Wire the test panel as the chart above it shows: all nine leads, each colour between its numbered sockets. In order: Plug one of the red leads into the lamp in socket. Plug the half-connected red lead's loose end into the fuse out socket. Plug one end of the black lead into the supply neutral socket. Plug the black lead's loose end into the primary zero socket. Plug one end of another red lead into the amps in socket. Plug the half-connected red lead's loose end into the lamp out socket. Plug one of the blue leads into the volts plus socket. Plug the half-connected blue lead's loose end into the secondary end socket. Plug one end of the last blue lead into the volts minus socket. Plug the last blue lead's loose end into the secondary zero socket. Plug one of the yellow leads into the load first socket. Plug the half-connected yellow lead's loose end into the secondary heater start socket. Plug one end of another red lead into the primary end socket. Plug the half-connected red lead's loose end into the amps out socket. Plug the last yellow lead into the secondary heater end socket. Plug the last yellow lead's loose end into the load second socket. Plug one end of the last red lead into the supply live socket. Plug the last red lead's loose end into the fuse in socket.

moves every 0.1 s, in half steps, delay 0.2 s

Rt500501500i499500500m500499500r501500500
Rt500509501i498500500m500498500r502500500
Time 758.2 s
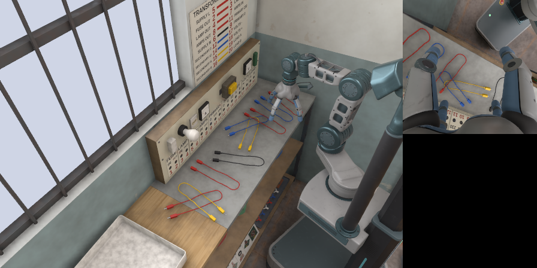C544 R585761554500600500422500437160t500407658i593500658m500593658r407500658e632687500

Rt500531506i480500506m500480506r520500506
Rt500532506i480500506m500480506r520500506
Rt500530502i479500505m500479505r521500505
Rt500520498i479500503m500479503r521500503
Rt500514496i479500502m500479502r521500502
Rt500513495i479500501m500479501r521500501
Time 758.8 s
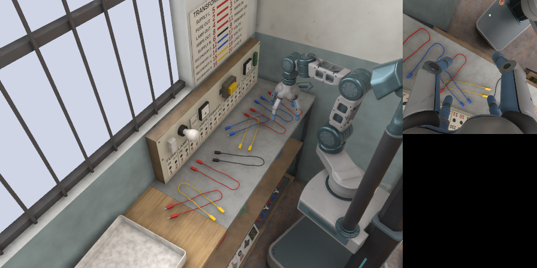C544 R585761554500600500422500437116t500440663i575500663m500575663r425500663e632687500

Ri479500500m500479500r521500500
Ri479500498m500479498r521500498
Ri480500497m500480497r520500497
Ri483500496m500480496r517500496
Ri487500496m500480495r513500496
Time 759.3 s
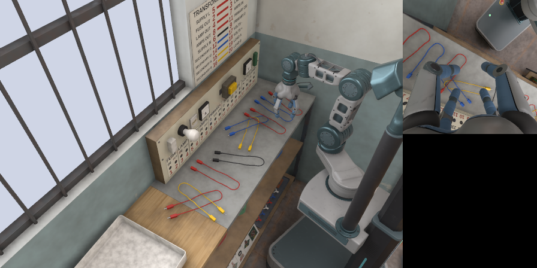C544 R585761554500600500422500437067t500458657i545500665m500545665r455500665e632687500

Ri490500496m500481493r510500496
R500494500i492500496m500481492r508500496
R500482500m500482491e500482500
R500466500m500483490e500464500
R500452500m500483489e500456500
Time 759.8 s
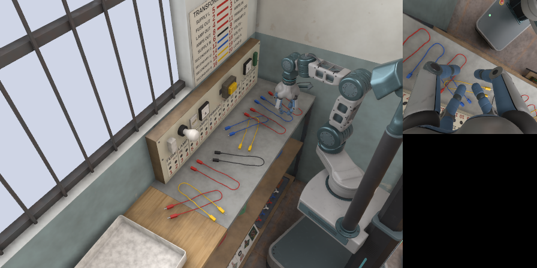C544 R585760554500600500422500437036t500459657i524500658m500514656r476500658e632686500

R500448500m500484488e500458500
R500454500m500485487e500458500
R500458500m500486487e500458500
R500460500m500487486e500458500
R500468500m500489487e500458500
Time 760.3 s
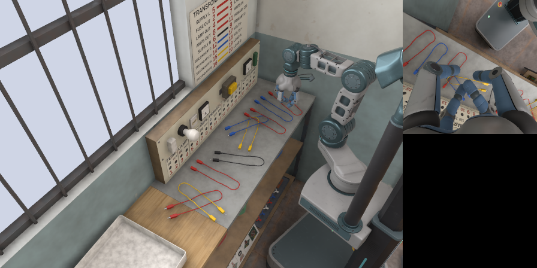C544 R585748554500600500422500437014t500459657i522500657m500492641r478500657e632677500

R500484500m500493489e499470502
Rm500496491
Rm500498493
Rm500498493
Rm500499493
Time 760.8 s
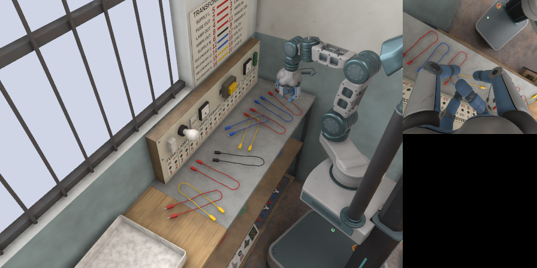C544 R585742554500600500422500437000t500459657i522500657m500478624r478500657e632668500

Rm500499493 B500500501
Rm500499493 B506500510
Rm500500493 B517500526
R496502502m500500493 B527501544
R494502501m500500493 B533502555
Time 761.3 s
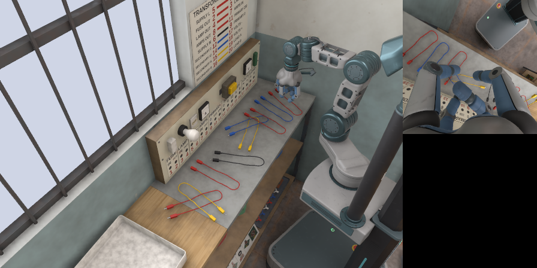C544 R583742554500600500423500436000t500459657i522500657m500476614r478500657e631669501

Rm500500493 B534502555
Rm500500493 B529501546
Rm500501493 B520501531
B509500513
R506498500
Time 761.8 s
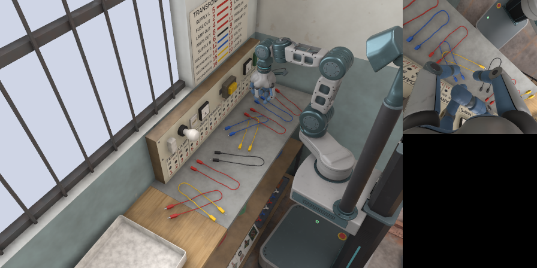C544 R553742553500600500436500423000t500459657i522500657m500476604r478500657e610669509

hold
hold
R497500500
hold
hold
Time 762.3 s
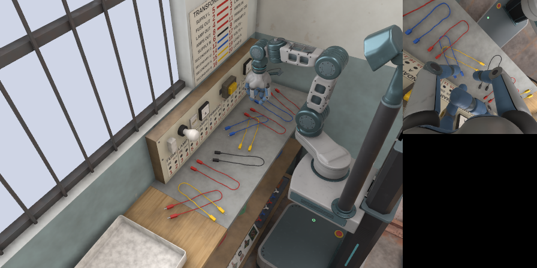C544 R550742553500600500438500422000t500459657i522500657m500476599r478500657e608669510

hold
Rt500513503
Rt500514502
Rt500523495
Rt500528489
Rt500527488
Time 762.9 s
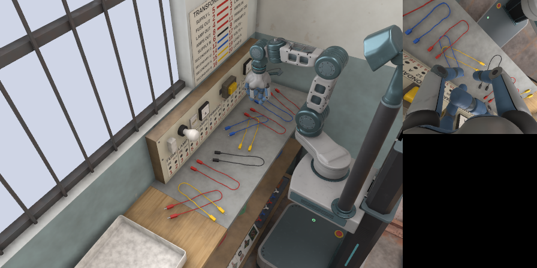C544 R550742552500600500438500422000t500470660i522500657m500476599r478500657e608669510

Rt500522489
Rt500520489
Rt500519488
Rt500517488
hold
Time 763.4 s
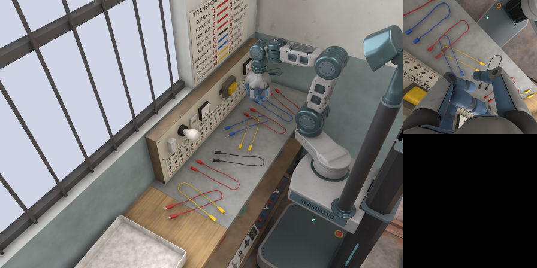C544 R550742552500600500438500422000t500507642i522500657m500477599r478500657e608669510

hold
E500501
E496512
E492525
E490530
E493522
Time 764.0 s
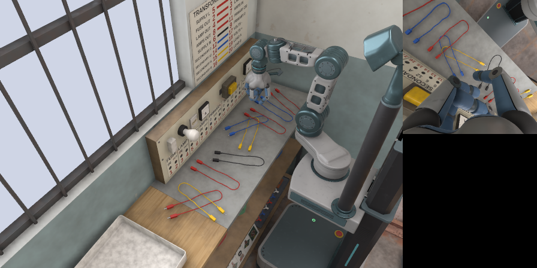C544 R550742552500600500438500422000t500515637i522500657m500480598r478500657e608669510

hold
hold
hold
hold
hold
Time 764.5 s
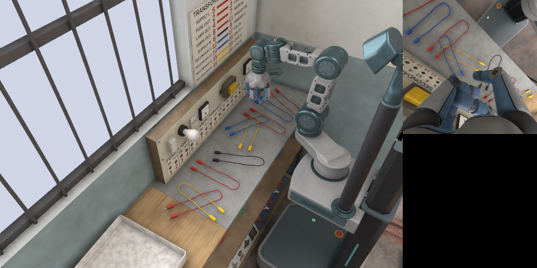C544 R550742552500600500438500422000t500515637i522500657m500480598r478500657e608669510

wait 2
R496502501500504500500
R486506505501510501500
R471510508504516502500e488498517
R459514509506524503500e485498525
R447520511507532507500e479500528
R435526509508540509500e469502529
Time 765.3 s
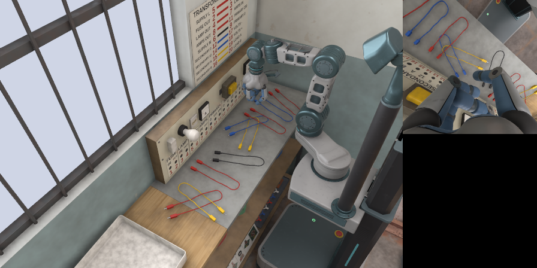C544 R544744554499600502429501429000t500515637i522500657m500480598r478500657e605668513

R425532505510546510500e462504527
R417538499512550513500e455508526
R410544492514554517500e450514520
R406550482512556522500e446520510
R403554470513558526500e443524498
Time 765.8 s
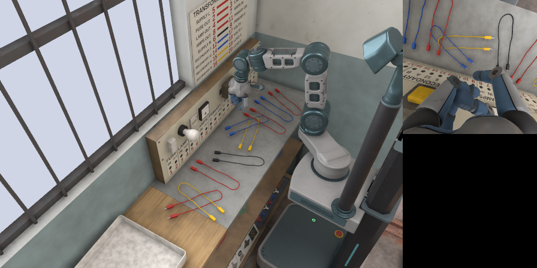C544 R526752555494599512408499461000t500515637i522500657m500480598r478500657e596669519

R405556460513558529500e442530488
R410558448512556533500e444534476
R417558438510552537500e451544466
R424556428507548540500e459548459
R436554423506542541500e465548448
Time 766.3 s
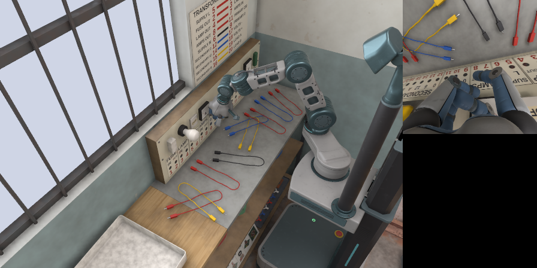C544 R501767546481594529403477511000t500515637i522500657m500480598r478500657e580677518

R446550419503538541500e473544445
R457546420500532541500e485544446
R468540426499526540500e492546447
R475534433499520534500e499542452
R482526440496514528500e501532460
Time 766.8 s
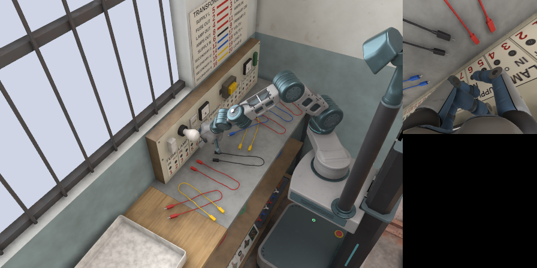C544 R486780526462582542427446541000t500515637i522500657m500480598r478500657e570689505

R489520453497510523500e501522469
R495514469498506516500e501518477
R498508483500504508500e500512486
R499502493
hold
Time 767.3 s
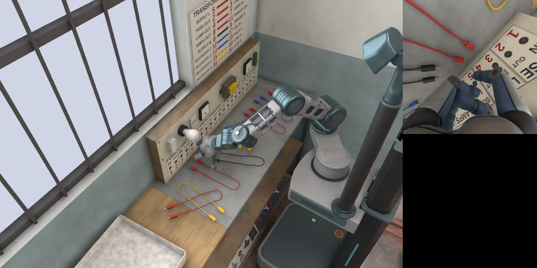C544 R482785514451574545444433550000t500515637i522500657m500480598r478500657e570698495

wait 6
R500502500
R501510501500498500500
R501520501500494500500
R504534502499490501500
R506544503497486500500
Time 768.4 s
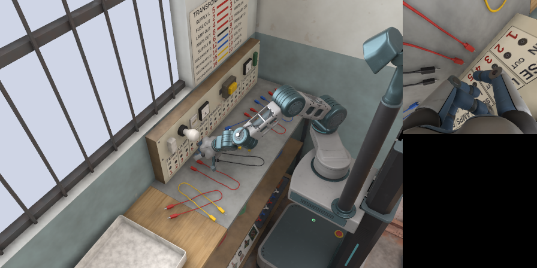C544 R482786514451574545445433550000t500515637i522500657m500480598r478500657e570698495

R503544503500486500500
R498542504500490500500
R498536504
R500530503
R499524501
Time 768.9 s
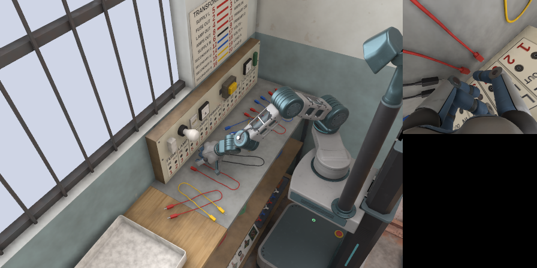C544 R482798514446574540440433544000t500515637i522500657m500480598r478500657e568703496

R497520500
R499512501
R500506500
hold
hold
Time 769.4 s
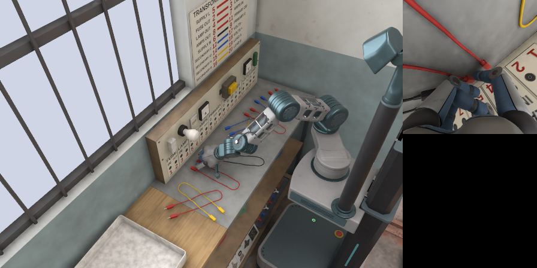C544 R482803515446574539440433544000t500515637i522500657m500480598r478500657e566705496

hold
R501502501
R501504501
R500504500
hold
Rr499500501
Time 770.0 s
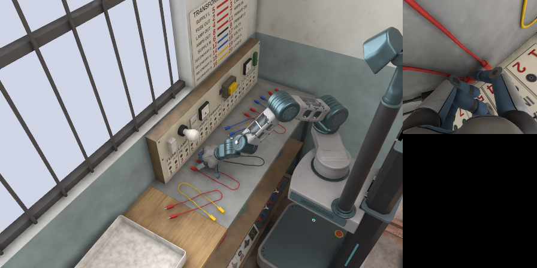C544 R482803515446574539440433544000t500515637i522500657m500480598r478500657e566706496

hold
Ri500500501
R500502500
R500500500r499500501
Ri501500500
R500500500
Ri502500499
Ri500500499r499500500
Ri492500500r497500499
Rr508500500
Ri492500500
Ri492500500
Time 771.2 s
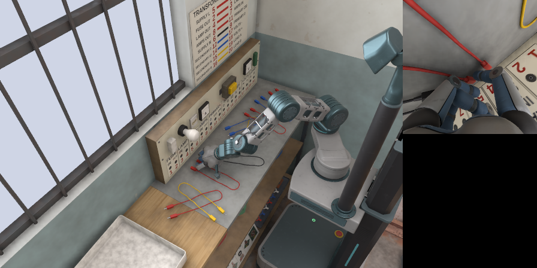C544 R482803514446574539440433544000t500515637i522500657m500480598r477500658e566706496

Ri493500500
Ri494500500
Ri491500498
Ri489500496
Ri487500494
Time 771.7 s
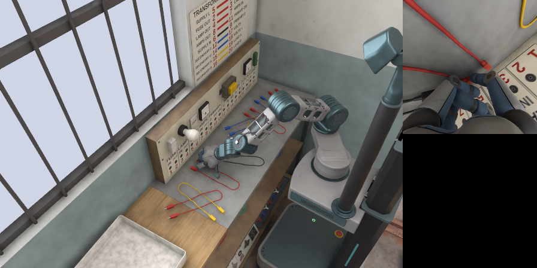C544 R482803514446574539440433544000t500515637i512500659m500480598r483500659e566705496

Ri487500493
hold
Ri491500494
Ri494500495
Ri508500500r495500498
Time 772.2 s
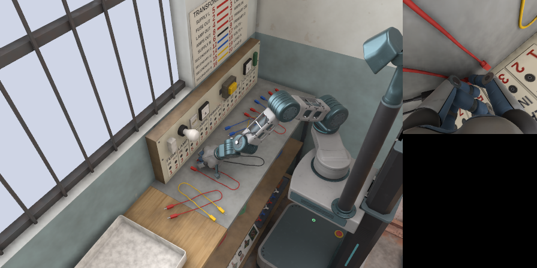C544 R482803514446574539440433544000t500515637i509500658m500480598r481500660e566705496

Rr492500499
Ri508500500
Ri509500500r493500499
Ri505500500r498500498
Ri502500501r503500498
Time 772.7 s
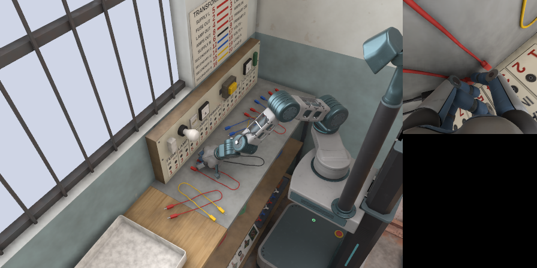C544 R482803514446574539440433544000t500515637i516500657m500480598r476500658e566706496

Rr506500499
Ri499500501r505500500
Ri499500501r503500501
Ri499500501
hold
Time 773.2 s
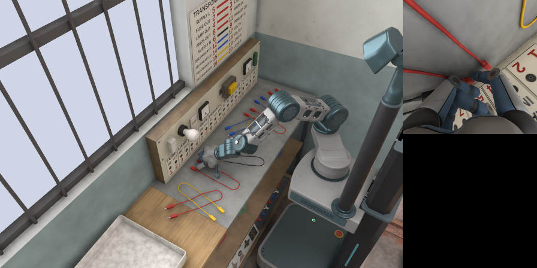C544 R482803514446574539440433544000t500515637i519500659m500480598r479500657e566705496

hold
R503500503i500500499
R504500504i501500498
Ri503500498
Ri502500498
Ri501500500
hold
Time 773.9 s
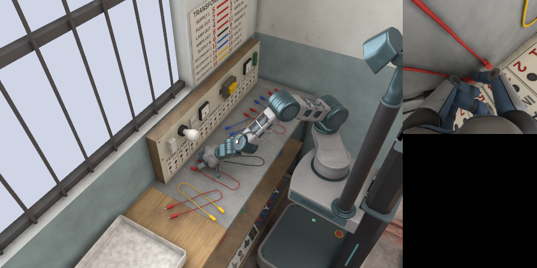C544 R482803515446574539440433544000t500515637i519500657m500480598r480500657e566705496

Ri492500500r508500500
Ri492500500
Ri492500500r508500500
Ri494500500r506500500
Ri492500499r508500499
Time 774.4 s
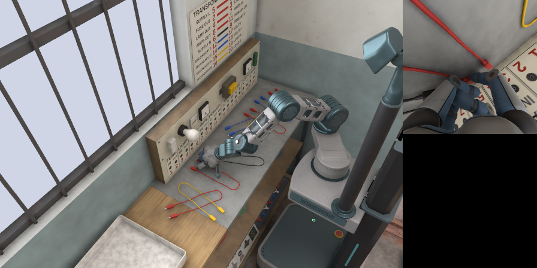C544 R482803515446574539440433544000t500515637i515500657m500480598r485500658e566705496

Ri492500499r508500499
Ri492500499r509500498
Ri490500497r511500496
Ri486500494r515500493
Ri483500491r517500491
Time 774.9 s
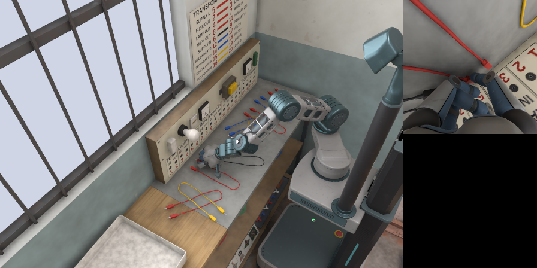C544 R482803515446574539440433544000t500515637i514500660m500480598r486500660e567705496

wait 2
R499500501i496500496r505500496
R500498503i497500497
R499494501i496500496r506500495
R500490500i491500494r510500494
R501486499i486500492r514500492
R503480494i484500492r516500492
R508456485503498497500e520476495
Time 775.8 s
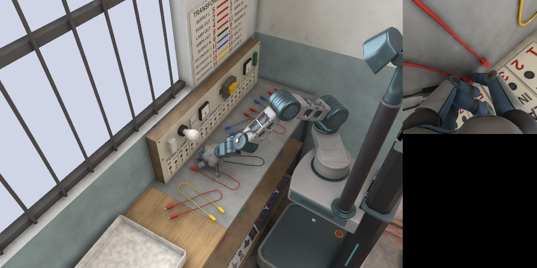C544 R482801515446574539440433544000t500515637i514500658m500480598r487500658e567704496

R509430469506498495500i494500499r505500499e526468487
R502420443512498492500i490500497r507500498
R484428427517498486500i490500498r511500497
R456466448517498486500i488500496r513500496
R437504483513498490500i485500493r515500493
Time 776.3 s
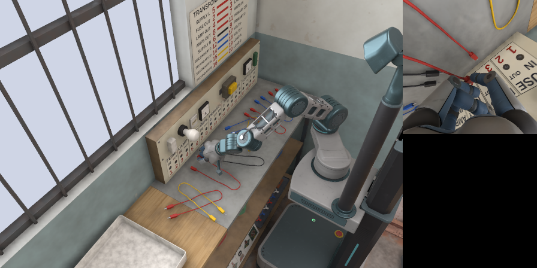C544 R483786506448574543436433539000t500515637i514500660m500480598r486500660e571698493

R443520510507500493500i483500491r517500491
R459516514
R480508511
R491502505
R499500501r503500496
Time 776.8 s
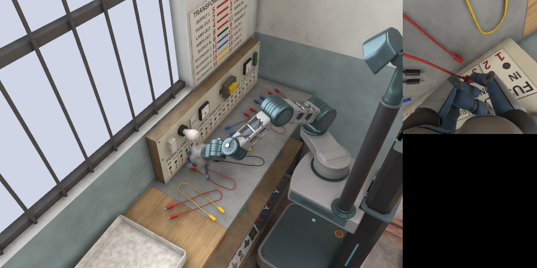C544 R471787504454574548431436533000t500515637i514500660m500480598r487500660e558703487

Rr503500497
hold
Rr512500494
Ri489500494
Rr515500492
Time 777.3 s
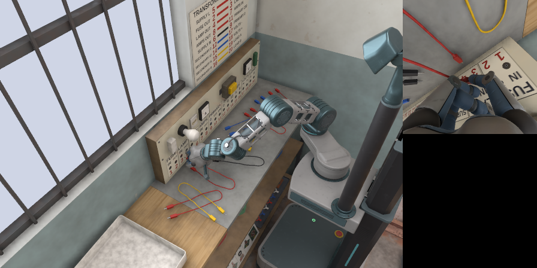C544 R471787504453574548432435533000t500515637i509500658m500480598r482500661e558704488

hold
hold
Rr509500497
Rr512500496
hold
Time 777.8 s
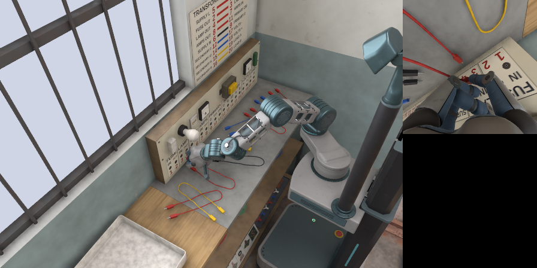C544 R471787504453574548432435533000t500515637i510500658m500480598r483500660e558704488

Rr513500495
Rr513500495
hold
Ri489500494
hold
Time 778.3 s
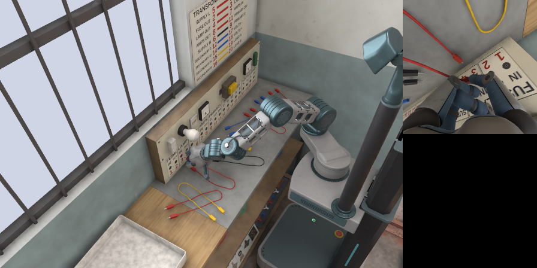C544 R471787504453574548432435533000t500515637i510500658m500480598r482500661e558704488

hold
R487500504500506500500
R477502508500514500500
R477502508500518500500
R484500507500516500500
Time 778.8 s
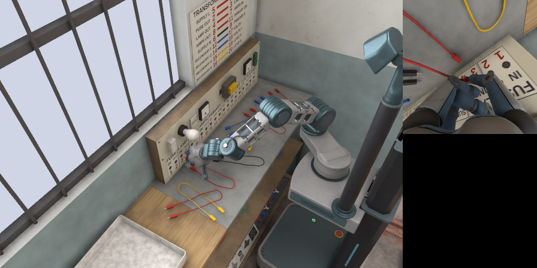C544 R469787505455574550433435535000t500515637i510500658m500480598r483500661e556704487

R491498505
R493500504
hold
R499500501
hold
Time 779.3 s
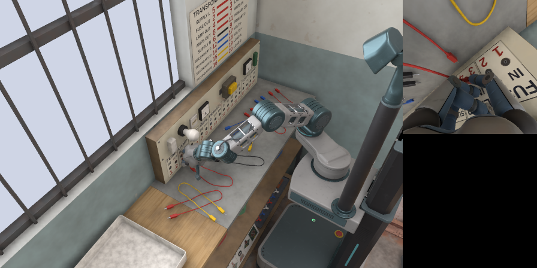C544 R466787507459574553436435541000t500515637i510500658m500480598r483500661e550708485

hold
R496500504
R493500507
R491502508500502500500
R490502510
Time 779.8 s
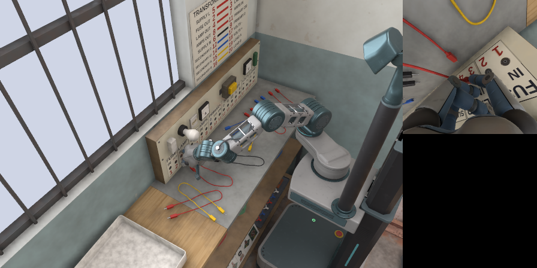C544 R466787507459574553436435541000t500515637i509500658m500480598r483500661e550708486

hold
R496500507
hold
hold
hold
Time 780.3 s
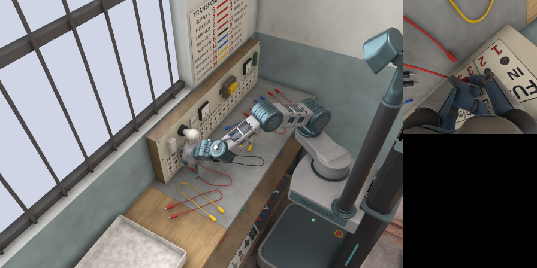C544 R465787508460574554436435542000t500515637i509500658m500480598r482500661e549708486

Ri494500496r509500495
Ri508500500r492500499
hold
Ri508500500r492500499
Ri508500499r496500498
Ri506500500r503500497
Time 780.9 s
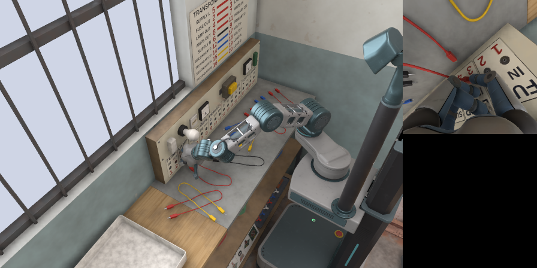C544 R464787508460574554436435542000t500515637i513500657m500480598r478500660e549708486

Ri503500500r505500497
Rr505500499
hold
hold
R516504493
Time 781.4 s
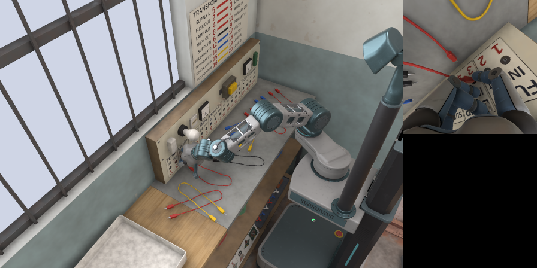C544 R464787508460574554436435542000t500515637i520500657m500480598r478500657e549708486

R529508487
R529510487e520502495
R519510491e517506498
R507508496500500500500
R501502499
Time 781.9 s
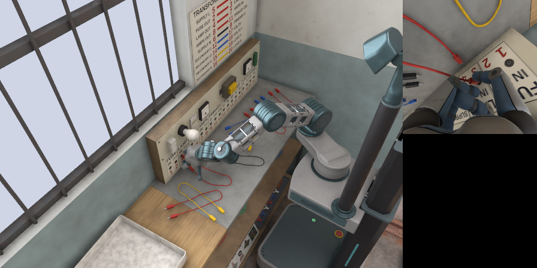C544 R469789506460574554436435542000t500515637i520500657m500480598r480500658e552708485

hold
hold
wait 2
Ri492500500r509500499
hold
Ri491500499r510500498
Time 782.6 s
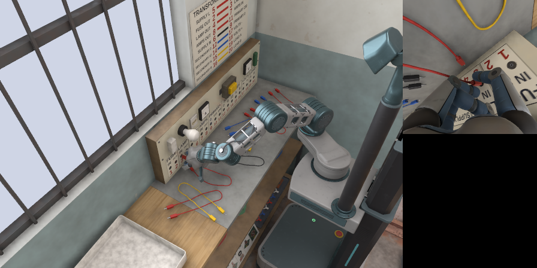C544 R469789506460574554436435542000t500515637i520500657m500480598r480500658e552709485

Ri490500497r509500497
Rr507500498
Ri489500496r509500497
Ri487500495r512500496
Ri486500494r513500494
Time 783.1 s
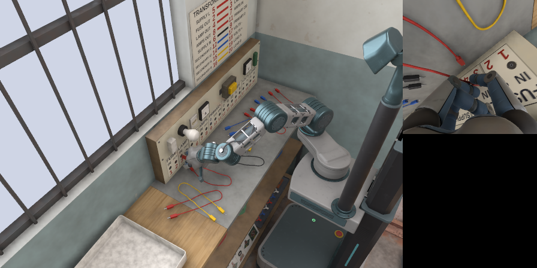C544 R469789506460574554436435542000t500515637i511500657m500480598r490500657e552709485

Ri484500491r515500492
Ri482500489r518500489
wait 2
R494500508
R490498515
R484498518
R480498522
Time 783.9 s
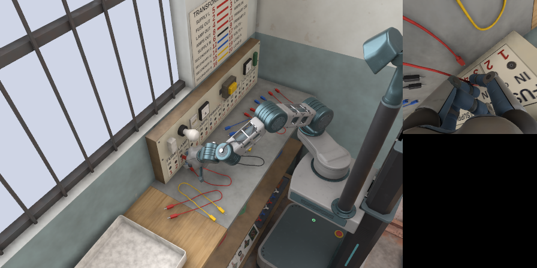C544 R469789506460574554436435541000t500515637i511500658m500480598r491500657e552709485

R481500523i490500494r507500495
R484500521i487500492r509500494
R484500524i483500490r511500493
R487500521i483500489r516500490
R494498514i484500490
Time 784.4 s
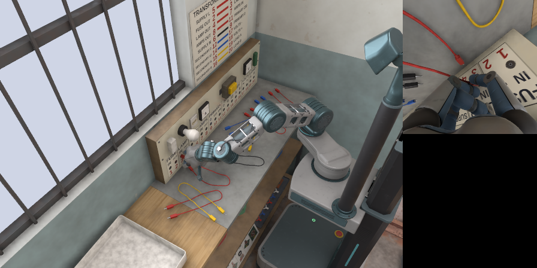C544 R467789507460575553435436541000t500515637i510500657m500480598r490500657e551709486

R501498507i484500491
R503498506
hold
R498498507
R497500506
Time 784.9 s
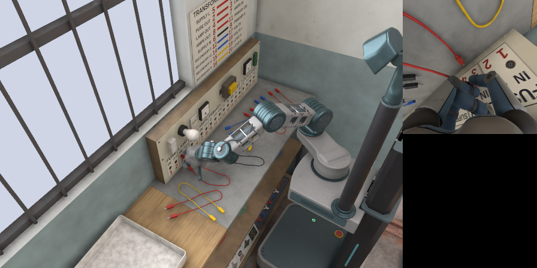C544 R468789507460574553436436541000t500515637i509500656m500480598r489500657e551708486

hold
Ri508500500r492500500
hold
Ri508500500r492500500
R500498503i508500499r492500499
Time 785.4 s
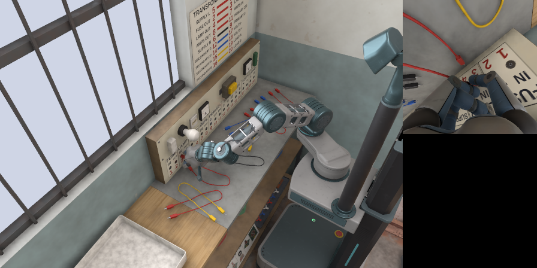C544 R468789507460574553436435541000t500515637i510500656m500480598r489500656e551709486

Ri508500499r495500500
Ri508500499
Ri504500501r499500501
Ri501500502
Ri499500502r500500501
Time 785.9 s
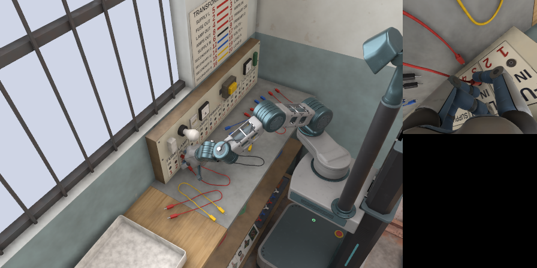C544 R468789508460574554436435542000t500515637i522500655m500480598r479500656e551709486

Ri498500502
Ri499500501
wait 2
R504502499497496503500
R511504497493494507500
R524506494487490512500
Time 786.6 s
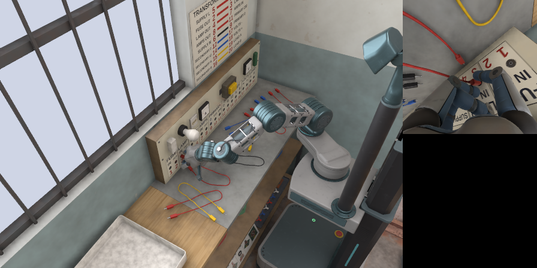C544 R467789507459574553436435541000t500515637i522500657m500480598r478500657e551709486

R534510487484484515500
R537512484485486514500
R532512487488490508500
R517508492
R509502497
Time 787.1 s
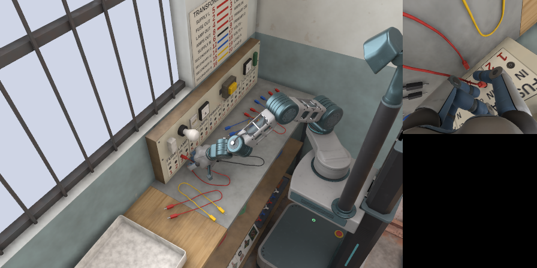C544 R475792504446574539439433542000t500515637i522500657m500480598r478500657e565703491

R501500499
R500500500500500500500
hold
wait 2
R499500499501506501500
R497500497501512501500
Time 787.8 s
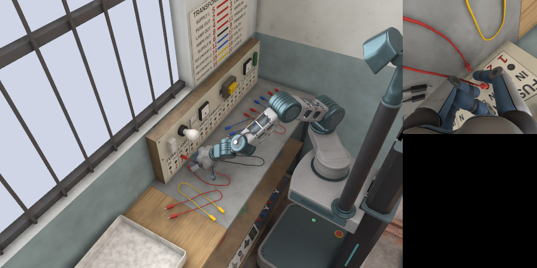C544 R476792503445574538439433542000t500515637i522500657m500480598r478500657e566703492

R496500493503524503500
R495502491505534506500
R490502487507538507500
R490502487507536504500
R492500488507530504500
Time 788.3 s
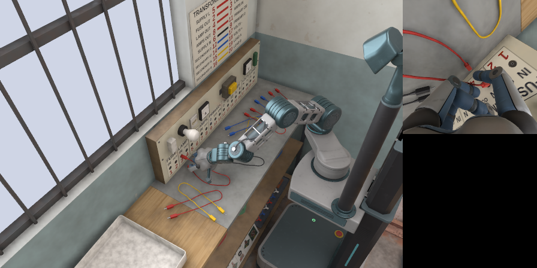C544 R475792503450572548448431550000t500515637i522500657m500480598r478500657e561707486

R493500490506522503500e471532469
R497500494
R500500497501504501500
R500500500
hold
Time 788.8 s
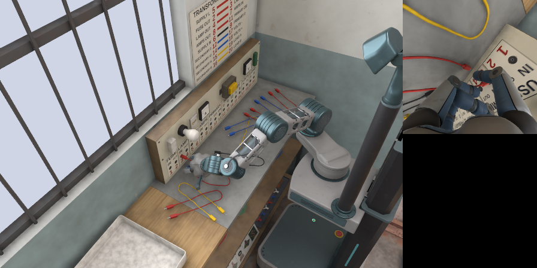C544 R474792500461568562463427558000t500515637i522500657m500480598r478500657e552715477

hold
hold
hold
Ri508500500r491500500
hold
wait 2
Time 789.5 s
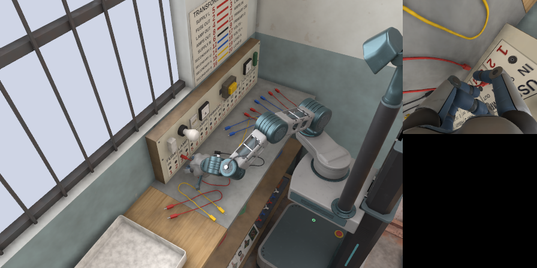C544 R474792500461568562464427558000t500515637i523500657m500480598r477500657e552715477

hold
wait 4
R496508501
R491520505
R484532509
R478538512
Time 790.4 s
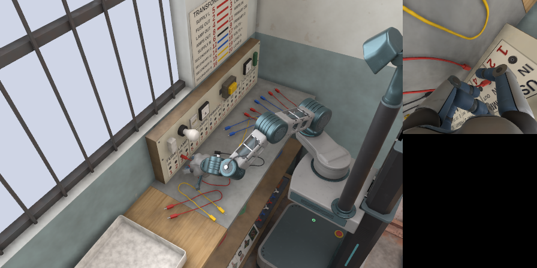C544 R473793500461568562464427558000t500515637i530500657m500480598r469500657e552715477

R480538514
R483532511
R490522507500500500500
R496514504
hold
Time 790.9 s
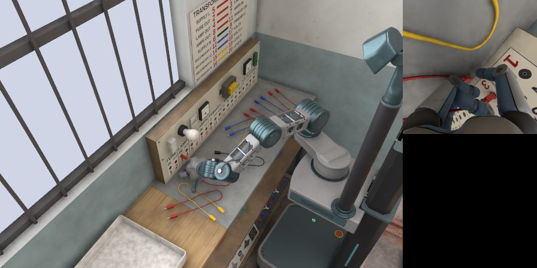C544 R469802503461568562464427558000t500515637i530500657m500480598r469500657e547722477

hold
R500500500
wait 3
Ri492500500r509500500
hold
Ri491500500
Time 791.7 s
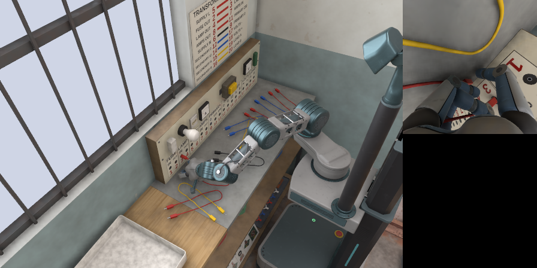C544 R468803504461568562464427558000t500515637i530500657m500480598r469500657e546723478

Ri491500500
Ri497500500
hold
Ri503500500
Ri503500500
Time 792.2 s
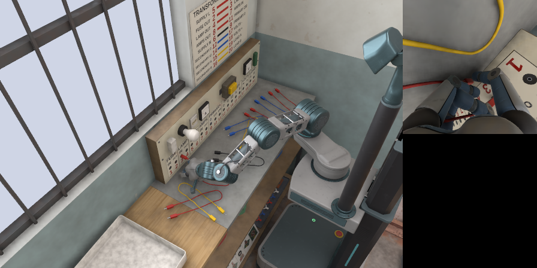C544 R468803504461568562464427558000t500515637i519500657m500480598r478500657e546723478

hold
hold
hold
R500498500
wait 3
Ri492500500r508500500
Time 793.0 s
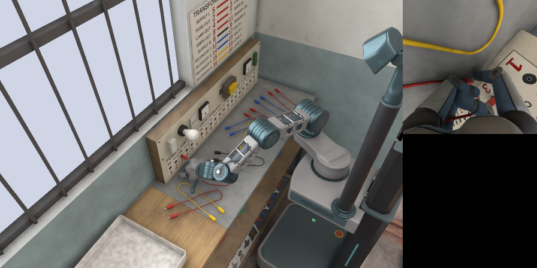C544 R468803504461568562464427558000t500515637i522500657m500480598r478500657e546723478

hold
Ri492500500r508500500
Ri492500500r508500500
Ri493500500r507500500
Ri492500499r508500499
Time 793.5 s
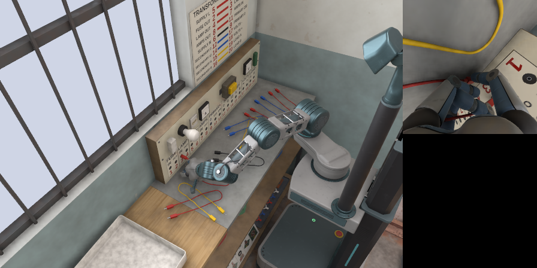C544 R468803504461568562464427558000t500515637i516500658m500480598r485500657e546723478

Ri492500499r508500499
Ri489500497r511500497
Ri486500495r514500494
Ri483500491r517500491
Ri486500492
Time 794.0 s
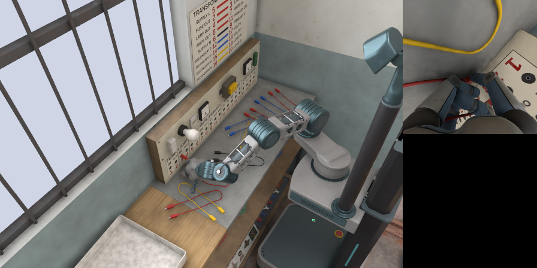C544 R468803503461568562464427558000t500515637i514500660m500480598r486500661e546723477

hold
hold
R499500501
R499498501
R499494501
R501492499
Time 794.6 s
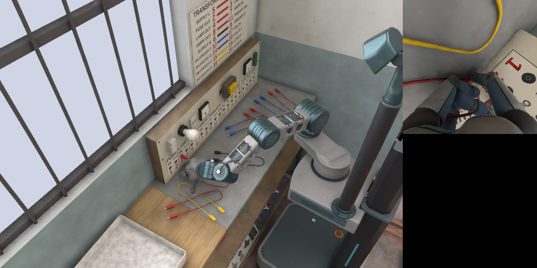C544 R468803504461568562464427558000t500515637i514500660m500480598r487500660e546723477

R507496496
R513502490
R523496484
R535484476
R546474470
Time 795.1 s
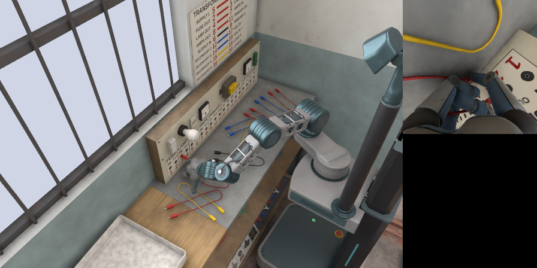C544 R470802502461568562464427558000t500515637i514500660m500480598r487500660e547722477

R549472467
R545476472
R535482478
R523488484
R514492489
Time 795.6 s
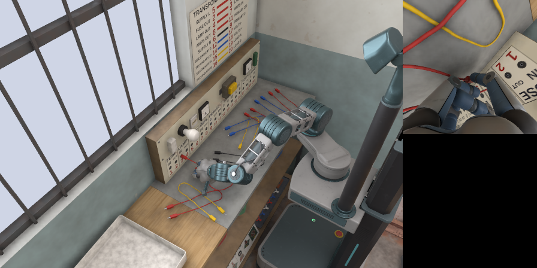C544 R481796495461568562464427558000t500515637i514500660m500480598r487500660e556715474

Re507502499
hold
hold
hold
hold
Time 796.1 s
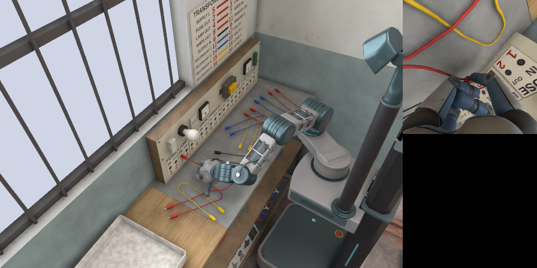C544 R484795493461568562464427558000t500515637i514500660m500480598r487500660e558714473

R500488500
R499476499
R493458493500488500500
R483448488499476499500
R466454491497464500500
R449474499499458499500
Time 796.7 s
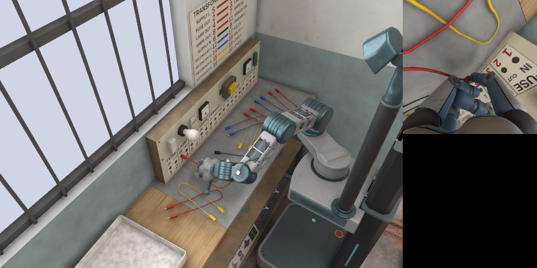C544 R482788492458568560460427555000t500515637i514500660m500480598r487500660e561708475

R439498514499466499500
R437514526500480500500
R448518527499490501500
R464514520
R483508514
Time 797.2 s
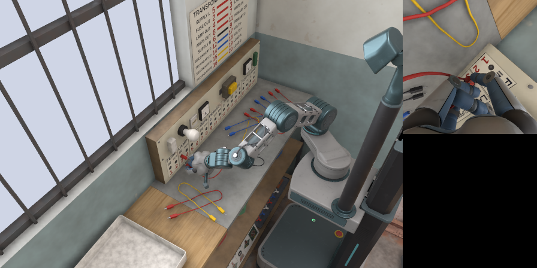C544 R468785494444569546446428543000t500515637i514500660m500480598r488500660e559706483

R493504507
hold
hold
hold
hold
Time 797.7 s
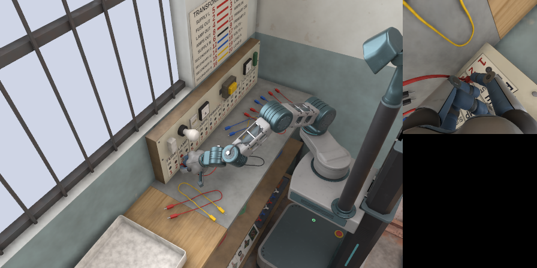C544 R465787496444569545446428543000t500515637i514500660m500480598r488500660e557707484

hold
hold
hold
hold
R500500503
hold
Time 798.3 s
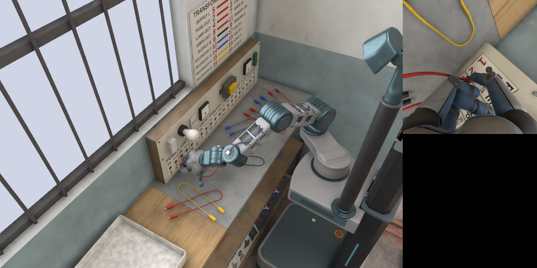C544 R465787496444569545446428544000t500515637i514500660m500480598r488500660e557707484

hold
hold
hold
R494500505500502497500e497508503
R488500511497504494500
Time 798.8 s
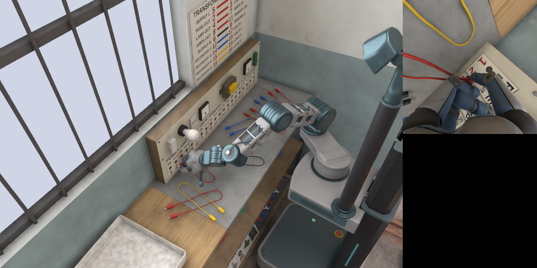C544 R465787496444569545446428544000t500515637i514500660m500480598r488500660e557707484

R485500514495506494500
R487498510495506494500
R490498507
R493500504
R494500503500500500500
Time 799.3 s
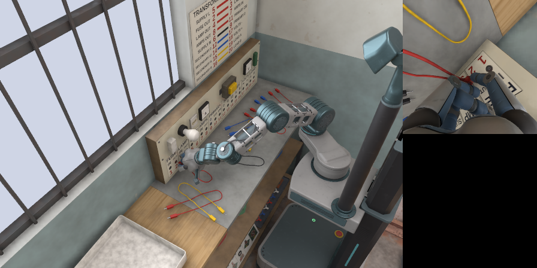C544 R462787498449573545445432548000t500515637i514500660m500480598r488500660e554709485

hold
hold
hold
R504502502
R511502498
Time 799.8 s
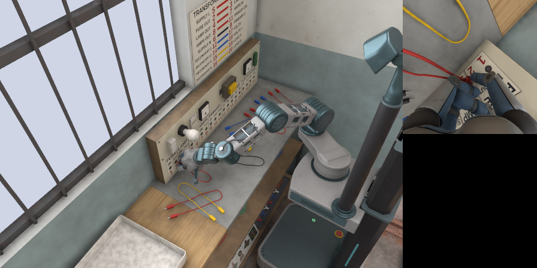C544 R461787498449573545445432548000t500515637i514500660m500480598r488500660e553709485

R513500493
R510498490
hold
R500500500
hold
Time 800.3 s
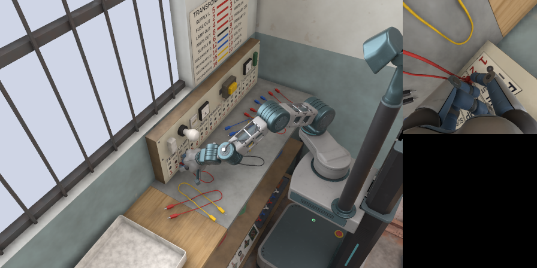C544 R464787497449573545445432548000t500515637i514500660m500480598r488500660e555708485

R499500501
hold
hold
R496498504497500497500
R491498505495498494500
R490498507493496493500
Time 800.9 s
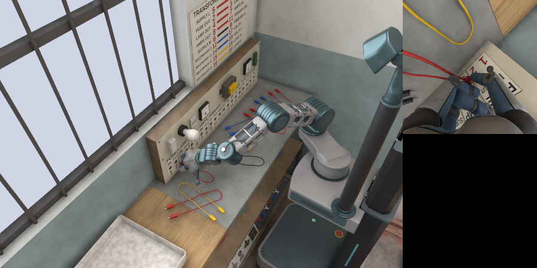C544 R463787497449573545445432548000t500515637i514500660m500480598r488500660e555708485

R491498505493498493500
R493498504
R496500504
hold
hold
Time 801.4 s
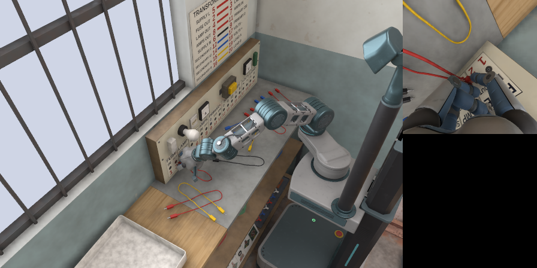C544 R461787498452578541440437550000t500515637i514500660m500480598r488500660e553707488

R494500505
R491500508
R488502511
R488502514
R493502510
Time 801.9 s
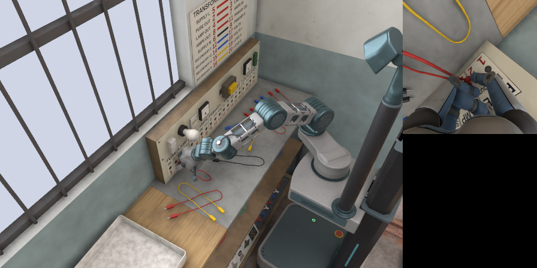C544 R461786499452578541440437550000t500515637i515500660m500480598r488500660e552707488

hold
hold
R497500503
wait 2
R503500500
R509500495
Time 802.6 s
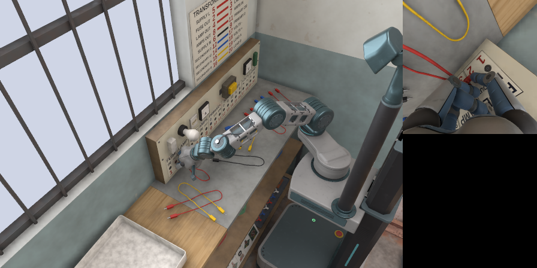C544 R460787500453578541440438550000t500515637i515500660m500480598r488500660e551707488

R517500489
R525500482
R522500485
R514500489
hold
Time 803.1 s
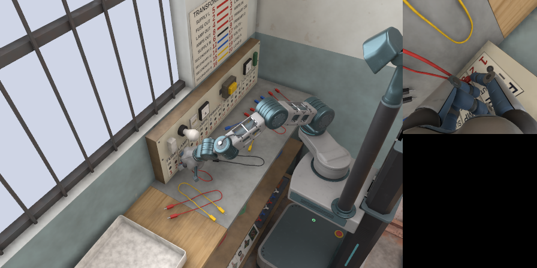C544 R463787498452578541441437550000t500515637i515500660m500480598r488500660e554706488

R501500501
hold
hold
hold
R494500503505502506500
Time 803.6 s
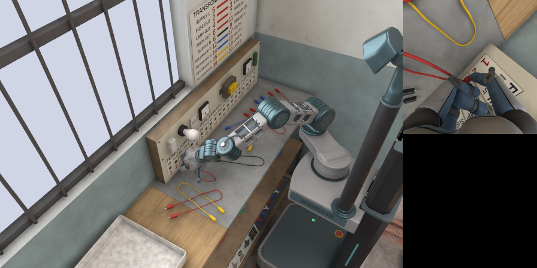C544 R465787497452578541441437550000t500515637i515500660m500480598r488500659e555706487

R489502505510504513500
R489504505514504517500
R490502507515504516500
R491500505
R493500504
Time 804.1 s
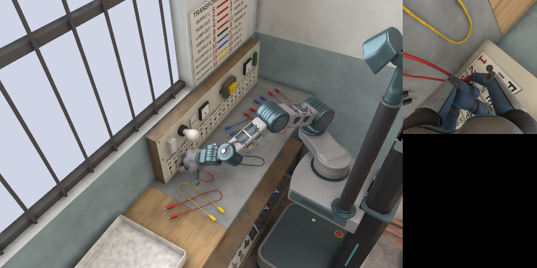C544 R463787498447570548448429547000t500515637i515500660m500480598r488500660e554708484

R496500504501500501500
hold
hold
hold
hold
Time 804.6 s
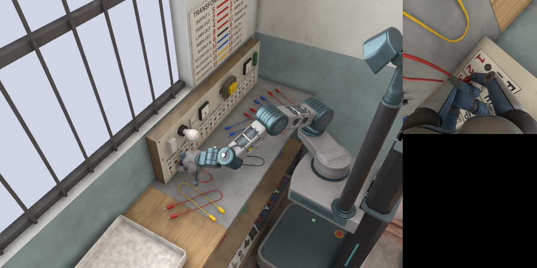C544 R461787499445567550450426545000t500515637i515500660m500480598r488500660e553710483

R497500503
R494500505
R491500508
R491500508
R494500508
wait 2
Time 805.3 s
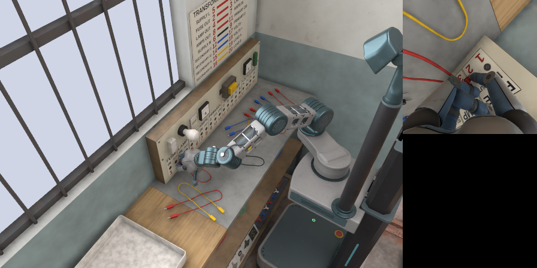C544 R460787500445567550450426545000t500515637i515500660m500480598r488500659e552710483

hold
hold
R504500499e508506500
R513500493
R522500488
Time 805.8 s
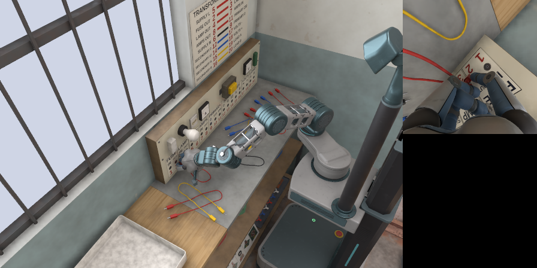C544 R460787500445567550450426545000t500516637i515500660m500480598r488500659e552710483

R525500482
R519500485
R512500492
R504502499
R499502501
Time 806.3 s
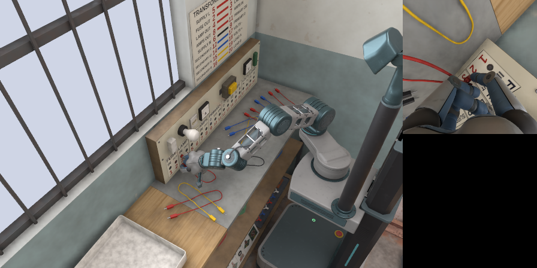C544 R465787497445567550450426545000t500516637i515500660m500480598r488500659e556710482

hold
hold
hold
R507498490
R513496476500496500500
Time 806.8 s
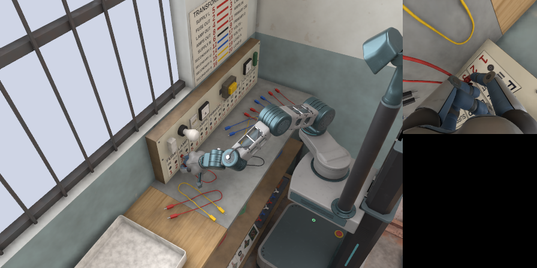C544 R465787497445567550450426545000t500516637i515500660m500480598r488500659e556710482

R515496455500482500500
R513498438500466500500
R505502424499454499500
R498506414499446499500
R493516411499444499500
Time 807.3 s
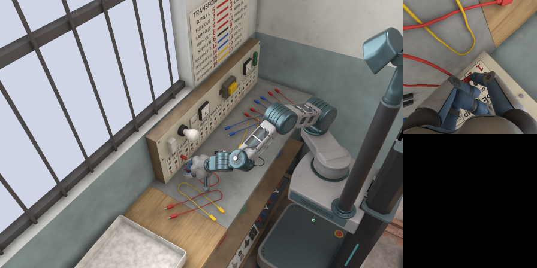C544 R468787486438567540443426536000t500516637i514500660m500480598r486500660e561707481

R492526419499446499500
R489536430499450499500
R489544442499458499500e491520511
R490548457497470500500
R492546471499482501500
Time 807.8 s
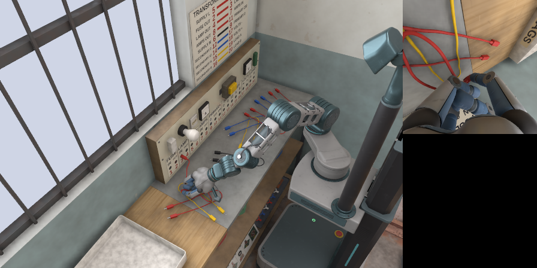C544 R465795463427568505432427504000t500516637i513500660m500480598r486500660e563707483

R496536484500490500500
R500524494
R501514501
R500508503
hold
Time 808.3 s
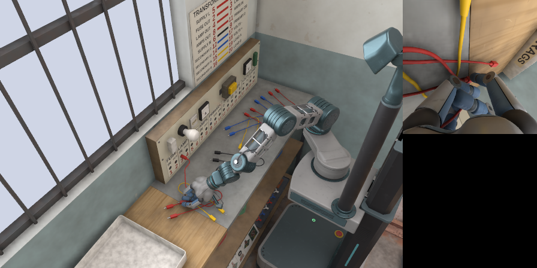C544 R464803458427568498432427498000t500516637i514500660m500480598r487500660e560712482

hold
hold
Ri507500500r492500500
Ri508500500
Ri508500500
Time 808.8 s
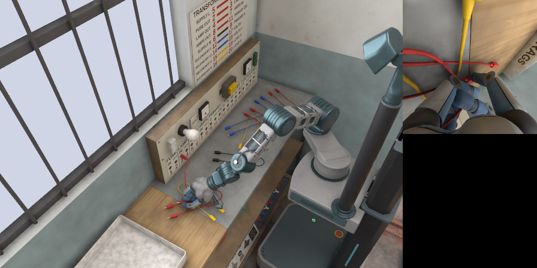C544 R464803458427568498432427498000t500516637i514500660m500480598r487500660e560712483

R499500501500502500500i508500501r493500501
R499500499i506500502r498500501
Ri502500502r501500500
Ri495500501r503500500
Ri492500500r503500500
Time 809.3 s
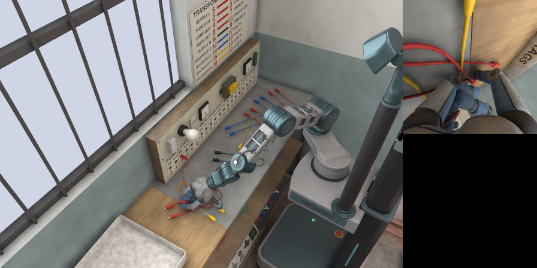C544 R464803459427568499432427499000t500516637i523500660m500480598r479500660e560712482

Ri492500500
Ri490500498
Rr499500500
Ri495500497
Ri504500499
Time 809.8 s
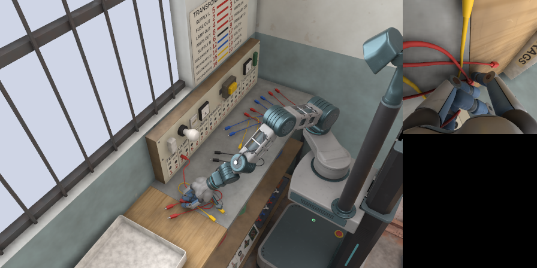C544 R464803459427568498432427499000t500516637i515500661m500480598r481500660e560712482

Ri508500500
Ri508500500r501500500
Ri506500501
Ri501500501
Ri499500501r500500501
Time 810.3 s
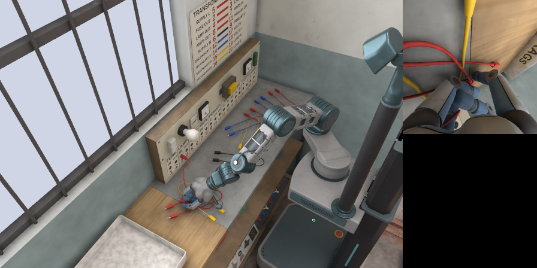C544 R464803459427568499432427499000t500516637i519500660m500480598r481500660e560712482

R500494500i497500501
R500476500i495500500
R497458500i498500499r499500499
R496446498i501500498
R494454500i506500499r496500498
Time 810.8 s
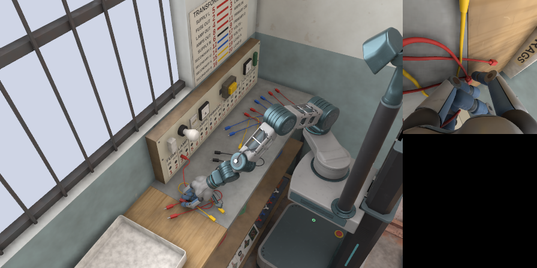C544 R464800459427568498432427499000t500516637i517500661m500480598r481500661e561710483

R494474500i506500499r497500498
R496492501i503500498r498500498
hold
hold
hold
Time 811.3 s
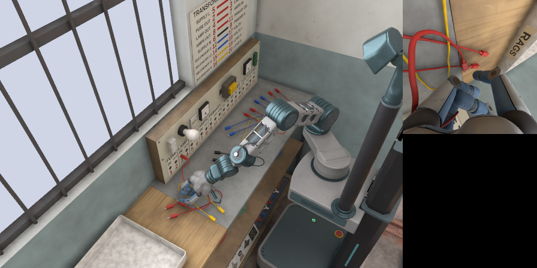C544 R463792459427568499432427499000t500516637i521500658m500480598r478500658e562705484

Ri501500500
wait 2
R501486501
R501472504500496497500
R504466510500484492500
R505468520502470484500
R506472524505458476500
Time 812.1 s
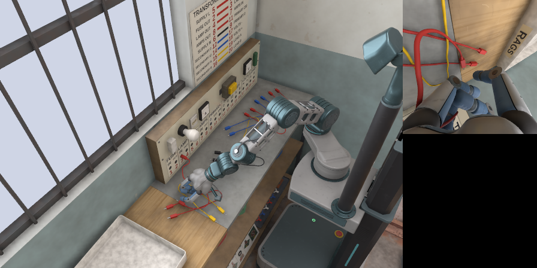C544 R463788459428569497431428497000t500516637i522500658m500480598r478500658e563703485

R508476526506450472500e488484563
R506482524508448471500
R506484527512446472500
R505488523513446474500
R506492521515446475500
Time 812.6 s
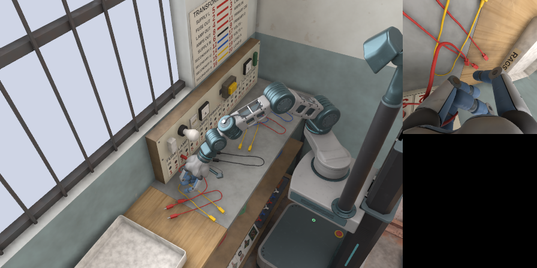C544 R466783465450584477425445464000t500516637i522500658m500480598r478500658e561698499

R506494521519446476500
R506498521520446478500
R507500519523448481500
R507502519526448484500
R509504516527446485500
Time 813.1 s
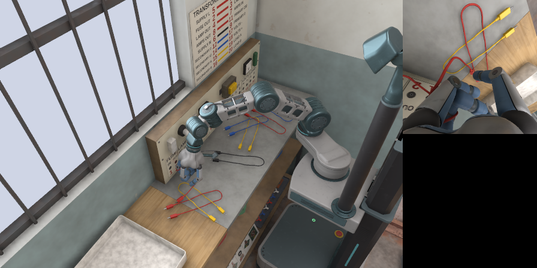C544 R468781471481595475443469424000t500516637i522500658m500480598r478500658e548700504

R509506516529446487500
R511508517530448491500e488526464
R511510517531448495500
R514514515531448498500
R514516512530450499500
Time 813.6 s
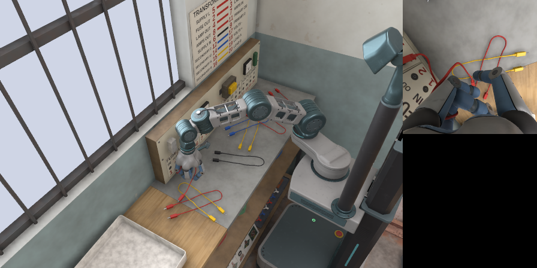C544 R471783476499600496485496401000t500516637i522500658m500480598r478500658e540705498

R514520512530454502500
R512524513525460504500
R510528510517474503500
R507530507510488502500
R503520503
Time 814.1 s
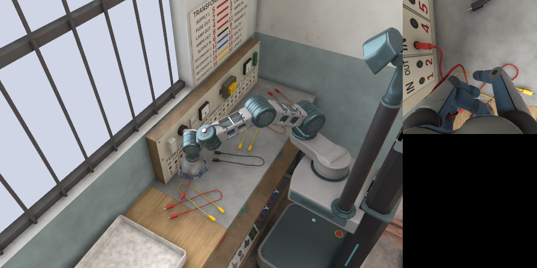C544 R474789481495598518526519405000t500516637i522500658m500480598r478500658e543704487

R500510500
hold
hold
hold
hold
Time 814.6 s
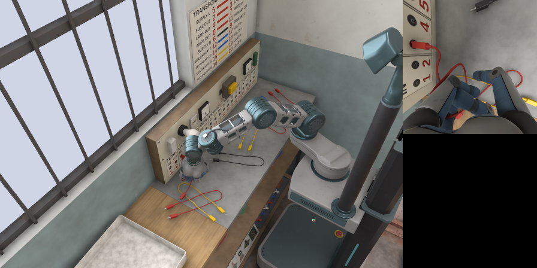C544 R475792481494598520527521406000t500516637i522500658m500480598r478500658e542704487

hold
R500490500
R501478501
R501458501
R500442500
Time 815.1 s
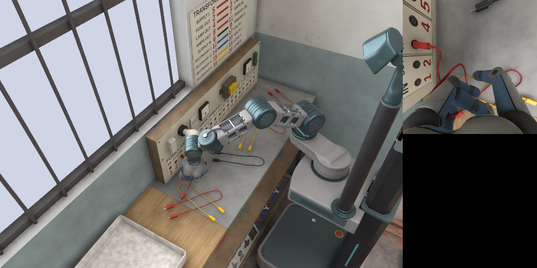C544 R475789481494598520527521406000t500516637i522500658m500480598r478500658e543703487

R499438499
R500446500
R500462500
R500476500
R501488499
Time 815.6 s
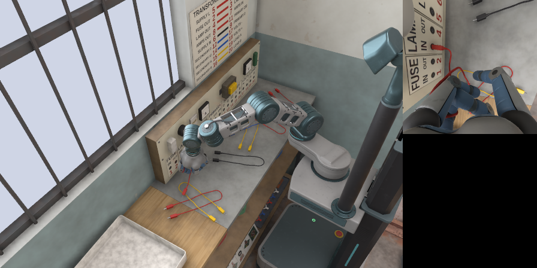C544 R475776481494598520527520406000t500516637i522500658m500480598r478500658e544697486

hold
hold
hold
hold
hold
hold
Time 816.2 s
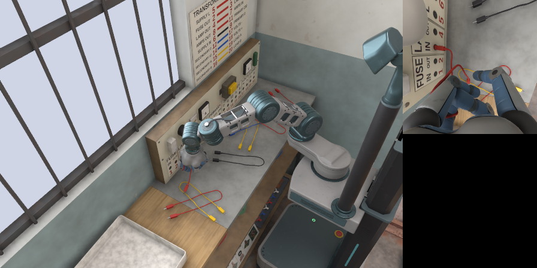C544 R475774481495598520527521406000t500516637i522500658m500480598r478500658e544696486

R499498499
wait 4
R500500500500502500500
R497500500500508500500
R494500500499514501500
R492500500497520500500
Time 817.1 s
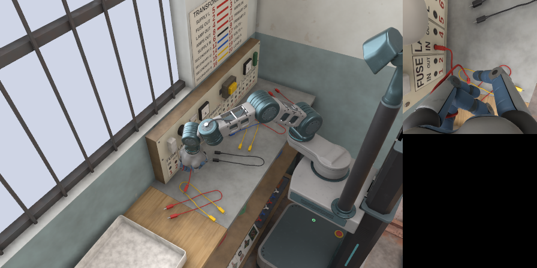C544 R475774481495598520526521406000t500516637i522500658m500480598r478500658e543696485

R490502501497526500500
R489504500497532500500e478504494
R486504500497540500500e473502492
R483504500496548501500e473506495
R480504499496552501500e475510496
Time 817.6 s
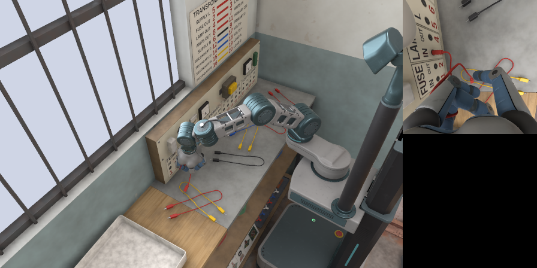C544 R472775481499598519506519402000t500516637i522500658m500480598r478500658e540698484

R483504500494554500500e472510499
R482504498496554501500e476510501
R483504500494554503500e481510509
R484504498494556503500e484510512
R484504498496554504500e491512514
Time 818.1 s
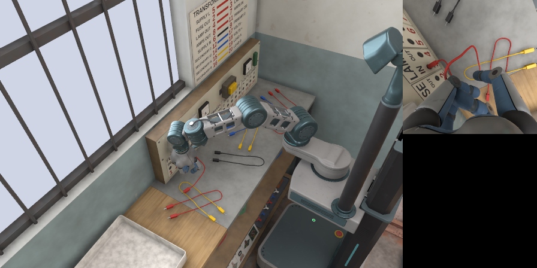C544 R468776480506599514460515409000t500516637i522500658m500480598r478500658e532700483

R486504497496554504500e488510517
R487504498496554504500e494508520
R486504497496556504500e495504518
R486504497497558506500e494498514
R486504494497564506500e497494511
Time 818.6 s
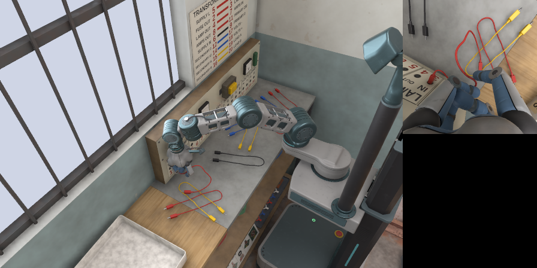C544 R464777480508599506421510440000t500516637i522500658m500480598r478500658e529702486

R486506494496570507500e495488510
R487508493497578508500e500482503
R489506491500584508500e503480494
R490506490501590510500e502476484
R490506487503596509500e504470472
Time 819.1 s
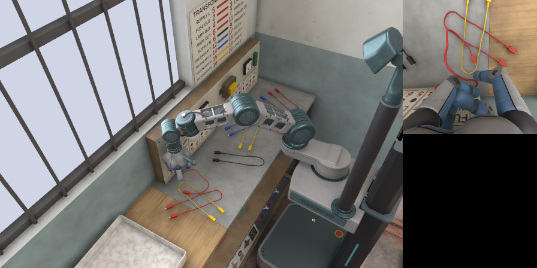C544 R460779478504600500400504497000t500516637i522500658m500480598r478500658e528700488

R493506487503598509500e501468460
R496506487505592509500e500472450
R499506490507580504500e499482449
R502504490507570504500e496490449
R502504490506566503500e497496450
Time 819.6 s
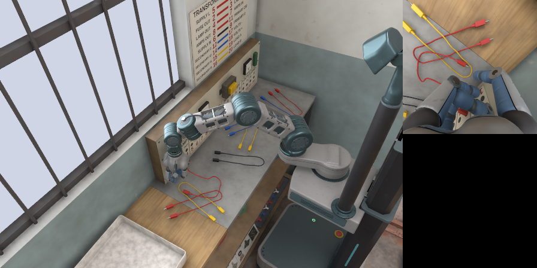C544 R458781475497600502432496573000t500516637i522500658m500480598r478500658e528693480

R505504490507564502500e496502452
R505506490507564502500e494510453
R505506490508566500500e494516453
R507504490508568500500e493520457
R509504492507566499500e491522464
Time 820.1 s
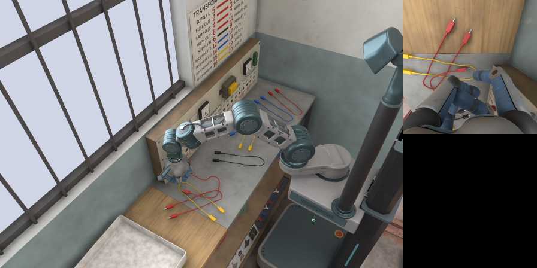C544 R459782472500600510494490599000t500516637i522500658m500480598r478500658e527694465

R510506493507562499500e490524471
R509506492506554497500e491522479
R507504493504544499500e491520484
R507502496504536499500
R506502497503528497500
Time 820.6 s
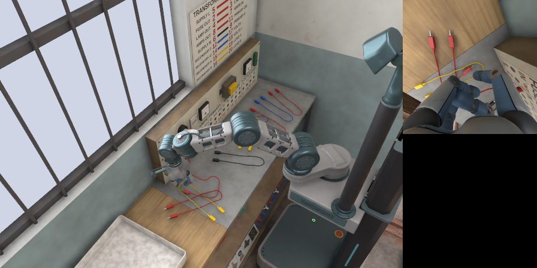C544 R461783470507599513544485588000t500516637i522500658m500480598r478500658e525698459

R503502497501518499500
hold
R503500500500502500500
hold
hold
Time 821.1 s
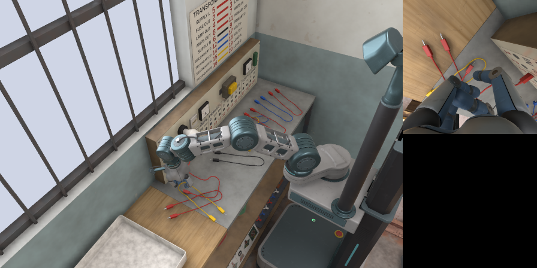C544 R462784469511599513563483576000t500516637i522500658m500480598r478500658e523701457

hold
R500498500
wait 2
R500500500
hold
R500494500
R500482500
R500476500
R500476500
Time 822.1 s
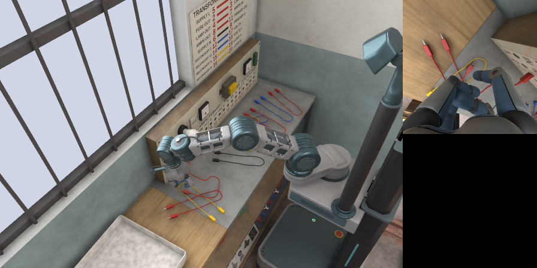C544 R462783469511599513563483576000t500516637i522500658m500480598r478500658e524701457

R501484499
hold
R501498501
hold
hold
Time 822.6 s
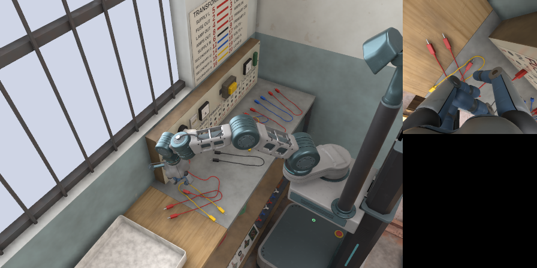C544 R462779469511599513563483576000t500516637i522500658m500480598r478500658e524700457

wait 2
R500502500501498501500
R497504500503492503500
R494508500506484503500
R491512503508474503500e501492501
R491516505510466505500e504484507
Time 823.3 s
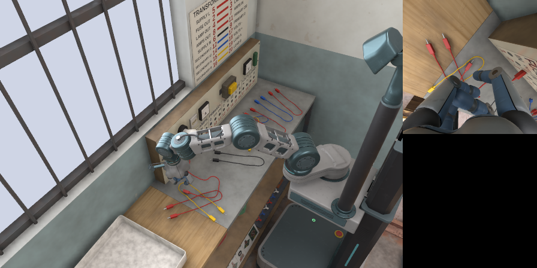C544 R462779469510598514561483577000t500516637i522500658m500480598r478500658e524699457

R491516508511458506500e510480507
R491516505514452506500e513482505
R493516504518446508500e517480506
R496516507521440508500e522478509
R500512506521436508500e527476511
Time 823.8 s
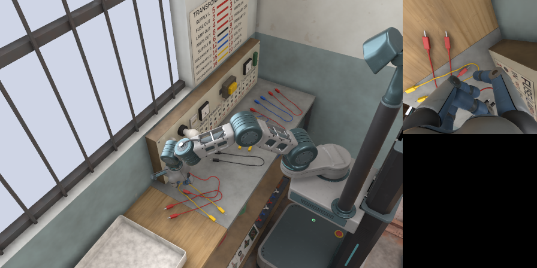C544 R459783471499597526533476591000t500516637i522500658m500480598r478500658e526696458

R504510504522434506500e532476514
R508508503524432505500e535478517
R513504502525432506500e538478517
R517498500525434506500e540478520
R521496496525438506500e542482521
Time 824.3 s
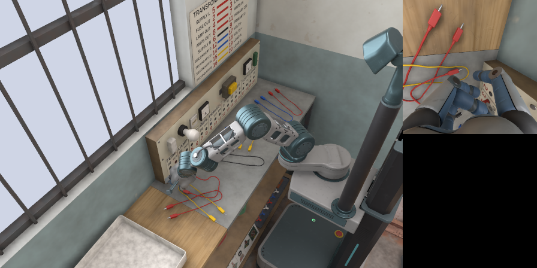C544 R459786472474589537480458588000t500516637i522500658m500480598r478500658e533690461

R524496496524442505500
R523496495523448503500
R521494494520456503500e532490516
R520494495515466505500
R517496498511474503500
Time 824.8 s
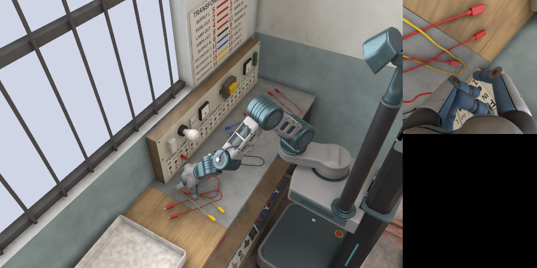C544 R463785472449579535441439553000t500516637i522500658m500480598r478500658e543685465

R511498495507482502500
hold
R501500501500498500500
hold
R500500500
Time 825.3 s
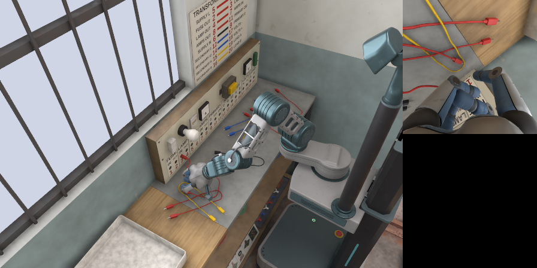C544 R467784470440574530434433533000t500516637i522500658m500480598r478500658e548683468

hold
hold
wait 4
R501512501500502500500
R501524501500504500500
R500534500500504500500
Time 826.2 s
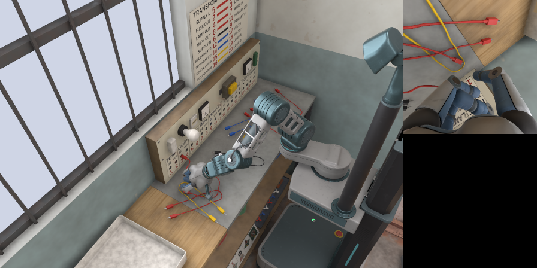C544 R467784470440574530434433534000t500516637i522500658m500480598r478500658e548683468

R500534500500504500500
R501522501
R500508500
hold
R500500500
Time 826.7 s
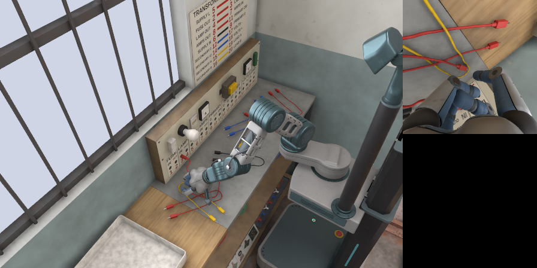C544 R467792471441574532435433536000t500516637i522500658m500480598r478500658e544687465

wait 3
R500508500
R500518500
R500530500
R501540501
R501538501
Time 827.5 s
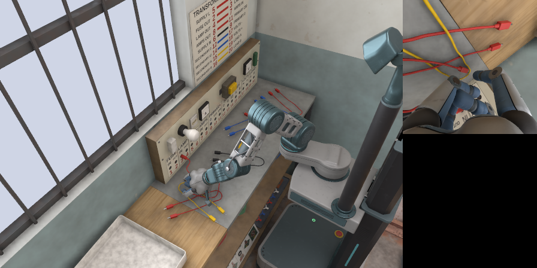C544 R467794471441574532435433536000t500516637i522500658m500480598r478500658e543689464

R501532501
R500520500
R500512500
R500506500
hold
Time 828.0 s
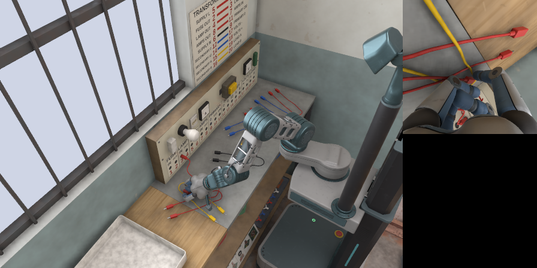C544 R467802471441574532435433535000t500516637i522500658m500480598r478500658e539694461

hold
hold
Ri492500500r508500500
hold
Ri492500500r508500500
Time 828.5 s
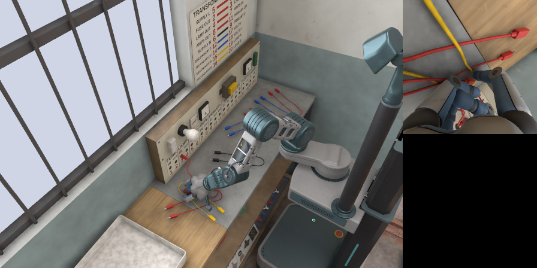C544 R467803471441574532435433535000t500516637i522500658m500480598r478500658e539695461

Ri492500499r508500499
Ri493500499r508500499
Ri492500499r508500499
Ri492500499r509500498
Ri491500499r511500497
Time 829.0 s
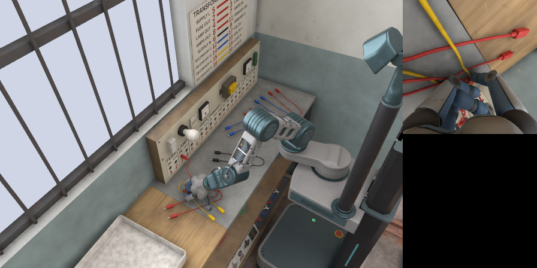C544 R467803471441574532435433536000t500516637i515500659m500480598r486500659e539695461

Ri488500496r515500494
Ri484500492r517500491
Rr515500492
hold
hold
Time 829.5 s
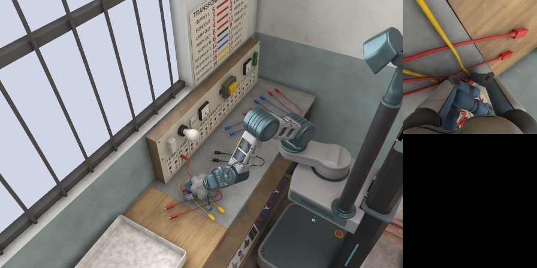C544 R467803471441574532435433535000t500516637i514500661m500480598r487500661e539694461

hold
hold
R500500500
R500496500
R500494500
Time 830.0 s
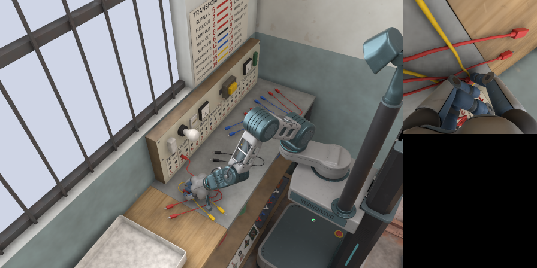C544 R467803471441574532435433535000t500516637i513500661m500480598r487500660e539695461

R500492500
R499494501
R500492503
R501474501
R501456499
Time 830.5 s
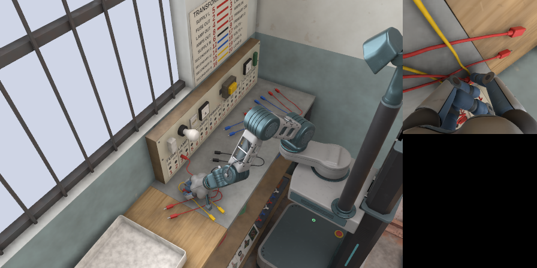C544 R467801471441574532435433536000t500516637i513500660m500480598r486500661e540694461

R500450500
R500456500
R500468500
R500480500
hold
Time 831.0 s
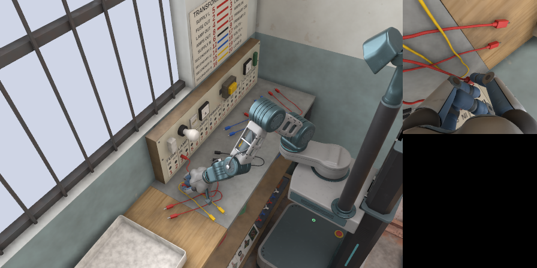C544 R467791471441574531435433536000t500516637i513500660m500480598r486500661e544687465

hold
R500500500
hold
R501498501
R505486509500502500500
R511474520500504500500
R523468550500508500500
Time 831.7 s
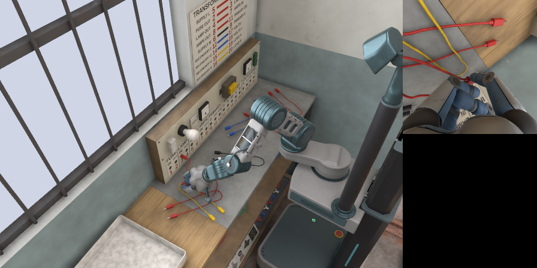C544 R467789471441574532435433536000t500516637i513500660m500480598r486500661e546685466

R527470579501512501500
R507490595501514501500
R480514590500512500500
R466522568
R468518542
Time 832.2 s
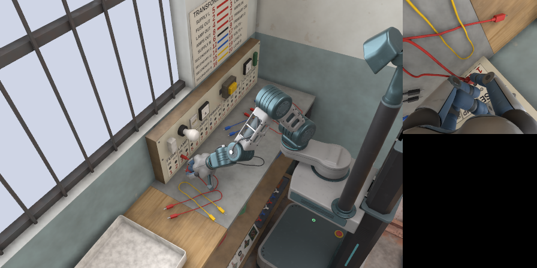C544 R470783488444574537439433541000t500516637i513500660m500480598r486500661e548682477

R480508519
R491504505
R497500500
hold
hold
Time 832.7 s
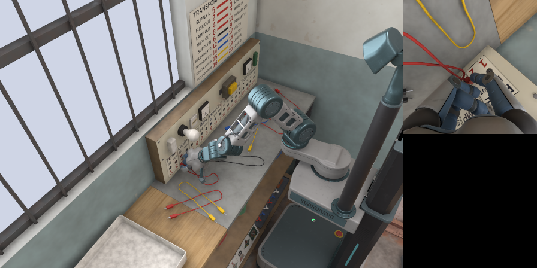C544 R465787496445574538439433542000t500516637i513500660m500480598r486500661e544685479

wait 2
R493502504
R486502508501500501500
R486502511
R488500508501498501500
R491500508
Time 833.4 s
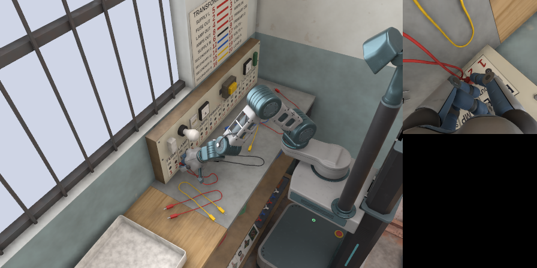C544 R463787497444574538439432542000t500516637i513500660m500480598r486500661e543685479

R493498504
R497498503
hold
hold
hold
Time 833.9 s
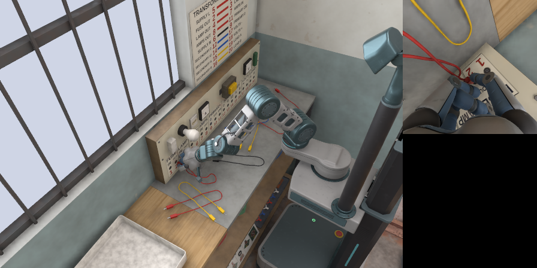C544 R461787498444573538439432541000t500516637i513500660m500480598r486500661e543686480

R497500503
R496500504
R496500504
R496502504
hold
hold
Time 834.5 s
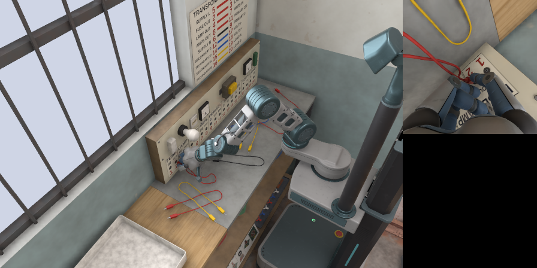C544 R461787499444573538439432541000t500516637i513500660m500480598r486500661e542686480

hold
R496500504
R494500505
R491500508
R491500511
R494500508
hold
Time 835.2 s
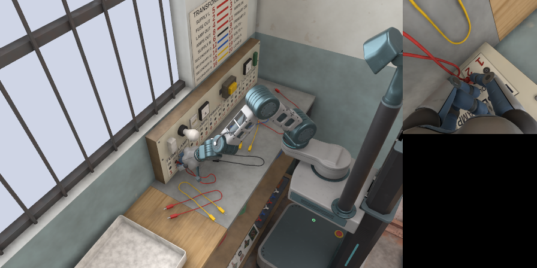C544 R460787499444573538439432541000t500516637i513500660m500480598r486500661e542686481

hold
Ri508500500r496500500
Rr494500500
Ri508500500r493500501
Rr496500501
Ri501500499r499500499
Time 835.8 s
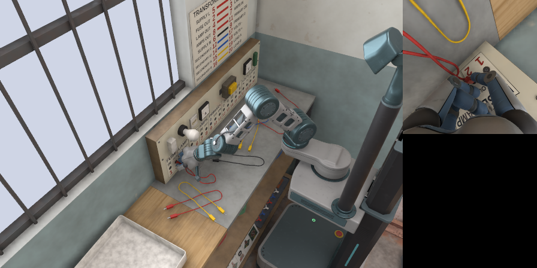C544 R459787500444573538439432541000t500516637i517500660m500480598r484500660e542687481

Rr500500498
Ri499500498r499500498
Rr499500498
hold
hold
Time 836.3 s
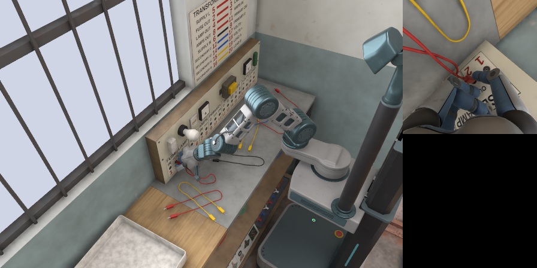C544 R459787500444573538439432541000t500516637i520500658m500480598r480500659e542687481

Rr500500499
hold
R501500499
R512504492
R522506485
R522508485
R516508488
R509508495
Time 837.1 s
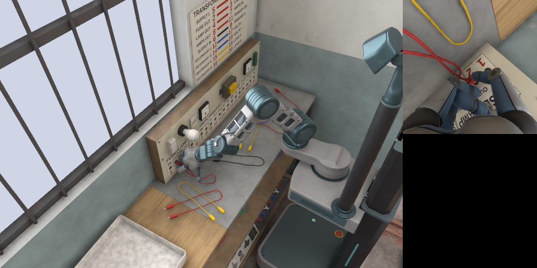C544 R462788498443573538439432541000t500516637i520500658m500480598r480500657e543686479

hold
hold
hold
Ri490500498r509500499
hold
Ri490500498r509500499
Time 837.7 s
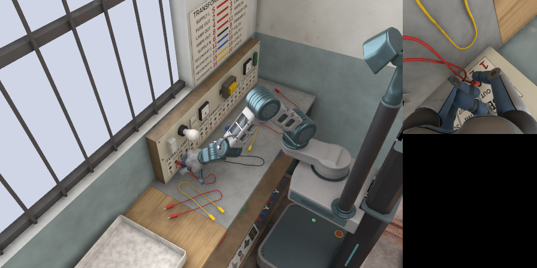C544 R464789497444573538439432541000t500516637i520500658m500480598r480500657e543686479

Ri491500498r509500498
Ri493500498
Ri488500496r511500496
Ri487500494r514500494
Ri485500492r516500492
Ri483500489r518500489
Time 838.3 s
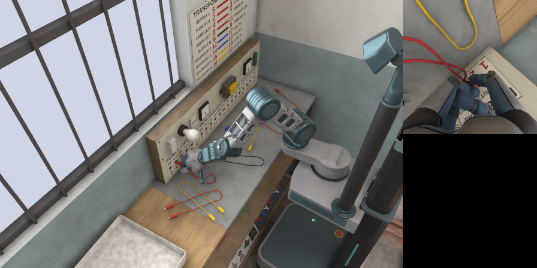C544 R464789497444573538439432541000t500516637i510500657m500480598r489500657e543686479

hold
hold
R493498507
R487498512
R484498518
R481498521
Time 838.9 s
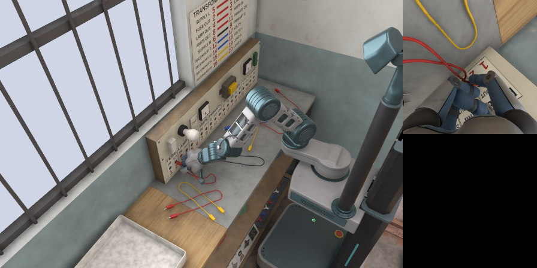C544 R463789497444573538439432541000t500516637i510500657m500480598r490500657e543686479

R480498522
R482500519i494500497r506500497
R482498519i490500495r509500495
R485498517i485500492r513500492
R493498510i484500491r516500490
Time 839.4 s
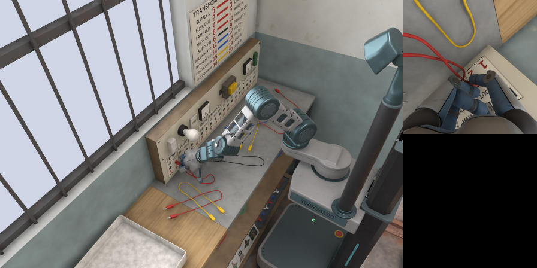C544 R461789499444574537438433540000t500516637i511500657m500480598r490500657e541687480

R500498503r517500489
R501496501i483500490
hold
R499498501
hold
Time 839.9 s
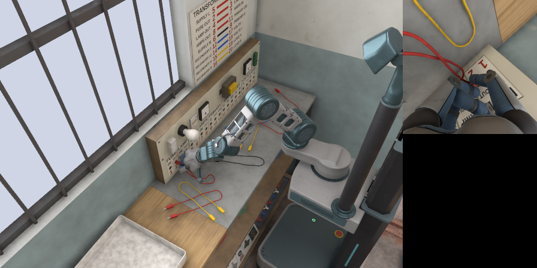C544 R462789498444574538439432541000t500516637i511500657m500480598r491500656e542687480

Ri508500500r492500500
hold
Ri508500500r492500500
Ri508500499r492500499
Ri507500500r492500500
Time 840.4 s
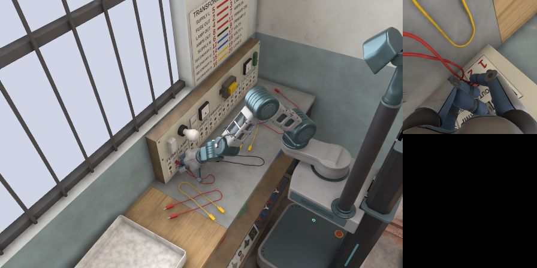C544 R462789499444573538439432541000t500516637i514500656m500480598r487500656e542687480

Ri504500501r495500501
hold
Ri500500501
Rr500500501
hold
hold
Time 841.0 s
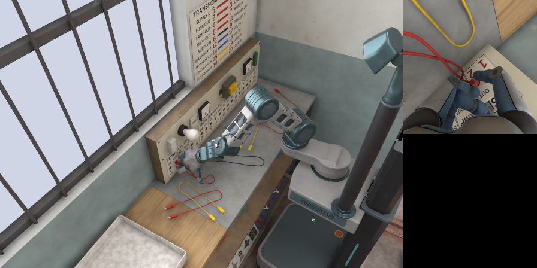C544 R462789498444573538439432541000t500516637i523500657m500480598r477500657e542687480

Re507506507
Re514512515
Re516514517
Re515518516
Re518518516
Re517524515
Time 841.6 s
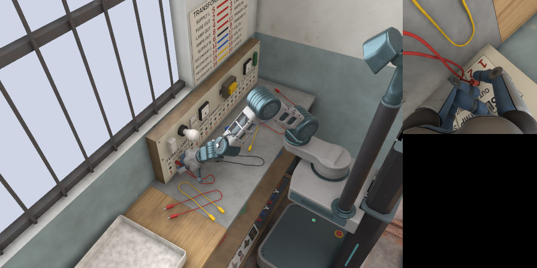C544 R462789499444573538439432541000t500516637i523500657m500480598r477500657e544689482

Re519518515
hold
hold
hold
R510494496
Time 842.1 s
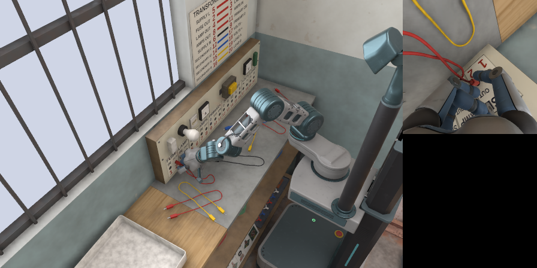C544 R462789498444573538439432541000t500516637i522500657m500480598r477500657e548694485

R526484492
R551474496500494500500
R575468506500486500500
R595470528499476499500
R605480547499468499500
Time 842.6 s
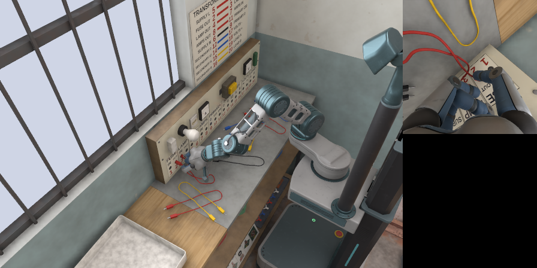C544 R471784498442573535437432538000t500516637i523500657m500480598r478500657e557687488

R607496564500464497500
R600512568500464497500
R583528562499466499500
R566540550499472499500
R543542534499484499500
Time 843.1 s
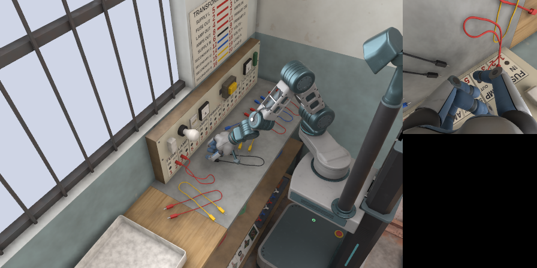C544 R495783511435574518429432519000t500516637i522500657m500480598r478500657e577677503

R522536518499494499500
R507524507
R503510503
hold
hold
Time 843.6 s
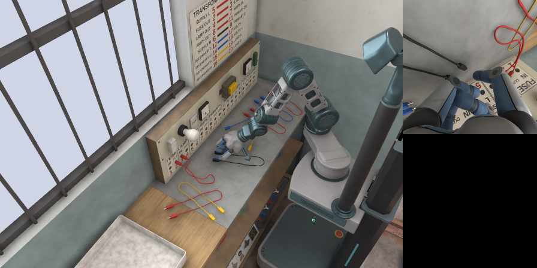C544 R503792517434574511427433512000t500516637i522500657m500480598r478500657e578679510

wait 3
R497508500500502500500
R497518500500504500500
R496530498500508500500
R497538500500510500500e468530478
R497538500500508500500
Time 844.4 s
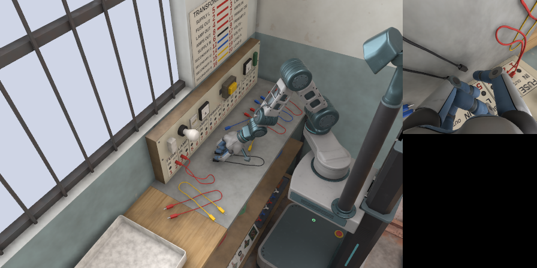C544 R503793517434574512427433513000t500516637i522500657m500480598r478500657e576680510

R500532500
R500522500
R500514500
hold
hold
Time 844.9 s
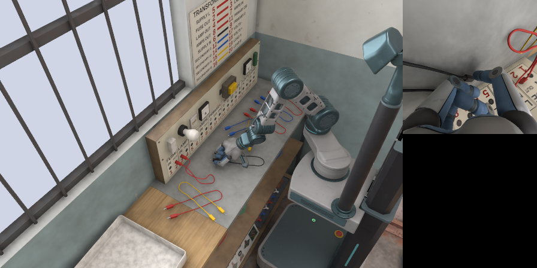C544 R502802517435574515428433517000t500516637i522500657m500480598r478500657e569686506

R500500500
hold
Ri492500500r508500500
hold
Ri492500500r508500500
Ri492500500r508500500
hold
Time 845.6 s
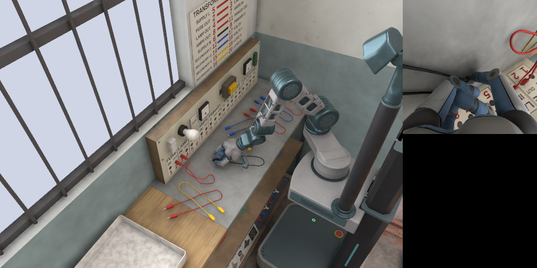C544 R502803517435574515428433517000t500516637i516500658m500480598r484500658e568687506

Ri492500499r508500499
Ri491500499r508500499
Ri490500497r509500498
Ri486500495r512500496
Ri484500491r516500492
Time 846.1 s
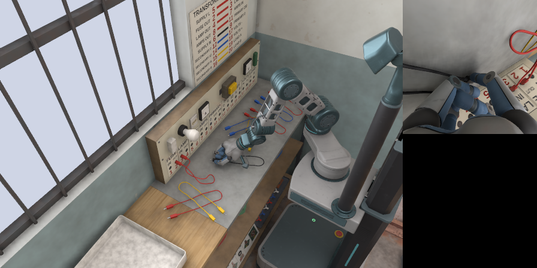C544 R502803517435574515428433517000t500516637i514500660m500480598r486500660e568687506

Ri485500492r517500491
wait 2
R500500500i495500496
R500498500
R500494500
R500490500i489500494r513500493
R500486500i486500493r511500494
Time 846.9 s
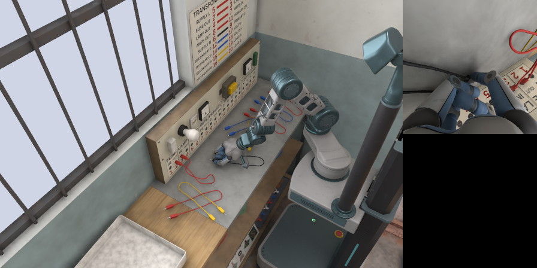C544 R502802517435574515428433517000t500516637i518500661m500480598r490500659e569687506

R499478501
R498450504500508500500
R498422510500518500500
R488420522499534499500
R473438536500548497500
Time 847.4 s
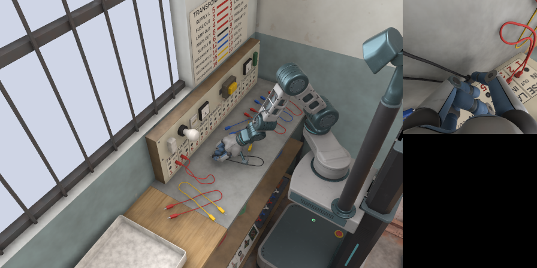C544 R502791518436574519429433521000t500516637i518500660m500480598r490500659e577680507

R453474547501544499500
R442504549500532500500
R449516545500518500500
R462514530
R481506515
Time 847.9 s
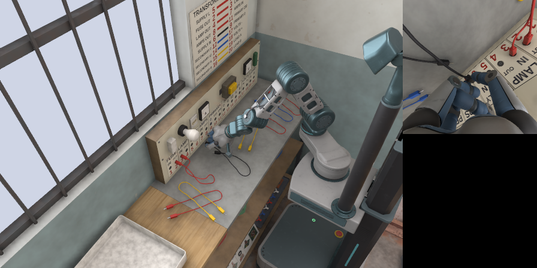C544 R493785529445575537438434542000t500516637i517500660m500480598r490500659e573680506

R491502505
hold
hold
hold
hold
hold
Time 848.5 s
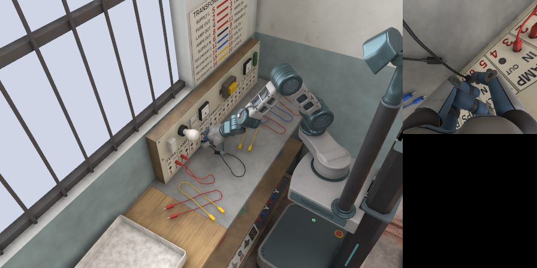C544 R489787532446575538438434543000t500516637i517500660m500480598r490500659e568682507

Ri488500496
Ri487500495
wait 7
Ri484500492
hold
hold
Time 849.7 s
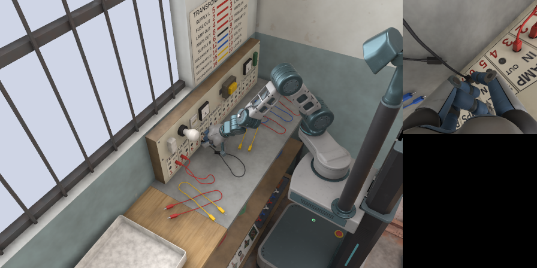C544 R489787532446575538438434543000t500516637i518500661m500480598r490500659e568682507

hold
hold
hold
hold
hold
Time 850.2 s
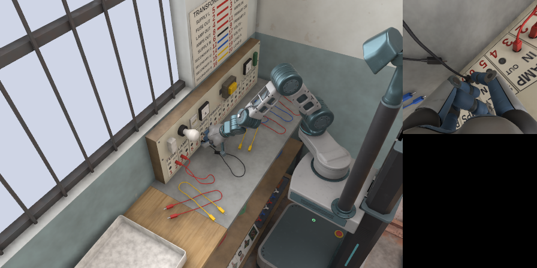C544 R489787532446575538438434543000t500516637i517500660m500480598r490500659e568682507

hold
R494500505500494500500
R490500512500490500500
R487500515500488500500
R488500511500488500500
R491500508
R494500505
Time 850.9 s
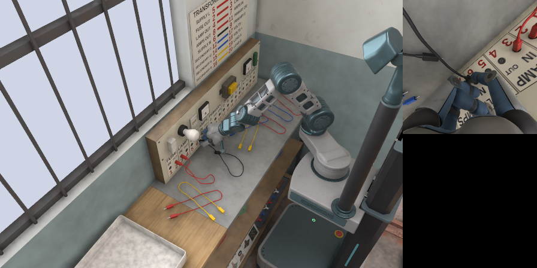C544 R486787534443575534435434538000t500516637i517500660m500480598r490500659e568682509

hold
hold
hold
R494500503
R491500505
R490500507
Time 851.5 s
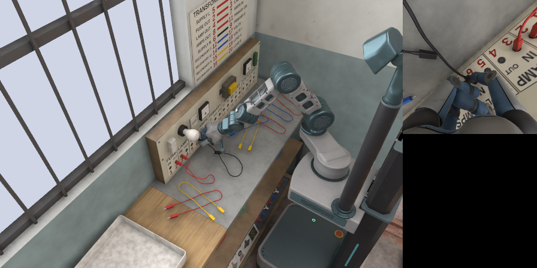C544 R486787535443575533435434537000t500516637i517500660m500480598r490500659e568683511

R490500510
hold
hold
hold
Ri505500499r493500500
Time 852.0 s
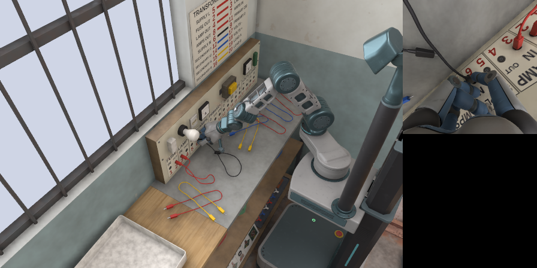C544 R484787536443575533434434537000t500516637i517500660m500480598r490500659e567683511

Ri508500500r492500500
Rr492500500
Ri508500499r492500500
R500500500i499500497r495500499
Ri496500497r498500499
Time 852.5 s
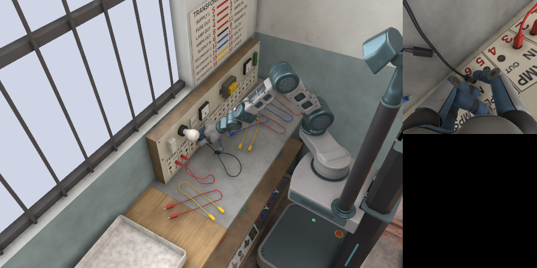C544 R484787536442575533435434537000t500516637i523500660m500480598r483500659e567683512

hold
Ri497500500
hold
hold
R512504489
R523510481
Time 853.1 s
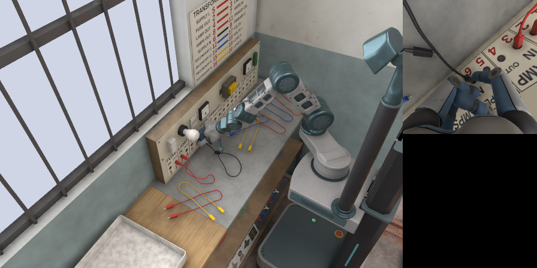C544 R484787536442575533435434537000t500516637i520500657m500480598r480500658e567683512

R523512481
R514510489
R507506496
hold
R501500499
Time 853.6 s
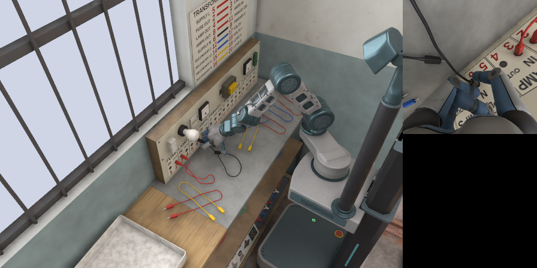C544 R488789533442575533435434537000t500516637i520500658m500480598r480500658e567683509

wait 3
Ri490500499r509500499
hold
Ri490500498r510500499
Ri491500497r509500497
Rr507500498
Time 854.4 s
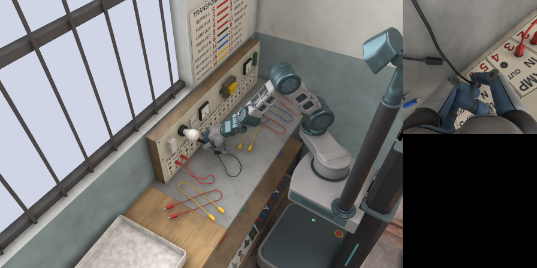C544 R488789532442575533435434537000t500516637i514500657m500480598r485500657e568683509

Ri490500496r511500496
Ri487500494r513500494
Ri486500493r515500493
Ri484500491r517500490
Ri483500489
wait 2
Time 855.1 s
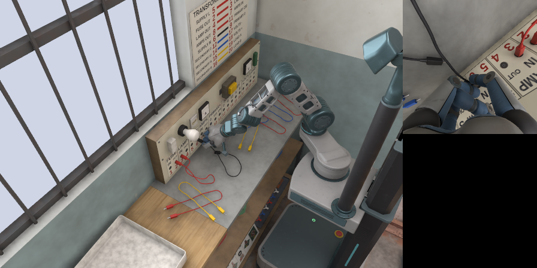C544 R488789532443575533435434537000t500516637i510500657m500480598r490500657e568683509

R493498507
R487498512
R483496516
R478496518
R477498516i493500497r505500497
R481500515i488500494r509500494
R483498516i486500494r512500492
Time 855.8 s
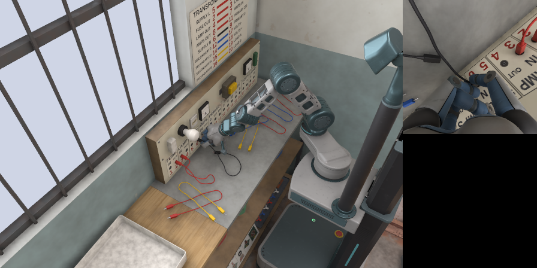C544 R486789534443575532434434537000t500516637i511500657m500480598r491500657e567683510

Rr515500491
R493498507i485500493
R500498500i483500491
hold
R499500499
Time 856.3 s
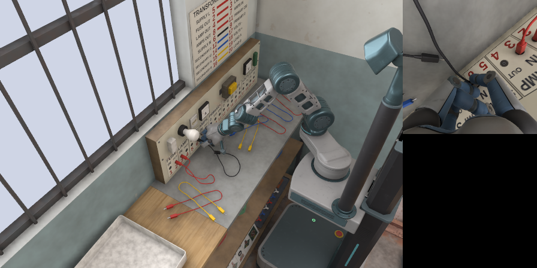C544 R486789534443576532434435537000t500516637i512500658m500480598r491500656e567683511

hold
R499500501
Ri508500500r492500500
hold
Ri508500500r492500500
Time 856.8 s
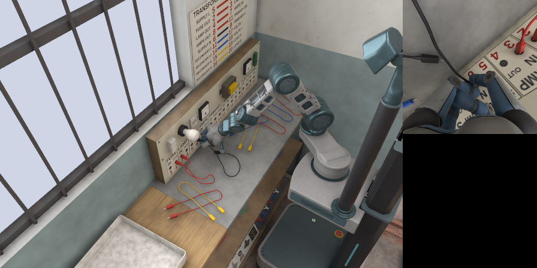C544 R486789534443575533435434537000t500516637i511500658m500480598r491500656e567683510

Ri508500499r492500499
Ri506500500r492500501
Ri503500500r494500501
Rr497500502
hold
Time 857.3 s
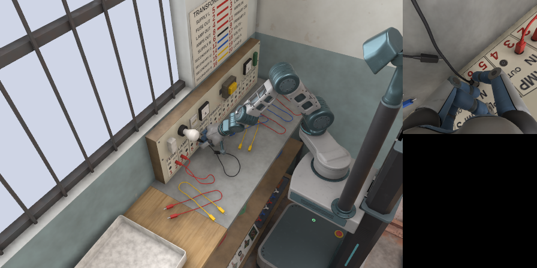C544 R486789534442575533435434537000t500516637i522500657m500480598r479500656e566683510

hold
hold
R509494495
R519486488500498500500
R540476479500492500500
R559470475500484500500
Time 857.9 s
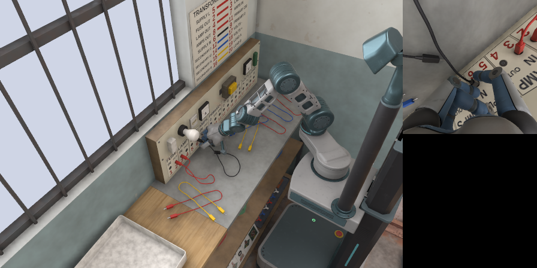C544 R487788533443575533435434537000t500516637i522500657m500480598r477500657e567683510

R567478481500468500500
R564494492500456500500
R547516503499456501500
R529532508499464501500
R515538508499478501500e495524532
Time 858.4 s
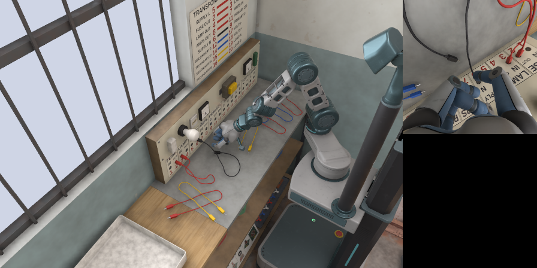C544 R502784529436575518428434519000t500516637i522500657m500480598r478500657e583676514

R505536506
R501522501
R499510499500498500500
hold
R501500501
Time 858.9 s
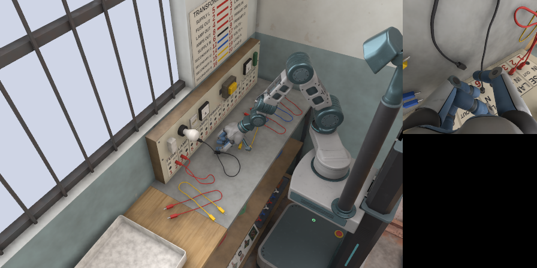C544 R505792530434574508426433509000t500516637i522500657m500480598r478500657e583680520

hold
hold
hold
R501508499500502500500
R501518499500506500500
R501530499500508500500
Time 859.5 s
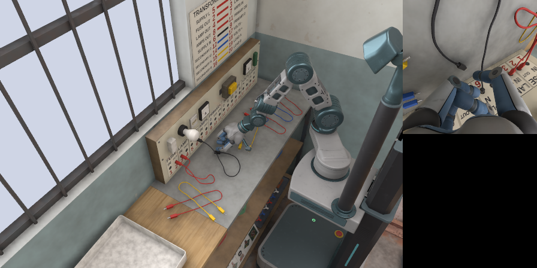C544 R505792530433574508426433509000t500516637i522500657m500480598r478500657e582680521

R500538500500510500500
R500538500500508500500
R500532500
R501522501
R501514501
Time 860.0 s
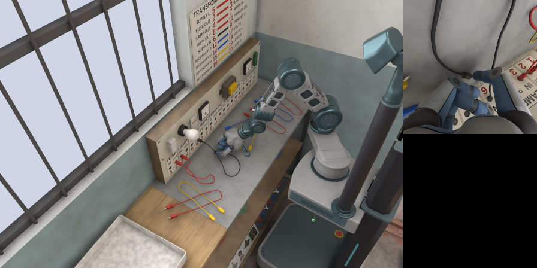C544 R505800530434574512427433514000t500516637i522500657m500480598r478500657e575684518

hold
hold
hold
Ri492500500r508500500
hold
Ri492500500r508500500
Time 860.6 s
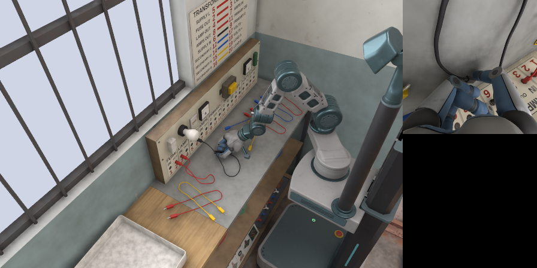C544 R505803530434574513427433514000t500516637i522500657m500480598r478500657e572687518

Ri492500500r508500500
Rr507500500
Ri492500499r508500499
Ri491500499r508500499
Ri489500497r510500498
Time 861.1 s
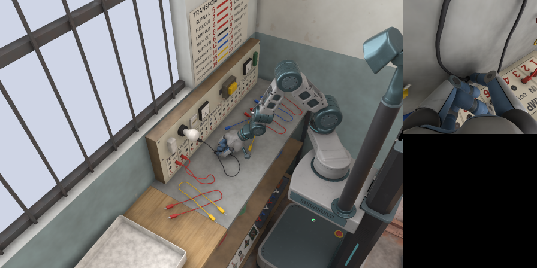C544 R505803530434574513427433514000t500516637i514500659m500480598r486500659e572687518

Ri486500494r512500496
Ri484500492r516500492
Ri487500493
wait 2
R499500499
R499498499
R499496499
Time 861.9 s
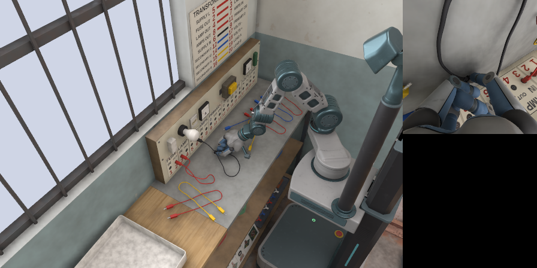C544 R505802530434574513427433514000t500516637i514500660m500480598r487500660e572686518

R500492500
R500486500
R501476501
R503444503
R504410504
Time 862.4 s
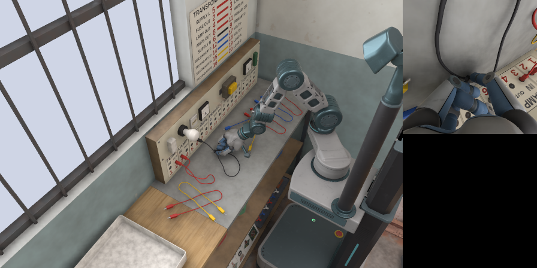C544 R505799530434574513427433514000t500516637i514500661m500480598r487500660e575684518

R508384512500506500500
R515378522500514500500
R529394542499526499500
R538426561500538497500
R532488577500544497500
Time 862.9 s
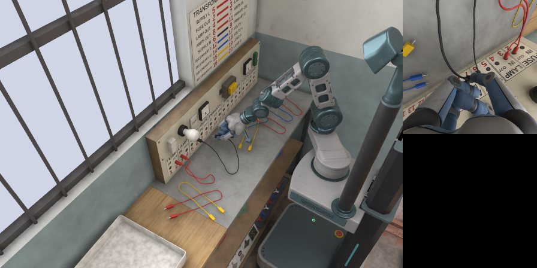C544 R509772535436574519429433521000t500516637i514500661m500480598r487500660e600671517

R515546582499542499500
R492576576500532500500e416530513
R477576560501518499500e413542519
R472558540501508499500
R474538528
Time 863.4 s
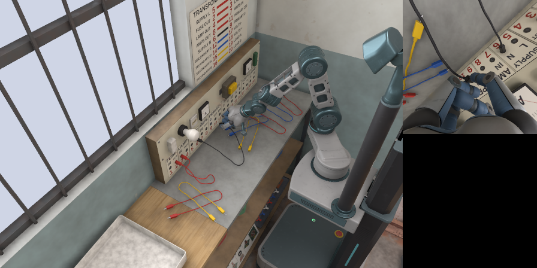C544 R512779553445575536437434542000t500516637i514500661m500480598r487500660e594673519

R483520514501500501500
hold
R500500500
hold
hold
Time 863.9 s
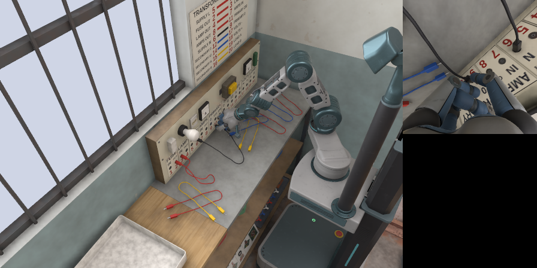C544 R507786558446575538438434543000t500516637i514500661m500480598r487500660e583679522

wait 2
R494500505
R487500510500498503500
R484502509
R487500510
R490498507
R496500504
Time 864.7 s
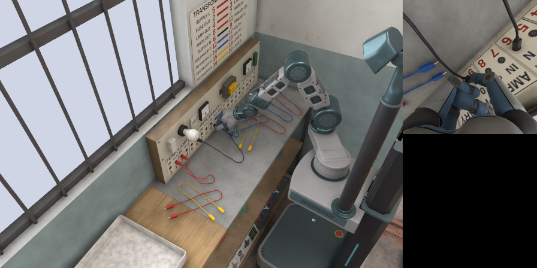C544 R505787559445575537438433542000t500516637i514500661m500480598r487500660e581680523

R496500501
hold
hold
hold
R496500504
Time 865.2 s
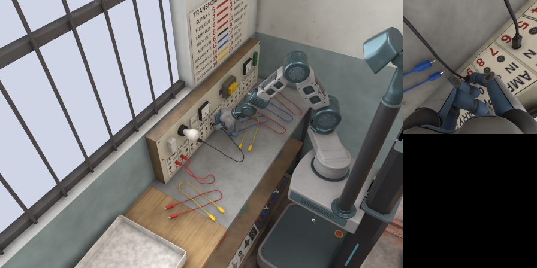C544 R504787560445575537438433542000t500516637i514500661m500480598r487500660e581680523

R491500505
R488500508
R488500508
hold
R494500505
hold
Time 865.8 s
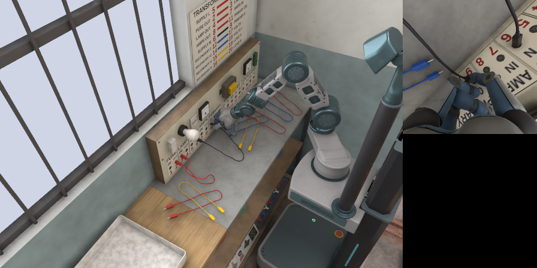C544 R503786561445575537438434542000t500516637i514500661m500480598r488500660e580681524

hold
Ri503500500r495500500
Ri505500500r492500500
Ri506500500r492500500
Rr493500500
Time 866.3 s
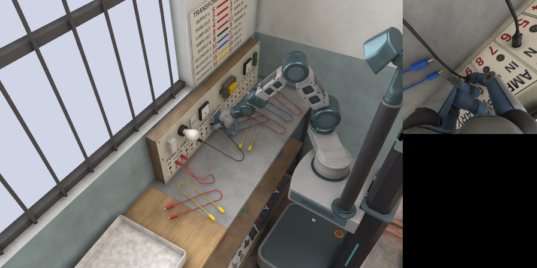C544 R502786562444574537438433542000t500516637i516500661m500480598r486500660e580681524

Ri501500499r498500499
Ri500500498
Rr501500498
Ri500500498
hold
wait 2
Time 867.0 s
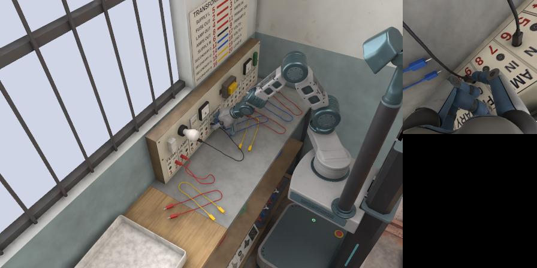C544 R502787562444574537439433542000t500516637i519500658m500480598r480500658e579681524

R512506492
R522510485
R522512485
R517510489
R509508495
hold
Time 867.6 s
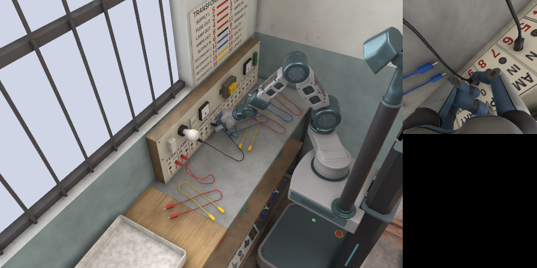C544 R506789559444574537439433542000t500516637i519500658m500480598r480500657e580681523

hold
hold
Ri490500498r509500499
hold
Ri490500498r510500499
Ri492500498r509500498
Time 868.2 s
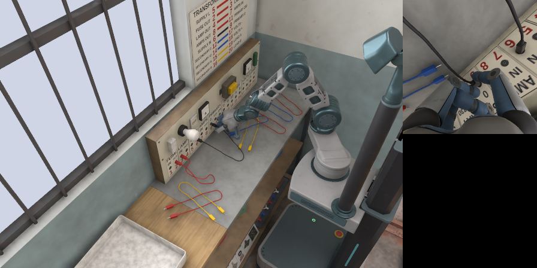C544 R506789559444574537439433542000t500516637i518500658m500480598r481500657e580681523

Ri492500497r508500497
Ri488500495r513500494
Ri487500494r516500492
Ri486500493r517500490
Ri484500491
Ri483500489r518500489
hold
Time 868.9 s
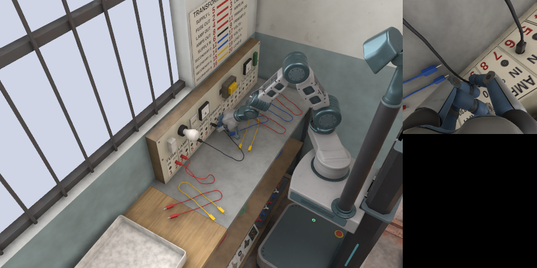C544 R506789559445574537439433542000t500516637i510500657m500480598r490500657e580681523

hold
R494498505
R486496511
R481496515
R477496516
R476498515
R480498514i491500496r507500495
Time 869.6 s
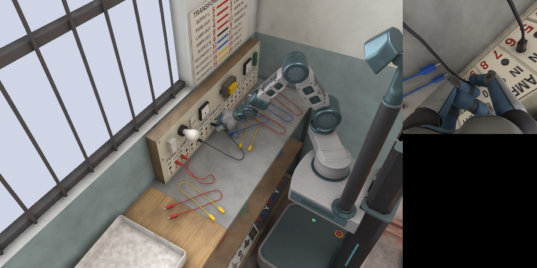C544 R505789560445575537438434542000t500516637i510500657m500480598r490500657e580681524

R480496514i487500494r511500493
Rr514500491
R491496505i486500494r516500491
R500498500i486500493
R500498500i485500492r515500492
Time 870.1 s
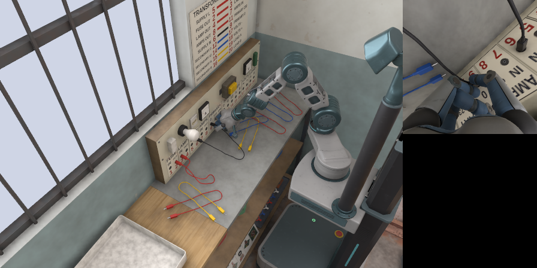C544 R504789560445575536438434542000t500516637i510500657m500480598r490500656e579681524

R499498501501500501500
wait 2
Ri508500500r492500500
hold
Ri508500500r492500500
Ri508500499r492500499
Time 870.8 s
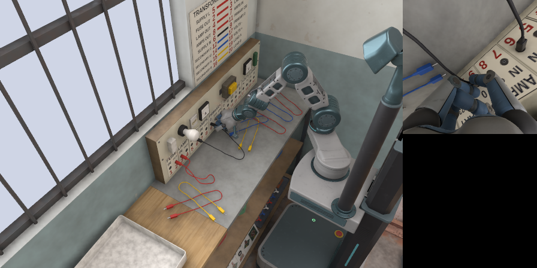C544 R504789560445575537438433542000t500516637i511500657m500480598r490500657e579681524

Ri507500500r492500500
Ri504500501r495500501
Ri502500501
Rr500500501
hold
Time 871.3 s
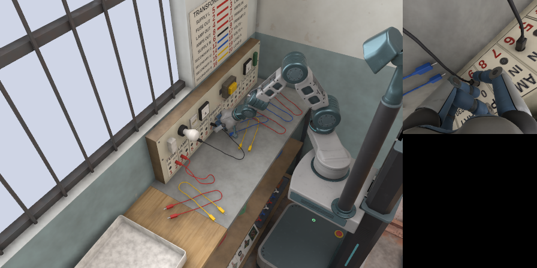C544 R504789560444574537439433542000t500516637i522500657m500480598r478500656e579681524

hold
R510492493
R524484488
R550470492
R572460503500502500500
R591458530
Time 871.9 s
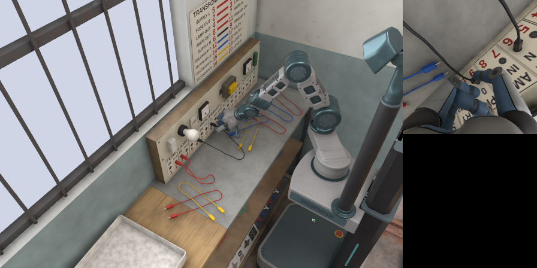C544 R508786559444574537438433542000t500516637i523500658m500480598r478500657e582680523

R599466558500504500500
R598478581499506499500
R592486592499506499500
R586494597500504500500
R582502601500504500500
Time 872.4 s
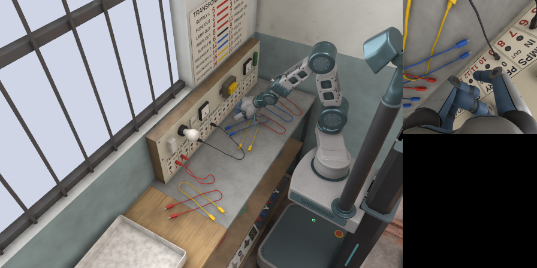C544 R532778572446574539440433544000t500516637i523500658m500480598r478500657e604673525

R579516604500506500500
R574526598500506500500e531526553
R561540582500504500500e521534557
R548550562500504500500e508536555
R527550538
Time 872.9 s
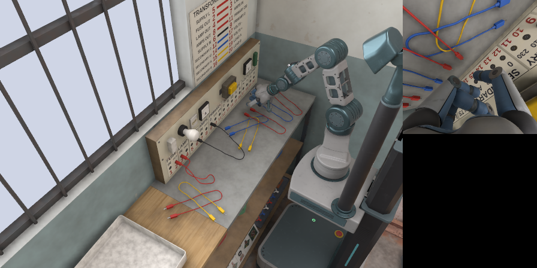C544 R553781598448574542442433547000t500516637i523500658m500480598r478500657e616676536

R511542517
R504524504
R500510500
hold
hold
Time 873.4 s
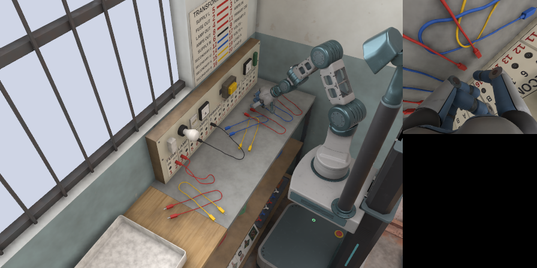C544 R558792605448574542443433547000t500516637i523500658m500480598r478500657e616683547

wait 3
R500508500500502500500
R499518501500506500500
R499532501500512500500
R497538503500514500500
R497538500500510500500
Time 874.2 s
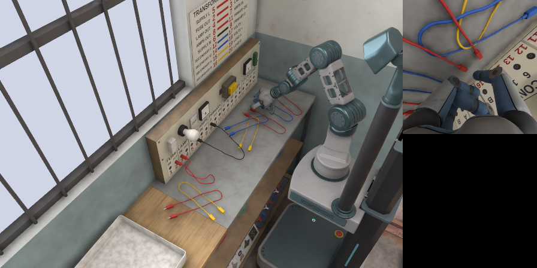C544 R558793605449575543443433549000t500516637i523500658m500480598r478500657e615684547

R500532500
R501522501
R500514500
hold
hold
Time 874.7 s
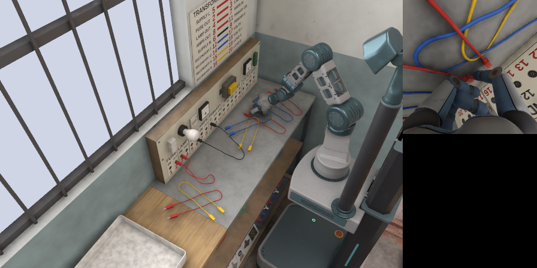C544 R558802606452575547447433552000t500516637i523500658m500480598r478500657e609689551

hold
Ri492500500r508500500
hold
Ri492500500r508500500
Ri492500500r508500500
hold
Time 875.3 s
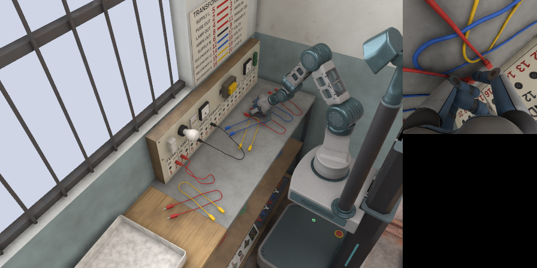C544 R557803606452574547447433552000t500516637i518500658m500480598r482500657e608689552

Ri492500499r508500499
Ri491500498r508500499
Ri489500497r509500499
Ri486500494r512500496
Ri482500491r516500493
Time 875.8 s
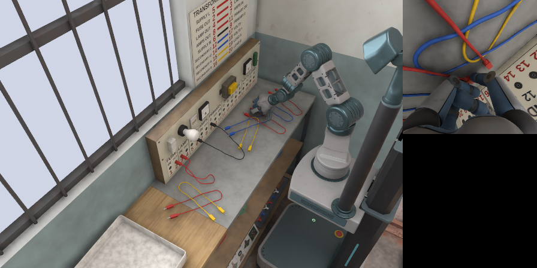C544 R558803605452574547447433552000t500516637i514500660m500480598r486500660e608689552

Ri484500492r514500493
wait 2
R499500501
R499498501
R500496500
R500492500
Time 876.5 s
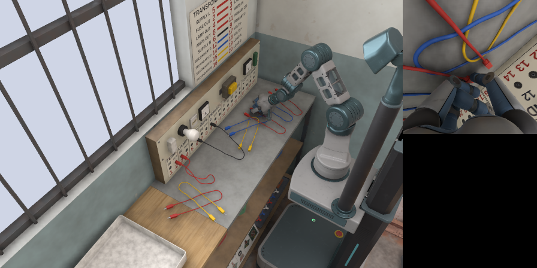C544 R558803606452574547447433552000t500516637i514500661m500480598r487500661e608689552

R500486500
R500474500
R500442500501500501500
R499408499
R496380496503500503500
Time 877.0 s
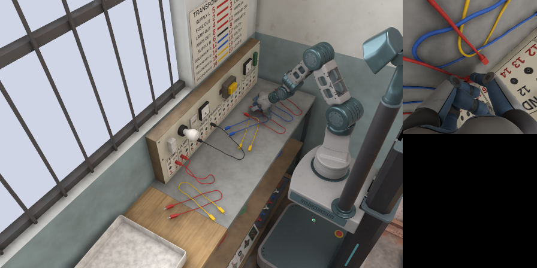C544 R558798606452574547447433552000t500516637i514500661m500480598r487500661e610687550

R492366494505500506500
R487360493508500509500
R485360490510500510500
R481362488510500510500
R479362487510500510500
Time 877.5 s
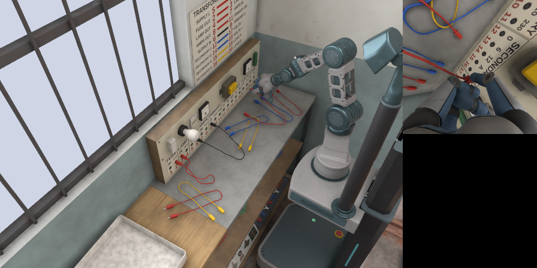C544 R556764604449569551451428549000t500516637i514500661m500480598r487500661e622673532

R479360487510500510500e547490445
R478358488508500509500e541496456
R481358488507500507500e531498466
R478360488
R480360491503500503500
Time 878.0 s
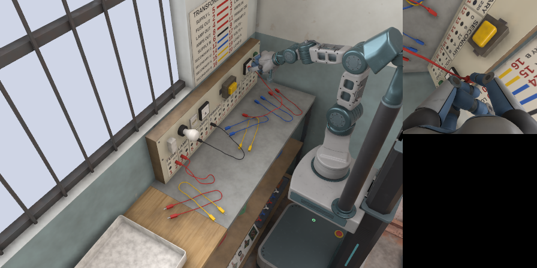C544 R551727601443560556458420543000t500516637i514500661m500480598r487500661e634668515

R485362492
R490374495
R492388497
R493410498
R494430500
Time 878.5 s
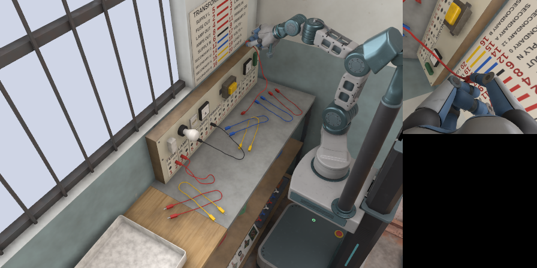C544 R547692598442558557459419541000t500516637i514500661m500480598r487500661e635668511

R496452501
R499472501
R499488501
hold
hold
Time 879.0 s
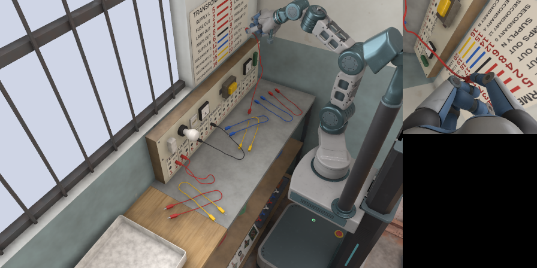C544 R546678598442558557459419541000t500516637i514500661m500480598r487500661e631668514

hold
hold
hold
hold
hold
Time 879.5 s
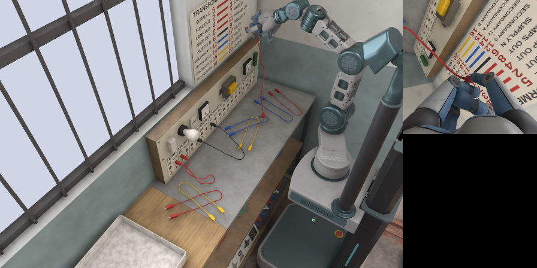C544 R546678598442558557459419541000t500516637i514500661m500480598r487500661e630668514

R501498499
hold
hold
hold
hold
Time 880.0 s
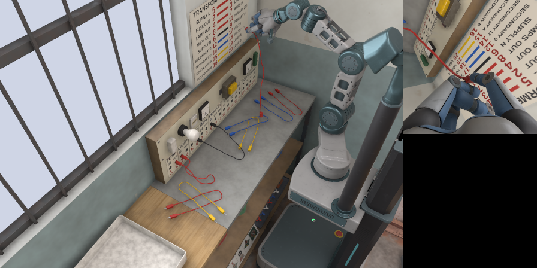C544 R546677598442558557459419541000t500516637i514500661m500480598r487500661e630668514

hold
hold
hold
hold
hold
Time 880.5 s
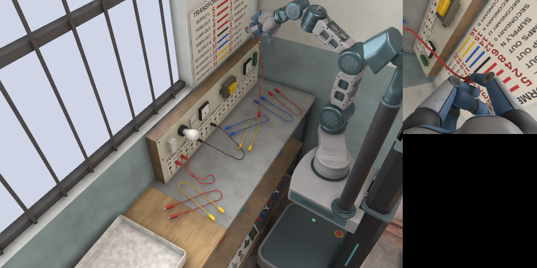C544 R546677598442558557459419541000t500516637i514500661m500480598r487500661e630668514

hold
hold
hold
hold
hold
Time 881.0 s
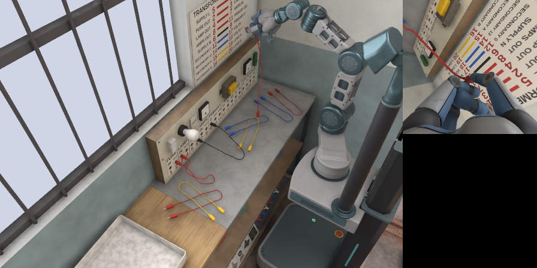C544 R546677598442558557459419541000t500516637i514500661m500480598r487500661e630668514

hold
hold
hold
hold
hold
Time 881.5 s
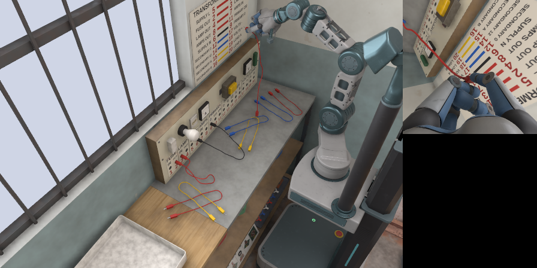C544 R546677598442558557459419541000t500516637i514500661m500480598r487500661e630668514

hold
hold
hold
hold
hold
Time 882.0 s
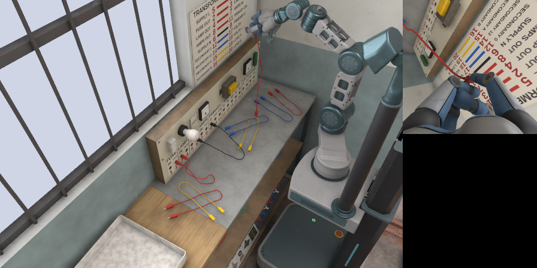C544 R546677598442558557459419541000t500516637i514500661m500480598r487500661e630668514

hold
hold
hold
hold
hold
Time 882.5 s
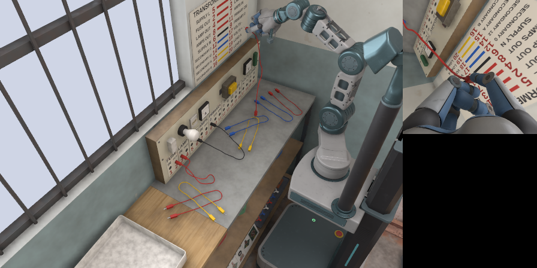C544 R546677598442558557459419541000t500516637i514500661m500480598r487500661e630668514

hold
hold
hold
hold
hold
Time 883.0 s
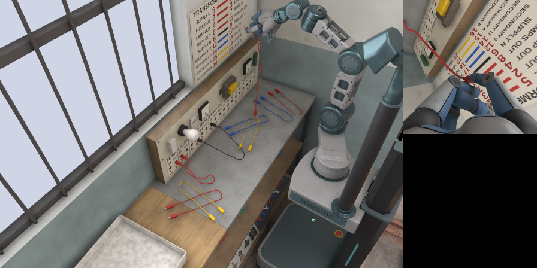C544 R546677598442558557459419541000t500516637i514500661m500480598r487500661e630668514

hold
hold
R503500494
R509502486
R518502472499498499500
R528502460
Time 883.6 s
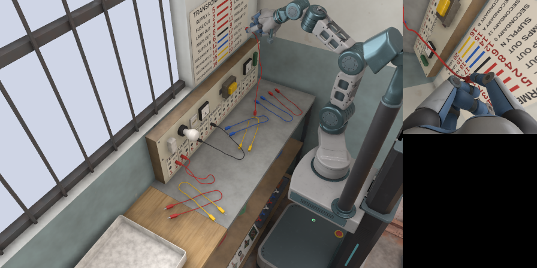C544 R546678598442558557459419541000t500516637i514500661m500480598r487500661e632668513

R541504445496496496500
R549508432495492494500
R556518417492488491500e565510461
R554534405490482487500e569512462
R531556402489476486500
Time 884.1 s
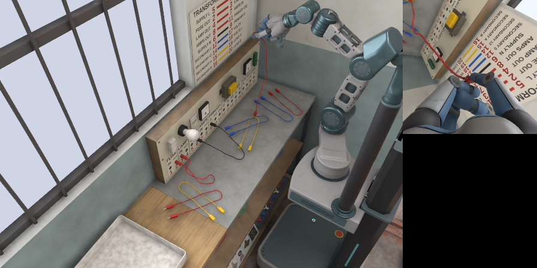C544 R555679586442561554456420541000t500516637i514500661m500480598r487500661e640670506

R498576405488472484500
R458590418488470484500
R430596434488472484500
R417600447489476483500
R416604452489482480500
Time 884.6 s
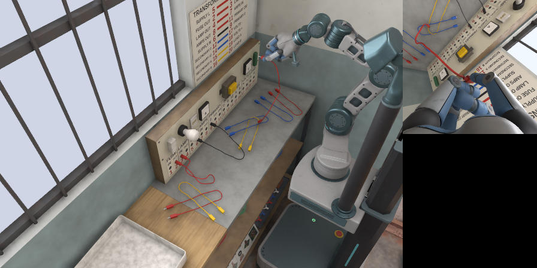C544 R559695561440571536439430536000t500516637i514500661m500480598r487500661e653673500

R419608455491490479500
R425612458491498479500
R429616460492506483500
R432616460493510487500
R433618461496516493500
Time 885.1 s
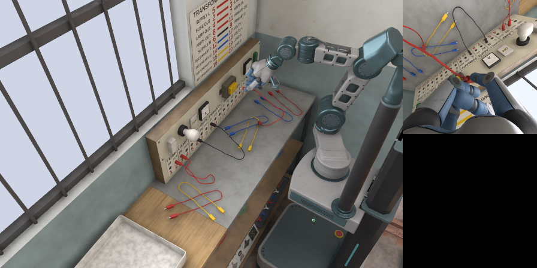C544 R537724548450584521423446533000t500516637i514500661m500480598r487500661e638670512

R433618461500518497500
R436618461505518509500
R436618464511518517500
R431616474513512523500e376516482
R425612488515506524500
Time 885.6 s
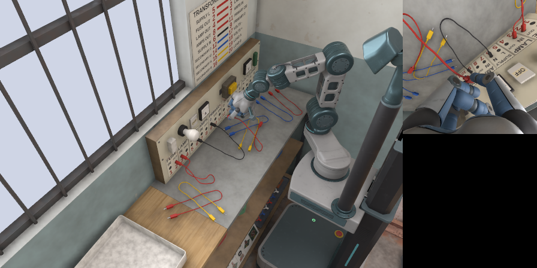C544 R520756538458587526425451545000t500516637i514500661m500480598r487500661e612668516

R428596508511504520500
R430574522508502514500
R445550527
R464530523
R480514514
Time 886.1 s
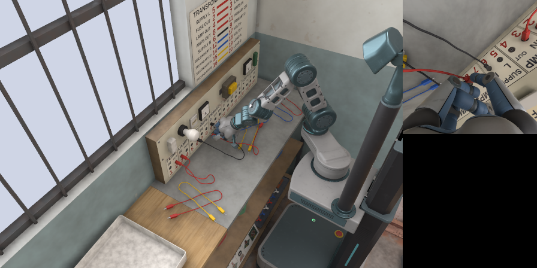C544 R500782537447576537437435543000t500516637i514500661m500480598r487500661e578677511

R490506507500498503500
hold
hold
hold
hold
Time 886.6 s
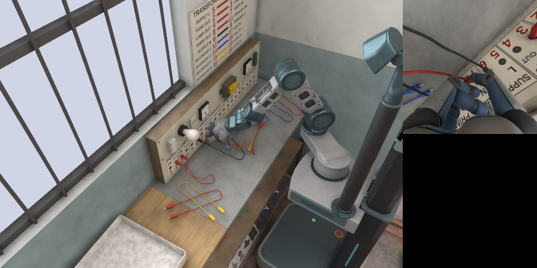C544 R495787540445575538438433542000t500516637i514500661m500480598r487500661e572680512

hold
R494498505500502500500
R487498510501504501500
R484500509
R487500507501502501500
R490498507
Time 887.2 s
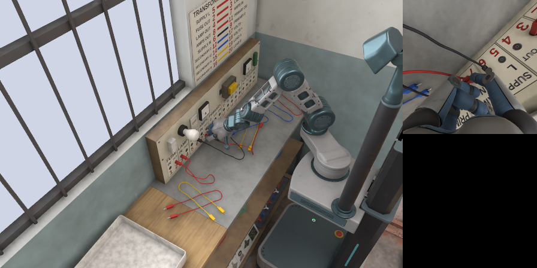C544 R493787542445574539440433543000t500516637i514500661m500480598r487500661e571681512

R494500505
hold
hold
R496500501
R496500504
R496500504
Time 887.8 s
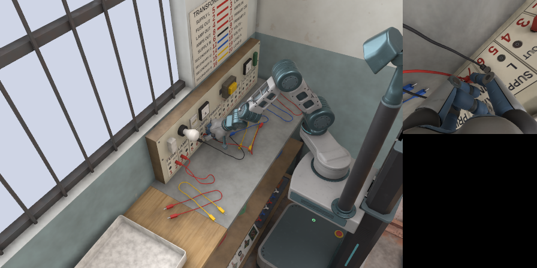C544 R492787543445574540440432543000t500516637i514500661m500480598r487500661e569682512

R496500504
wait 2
R494500503
R493500504
R491500505
R491500508
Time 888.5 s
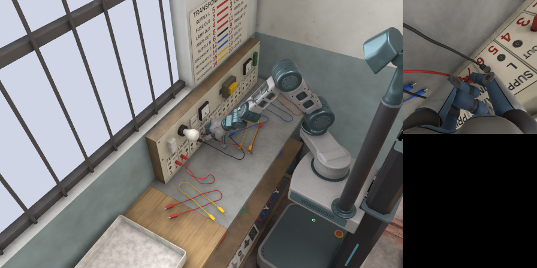C544 R491786543445574539440433543000t500516637i513500661m500480598r487500661e569682512

R493500507
hold
hold
hold
Ri508500500r496500500
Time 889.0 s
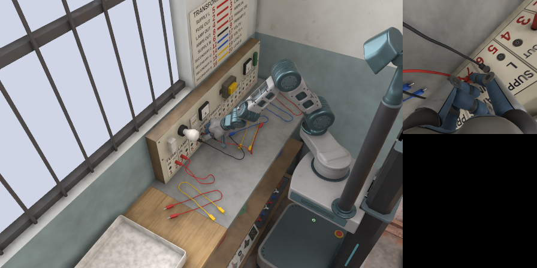C544 R490786544445574539440433543000t500516637i513500660m500480598r487500661e568682513

Rr494500500
Ri508500500r493500500
Ri506500500r495500500
Ri501500499r498500499
Ri499500498r500500498
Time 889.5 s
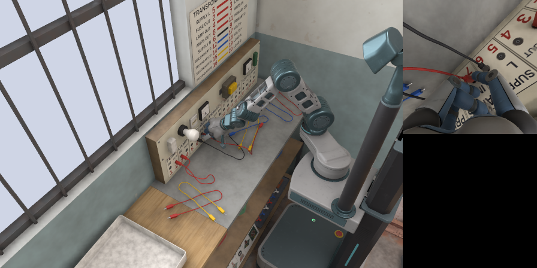C544 R490787544445574539440432543000t500516637i520500660m500480598r481500661e568682513

Ri498500498r500500498
Rr500500498
hold
Ri500500499
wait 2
R512504492
R523510484
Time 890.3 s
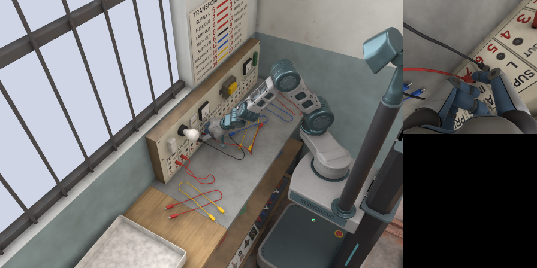C544 R490787544445574540440432543000t500516637i520500657m500480598r481500658e568682513

R523512484
R514510489
R507506496
hold
hold
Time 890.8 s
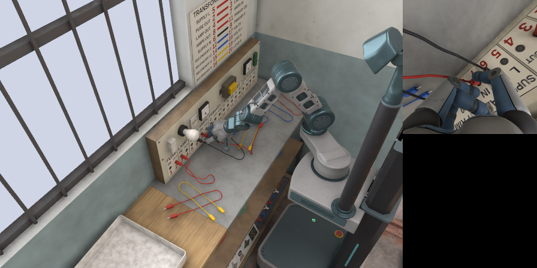C544 R494789541445574540440432543000t500516637i520500657m500480598r481500658e569682511

hold
Ri491500499r510500498
hold
Ri491500499r510500498
Ri491500498r508500498
Ri492500498r507500498
Ri488500496r511500496
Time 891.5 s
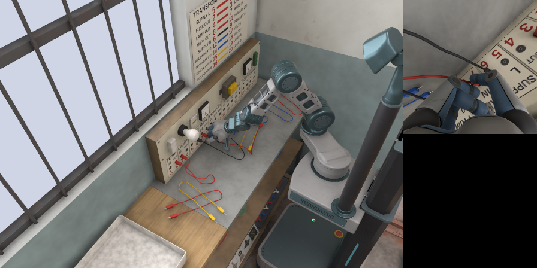C544 R494789541445574540440432543000t500516637i512500657m500480598r489500656e569682511

R500500500i486500494r513500494
Ri484500491r515500492
Ri482500490r517500490
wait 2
R493500507
R486498511
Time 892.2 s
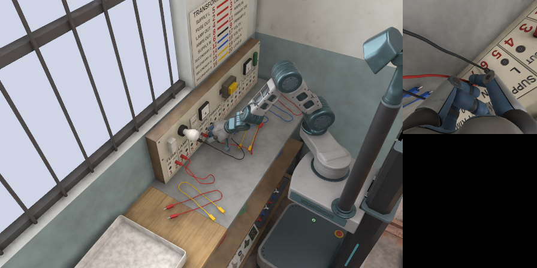C544 R494789541445574539440432543000t500516637i510500658m500480598r490500658e569682511

R481496515
R477496516
R475498518i494500495r506500496
R477498519i492500494r510500493
R481500518501502501500i490500493r512500492
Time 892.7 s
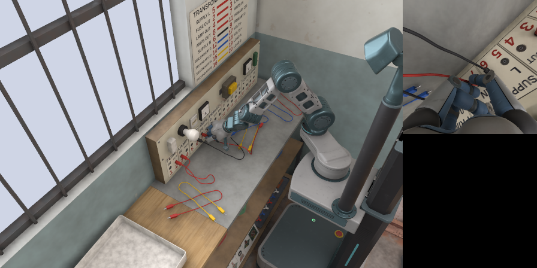C544 R492788542446574539439433543000t500516637i510500658m500480598r490500657e568682512

R485500514i485500491r516500490
R493498507
R501498501i486500493r514500492
R501500501
R500500500
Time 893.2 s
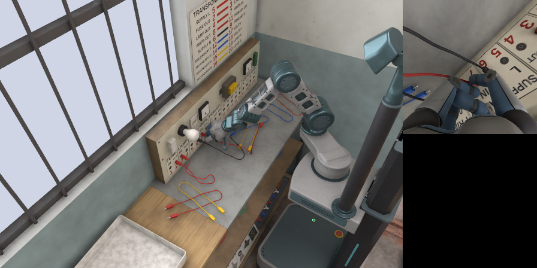C544 R492789543446574539439433543000t500516637i511500656m500480598r491500656e568682512

hold
hold
Ri508500500r492500500
R499500501
Ri508500500r492500500
Ri508500499r492500499
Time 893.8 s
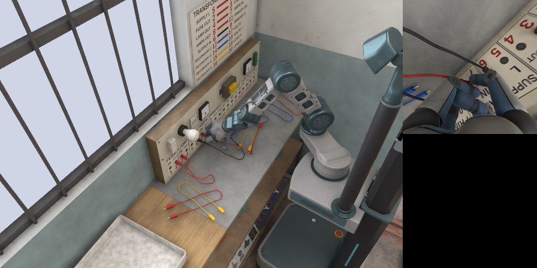C544 R492789543446574540440433543000t500516637i512500656m500480598r489500655e568682512

Ri507500500r492500500
Ri504500501r495500501
Rr498500502
Ri500500501
Rr500500501
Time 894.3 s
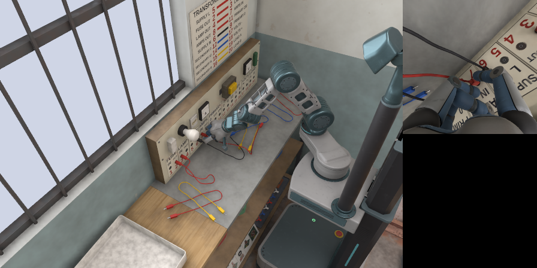C544 R492789543446574540440433543000t500516637i523500657m500480598r478500656e568682512

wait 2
R509492495
R522484488
R542472483500508500500
R560464482500518500500
R573460484500532500500
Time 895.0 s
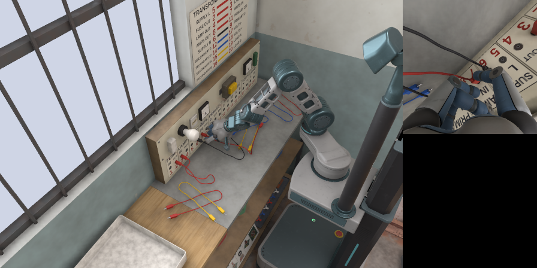C544 R495786541446574540440433544000t500516637i523500657m500480598r478500657e570681511

R578460492500546500500
R578464501500554500500
R578468506501556499500
R578472509501558499500
R579476511501558499500
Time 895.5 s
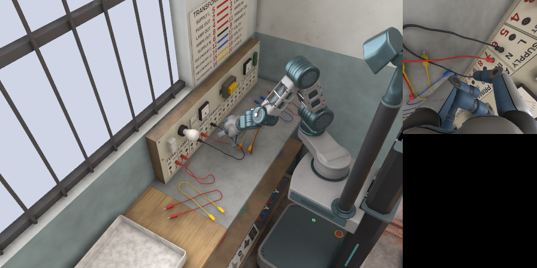C544 R515776539463574556460433562000t500516637i522500657m500480598r478500657e581674505

R579480514500558497500
R579482516499558499500
R579484519500556500500
R579488522501556499500
R579492522500558497500
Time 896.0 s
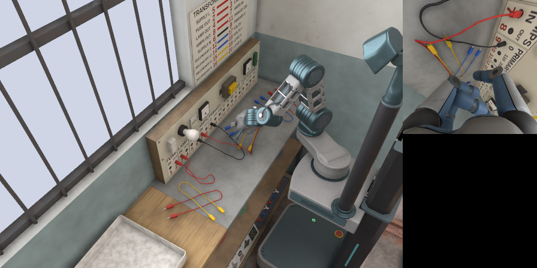C544 R539770543498574567499433574000t500516637i522500657m500480598r478500657e585672505

R577494521500558497500
R577498521499558499500e504508513
R576502522500558500500
R574508523500558500500
R573512522500556497500
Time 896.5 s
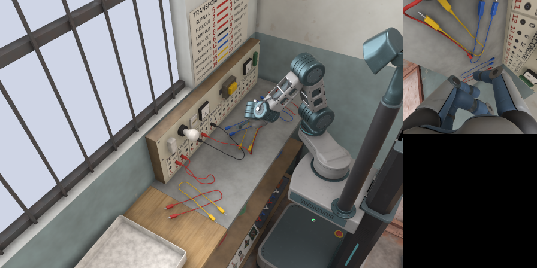C544 R558769548528575560532433567000t500516637i522500657m500480598r478500657e586672507

R569518520500556497500
R563524520500554500500
R553532519500546500500
R543538514500536500500
R527538508499522501500
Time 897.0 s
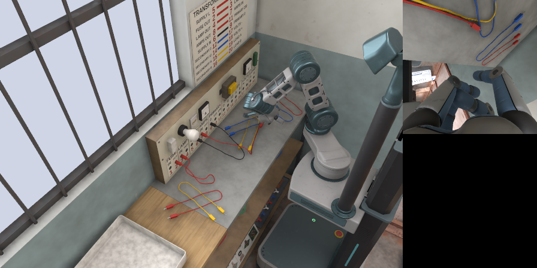C544 R577773553555574539560433543000t500516637i522500657m500480598r478500657e585675514

R514536503
R504522502
R500508500
R500502500
hold
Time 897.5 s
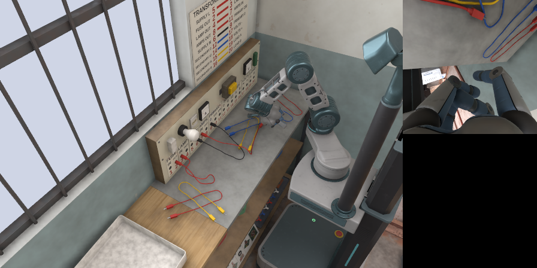C544 R583782555559574531566433535000t500516637i522500657m500480598r478500657e582678519

hold
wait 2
R491496505500496500500
R483492514500488500500
R468494527500476500500
R456496538501464499500
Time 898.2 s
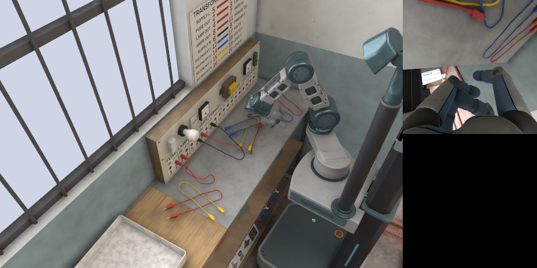C544 R582781555559575532565433536000t500516637i522500657m500480598r478500657e582678519

R443506548501454499500
R438516553500450500500
R443528551501452501500
R454540541501460501500e480526505
R470544526501476501500
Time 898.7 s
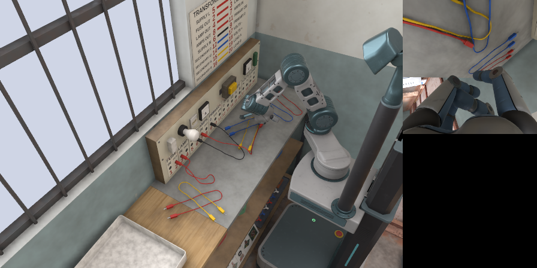C544 R569782566546574549550433555000t500516637i522500657m500480598r478500657e577680518

R485538514500488500500
R494524505
R499510501
R500502500500500503500
hold
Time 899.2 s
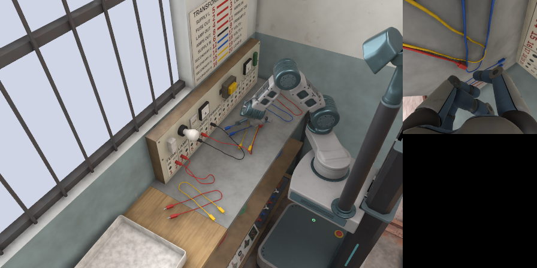C544 R562792573535574557538433564000t500516637i522500657m500480598r478500657e571686520

R500500500
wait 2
R500508500
R500518500500502500500
R500532503500506500500
R500540503500508500500
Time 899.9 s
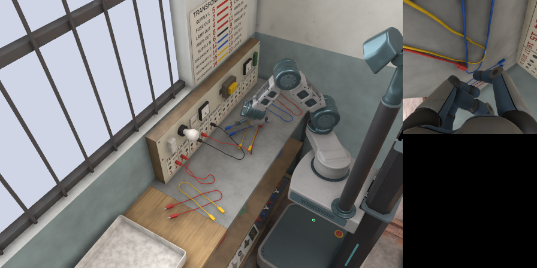C544 R562792573534574557539433564000t500516637i522500657m500480598r478500657e571686520

R499538501
R499530499
R501522499
R500514500
hold
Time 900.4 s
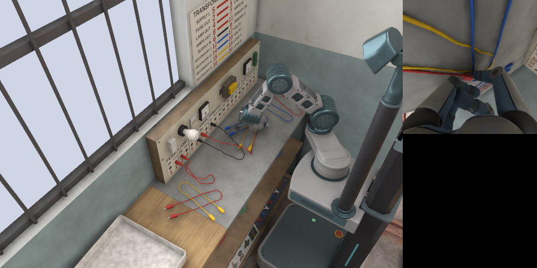C544 R562802573537574556541433562000t500516637i522500657m500480598r478500657e564693521

R500502500
hold
hold
R500498500
hold
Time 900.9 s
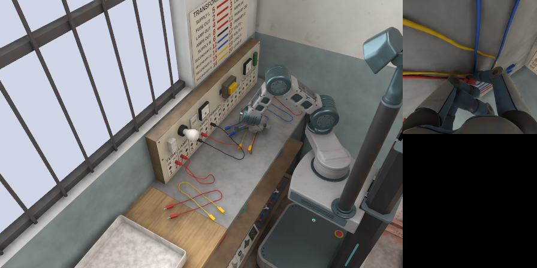C544 R562803573537574556541433562000t500516637i522500657m500480598r478500657e564693521

R500498500
hold
Ri500500501
hold
Ri492500500r508500500
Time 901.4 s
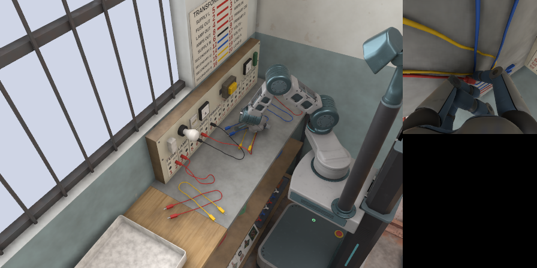C544 R562802573537574556541433562000t500516637i522500657m500480598r478500657e564693521

Ri492500500
Ri492500500r508500500
Ri492500500r508500500
Rr507500500
Ri492500499r508500499
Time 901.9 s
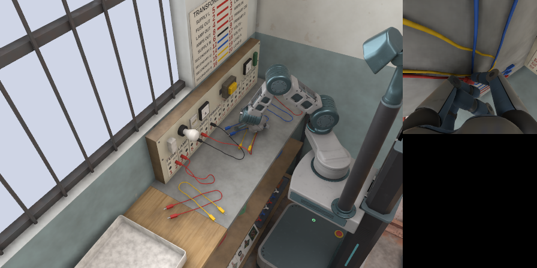C544 R562802573537574556541433562000t500516637i516500658m500480598r484500657e564693521

Ri491500498r508500499
Ri489500497r509500498
Ri486500495r512500496
Ri483500491r516500492
Ri484500491
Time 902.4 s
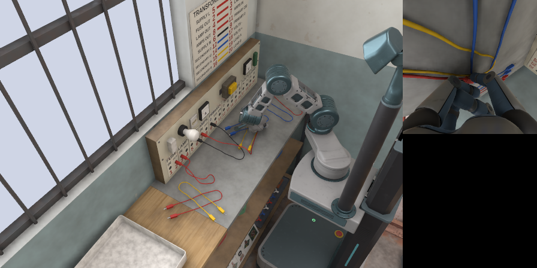C544 R561802573537574556541433562000t500516637i514500660m500480598r486500660e564693521

hold
hold
R501500501
R501498501
R501496501
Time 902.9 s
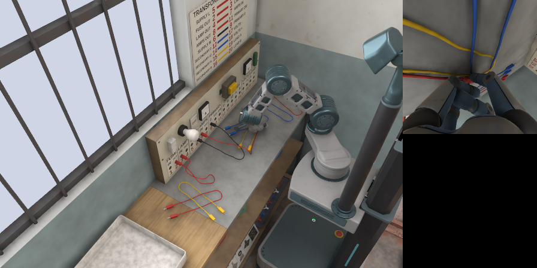C544 R562802573537574556541433562000t500516637i513500660m500480598r487500660e564693521

R501492501
R499488501
R496482504500498500500
R484466512500486500500
R472454523500474500500
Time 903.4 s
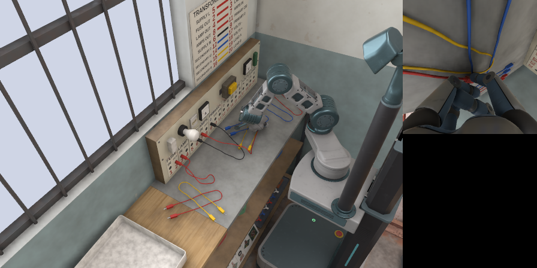C544 R562800573537574556541433562000t500516637i513500660m500480598r487500660e565691521

R461460537500460500500
R452474545501450499500
R448492549501446499500
R449508548501446501500
R453524544501450501500
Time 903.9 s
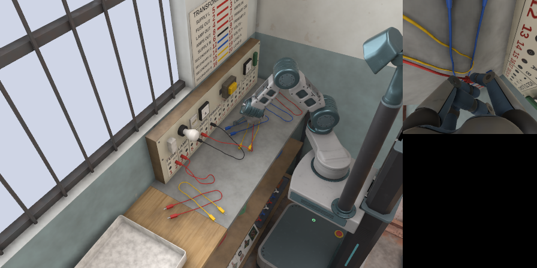C544 R553791581520574564522433571000t500516637i513500660m500480598r487500660e572686522

R461536537500458500500
R470542526499470501500
R481544518500482503500
R491536508
R496524501
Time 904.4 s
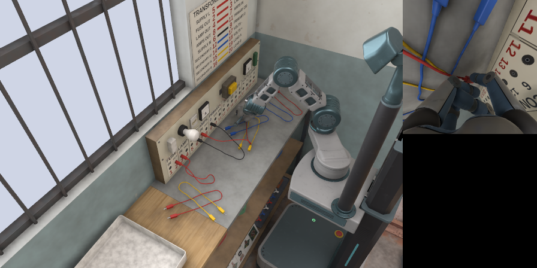C544 R541798592495574567493433574000t500516637i513500660m500480598r487500660e572689529

R499512499500498500500
Ri494500496
Ri493500495
Ri492500495
Ri504500499r494500500
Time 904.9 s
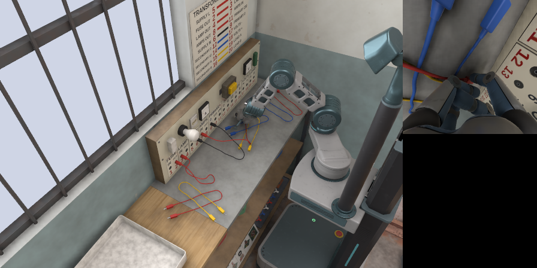C544 R540802593492574567490432573000t500516637i513500659m500480598r486500660e570693530

Ri508500500r492500500
Rr492500500
Ri508500501r491500500
Ri503500501r488500502
Ri502500502r488500504
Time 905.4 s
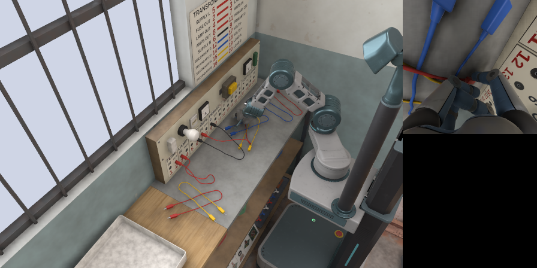C544 R539803593491574567490433573000t500516637i520500659m500480598r483500659e569693530

Ri497500501r494500503
Ri494500501r503500502
R504504502i492500500r508500500
Rr508500500
Ri499500500r508500500
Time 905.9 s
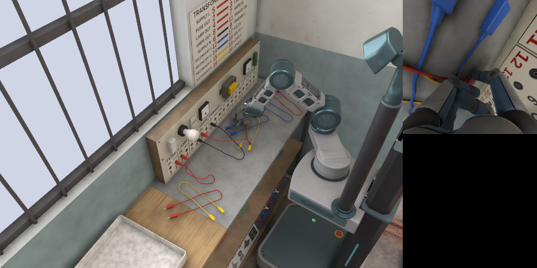C544 R539803593491574567490432573000t500516637i520500660m500480598r477500661e569693530

R497506500499500501500i504500499r507500499
R496506498i505500500r504500499
Rr500500498
Rr494500499
Rr492500500
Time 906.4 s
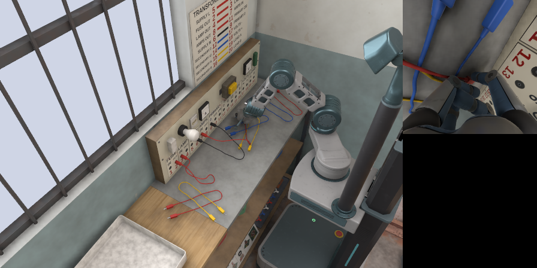C544 R540803593492574567490432573000t500516637i519500660m500480598r484500661e570693531

Ri501500500r492500500
R501496499i503500500r490500501
R501476499i505500501r491500503
R501456501i503500500r497500502
R500446503i501500499r503500499
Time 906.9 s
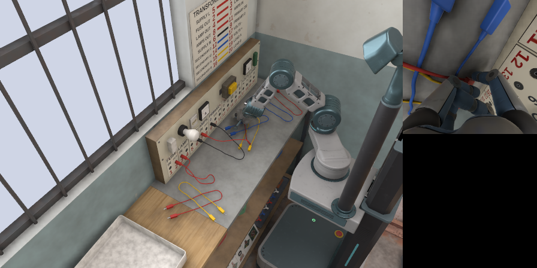C544 R539803593491574567490433573000t500516637i519500660m500480598r477500660e570693530

R500454503i500500498r506500497
R500474503r504500497
R500490503r503500498
Rr501500498
R500500500
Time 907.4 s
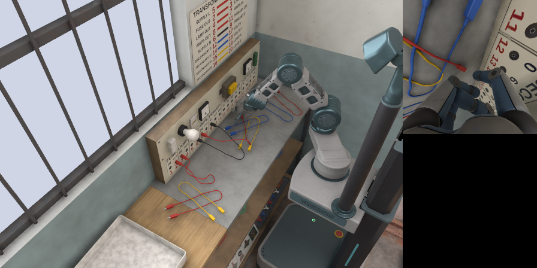C544 R539792593491574566490433574000t500516637i522500658m500480598r477500659e577685529

hold
hold
hold
R501508501500502500500e499510501
R501518501500506500500
R503532500500510500500
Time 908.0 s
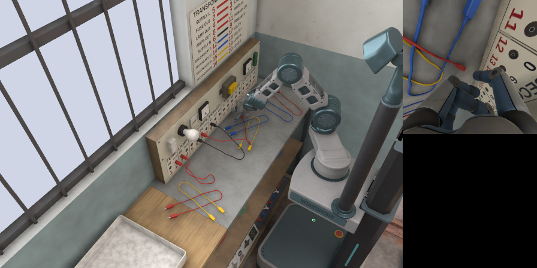C544 R539792594491574567490433574000t500516637i522500658m500480598r478500657e577685529

R500538500500512500500
R500538500500508500500
R500532500
R500522500
R501514499
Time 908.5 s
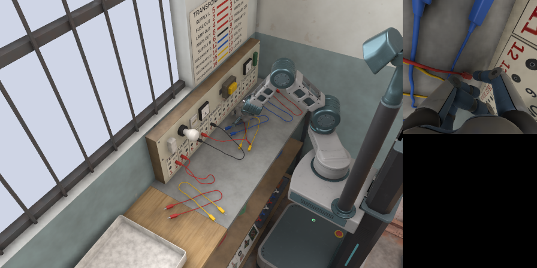C544 R540801594496574567496433574000t500516637i522500658m500480598r478500657e569693530

R500506500
hold
hold
hold
Ri492500499r508500500
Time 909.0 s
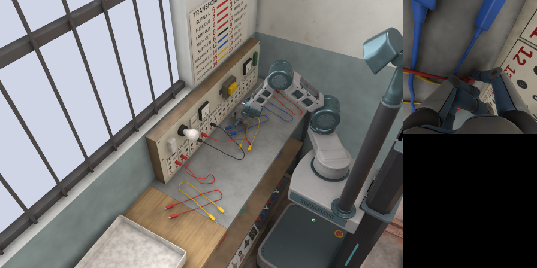C544 R540803594496574567496433574000t500516637i522500658m500480598r478500657e568694531

Ri492500500
Ri492500500r508500500
Ri492500500r508500500
Ri492500499r507500500
Ri491500499r508500499
Ri490500498r509500499
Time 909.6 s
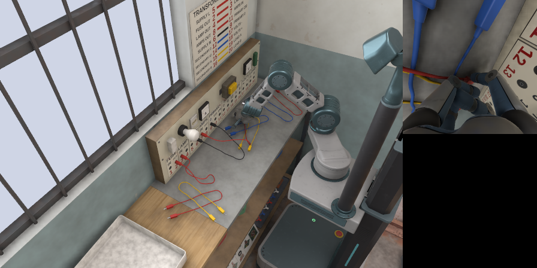C544 R540803594496574567496433574000t500516637i515500658m500480598r485500658e568694531

Ri487500495r511500496
Ri484500491r515500493
Ri485500492r517500491
Ri487500493
hold
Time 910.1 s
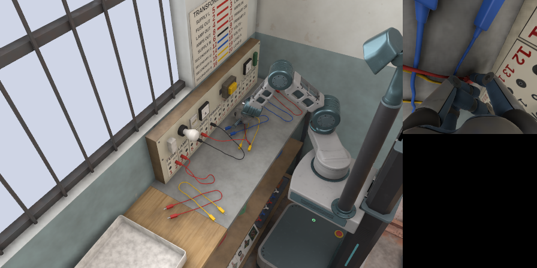C544 R540803594496574567496433574000t500516637i513500660m500480598r486500661e568694530

hold
R500500500
R500498500
R500494500
R500492500
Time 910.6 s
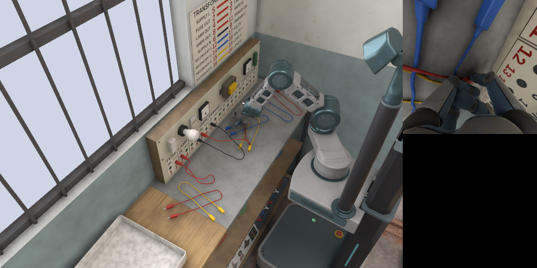C544 R540803594496574567496433574000t500516637i514500660m500480598r487500660e568694530

R500486500
R500476500
R499446499
R497416494
R493390487500498500500
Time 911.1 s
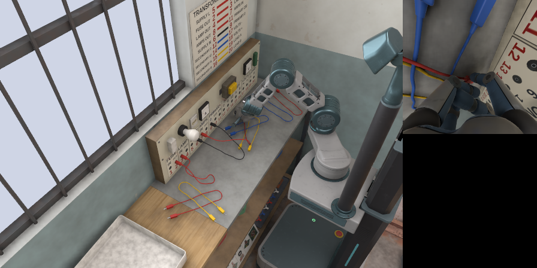C544 R540799594496574567496433574000t500516637i514500660m500480598r487500660e570691530

R491378479500496500500
R483378461499490501500
R475386444500482503500
R464404424498476504500
R456428407498472504500
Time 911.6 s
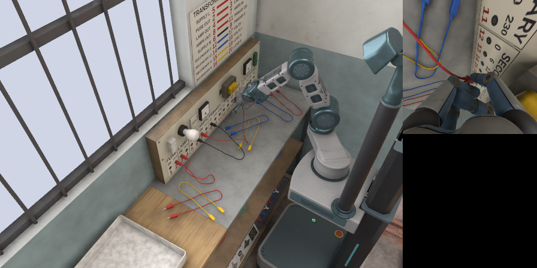C544 R537768587491574566492433574000t500516637i514500660m500480598r487500660e592674521

R449452394498470504500
R447472388498468504500
R444490385497468506500
R443504384496468504500
R441516385496468504500
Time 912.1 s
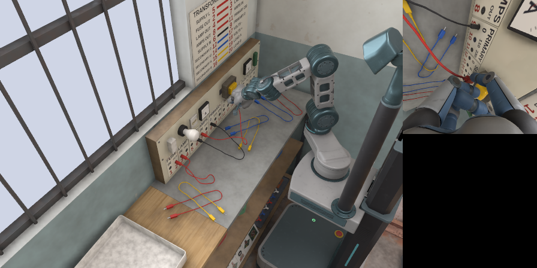C544 R524754561470574560476433570000t500516637i514500660m500480598r487500660e601669514

R440524389496468504500
R438532394496470504500
R435540396496470504500e457514472
R432548402494468505500e450518470
R432556413494468505500
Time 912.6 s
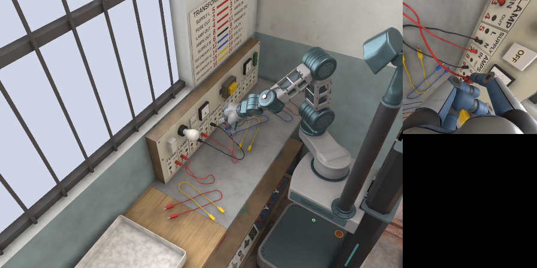C544 R508760531452574547459434563000t500516637i514500660m500480598r487500660e592671508

R420566430494468505500
R415576451494472503500
R423574479496480501500
R433566502497488503500
R449550515
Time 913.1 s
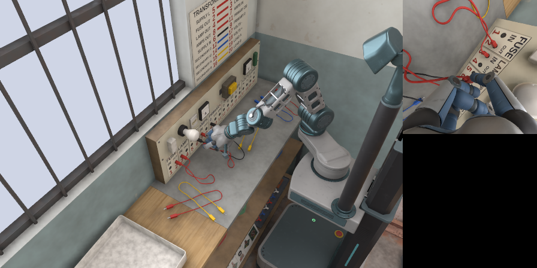C544 R489775512441574531447435554000t500516637i514500660m500480598r487500660e577677502

R466534519
R483516514
hold
R500500503
hold
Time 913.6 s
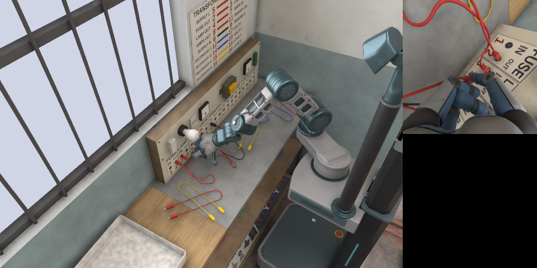C544 R477787514438574527445435552000t500516637i514500660m500480598r487500660e563684502

hold
hold
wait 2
R493500507
R486502511501498501500
R484502512503498503500
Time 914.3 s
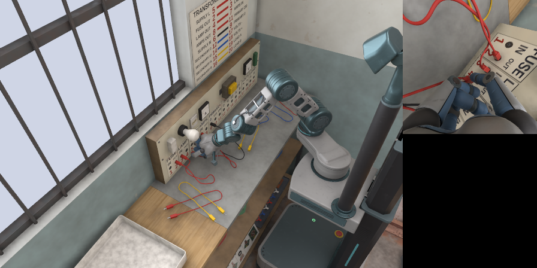C544 R477787514438574527445435552000t500516637i514500660m500480598r487500660e563685502

R487500510503498503500
R490498507
R493500504
hold
hold
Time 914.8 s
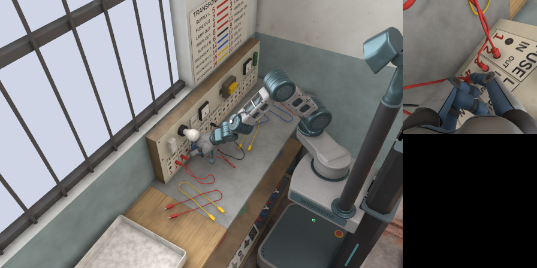C544 R473787517437573527445433550000t500516637i514500660m500480598r487500660e561686503

R496500504
R493500507
R491500508
R490500510
hold
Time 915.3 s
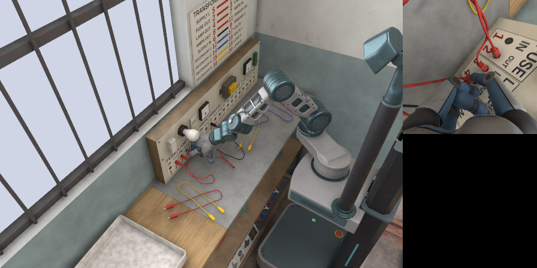C544 R473787517437573527445434550000t500516637i514500660m500480598r487500660e560686503

hold
R496500507
hold
Ri503500500r494500500
R496500504i505500500r492500500
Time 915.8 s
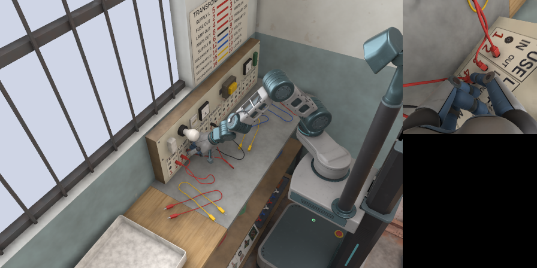C544 R472787518437573527445434550000t500516637i514500660m500480598r487500660e560686504

Ri506500500r492500500
Ri505500500r494500500
Ri501500499r499500499
Ri500500498
Rr501500498
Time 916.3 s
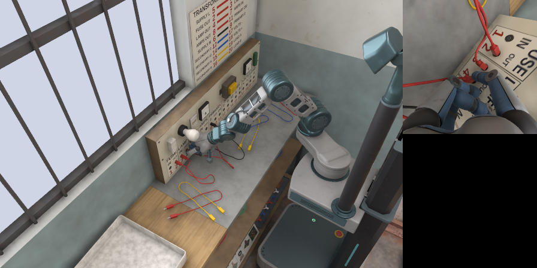C544 R471787519437573527445433550000t500516637i519500660m500480598r480500660e560687504

hold
Ri501500499
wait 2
R512504489
R523508481
R523510481
R516510488
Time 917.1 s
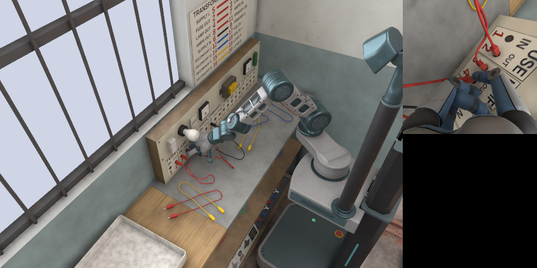C544 R473788517437573527445433550000t500516637i520500658m500480598r480500658e561686502

R507508496
hold
R501500499
hold
Ri492500500r508500500
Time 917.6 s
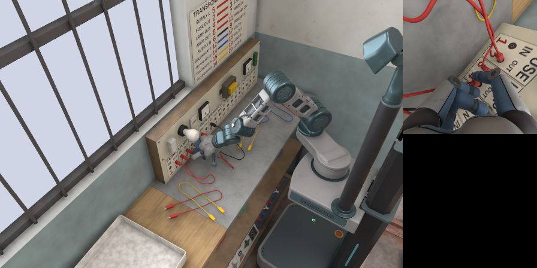C544 R476789515437573527445433550000t500516637i520500658m500480598r480500658e561686501

Ri490500499r510500499
Ri490500498r511500498
Ri490500497r509500497
Rr507500497
Ri489500495r511500495
Ri485500492r515500492
Ri484500491r516500491
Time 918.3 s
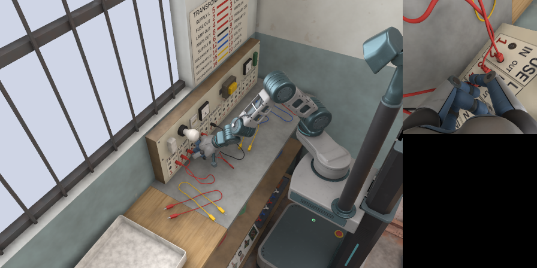C544 R476789515437573527445433550000t500516637i510500657m500480598r489500657e561686501

Ri483500489r517500489
hold
Ri483500489
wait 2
R494498505
R487498512
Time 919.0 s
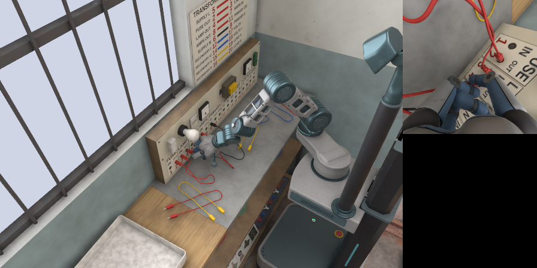C544 R476789515437573527445433550000t500516637i509500657m500480598r490500657e561686501

R483496516
R480498519
R478498521i495500498r506500498
R480498519i491500496r509500496
R484496518i487500495r512500496
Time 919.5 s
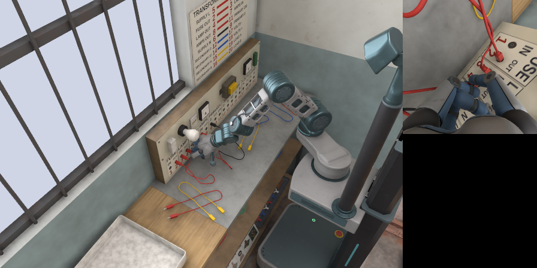C544 R474789516437573526444434550000t500516637i510500656m500480598r491500656e560687502

R485496517r512500495
R493496510i486500493r513500494
R498496504i483500490r516500491
R498498504
hold
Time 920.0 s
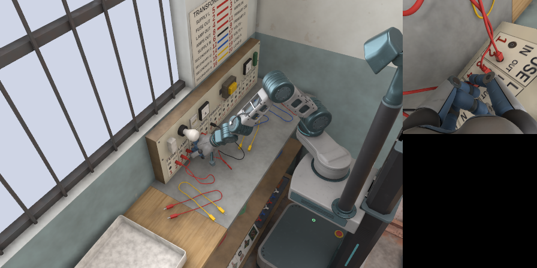C544 R474789516437573526444434550000t500516637i510500658m500480598r491500657e560687503

R497496503
hold
Ri508500500r492500500
hold
Ri508500500r492500500
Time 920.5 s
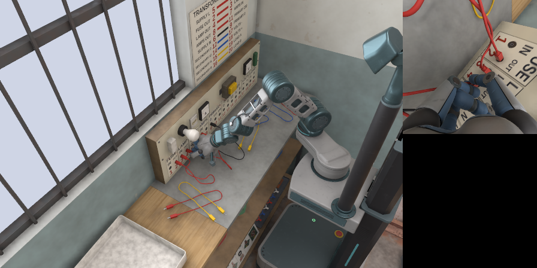C544 R474789516437573527445434550000t500516637i510500658m500480598r491500657e560687502

R499500501i508500500r492500500
Ri507500500r492500500
Ri504500500r494500500
Rr497500500
hold
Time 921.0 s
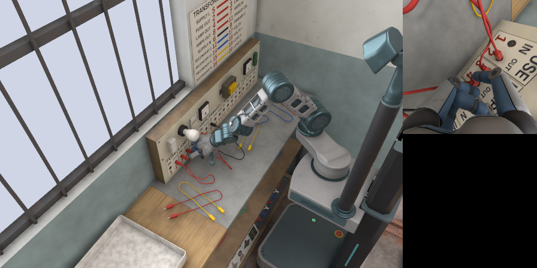C544 R474789516437573527445433550000t500516637i522500657m500480598r479500657e560687502

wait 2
R510492496
R524484494
R548474501
R569468518501502499500
R585466543501506499500
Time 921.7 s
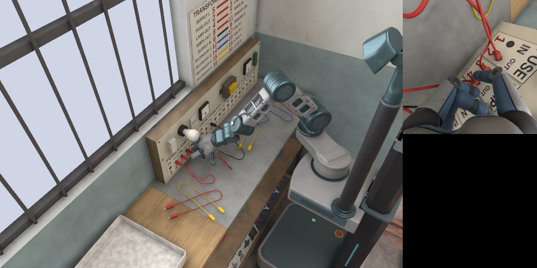C544 R476787516437573527445433550000t500516637i522500657m500480598r477500657e562685502

R593470566503508497500e585466535
R592476583504508496500e585474541
R589482592504508496500
R585486596503508497500
R584488597503508497500
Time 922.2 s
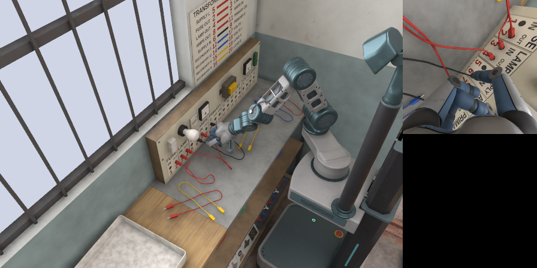C544 R498779529439573532447433551000t500516637i522500657m500480598r477500657e582677509

R582490599502508496500
R579494598502508496500
R578496600503506497500
R576496601503506497500
R578498603503508497500
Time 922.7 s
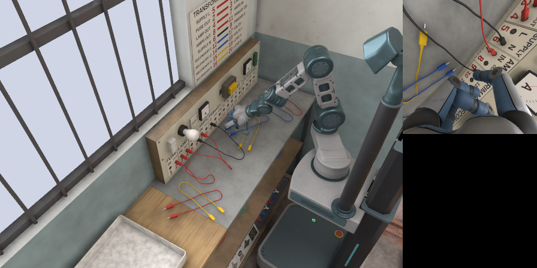C544 R520776554443573538448433553000t500516637i522500657m500480598r477500657e600672519

R575500603503508497500
R575502603503506497500
R578504603503506497500
R576506604503508497500
R575510603502508496500
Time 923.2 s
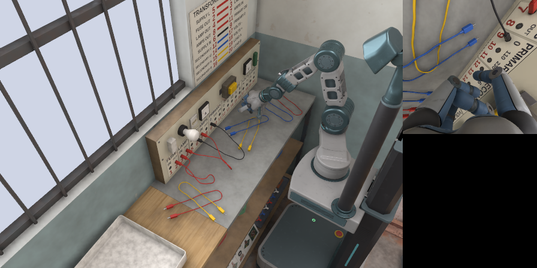C544 R541776582448574543450433555000t500516637i522500657m500480598r477500657e612672528

R572514603502506496500e531524548
R572516603503506497500
R573522601503508497500
R568528598504508496500
R558536582503508497500
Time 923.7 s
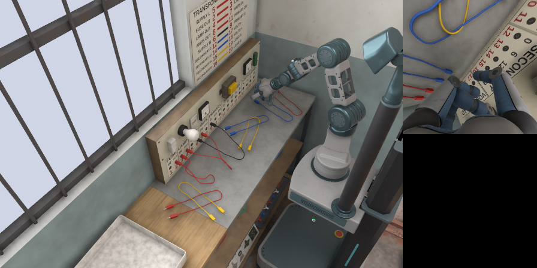C544 R561779609453574547451433556000t500516637i522500657m500480598r477500657e620677540

R549540566503506497500
R531540542
R514536520
R503522506501502501500
hold
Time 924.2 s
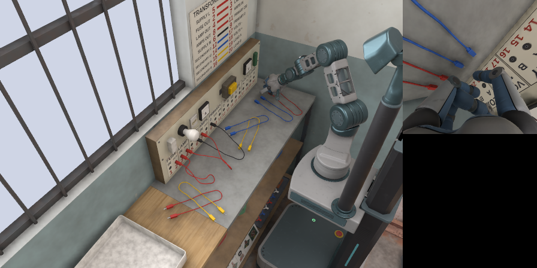C544 R575789630458575551452434557000t500516637i522500657m500480598r477500657e623686553

R499502499
hold
hold
hold
hold
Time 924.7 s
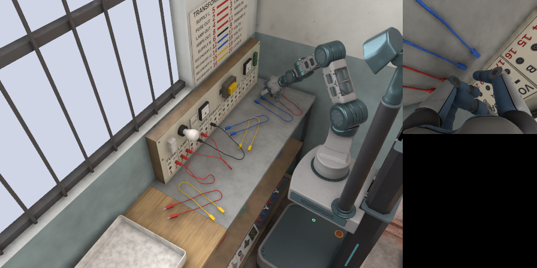C544 R575792630458574552453433557000t500516637i522500657m500480598r477500657e623688555

R500508500
R500518500500502500500
R497530500500504500500
R497540497500506500500
R499538499
R500532500
R500522500
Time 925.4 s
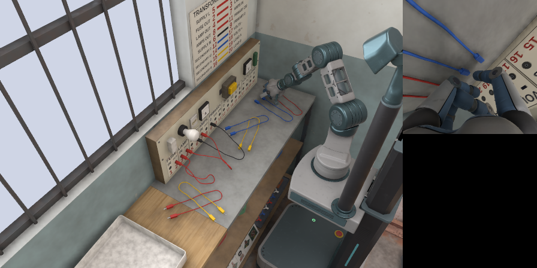C544 R575798630459574553455433559000t500516637i522500657m500480598r477500657e621691558

R500512500
R500506500
hold
hold
hold
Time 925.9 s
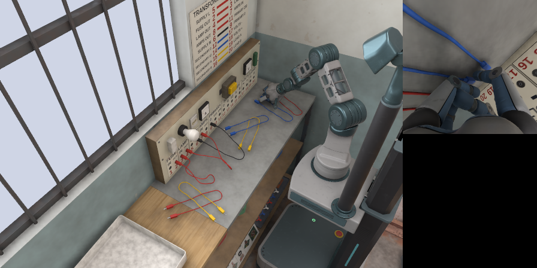C544 R575803630459574553455433559000t500516637i522500657m500480598r477500657e619694561

Ri492500500r508500500
hold
Ri492500500r508500500
Ri492500500r508500500
hold
Ri492500499r508500499
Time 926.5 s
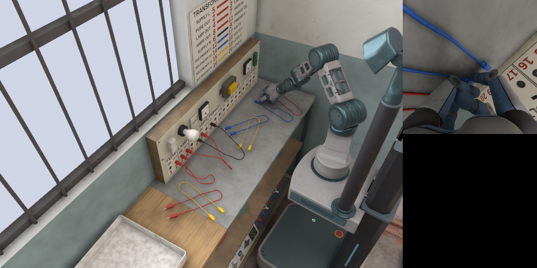C544 R575803630459574553455433559000t500516637i515500658m500480598r485500657e619694561

Ri491500498r508500499
Ri489500497r508500499
R500502500i487500495r510500498
Ri483500492r514500494
Ri484500491r517500491
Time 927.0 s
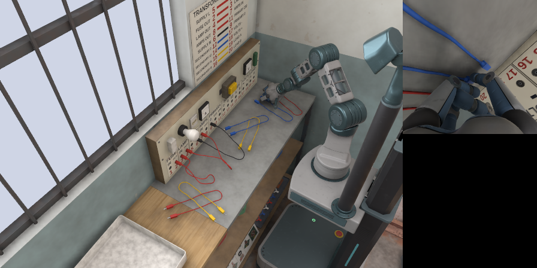C544 R575803630459574553455433559000t500516637i513500660m500480598r486500661e619694561

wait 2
R500500500i496500496
R499498499i495500496
R499494499i493500496
R500492500i486500493
R500488500
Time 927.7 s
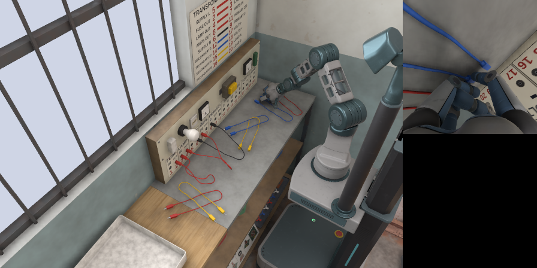C544 R575802630459574553455433559000t500516637i518500661m500480598r491500659e619694560

R500480500
R500452500499496499500
R500426500499488499500
R494420503500472500500
R481434509500458500500
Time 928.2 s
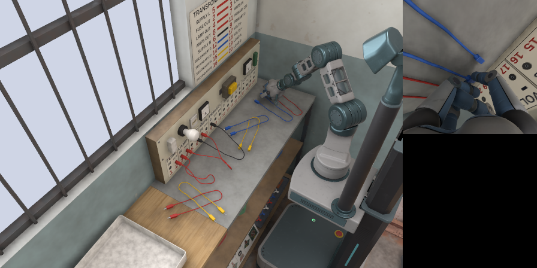C544 R575795630458575552453433558000t500516637i517500660m500480598r490500659e621690558

R463470524500460500500
R448502535500472500500e492542538
R448518532499486501500e479540536
R465514524e479526525
R480506514
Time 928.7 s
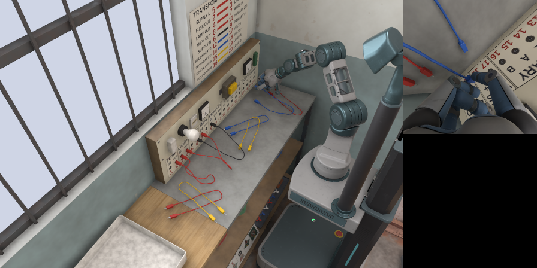C544 R566786635446575538439434543000t500516637i517500660m500480598r491500659e625691559

hold
hold
hold
hold
hold
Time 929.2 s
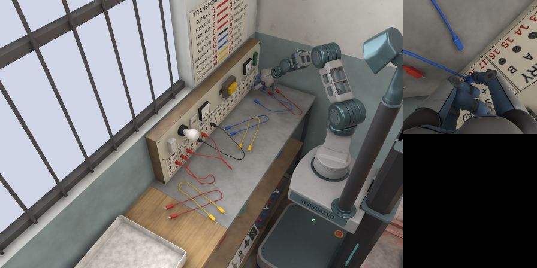C544 R562787637445575538439433543000t500516637i517500660m500480598r490500659e622694562

hold
Ri483500491
Ri482500491
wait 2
Ri483500492
hold
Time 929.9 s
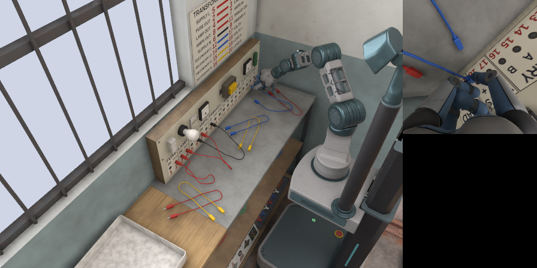C544 R562787637445575538439433543000t500516637i517500660m500480598r490500659e622694562

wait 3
R494500508501496499500
R490500512501494499500
R487500512500494500500
R487500510500494500500
R491500508
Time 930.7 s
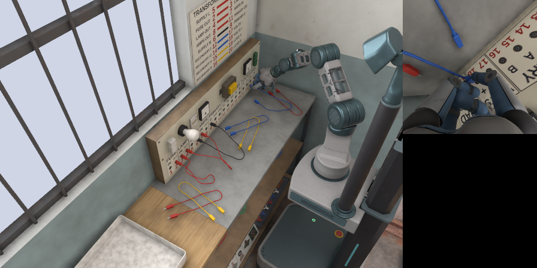C544 R561787639444575537437433541000t500516637i516500660m500480598r490500659e622695563

R493500504
hold
hold
hold
R494500503
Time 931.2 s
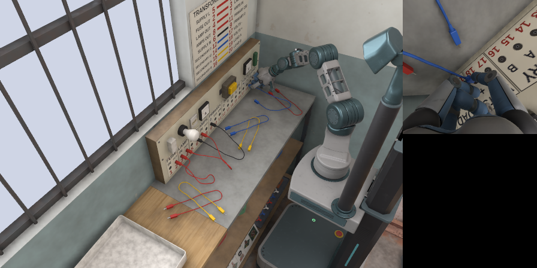C544 R559787640444575536437434539000t500516637i516500660m500480598r490500659e620697565

R491500505
R489500505
R487500504
hold
R494500503
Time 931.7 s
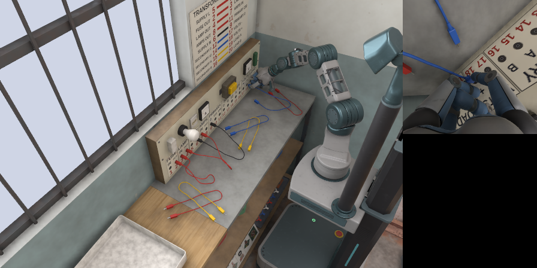C544 R558787641444575536437434540000t500516637i516500660m500480598r490500659e619698566

hold
hold
Ri501500500r492500500
Ri501500500
Ri499500500r492500500
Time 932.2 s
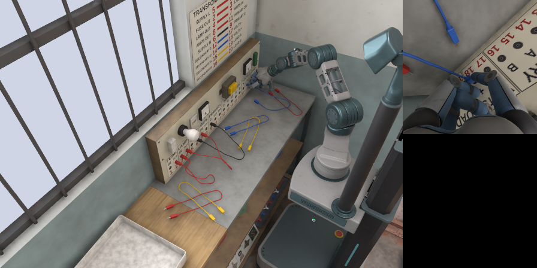C544 R558787641444575536437434540000t500516637i516500660m500480598r490500659e619698566

Ri499500500r492500500
Ri501500499r496500500
R503500500i503500498r498500499
Ri504500499r501500499
Ri503500499
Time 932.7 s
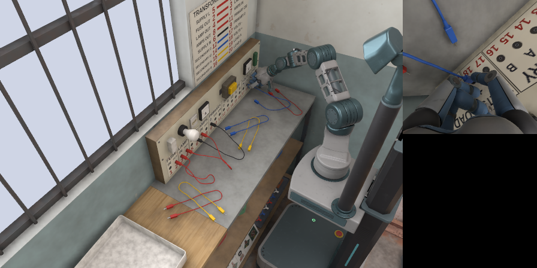C544 R557787641444575536437433539000t500516637i517500659m500480598r479500659e619698566

hold
hold
R512504492
R522510485
R524510485
R513510488
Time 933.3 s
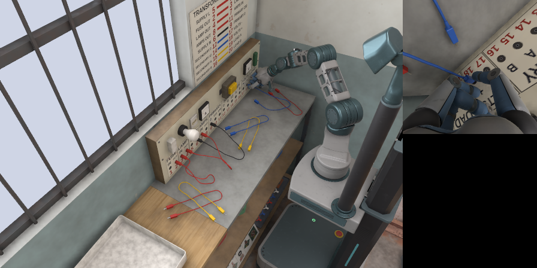C544 R558787641444575535436434539000t500516637i520500658m500480598r480500658e620698566

R504506493
R501502499
hold
hold
Ri492500500r508500500
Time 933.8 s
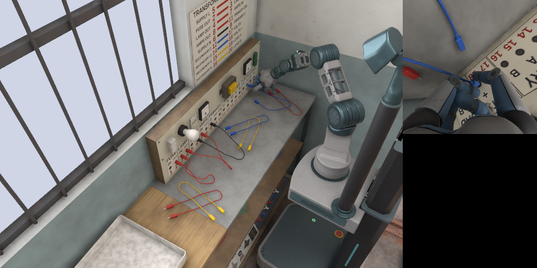C544 R562789639444575536437433539000t500516637i520500658m500480598r480500658e622697565

Ri490500498r510500498
Ri489500498r511500498
Ri491500497r510500497
Ri493500497
Ri489500495r511500495
Ri485500492r515500492
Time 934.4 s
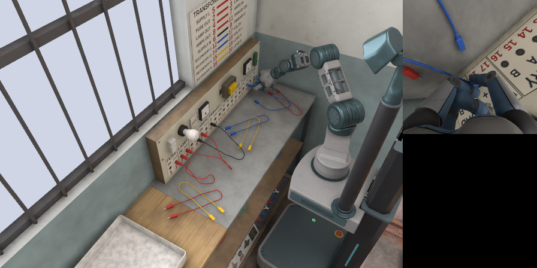C544 R561789638444575536437433539000t500516637i511500657m500480598r489500657e622697565

Ri484500491r516500491
Ri483500490r517500490
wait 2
R491498503
R483498505
R477496508
R474496511
R473498512
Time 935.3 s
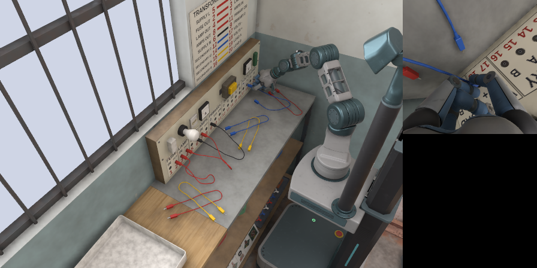C544 R561789639444575535436434540000t500516637i510500657m500480598r490500657e621697565

R473498512i493500497r506500497
R479498509i489500494r510500494
R480498508i485500491r513500492
R490500504i483500490r517500490
R500500500i483500490r516500491
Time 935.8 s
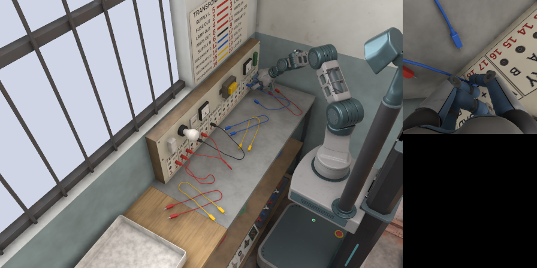C544 R559789640445575535436434540000t500516637i511500657m500480598r490500656e620698566

R501500499
R500500500
hold
R499500501
Ri508500500r492500500
hold
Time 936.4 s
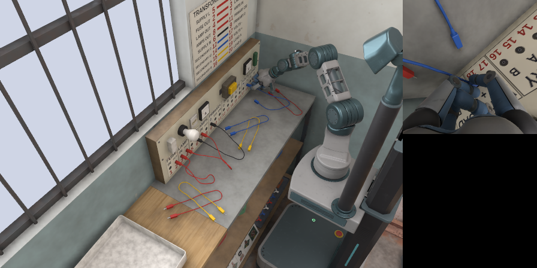C544 R559789640444575536437434539000t500516637i510500657m500480598r490500656e620697566

Ri508500500r492500500
Ri508500499r492500499
Ri506500500r492500500
Ri504500501r495500501
hold
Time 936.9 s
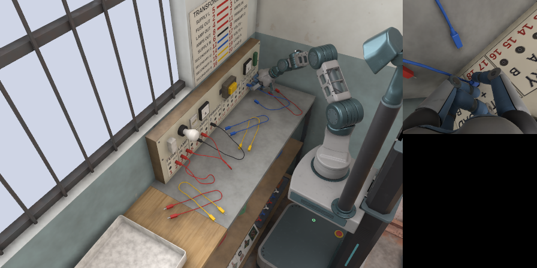C544 R559789640444575536437433539000t500516637i520500656m500480598r480500656e620698566

hold
hold
R499500499
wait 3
R512492492
R523482478500502500500
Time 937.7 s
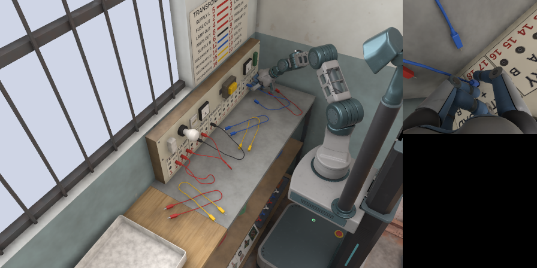C544 R559789640444575536437433539000t500516637i523500657m500480598r477500657e620698566

R538470453500512500500
R542470430500526500500
R523492426499538501500
R499522438499540501500
R487542463500528500500e462496481
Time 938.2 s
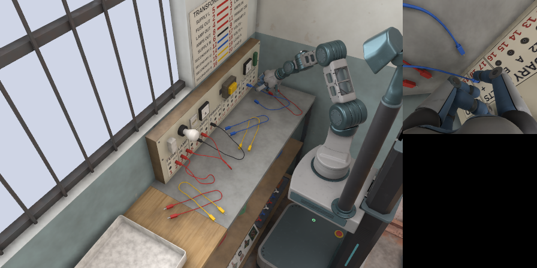C544 R567783629449574543443433547000t500516637i522500657m500480598r477500657e624688556

R489544483501514499500e469512502
R497530494499506499500e483512508
R497512500e494508505
hold
R500500500
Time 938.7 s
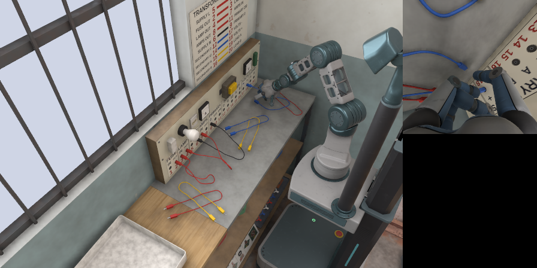C544 R566792622457574551452433557000t500516637i522500657m500480598r477500657e617686551

hold
hold
hold
R497508500500504500500
R494518500500510500500
R493528498500516500500
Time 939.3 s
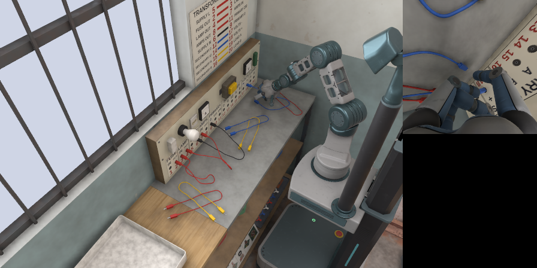C544 R566792622457575551452433557000t500516637i522500657m500480598r477500657e617686552

R494536500501518499500
R497538500501512499500
R500534500
R501524499
R500514500
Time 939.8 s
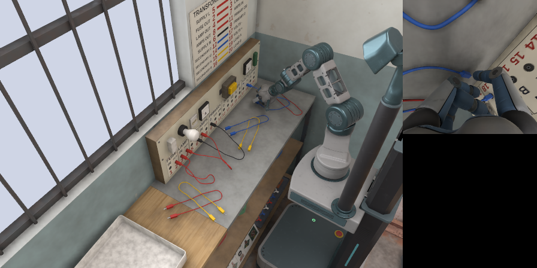C544 R564799622463575556458433562000t500516637i522500657m500480598r477500657e610690554

R500506500
hold
hold
hold
Ri492500500r508500500
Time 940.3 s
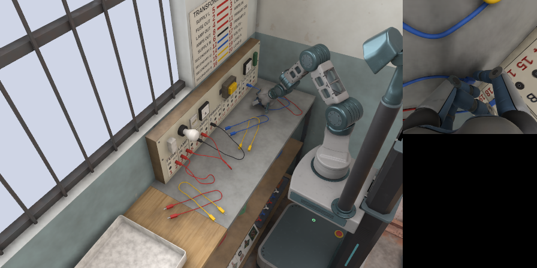C544 R565803622463574556459433562000t500516637i522500657m500480598r477500657e608692556

hold
Ri492500500r508500500
Ri492500500r508500500
hold
Ri492500499r508500499
Ri491500499r508500499
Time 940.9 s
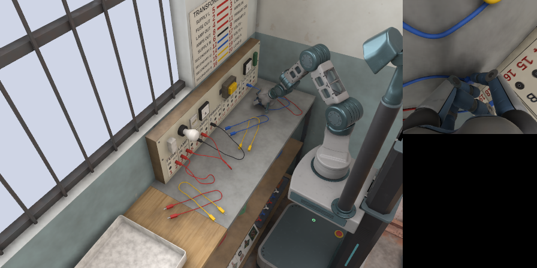C544 R565803622463574556459433562000t500516637i514500658m500480598r485500658e608692556

Ri490500497r508500499
Ri487500495r510500498
Ri484500491r514500494
R499504501i485500492r517500491
hold
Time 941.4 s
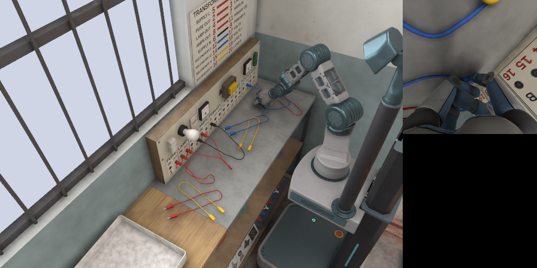C544 R565803622463574556459433562000t500516637i513500661m500480598r486500661e608692556

Ri495500496
R500500500
R500498500
R499494499i489500494
R500492500i486500493r512500494
R506492495i485500493r511500494
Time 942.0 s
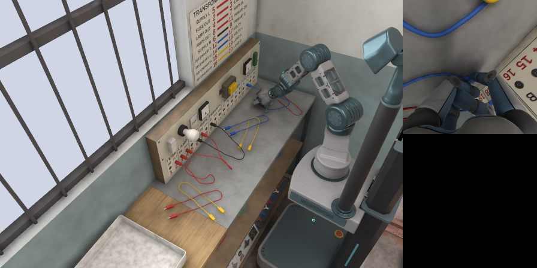C544 R565803622463574556459433562000t500516637i517500660m500480598r490500659e608692555

R512486486
R509462469500494500500
R503438453500488500500
R481428436499478501500
R458430427499468501500
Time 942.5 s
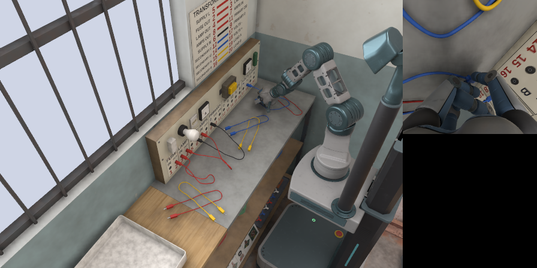C544 R566796618462574555457433561000t500516637i517500660m500480598r490500659e613685549

R430450429500462500500
R411472438500462500500
R406498465499470499500
R415514492499480499500
R436518508
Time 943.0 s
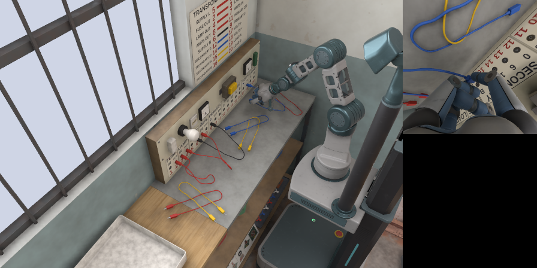C544 R553783601449574543443433548000t500516637i517500660m500480598r490500659e616678540

R459514514
R480506511
R494502505
hold
hold
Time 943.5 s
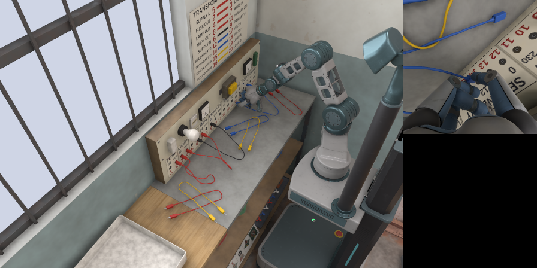C544 R538787602446575538438434543000t500516637i517500660m500480598r490500659e606682545

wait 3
R494500505500496500500
R488500511500492500500
R487500512500492500500
R488500508499492501500
R490498507
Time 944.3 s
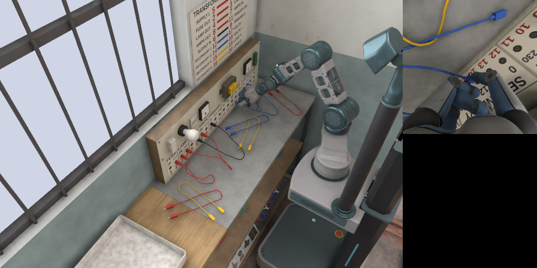C544 R537787603445575537438434541000t500516637i517500660m500480598r490500659e606683546

R494500505
hold
hold
hold
R494500503
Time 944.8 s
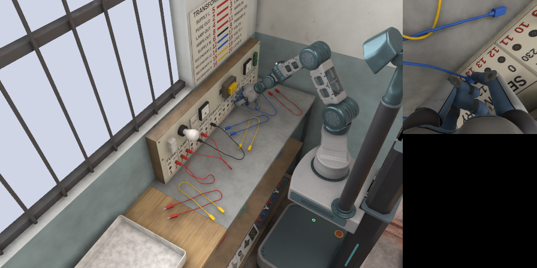C544 R535787605443575534436434539000t500516637i517500660m500480598r490500659e605685548

R491500505
R490500507
R489500505
hold
R494498503
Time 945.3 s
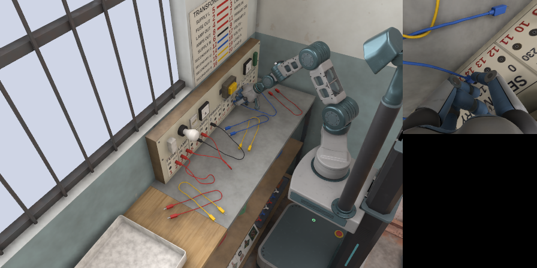C544 R534787606443575534436434540000t500516637i517500660m500480598r490500659e605685549

hold
hold
R494500503i506500499r493500500
Ri508500499r492500500
Rr492500500
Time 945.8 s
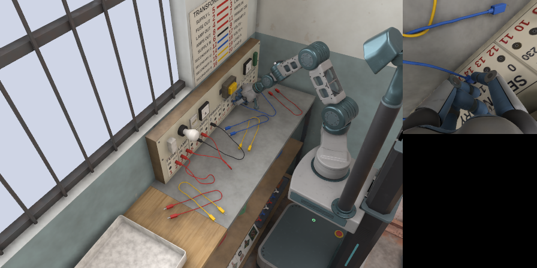C544 R533787606443575534436434540000t500516637i517500660m500480598r490500659e604685549

Ri506500499r492500500
Ri499500498r496500500
R501500501i497500498r498500499
R501500501i496500499
hold
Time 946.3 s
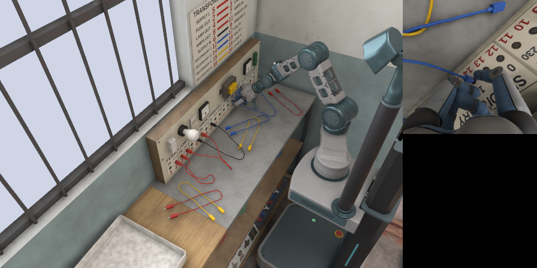C544 R532787606443575534437433539000t500516637i524500658m500480598r480500658e604685549

hold
hold
R512504492
R522510482e519500491
R522510482
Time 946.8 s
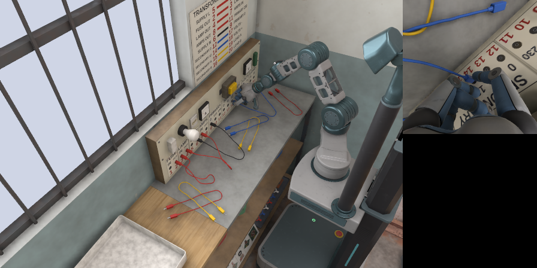C544 R533787606443575534437433539000t500516637i520500657m500480598r480500658e604685549

R515510486
R506508495
hold
hold
hold
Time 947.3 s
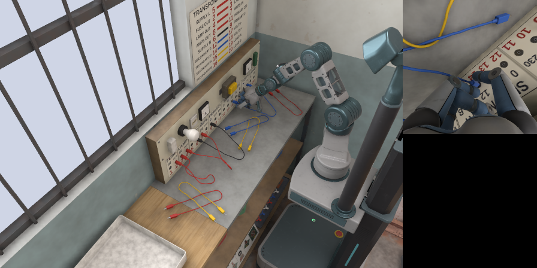C544 R537789603443575534437433539000t500516637i520500657m500480598r480500658e607685548

Ri492500500r508500500
Rr509500499
Ri491500499r510500499
Ri490500497r510500497
hold
Ri490500496r508500496
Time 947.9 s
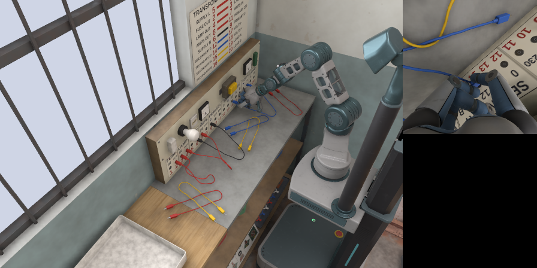C544 R537789603443575534437433539000t500516637i513500657m500480598r487500657e607685548

Ri487500495r512500494
Ri486500494r515500492
Ri485500492
Ri483500489r517500490
hold
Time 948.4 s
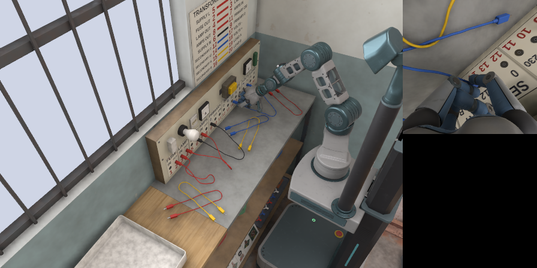C544 R537789603443575534437433539000t500516637i510500657m500480598r489500657e607685548

hold
R491498503
R484496507
R480496511
R477496513
R476498515
R477500514i492500496r509500496
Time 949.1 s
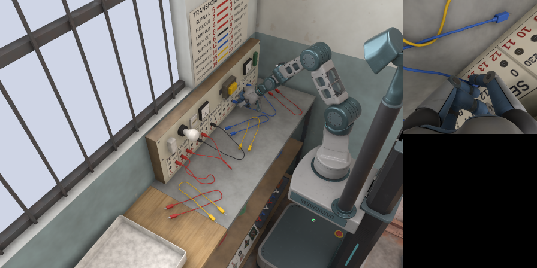C544 R536789604444575534436434540000t500516637i510500657m500480598r490500657e606686548

R480498511i488500494r512500494
R481498509i485500492r515500492
R490498504
R497500500i484500491r516500491
R497500500
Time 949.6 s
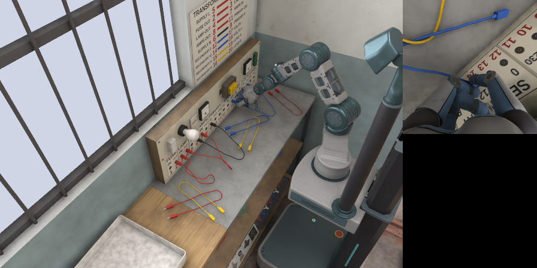C544 R535789604444576534436434540000t500516637i510500657m500480598r490500657e605686549

R497500500
hold
R496500501
Ri508500500r492500500
hold
Ri508500500r492500500
Ri508500499r492500499
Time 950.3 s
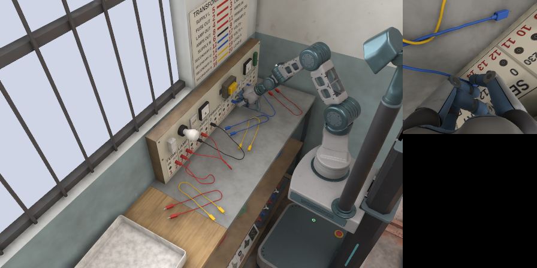C544 R535789604443575534436434539000t500516637i511500657m500480598r490500657e605686548

Ri506500500r491500500
Ri504500501r495500501
hold
Rr501500501
hold
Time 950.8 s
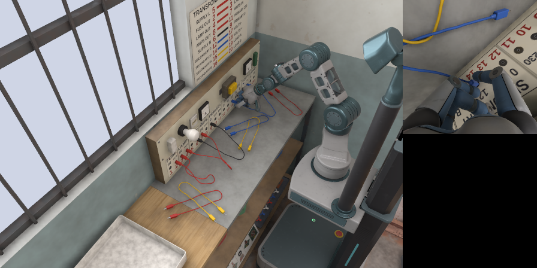C544 R535789604443575534437433539000t500516637i522500656m500480598r477500656e605686548

hold
R509492492
R516484479500498500500
R521474458500486500500
R519470438500472500500
R509474425500460500500
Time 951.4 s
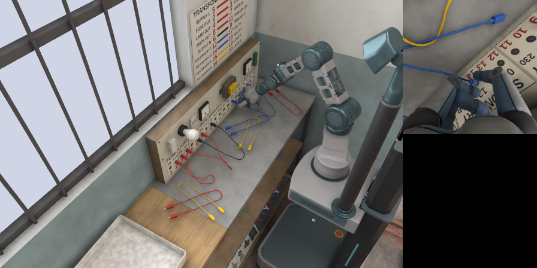C544 R537786601442575534436433538000t500516637i522500657m500480598r478500657e607684547

R495480419500448500500
R482490420500442500500
R474498426500442500500
R468510428499442501500
R464518432499442501500
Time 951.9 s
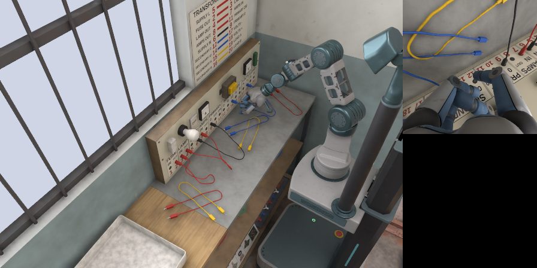C544 R537781581434575508426433508000t500516637i522500657m500480598r478500657e615681543

R465528442499448501500
R467534454500456500500
R477538470500474500500
R486536483499488501500
R495522491
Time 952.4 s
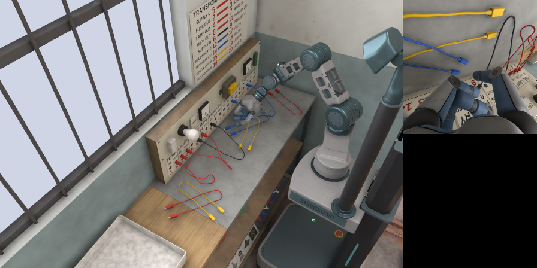C544 R528788565437575478430433475000t500516637i522500657m500480598r478500657e607688550

R499508499500500500500
hold
hold
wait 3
R500508500
R499518499500498500500
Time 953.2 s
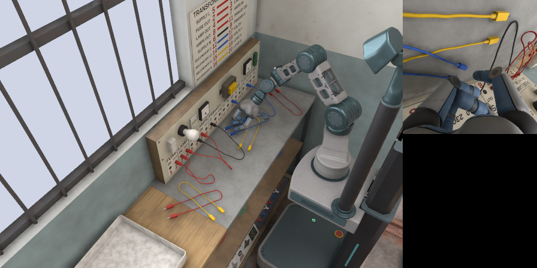C544 R527792563437574476431433473000t500516637i522500657m500480598r478500657e604691553

R499532499500496500500
R499540499500496500500
R500538500500496500500
R499530501
R500522500
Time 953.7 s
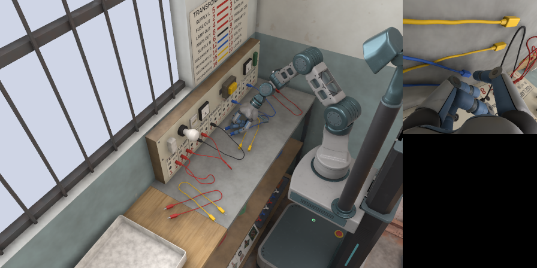C544 R527799563438574474431433472000t500516637i522500657m500480598r478500657e601695555

R500514500
R500506500
hold
hold
Ri492500500r508500500
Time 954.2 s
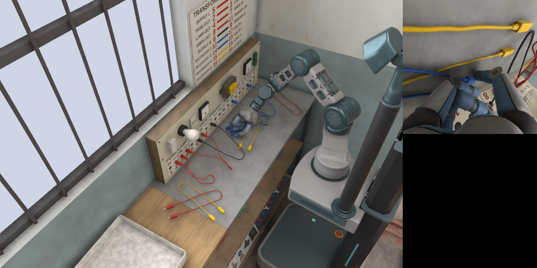C544 R526803563438574474432433471000t500516637i522500657m500480598r478500657e600699558

hold
Ri492500500r508500500
Ri492500500r508500500
Ri493500500r507500500
Ri492500499r508500499
Ri492500499r508500499
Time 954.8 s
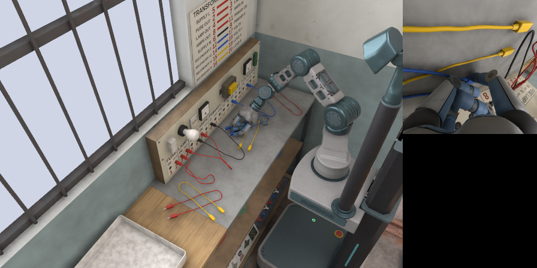C544 R526803563438574474432433471000t500516637i515500659m500480598r486500658e600699558

Ri489500497r511500497
Ri486500494r514500494
Ri483500491r516500491
Rr514500492
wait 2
R499500499
R500498500e504500496
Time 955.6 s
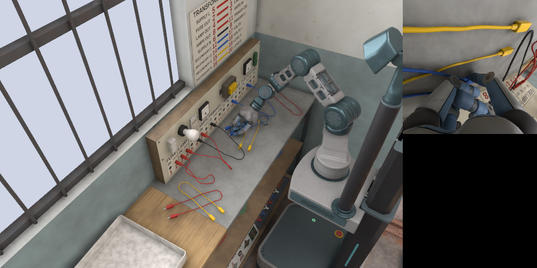C544 R527803563438574474432433471000t500516637i513500660m500480598r486500660e600698558

R500494500e504498496
R500492500e506496495
R500486500
R500476500500502500500
R501444501500504500500
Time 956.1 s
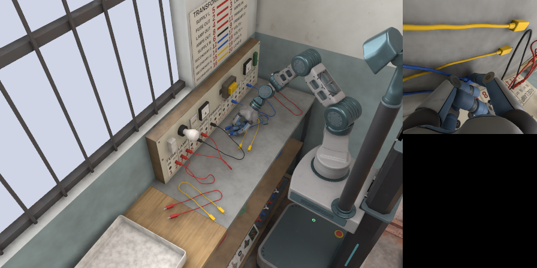C544 R526802563438574474431433471000t500516637i513500660m500480598r486500660e601698557

R503410503499510501500
R510386507498522504500
R516380517498536507500
R523386528497546508500
R530398535497552508500
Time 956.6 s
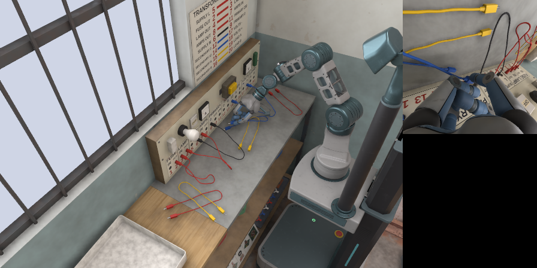C544 R528777565433572485430431483000t500516637i513500660m500480598r486500660e612682545

R533406538500556508500
R533410541501558510500
R533414541503558511500
R533416543504558510500
R533412543504558507500
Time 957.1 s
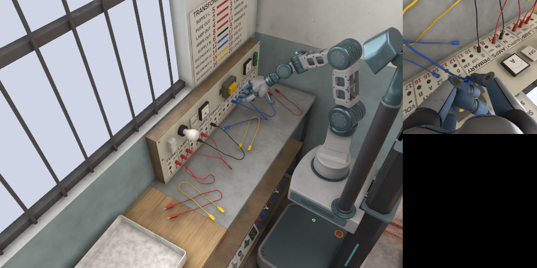C544 R537752577428566521437425519000t500516637i513500660m500480598r486500660e628670523

R531408545504556507500
R534402550505552506500
R537396556507548504500e526500481
R537388556506536503500e517500492
R538382558501522501500
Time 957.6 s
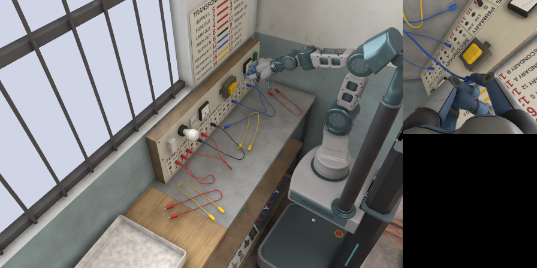C544 R546729589440560553456420540000t500516637i513500660m500480598r486500660e637669511

R534378553500510500500
R528376545
R523382533
R515394524
R509414519
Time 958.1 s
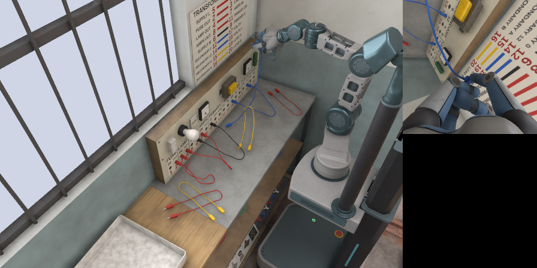C544 R555697602448559562463419545000t500516637i513500660m500480598r486500660e639668510

R508434514
R507454510
R503472506
R500488503
hold
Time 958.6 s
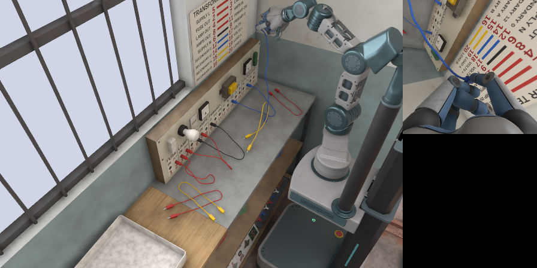C544 R558679606448559562463419545000t500516637i513500660m500480598r486500660e634668514

hold
hold
hold
hold
hold
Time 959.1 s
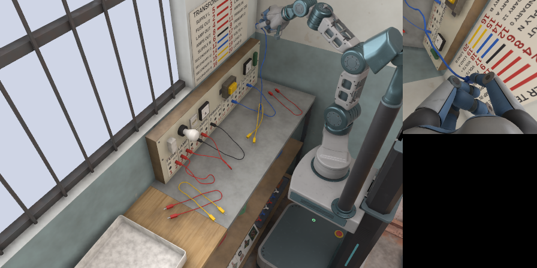C544 R558678606448558562463419545000t500516637i513500660m500480598r486500660e634668515

hold
hold
hold
hold
hold
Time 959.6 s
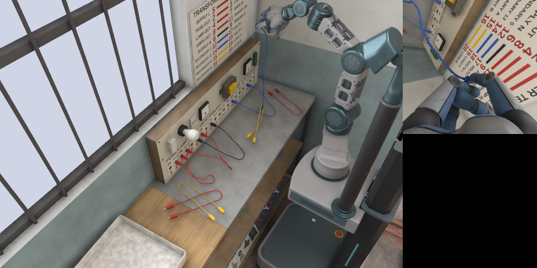C544 R558678606448558562463419545000t500516637i513500660m500480598r486500660e634668514

hold
hold
hold
hold
hold
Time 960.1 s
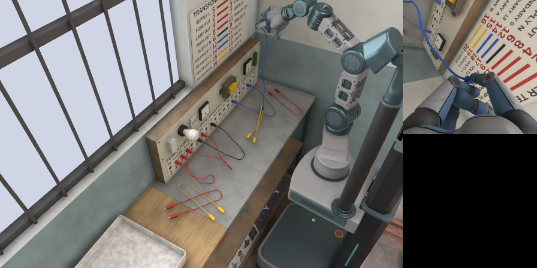C544 R558678606448558562463419545000t500516637i513500660m500480598r486500660e634668514

hold
hold
hold
hold
hold
hold
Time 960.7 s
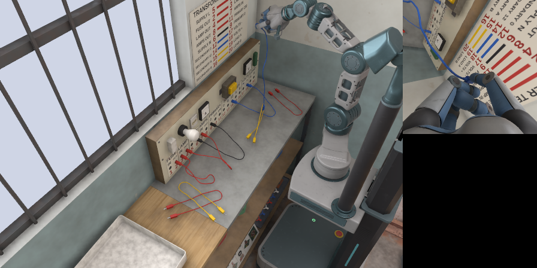C544 R558678606448558562463419545000t500516637i513500660m500480598r486500660e634668514

hold
hold
hold
hold
hold
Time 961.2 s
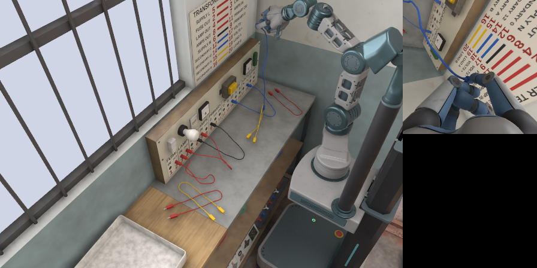C544 R558678606448558562463419545000t500516637i513500660m500480598r486500660e634668514

hold
hold
hold
R502492493
R503482486501500501500
R506468472508500506500
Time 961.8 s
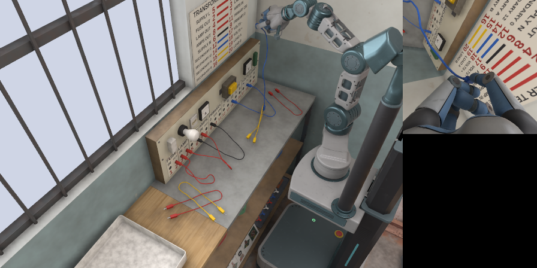C544 R558678606448559562463419545000t500516637i513500660m500480598r486500660e634668514

R510456461512498510500
R513450455517498515500
R514452457517498515500e546508465
R510460463514498512500
R508468471508498506500
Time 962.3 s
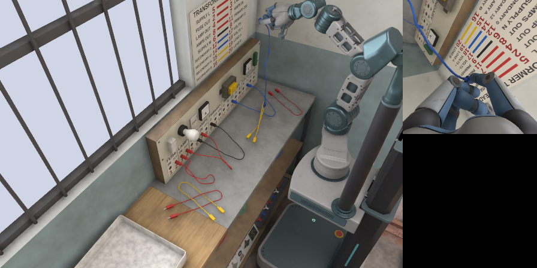C544 R560667597443547567470412536000t500516637i513500660m500480598r486500660e639669507

R503478480
R500486489501500501500
hold
hold
R500500500
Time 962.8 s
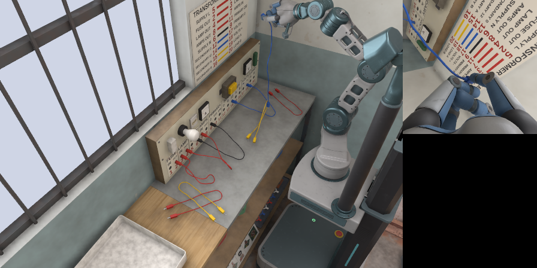C544 R561661591440541569473409531000t500516637i513500660m500480598r486500660e645670504

hold
hold
hold
hold
hold
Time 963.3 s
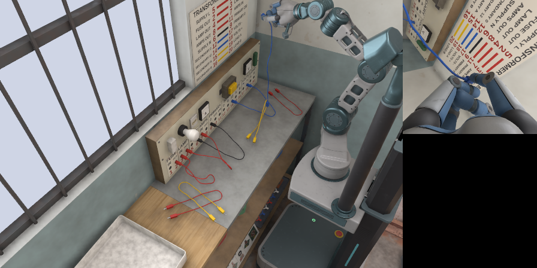C544 R561661591440541569473409531000t500516637i513500660m500480598r486500660e645671504

hold
hold
hold
hold
hold
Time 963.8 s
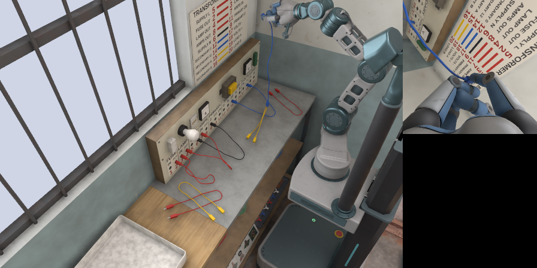C544 R561661591440541569473409531000t500516637i513500660m500480598r486500660e645671504

hold
hold
hold
R499504496
R499512490499498499500
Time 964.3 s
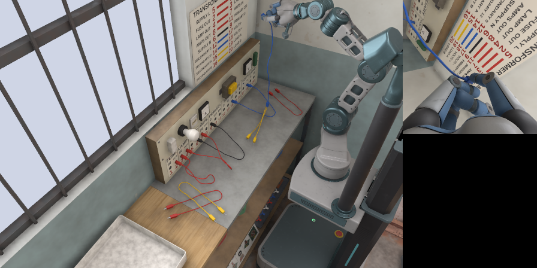C544 R561661591440541569473409531000t500516637i513500660m500480598r486500660e645671504

R496522479499496499500
R498532469497494497500
R496540455493490493500
R493546443489484488500
R491548429485478484500
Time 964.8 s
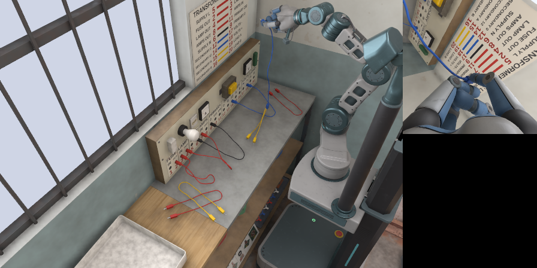C544 R561666586438543566471410531000t500516637i513500660m500480598r486500660e648672502

R490546416482474481500
R487550408479470475500
R487558410480468473500
R494578447485478478500
R503600494489492486500
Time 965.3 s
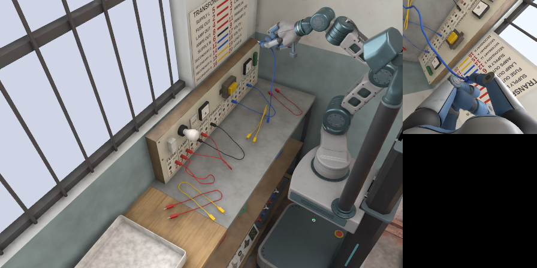C544 R558680565435562544449421534000t500516637i513500660m500480598r486500660e654674501

R509608541493504493500
R515604574497512497500
R519602590499514499500
R520604591497514497500
R519608587497510497500
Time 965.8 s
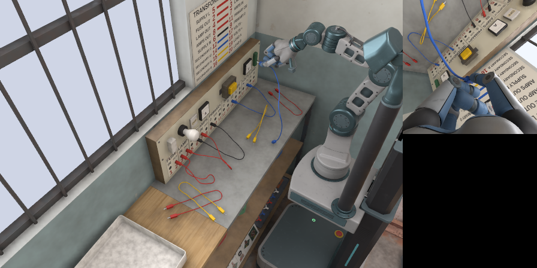C544 R560706571441570540442429539000t500516637i513500660m500480598r486500660e653671499

R517610583500506497500
R516614578500504497500
R515616577497502497500
R516616578497498497500
R518616577499496496500e465520597
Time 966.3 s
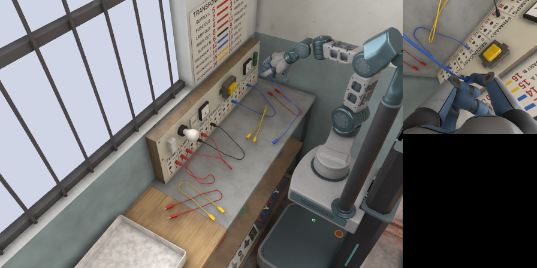C544 R564735593445573541442432544000t500516637i513500660m500480598r486500660e642668509

R515614577500496497500
R511614575499496499500
R495612579
R482608577
R467592570503500500500
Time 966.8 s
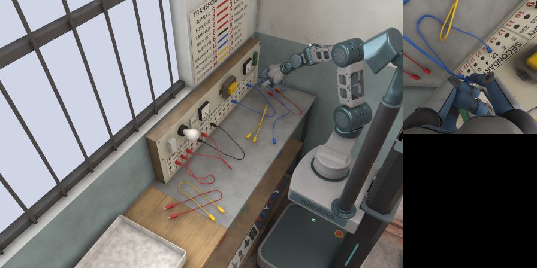C544 R567766612446576537438434544000t500516637i513500660m500480598r486500660e632674535

R456572558
R459548541
R469530529
R483514516
R493506507
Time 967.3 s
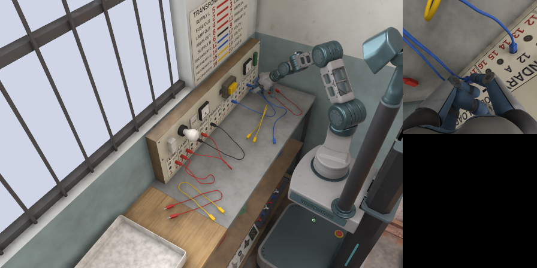C544 R558785627445575537438434543000t500516637i513500660m500480598r486500660e621688556

hold
hold
hold
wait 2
R491500505
R484498509
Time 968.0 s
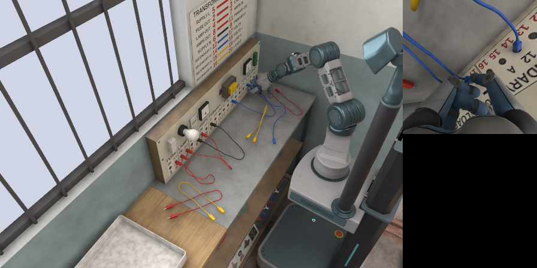C544 R556787628446575538438434543000t500516637i513500660m500480598r486500660e618690558

R483498511501502501500
R488500508
R493500507
R494500505
hold
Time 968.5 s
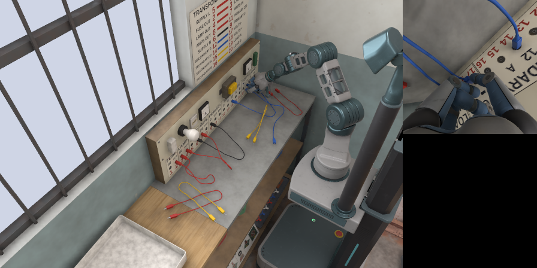C544 R553787630445575538439433543000t500516637i513500660m500480598r486500660e616691559

hold
R494500503
R491500505
R489500505
R487500504
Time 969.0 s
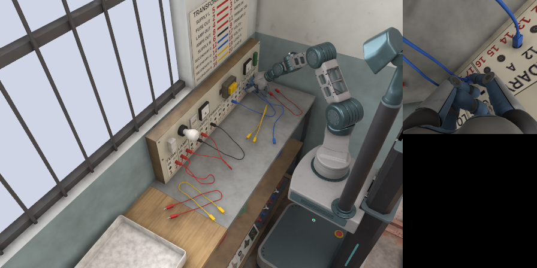C544 R552787631446575538439433543000t500516637i513500660m500480598r486500660e616692559

R489500505
hold
hold
hold
hold
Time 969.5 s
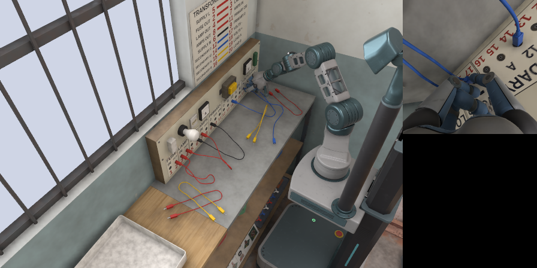C544 R551787632446575538439433543000t500516637i513500660m500480598r486500660e615692560

Ri506500500r497500500
Ri508500500r495500500
Ri508500500r494500500
Ri506500500
Ri501500500r499500500
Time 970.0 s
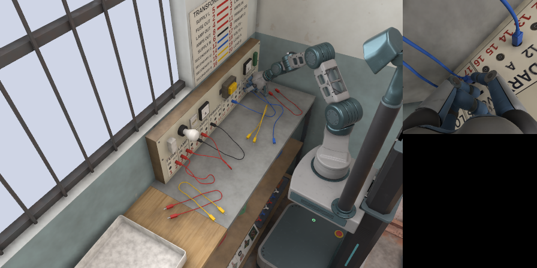C544 R550787632445574538439433543000t500516637i519500660m500480598r482500660e614693560

Ri499500499r500500499
R501500499r500500498
Ri499500498
hold
Ri501500499r499500499
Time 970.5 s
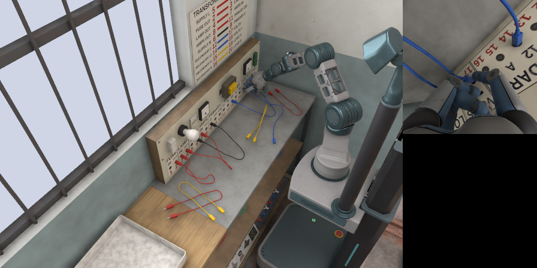C544 R551787632445574538439433543000t500516637i519500659m500480598r481500659e614693560

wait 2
R511504495
R524510488
R526512487
R517510489
R506506495
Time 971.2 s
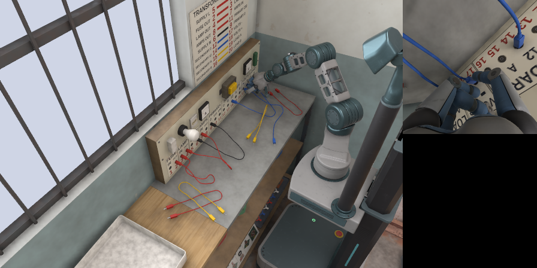C544 R554788631446574539439433543000t500516637i520500658m500480598r480500658e617692559

hold
hold
hold
Ri492500500r508500500
Ri490500499r509500499
Ri490500498r510500498
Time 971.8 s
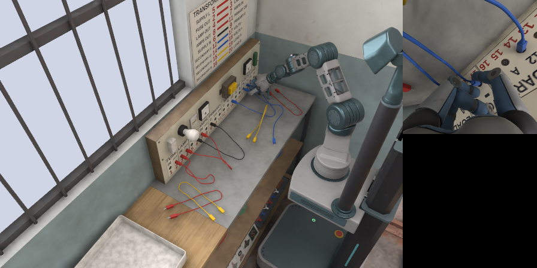C544 R555789630445574539439433543000t500516637i520500658m500480598r480500658e617692559

Ri490500497r510500497
hold
Ri490500496r510500497
Ri486500493r513500494
R500500500i484500491r515500492
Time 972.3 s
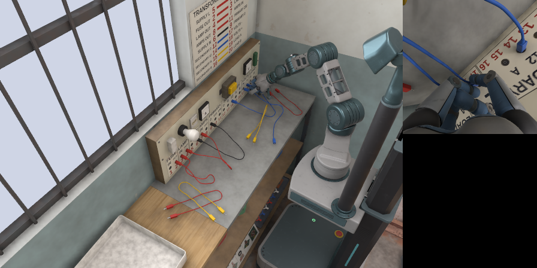C544 R555789630445574538439433543000t500516637i511500657m500480598r490500657e617692559

Ri482500490r517500490
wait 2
R491498503
R484498507
R479498509
R476498512
R473496512
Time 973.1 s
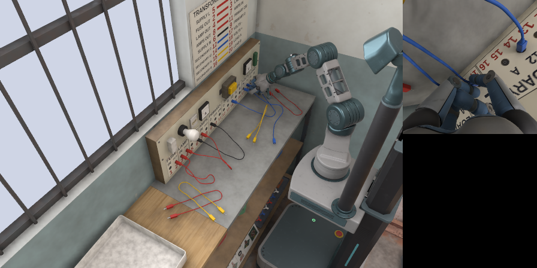C544 R555789630446575538439434543000t500516637i510500658m500480598r490500657e617692560

R476498512i493500496r506500496
Ri489500493r509500494
Ri486500491r512500492
R491498505i483500489r516500490
R501498501i483500490e510504496
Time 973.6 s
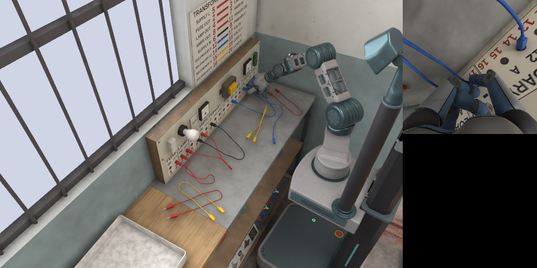C544 R553789631446575538439434544000t500516637i510500657m500480598r490500657e615693560

R501498501i484500491r516500491
hold
hold
R499498501i508500500r492500500
hold
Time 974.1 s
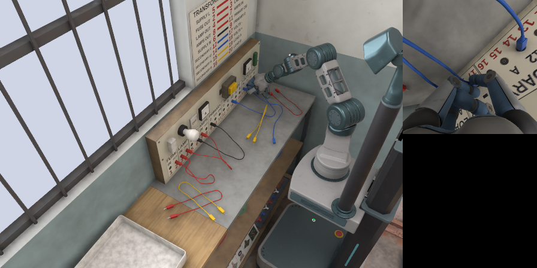C544 R553789631446575538439433543000t500516637i510500656m500480598r490500656e616693560

R501498501i508500500r492500500
Ri508500499r492500499
Ri508500500r492500500
Ri505500501r495500501
R499500499i502500502r498500502
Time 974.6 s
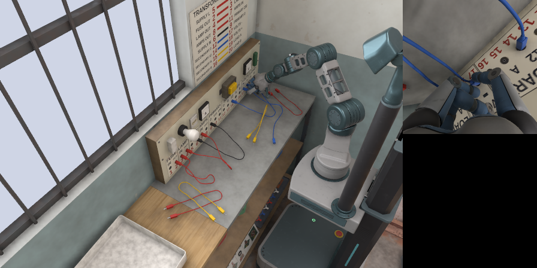C544 R553789631445574539439433543000t500516637i519500656m500480598r481500656e616693560

hold
hold
R497500500i499500500
hold
hold
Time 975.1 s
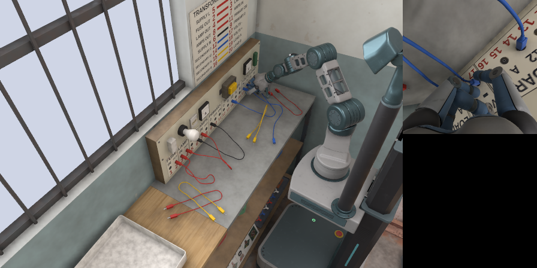C544 R553789631445574539439433543000t500516637i523500658m500480598r478500657e616693560

hold
hold
hold
R503500500
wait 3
R507494493
R517486484
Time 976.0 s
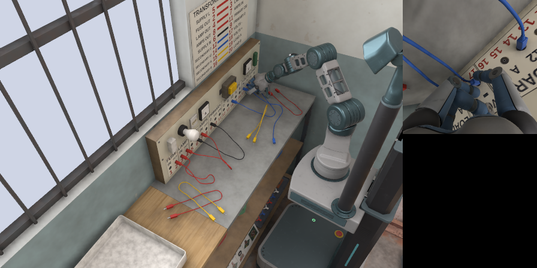C544 R554789631445574539439433543000t500516637i522500657m500480598r478500657e616693560

R532474467500492500500
R541468450500480500500
R541468439500464500500
R536472433500452500500
R529476432500444503500
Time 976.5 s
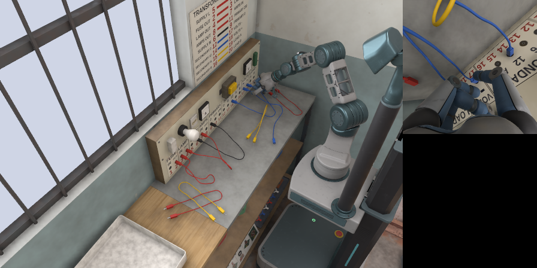C544 R561783623442574534435433537000t500516637i522500657m500480598r478500657e623688555

R525482430500442503500
R522486430499442501500
R518488428499442501500
R516492427499442501500
R513494427497440503500
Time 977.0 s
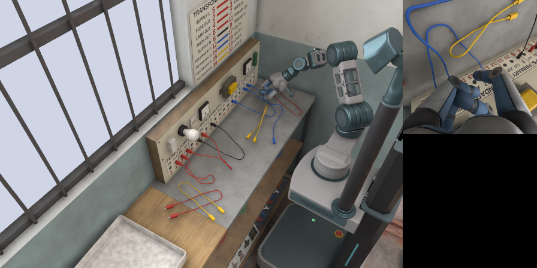C544 R567778603433574502426433501000t500516637i522500657m500480598r478500657e634687554

R512496428497440503500
R511500427499442501500
R509502425499442501500
R508504424499442501500
R508508427497442500500e475526518
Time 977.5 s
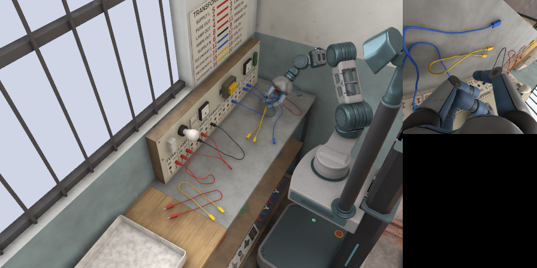C544 R571777583439573468436431465000t500516637i522500657m500480598r478500657e636691557

R506512428497440500500
R508516429497440500500
R506518431497442500500
R503522434497442500500
R503528439497444500500
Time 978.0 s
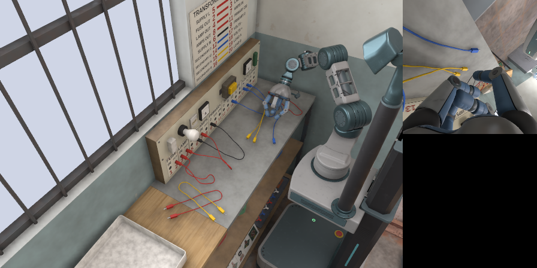C544 R574779563464572441463430439000t500516637i522500657m500480598r478500657e629696561

R502536446497452500500
R503538459499462501500
R504538475500478500500
R502536487
R502524493
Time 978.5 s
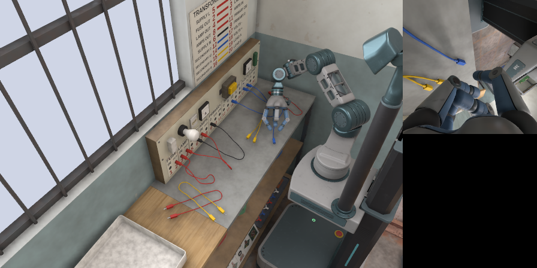C544 R576788549491570430492429430000t500516637i522500657m500480598r478500657e617702562

R500510497
hold
hold
hold
hold
hold
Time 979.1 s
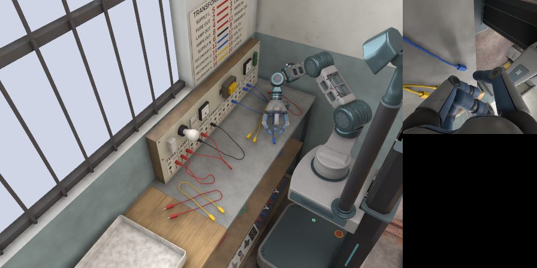C544 R576792548492571430492429430000t500516637i522500657m500480598r478500657e616705561

R499508499500498500500
R497518497500496500500
R494530497500494500500
R494538497500492500500
R496538496
R499532499
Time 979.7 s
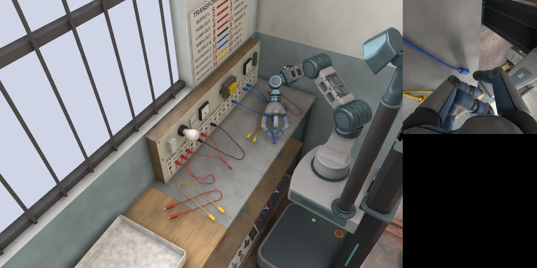C544 R575797547495570429495429430000t500516637i522500657m500480598r478500657e615707562

R501522499
R500514500
hold
hold
hold
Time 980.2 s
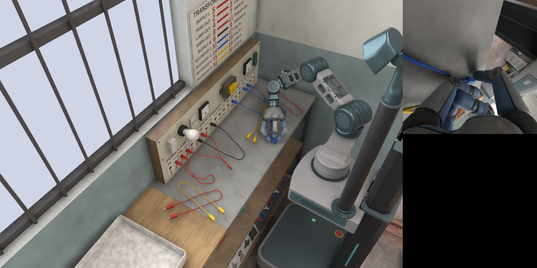C544 R575803547496570429496429430000t500516637i522500657m500480598r478500657e613712563

Ri492500500r508500500
hold
Ri492500500r508500500
Ri492500500r508500500
Ri492500500r508500500
Ri492500499r508500499
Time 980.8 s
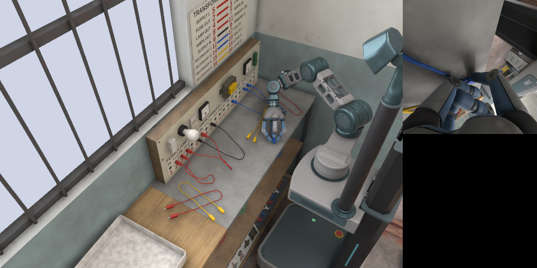C544 R575803547496571429496429430000t500516637i516500658m500480598r484500658e613712563

Ri491500499r508500499
Ri488500496r512500496
Ri485500493r515500494
Ri484500492r517500491
Ri486500493r515500492
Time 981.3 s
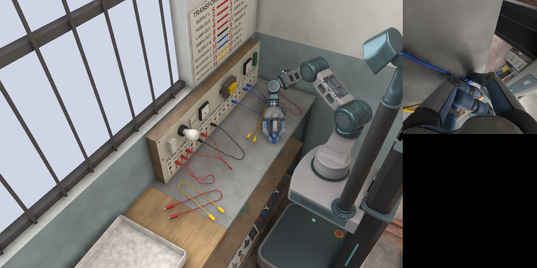C544 R575803547496571429496429430000t500516637i514500661m500480598r486500661e613712563

hold
hold
R499500499
R499498499
R500496497
R500492500
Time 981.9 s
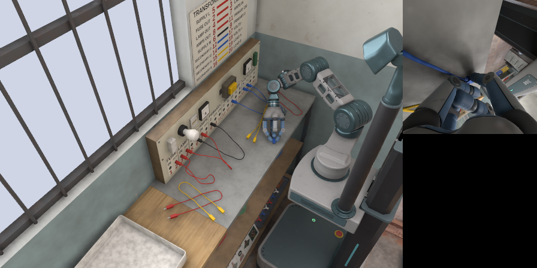C544 R575803547496571429496429430000t500516637i514500661m500480598r487500660e613712563

R499488501
R497482503500502500500
R491466508500512500500
R484452515500524500500
R478450521500540500500
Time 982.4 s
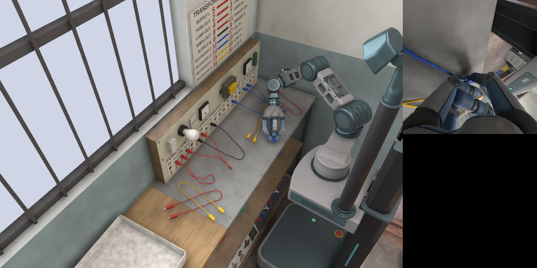C544 R574799548495571429495429430000t500516637i514500661m500480598r487500660e614708563

R477456525500552500500
R475464526500556500500
R474470525499558501500
R472476523499558501500e540472470
R472480523500558500500e536474463
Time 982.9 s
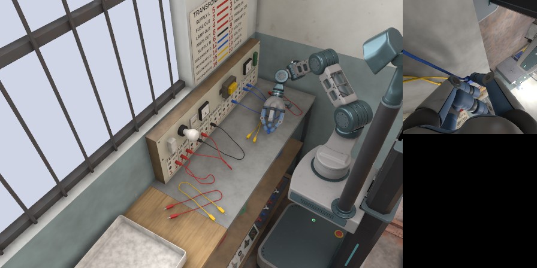C544 R568789553470571436470430436000t500516637i514500661m500480598r487500660e621700560

R470484523500558500500e528468460
R468486525501558501500
R467488526503558500500
R468490525501558499500
R464494523500558500500
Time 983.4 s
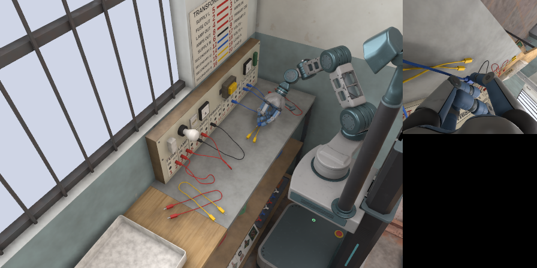C544 R558783561440571463439429463000t500516637i514500661m500480598r487500660e630690548

R463496524500558500500
R461498526501558499500
R458500526501558499500
R455502526501558499500
R452506528501558499500e457486461
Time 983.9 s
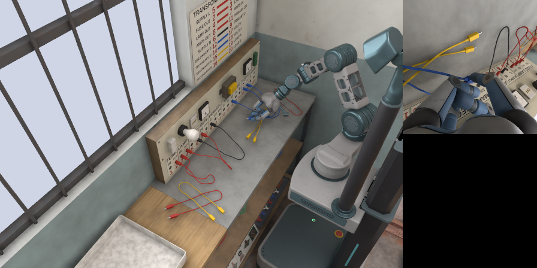C544 R549782568430571495429430496000t500516637i514500661m500480598r487500660e628683540

R450510531501558499500e446498469
R444512534501556499500
R440512535503544500500
R442514535503532500500
R454516530501518499500
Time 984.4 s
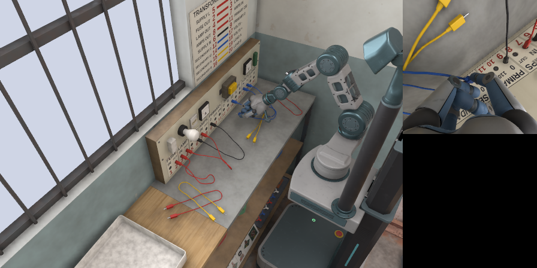C544 R537784577437572530436430532000t500516637i514500661m500480598r487500660e615681532

R465514524
R480508514
R491502505
hold
hold
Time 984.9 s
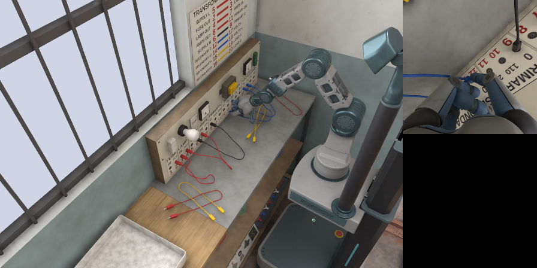C544 R526787585442572539441430541000t500516637i514500661m500480598r487500660e603685534

hold
hold
hold
hold
hold
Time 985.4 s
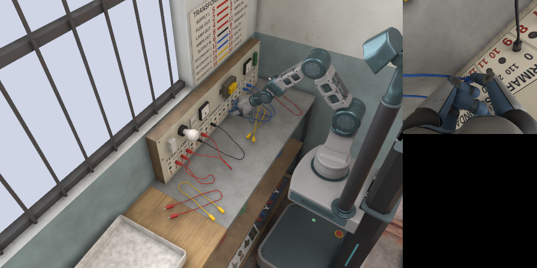C544 R526787585442572539441430541000t500516637i514500661m500480598r487500660e603685534

hold
hold
hold
hold
hold
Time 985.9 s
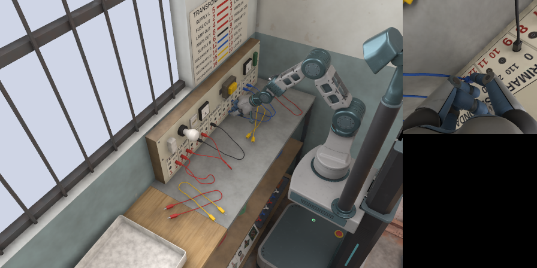C544 R526787585442572539441430541000t500516637i514500661m500480598r487500660e603685534

hold
hold
R491502505501500501500
R484502509501498501500
R483500511501498501500
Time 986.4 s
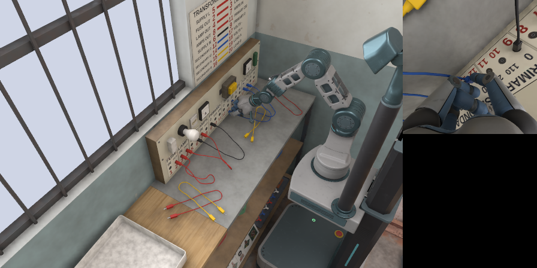C544 R526787585442572539441430541000t500516637i514500661m500480598r487500660e603685534

R487500507501498501500
R491500505501498501500
R494500505
hold
hold
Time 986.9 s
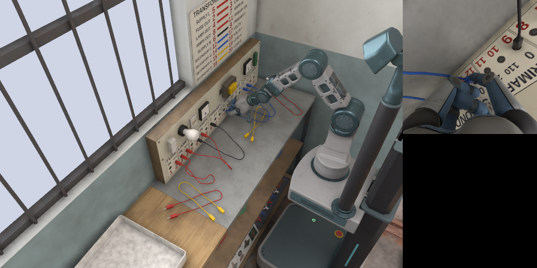C544 R523787587441570539441429539000t500516637i514500661m500480598r487500660e601687536

R494500503
R491500505
R490500507
R490498507
R490498507
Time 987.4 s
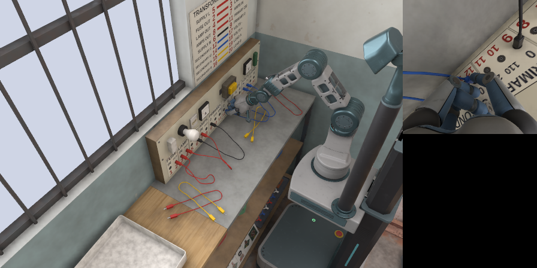C544 R522787588441571539441429539000t500516637i514500661m500480598r487500660e600687536

hold
hold
hold
Ri504500500r492500500
Ri506500500
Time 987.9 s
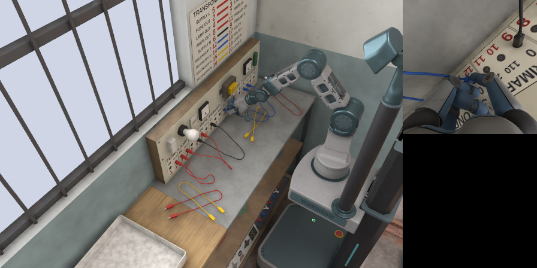C544 R521787588441571539441429539000t500516637i514500661m500480598r487500660e600687537

Ri507500500r492500500
Ri505500500r494500500
Ri501500499r499500499
Ri499500498r501500498
hold
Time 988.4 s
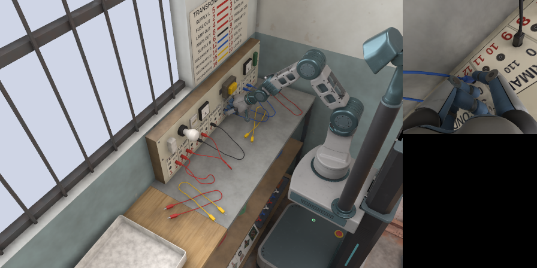C544 R520787589441570539441429538000t500516637i520500660m500480598r479500659e599687537

Ri500500498
hold
Ri501500499
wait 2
R513506490
R523510484
R523510484
R516510488
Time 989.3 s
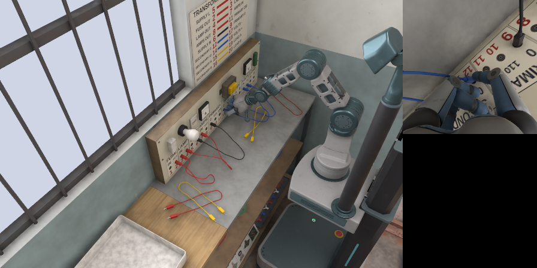C544 R521788588441570539441429539000t500516637i520500658m500480598r480500658e600687537

hold
R503502500
hold
hold
Ri492500500r509500499
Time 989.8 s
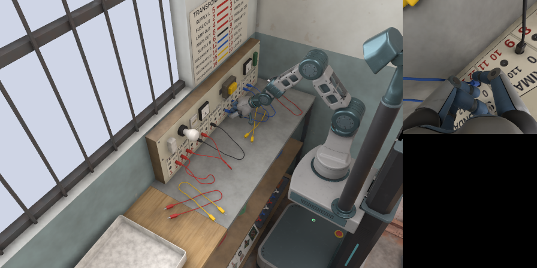C544 R525789585441570539441429538000t500516637i520500658m500480598r480500658e601687536

Ri490500498r510500498
Ri490500498r511500498
Ri491500497r509500497
Ri492500498r507500498
Ri488500495r511500495
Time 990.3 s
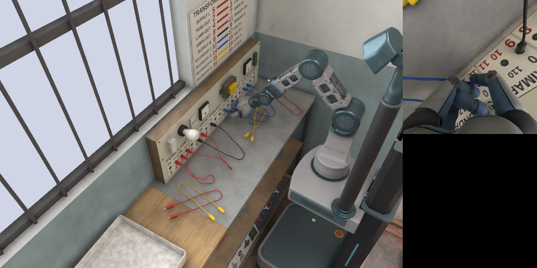C544 R525789585441570539441429539000t500516637i511500657m500480598r489500657e601687536

Ri487500494r514500493
Ri484500492r516500492
Ri483500490r517500490
hold
Rr517500489
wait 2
R493498504
R484496509
R480496514
R477496513
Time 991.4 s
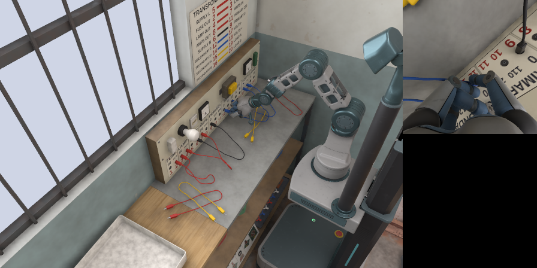C544 R525789585441571539441429539000t500516637i510500657m500480598r490500657e601687536

R476496515i493500495r508500496
R478498515i489500493r511500494
Ri485500491r514500493
Ri483500490
R491496505i484500491r514500493
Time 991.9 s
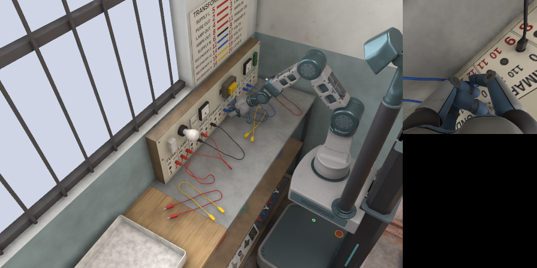C544 R523789587442571539440430539000t500516637i511500657m500480598r491500656e599688537

R500496500e509502495
R500498500e507504496
R499498499
Ri490500496r506500496
R499498501i487500495r509500494
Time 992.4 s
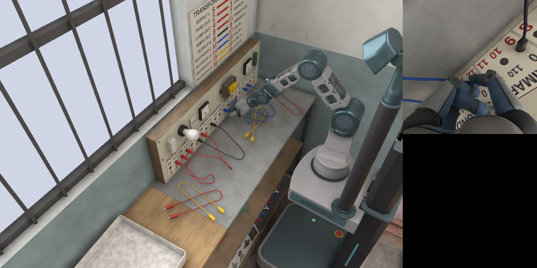C544 R523789587441571539441429539000t500516637i511500657m500480598r491500657e600688536

Ri502500498r492500500
Ri508500500r492500500
Rr492500500
Ri508500500r492500500
Ri507500500r495500500
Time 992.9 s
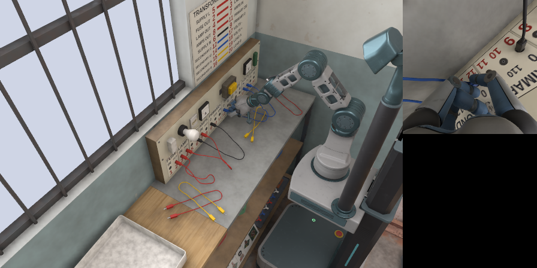C544 R523789587441570539441429538000t500516637i513500656m500480598r486500656e600688536

Ri503500500r498500501
Ri501500501
Ri499500501
R499500499
hold
hold
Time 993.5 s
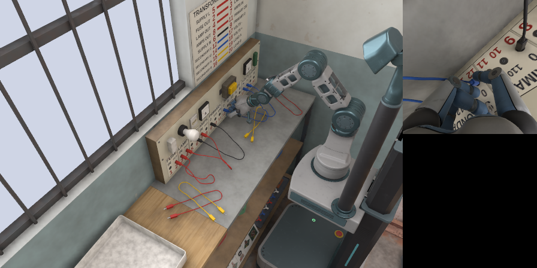C544 R523789587441570539441429539000t500516637i521500658m500480598r480500657e601688536

hold
R510494493
R520486484500498500500
R532478473500486500500
R539476466499470499500
R542480466499456499500
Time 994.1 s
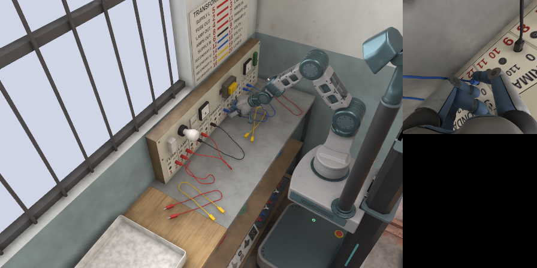C544 R525788585441570539441429538000t500516637i520500658m500480598r480500658e602686535

R538484467499446499500
R532488467499440499500
R529490467499438499500
R528492471499438499500
R526494472499438499500
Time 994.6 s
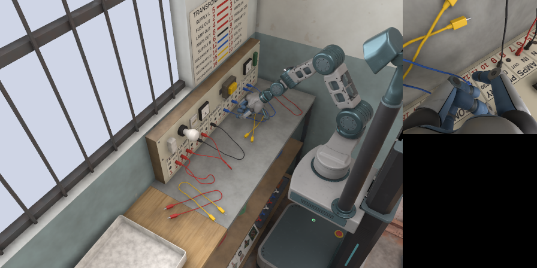C544 R534783575431571513430430513000t500516637i520500658m500480598r480500657e617683538

R523500472499438499500
R521502472499438499500e497534544
R518504472499440499500e487536545
R518506472499440499500e482536542
R518508472501438499500
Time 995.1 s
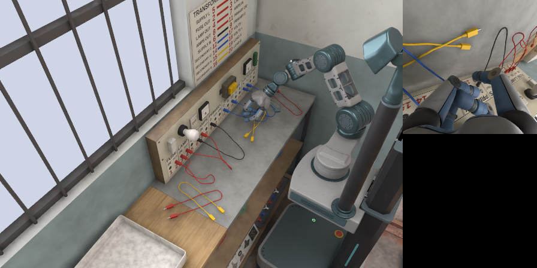C544 R541782566436573476432431474000t500516637i520500658m500480598r480500657e620689548

R516512474501438499500
R515514472500440497500
R512520472500442497500
R512522475500446500500
R511526479500454500500
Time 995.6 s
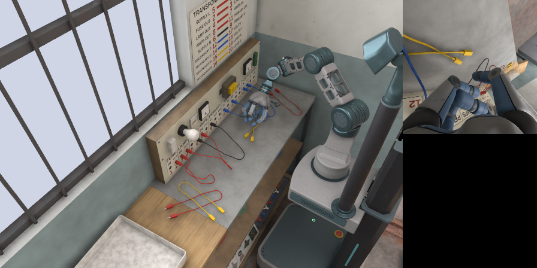C544 R546784557462574445458433439000t500516637i520500658m500480598r480500658e610700560

R508530485501472499500
R505530487501488499500
R503520492
R501508499
hold
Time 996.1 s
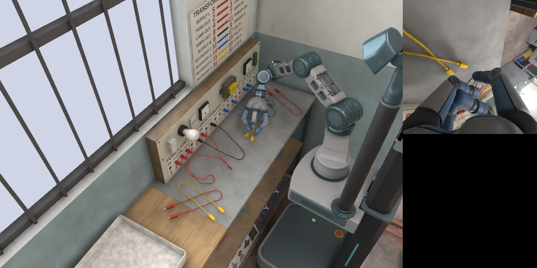C544 R549791553479575437476433429000t500516637i520500658m500480598r480500658e604705562

R500500500
hold
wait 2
R500508497500496500500
R499518496500494500500
R499530496499490499500
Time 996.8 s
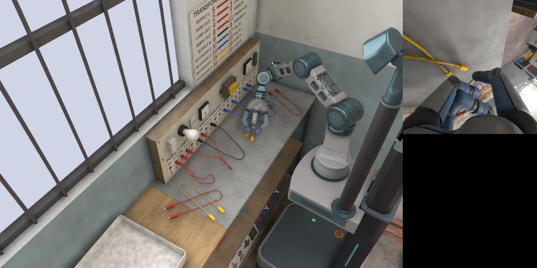C544 R549792553479575437477433429000t500516637i520500658m500480598r480500658e604705562

R499538496500488500500
R499540499500492500500
R499532499
R500522500
R500512500
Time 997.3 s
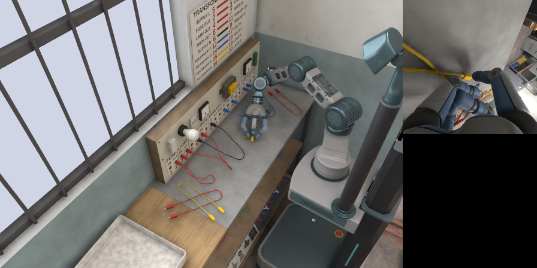C544 R549801552484574435482433428000t500516637i520500658m500480598r480500658e600712565

R500506500
hold
hold
Rr498500501
R500500500r497500501
Ri492500500r508500500
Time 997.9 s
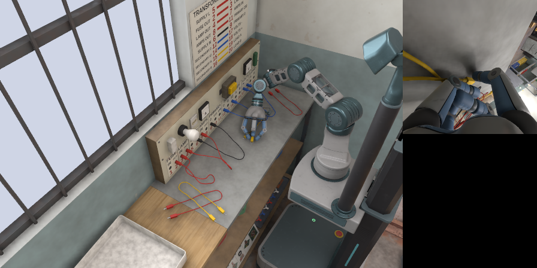C544 R549803552484574435482433428000t500516637i520500658m500480598r481500657e600713565

hold
Ri492500500
Ri492500500
Ri492500499r504500499
Ri492500499
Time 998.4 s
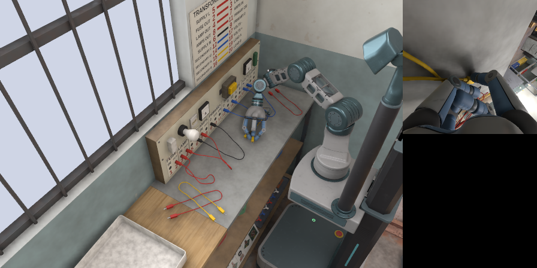C544 R549803552484574435482433428000t500516637i515500659m500480598r486500658e600713565

Ri489500496
Ri486500494
Ri484500491
Ri486500492
Ri489500494
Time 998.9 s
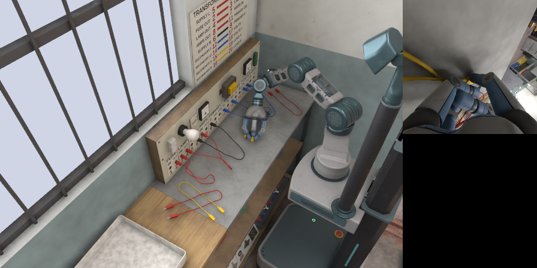C544 R549803552484574435482433428000t500516637i511500660m500480598r484500660e600713565

Ri491500494
Ri492500495
Ri508500500r505500500
Ri508500500
Ri508500500
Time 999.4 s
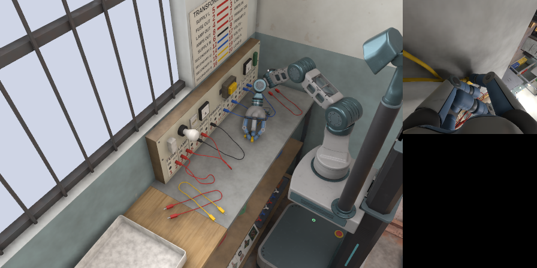C544 R549803552484574435482433428000t500516637i511500659m500480598r484500659e600713565

Ri507500500r502500500
Ri501500500r499500499
Ri498500500r495500499
Ri496500501r492500500
Rr492500500
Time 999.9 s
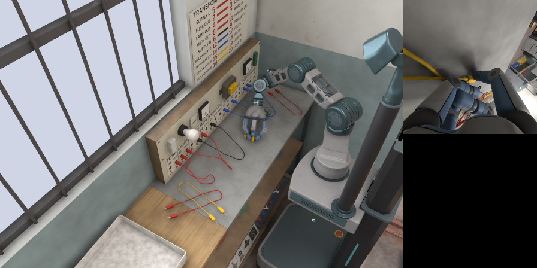C544 R549803552484574435482433428000t500516637i521500659m500480598r486500660e600713565

Ri496500501r491500501
Ri495500500r496500501
Ri494500499r502500500
Rr506500500
Ri497500498r509500500
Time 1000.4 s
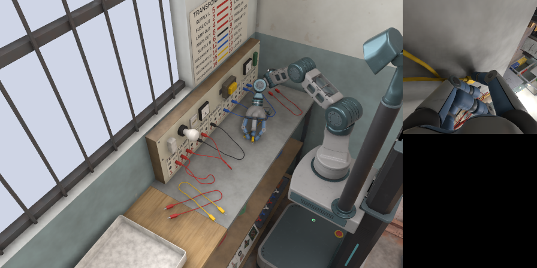C544 R549803552484574435482433428000t500516637i517500660m500480598r477500660e600713565

Ri501500499r508500500
R500502500i503500500r508500500
Ri505500501r509500498
R499502499i506500501r508500497
Ri506500501r505500496
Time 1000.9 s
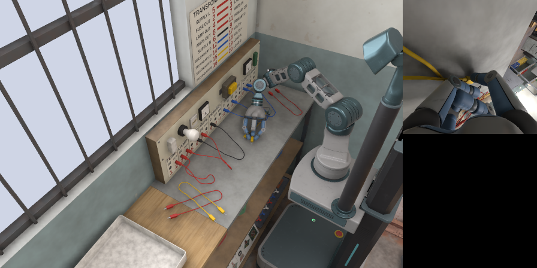C544 R549803552483574435482433428000t500516637i515500659m500480598r484500661e600713565

Rr496500499
Ri501500500r492500500
Ri498500501r491500501
Ri490500498r503500499
Ri491500499r507500499
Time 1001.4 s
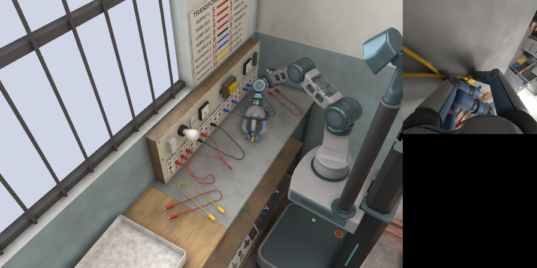C544 R549803552484574435482433428000t500516637i520500659m500480598r484500659e599713565

hold
Rr508500498
Rr512500496
Rr513500495
Rr514500494
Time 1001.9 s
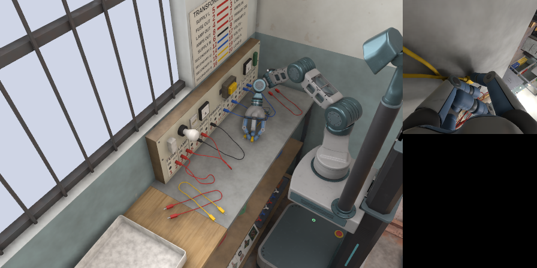C544 R549803552484574435482433428000t500516637i514500660m500480598r486500659e599713565

Rr516500491
Rr517500491
Rr516500491
hold
hold
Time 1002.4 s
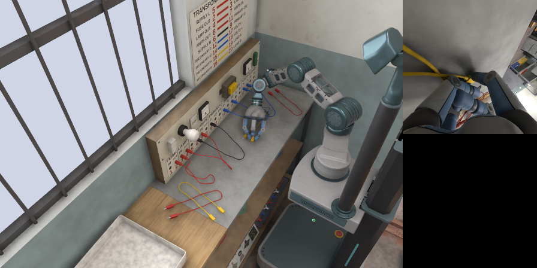C544 R548803552484574435482433428000t500516637i517500661m500480598r490500658e599713565

Ri508500500r492500500
hold
Ri508500500r492500500
Ri508500499r491500500
Ri508500499r496500500
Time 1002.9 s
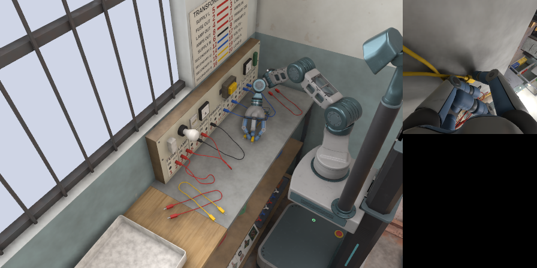C544 R548803552484574435482433428000t500516637i520500660m500480598r485500658e599713565

Ri508500499r499500501
Ri502500498
Ri495500497
Ri492500499r501500500
Ri493500500r500500499
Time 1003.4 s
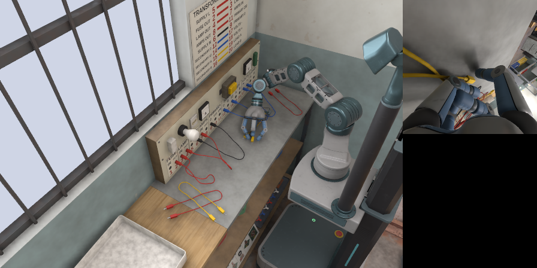C544 R549803552484574435482433428000t500516637i528500658m500480598r481500659e599713565

hold
hold
R503500500i499500500
Rr499500500
R503500500
hold
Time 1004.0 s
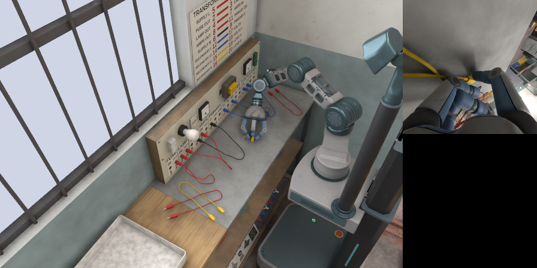C544 R549803552484574435482433428000t500516637i521500658m500480598r481500658e600713565

hold
Ri492500500r508500500
hold
Ri492500500r508500500
Ri493500499r506500499
Ri491500499r510500498
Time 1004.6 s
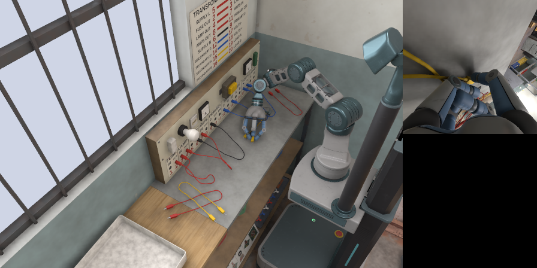C544 R549803552484574435482433428000t500516637i515500658m500480598r486500659e600713565

Rr512500496
Ri490500498r513500495
Ri486500494r517500491
Ri483500491
Ri485500492
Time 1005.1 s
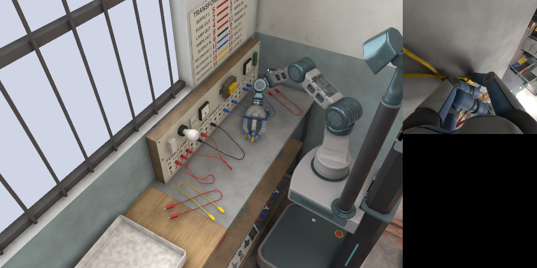C544 R549803552484574435482433428000t500516637i514500661m500480598r487500660e600713565

hold
hold
R499500499
R499496499
R499494499e501504499
R500492500
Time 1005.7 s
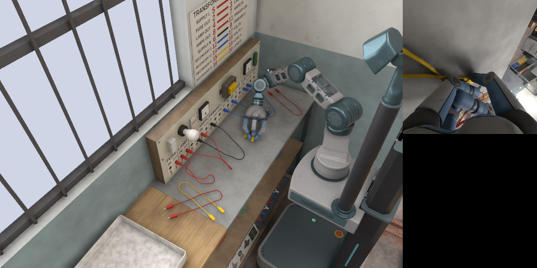C544 R549803552484574435482433428000t500516637i514500660m500480598r487500660e600713565

R501486499
R501474499
R501444499500506500500
R500412500499514501500
R499390496499528501500
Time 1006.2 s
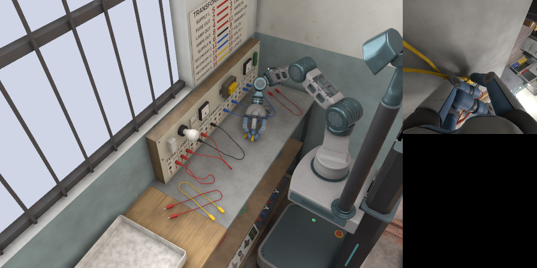C544 R549799551484574435482433428000t500516637i514500660m500480598r487500660e601711564

R496384490497544500500
R492390486496554501500
R489402483496558501500
R486410483497560503500
R485414481497562503500
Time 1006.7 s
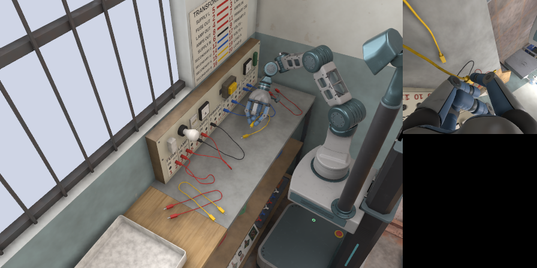C544 R547770550461574445458432440000t500516637i514500660m500480598r487500660e616687549

R485416478497562503500
R484416477497562503500
R481414477498562504500
R481412477500562503500
R478406477500560503500
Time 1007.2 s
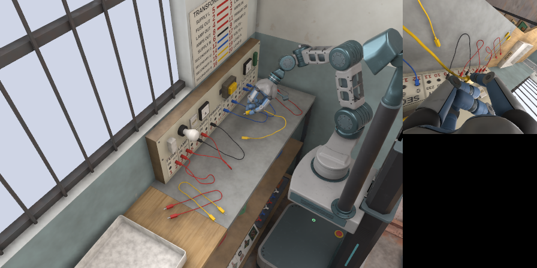C544 R543749545437572470435431470000t500516637i514500660m500480598r487500660e630674527

R475396474500556503500
R471384472500546503500e549494465
R470372474500534503500
R474366478500520500500
R476368484
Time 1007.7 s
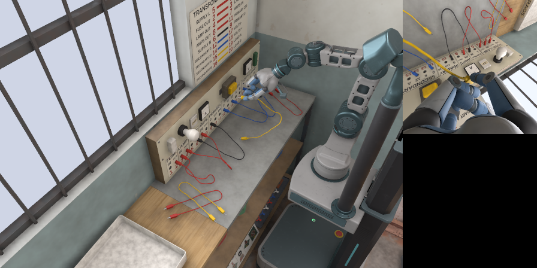C544 R536722540429570505430429505000t500516637i514500660m500480598r487500660e647669507

R481378488
R487392493
R490412495
R492432497
R494454500
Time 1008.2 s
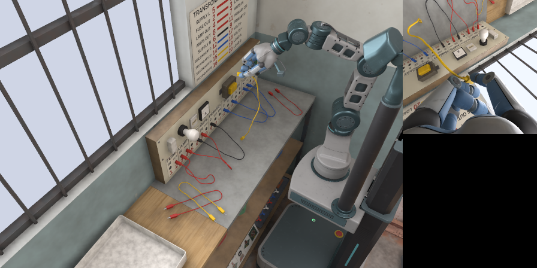C544 R531689535429570511431428512000t500516637i514500660m500480598r487500660e642669511

R496474501
R499488501
hold
hold
hold
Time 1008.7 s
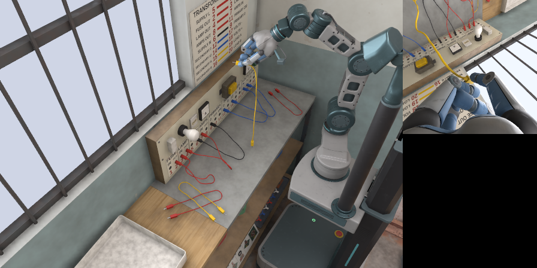C544 R530678535430570512431429512000t500516637i514500660m500480598r487500660e636668513

hold
hold
R497500500
hold
hold
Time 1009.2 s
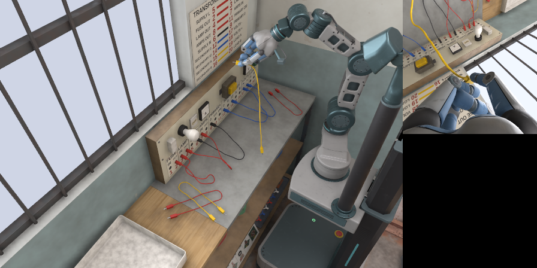C544 R530678535429570512431429511000t500516637i514500660m500480598r487500660e636668513

hold
hold
hold
hold
hold
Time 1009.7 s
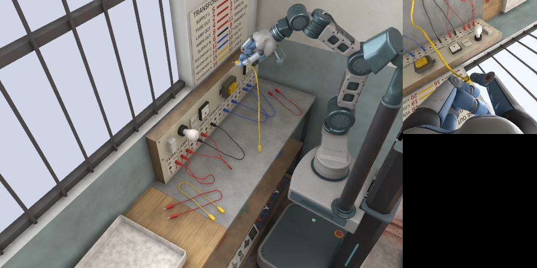C544 R530678535429570511431429511000t500516637i514500660m500480598r487500660e636668513

hold
hold
hold
hold
hold
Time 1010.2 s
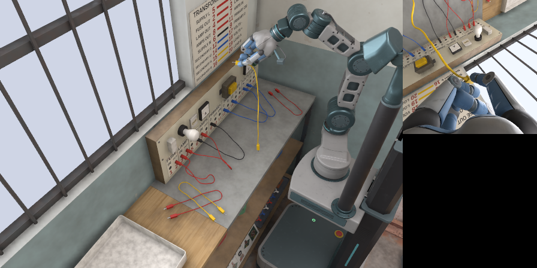C544 R530678535429570511431429511000t500516637i514500660m500480598r487500660e636668513

hold
R500502506500502500500
R501504516500504500500
R505510531500508500500
R506516547500514500500
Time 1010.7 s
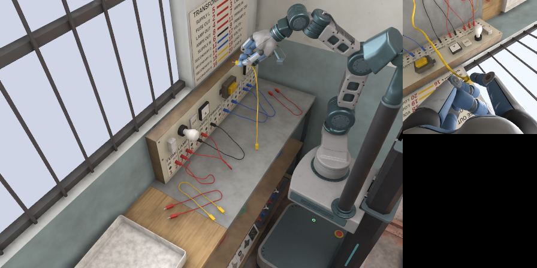C544 R530678536430570512431429512000t500516637i514500660m500480598r487500660e636668513

R508526561499520499500
R513534573500526497500
R523546583499532496500
R533556590499538496500
R542566597499542493500
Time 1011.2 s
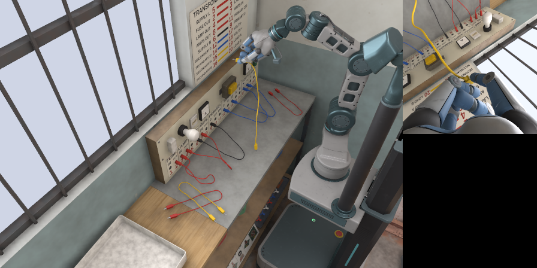C544 R532683549433571521433429522000t500516637i514500660m500480598r487500660e637668513

R552574599499540493500
R558580599500536497500
R561582599500528500500
R561588597500520500500
R558594594500514500500
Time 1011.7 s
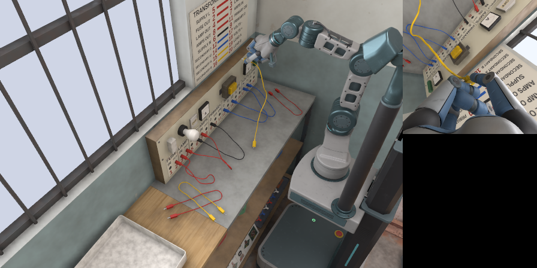C544 R543701575446574541441433545000t500516637i514500660m500480598r487500660e639668512

R554602589500508500500e496508525
R553606585
R554608581500496500500
R550608582500490500500
R551610584500488500500
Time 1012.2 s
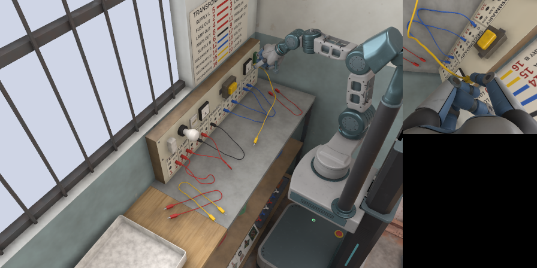C544 R559727599452575546446433552000t500516637i514500660m500480598r487500660e638670516

R554608584500486500500
R551608584500486500500
R546610586500486500500
R534610586501490501500e501576600
R517610585501494501500
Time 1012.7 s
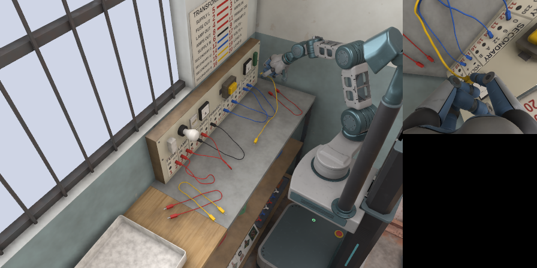C544 R572756621448575540441434546000t500516637i514500660m500480598r487500660e636679537

R489596576
R463578565
R456556547
R465534530
R480516516
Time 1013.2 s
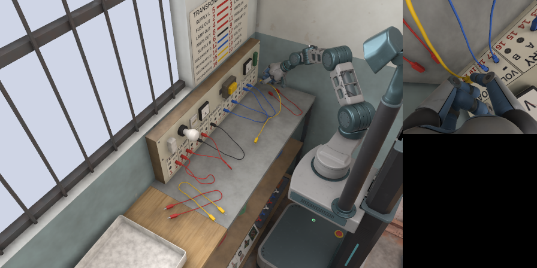C544 R573782642446575537438434543000t500516637i514500660m500480598r487500660e632698561

R490506507
hold
hold
hold
hold
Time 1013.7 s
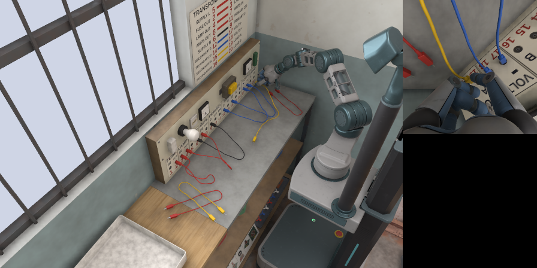C544 R569787646446575538439434543000t500516637i514500660m500480598r487500660e628703565

hold
R493498504500496500500
R484496509500494500500
R483498511500494500500
R487500510500496500500
R490498507
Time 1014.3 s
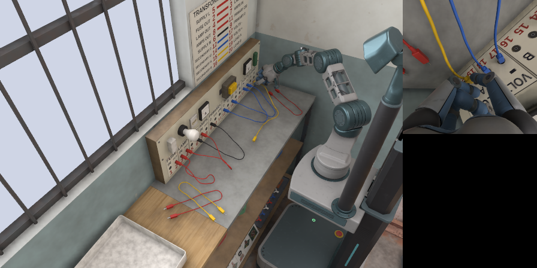C544 R566787648445575536437434541000t500516637i514500660m500480598r487500660e627704566

R494500505
hold
hold
hold
R496498501
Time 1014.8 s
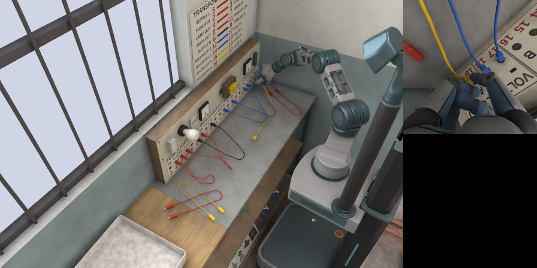C544 R565787649444575536437434540000t500516637i514500660m500480598r487500660e626706568

R490498504
R489500505
R487500504501498501500
R490500504
hold
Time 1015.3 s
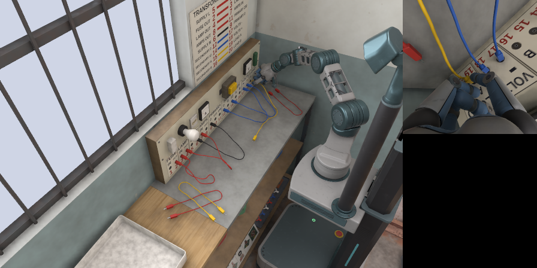C544 R564786649444575536437434541000t500516637i514500660m500480598r487500660e625706568

Ri494500496r505500496
R493500501500500500500r506500496
Ri498500497r498500498
Ri500500499r496500499
Ri501500500r494500500
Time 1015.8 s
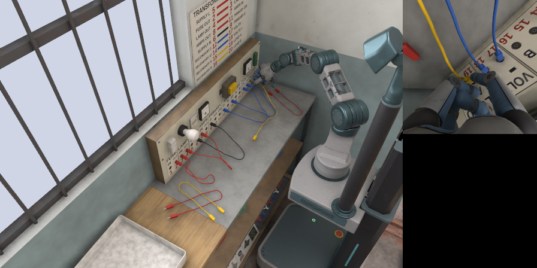C544 R563787650444575535437434540000t500516637i514500660m500480598r487500659e625706569

Ri503500502r494500501
Rr496500502
R504500502i503500500r499500500
Ri503500498
Ri504500499r501500498
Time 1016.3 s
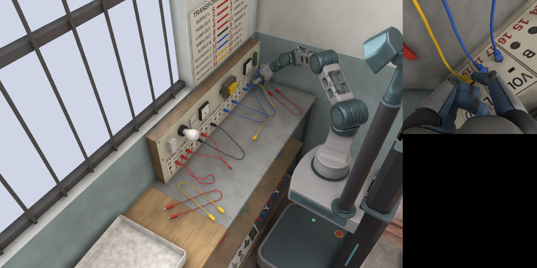C544 R562787650444575535437434540000t500516637i517500661m500480598r479500660e624706569

Ri502500498
hold
hold
hold
R513504493
R524510485
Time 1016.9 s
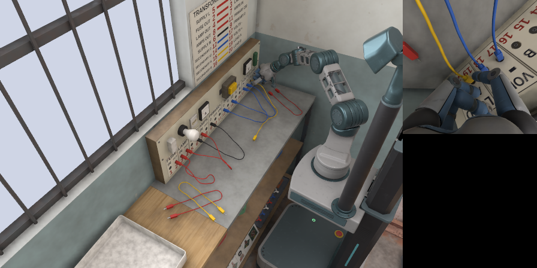C544 R563787650444575535437434540000t500516637i519500658m500480598r480500658e624707569

R526512484
R516510488
R506506495
hold
hold
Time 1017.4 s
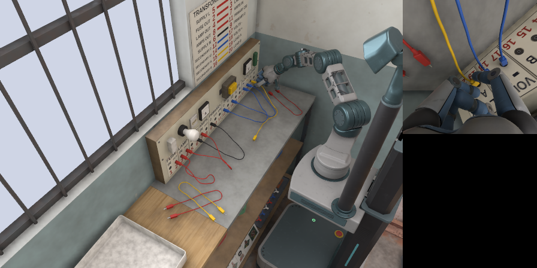C544 R567789647444575536437433540000t500516637i520500658m500480598r480500658e628705567

Ri490500499r510500499
hold
Ri490500498r510500498
Ri492500497r508500497
Ri492500497r507500497
Ri487500494r512500495
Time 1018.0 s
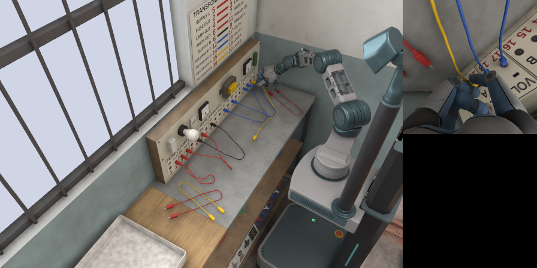C544 R567789647444575535437434540000t500516637i511500657m500480598r489500657e628705567

Ri486500493r513500494
Ri485500492r514500494
R500500500i483500490r516500492
Rr517500489
Rr517500489
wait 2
R491498503
R484498507
R479498509
R474498511
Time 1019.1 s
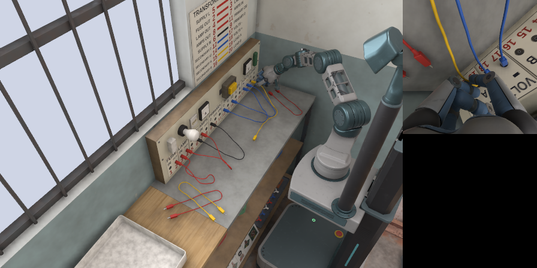C544 R567789647444575535437434540000t500516637i510500657m500480598r491500657e627705568

R471496511i494500497r505500497
R470496512i491500495r509500495
R469496510i487500492r512500493e489514503
Ri483500490r516500491
R483498505r516500490
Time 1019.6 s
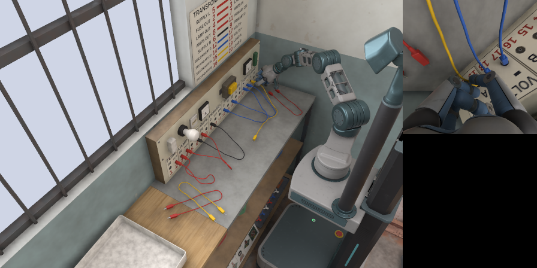C544 R567789648445576535437435542000t500516637i510500657m500480598r491500656e626706568

R493500501
R500500500
R500502500
hold
R499502501
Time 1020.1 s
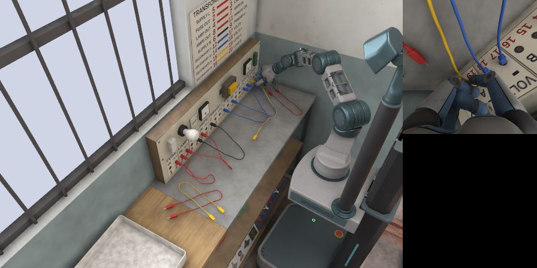C544 R565788648444575535437434540000t500516637i509500656m500480598r491500656e626707568

hold
Ri508500500r492500500
R500500500
Ri508500500r492500500
R500500500i508500499r492500499
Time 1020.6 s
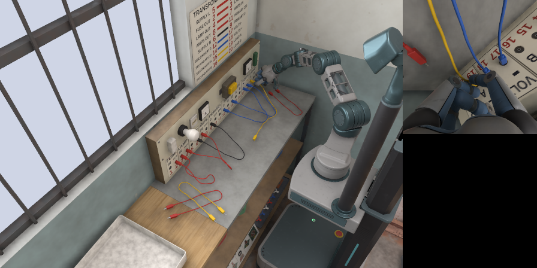C544 R566789649444575535437434540000t500516637i513500656m500480598r487500656e627707568

Ri508500501r492500501
Ri505500501r495500501
Rr497500502
hold
R497500500r500500501
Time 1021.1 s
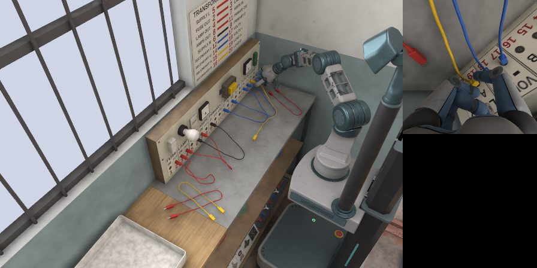C544 R566789649444575535437434540000t500516637i522500657m500480598r478500657e627707568

hold
hold
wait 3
R509492492
R519484479500498500500
R528470460500490500500
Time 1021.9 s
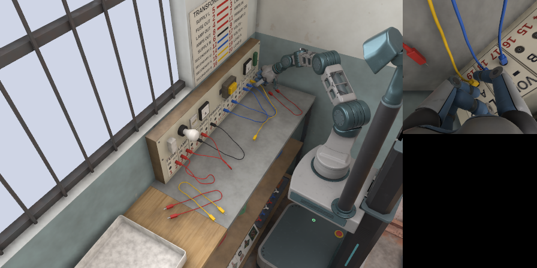C544 R566789648444575535437434540000t500516637i523500657m500480598r478500658e627707568

R530464439500480500500
R519462418500466500500
R506466404499454501500
R493474399499448501500
R487482396499446499500
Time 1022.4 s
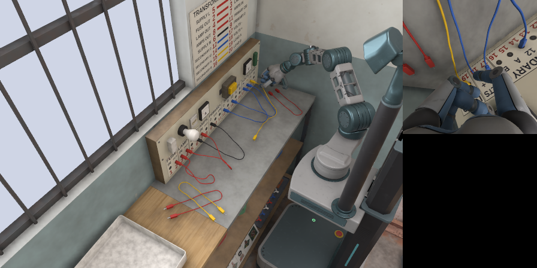C544 R571780633438574526431433527000t500516637i523500657m500480598r478500658e634699561

R480486395499446499500
R476490396499446501500e500502492
R473496396499446501500
R472498394497446500500
R469502394497446500500
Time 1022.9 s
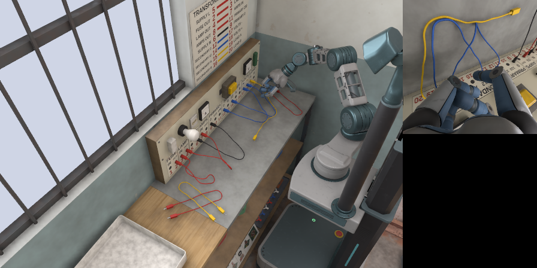C544 R567776605433574495426433493000t500516637i523500657m500480598r478500658e637695557

R469508394497446500500
R469514397499446501500
R469518400500446500500
R469524403499446499500
R472530409499448499500e449524504
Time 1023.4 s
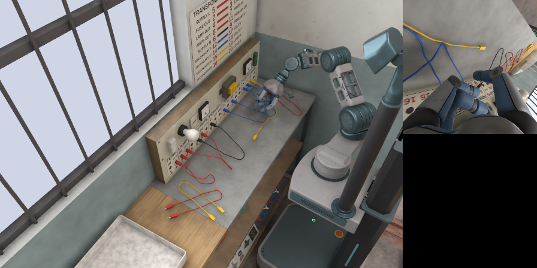C544 R559778577443574464438433459000t500516637i523500657m500480598r478500658e631696556

R477540423500454500500
R482544440499464501500
R490544463499478499500
R493540481
R499524493500500500500
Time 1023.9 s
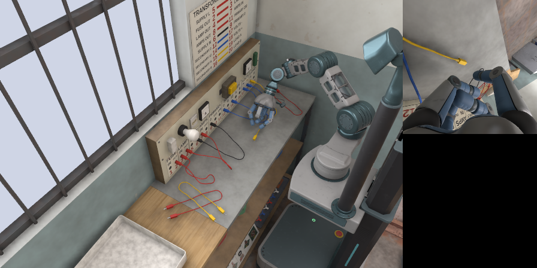C544 R554788556462574444459433439000t500516637i523500657m500480598r478500658e618701557

R500510500
hold
R500500500
hold
hold
hold
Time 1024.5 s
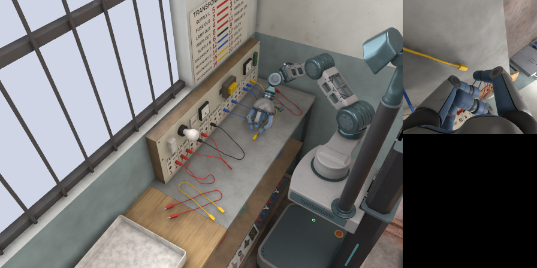C544 R553792555463574444459433438000t500516637i523500657m500480598r478500658e616704558

R499508499500498500500
R496518498500494500500
R494530500500490500500
R496538501500488500500
R499538499
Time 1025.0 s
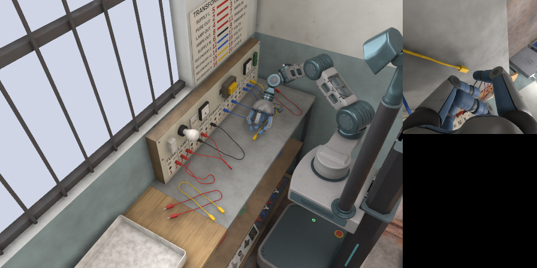C544 R553796555466574442462433436000t500516637i523500657m500480598r478500658e614707559

R499532499
R499522499
R500514500
R500506500
hold
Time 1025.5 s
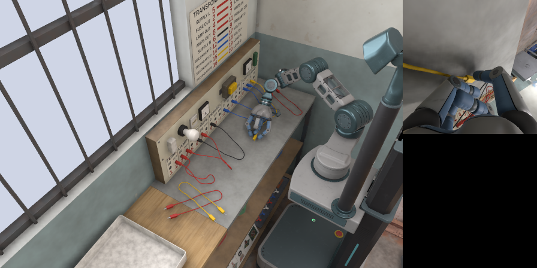C544 R552803554467574441464433435000t500516637i523500657m500480598r478500658e612711561

hold
Ri492500500r508500500
hold
Ri492500500r508500500
Ri492500500r508500500
Rr507500499
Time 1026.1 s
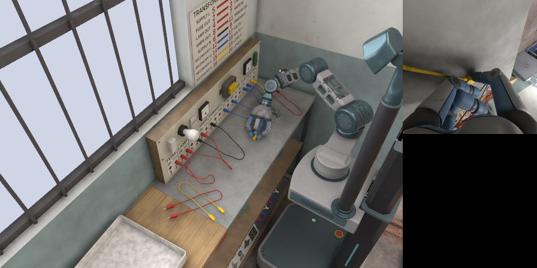C544 R553803554467574441464433435000t500516637i517500657m500480598r484500658e612712561

Ri492500499r508500499
Ri492500499r509500499
Ri492500499r510500498
Ri490500497r513500495
Ri485500494r516500492
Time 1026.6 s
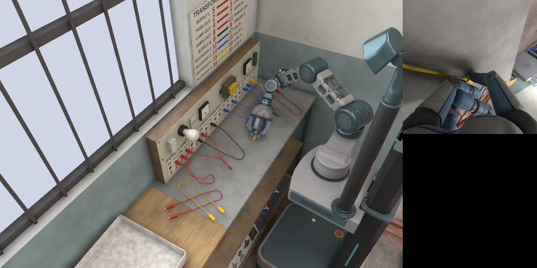C544 R553803555467574442464433435000t500516637i514500660m500480598r487500661e612712561

Ri483500492r513500493
Rr511500494
hold
R499502499
R499500499
R499496499
R499492499
R500488500
R500482506
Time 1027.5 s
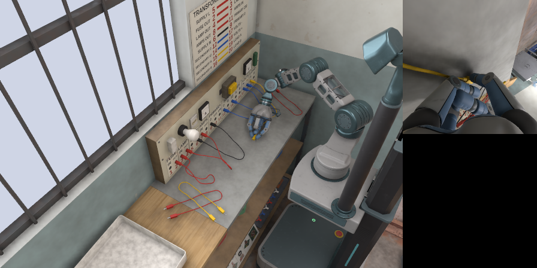C544 R553802554467574441464433435000t500516637i512500660m500480598r485500661e612711561

R502464517500510500500
R505446528500524500500
R509444538500540500500e550460477
R509450547500550500500e555464473
R510460551500556500500
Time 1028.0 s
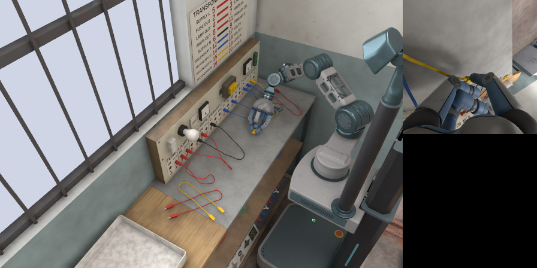C544 R553793559461575446456433440000t500516637i512500660m500480598r485500661e615706560

R507468551500556500500
R506474550500556500500
R504478551500556500500
R504484554500558500500
R501488554503558500500
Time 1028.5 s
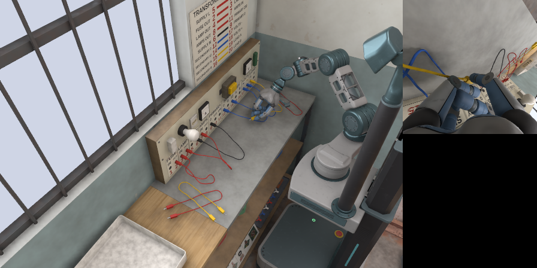C544 R554784573440575472432433469000t500516637i512500660m500480598r485500661e628696552

R500492552501556499500
R498494554501556499500
R494498558501558499500
R491502558500558500500e485490476
R484508559500556500500e475498482
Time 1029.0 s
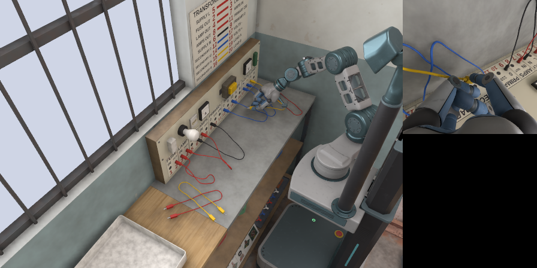C544 R554782589434575506425434508000t500516637i512500660m500480598r485500661e631689543

R478512562501554499500e461506493
R469514560501544499500
R464518556501532499500
R466518546501518499500
R471514530
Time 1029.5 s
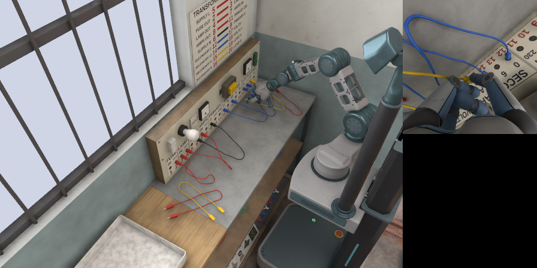C544 R549784605444575534436434540000t500516637i512500660m500480598r485500661e623689541

R481508515
hold
hold
R500500500
hold
hold
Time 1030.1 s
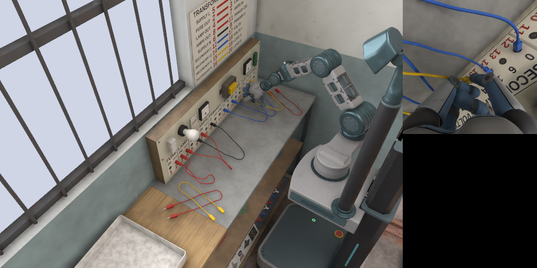C544 R544787611446575537438434543000t500516637i512500660m500480598r485500661e617692545

hold
R489500503500504500500
R481500507500506500500
R480500508500508500500
R486498508500508500500
R491498505
R494500503
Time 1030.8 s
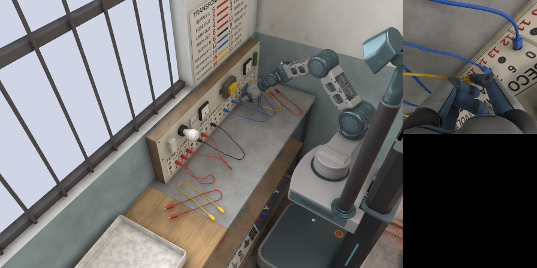C544 R541787612447575539440434545000t500516637i512500660m500480598r485500661e614693545

R497500503
hold
hold
hold
R497500503
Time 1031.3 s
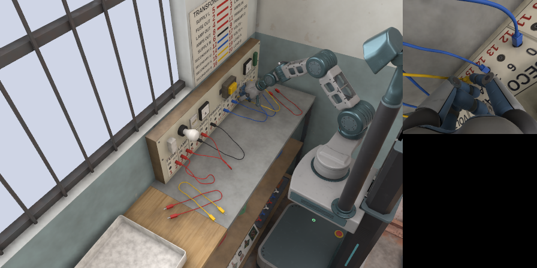C544 R540787613448575540441434546000t500516637i512500660m500480598r485500661e613693546

R493500504
R489500505
R487500507
hold
hold
hold
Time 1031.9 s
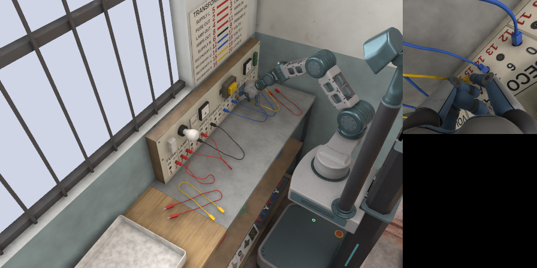C544 R539787614448576540440434546000t500516637i512500660m500480598r485500661e612694546

Ri507500500r496500500
Ri508500500r494500500
Ri508500500r493500500
Ri505500501r496500501
Ri501500500r500500499
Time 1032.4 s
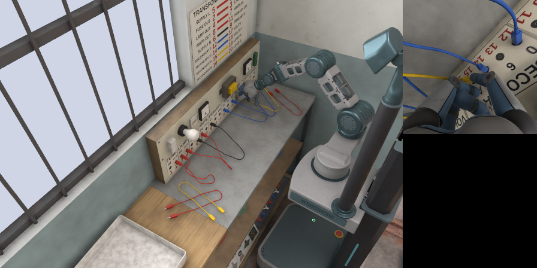C544 R538787614448575540441434546000t500516637i517500660m500480598r481500661e611694547

Ri500500499r502500498
R501500501i500500498r501500498
Rr500500498
Ri501500498r500500498
Ri501500499
Rr500500499
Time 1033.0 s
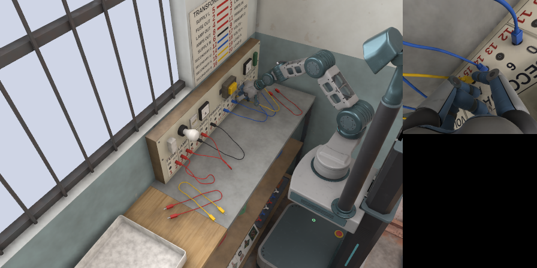C544 R538787615448575540441434546000t500516637i519500659m500480598r480500659e611694547

R499500499
R500500497
R513506493
R527510488
R526512487
R516510488
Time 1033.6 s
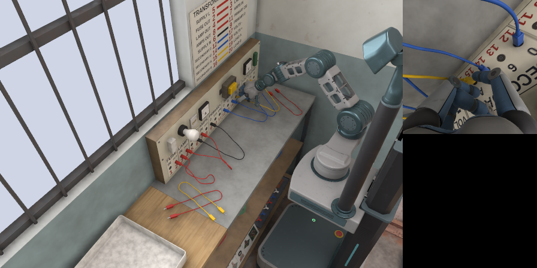C544 R540788614448575540441434546000t500516637i520500658m500480598r480500658e612694546

R507506496
hold
hold
R499500499
hold
hold
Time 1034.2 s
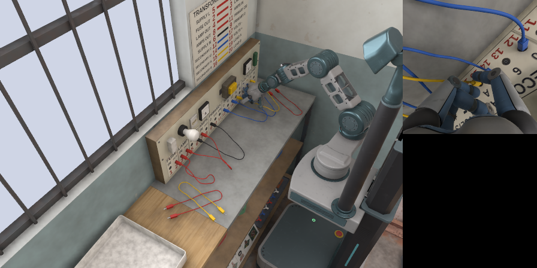C544 R543789612448575540441434546000t500516637i520500658m500480598r480500658e614693545

Ri491500499r509500499
hold
Ri490500498r510500498
Ri491500497r509500497
hold
Ri489500496r511500496
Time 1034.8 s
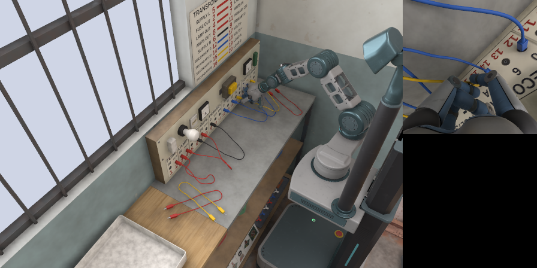C544 R543789612448575540441434546000t500516637i511500657m500480598r489500657e614693545

Ri488500496r512500496
Ri488500495r512500495
Ri485500493r515500493
Ri482500490r518500490
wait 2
R490500504
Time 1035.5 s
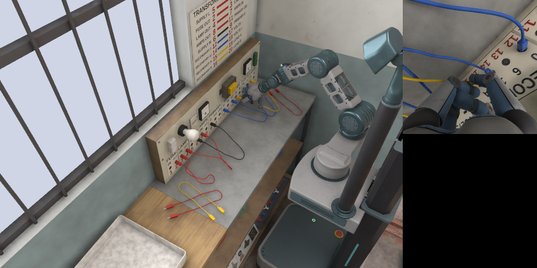C544 R543789612448575540441434546000t500516637i510500658m500480598r490500658e614693545

R483498508
R478496512
R474496516
R473498515i494500495r506500495
R473496515i492500495r507500495
R478498512i491500494r508500494
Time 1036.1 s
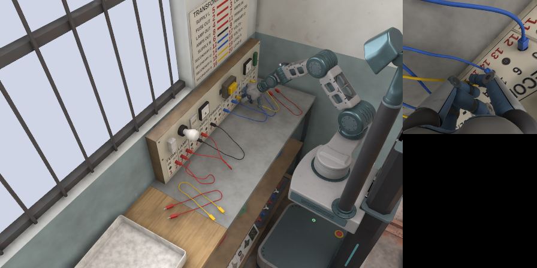C544 R542789613449576540440435547000t500516637i510500658m500480598r490500658e613694546

Ri487500492r514500492
R493498507i484500490r517500490
R501498501e510504493
R501498501
hold
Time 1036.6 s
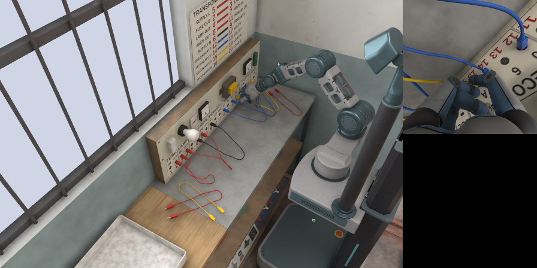C544 R541789613449576540440435547000t500516637i509500656m500480598r489500657e612694547

R500498503
R501498501
Ri508500500r492500500
hold
Ri508500500
Ri508500499r492500499
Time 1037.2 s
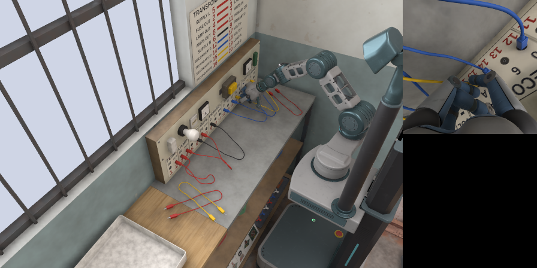C544 R541789613448575540440434546000t500516637i511500655m500480598r487500656e613694546

Ri508500500r494500500
Ri505500502r496500501
hold
R499500499r500500501
hold
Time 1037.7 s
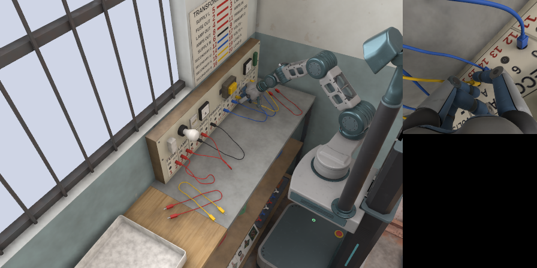C544 R541789613448575540441434546000t500516637i522500655m500480598r478500656e613694546

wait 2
R509494495
R521484491
R546470487500502500500
R568462493500506500500
R589462515500514500500
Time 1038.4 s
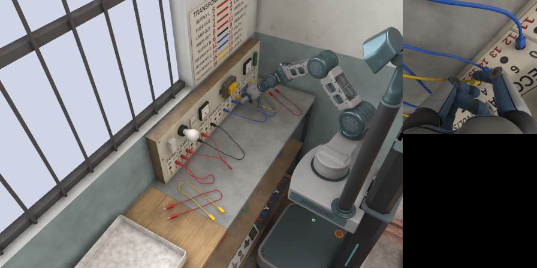C544 R544787612448575540441434546000t500516637i522500657m500480598r478500657e617691543

R601466540500518500500
R603476562500520500500
R601486572500522500500
R598496578500522500500e539512518
R594504579501522501500e535522525
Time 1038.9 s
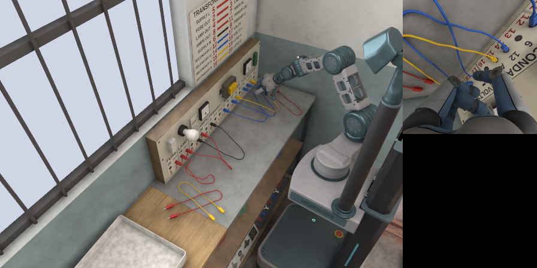C544 R566778619453575547447434553000t500516637i522500657m500480598r478500657e628686540

R591516579501522501500e529528533
R586528576500522500500
R572542561500520500500
R553550544503516500500
R530548524
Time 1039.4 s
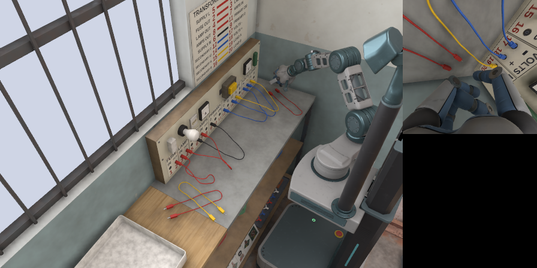C544 R591781640463575555459434563000t500516637i522500657m500480598r478500657e637692548

R512540510
R503524503
R500510500
hold
hold
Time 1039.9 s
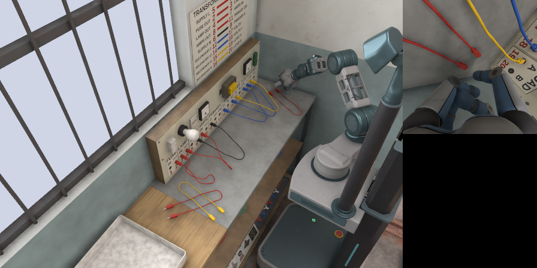C544 R599792646467574558464433565000t500516637i522500657m500480598r478500657e638699555

hold
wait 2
R497506500500502500500
R496516501500504500500
R494530500500506500500
R497538500500506500500
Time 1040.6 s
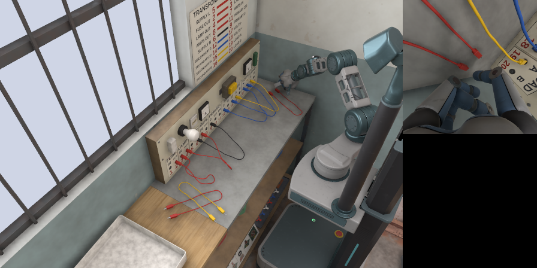C544 R599793646468574559464433565000t500516637i522500657m500480598r478500657e638699555

R497538500
R500530500500502500500
R500522500
R500512500
R500506500
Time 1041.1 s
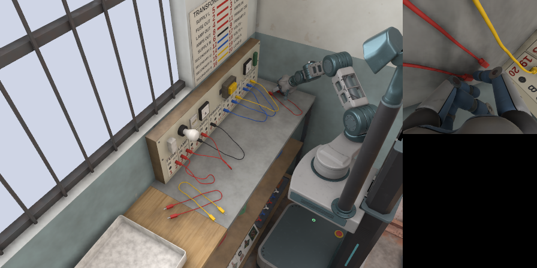C544 R598802646470574560466433566000t500516637i522500657m500480598r478500657e635703558

hold
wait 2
Ri492500500r508500500
hold
Ri492500500r508500500
Ri492500500r508500500
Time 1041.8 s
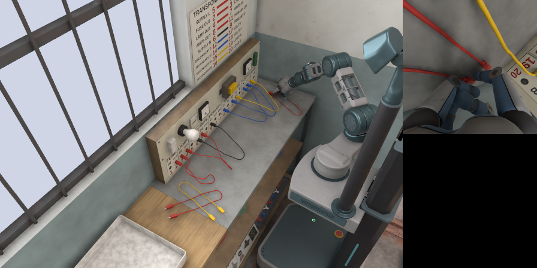C544 R598803646470574560466433566000t500516637i521500657m500480598r479500657e635704559

Ri493500500
Ri492500499r508500499
Ri492500499r508500499
Ri489500497r509500498
Ri486500495r512500496
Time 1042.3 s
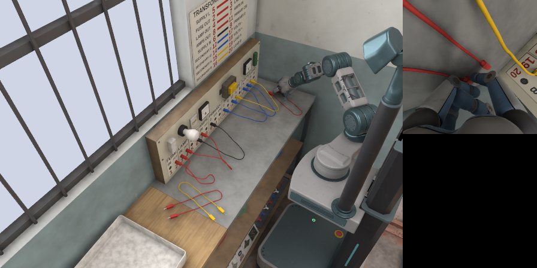C544 R598803646470574560466433566000t500516637i514500659m500480598r486500659e635704559

Ri483500491r516500492
Ri486500492
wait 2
R499500499
R499498499
R500494500
R500490500
R500486500
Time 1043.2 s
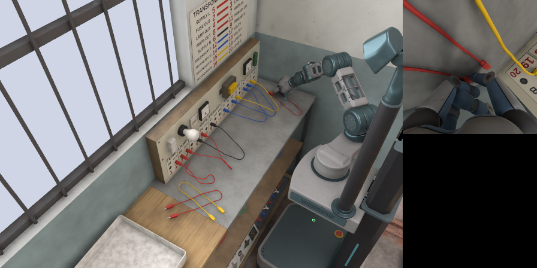C544 R598802646470574560466433566000t500516637i514500660m500480598r487500660e635704558

R496480496e503494486
R486454485500498500500
R475428468500494500500
R455422444500488500500
R440430422499484499500
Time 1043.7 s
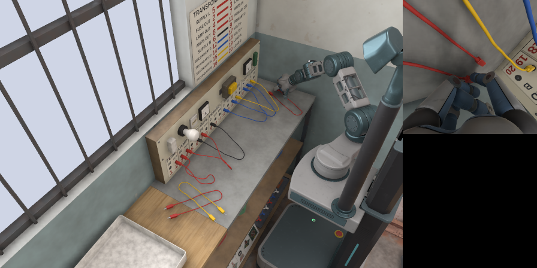C544 R597797645469574560466433566000t500516637i514500660m500480598r487500660e635701555

R429444407499482499500
R424458402499482501500
R424472399499484501500e485468443
R422480397499484499500e482476443
R421486396499482499500
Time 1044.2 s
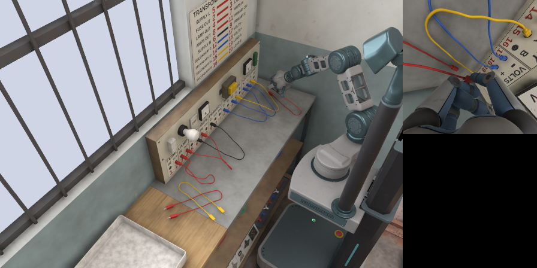C544 R581780624462574555458433561000t500516637i514500660m500480598r487500660e633686540

R419492397499482499500
R418496399500482500500
R415502399499482501500
R412508404499482501500
R409514410499482499500
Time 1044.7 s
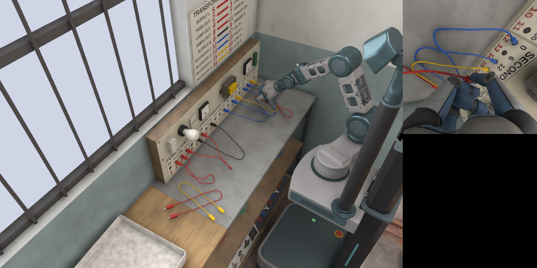C544 R560776597454574548448433553000t500516637i514500660m500480598r487500660e627680527

R402520419499482499500e447516487
R397526435500484500500
R403532465500488500500
R411532493500492500500
R435524512500496500500
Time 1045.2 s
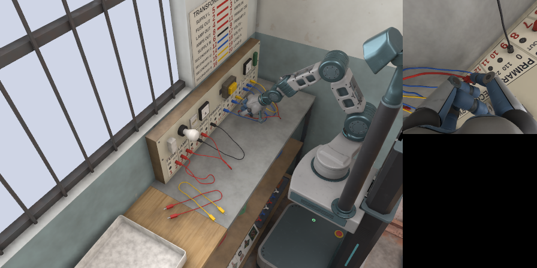C544 R535781574447575540440434545000t500516637i514500660m500480598r487500660e614682522

R458516517
R480508514
hold
hold
hold
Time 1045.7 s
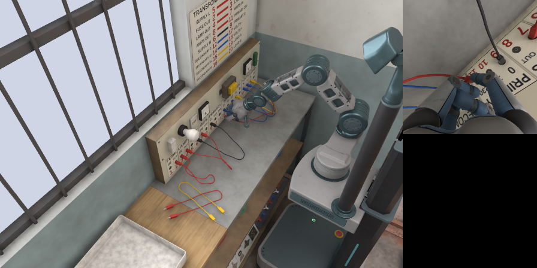C544 R519787575446575538438434543000t500516637i514500660m500480598r487500660e601688527

hold
hold
hold
R493500507
R487500512501498501500
R484500512
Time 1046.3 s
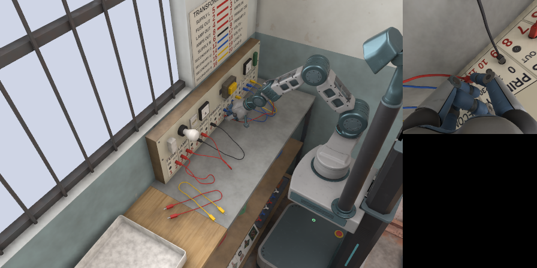C544 R519787576446575538439434543000t500516637i514500660m500480598r487500660e601688528

R487500510500498503500
R490500507
R494500505
hold
hold
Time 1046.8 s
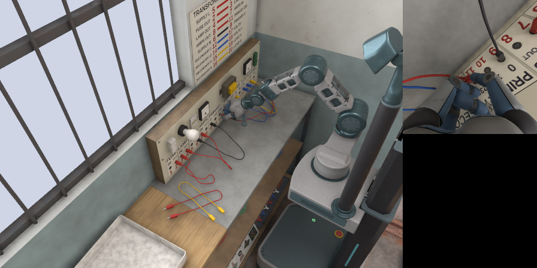C544 R516787578444574538439433542000t500516637i514500660m500480598r487500660e600690529

R494500503
R491500505
R487498507
R487498507i494500496
R491502505i493500495
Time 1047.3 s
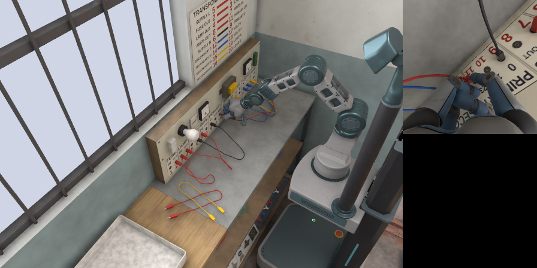C544 R516787579444574537439433542000t500516637i514500660m500480598r487500660e599690530

Ri491500495
Ri487500493
Rr512500494
hold
Ri497500497r492500500
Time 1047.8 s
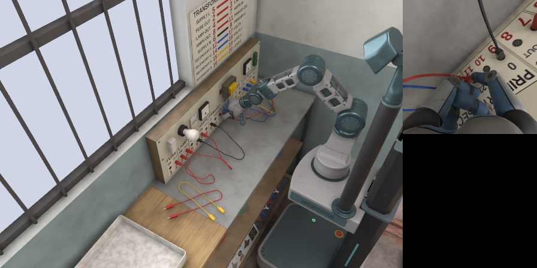C544 R515786580444574537439433542000t500516637i516500660m500480598r489500659e598690530

Ri500500497
Ri502500498r492500500
Ri506500501r492500500
Ri504500501r497500499
R503500500i503500501r499500499
Ri501500500
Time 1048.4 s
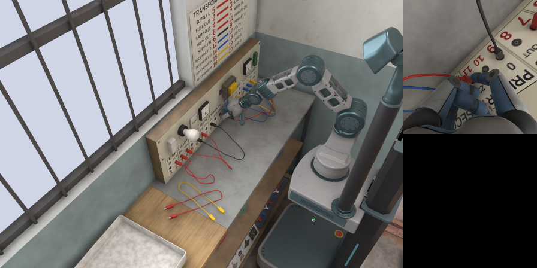C544 R514786580444574537439433542000t500516637i517500657m500480598r481500659e598690531

Rr501500499
hold
hold
R512506492
R523510484
R525512482i500500499
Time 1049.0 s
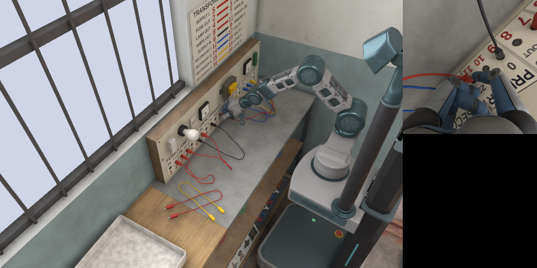C544 R514786580444574538439433542000t500516637i520500658m500480598r480500658e598690531

R516510488
R506506495
R503502497
hold
R500500500
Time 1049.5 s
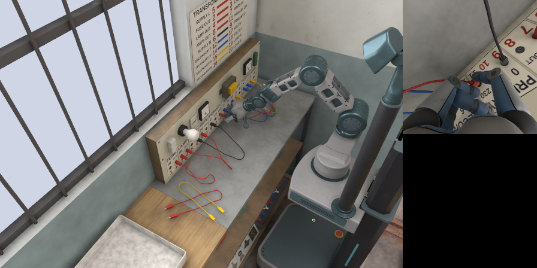C544 R518789577444574538439433542000t500516637i520500657m500480598r480500657e600690529

Ri492500500r508500500
Ri491500500r509500499
Ri491500499r510500499
Ri491500497r510500497
hold
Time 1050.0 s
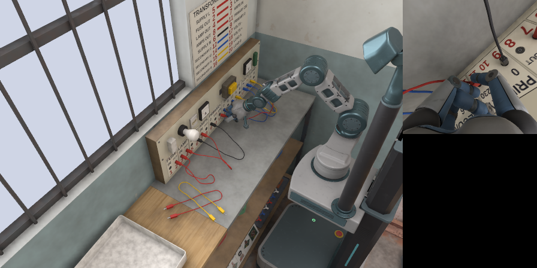C544 R519789577444574538439433542000t500516637i513500657m500480598r487500657e600690529

Ri490500496r510500496
Ri487500494r514500493
Ri486500494r516500491
Ri485500492r517500490
Ri483500490
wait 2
R493498507
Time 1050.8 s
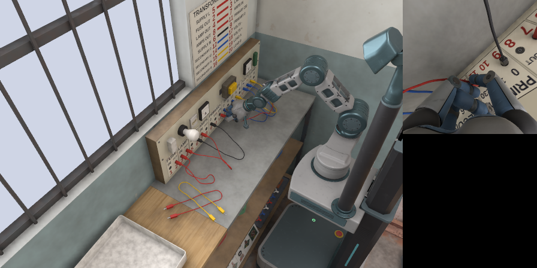C544 R519789576444574538439433542000t500516637i510500657m500480598r490500657e600689529

R486496511
R481496515500500500500
R477496516
R477498516i494500496r506500496
R478498515i489500494r510500494e491510505
Ri485500491r513500491e493512504
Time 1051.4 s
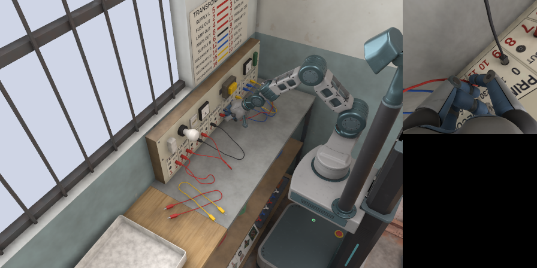C544 R517789578445575537438434542000t500516637i510500657m500480598r490500657e599690530

R484498512i484500491r517500490
R493498507r516500490
R500498500i485500493r515500492
R500500500
R500500500
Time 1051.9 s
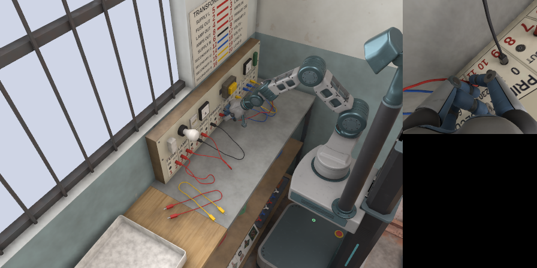C544 R516789578445575537438434542000t500516637i510500656m500480598r490500656e599691530

hold
R500500503
Ri508500500r492500500
hold
Ri508500500r492500500
Ri508500499r492500499
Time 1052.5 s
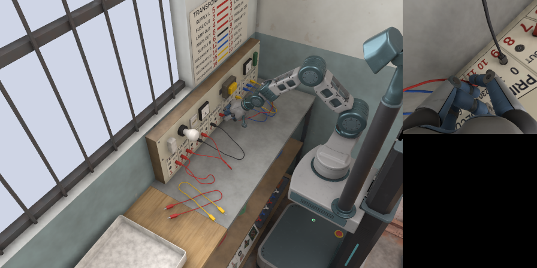C544 R517789578444574537439433542000t500516637i512500657m500480598r488500656e599690530

Ri508500500r494500500
R499500499i505500500r496500501
Ri502500501
hold
hold
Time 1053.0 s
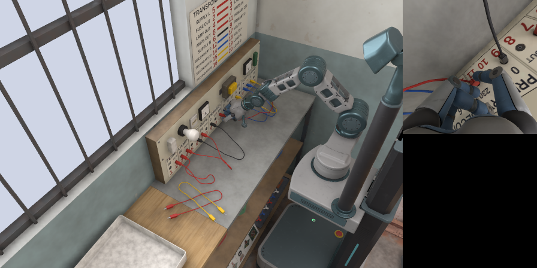C544 R517789578444574537439433542000t500516637i522500657m500480598r478500656e599690530

hold
R511492495
R527482491
R554468496500508500500
R578458509500518500500
R592458534500528500500
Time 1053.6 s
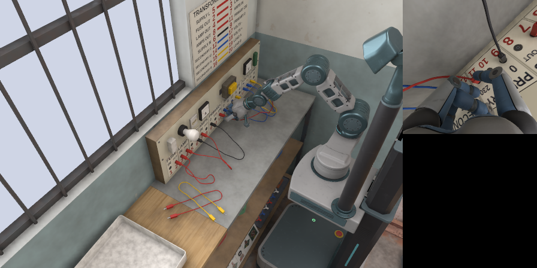C544 R520786577444574538439433542000t500516637i522500657m500480598r478500657e602689529

R599466561499536499500e554478487
R597476579499540499500e542488498
R594482588500540500500e529500508
R591492593501540499500
R591496596501540499500
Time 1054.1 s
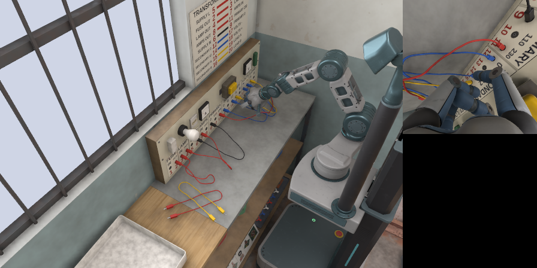C544 R548777593459574553456433560000t500516637i522500657m500480598r478500657e617681525

R588504599500538500500
R585510599500538500500
R585520596500540497500
R579528590501540499500e490534548
R568540578500536500500e487540548
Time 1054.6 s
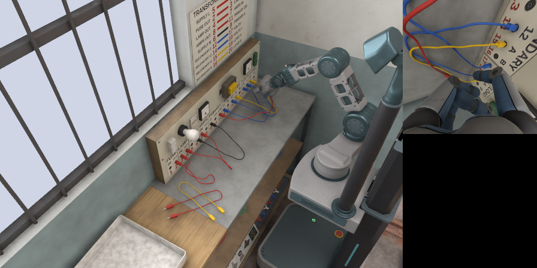C544 R570778617479574563477433571000t500516637i522500657m500480598r478500657e619684532

R556550562500532500500e483546546
R531550539501518499500
R514544517503506500500
R504528504
hold
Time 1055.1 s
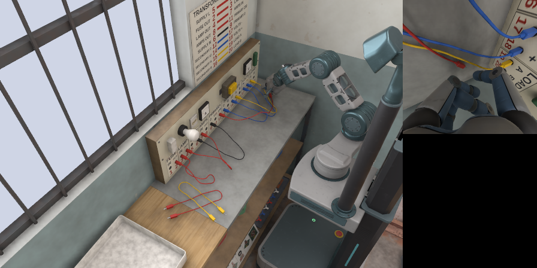C544 R585789634496575566495434575000t500516637i522500657m500480598r478500657e616693544

R499502499
hold
hold
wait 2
R504506504500502500500
R508514506
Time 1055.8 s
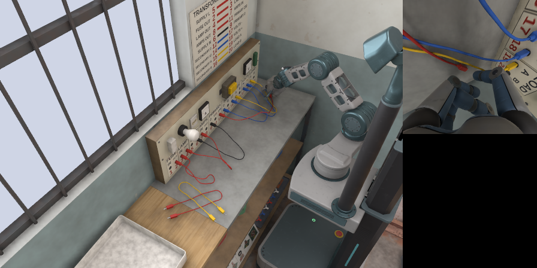C544 R585792634496574567496433574000t500516637i522500657m500480598r478500657e615696545

R510526507500502500500
R507534504500502500500
R503530503
R501520499
R501508499
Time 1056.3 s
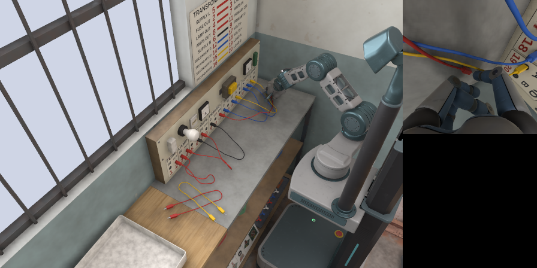C544 R587798635497574567497433574000t500516637i522500657m500480598r478500657e614699548

hold
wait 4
R501500499
hold
hold
hold
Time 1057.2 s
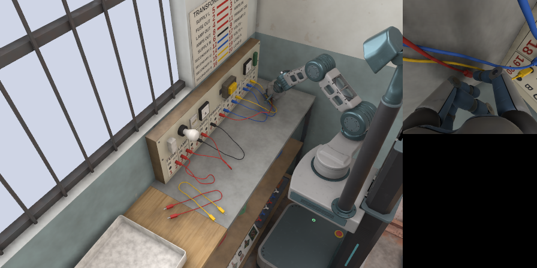C544 R587799635497574567497433574000t500516637i522500657m500480598r478500657e614700549

R493502501
R489504503
R490510501500502500500
R496516501
R497516500
R499512499
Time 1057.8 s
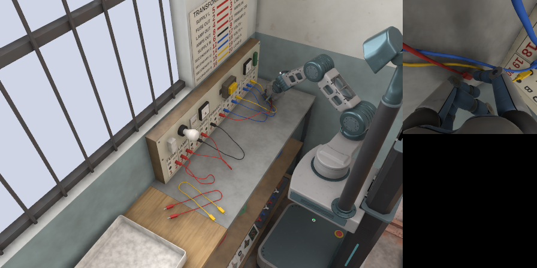C544 R586801635497574567498433574000t500516637i522500657m500480598r478500657e612701549

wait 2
R500500500
hold
Ri492500500r508500500
hold
Ri492500500r508500500
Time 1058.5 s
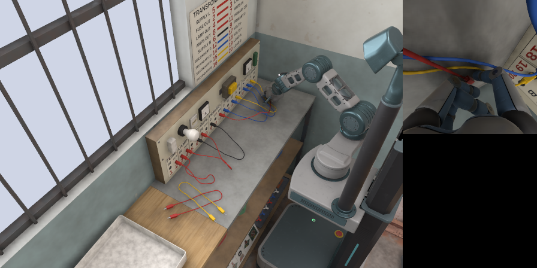C544 R585803635498574567498433574000t500516637i522500657m500480598r478500657e611702550

Ri492500500r508500500
Ri493500500r507500500
Ri492500499r508500499
Ri492500499r508500499
Ri490500497r510500497
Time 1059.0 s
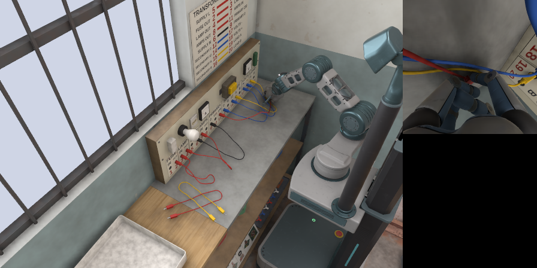C544 R585803635498574567498433574000t500516637i514500659m500480598r486500660e611702550

Ri487500495r513500495
Ri483500491r517500491
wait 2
R500500500i495500496
R500498500i496500496
R499496501i495500496
R500492500i488500494
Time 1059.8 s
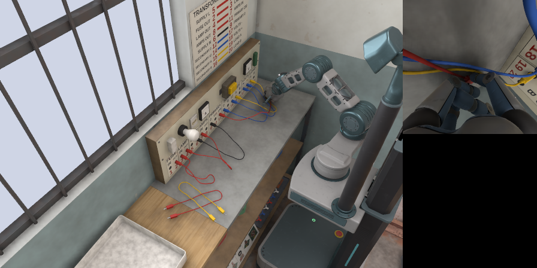C544 R585803635498574567498433574000t500516637i514500660m500480598r487500660e611702550

R500492500i486500493r512500493
R500492500r511500494
R500476500
R500458500
R500450500
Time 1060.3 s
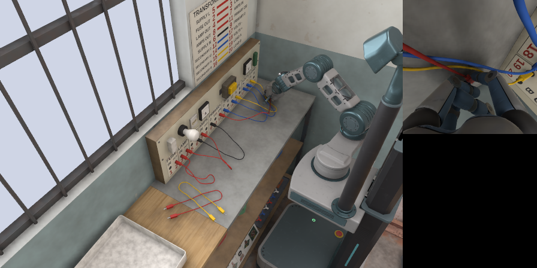C544 R585801635498574567498433574000t500516637i517500660m500480598r490500659e612701549

R500456500
R499468501
R500480500
R500490500
hold
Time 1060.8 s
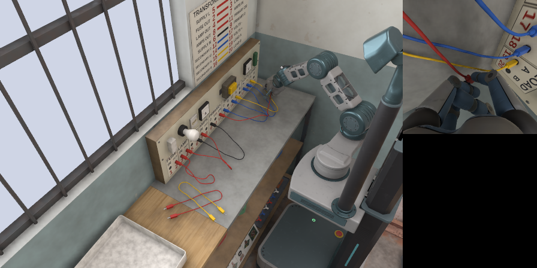C544 R585790635497574567498433574000t500516637i517500660m500480598r489500659e614695546

hold
hold
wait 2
R495490491
R485480478499496499500e503492480
R469472455499486499500
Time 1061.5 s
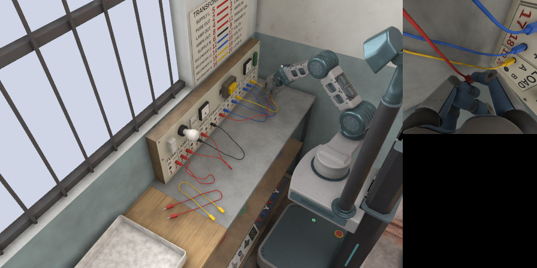C544 R585789635498574567498433574000t500516637i517500660m500480598r489500659e615694546

R452470432500478500500
R437470410500472500500
R431474398500470500500
R428478392500470500500
R425482392500470500500
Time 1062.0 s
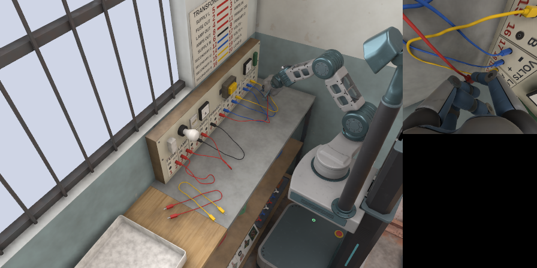C544 R573782618486574566485433573000t500516637i517500660m500480598r489500659e616685533

R424486390497470500500e503482448
R424488390497472500500
R424490390499472499500
R421494390499472499500
R421500393500472500500
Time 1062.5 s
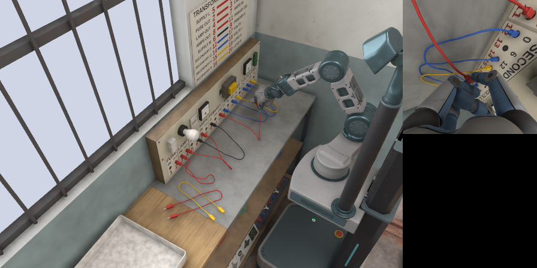C544 R555777592471574560468433567000t500516637i517500660m500480598r489500659e616681521

R420502394499472501500
R417508397497470500500
R412510401499470499500
R405518411500468500500
R400524424500468500500
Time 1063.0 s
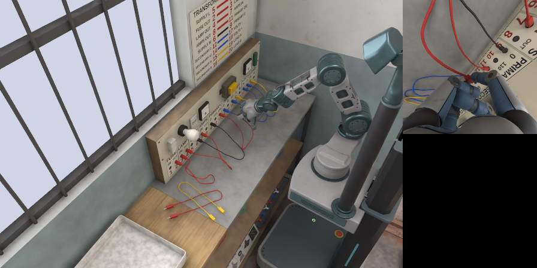C544 R531778560455575549449434555000t500516637i517500660m500480598r489500659e607680513

R401530453500476500500
R407530483499484501500
R429526506
R456516517
R478506515501498501500
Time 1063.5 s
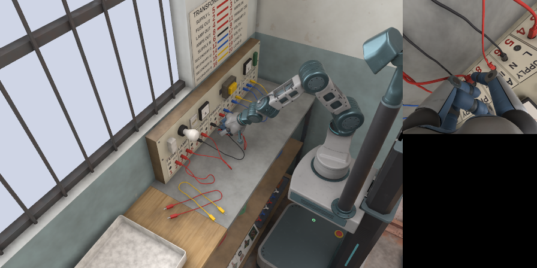C544 R508784547447575539439434544000t500516637i517500660m500480598r489500659e593686513

R493502507
R499500501
R500500500
hold
hold
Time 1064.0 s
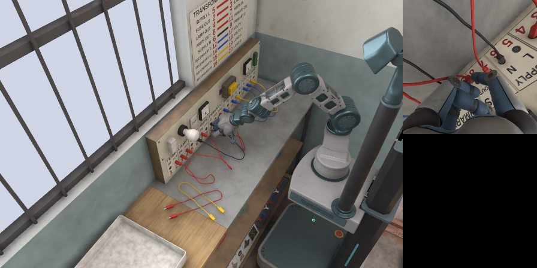C544 R501786549446575538438434543000t500516637i517500660m500480598r489500659e588689515

hold
Ri482500491
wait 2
Ri484500492r514500493
Ri485500492r515500492
hold
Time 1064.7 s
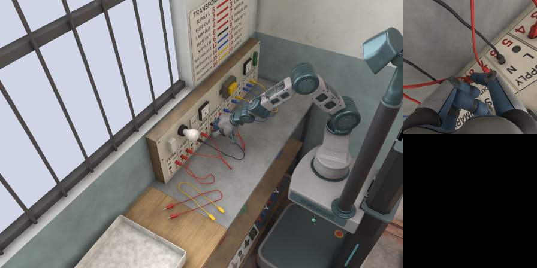C544 R501786549446575538438434543000t500516637i515500659m500480598r488500659e588689515

hold
hold
hold
R493500507
R487502512500498500500
R484502512
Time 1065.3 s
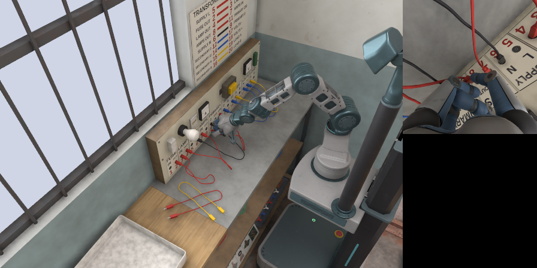C544 R501786549446575538438434543000t500516637i514500659m500480598r488500660e588689515

R486500511500498500500
R490498507
R494500505
R497500503
hold
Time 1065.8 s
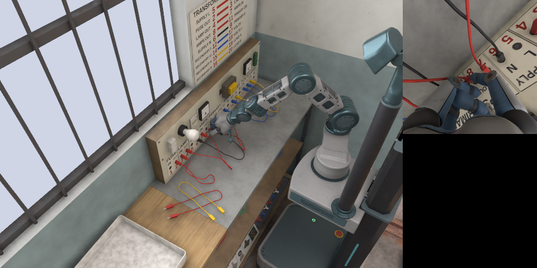C544 R498787552445575537438434542000t500516637i514500659m500480598r488500660e586690517

R500500500
hold
hold
R497500503
R494500505
R491500508
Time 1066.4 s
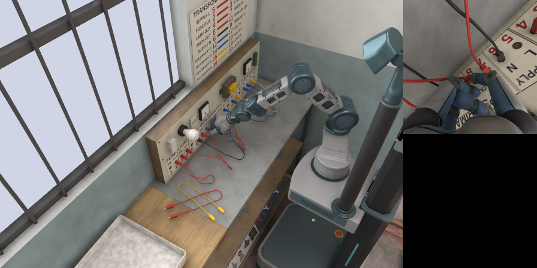C544 R497787552445575537438434542000t500516637i514500659m500480598r488500660e585690518

R490500510
hold
hold
hold
Ri508500500r493500500
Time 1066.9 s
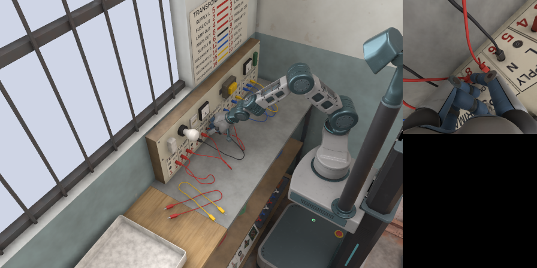C544 R496787553445575537437434542000t500516637i514500658m500480598r487500660e584691518

Rr492500500
Ri508500500r492500500
Ri505500500r494500500
Ri500500499r499500499
hold
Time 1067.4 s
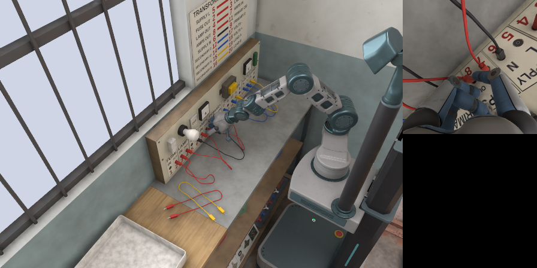C544 R496787554445575537438434542000t500516637i521500658m500480598r480500659e584691519

Rr501500499
hold
Ri499500500r500500499
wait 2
R513506490
R523510481
R522510482
R514510489
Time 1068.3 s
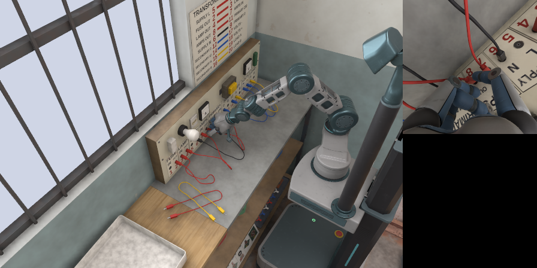C544 R497788552445575537438434542000t500516637i520500657m500480598r480500658e585691518

R509508497
hold
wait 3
Ri492500500r508500500
Ri491500499r509500499
Ri490500498r510500498
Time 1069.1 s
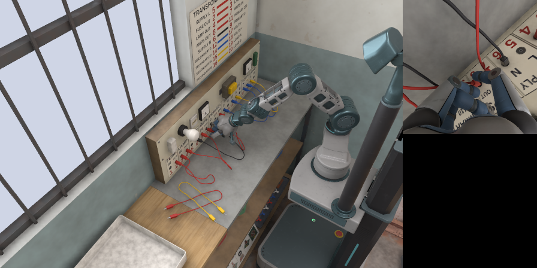C544 R500789550445575537438434542000t500516637i520500657m500480598r480500657e586690517

Ri490500497r510500497
Rr507500498
Ri490500496r510500496
Ri488500495r513500494
R500500500i487500494r515500492
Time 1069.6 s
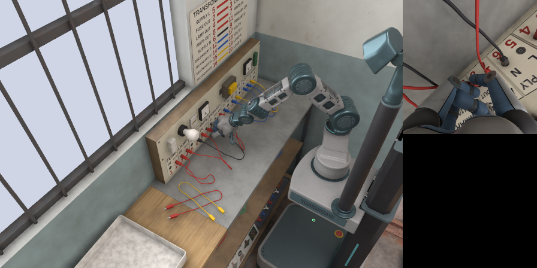C544 R500789550445575537438434542000t500516637i511500657m500480598r489500657e586690517

Ri485500493r516500491
Ri483500490r517500489
hold
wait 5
R493498507
R487498512
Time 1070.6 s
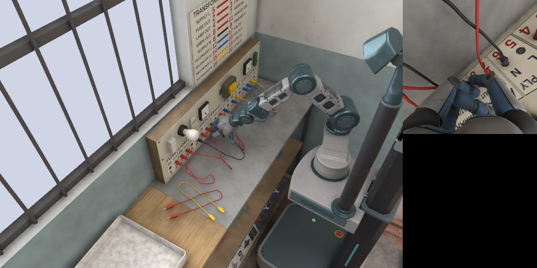C544 R500789550445575537438434542000t500516637i509500657m500480598r490500657e586690517

R481496515
R478498518500500503500i495500497r506500497e494512508
R478498518i491500494r510500495
R481498515i487500492r513500494
R481496515i483500490r514500493
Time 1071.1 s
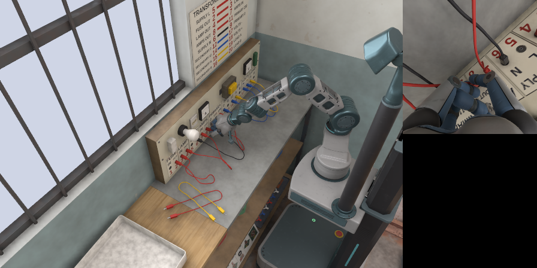C544 R498789552445576536437434542000t500516637i511500657m500480598r491500656e585691518

Rr514500493
R490494507r515500492
R497494500
R497496500
hold
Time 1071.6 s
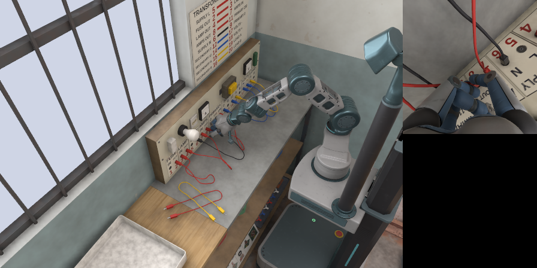C544 R498789552445575536437434542000t500516637i511500657m500480598r491500657e585691518

Ri490500496r506500497
Ri486500494r509500495
Ri503500499r492500500
Ri508500500r492500500
R497498503r492500500
Ri508500500r492500500
Ri508500499r492500500
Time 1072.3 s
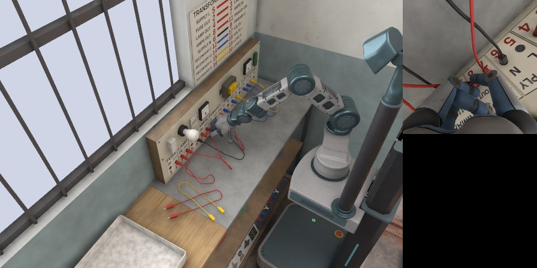C544 R498789552445575537438433542000t500516637i515500657m500480598r485500657e585691517

Ri505500500r495500500
Rr498500501
Ri500500501
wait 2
R507494493
R515486481499500499500
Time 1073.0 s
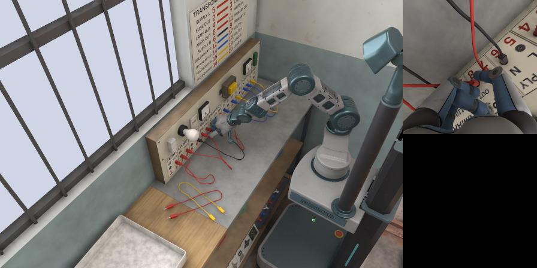C544 R498789552445575537438433542000t500516637i522500657m500480598r478500658e585691518

R522474460493500490500
R526464440486500480500
R524458417482500473500
R520454402481500468500
R516454392481500468500
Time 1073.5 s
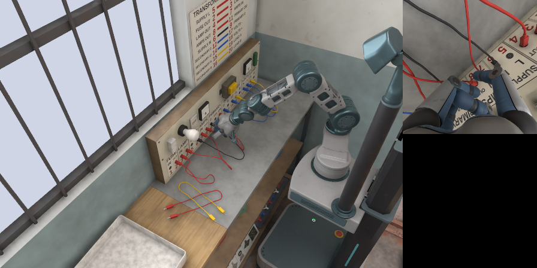C544 R504782539454583530431445547000t500516637i522500657m500480598r478500658e591684514

R515456387482500473500
R512458384484500477500e492494474
R509460381486500480500
R508462383491500484500
R506464390493500487500
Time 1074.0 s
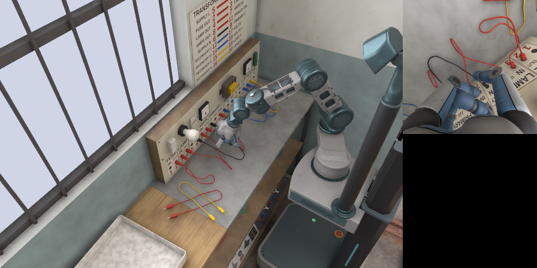C544 R508772512472594518421467553000t500516637i522500657m500480598r478500658e591680509

R506470404
R505478424
R503486448
R501490469
R500494486
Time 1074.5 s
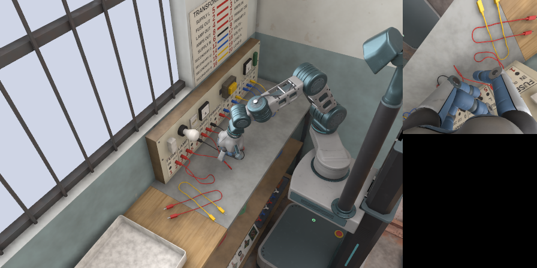C544 R510764487479597514419475554000t500516637i522500657m500480598r478500658e587679501

hold
hold
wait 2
R496504498499496499500
R489508494499488496500
R482512490497480494500
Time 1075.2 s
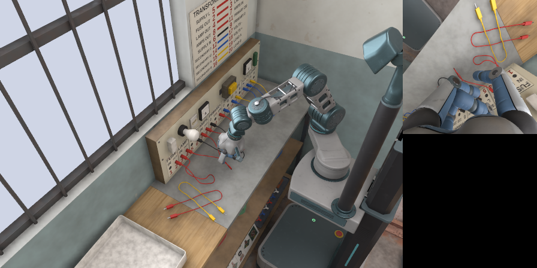C544 R510763484479597514419475554000t500516637i522500657m500480598r478500658e587679500

R476516484499470493500
R471520478497462491500
R465526472495454489500
R460528469495446489500e445512500
R457528466492440488500e438512501
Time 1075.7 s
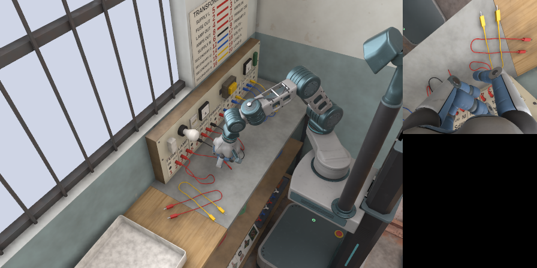C544 R505767481483598508408481535000t500516637i522500657m500480598r478500658e580682499

R457530461489434488500e431516499
R459530459488430490500
R460530455486424491500e424520492
R463530452485420492500e424518489
R466528450480418494500e424524489
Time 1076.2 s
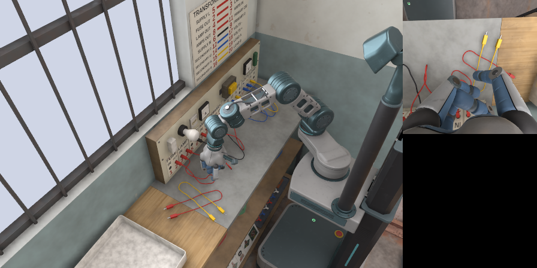C544 R494774470493600494402492480000t500516637i522500657m500480598r478500658e563686499

R473524451477418497500e427528489
R479520454475418499500e424528486
R483518453473418501500e430528484
R490516454473420503500e435530481
R494512459472424505500e442532483
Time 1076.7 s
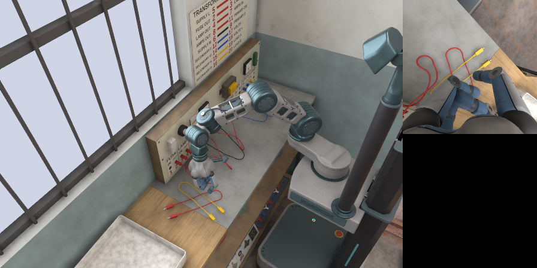C544 R487781457509597477442487420000t500516637i522500657m500480598r478500658e542693495

R501508463470428506500e450530484
R504508466469432508500e454528483
R508506471470438509500e459526483
R509504475471444508500e465526483
R512502481474450508500e471522484
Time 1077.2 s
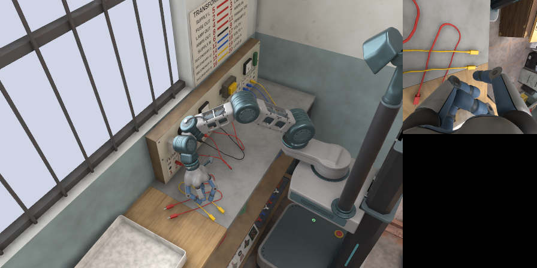C544 R486784446525590465507462408000t500516637i522500657m500480598r478500658e527701490

R512502483477458508500e476520487
R512500486480466508500e482516490
R510500490483472505500e486514491
R509500492489480503500
R506500495493488501500
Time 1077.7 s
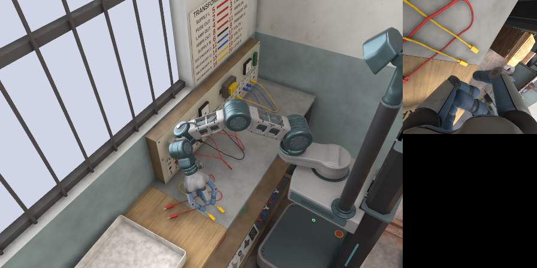C544 R489784440535584458547446430000t500516637i522500657m500480598r478500658e520706486

hold
hold
hold
hold
hold
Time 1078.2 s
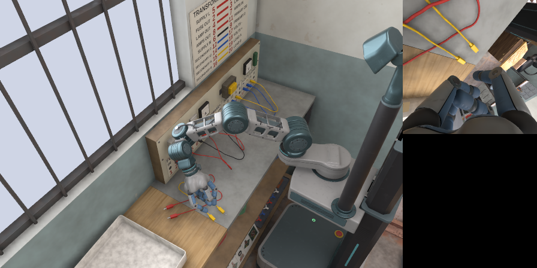C544 R490784439538582457554442439000t500516637i522500657m500480598r478500658e519708485

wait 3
R501492499503500503500
R506482495504500504500
R517466489510500510500
R526452481517500515500
R537438476518500516500
R543434470517500515500
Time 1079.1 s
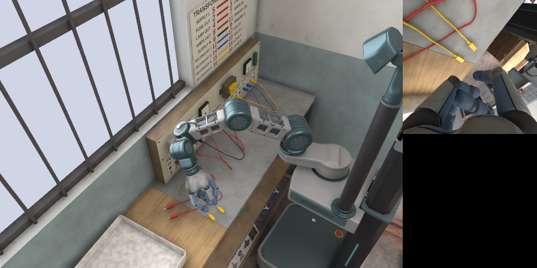C544 R491781438535585460556447437000t500516637i522500657m500480598r478500658e523702485

R540442473511500509500
R532452478505500506500
R520468486
R513482493
R507492496
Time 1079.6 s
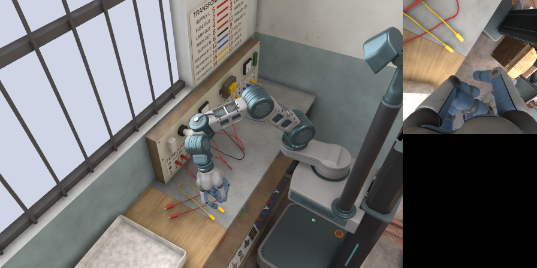C544 R501766431525592471561461431000t500516637i522500657m500480598r478500658e539687482

hold
hold
hold
R494506503500500497500
R483522508497500494500
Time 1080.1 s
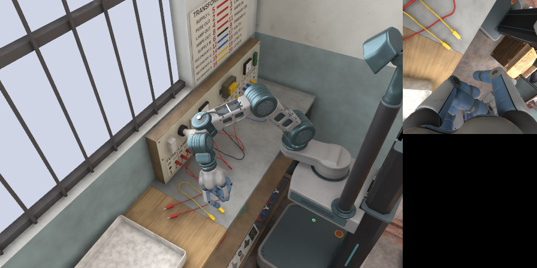C544 R503763430525592471561461431000t500516637i522500657m500480598r478500658e540685482

R470542515492502491500
R460558524488502490500e445542505
R460568530486504488500e439552511
R464568529486504488500e443558515
R472558529485504490500e454554519
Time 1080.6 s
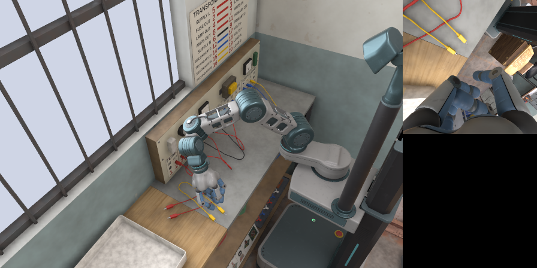C544 R495775435533587464557451434000t500516637i522500657m500480598r478500658e529695483

R482542522487504493500
R491524511
R498508504
R501500501500502500500
hold
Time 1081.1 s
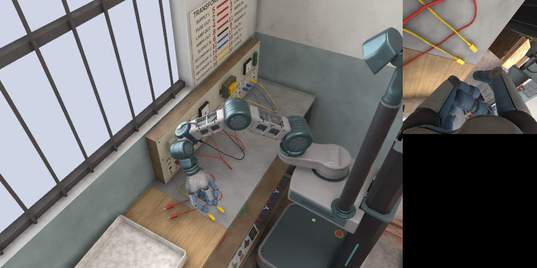C544 R491784439537582456552443437000t500516637i522500657m500480598r478500658e521704486

hold
hold
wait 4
R500514500
R500530500
R500550500
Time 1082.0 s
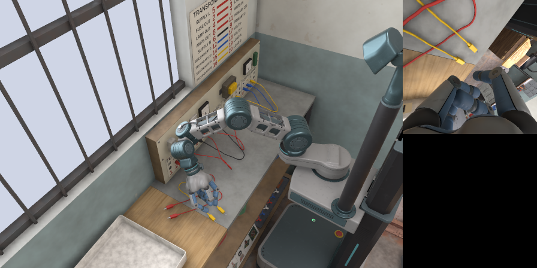C544 R491784439536582455552443436000t500516637i522500657m500480598r478500658e521704486

R499564499
R500564500
R499552501
R499534501
R500520500
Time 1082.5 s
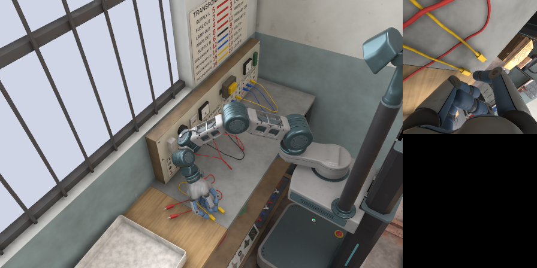C544 R491798439537582455551442437000t500516637i522500657m500480598r478500658e519710487

R501510499
hold
R499500501
hold
Ri492500500
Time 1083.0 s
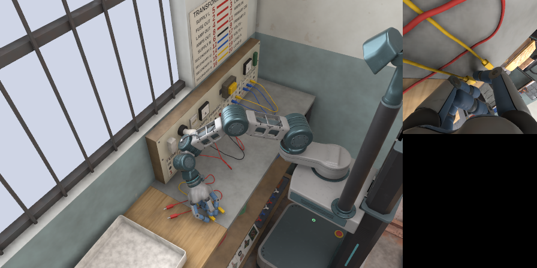C544 R491803439536582455552442437000t500516637i522500657m500480598r478500658e519712487

Rr508500500
Ri492500500
Ri492500500
Ri493500500
Ri492500499r502500500
Ri490500498
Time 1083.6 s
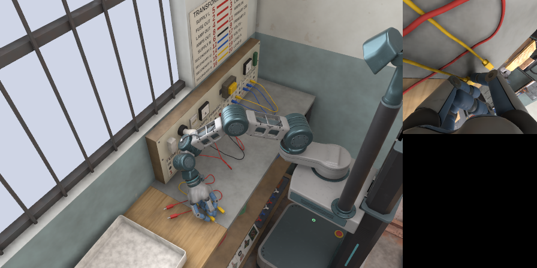C544 R491803439536582455552443436000t500516637i514500658m500480598r484500658e519712487

Ri488500496
Ri487500494
Ri488500493
Ri493500495
Ri497500497
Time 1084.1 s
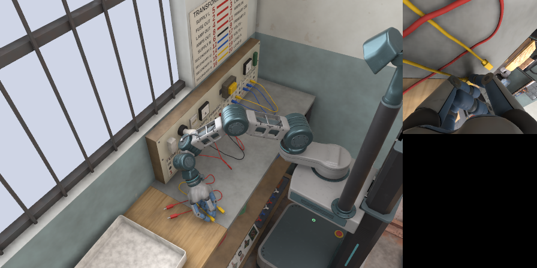C544 R491803439536582455552443436000t500516637i510500659m500480598r482500659e519712487

Ri499500497
Ri508500500r504500497
Ri508500500r499500498
Ri508500500r492500499
Ri509500500r492500499
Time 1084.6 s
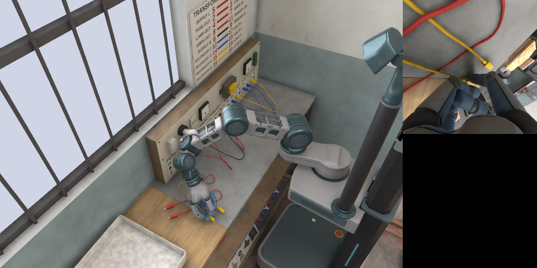C544 R491803439536582455552443437000t500516637i512500658m500480598r483500659e519712487

Ri510500501r496500500
Ri508500502r501500500
Ri503500503r503500500
Ri492500500
Ri492500500
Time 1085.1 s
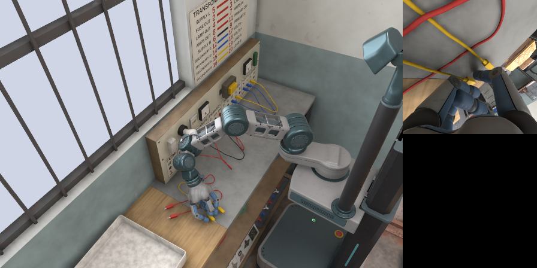C544 R491803439536582455552443436000t500516637i523500658m500480598r477500657e519712487

Ri492500500
Ri492500500
hold
Ri496500499
Ri501500498
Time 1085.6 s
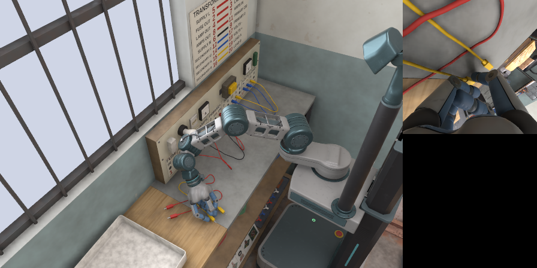C544 R491803439536582456551443436000t500516637i516500659m500480598r480500657e519712487

R497500497i508500500
R496498496i508500500
Ri508500500
Ri502500499
hold
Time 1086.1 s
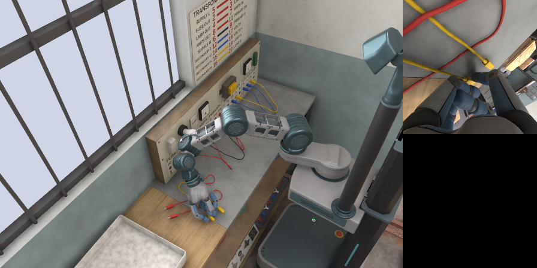C544 R491803439536582456551443436000t500516637i518500659m500480598r480500657e518713486

hold
Ri492500500r508500500
hold
Ri492500500r508500500
Ri493500499r506500500
Ri491500498r508500499
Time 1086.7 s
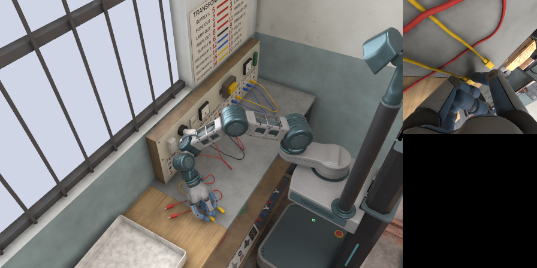C544 R490803439536582455552443436000t500516637i515500658m500480598r485500657e518713486

Ri491500498r508500499
Ri490500498r509500499
Ri488500496r511500497
Ri484500492r515500493
hold
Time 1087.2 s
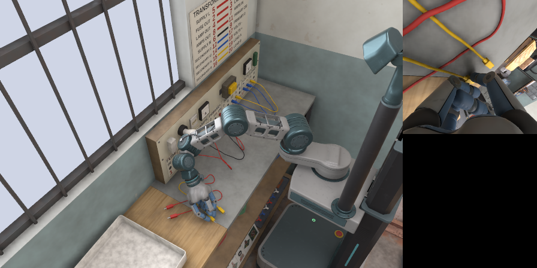C544 R490802439536582455552443436000t500516637i514500661m500480598r486500661e518713486

hold
R501500499
R501498499r502500497
R501496499r501500498
R500492500r501500498
R500486500r508500495
R500476500i491500495r511500494
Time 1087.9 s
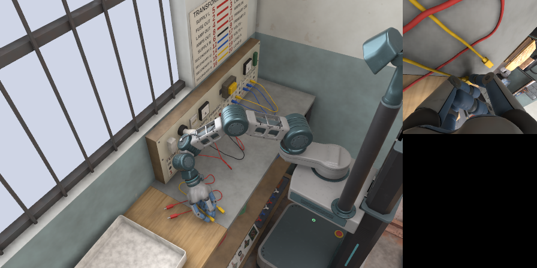C544 R490802439536582455552443436000t500516637i509500658m500480598r481500661e519712486

R501448501499504499500i491500495
R498418504499514499500
R498400510496530498500
R498396513493546496500
R495406515489554494500
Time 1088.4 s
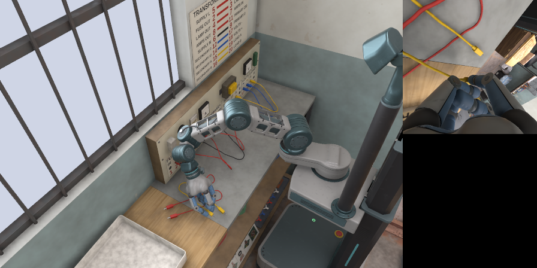C544 R490785439531581451544442432000t500516637i507500657m500480598r480500661e524701489

R492418518489558494500
R491426520489560497500
R489430521487560498500
R489436521489560500500
R489438521489562500500
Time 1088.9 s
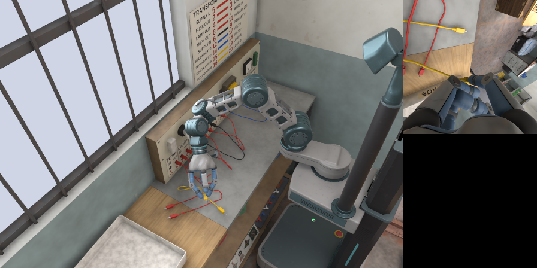C544 R487765443505576435507435425000t500516637i507500657m500480598r480500661e538686497

R491438520489562503500
R491438517490560504500
R490438518491560505500
R490436515491560505500
R488432517493560507500
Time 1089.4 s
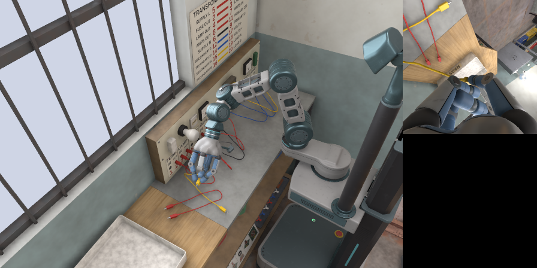C544 R483748448466569435468427439000t500516637i507500657m500480598r480500661e562672499

R485430517494560508500
R482422519494560508500
R480410522494556508500
R475394526497546508500
R472380526500532506500
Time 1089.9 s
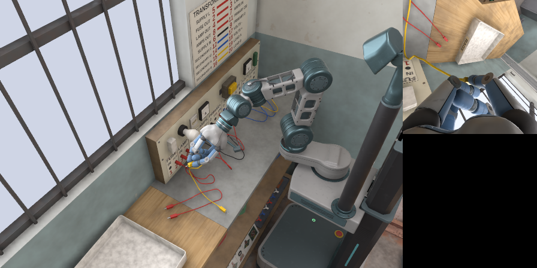C544 R479729454432561459447421469000t500516637i507500657m500480598r480500661e588669492

R474374525501518501500
R477372522500506500500
R481382518
R487396515
R490418510
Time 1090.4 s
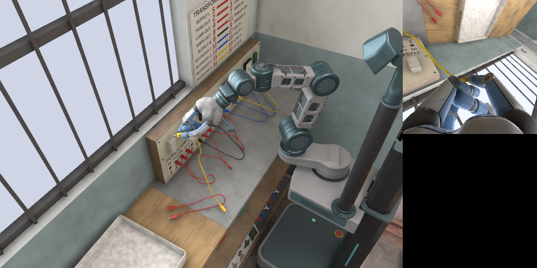C544 R472696460423558473445419481000t500516637i507500657m500480598r480500661e593670489

R493436507
R496456504
R497472503
hold
hold
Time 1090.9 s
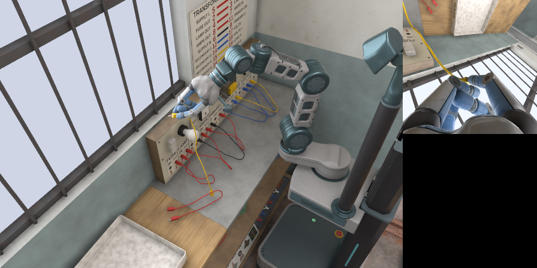C544 R470679463423559473445419481000t500516637i507500657m500480598r480500661e585669490

hold
hold
hold
hold
hold
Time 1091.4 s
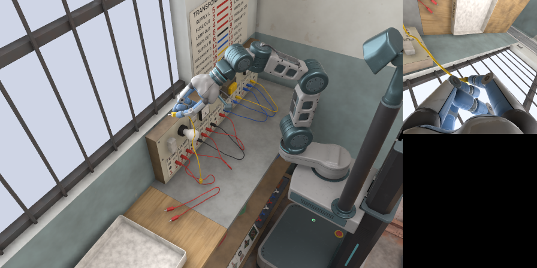C544 R470678463423558473445419481000t500516637i507500657m500480598r480500661e584669490

hold
hold
hold
hold
R500498500
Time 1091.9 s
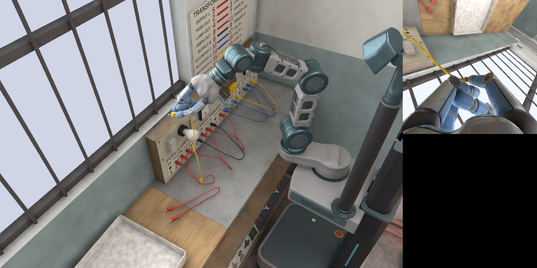C544 R470678463423558473445419481000t500516637i507500657m500480598r480500661e584669490

hold
hold
hold
hold
hold
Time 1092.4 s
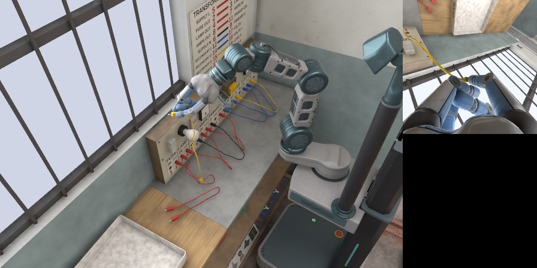C544 R470678463423558473445419481000t500516637i507500657m500480598r480500661e584669490

hold
hold
Rr516500493
Rr518500491
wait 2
Ri488500494r516500493
Rr515500493
Ri487500493
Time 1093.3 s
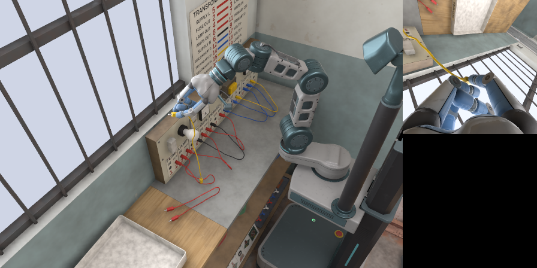C544 R470678463423558473445419481000t500516637i509500658m500480598r482500660e584669490

hold
hold
R507500504
R514500512500502500500
R525500523500504500500
R537500534501506499500
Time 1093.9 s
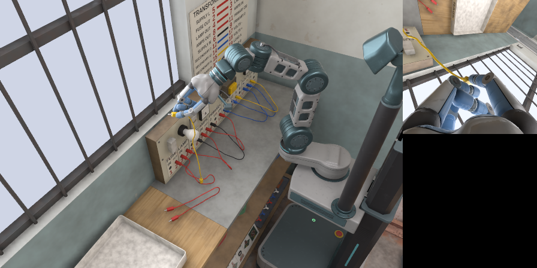C544 R470678463423558473445419481000t500516637i510500659m500480598r483500660e585669490

R551498545502510496500
R565498557502512493500
R577498570502514490500
R590498580503518486500
R597498588503522483500
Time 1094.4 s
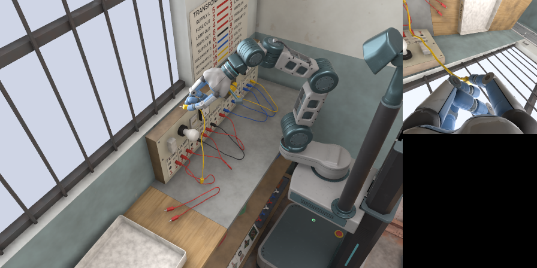C544 R482678473423560479442420484000t500516637i510500659m500480598r483500660e595670493

R601498589503524483500
R602498593503526483500
R605500594500528483500
R603502592499532487500
R602504593500534492500
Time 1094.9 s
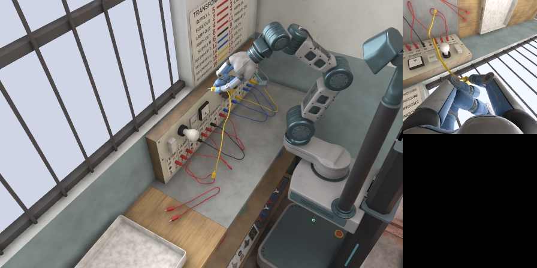C544 R507677496428569495431428495000t500516637i510500659m500480598r483500660e611673499

R602510591500536494500
R599520591500536497500
R594534593500538497500
R584548594500538497500
R567562597501538499500
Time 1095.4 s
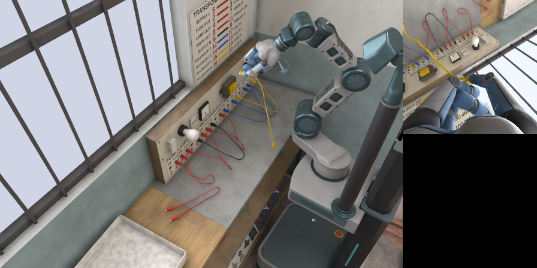C544 R535680521434573516429432518000t500516637i510500659m500480598r483500660e631677500

R552572602501536499500
R535582604500530497500
R525588605500526497500
R521594604500522497500
R518600598499518496500
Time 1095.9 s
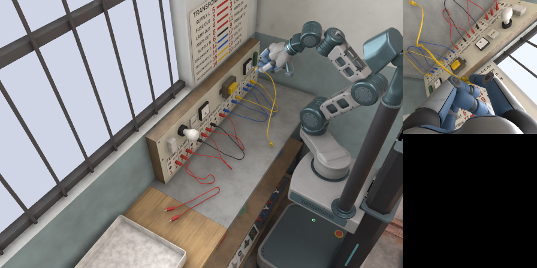C544 R551697548443574535437433540000t500516637i510500659m500480598r483500660e636682486

R517606594497512494500
R517610591497508494500
R516614587496502493500
R516614584496498493500
R516616584496494493500
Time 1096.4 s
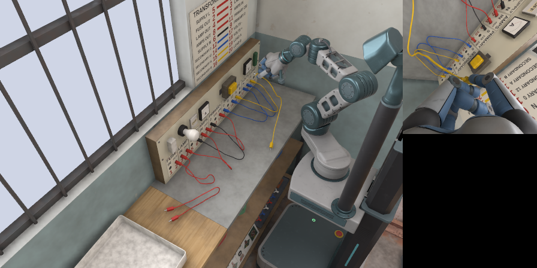C544 R556724574451577541441436550000t500516637i510500659m500480598r483500660e624677486

R515616582497492494500
R512618582496492496500
R507616584497492497500
R498614585500494497500
R484610582501496499500
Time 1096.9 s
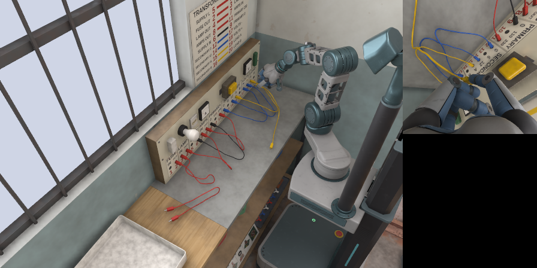C544 R561758598454582533434443549000t500516637i510500659m500480598r483500660e613669524

R464596573501498499500
R450576561
R451552544
R461534529
R478516515
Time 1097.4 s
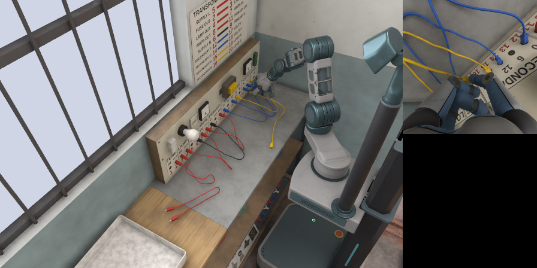C544 R556782616454583531432444548000t500516637i510500659m500480598r483500660e605678548

R489506505
hold
hold
hold
hold
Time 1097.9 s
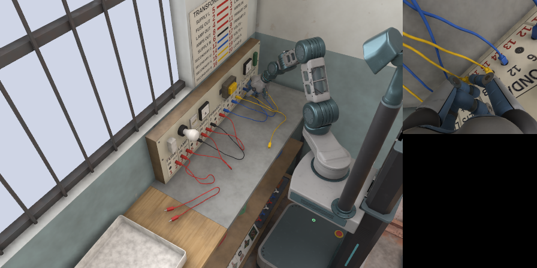C544 R550786620454583532432444548000t500516637i510500659m500480598r483500660e601681553

hold
Rr518500491
hold
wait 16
R489500503499504499500
R479498504497508497500
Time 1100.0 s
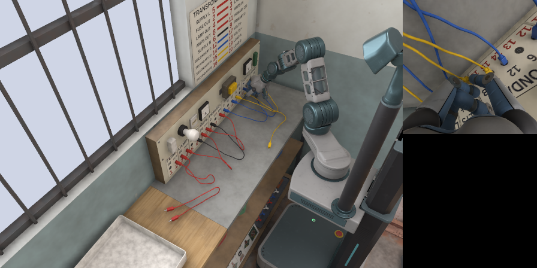C544 R550786620454583532432444547000t500516637i510500659m500480598r483500659e601681553

R477500505496512496500
R484500507499512496500
R493500507500508497500
R493500504
hold
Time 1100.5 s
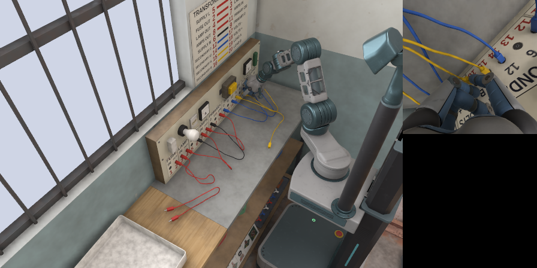C544 R546786621459584534434447553000t500516637i510500659m500480598r483500659e596682553

hold
hold
R497498503
R493500504
R491500505
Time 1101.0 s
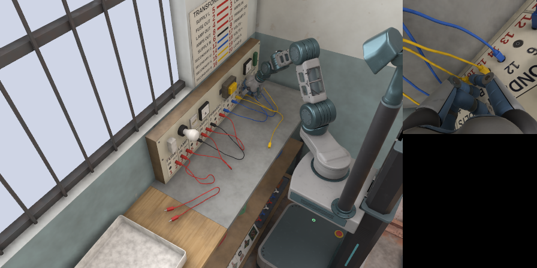C544 R545786622459585534435447554000t500516637i510500659m500480598r483500659e595682553

R489500505
hold
hold
hold
hold
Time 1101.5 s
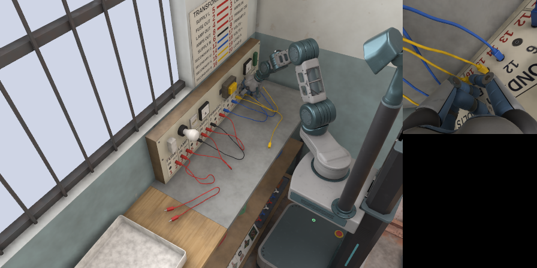C544 R544786623460585534435447554000t500516637i510500659m500480598r483500659e594682553

Ri508500500r501500500
Rr501500500
Ri508500500r501500500
R497500500i509500500r500500499
Ri504500500
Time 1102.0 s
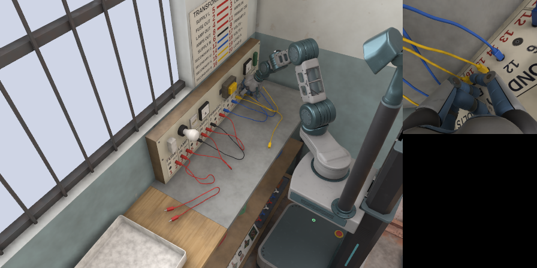C544 R544786623459585534435447554000t500516637i515500658m500480598r483500660e594683553

Ri501500500r501500499
Ri498500500r502500499
hold
Rr503500500
Rr504500500
hold
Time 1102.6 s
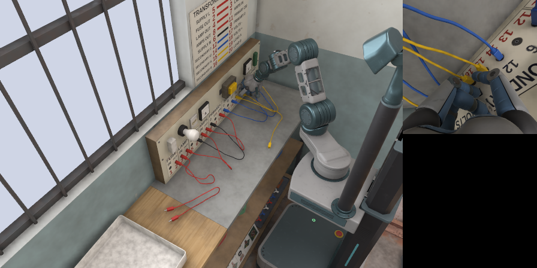C544 R544786623459585534435447554000t500516637i519500658m500480598r483500659e594683553

hold
R514506495
R527512491r501500499
R529514490r500500498
R520510492r498500499
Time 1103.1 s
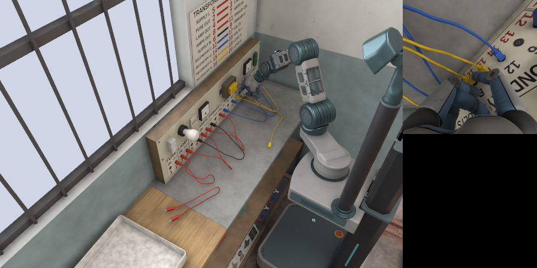C544 R545787622459585534435447554000t500516637i519500658m500480598r485500660e594682553

R509506495r496500500
Ri501500500r496500500
Ri501500499r497500499
R500502500r498500499
Ri490500499r511500498
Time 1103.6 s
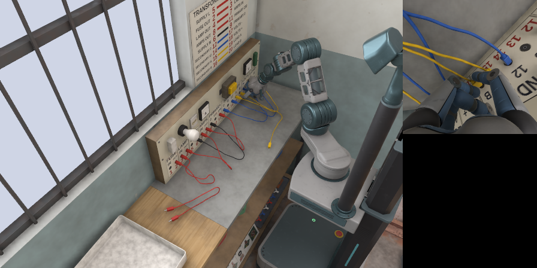C544 R549789621459585534435447554000t500516637i519500658m500480598r482500659e597682553

R500500500i490500498r511500498
Ri490500498r511500498
Ri492500497r507500497
Ri488500495r509500496
Ri487500494r513500493
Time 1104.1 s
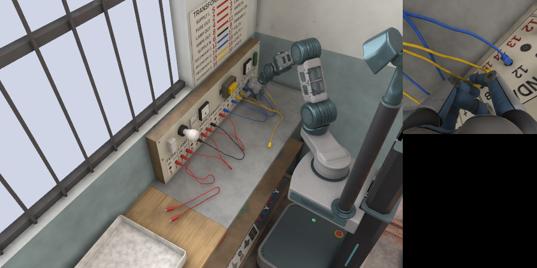C544 R549789621459585534435447554000t500516637i512500657m500480598r490500657e597682553

Ri486500493r516500491
Ri484500492r517500490
Ri483500490
Rr517500489
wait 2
R491498503
R484496507
R479496509
R476498512
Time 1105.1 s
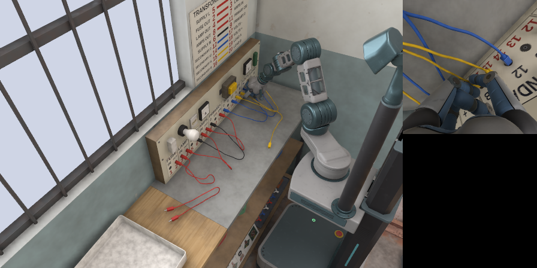C544 R548789621460585534435447555000t500516637i510500657m500480598r490500657e596682554

R476498515i494500497r507500497
R474496516i490500494r511500495
Ri486500492r514500494
Ri484500491r514500493
R491500505r516500492
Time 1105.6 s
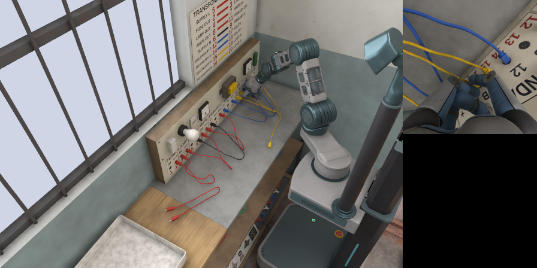C544 R547789622460586533435448555000t500516637i510500656m500480598r489500657e595683554

R500500503r517500490
R501500501
R499500501
hold
R499500501
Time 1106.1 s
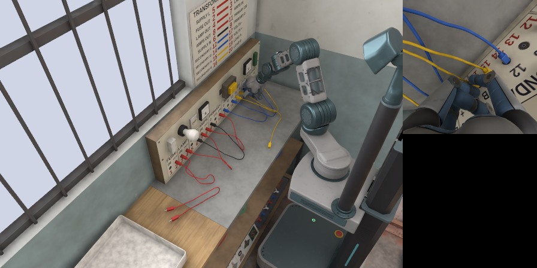C544 R547788622460585534435447554000t500516637i510500656m500480598r490500657e595683554

Ri508500500r492500500
hold
Ri508500500r492500500
Ri508500500r492500500
R500500500i509500500r494500500
Ri505500500
Ri502500501
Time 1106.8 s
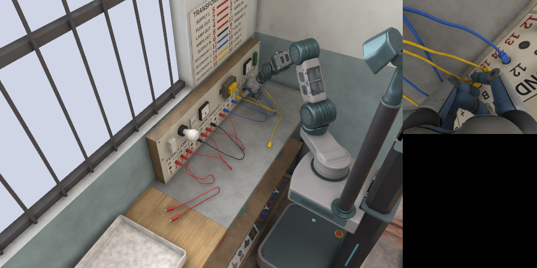C544 R547789622459585534435447554000t500516637i519500656m500480598r481500657e595683554

hold
R499500499
hold
hold
hold
R509494495
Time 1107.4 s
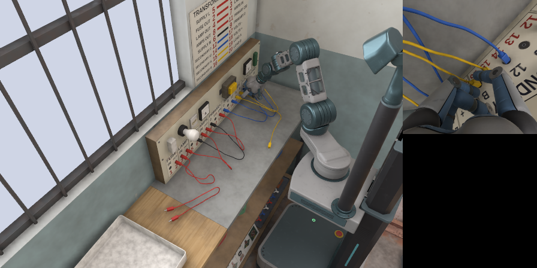C544 R547789622459585534435447554000t500516637i522500657m500480598r478500657e595683554

R519486485500498500500
R534474466500492500500
R541466447499482501500
R543466435500466503500
R539472428501452504500
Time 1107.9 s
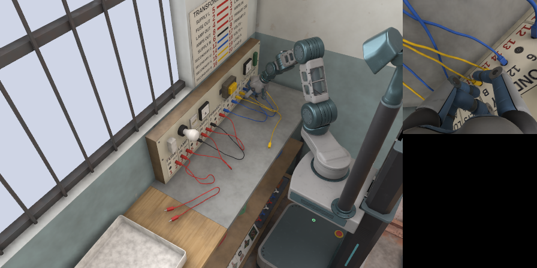C544 R552785617458585533433447551000t500516637i522500657m500480598r477500657e599680551

R532478423501446504500
R526480420500444506500
R524486420500442506500
R521490420500442506500
R518494420500442506500
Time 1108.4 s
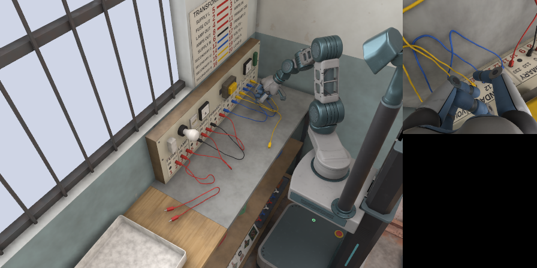C544 R560778597445583513419444518000t500516637i522500657m500480598r477500657e613674543

R515496420498442507500
R515498420497444506500
R515502420497444506500
R512506420497442506500
R511510421496442504500
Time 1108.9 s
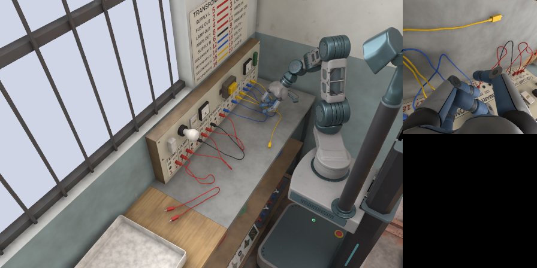C544 R565777575442580483424440477000t500516637i522500657m500480598r477500657e621674543

R509512422496442504500
R509516425496444504500
R509522428494444503500
R509530434494444503500
R506536445496452501500
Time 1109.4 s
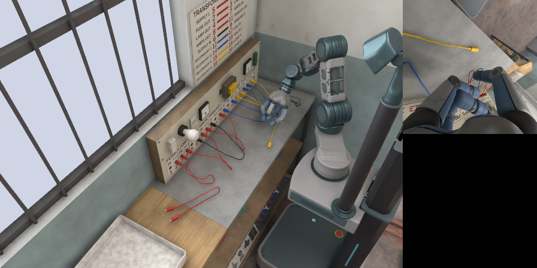C544 R568780553455577454448436444000t500516637i522500657m500480598r477500657e620676547

R504540458496462501500
R502542473497478500500
R500538486
R502522493
R501508499
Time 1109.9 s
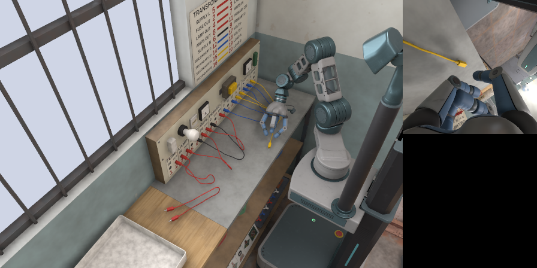C544 R570790541473574439470433433000t500516637i522500657m500480598r477500657e611682554

hold
hold
R500500500
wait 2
R499508499500496500500
R497518497500494500500
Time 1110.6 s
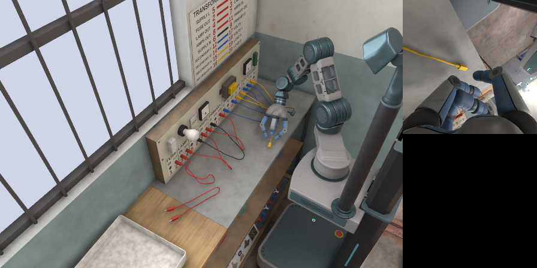C544 R570792541472574439469433432000t500516637i522500657m500480598r477500657e610684556

R496530498500490500500
R496538498500486500500
R497538500500490500500
R499532499
R501522499
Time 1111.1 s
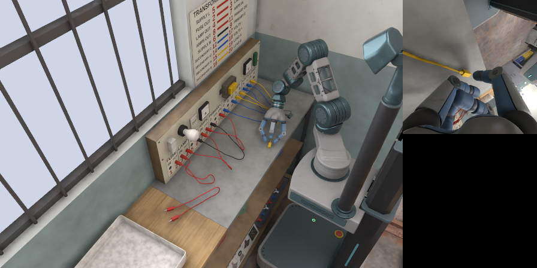C544 R569799540478574436475433431000t500516637i522500657m500480598r477500657e606688559

R500514500
hold
hold
hold
Ri492500500r508500500
hold
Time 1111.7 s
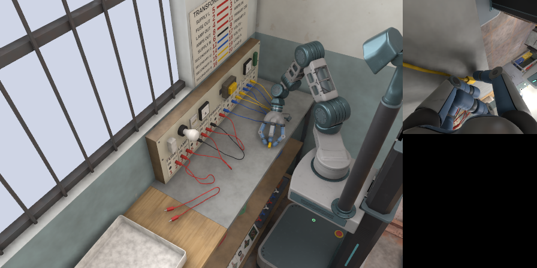C544 R569803540478574436475433430000t500516637i522500657m500480598r477500657e604692562

Ri492500500r508500500
Ri492500500r508500500
hold
Ri492500499r508500499
Ri492500499r508500499
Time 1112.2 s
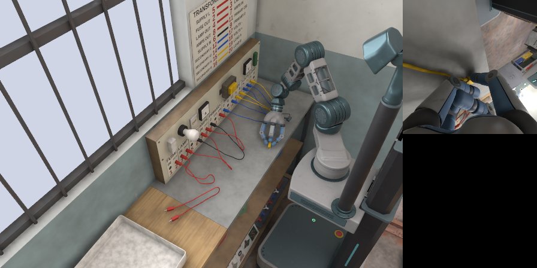C544 R569803540478574437475433430000t500516637i514500658m500480598r485500658e604691562

Ri491500498
Ri488500496r511500497
Ri485500493r514500494
Ri484500492r518500491
R500504497
hold
R500500497i496500497r504500497
R500498497i498500497
R500496497i498500497r503500497
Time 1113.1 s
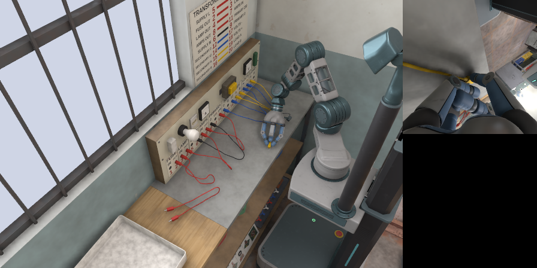C544 R569803541478574437475433430000t500516637i513500660m500480598r487500660e605691562

R500492500i495500496r506500496
R500486500i490500494r509500495
R501478504i486500492r512500493
R504456518500508500500
R507434537500518500500
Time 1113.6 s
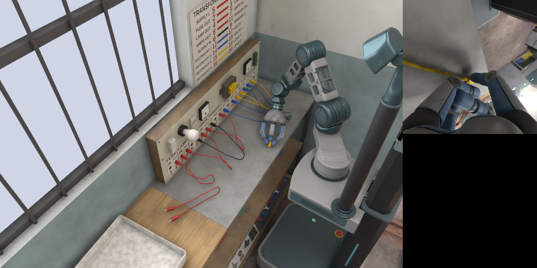C544 R569800540478574437475433430000t500516637i514500659m500480598r487500659e605690561

R515430557500532500500i493500499r507500498
R520438577500544500500i491500499r511500497
R524450590500550500500i492500499
R524460595499552501500i489500496r513500495
R524470598499554501500i484500492r516500492
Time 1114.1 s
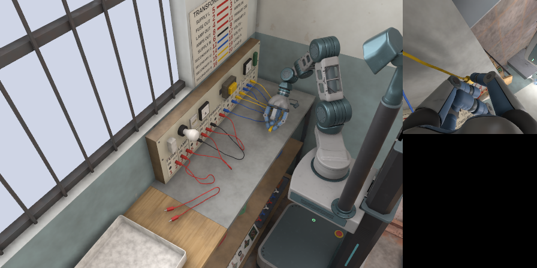C544 R572785555463575445457434438000t500516637i514500660m500480598r486500660e616682555

R525478603500554500500i482500491r517500491
R525482603500552500500
R524486604500552500500
R524490604500552500500r504500496
R522494605501550501500
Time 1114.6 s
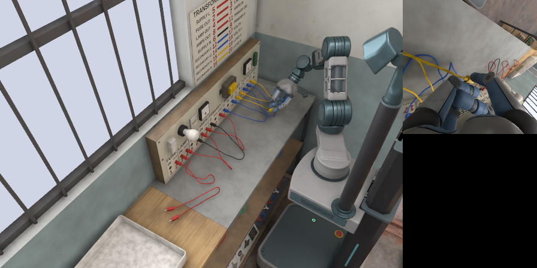C544 R578778582442575469434434465000t500516637i514500661m500480598r487500660e628682556

R521498604501550501500
R520502605500552500500r512500493
R515504607501554499500i488500494r515500493
R511508605503552500500
R508512605503552500500
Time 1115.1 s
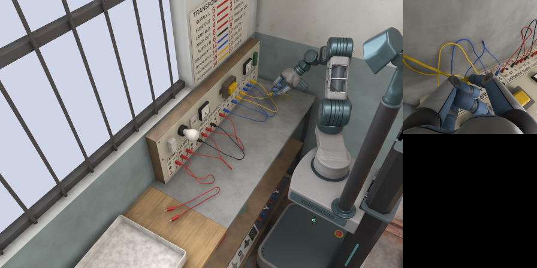C544 R584777611434575498425434500000t500516637i509500659m500480598r482500660e634686560

R501516603501552499500
R491520604501552499500
R477524601501550499500
R466528590501538499500
R458528575501524499500
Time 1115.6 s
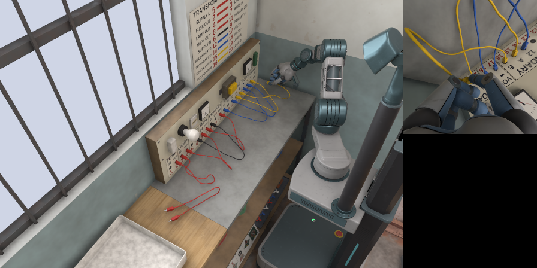C544 R584781639440575528433434533000t500516637i510500659m500480598r483500660e630691565

R457522554501512499500
R464516534
R477508516
R491504505
hold
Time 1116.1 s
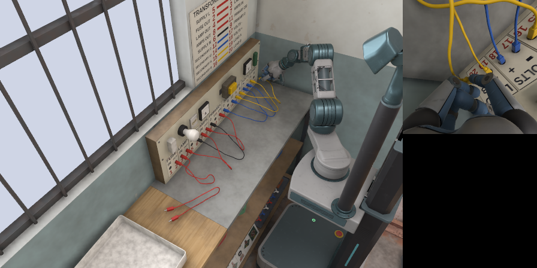C544 R575786655446575537438434543000t500516637i510500659m500480598r483500660e620700573

hold
hold
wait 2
Rr518500491
hold
hold
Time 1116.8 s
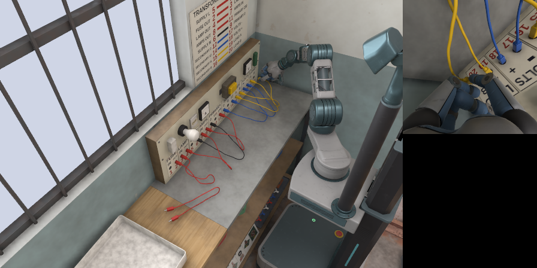C544 R575787655446575537438434543000t500516637i510500659m500480598r483500660e619700573

hold
Ri486500493
Rr516500492
hold
hold
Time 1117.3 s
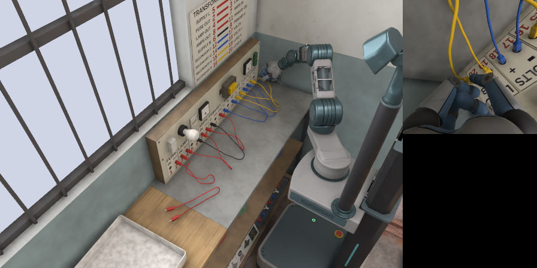C544 R575787655446575537438434543000t500516637i511500660m500480598r484500659e619700573

hold
R491500503501502499500
R483498505500502497500
R479498506
R484500509499502499500
R491500508
R493500504
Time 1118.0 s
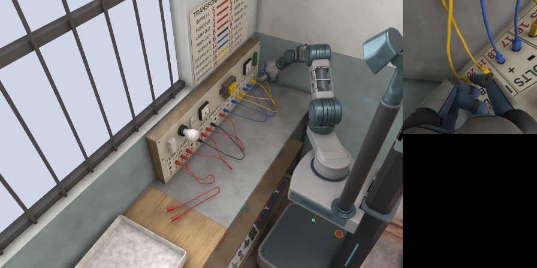C544 R572787656447576537438435544000t500516637i511500660m500480598r484500659e617701573

hold
hold
hold
R496498504
R491500505
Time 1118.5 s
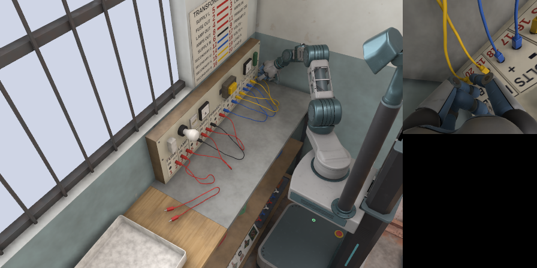C544 R570787657448576538438435544000t500516637i511500660m500480598r484500659e616701574

R489500505
R487500504
hold
R491502503
hold
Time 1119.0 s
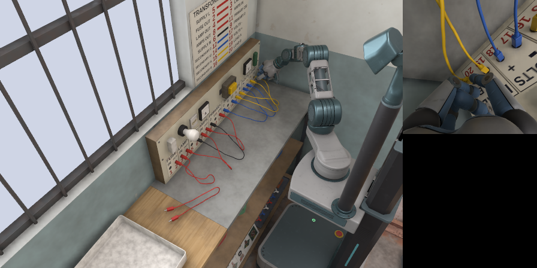C544 R569786658448576538438435545000t500516637i511500660m500480598r485500659e615702574

hold
Ri508500500r496500500
Rr494500500
Ri508500500r493500500
Ri508500500
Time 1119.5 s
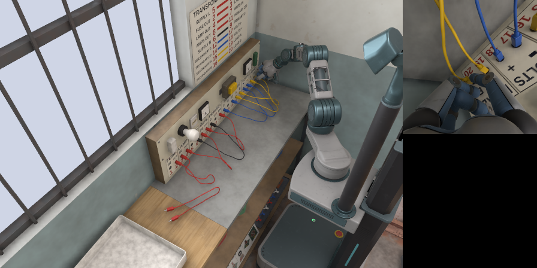C544 R569786658448576538438435545000t500516637i514500660m500480598r484500659e615702574

Ri503500499r499500499
R503500500i501500498r501500499
R503500500i499500498r502500499
R503500500
hold
hold
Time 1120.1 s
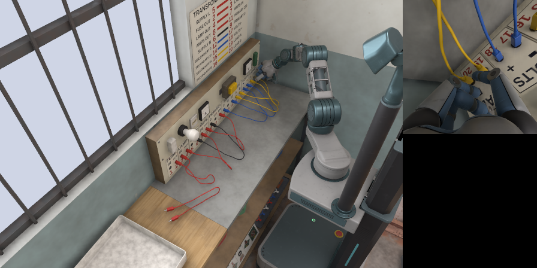C544 R568787658447576538438435544000t500516637i520500658m500480598r479500658e614702574

hold
R514504495r500500499
R526510489
R526512489
R516510491
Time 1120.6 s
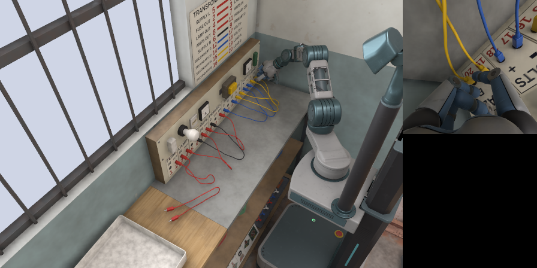C544 R571788657448576538438435544000t500516637i520500658m500480598r480500657e616702574

R509506495
hold
hold
hold
Ri492500500r508500500
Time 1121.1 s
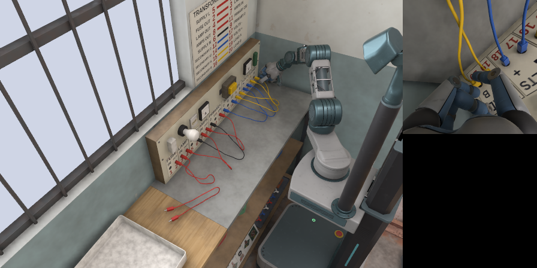C544 R574789656447576538438435544000t500516637i520500658m500480598r480500657e618701574

Ri490500499
Ri490500498r509500499
Ri491500497r510500497
hold
Ri490500496r510500496
Ri486500494r513500495
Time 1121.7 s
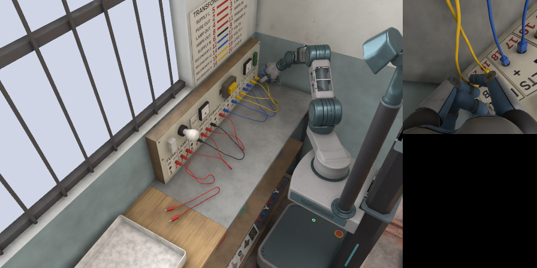C544 R574789656448576538438435544000t500516637i511500657m500480598r489500657e618701574

Ri485500493r514500494
Ri483500491r515500492
Ri482500489r518500489
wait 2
R490498504
R481498507
R477498508
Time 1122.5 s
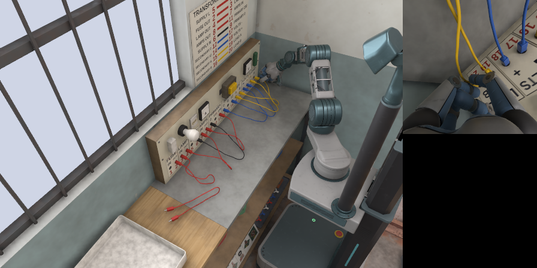C544 R574789656448576538438435544000t500516637i510500658m500480598r490500658e618701574

R473498509
R471498511
R471498511i493500495r508500495
R470498509i489500493r512500492
Ri486500491r514500491
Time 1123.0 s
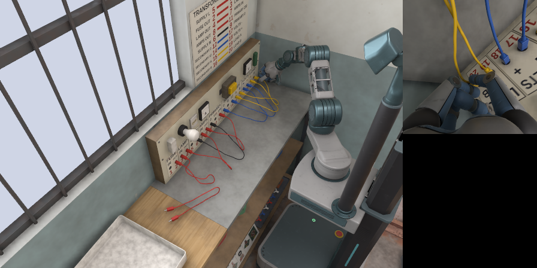C544 R573789657448577538438436546000t500516637i510500657m500480598r490500657e616702574

R489498503i483500490r517500490
R500498500
R500498500i484500491
hold
R497498500
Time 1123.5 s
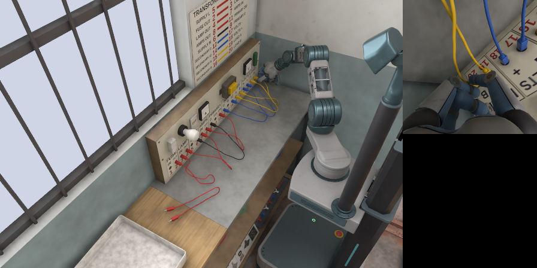C544 R571789657448577538438436545000t500516637i510500656m500480598r490500656e616702574

R499498501
R499498501500500500500i508500500r492500500
hold
Ri508500500r492500500
Ri508500499r492500499
Ri508500500r493500500
Ri505500501r495500501
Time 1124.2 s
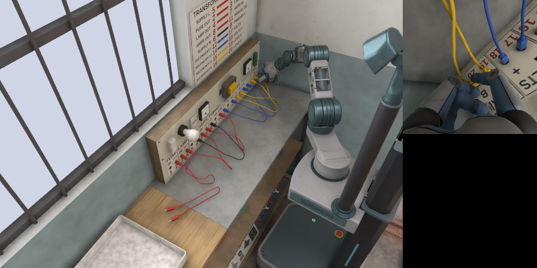C544 R571789658448576538438436544000t500516637i516500656m500480598r484500656e616702574

Ri502500502r498500502
hold
hold
R499500499
hold
R497498500
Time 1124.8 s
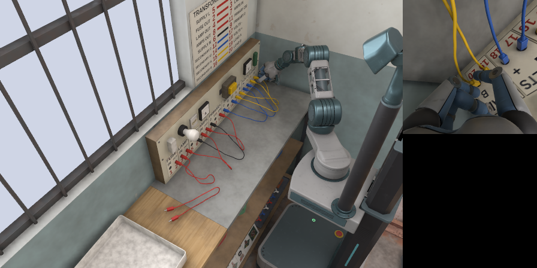C544 R572789657448576538438436545000t500516637i522500658m500480598r478500658e616703574

hold
hold
hold
R507494490
R515486478
R514474451499496496500
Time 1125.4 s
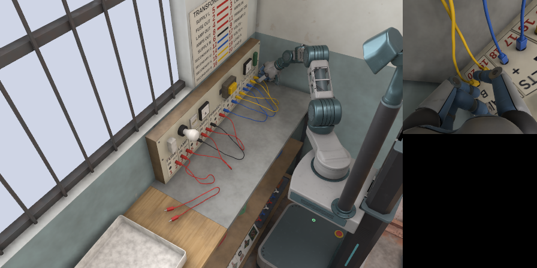C544 R571789657448577538438436545000t500516637i522500658m500480598r478500658e616702574

R505466424496492493500
R487466399490488487500
R472470386486484483500e476432434
R457474381486482480500e468440431
R451478381488482478500
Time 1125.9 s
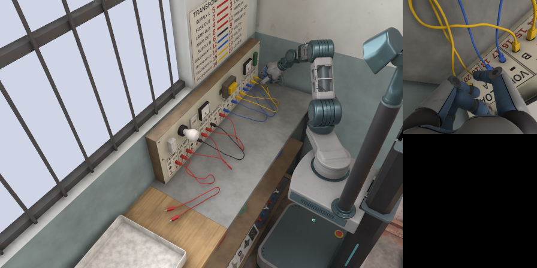C544 R573782642450580533433440543000t500516637i522500658m500480598r478500658e616689564

R445480381489482480500
R441482382489482483500
R440486384489482483500
R437488384492484483500
R434490383493484484500
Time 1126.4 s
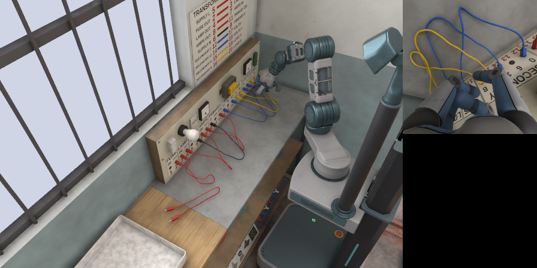C544 R560776611460590519418456536000t500516637i522500658m500480598r478500658e606675545

R434490384493484487500
R434492386495484489500
R431494389496484490500
R430494388497484491500
R430496388497484494500
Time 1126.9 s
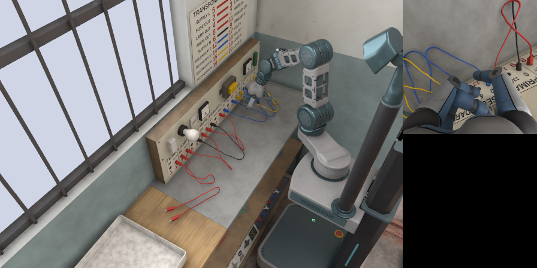C544 R544774580470595509409469526000t500516637i522500658m500480598r478500658e598670527

R431498389499486496500
R430498390500486497500
R427498390500484500500
R427500390499484501500
R427502393498484504500
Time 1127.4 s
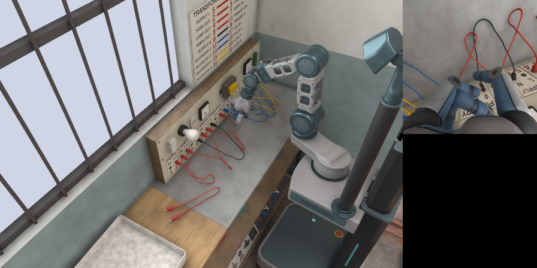C544 R525773550474596504404474513000t500516637i522500658m500480598r478500658e591669513

R427502393500486506500
R425504395498486507500
R424504393500484508500
R424506396500484511500
R424508396498484513500
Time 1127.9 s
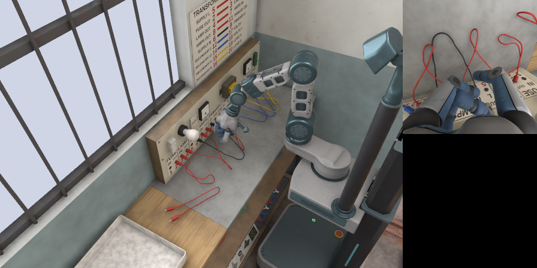C544 R503774518470595500405470499000t500516637i522500658m500480598r478500658e578669503

R425510397497484514500
R424512399498484516500
R421512399498484518500
R422516400497484520500
R422518403495484521500
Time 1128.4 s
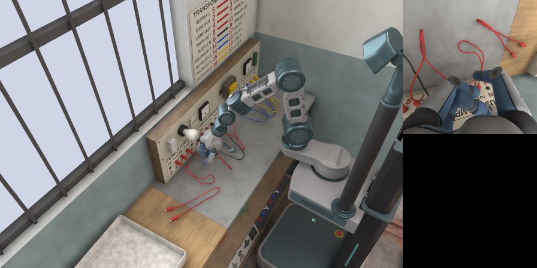C544 R485776493461592494409460487000t500516637i522500658m500480598r478500658e566671496

R421520404494482522500
R419526406492482524500
R422532411492482527500
R431536424492484524500
R444538440492488518500
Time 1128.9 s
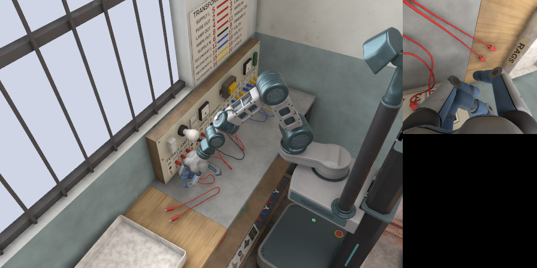C544 R463781467447583483421444476000t500516637i522500658m500480598r478500658e549677486

R461538462
R479532481
R492520494500500503500
hold
R500502503
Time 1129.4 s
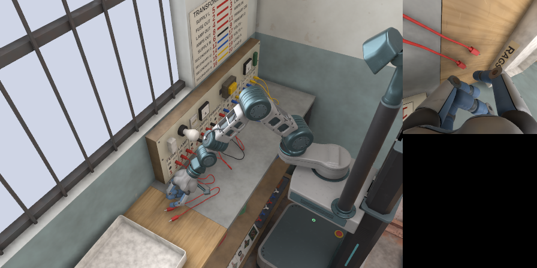C544 R450791452439575475431434472000t500516637i522500658m500480598r478500658e535687479

hold
hold
R500500500
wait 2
Re504504507
Re508508514
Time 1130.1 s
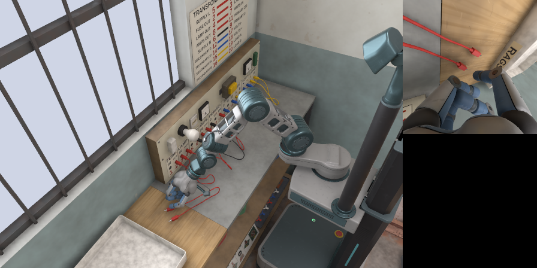C544 R450792452438574475431433472000t500516637i522500658m500480598r478500658e534687479

Re509512519
Re512514519
Re511518517
Re515518519
Re514522517
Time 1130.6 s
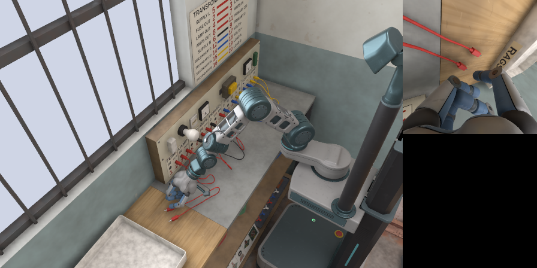C544 R450792452438574475431433472000t500516637i522500658m500480598r478500658e536690482

Re516522517
Re519524518
Re518528516
Re519524515
hold
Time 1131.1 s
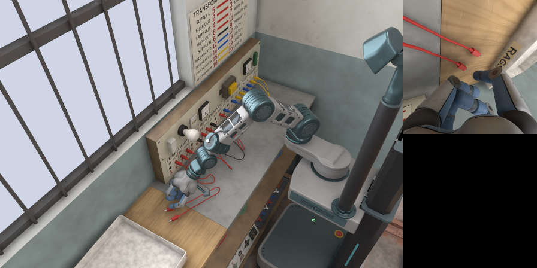C544 R450792452438574475431433472000t500516637i522500658m500480598r478500658e540695487

hold
hold
hold
R500502500
R500508500500504500500
R501516499500508500500
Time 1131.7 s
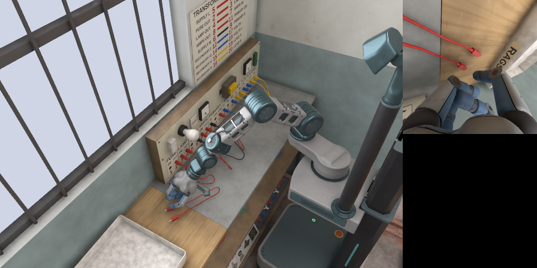C544 R450792452438574475431433472000t500516637i522500658m500480598r478500658e543698488

R503528497500514500500
R501538499500516500500
R500538500500512500500
R500532500
R500522500
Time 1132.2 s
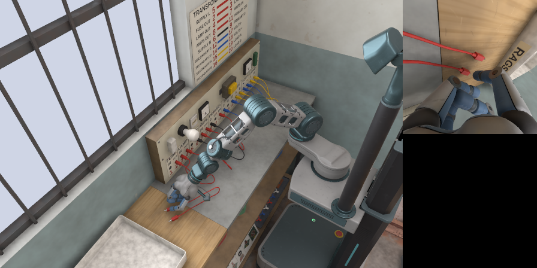C544 R450799452436575481429433479000t500516637i522500658m500480598r478500658e541702484

R501514501
R500506500
hold
hold
hold
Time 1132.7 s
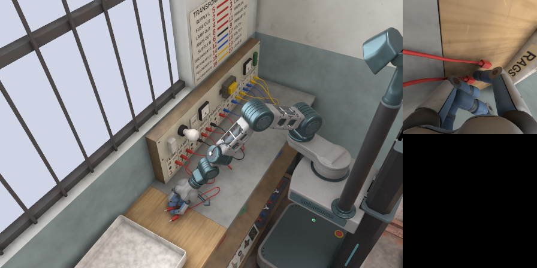C544 R450803452436575482428433480000t500516637i522500658m500480598r478500658e539704483

Ri492500500r508500500
hold
Ri492500500r508500500
Ri492500500r508500500
hold
Ri492500500r509500499
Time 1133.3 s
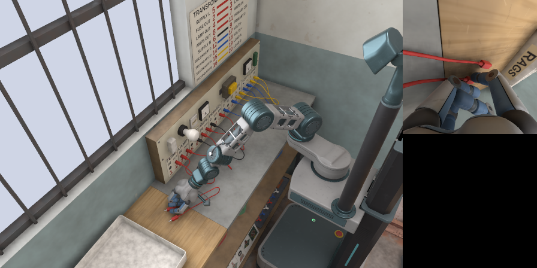C544 R450803452436574482428433480000t500516637i515500658m500480598r485500658e539704483

Ri491500498r511500497
Ri488500496r513500495
Ri484500492r517500491
Ri483500491
Rr516500491
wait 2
R499500501
R500498503
R499494501
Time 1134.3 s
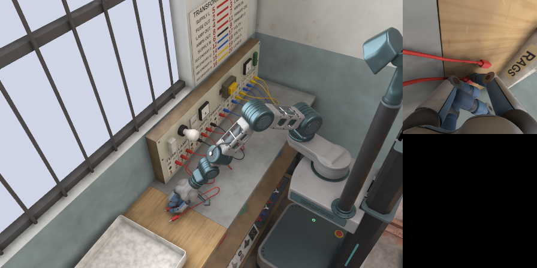C544 R450803451436574482428433480000t500516637i513500660m500480598r487500660e539704483

R500490500
R501486499
R503482503
R508456512500504500500
R518432522500510500500e541460517
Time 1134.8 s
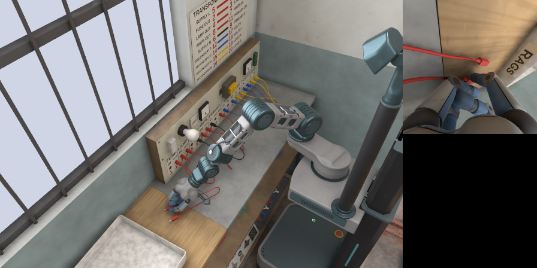C544 R450801452436574482428433480000t500516637i513500660m500480598r487500660e540703483

R536422541500520500500
R552426561500530500500
R563442575501534499500
R570458583501536499500
R574472587501538499500
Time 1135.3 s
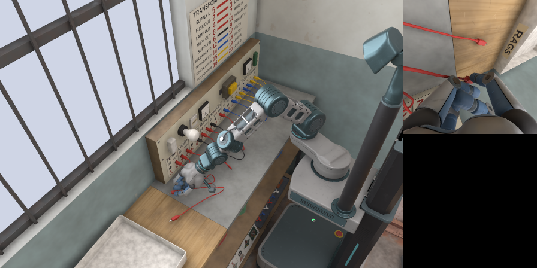C544 R459783462433574492426433492000t500516637i513500660m500480598r487500660e552691488

R575480588500538500500
R572488591500538500500
R572496594500538497500
R568506595500538497500
R561512599501538499500
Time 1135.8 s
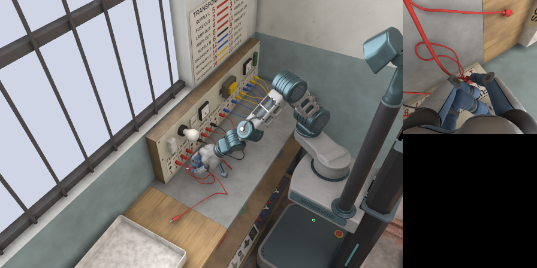C544 R478777486435574514428433517000t500516637i513500660m500480598r487500660e568681494

R544522602501538499500
R524528601501536499500e492514515
R495532590501528499500e474522516
R472530573500516500500e464526517
R465524547500506500500
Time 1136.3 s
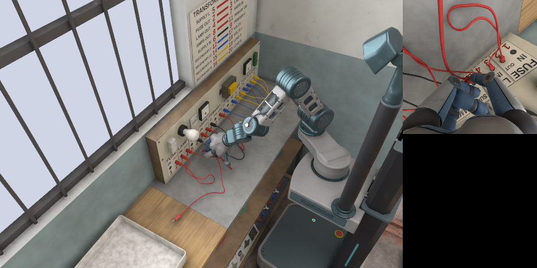C544 R489783515444575536437434541000t500516637i513500660m500480598r487500660e571681500

R471514530
R481506512
hold
R499500501500500500500
hold
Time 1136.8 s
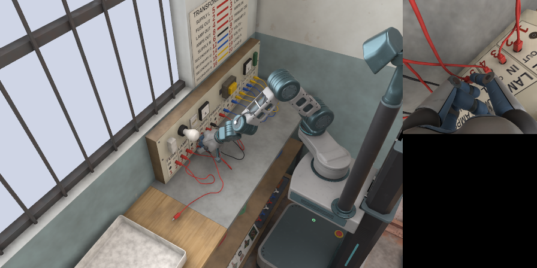C544 R483787523446575537438434543000t500516637i513500660m500480598r487500660e565685502

R500500500
hold
hold
R491498503500502500500
R484498507499504499500
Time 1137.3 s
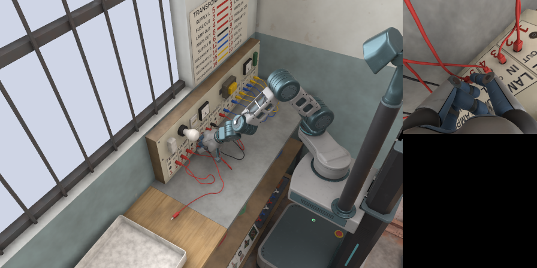C544 R483787523446575537438434543000t500516637i513500660m500480598r487500660e565685502

R484500509499506499500
R487500510499506499500
R491500505
R493500504
hold
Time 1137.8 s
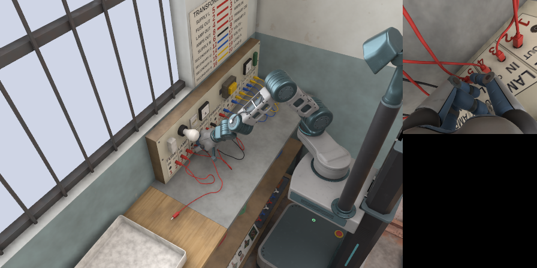C544 R479787525448576539439435546000t500516637i513500660m500480598r487500660e562686503

hold
hold
R496500504
R493500507
R491500508
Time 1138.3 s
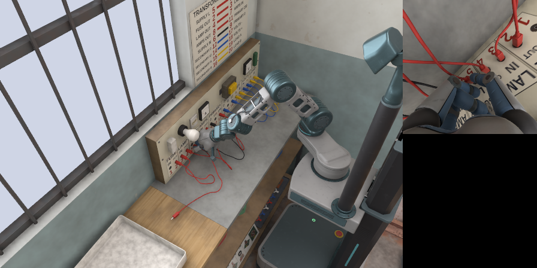C544 R479787525448576539439435546000t500516637i513500660m500480598r487500660e562686503

R490500510500502500500
hold
R496500507
hold
hold
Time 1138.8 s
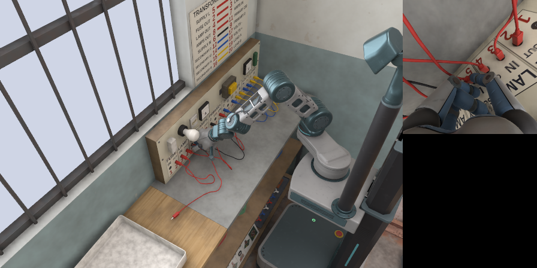C544 R478786526449577539439436546000t500516637i513500660m500480598r487500660e561687503

Ri506500500r494500500
Ri508500500r492500500
Ri508500500r492500500
Ri506500500r494500500
R500500497i501500499r499500499
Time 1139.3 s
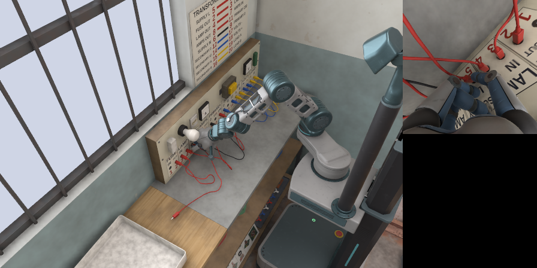C544 R477787527448576539439435546000t500516637i518500660m500480598r482500660e561687503

hold
Ri499500498r502500498
hold
hold
R512506492
R523510484
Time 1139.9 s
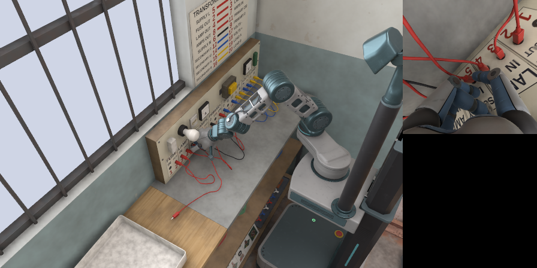C544 R477787527448576539439435546000t500516637i520500658m500480598r481500658e560687503

R526510484r499500500
R517510489
R507506496
hold
hold
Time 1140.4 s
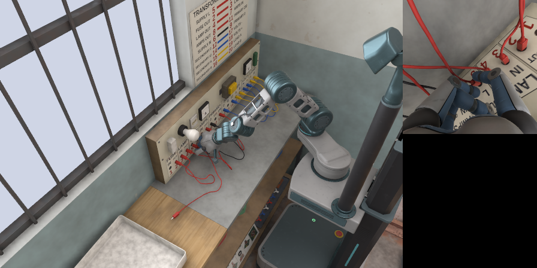C544 R482789524448576539439435546000t500516637i520500658m500480598r480500658e562687501

Ri492500500r508500500
Ri490500499r509500499
Ri490500498r510500498
Ri490500497r510500497
hold
Ri490500496r509500497
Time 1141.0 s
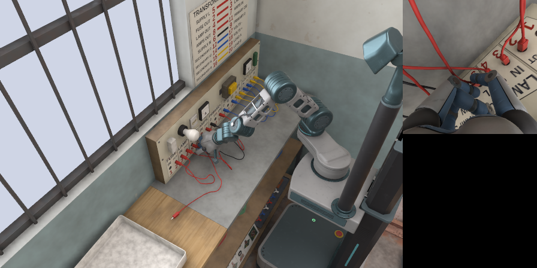C544 R482789524448576539439435546000t500516637i512500657m500480598r487500657e562687501

Ri486500493r513500495
R500500500i484500491r514500493
Ri483500490r516500491
Rr517500489
hold
hold
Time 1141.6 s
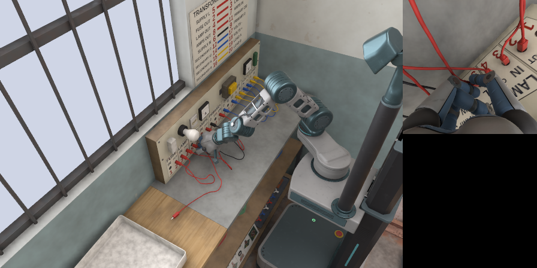C544 R482789523448576539439435546000t500516637i510500657m500480598r491500657e562687501

R494498505
R487498512
R483498516
R481498518
R480498522i492500495r507500496
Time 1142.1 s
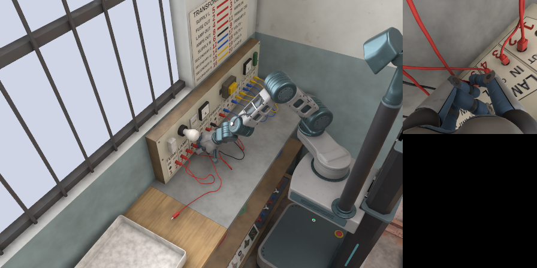C544 R481789524449577539439436546000t500516637i510500657m500480598r491500657e561687502

R482500519i488500493r510500494
R484496518i484500490r514500492
R487496515r516500490
R493496510
R500496503
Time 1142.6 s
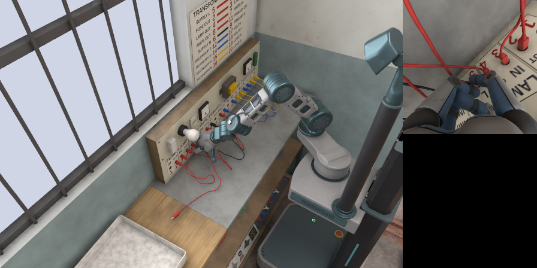C544 R480789525449577538438436546000t500516637i510500656m500480598r490500657e560687503

R501496501
hold
hold
Ri508500500r492500500
hold
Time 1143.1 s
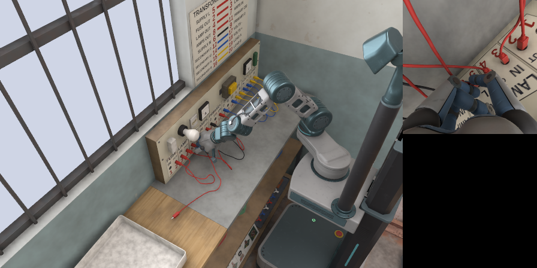C544 R480789525449577539439436546000t500516637i510500656m500480598r490500656e561687502

R499498501i508500500r492500500
Ri508500499r492500499
Ri509500500r493500500
R500500500i505500501r495500501
Rr498500502
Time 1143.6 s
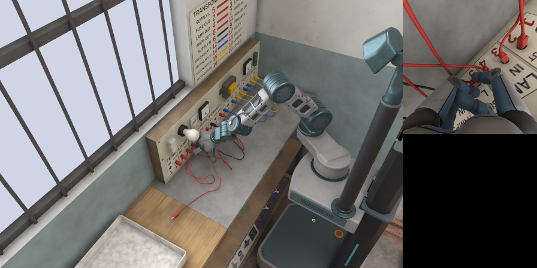C544 R480789525448576539439435546000t500516637i519500656m500480598r481500656e561687502

Ri499500501
Ri499500501
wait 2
R509492492
R519482479500498500500
R525468457500488500500
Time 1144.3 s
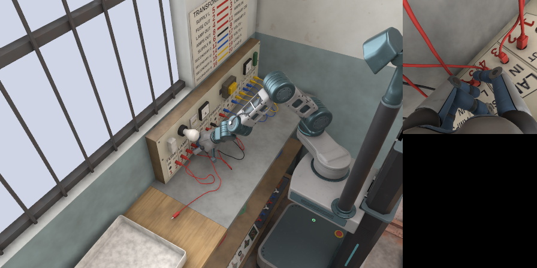C544 R480789525448576539439435546000t500516637i522500658m500480598r478500657e561687502

R524462436500476500500
R508464418500462500500
R490468408501452501500
R474476403501446501500
R466482403500444500500
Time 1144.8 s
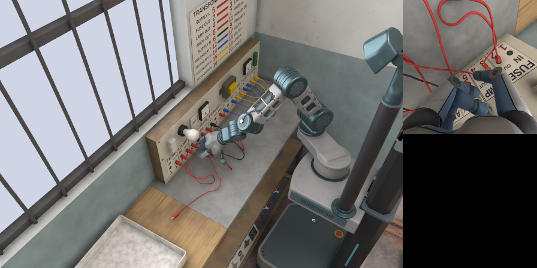C544 R484780509441576527431435532000t500516637i522500658m500480598r478500657e570681501

R460488405500446500500
R455492402499446501500
R452498402499444501500
R452502405499444501500e460526502
R450508407499446501500
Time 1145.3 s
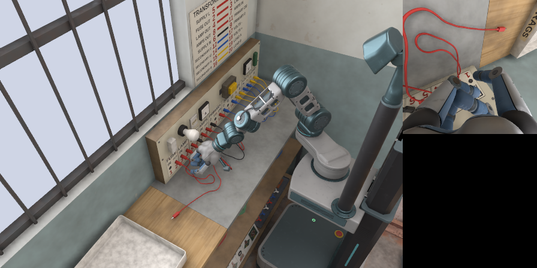C544 R474776482434575496425434495000t500516637i522500658m500480598r478500657e569680500

R450514409499446501500
R452522411499444501500
R454530417499444501500
R461538430497450500500
R468546445497458500500
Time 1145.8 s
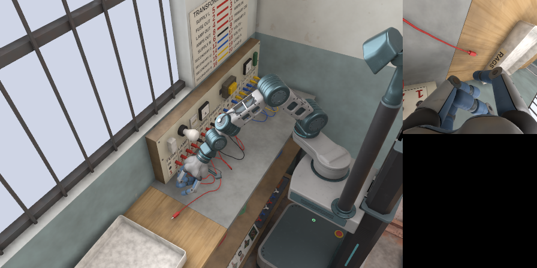C544 R460781454446575462439434456000t500516637i522500658m500480598r478500657e551691498

R480548467499474501500
R491544484
R497528494
hold
R499502501
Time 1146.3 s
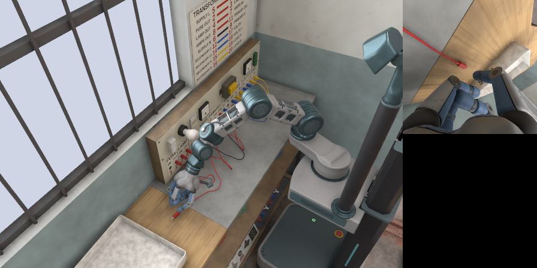C544 R456791445454575451449433445000t500516637i522500658m500480598r478500657e540700496

hold
hold
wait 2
R501508499500502500500
R501518499500504500500
R501530499500506500500
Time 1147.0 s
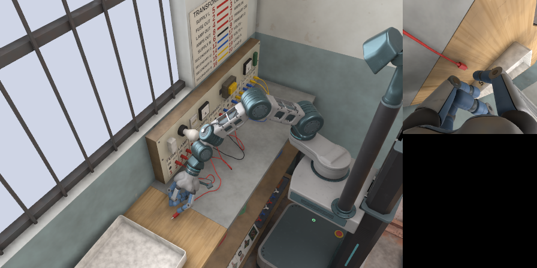C544 R455792445454574451449433446000t500516637i522500658m500480598r478500657e539701496

R501540501500506500500
R503540500500504500500
R500532500
R500520500
R500512500
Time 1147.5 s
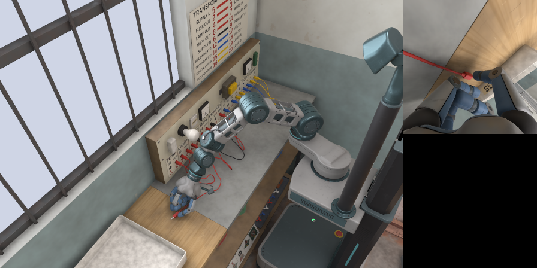C544 R456801445452574453447433448000t500516637i522500658m500480598r478500657e538705494

R500506500
R500502500
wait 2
Ri492500500r508500500
hold
Ri492500500r508500500
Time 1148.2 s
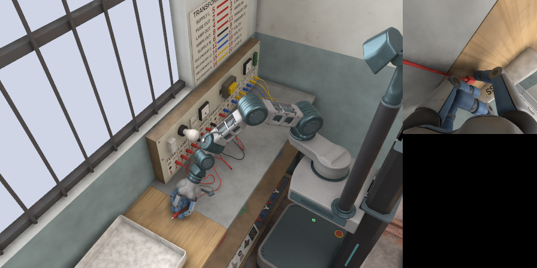C544 R456803445452574453447433448000t500516637i522500658m500480598r478500657e536707494

Ri492500500r508500500
Ri493500500
Ri492500499r508500499
Ri491500498r509500498
Ri488500496r511500497
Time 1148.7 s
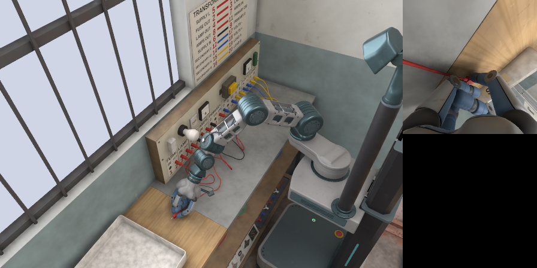C544 R456803445452574453447433448000t500516637i514500659m500480598r486500659e536707494

Ri485500494r514500494
Ri483500491r517500491
Ri484500492r516500492
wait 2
R500500500
R500498500
R500494500
R500492500
R501486501
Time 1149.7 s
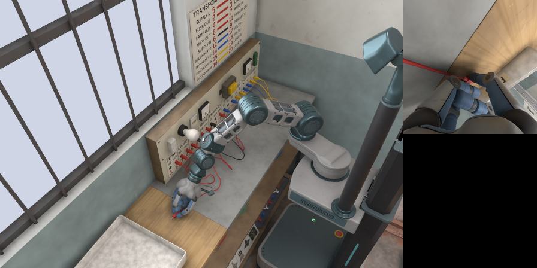C544 R456803445452574453447433448000t500516637i513500660m500480598r487500661e537706494

R501478504500502500500
R508458514500514500500e531470504
R513440526500528500500
R522438535500544500500
R524448540500556497500
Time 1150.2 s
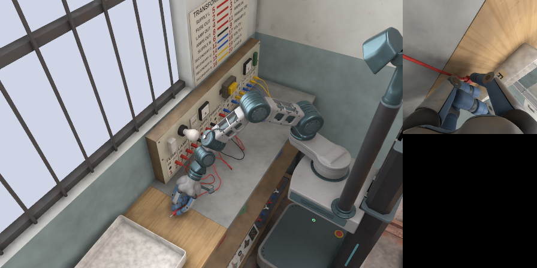C544 R456797446450574455445433450000t500516637i513500660m500480598r487500661e540702495

R523460545501560499500
R521470546501560499500
R518478546500562500500
R517484547500562500500
R514490550501562499500
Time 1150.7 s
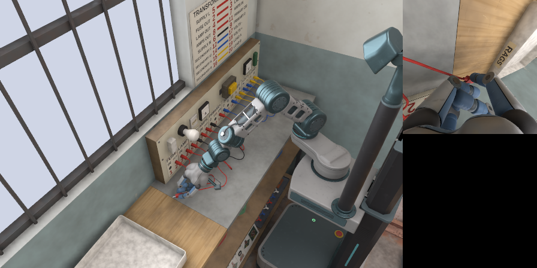C544 R462784458436575483428434481000t500516637i513500660m500480598r487500661e554689490

R510496554501562499500
R503502555503564500500
R497506558503562500500
R486514558501552499500e467532476
R474520557501540499500
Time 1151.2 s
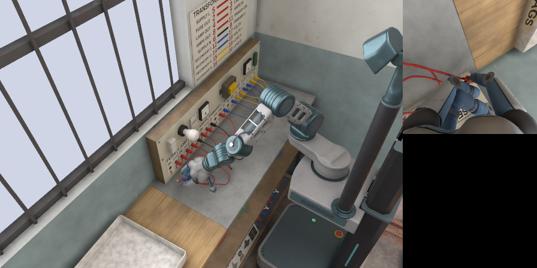C544 R465782475438575523430434527000t500516637i513500660m500480598r487500661e554689480

R470520547501524499500
R472516532
R482508519501502501500
hold
R499500499
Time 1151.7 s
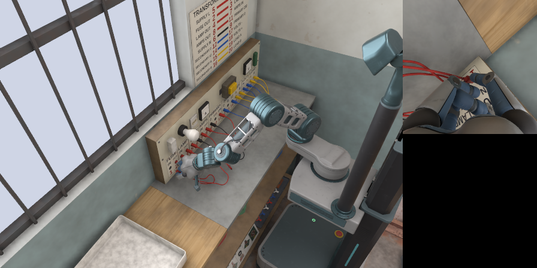C544 R459786486446576537438435543000t500516637i513500660m500480598r487500661e546695479

hold
hold
hold
hold
R491498505
R483498508497502500500
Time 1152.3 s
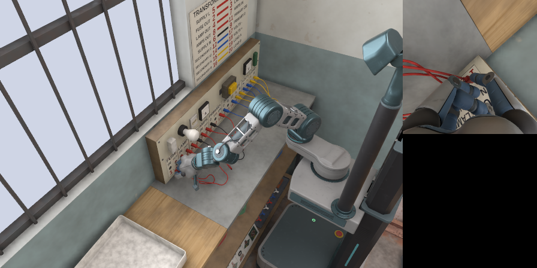C544 R458787487446575538438434543000t500516637i513500660m500480598r487500661e546695479

R481500509
R487500510500502500500
R491500508
R494500505
hold
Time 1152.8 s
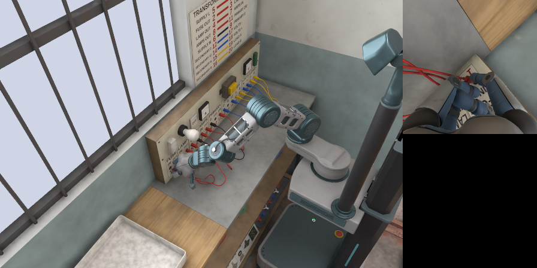C544 R455787489446575538439434544000t500516637i513500660m500480598r487500661e544696480

hold
R497500503
R496500504
R494500505
hold
hold
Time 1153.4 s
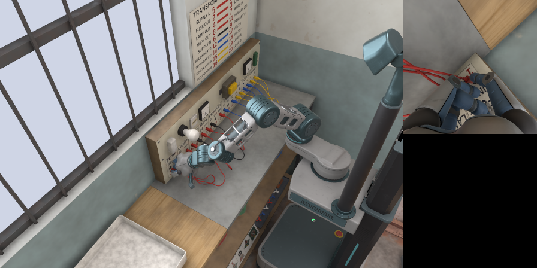C544 R454787490446575538439434544000t500516637i513500660m500480598r487500660e543697480

hold
R494500505
R493500507
R491500508
R491500508
hold
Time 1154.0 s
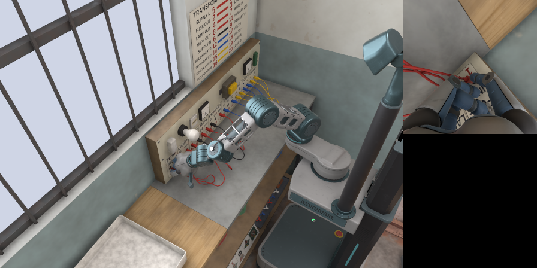C544 R454787490447576538438434544000t500516637i513500660m500480598r487500660e543697480

hold
hold
R494502508i508500500r492500500
hold
Ri508500500r492500500
R500500500i505500500
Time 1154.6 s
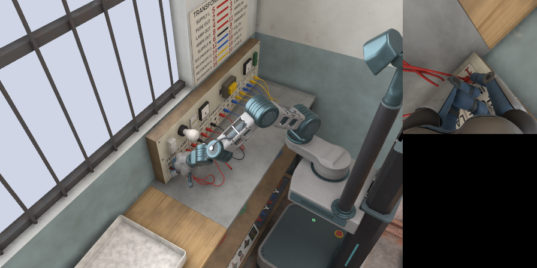C544 R453786491446575538439434544000t500516637i515500660m500480598r485500660e542697481

Ri501500499r499500499
Ri499500498r501500498
hold
R501500499i499500498r501500498
hold
hold
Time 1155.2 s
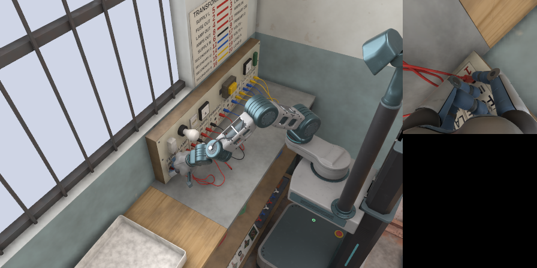C544 R453787492446575538439434544000t500516637i520500658m500480598r480500659e542697481

hold
R512506492
R523510484
R523510484
R516508488
R507506496
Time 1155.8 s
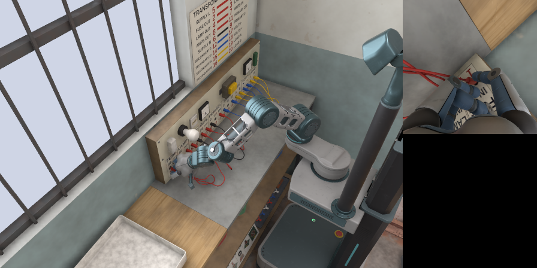C544 R455788490446575538439434544000t500516637i520500657m500480598r480500658e543697480

hold
hold
hold
Ri491500499r510500499
hold
Ri490500498r510500498
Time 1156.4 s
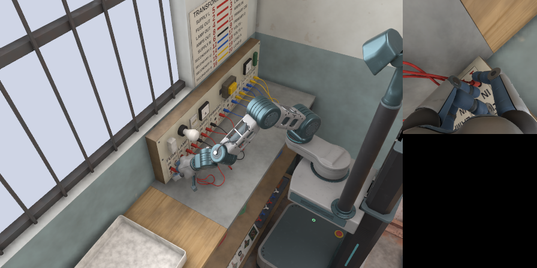C544 R457789488446575538439434544000t500516637i518500657m500480598r482500658e544697479

Ri491500498r508500498
Ri492500497r508500497
Ri488500495r513500494
R500500500i486500494r515500493
Ri486500493r516500491
Ri484500491r517500490
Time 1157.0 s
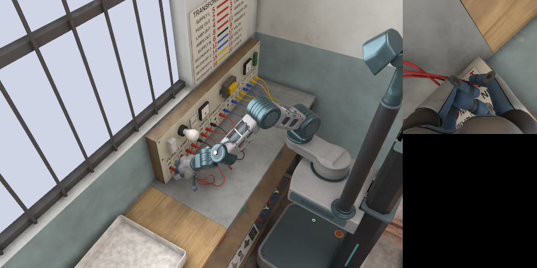C544 R457789488446575538439434544000t500516637i510500657m500480598r490500657e544697479

Ri482500489
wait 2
R496498507
R488498514
R484498518
R481498521
R478498523
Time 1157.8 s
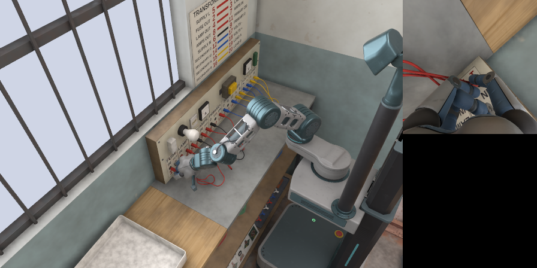C544 R456789489447576538438435543000t500516637i510500657m500480598r490500657e543697479

R481500521i493500495r509500495
R484500521i489500493r513500492
R485500519500504503500i487500492r516500490
R491498511i483500490r517500489
R498498504i484500491
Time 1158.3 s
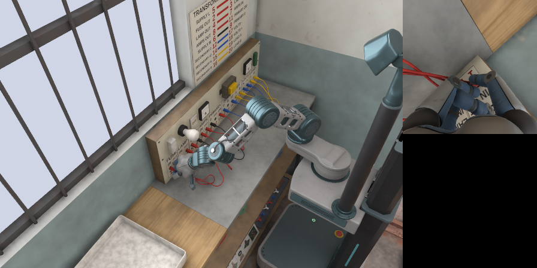C544 R455789490447576537438435544000t500516637i510500656m500480598r490500657e543697480

R500498503
hold
R497498503
R497498503500500500500
hold
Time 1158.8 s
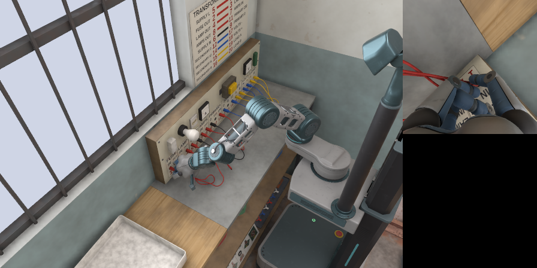C544 R455789490447576538439435545000t500516637i510500656m500480598r490500656e543697480

hold
Ri508500500r492500500
hold
Ri508500500r492500500
Ri508500499r492500499
Ri506500500r494500500
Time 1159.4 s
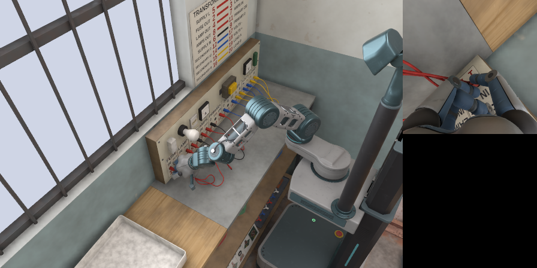C544 R455789490447576538439435544000t500516637i514500656m500480598r486500656e543697480

Ri503500501r497500501
Ri500500502r500500502
hold
hold
hold
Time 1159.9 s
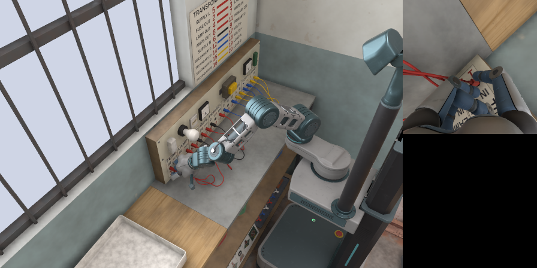C544 R455789490447576538439435545000t500516637i521500657m500480598r479500657e543697480

R509496495
R516488485
R525474468
R530464450499500496500
R532458426495500491500
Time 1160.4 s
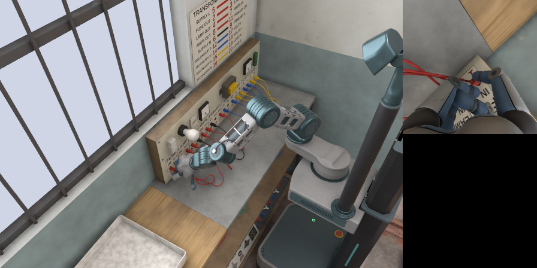C544 R457788488447576538439435544000t500516637i520500658m500480598r480500657e544696479

R531458408493500490500
R526464393490500487500
R522472389491500484500
R519482394492502486500
R520492402493502487500
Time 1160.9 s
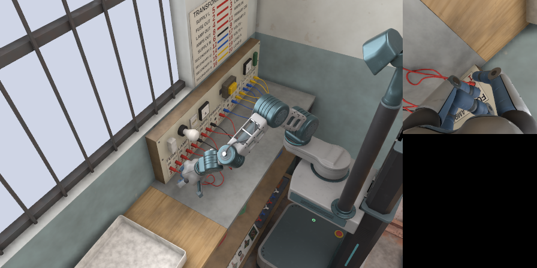C544 R465777465453582533434443548000t500516637i520500657m500480598r480500657e549690469

R524500417493500490500
R523502437495500494500
R521502461497500497500
R515502478
R509502492
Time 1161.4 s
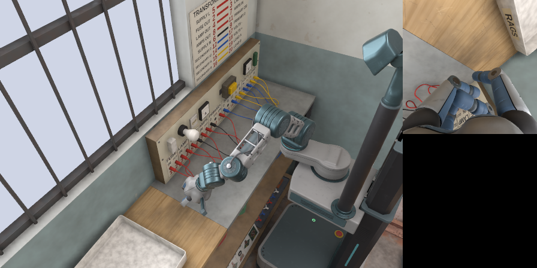C544 R471776444460587528429451551000t500516637i520500657m500480598r480500657e549691460

hold
R500500500
hold
Rt500489509i503500500m500508530r496500500
Rt500456520i515500500m500552558r484500500
Rt500445519i527500500m500557556r473500500
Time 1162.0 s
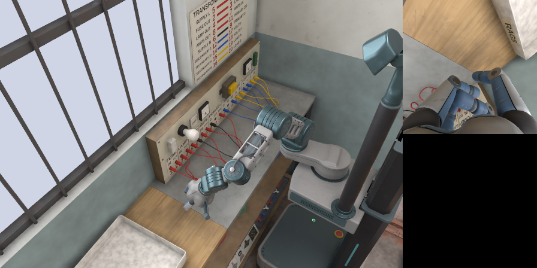C544 R473776441461588528429452551000t500516637i520500658m500480598r480500657e549691459

Rt500442510i536500500m500576550r465500500
Rt500451503i540500500m500568517r461500500
Rt500455500i541500500m500556505r460500500
Rt500460499i537500500m500545501r462500500
Ri527500499m500529499r473500499
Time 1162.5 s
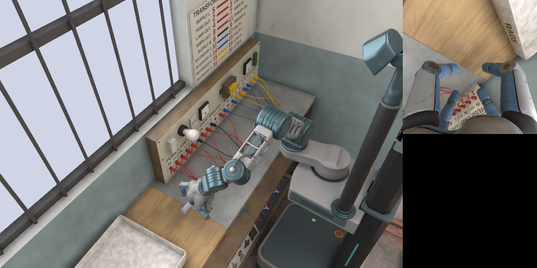C544 R473776441461588528429452551081t500447659i554500658m500547657r446500658e549691459

Rm500516498
Rr494500499
hold
hold
Rm500501500
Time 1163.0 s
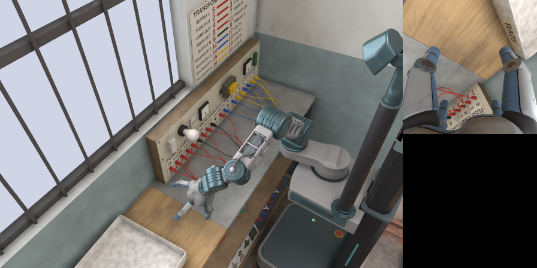C544 R473776441461588528429452551160t500407657i593500658m500592658r407500658e549691459

hold
hold
hold
hold
hold
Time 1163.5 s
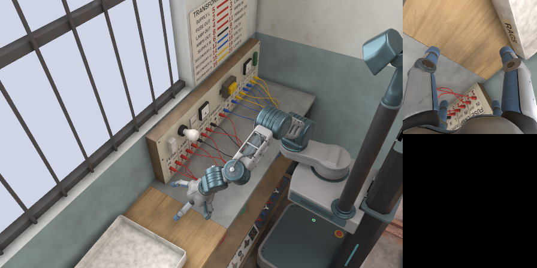C544 R473776441461588528429452551160t500407657i594500658m500594657r406500658e549691459

hold
hold
hold
hold
hold
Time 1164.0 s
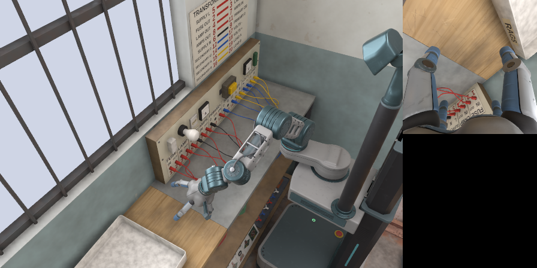C544 R473776441461588528429452551160t500407657i594500658m500594657r406500658e549691459

done
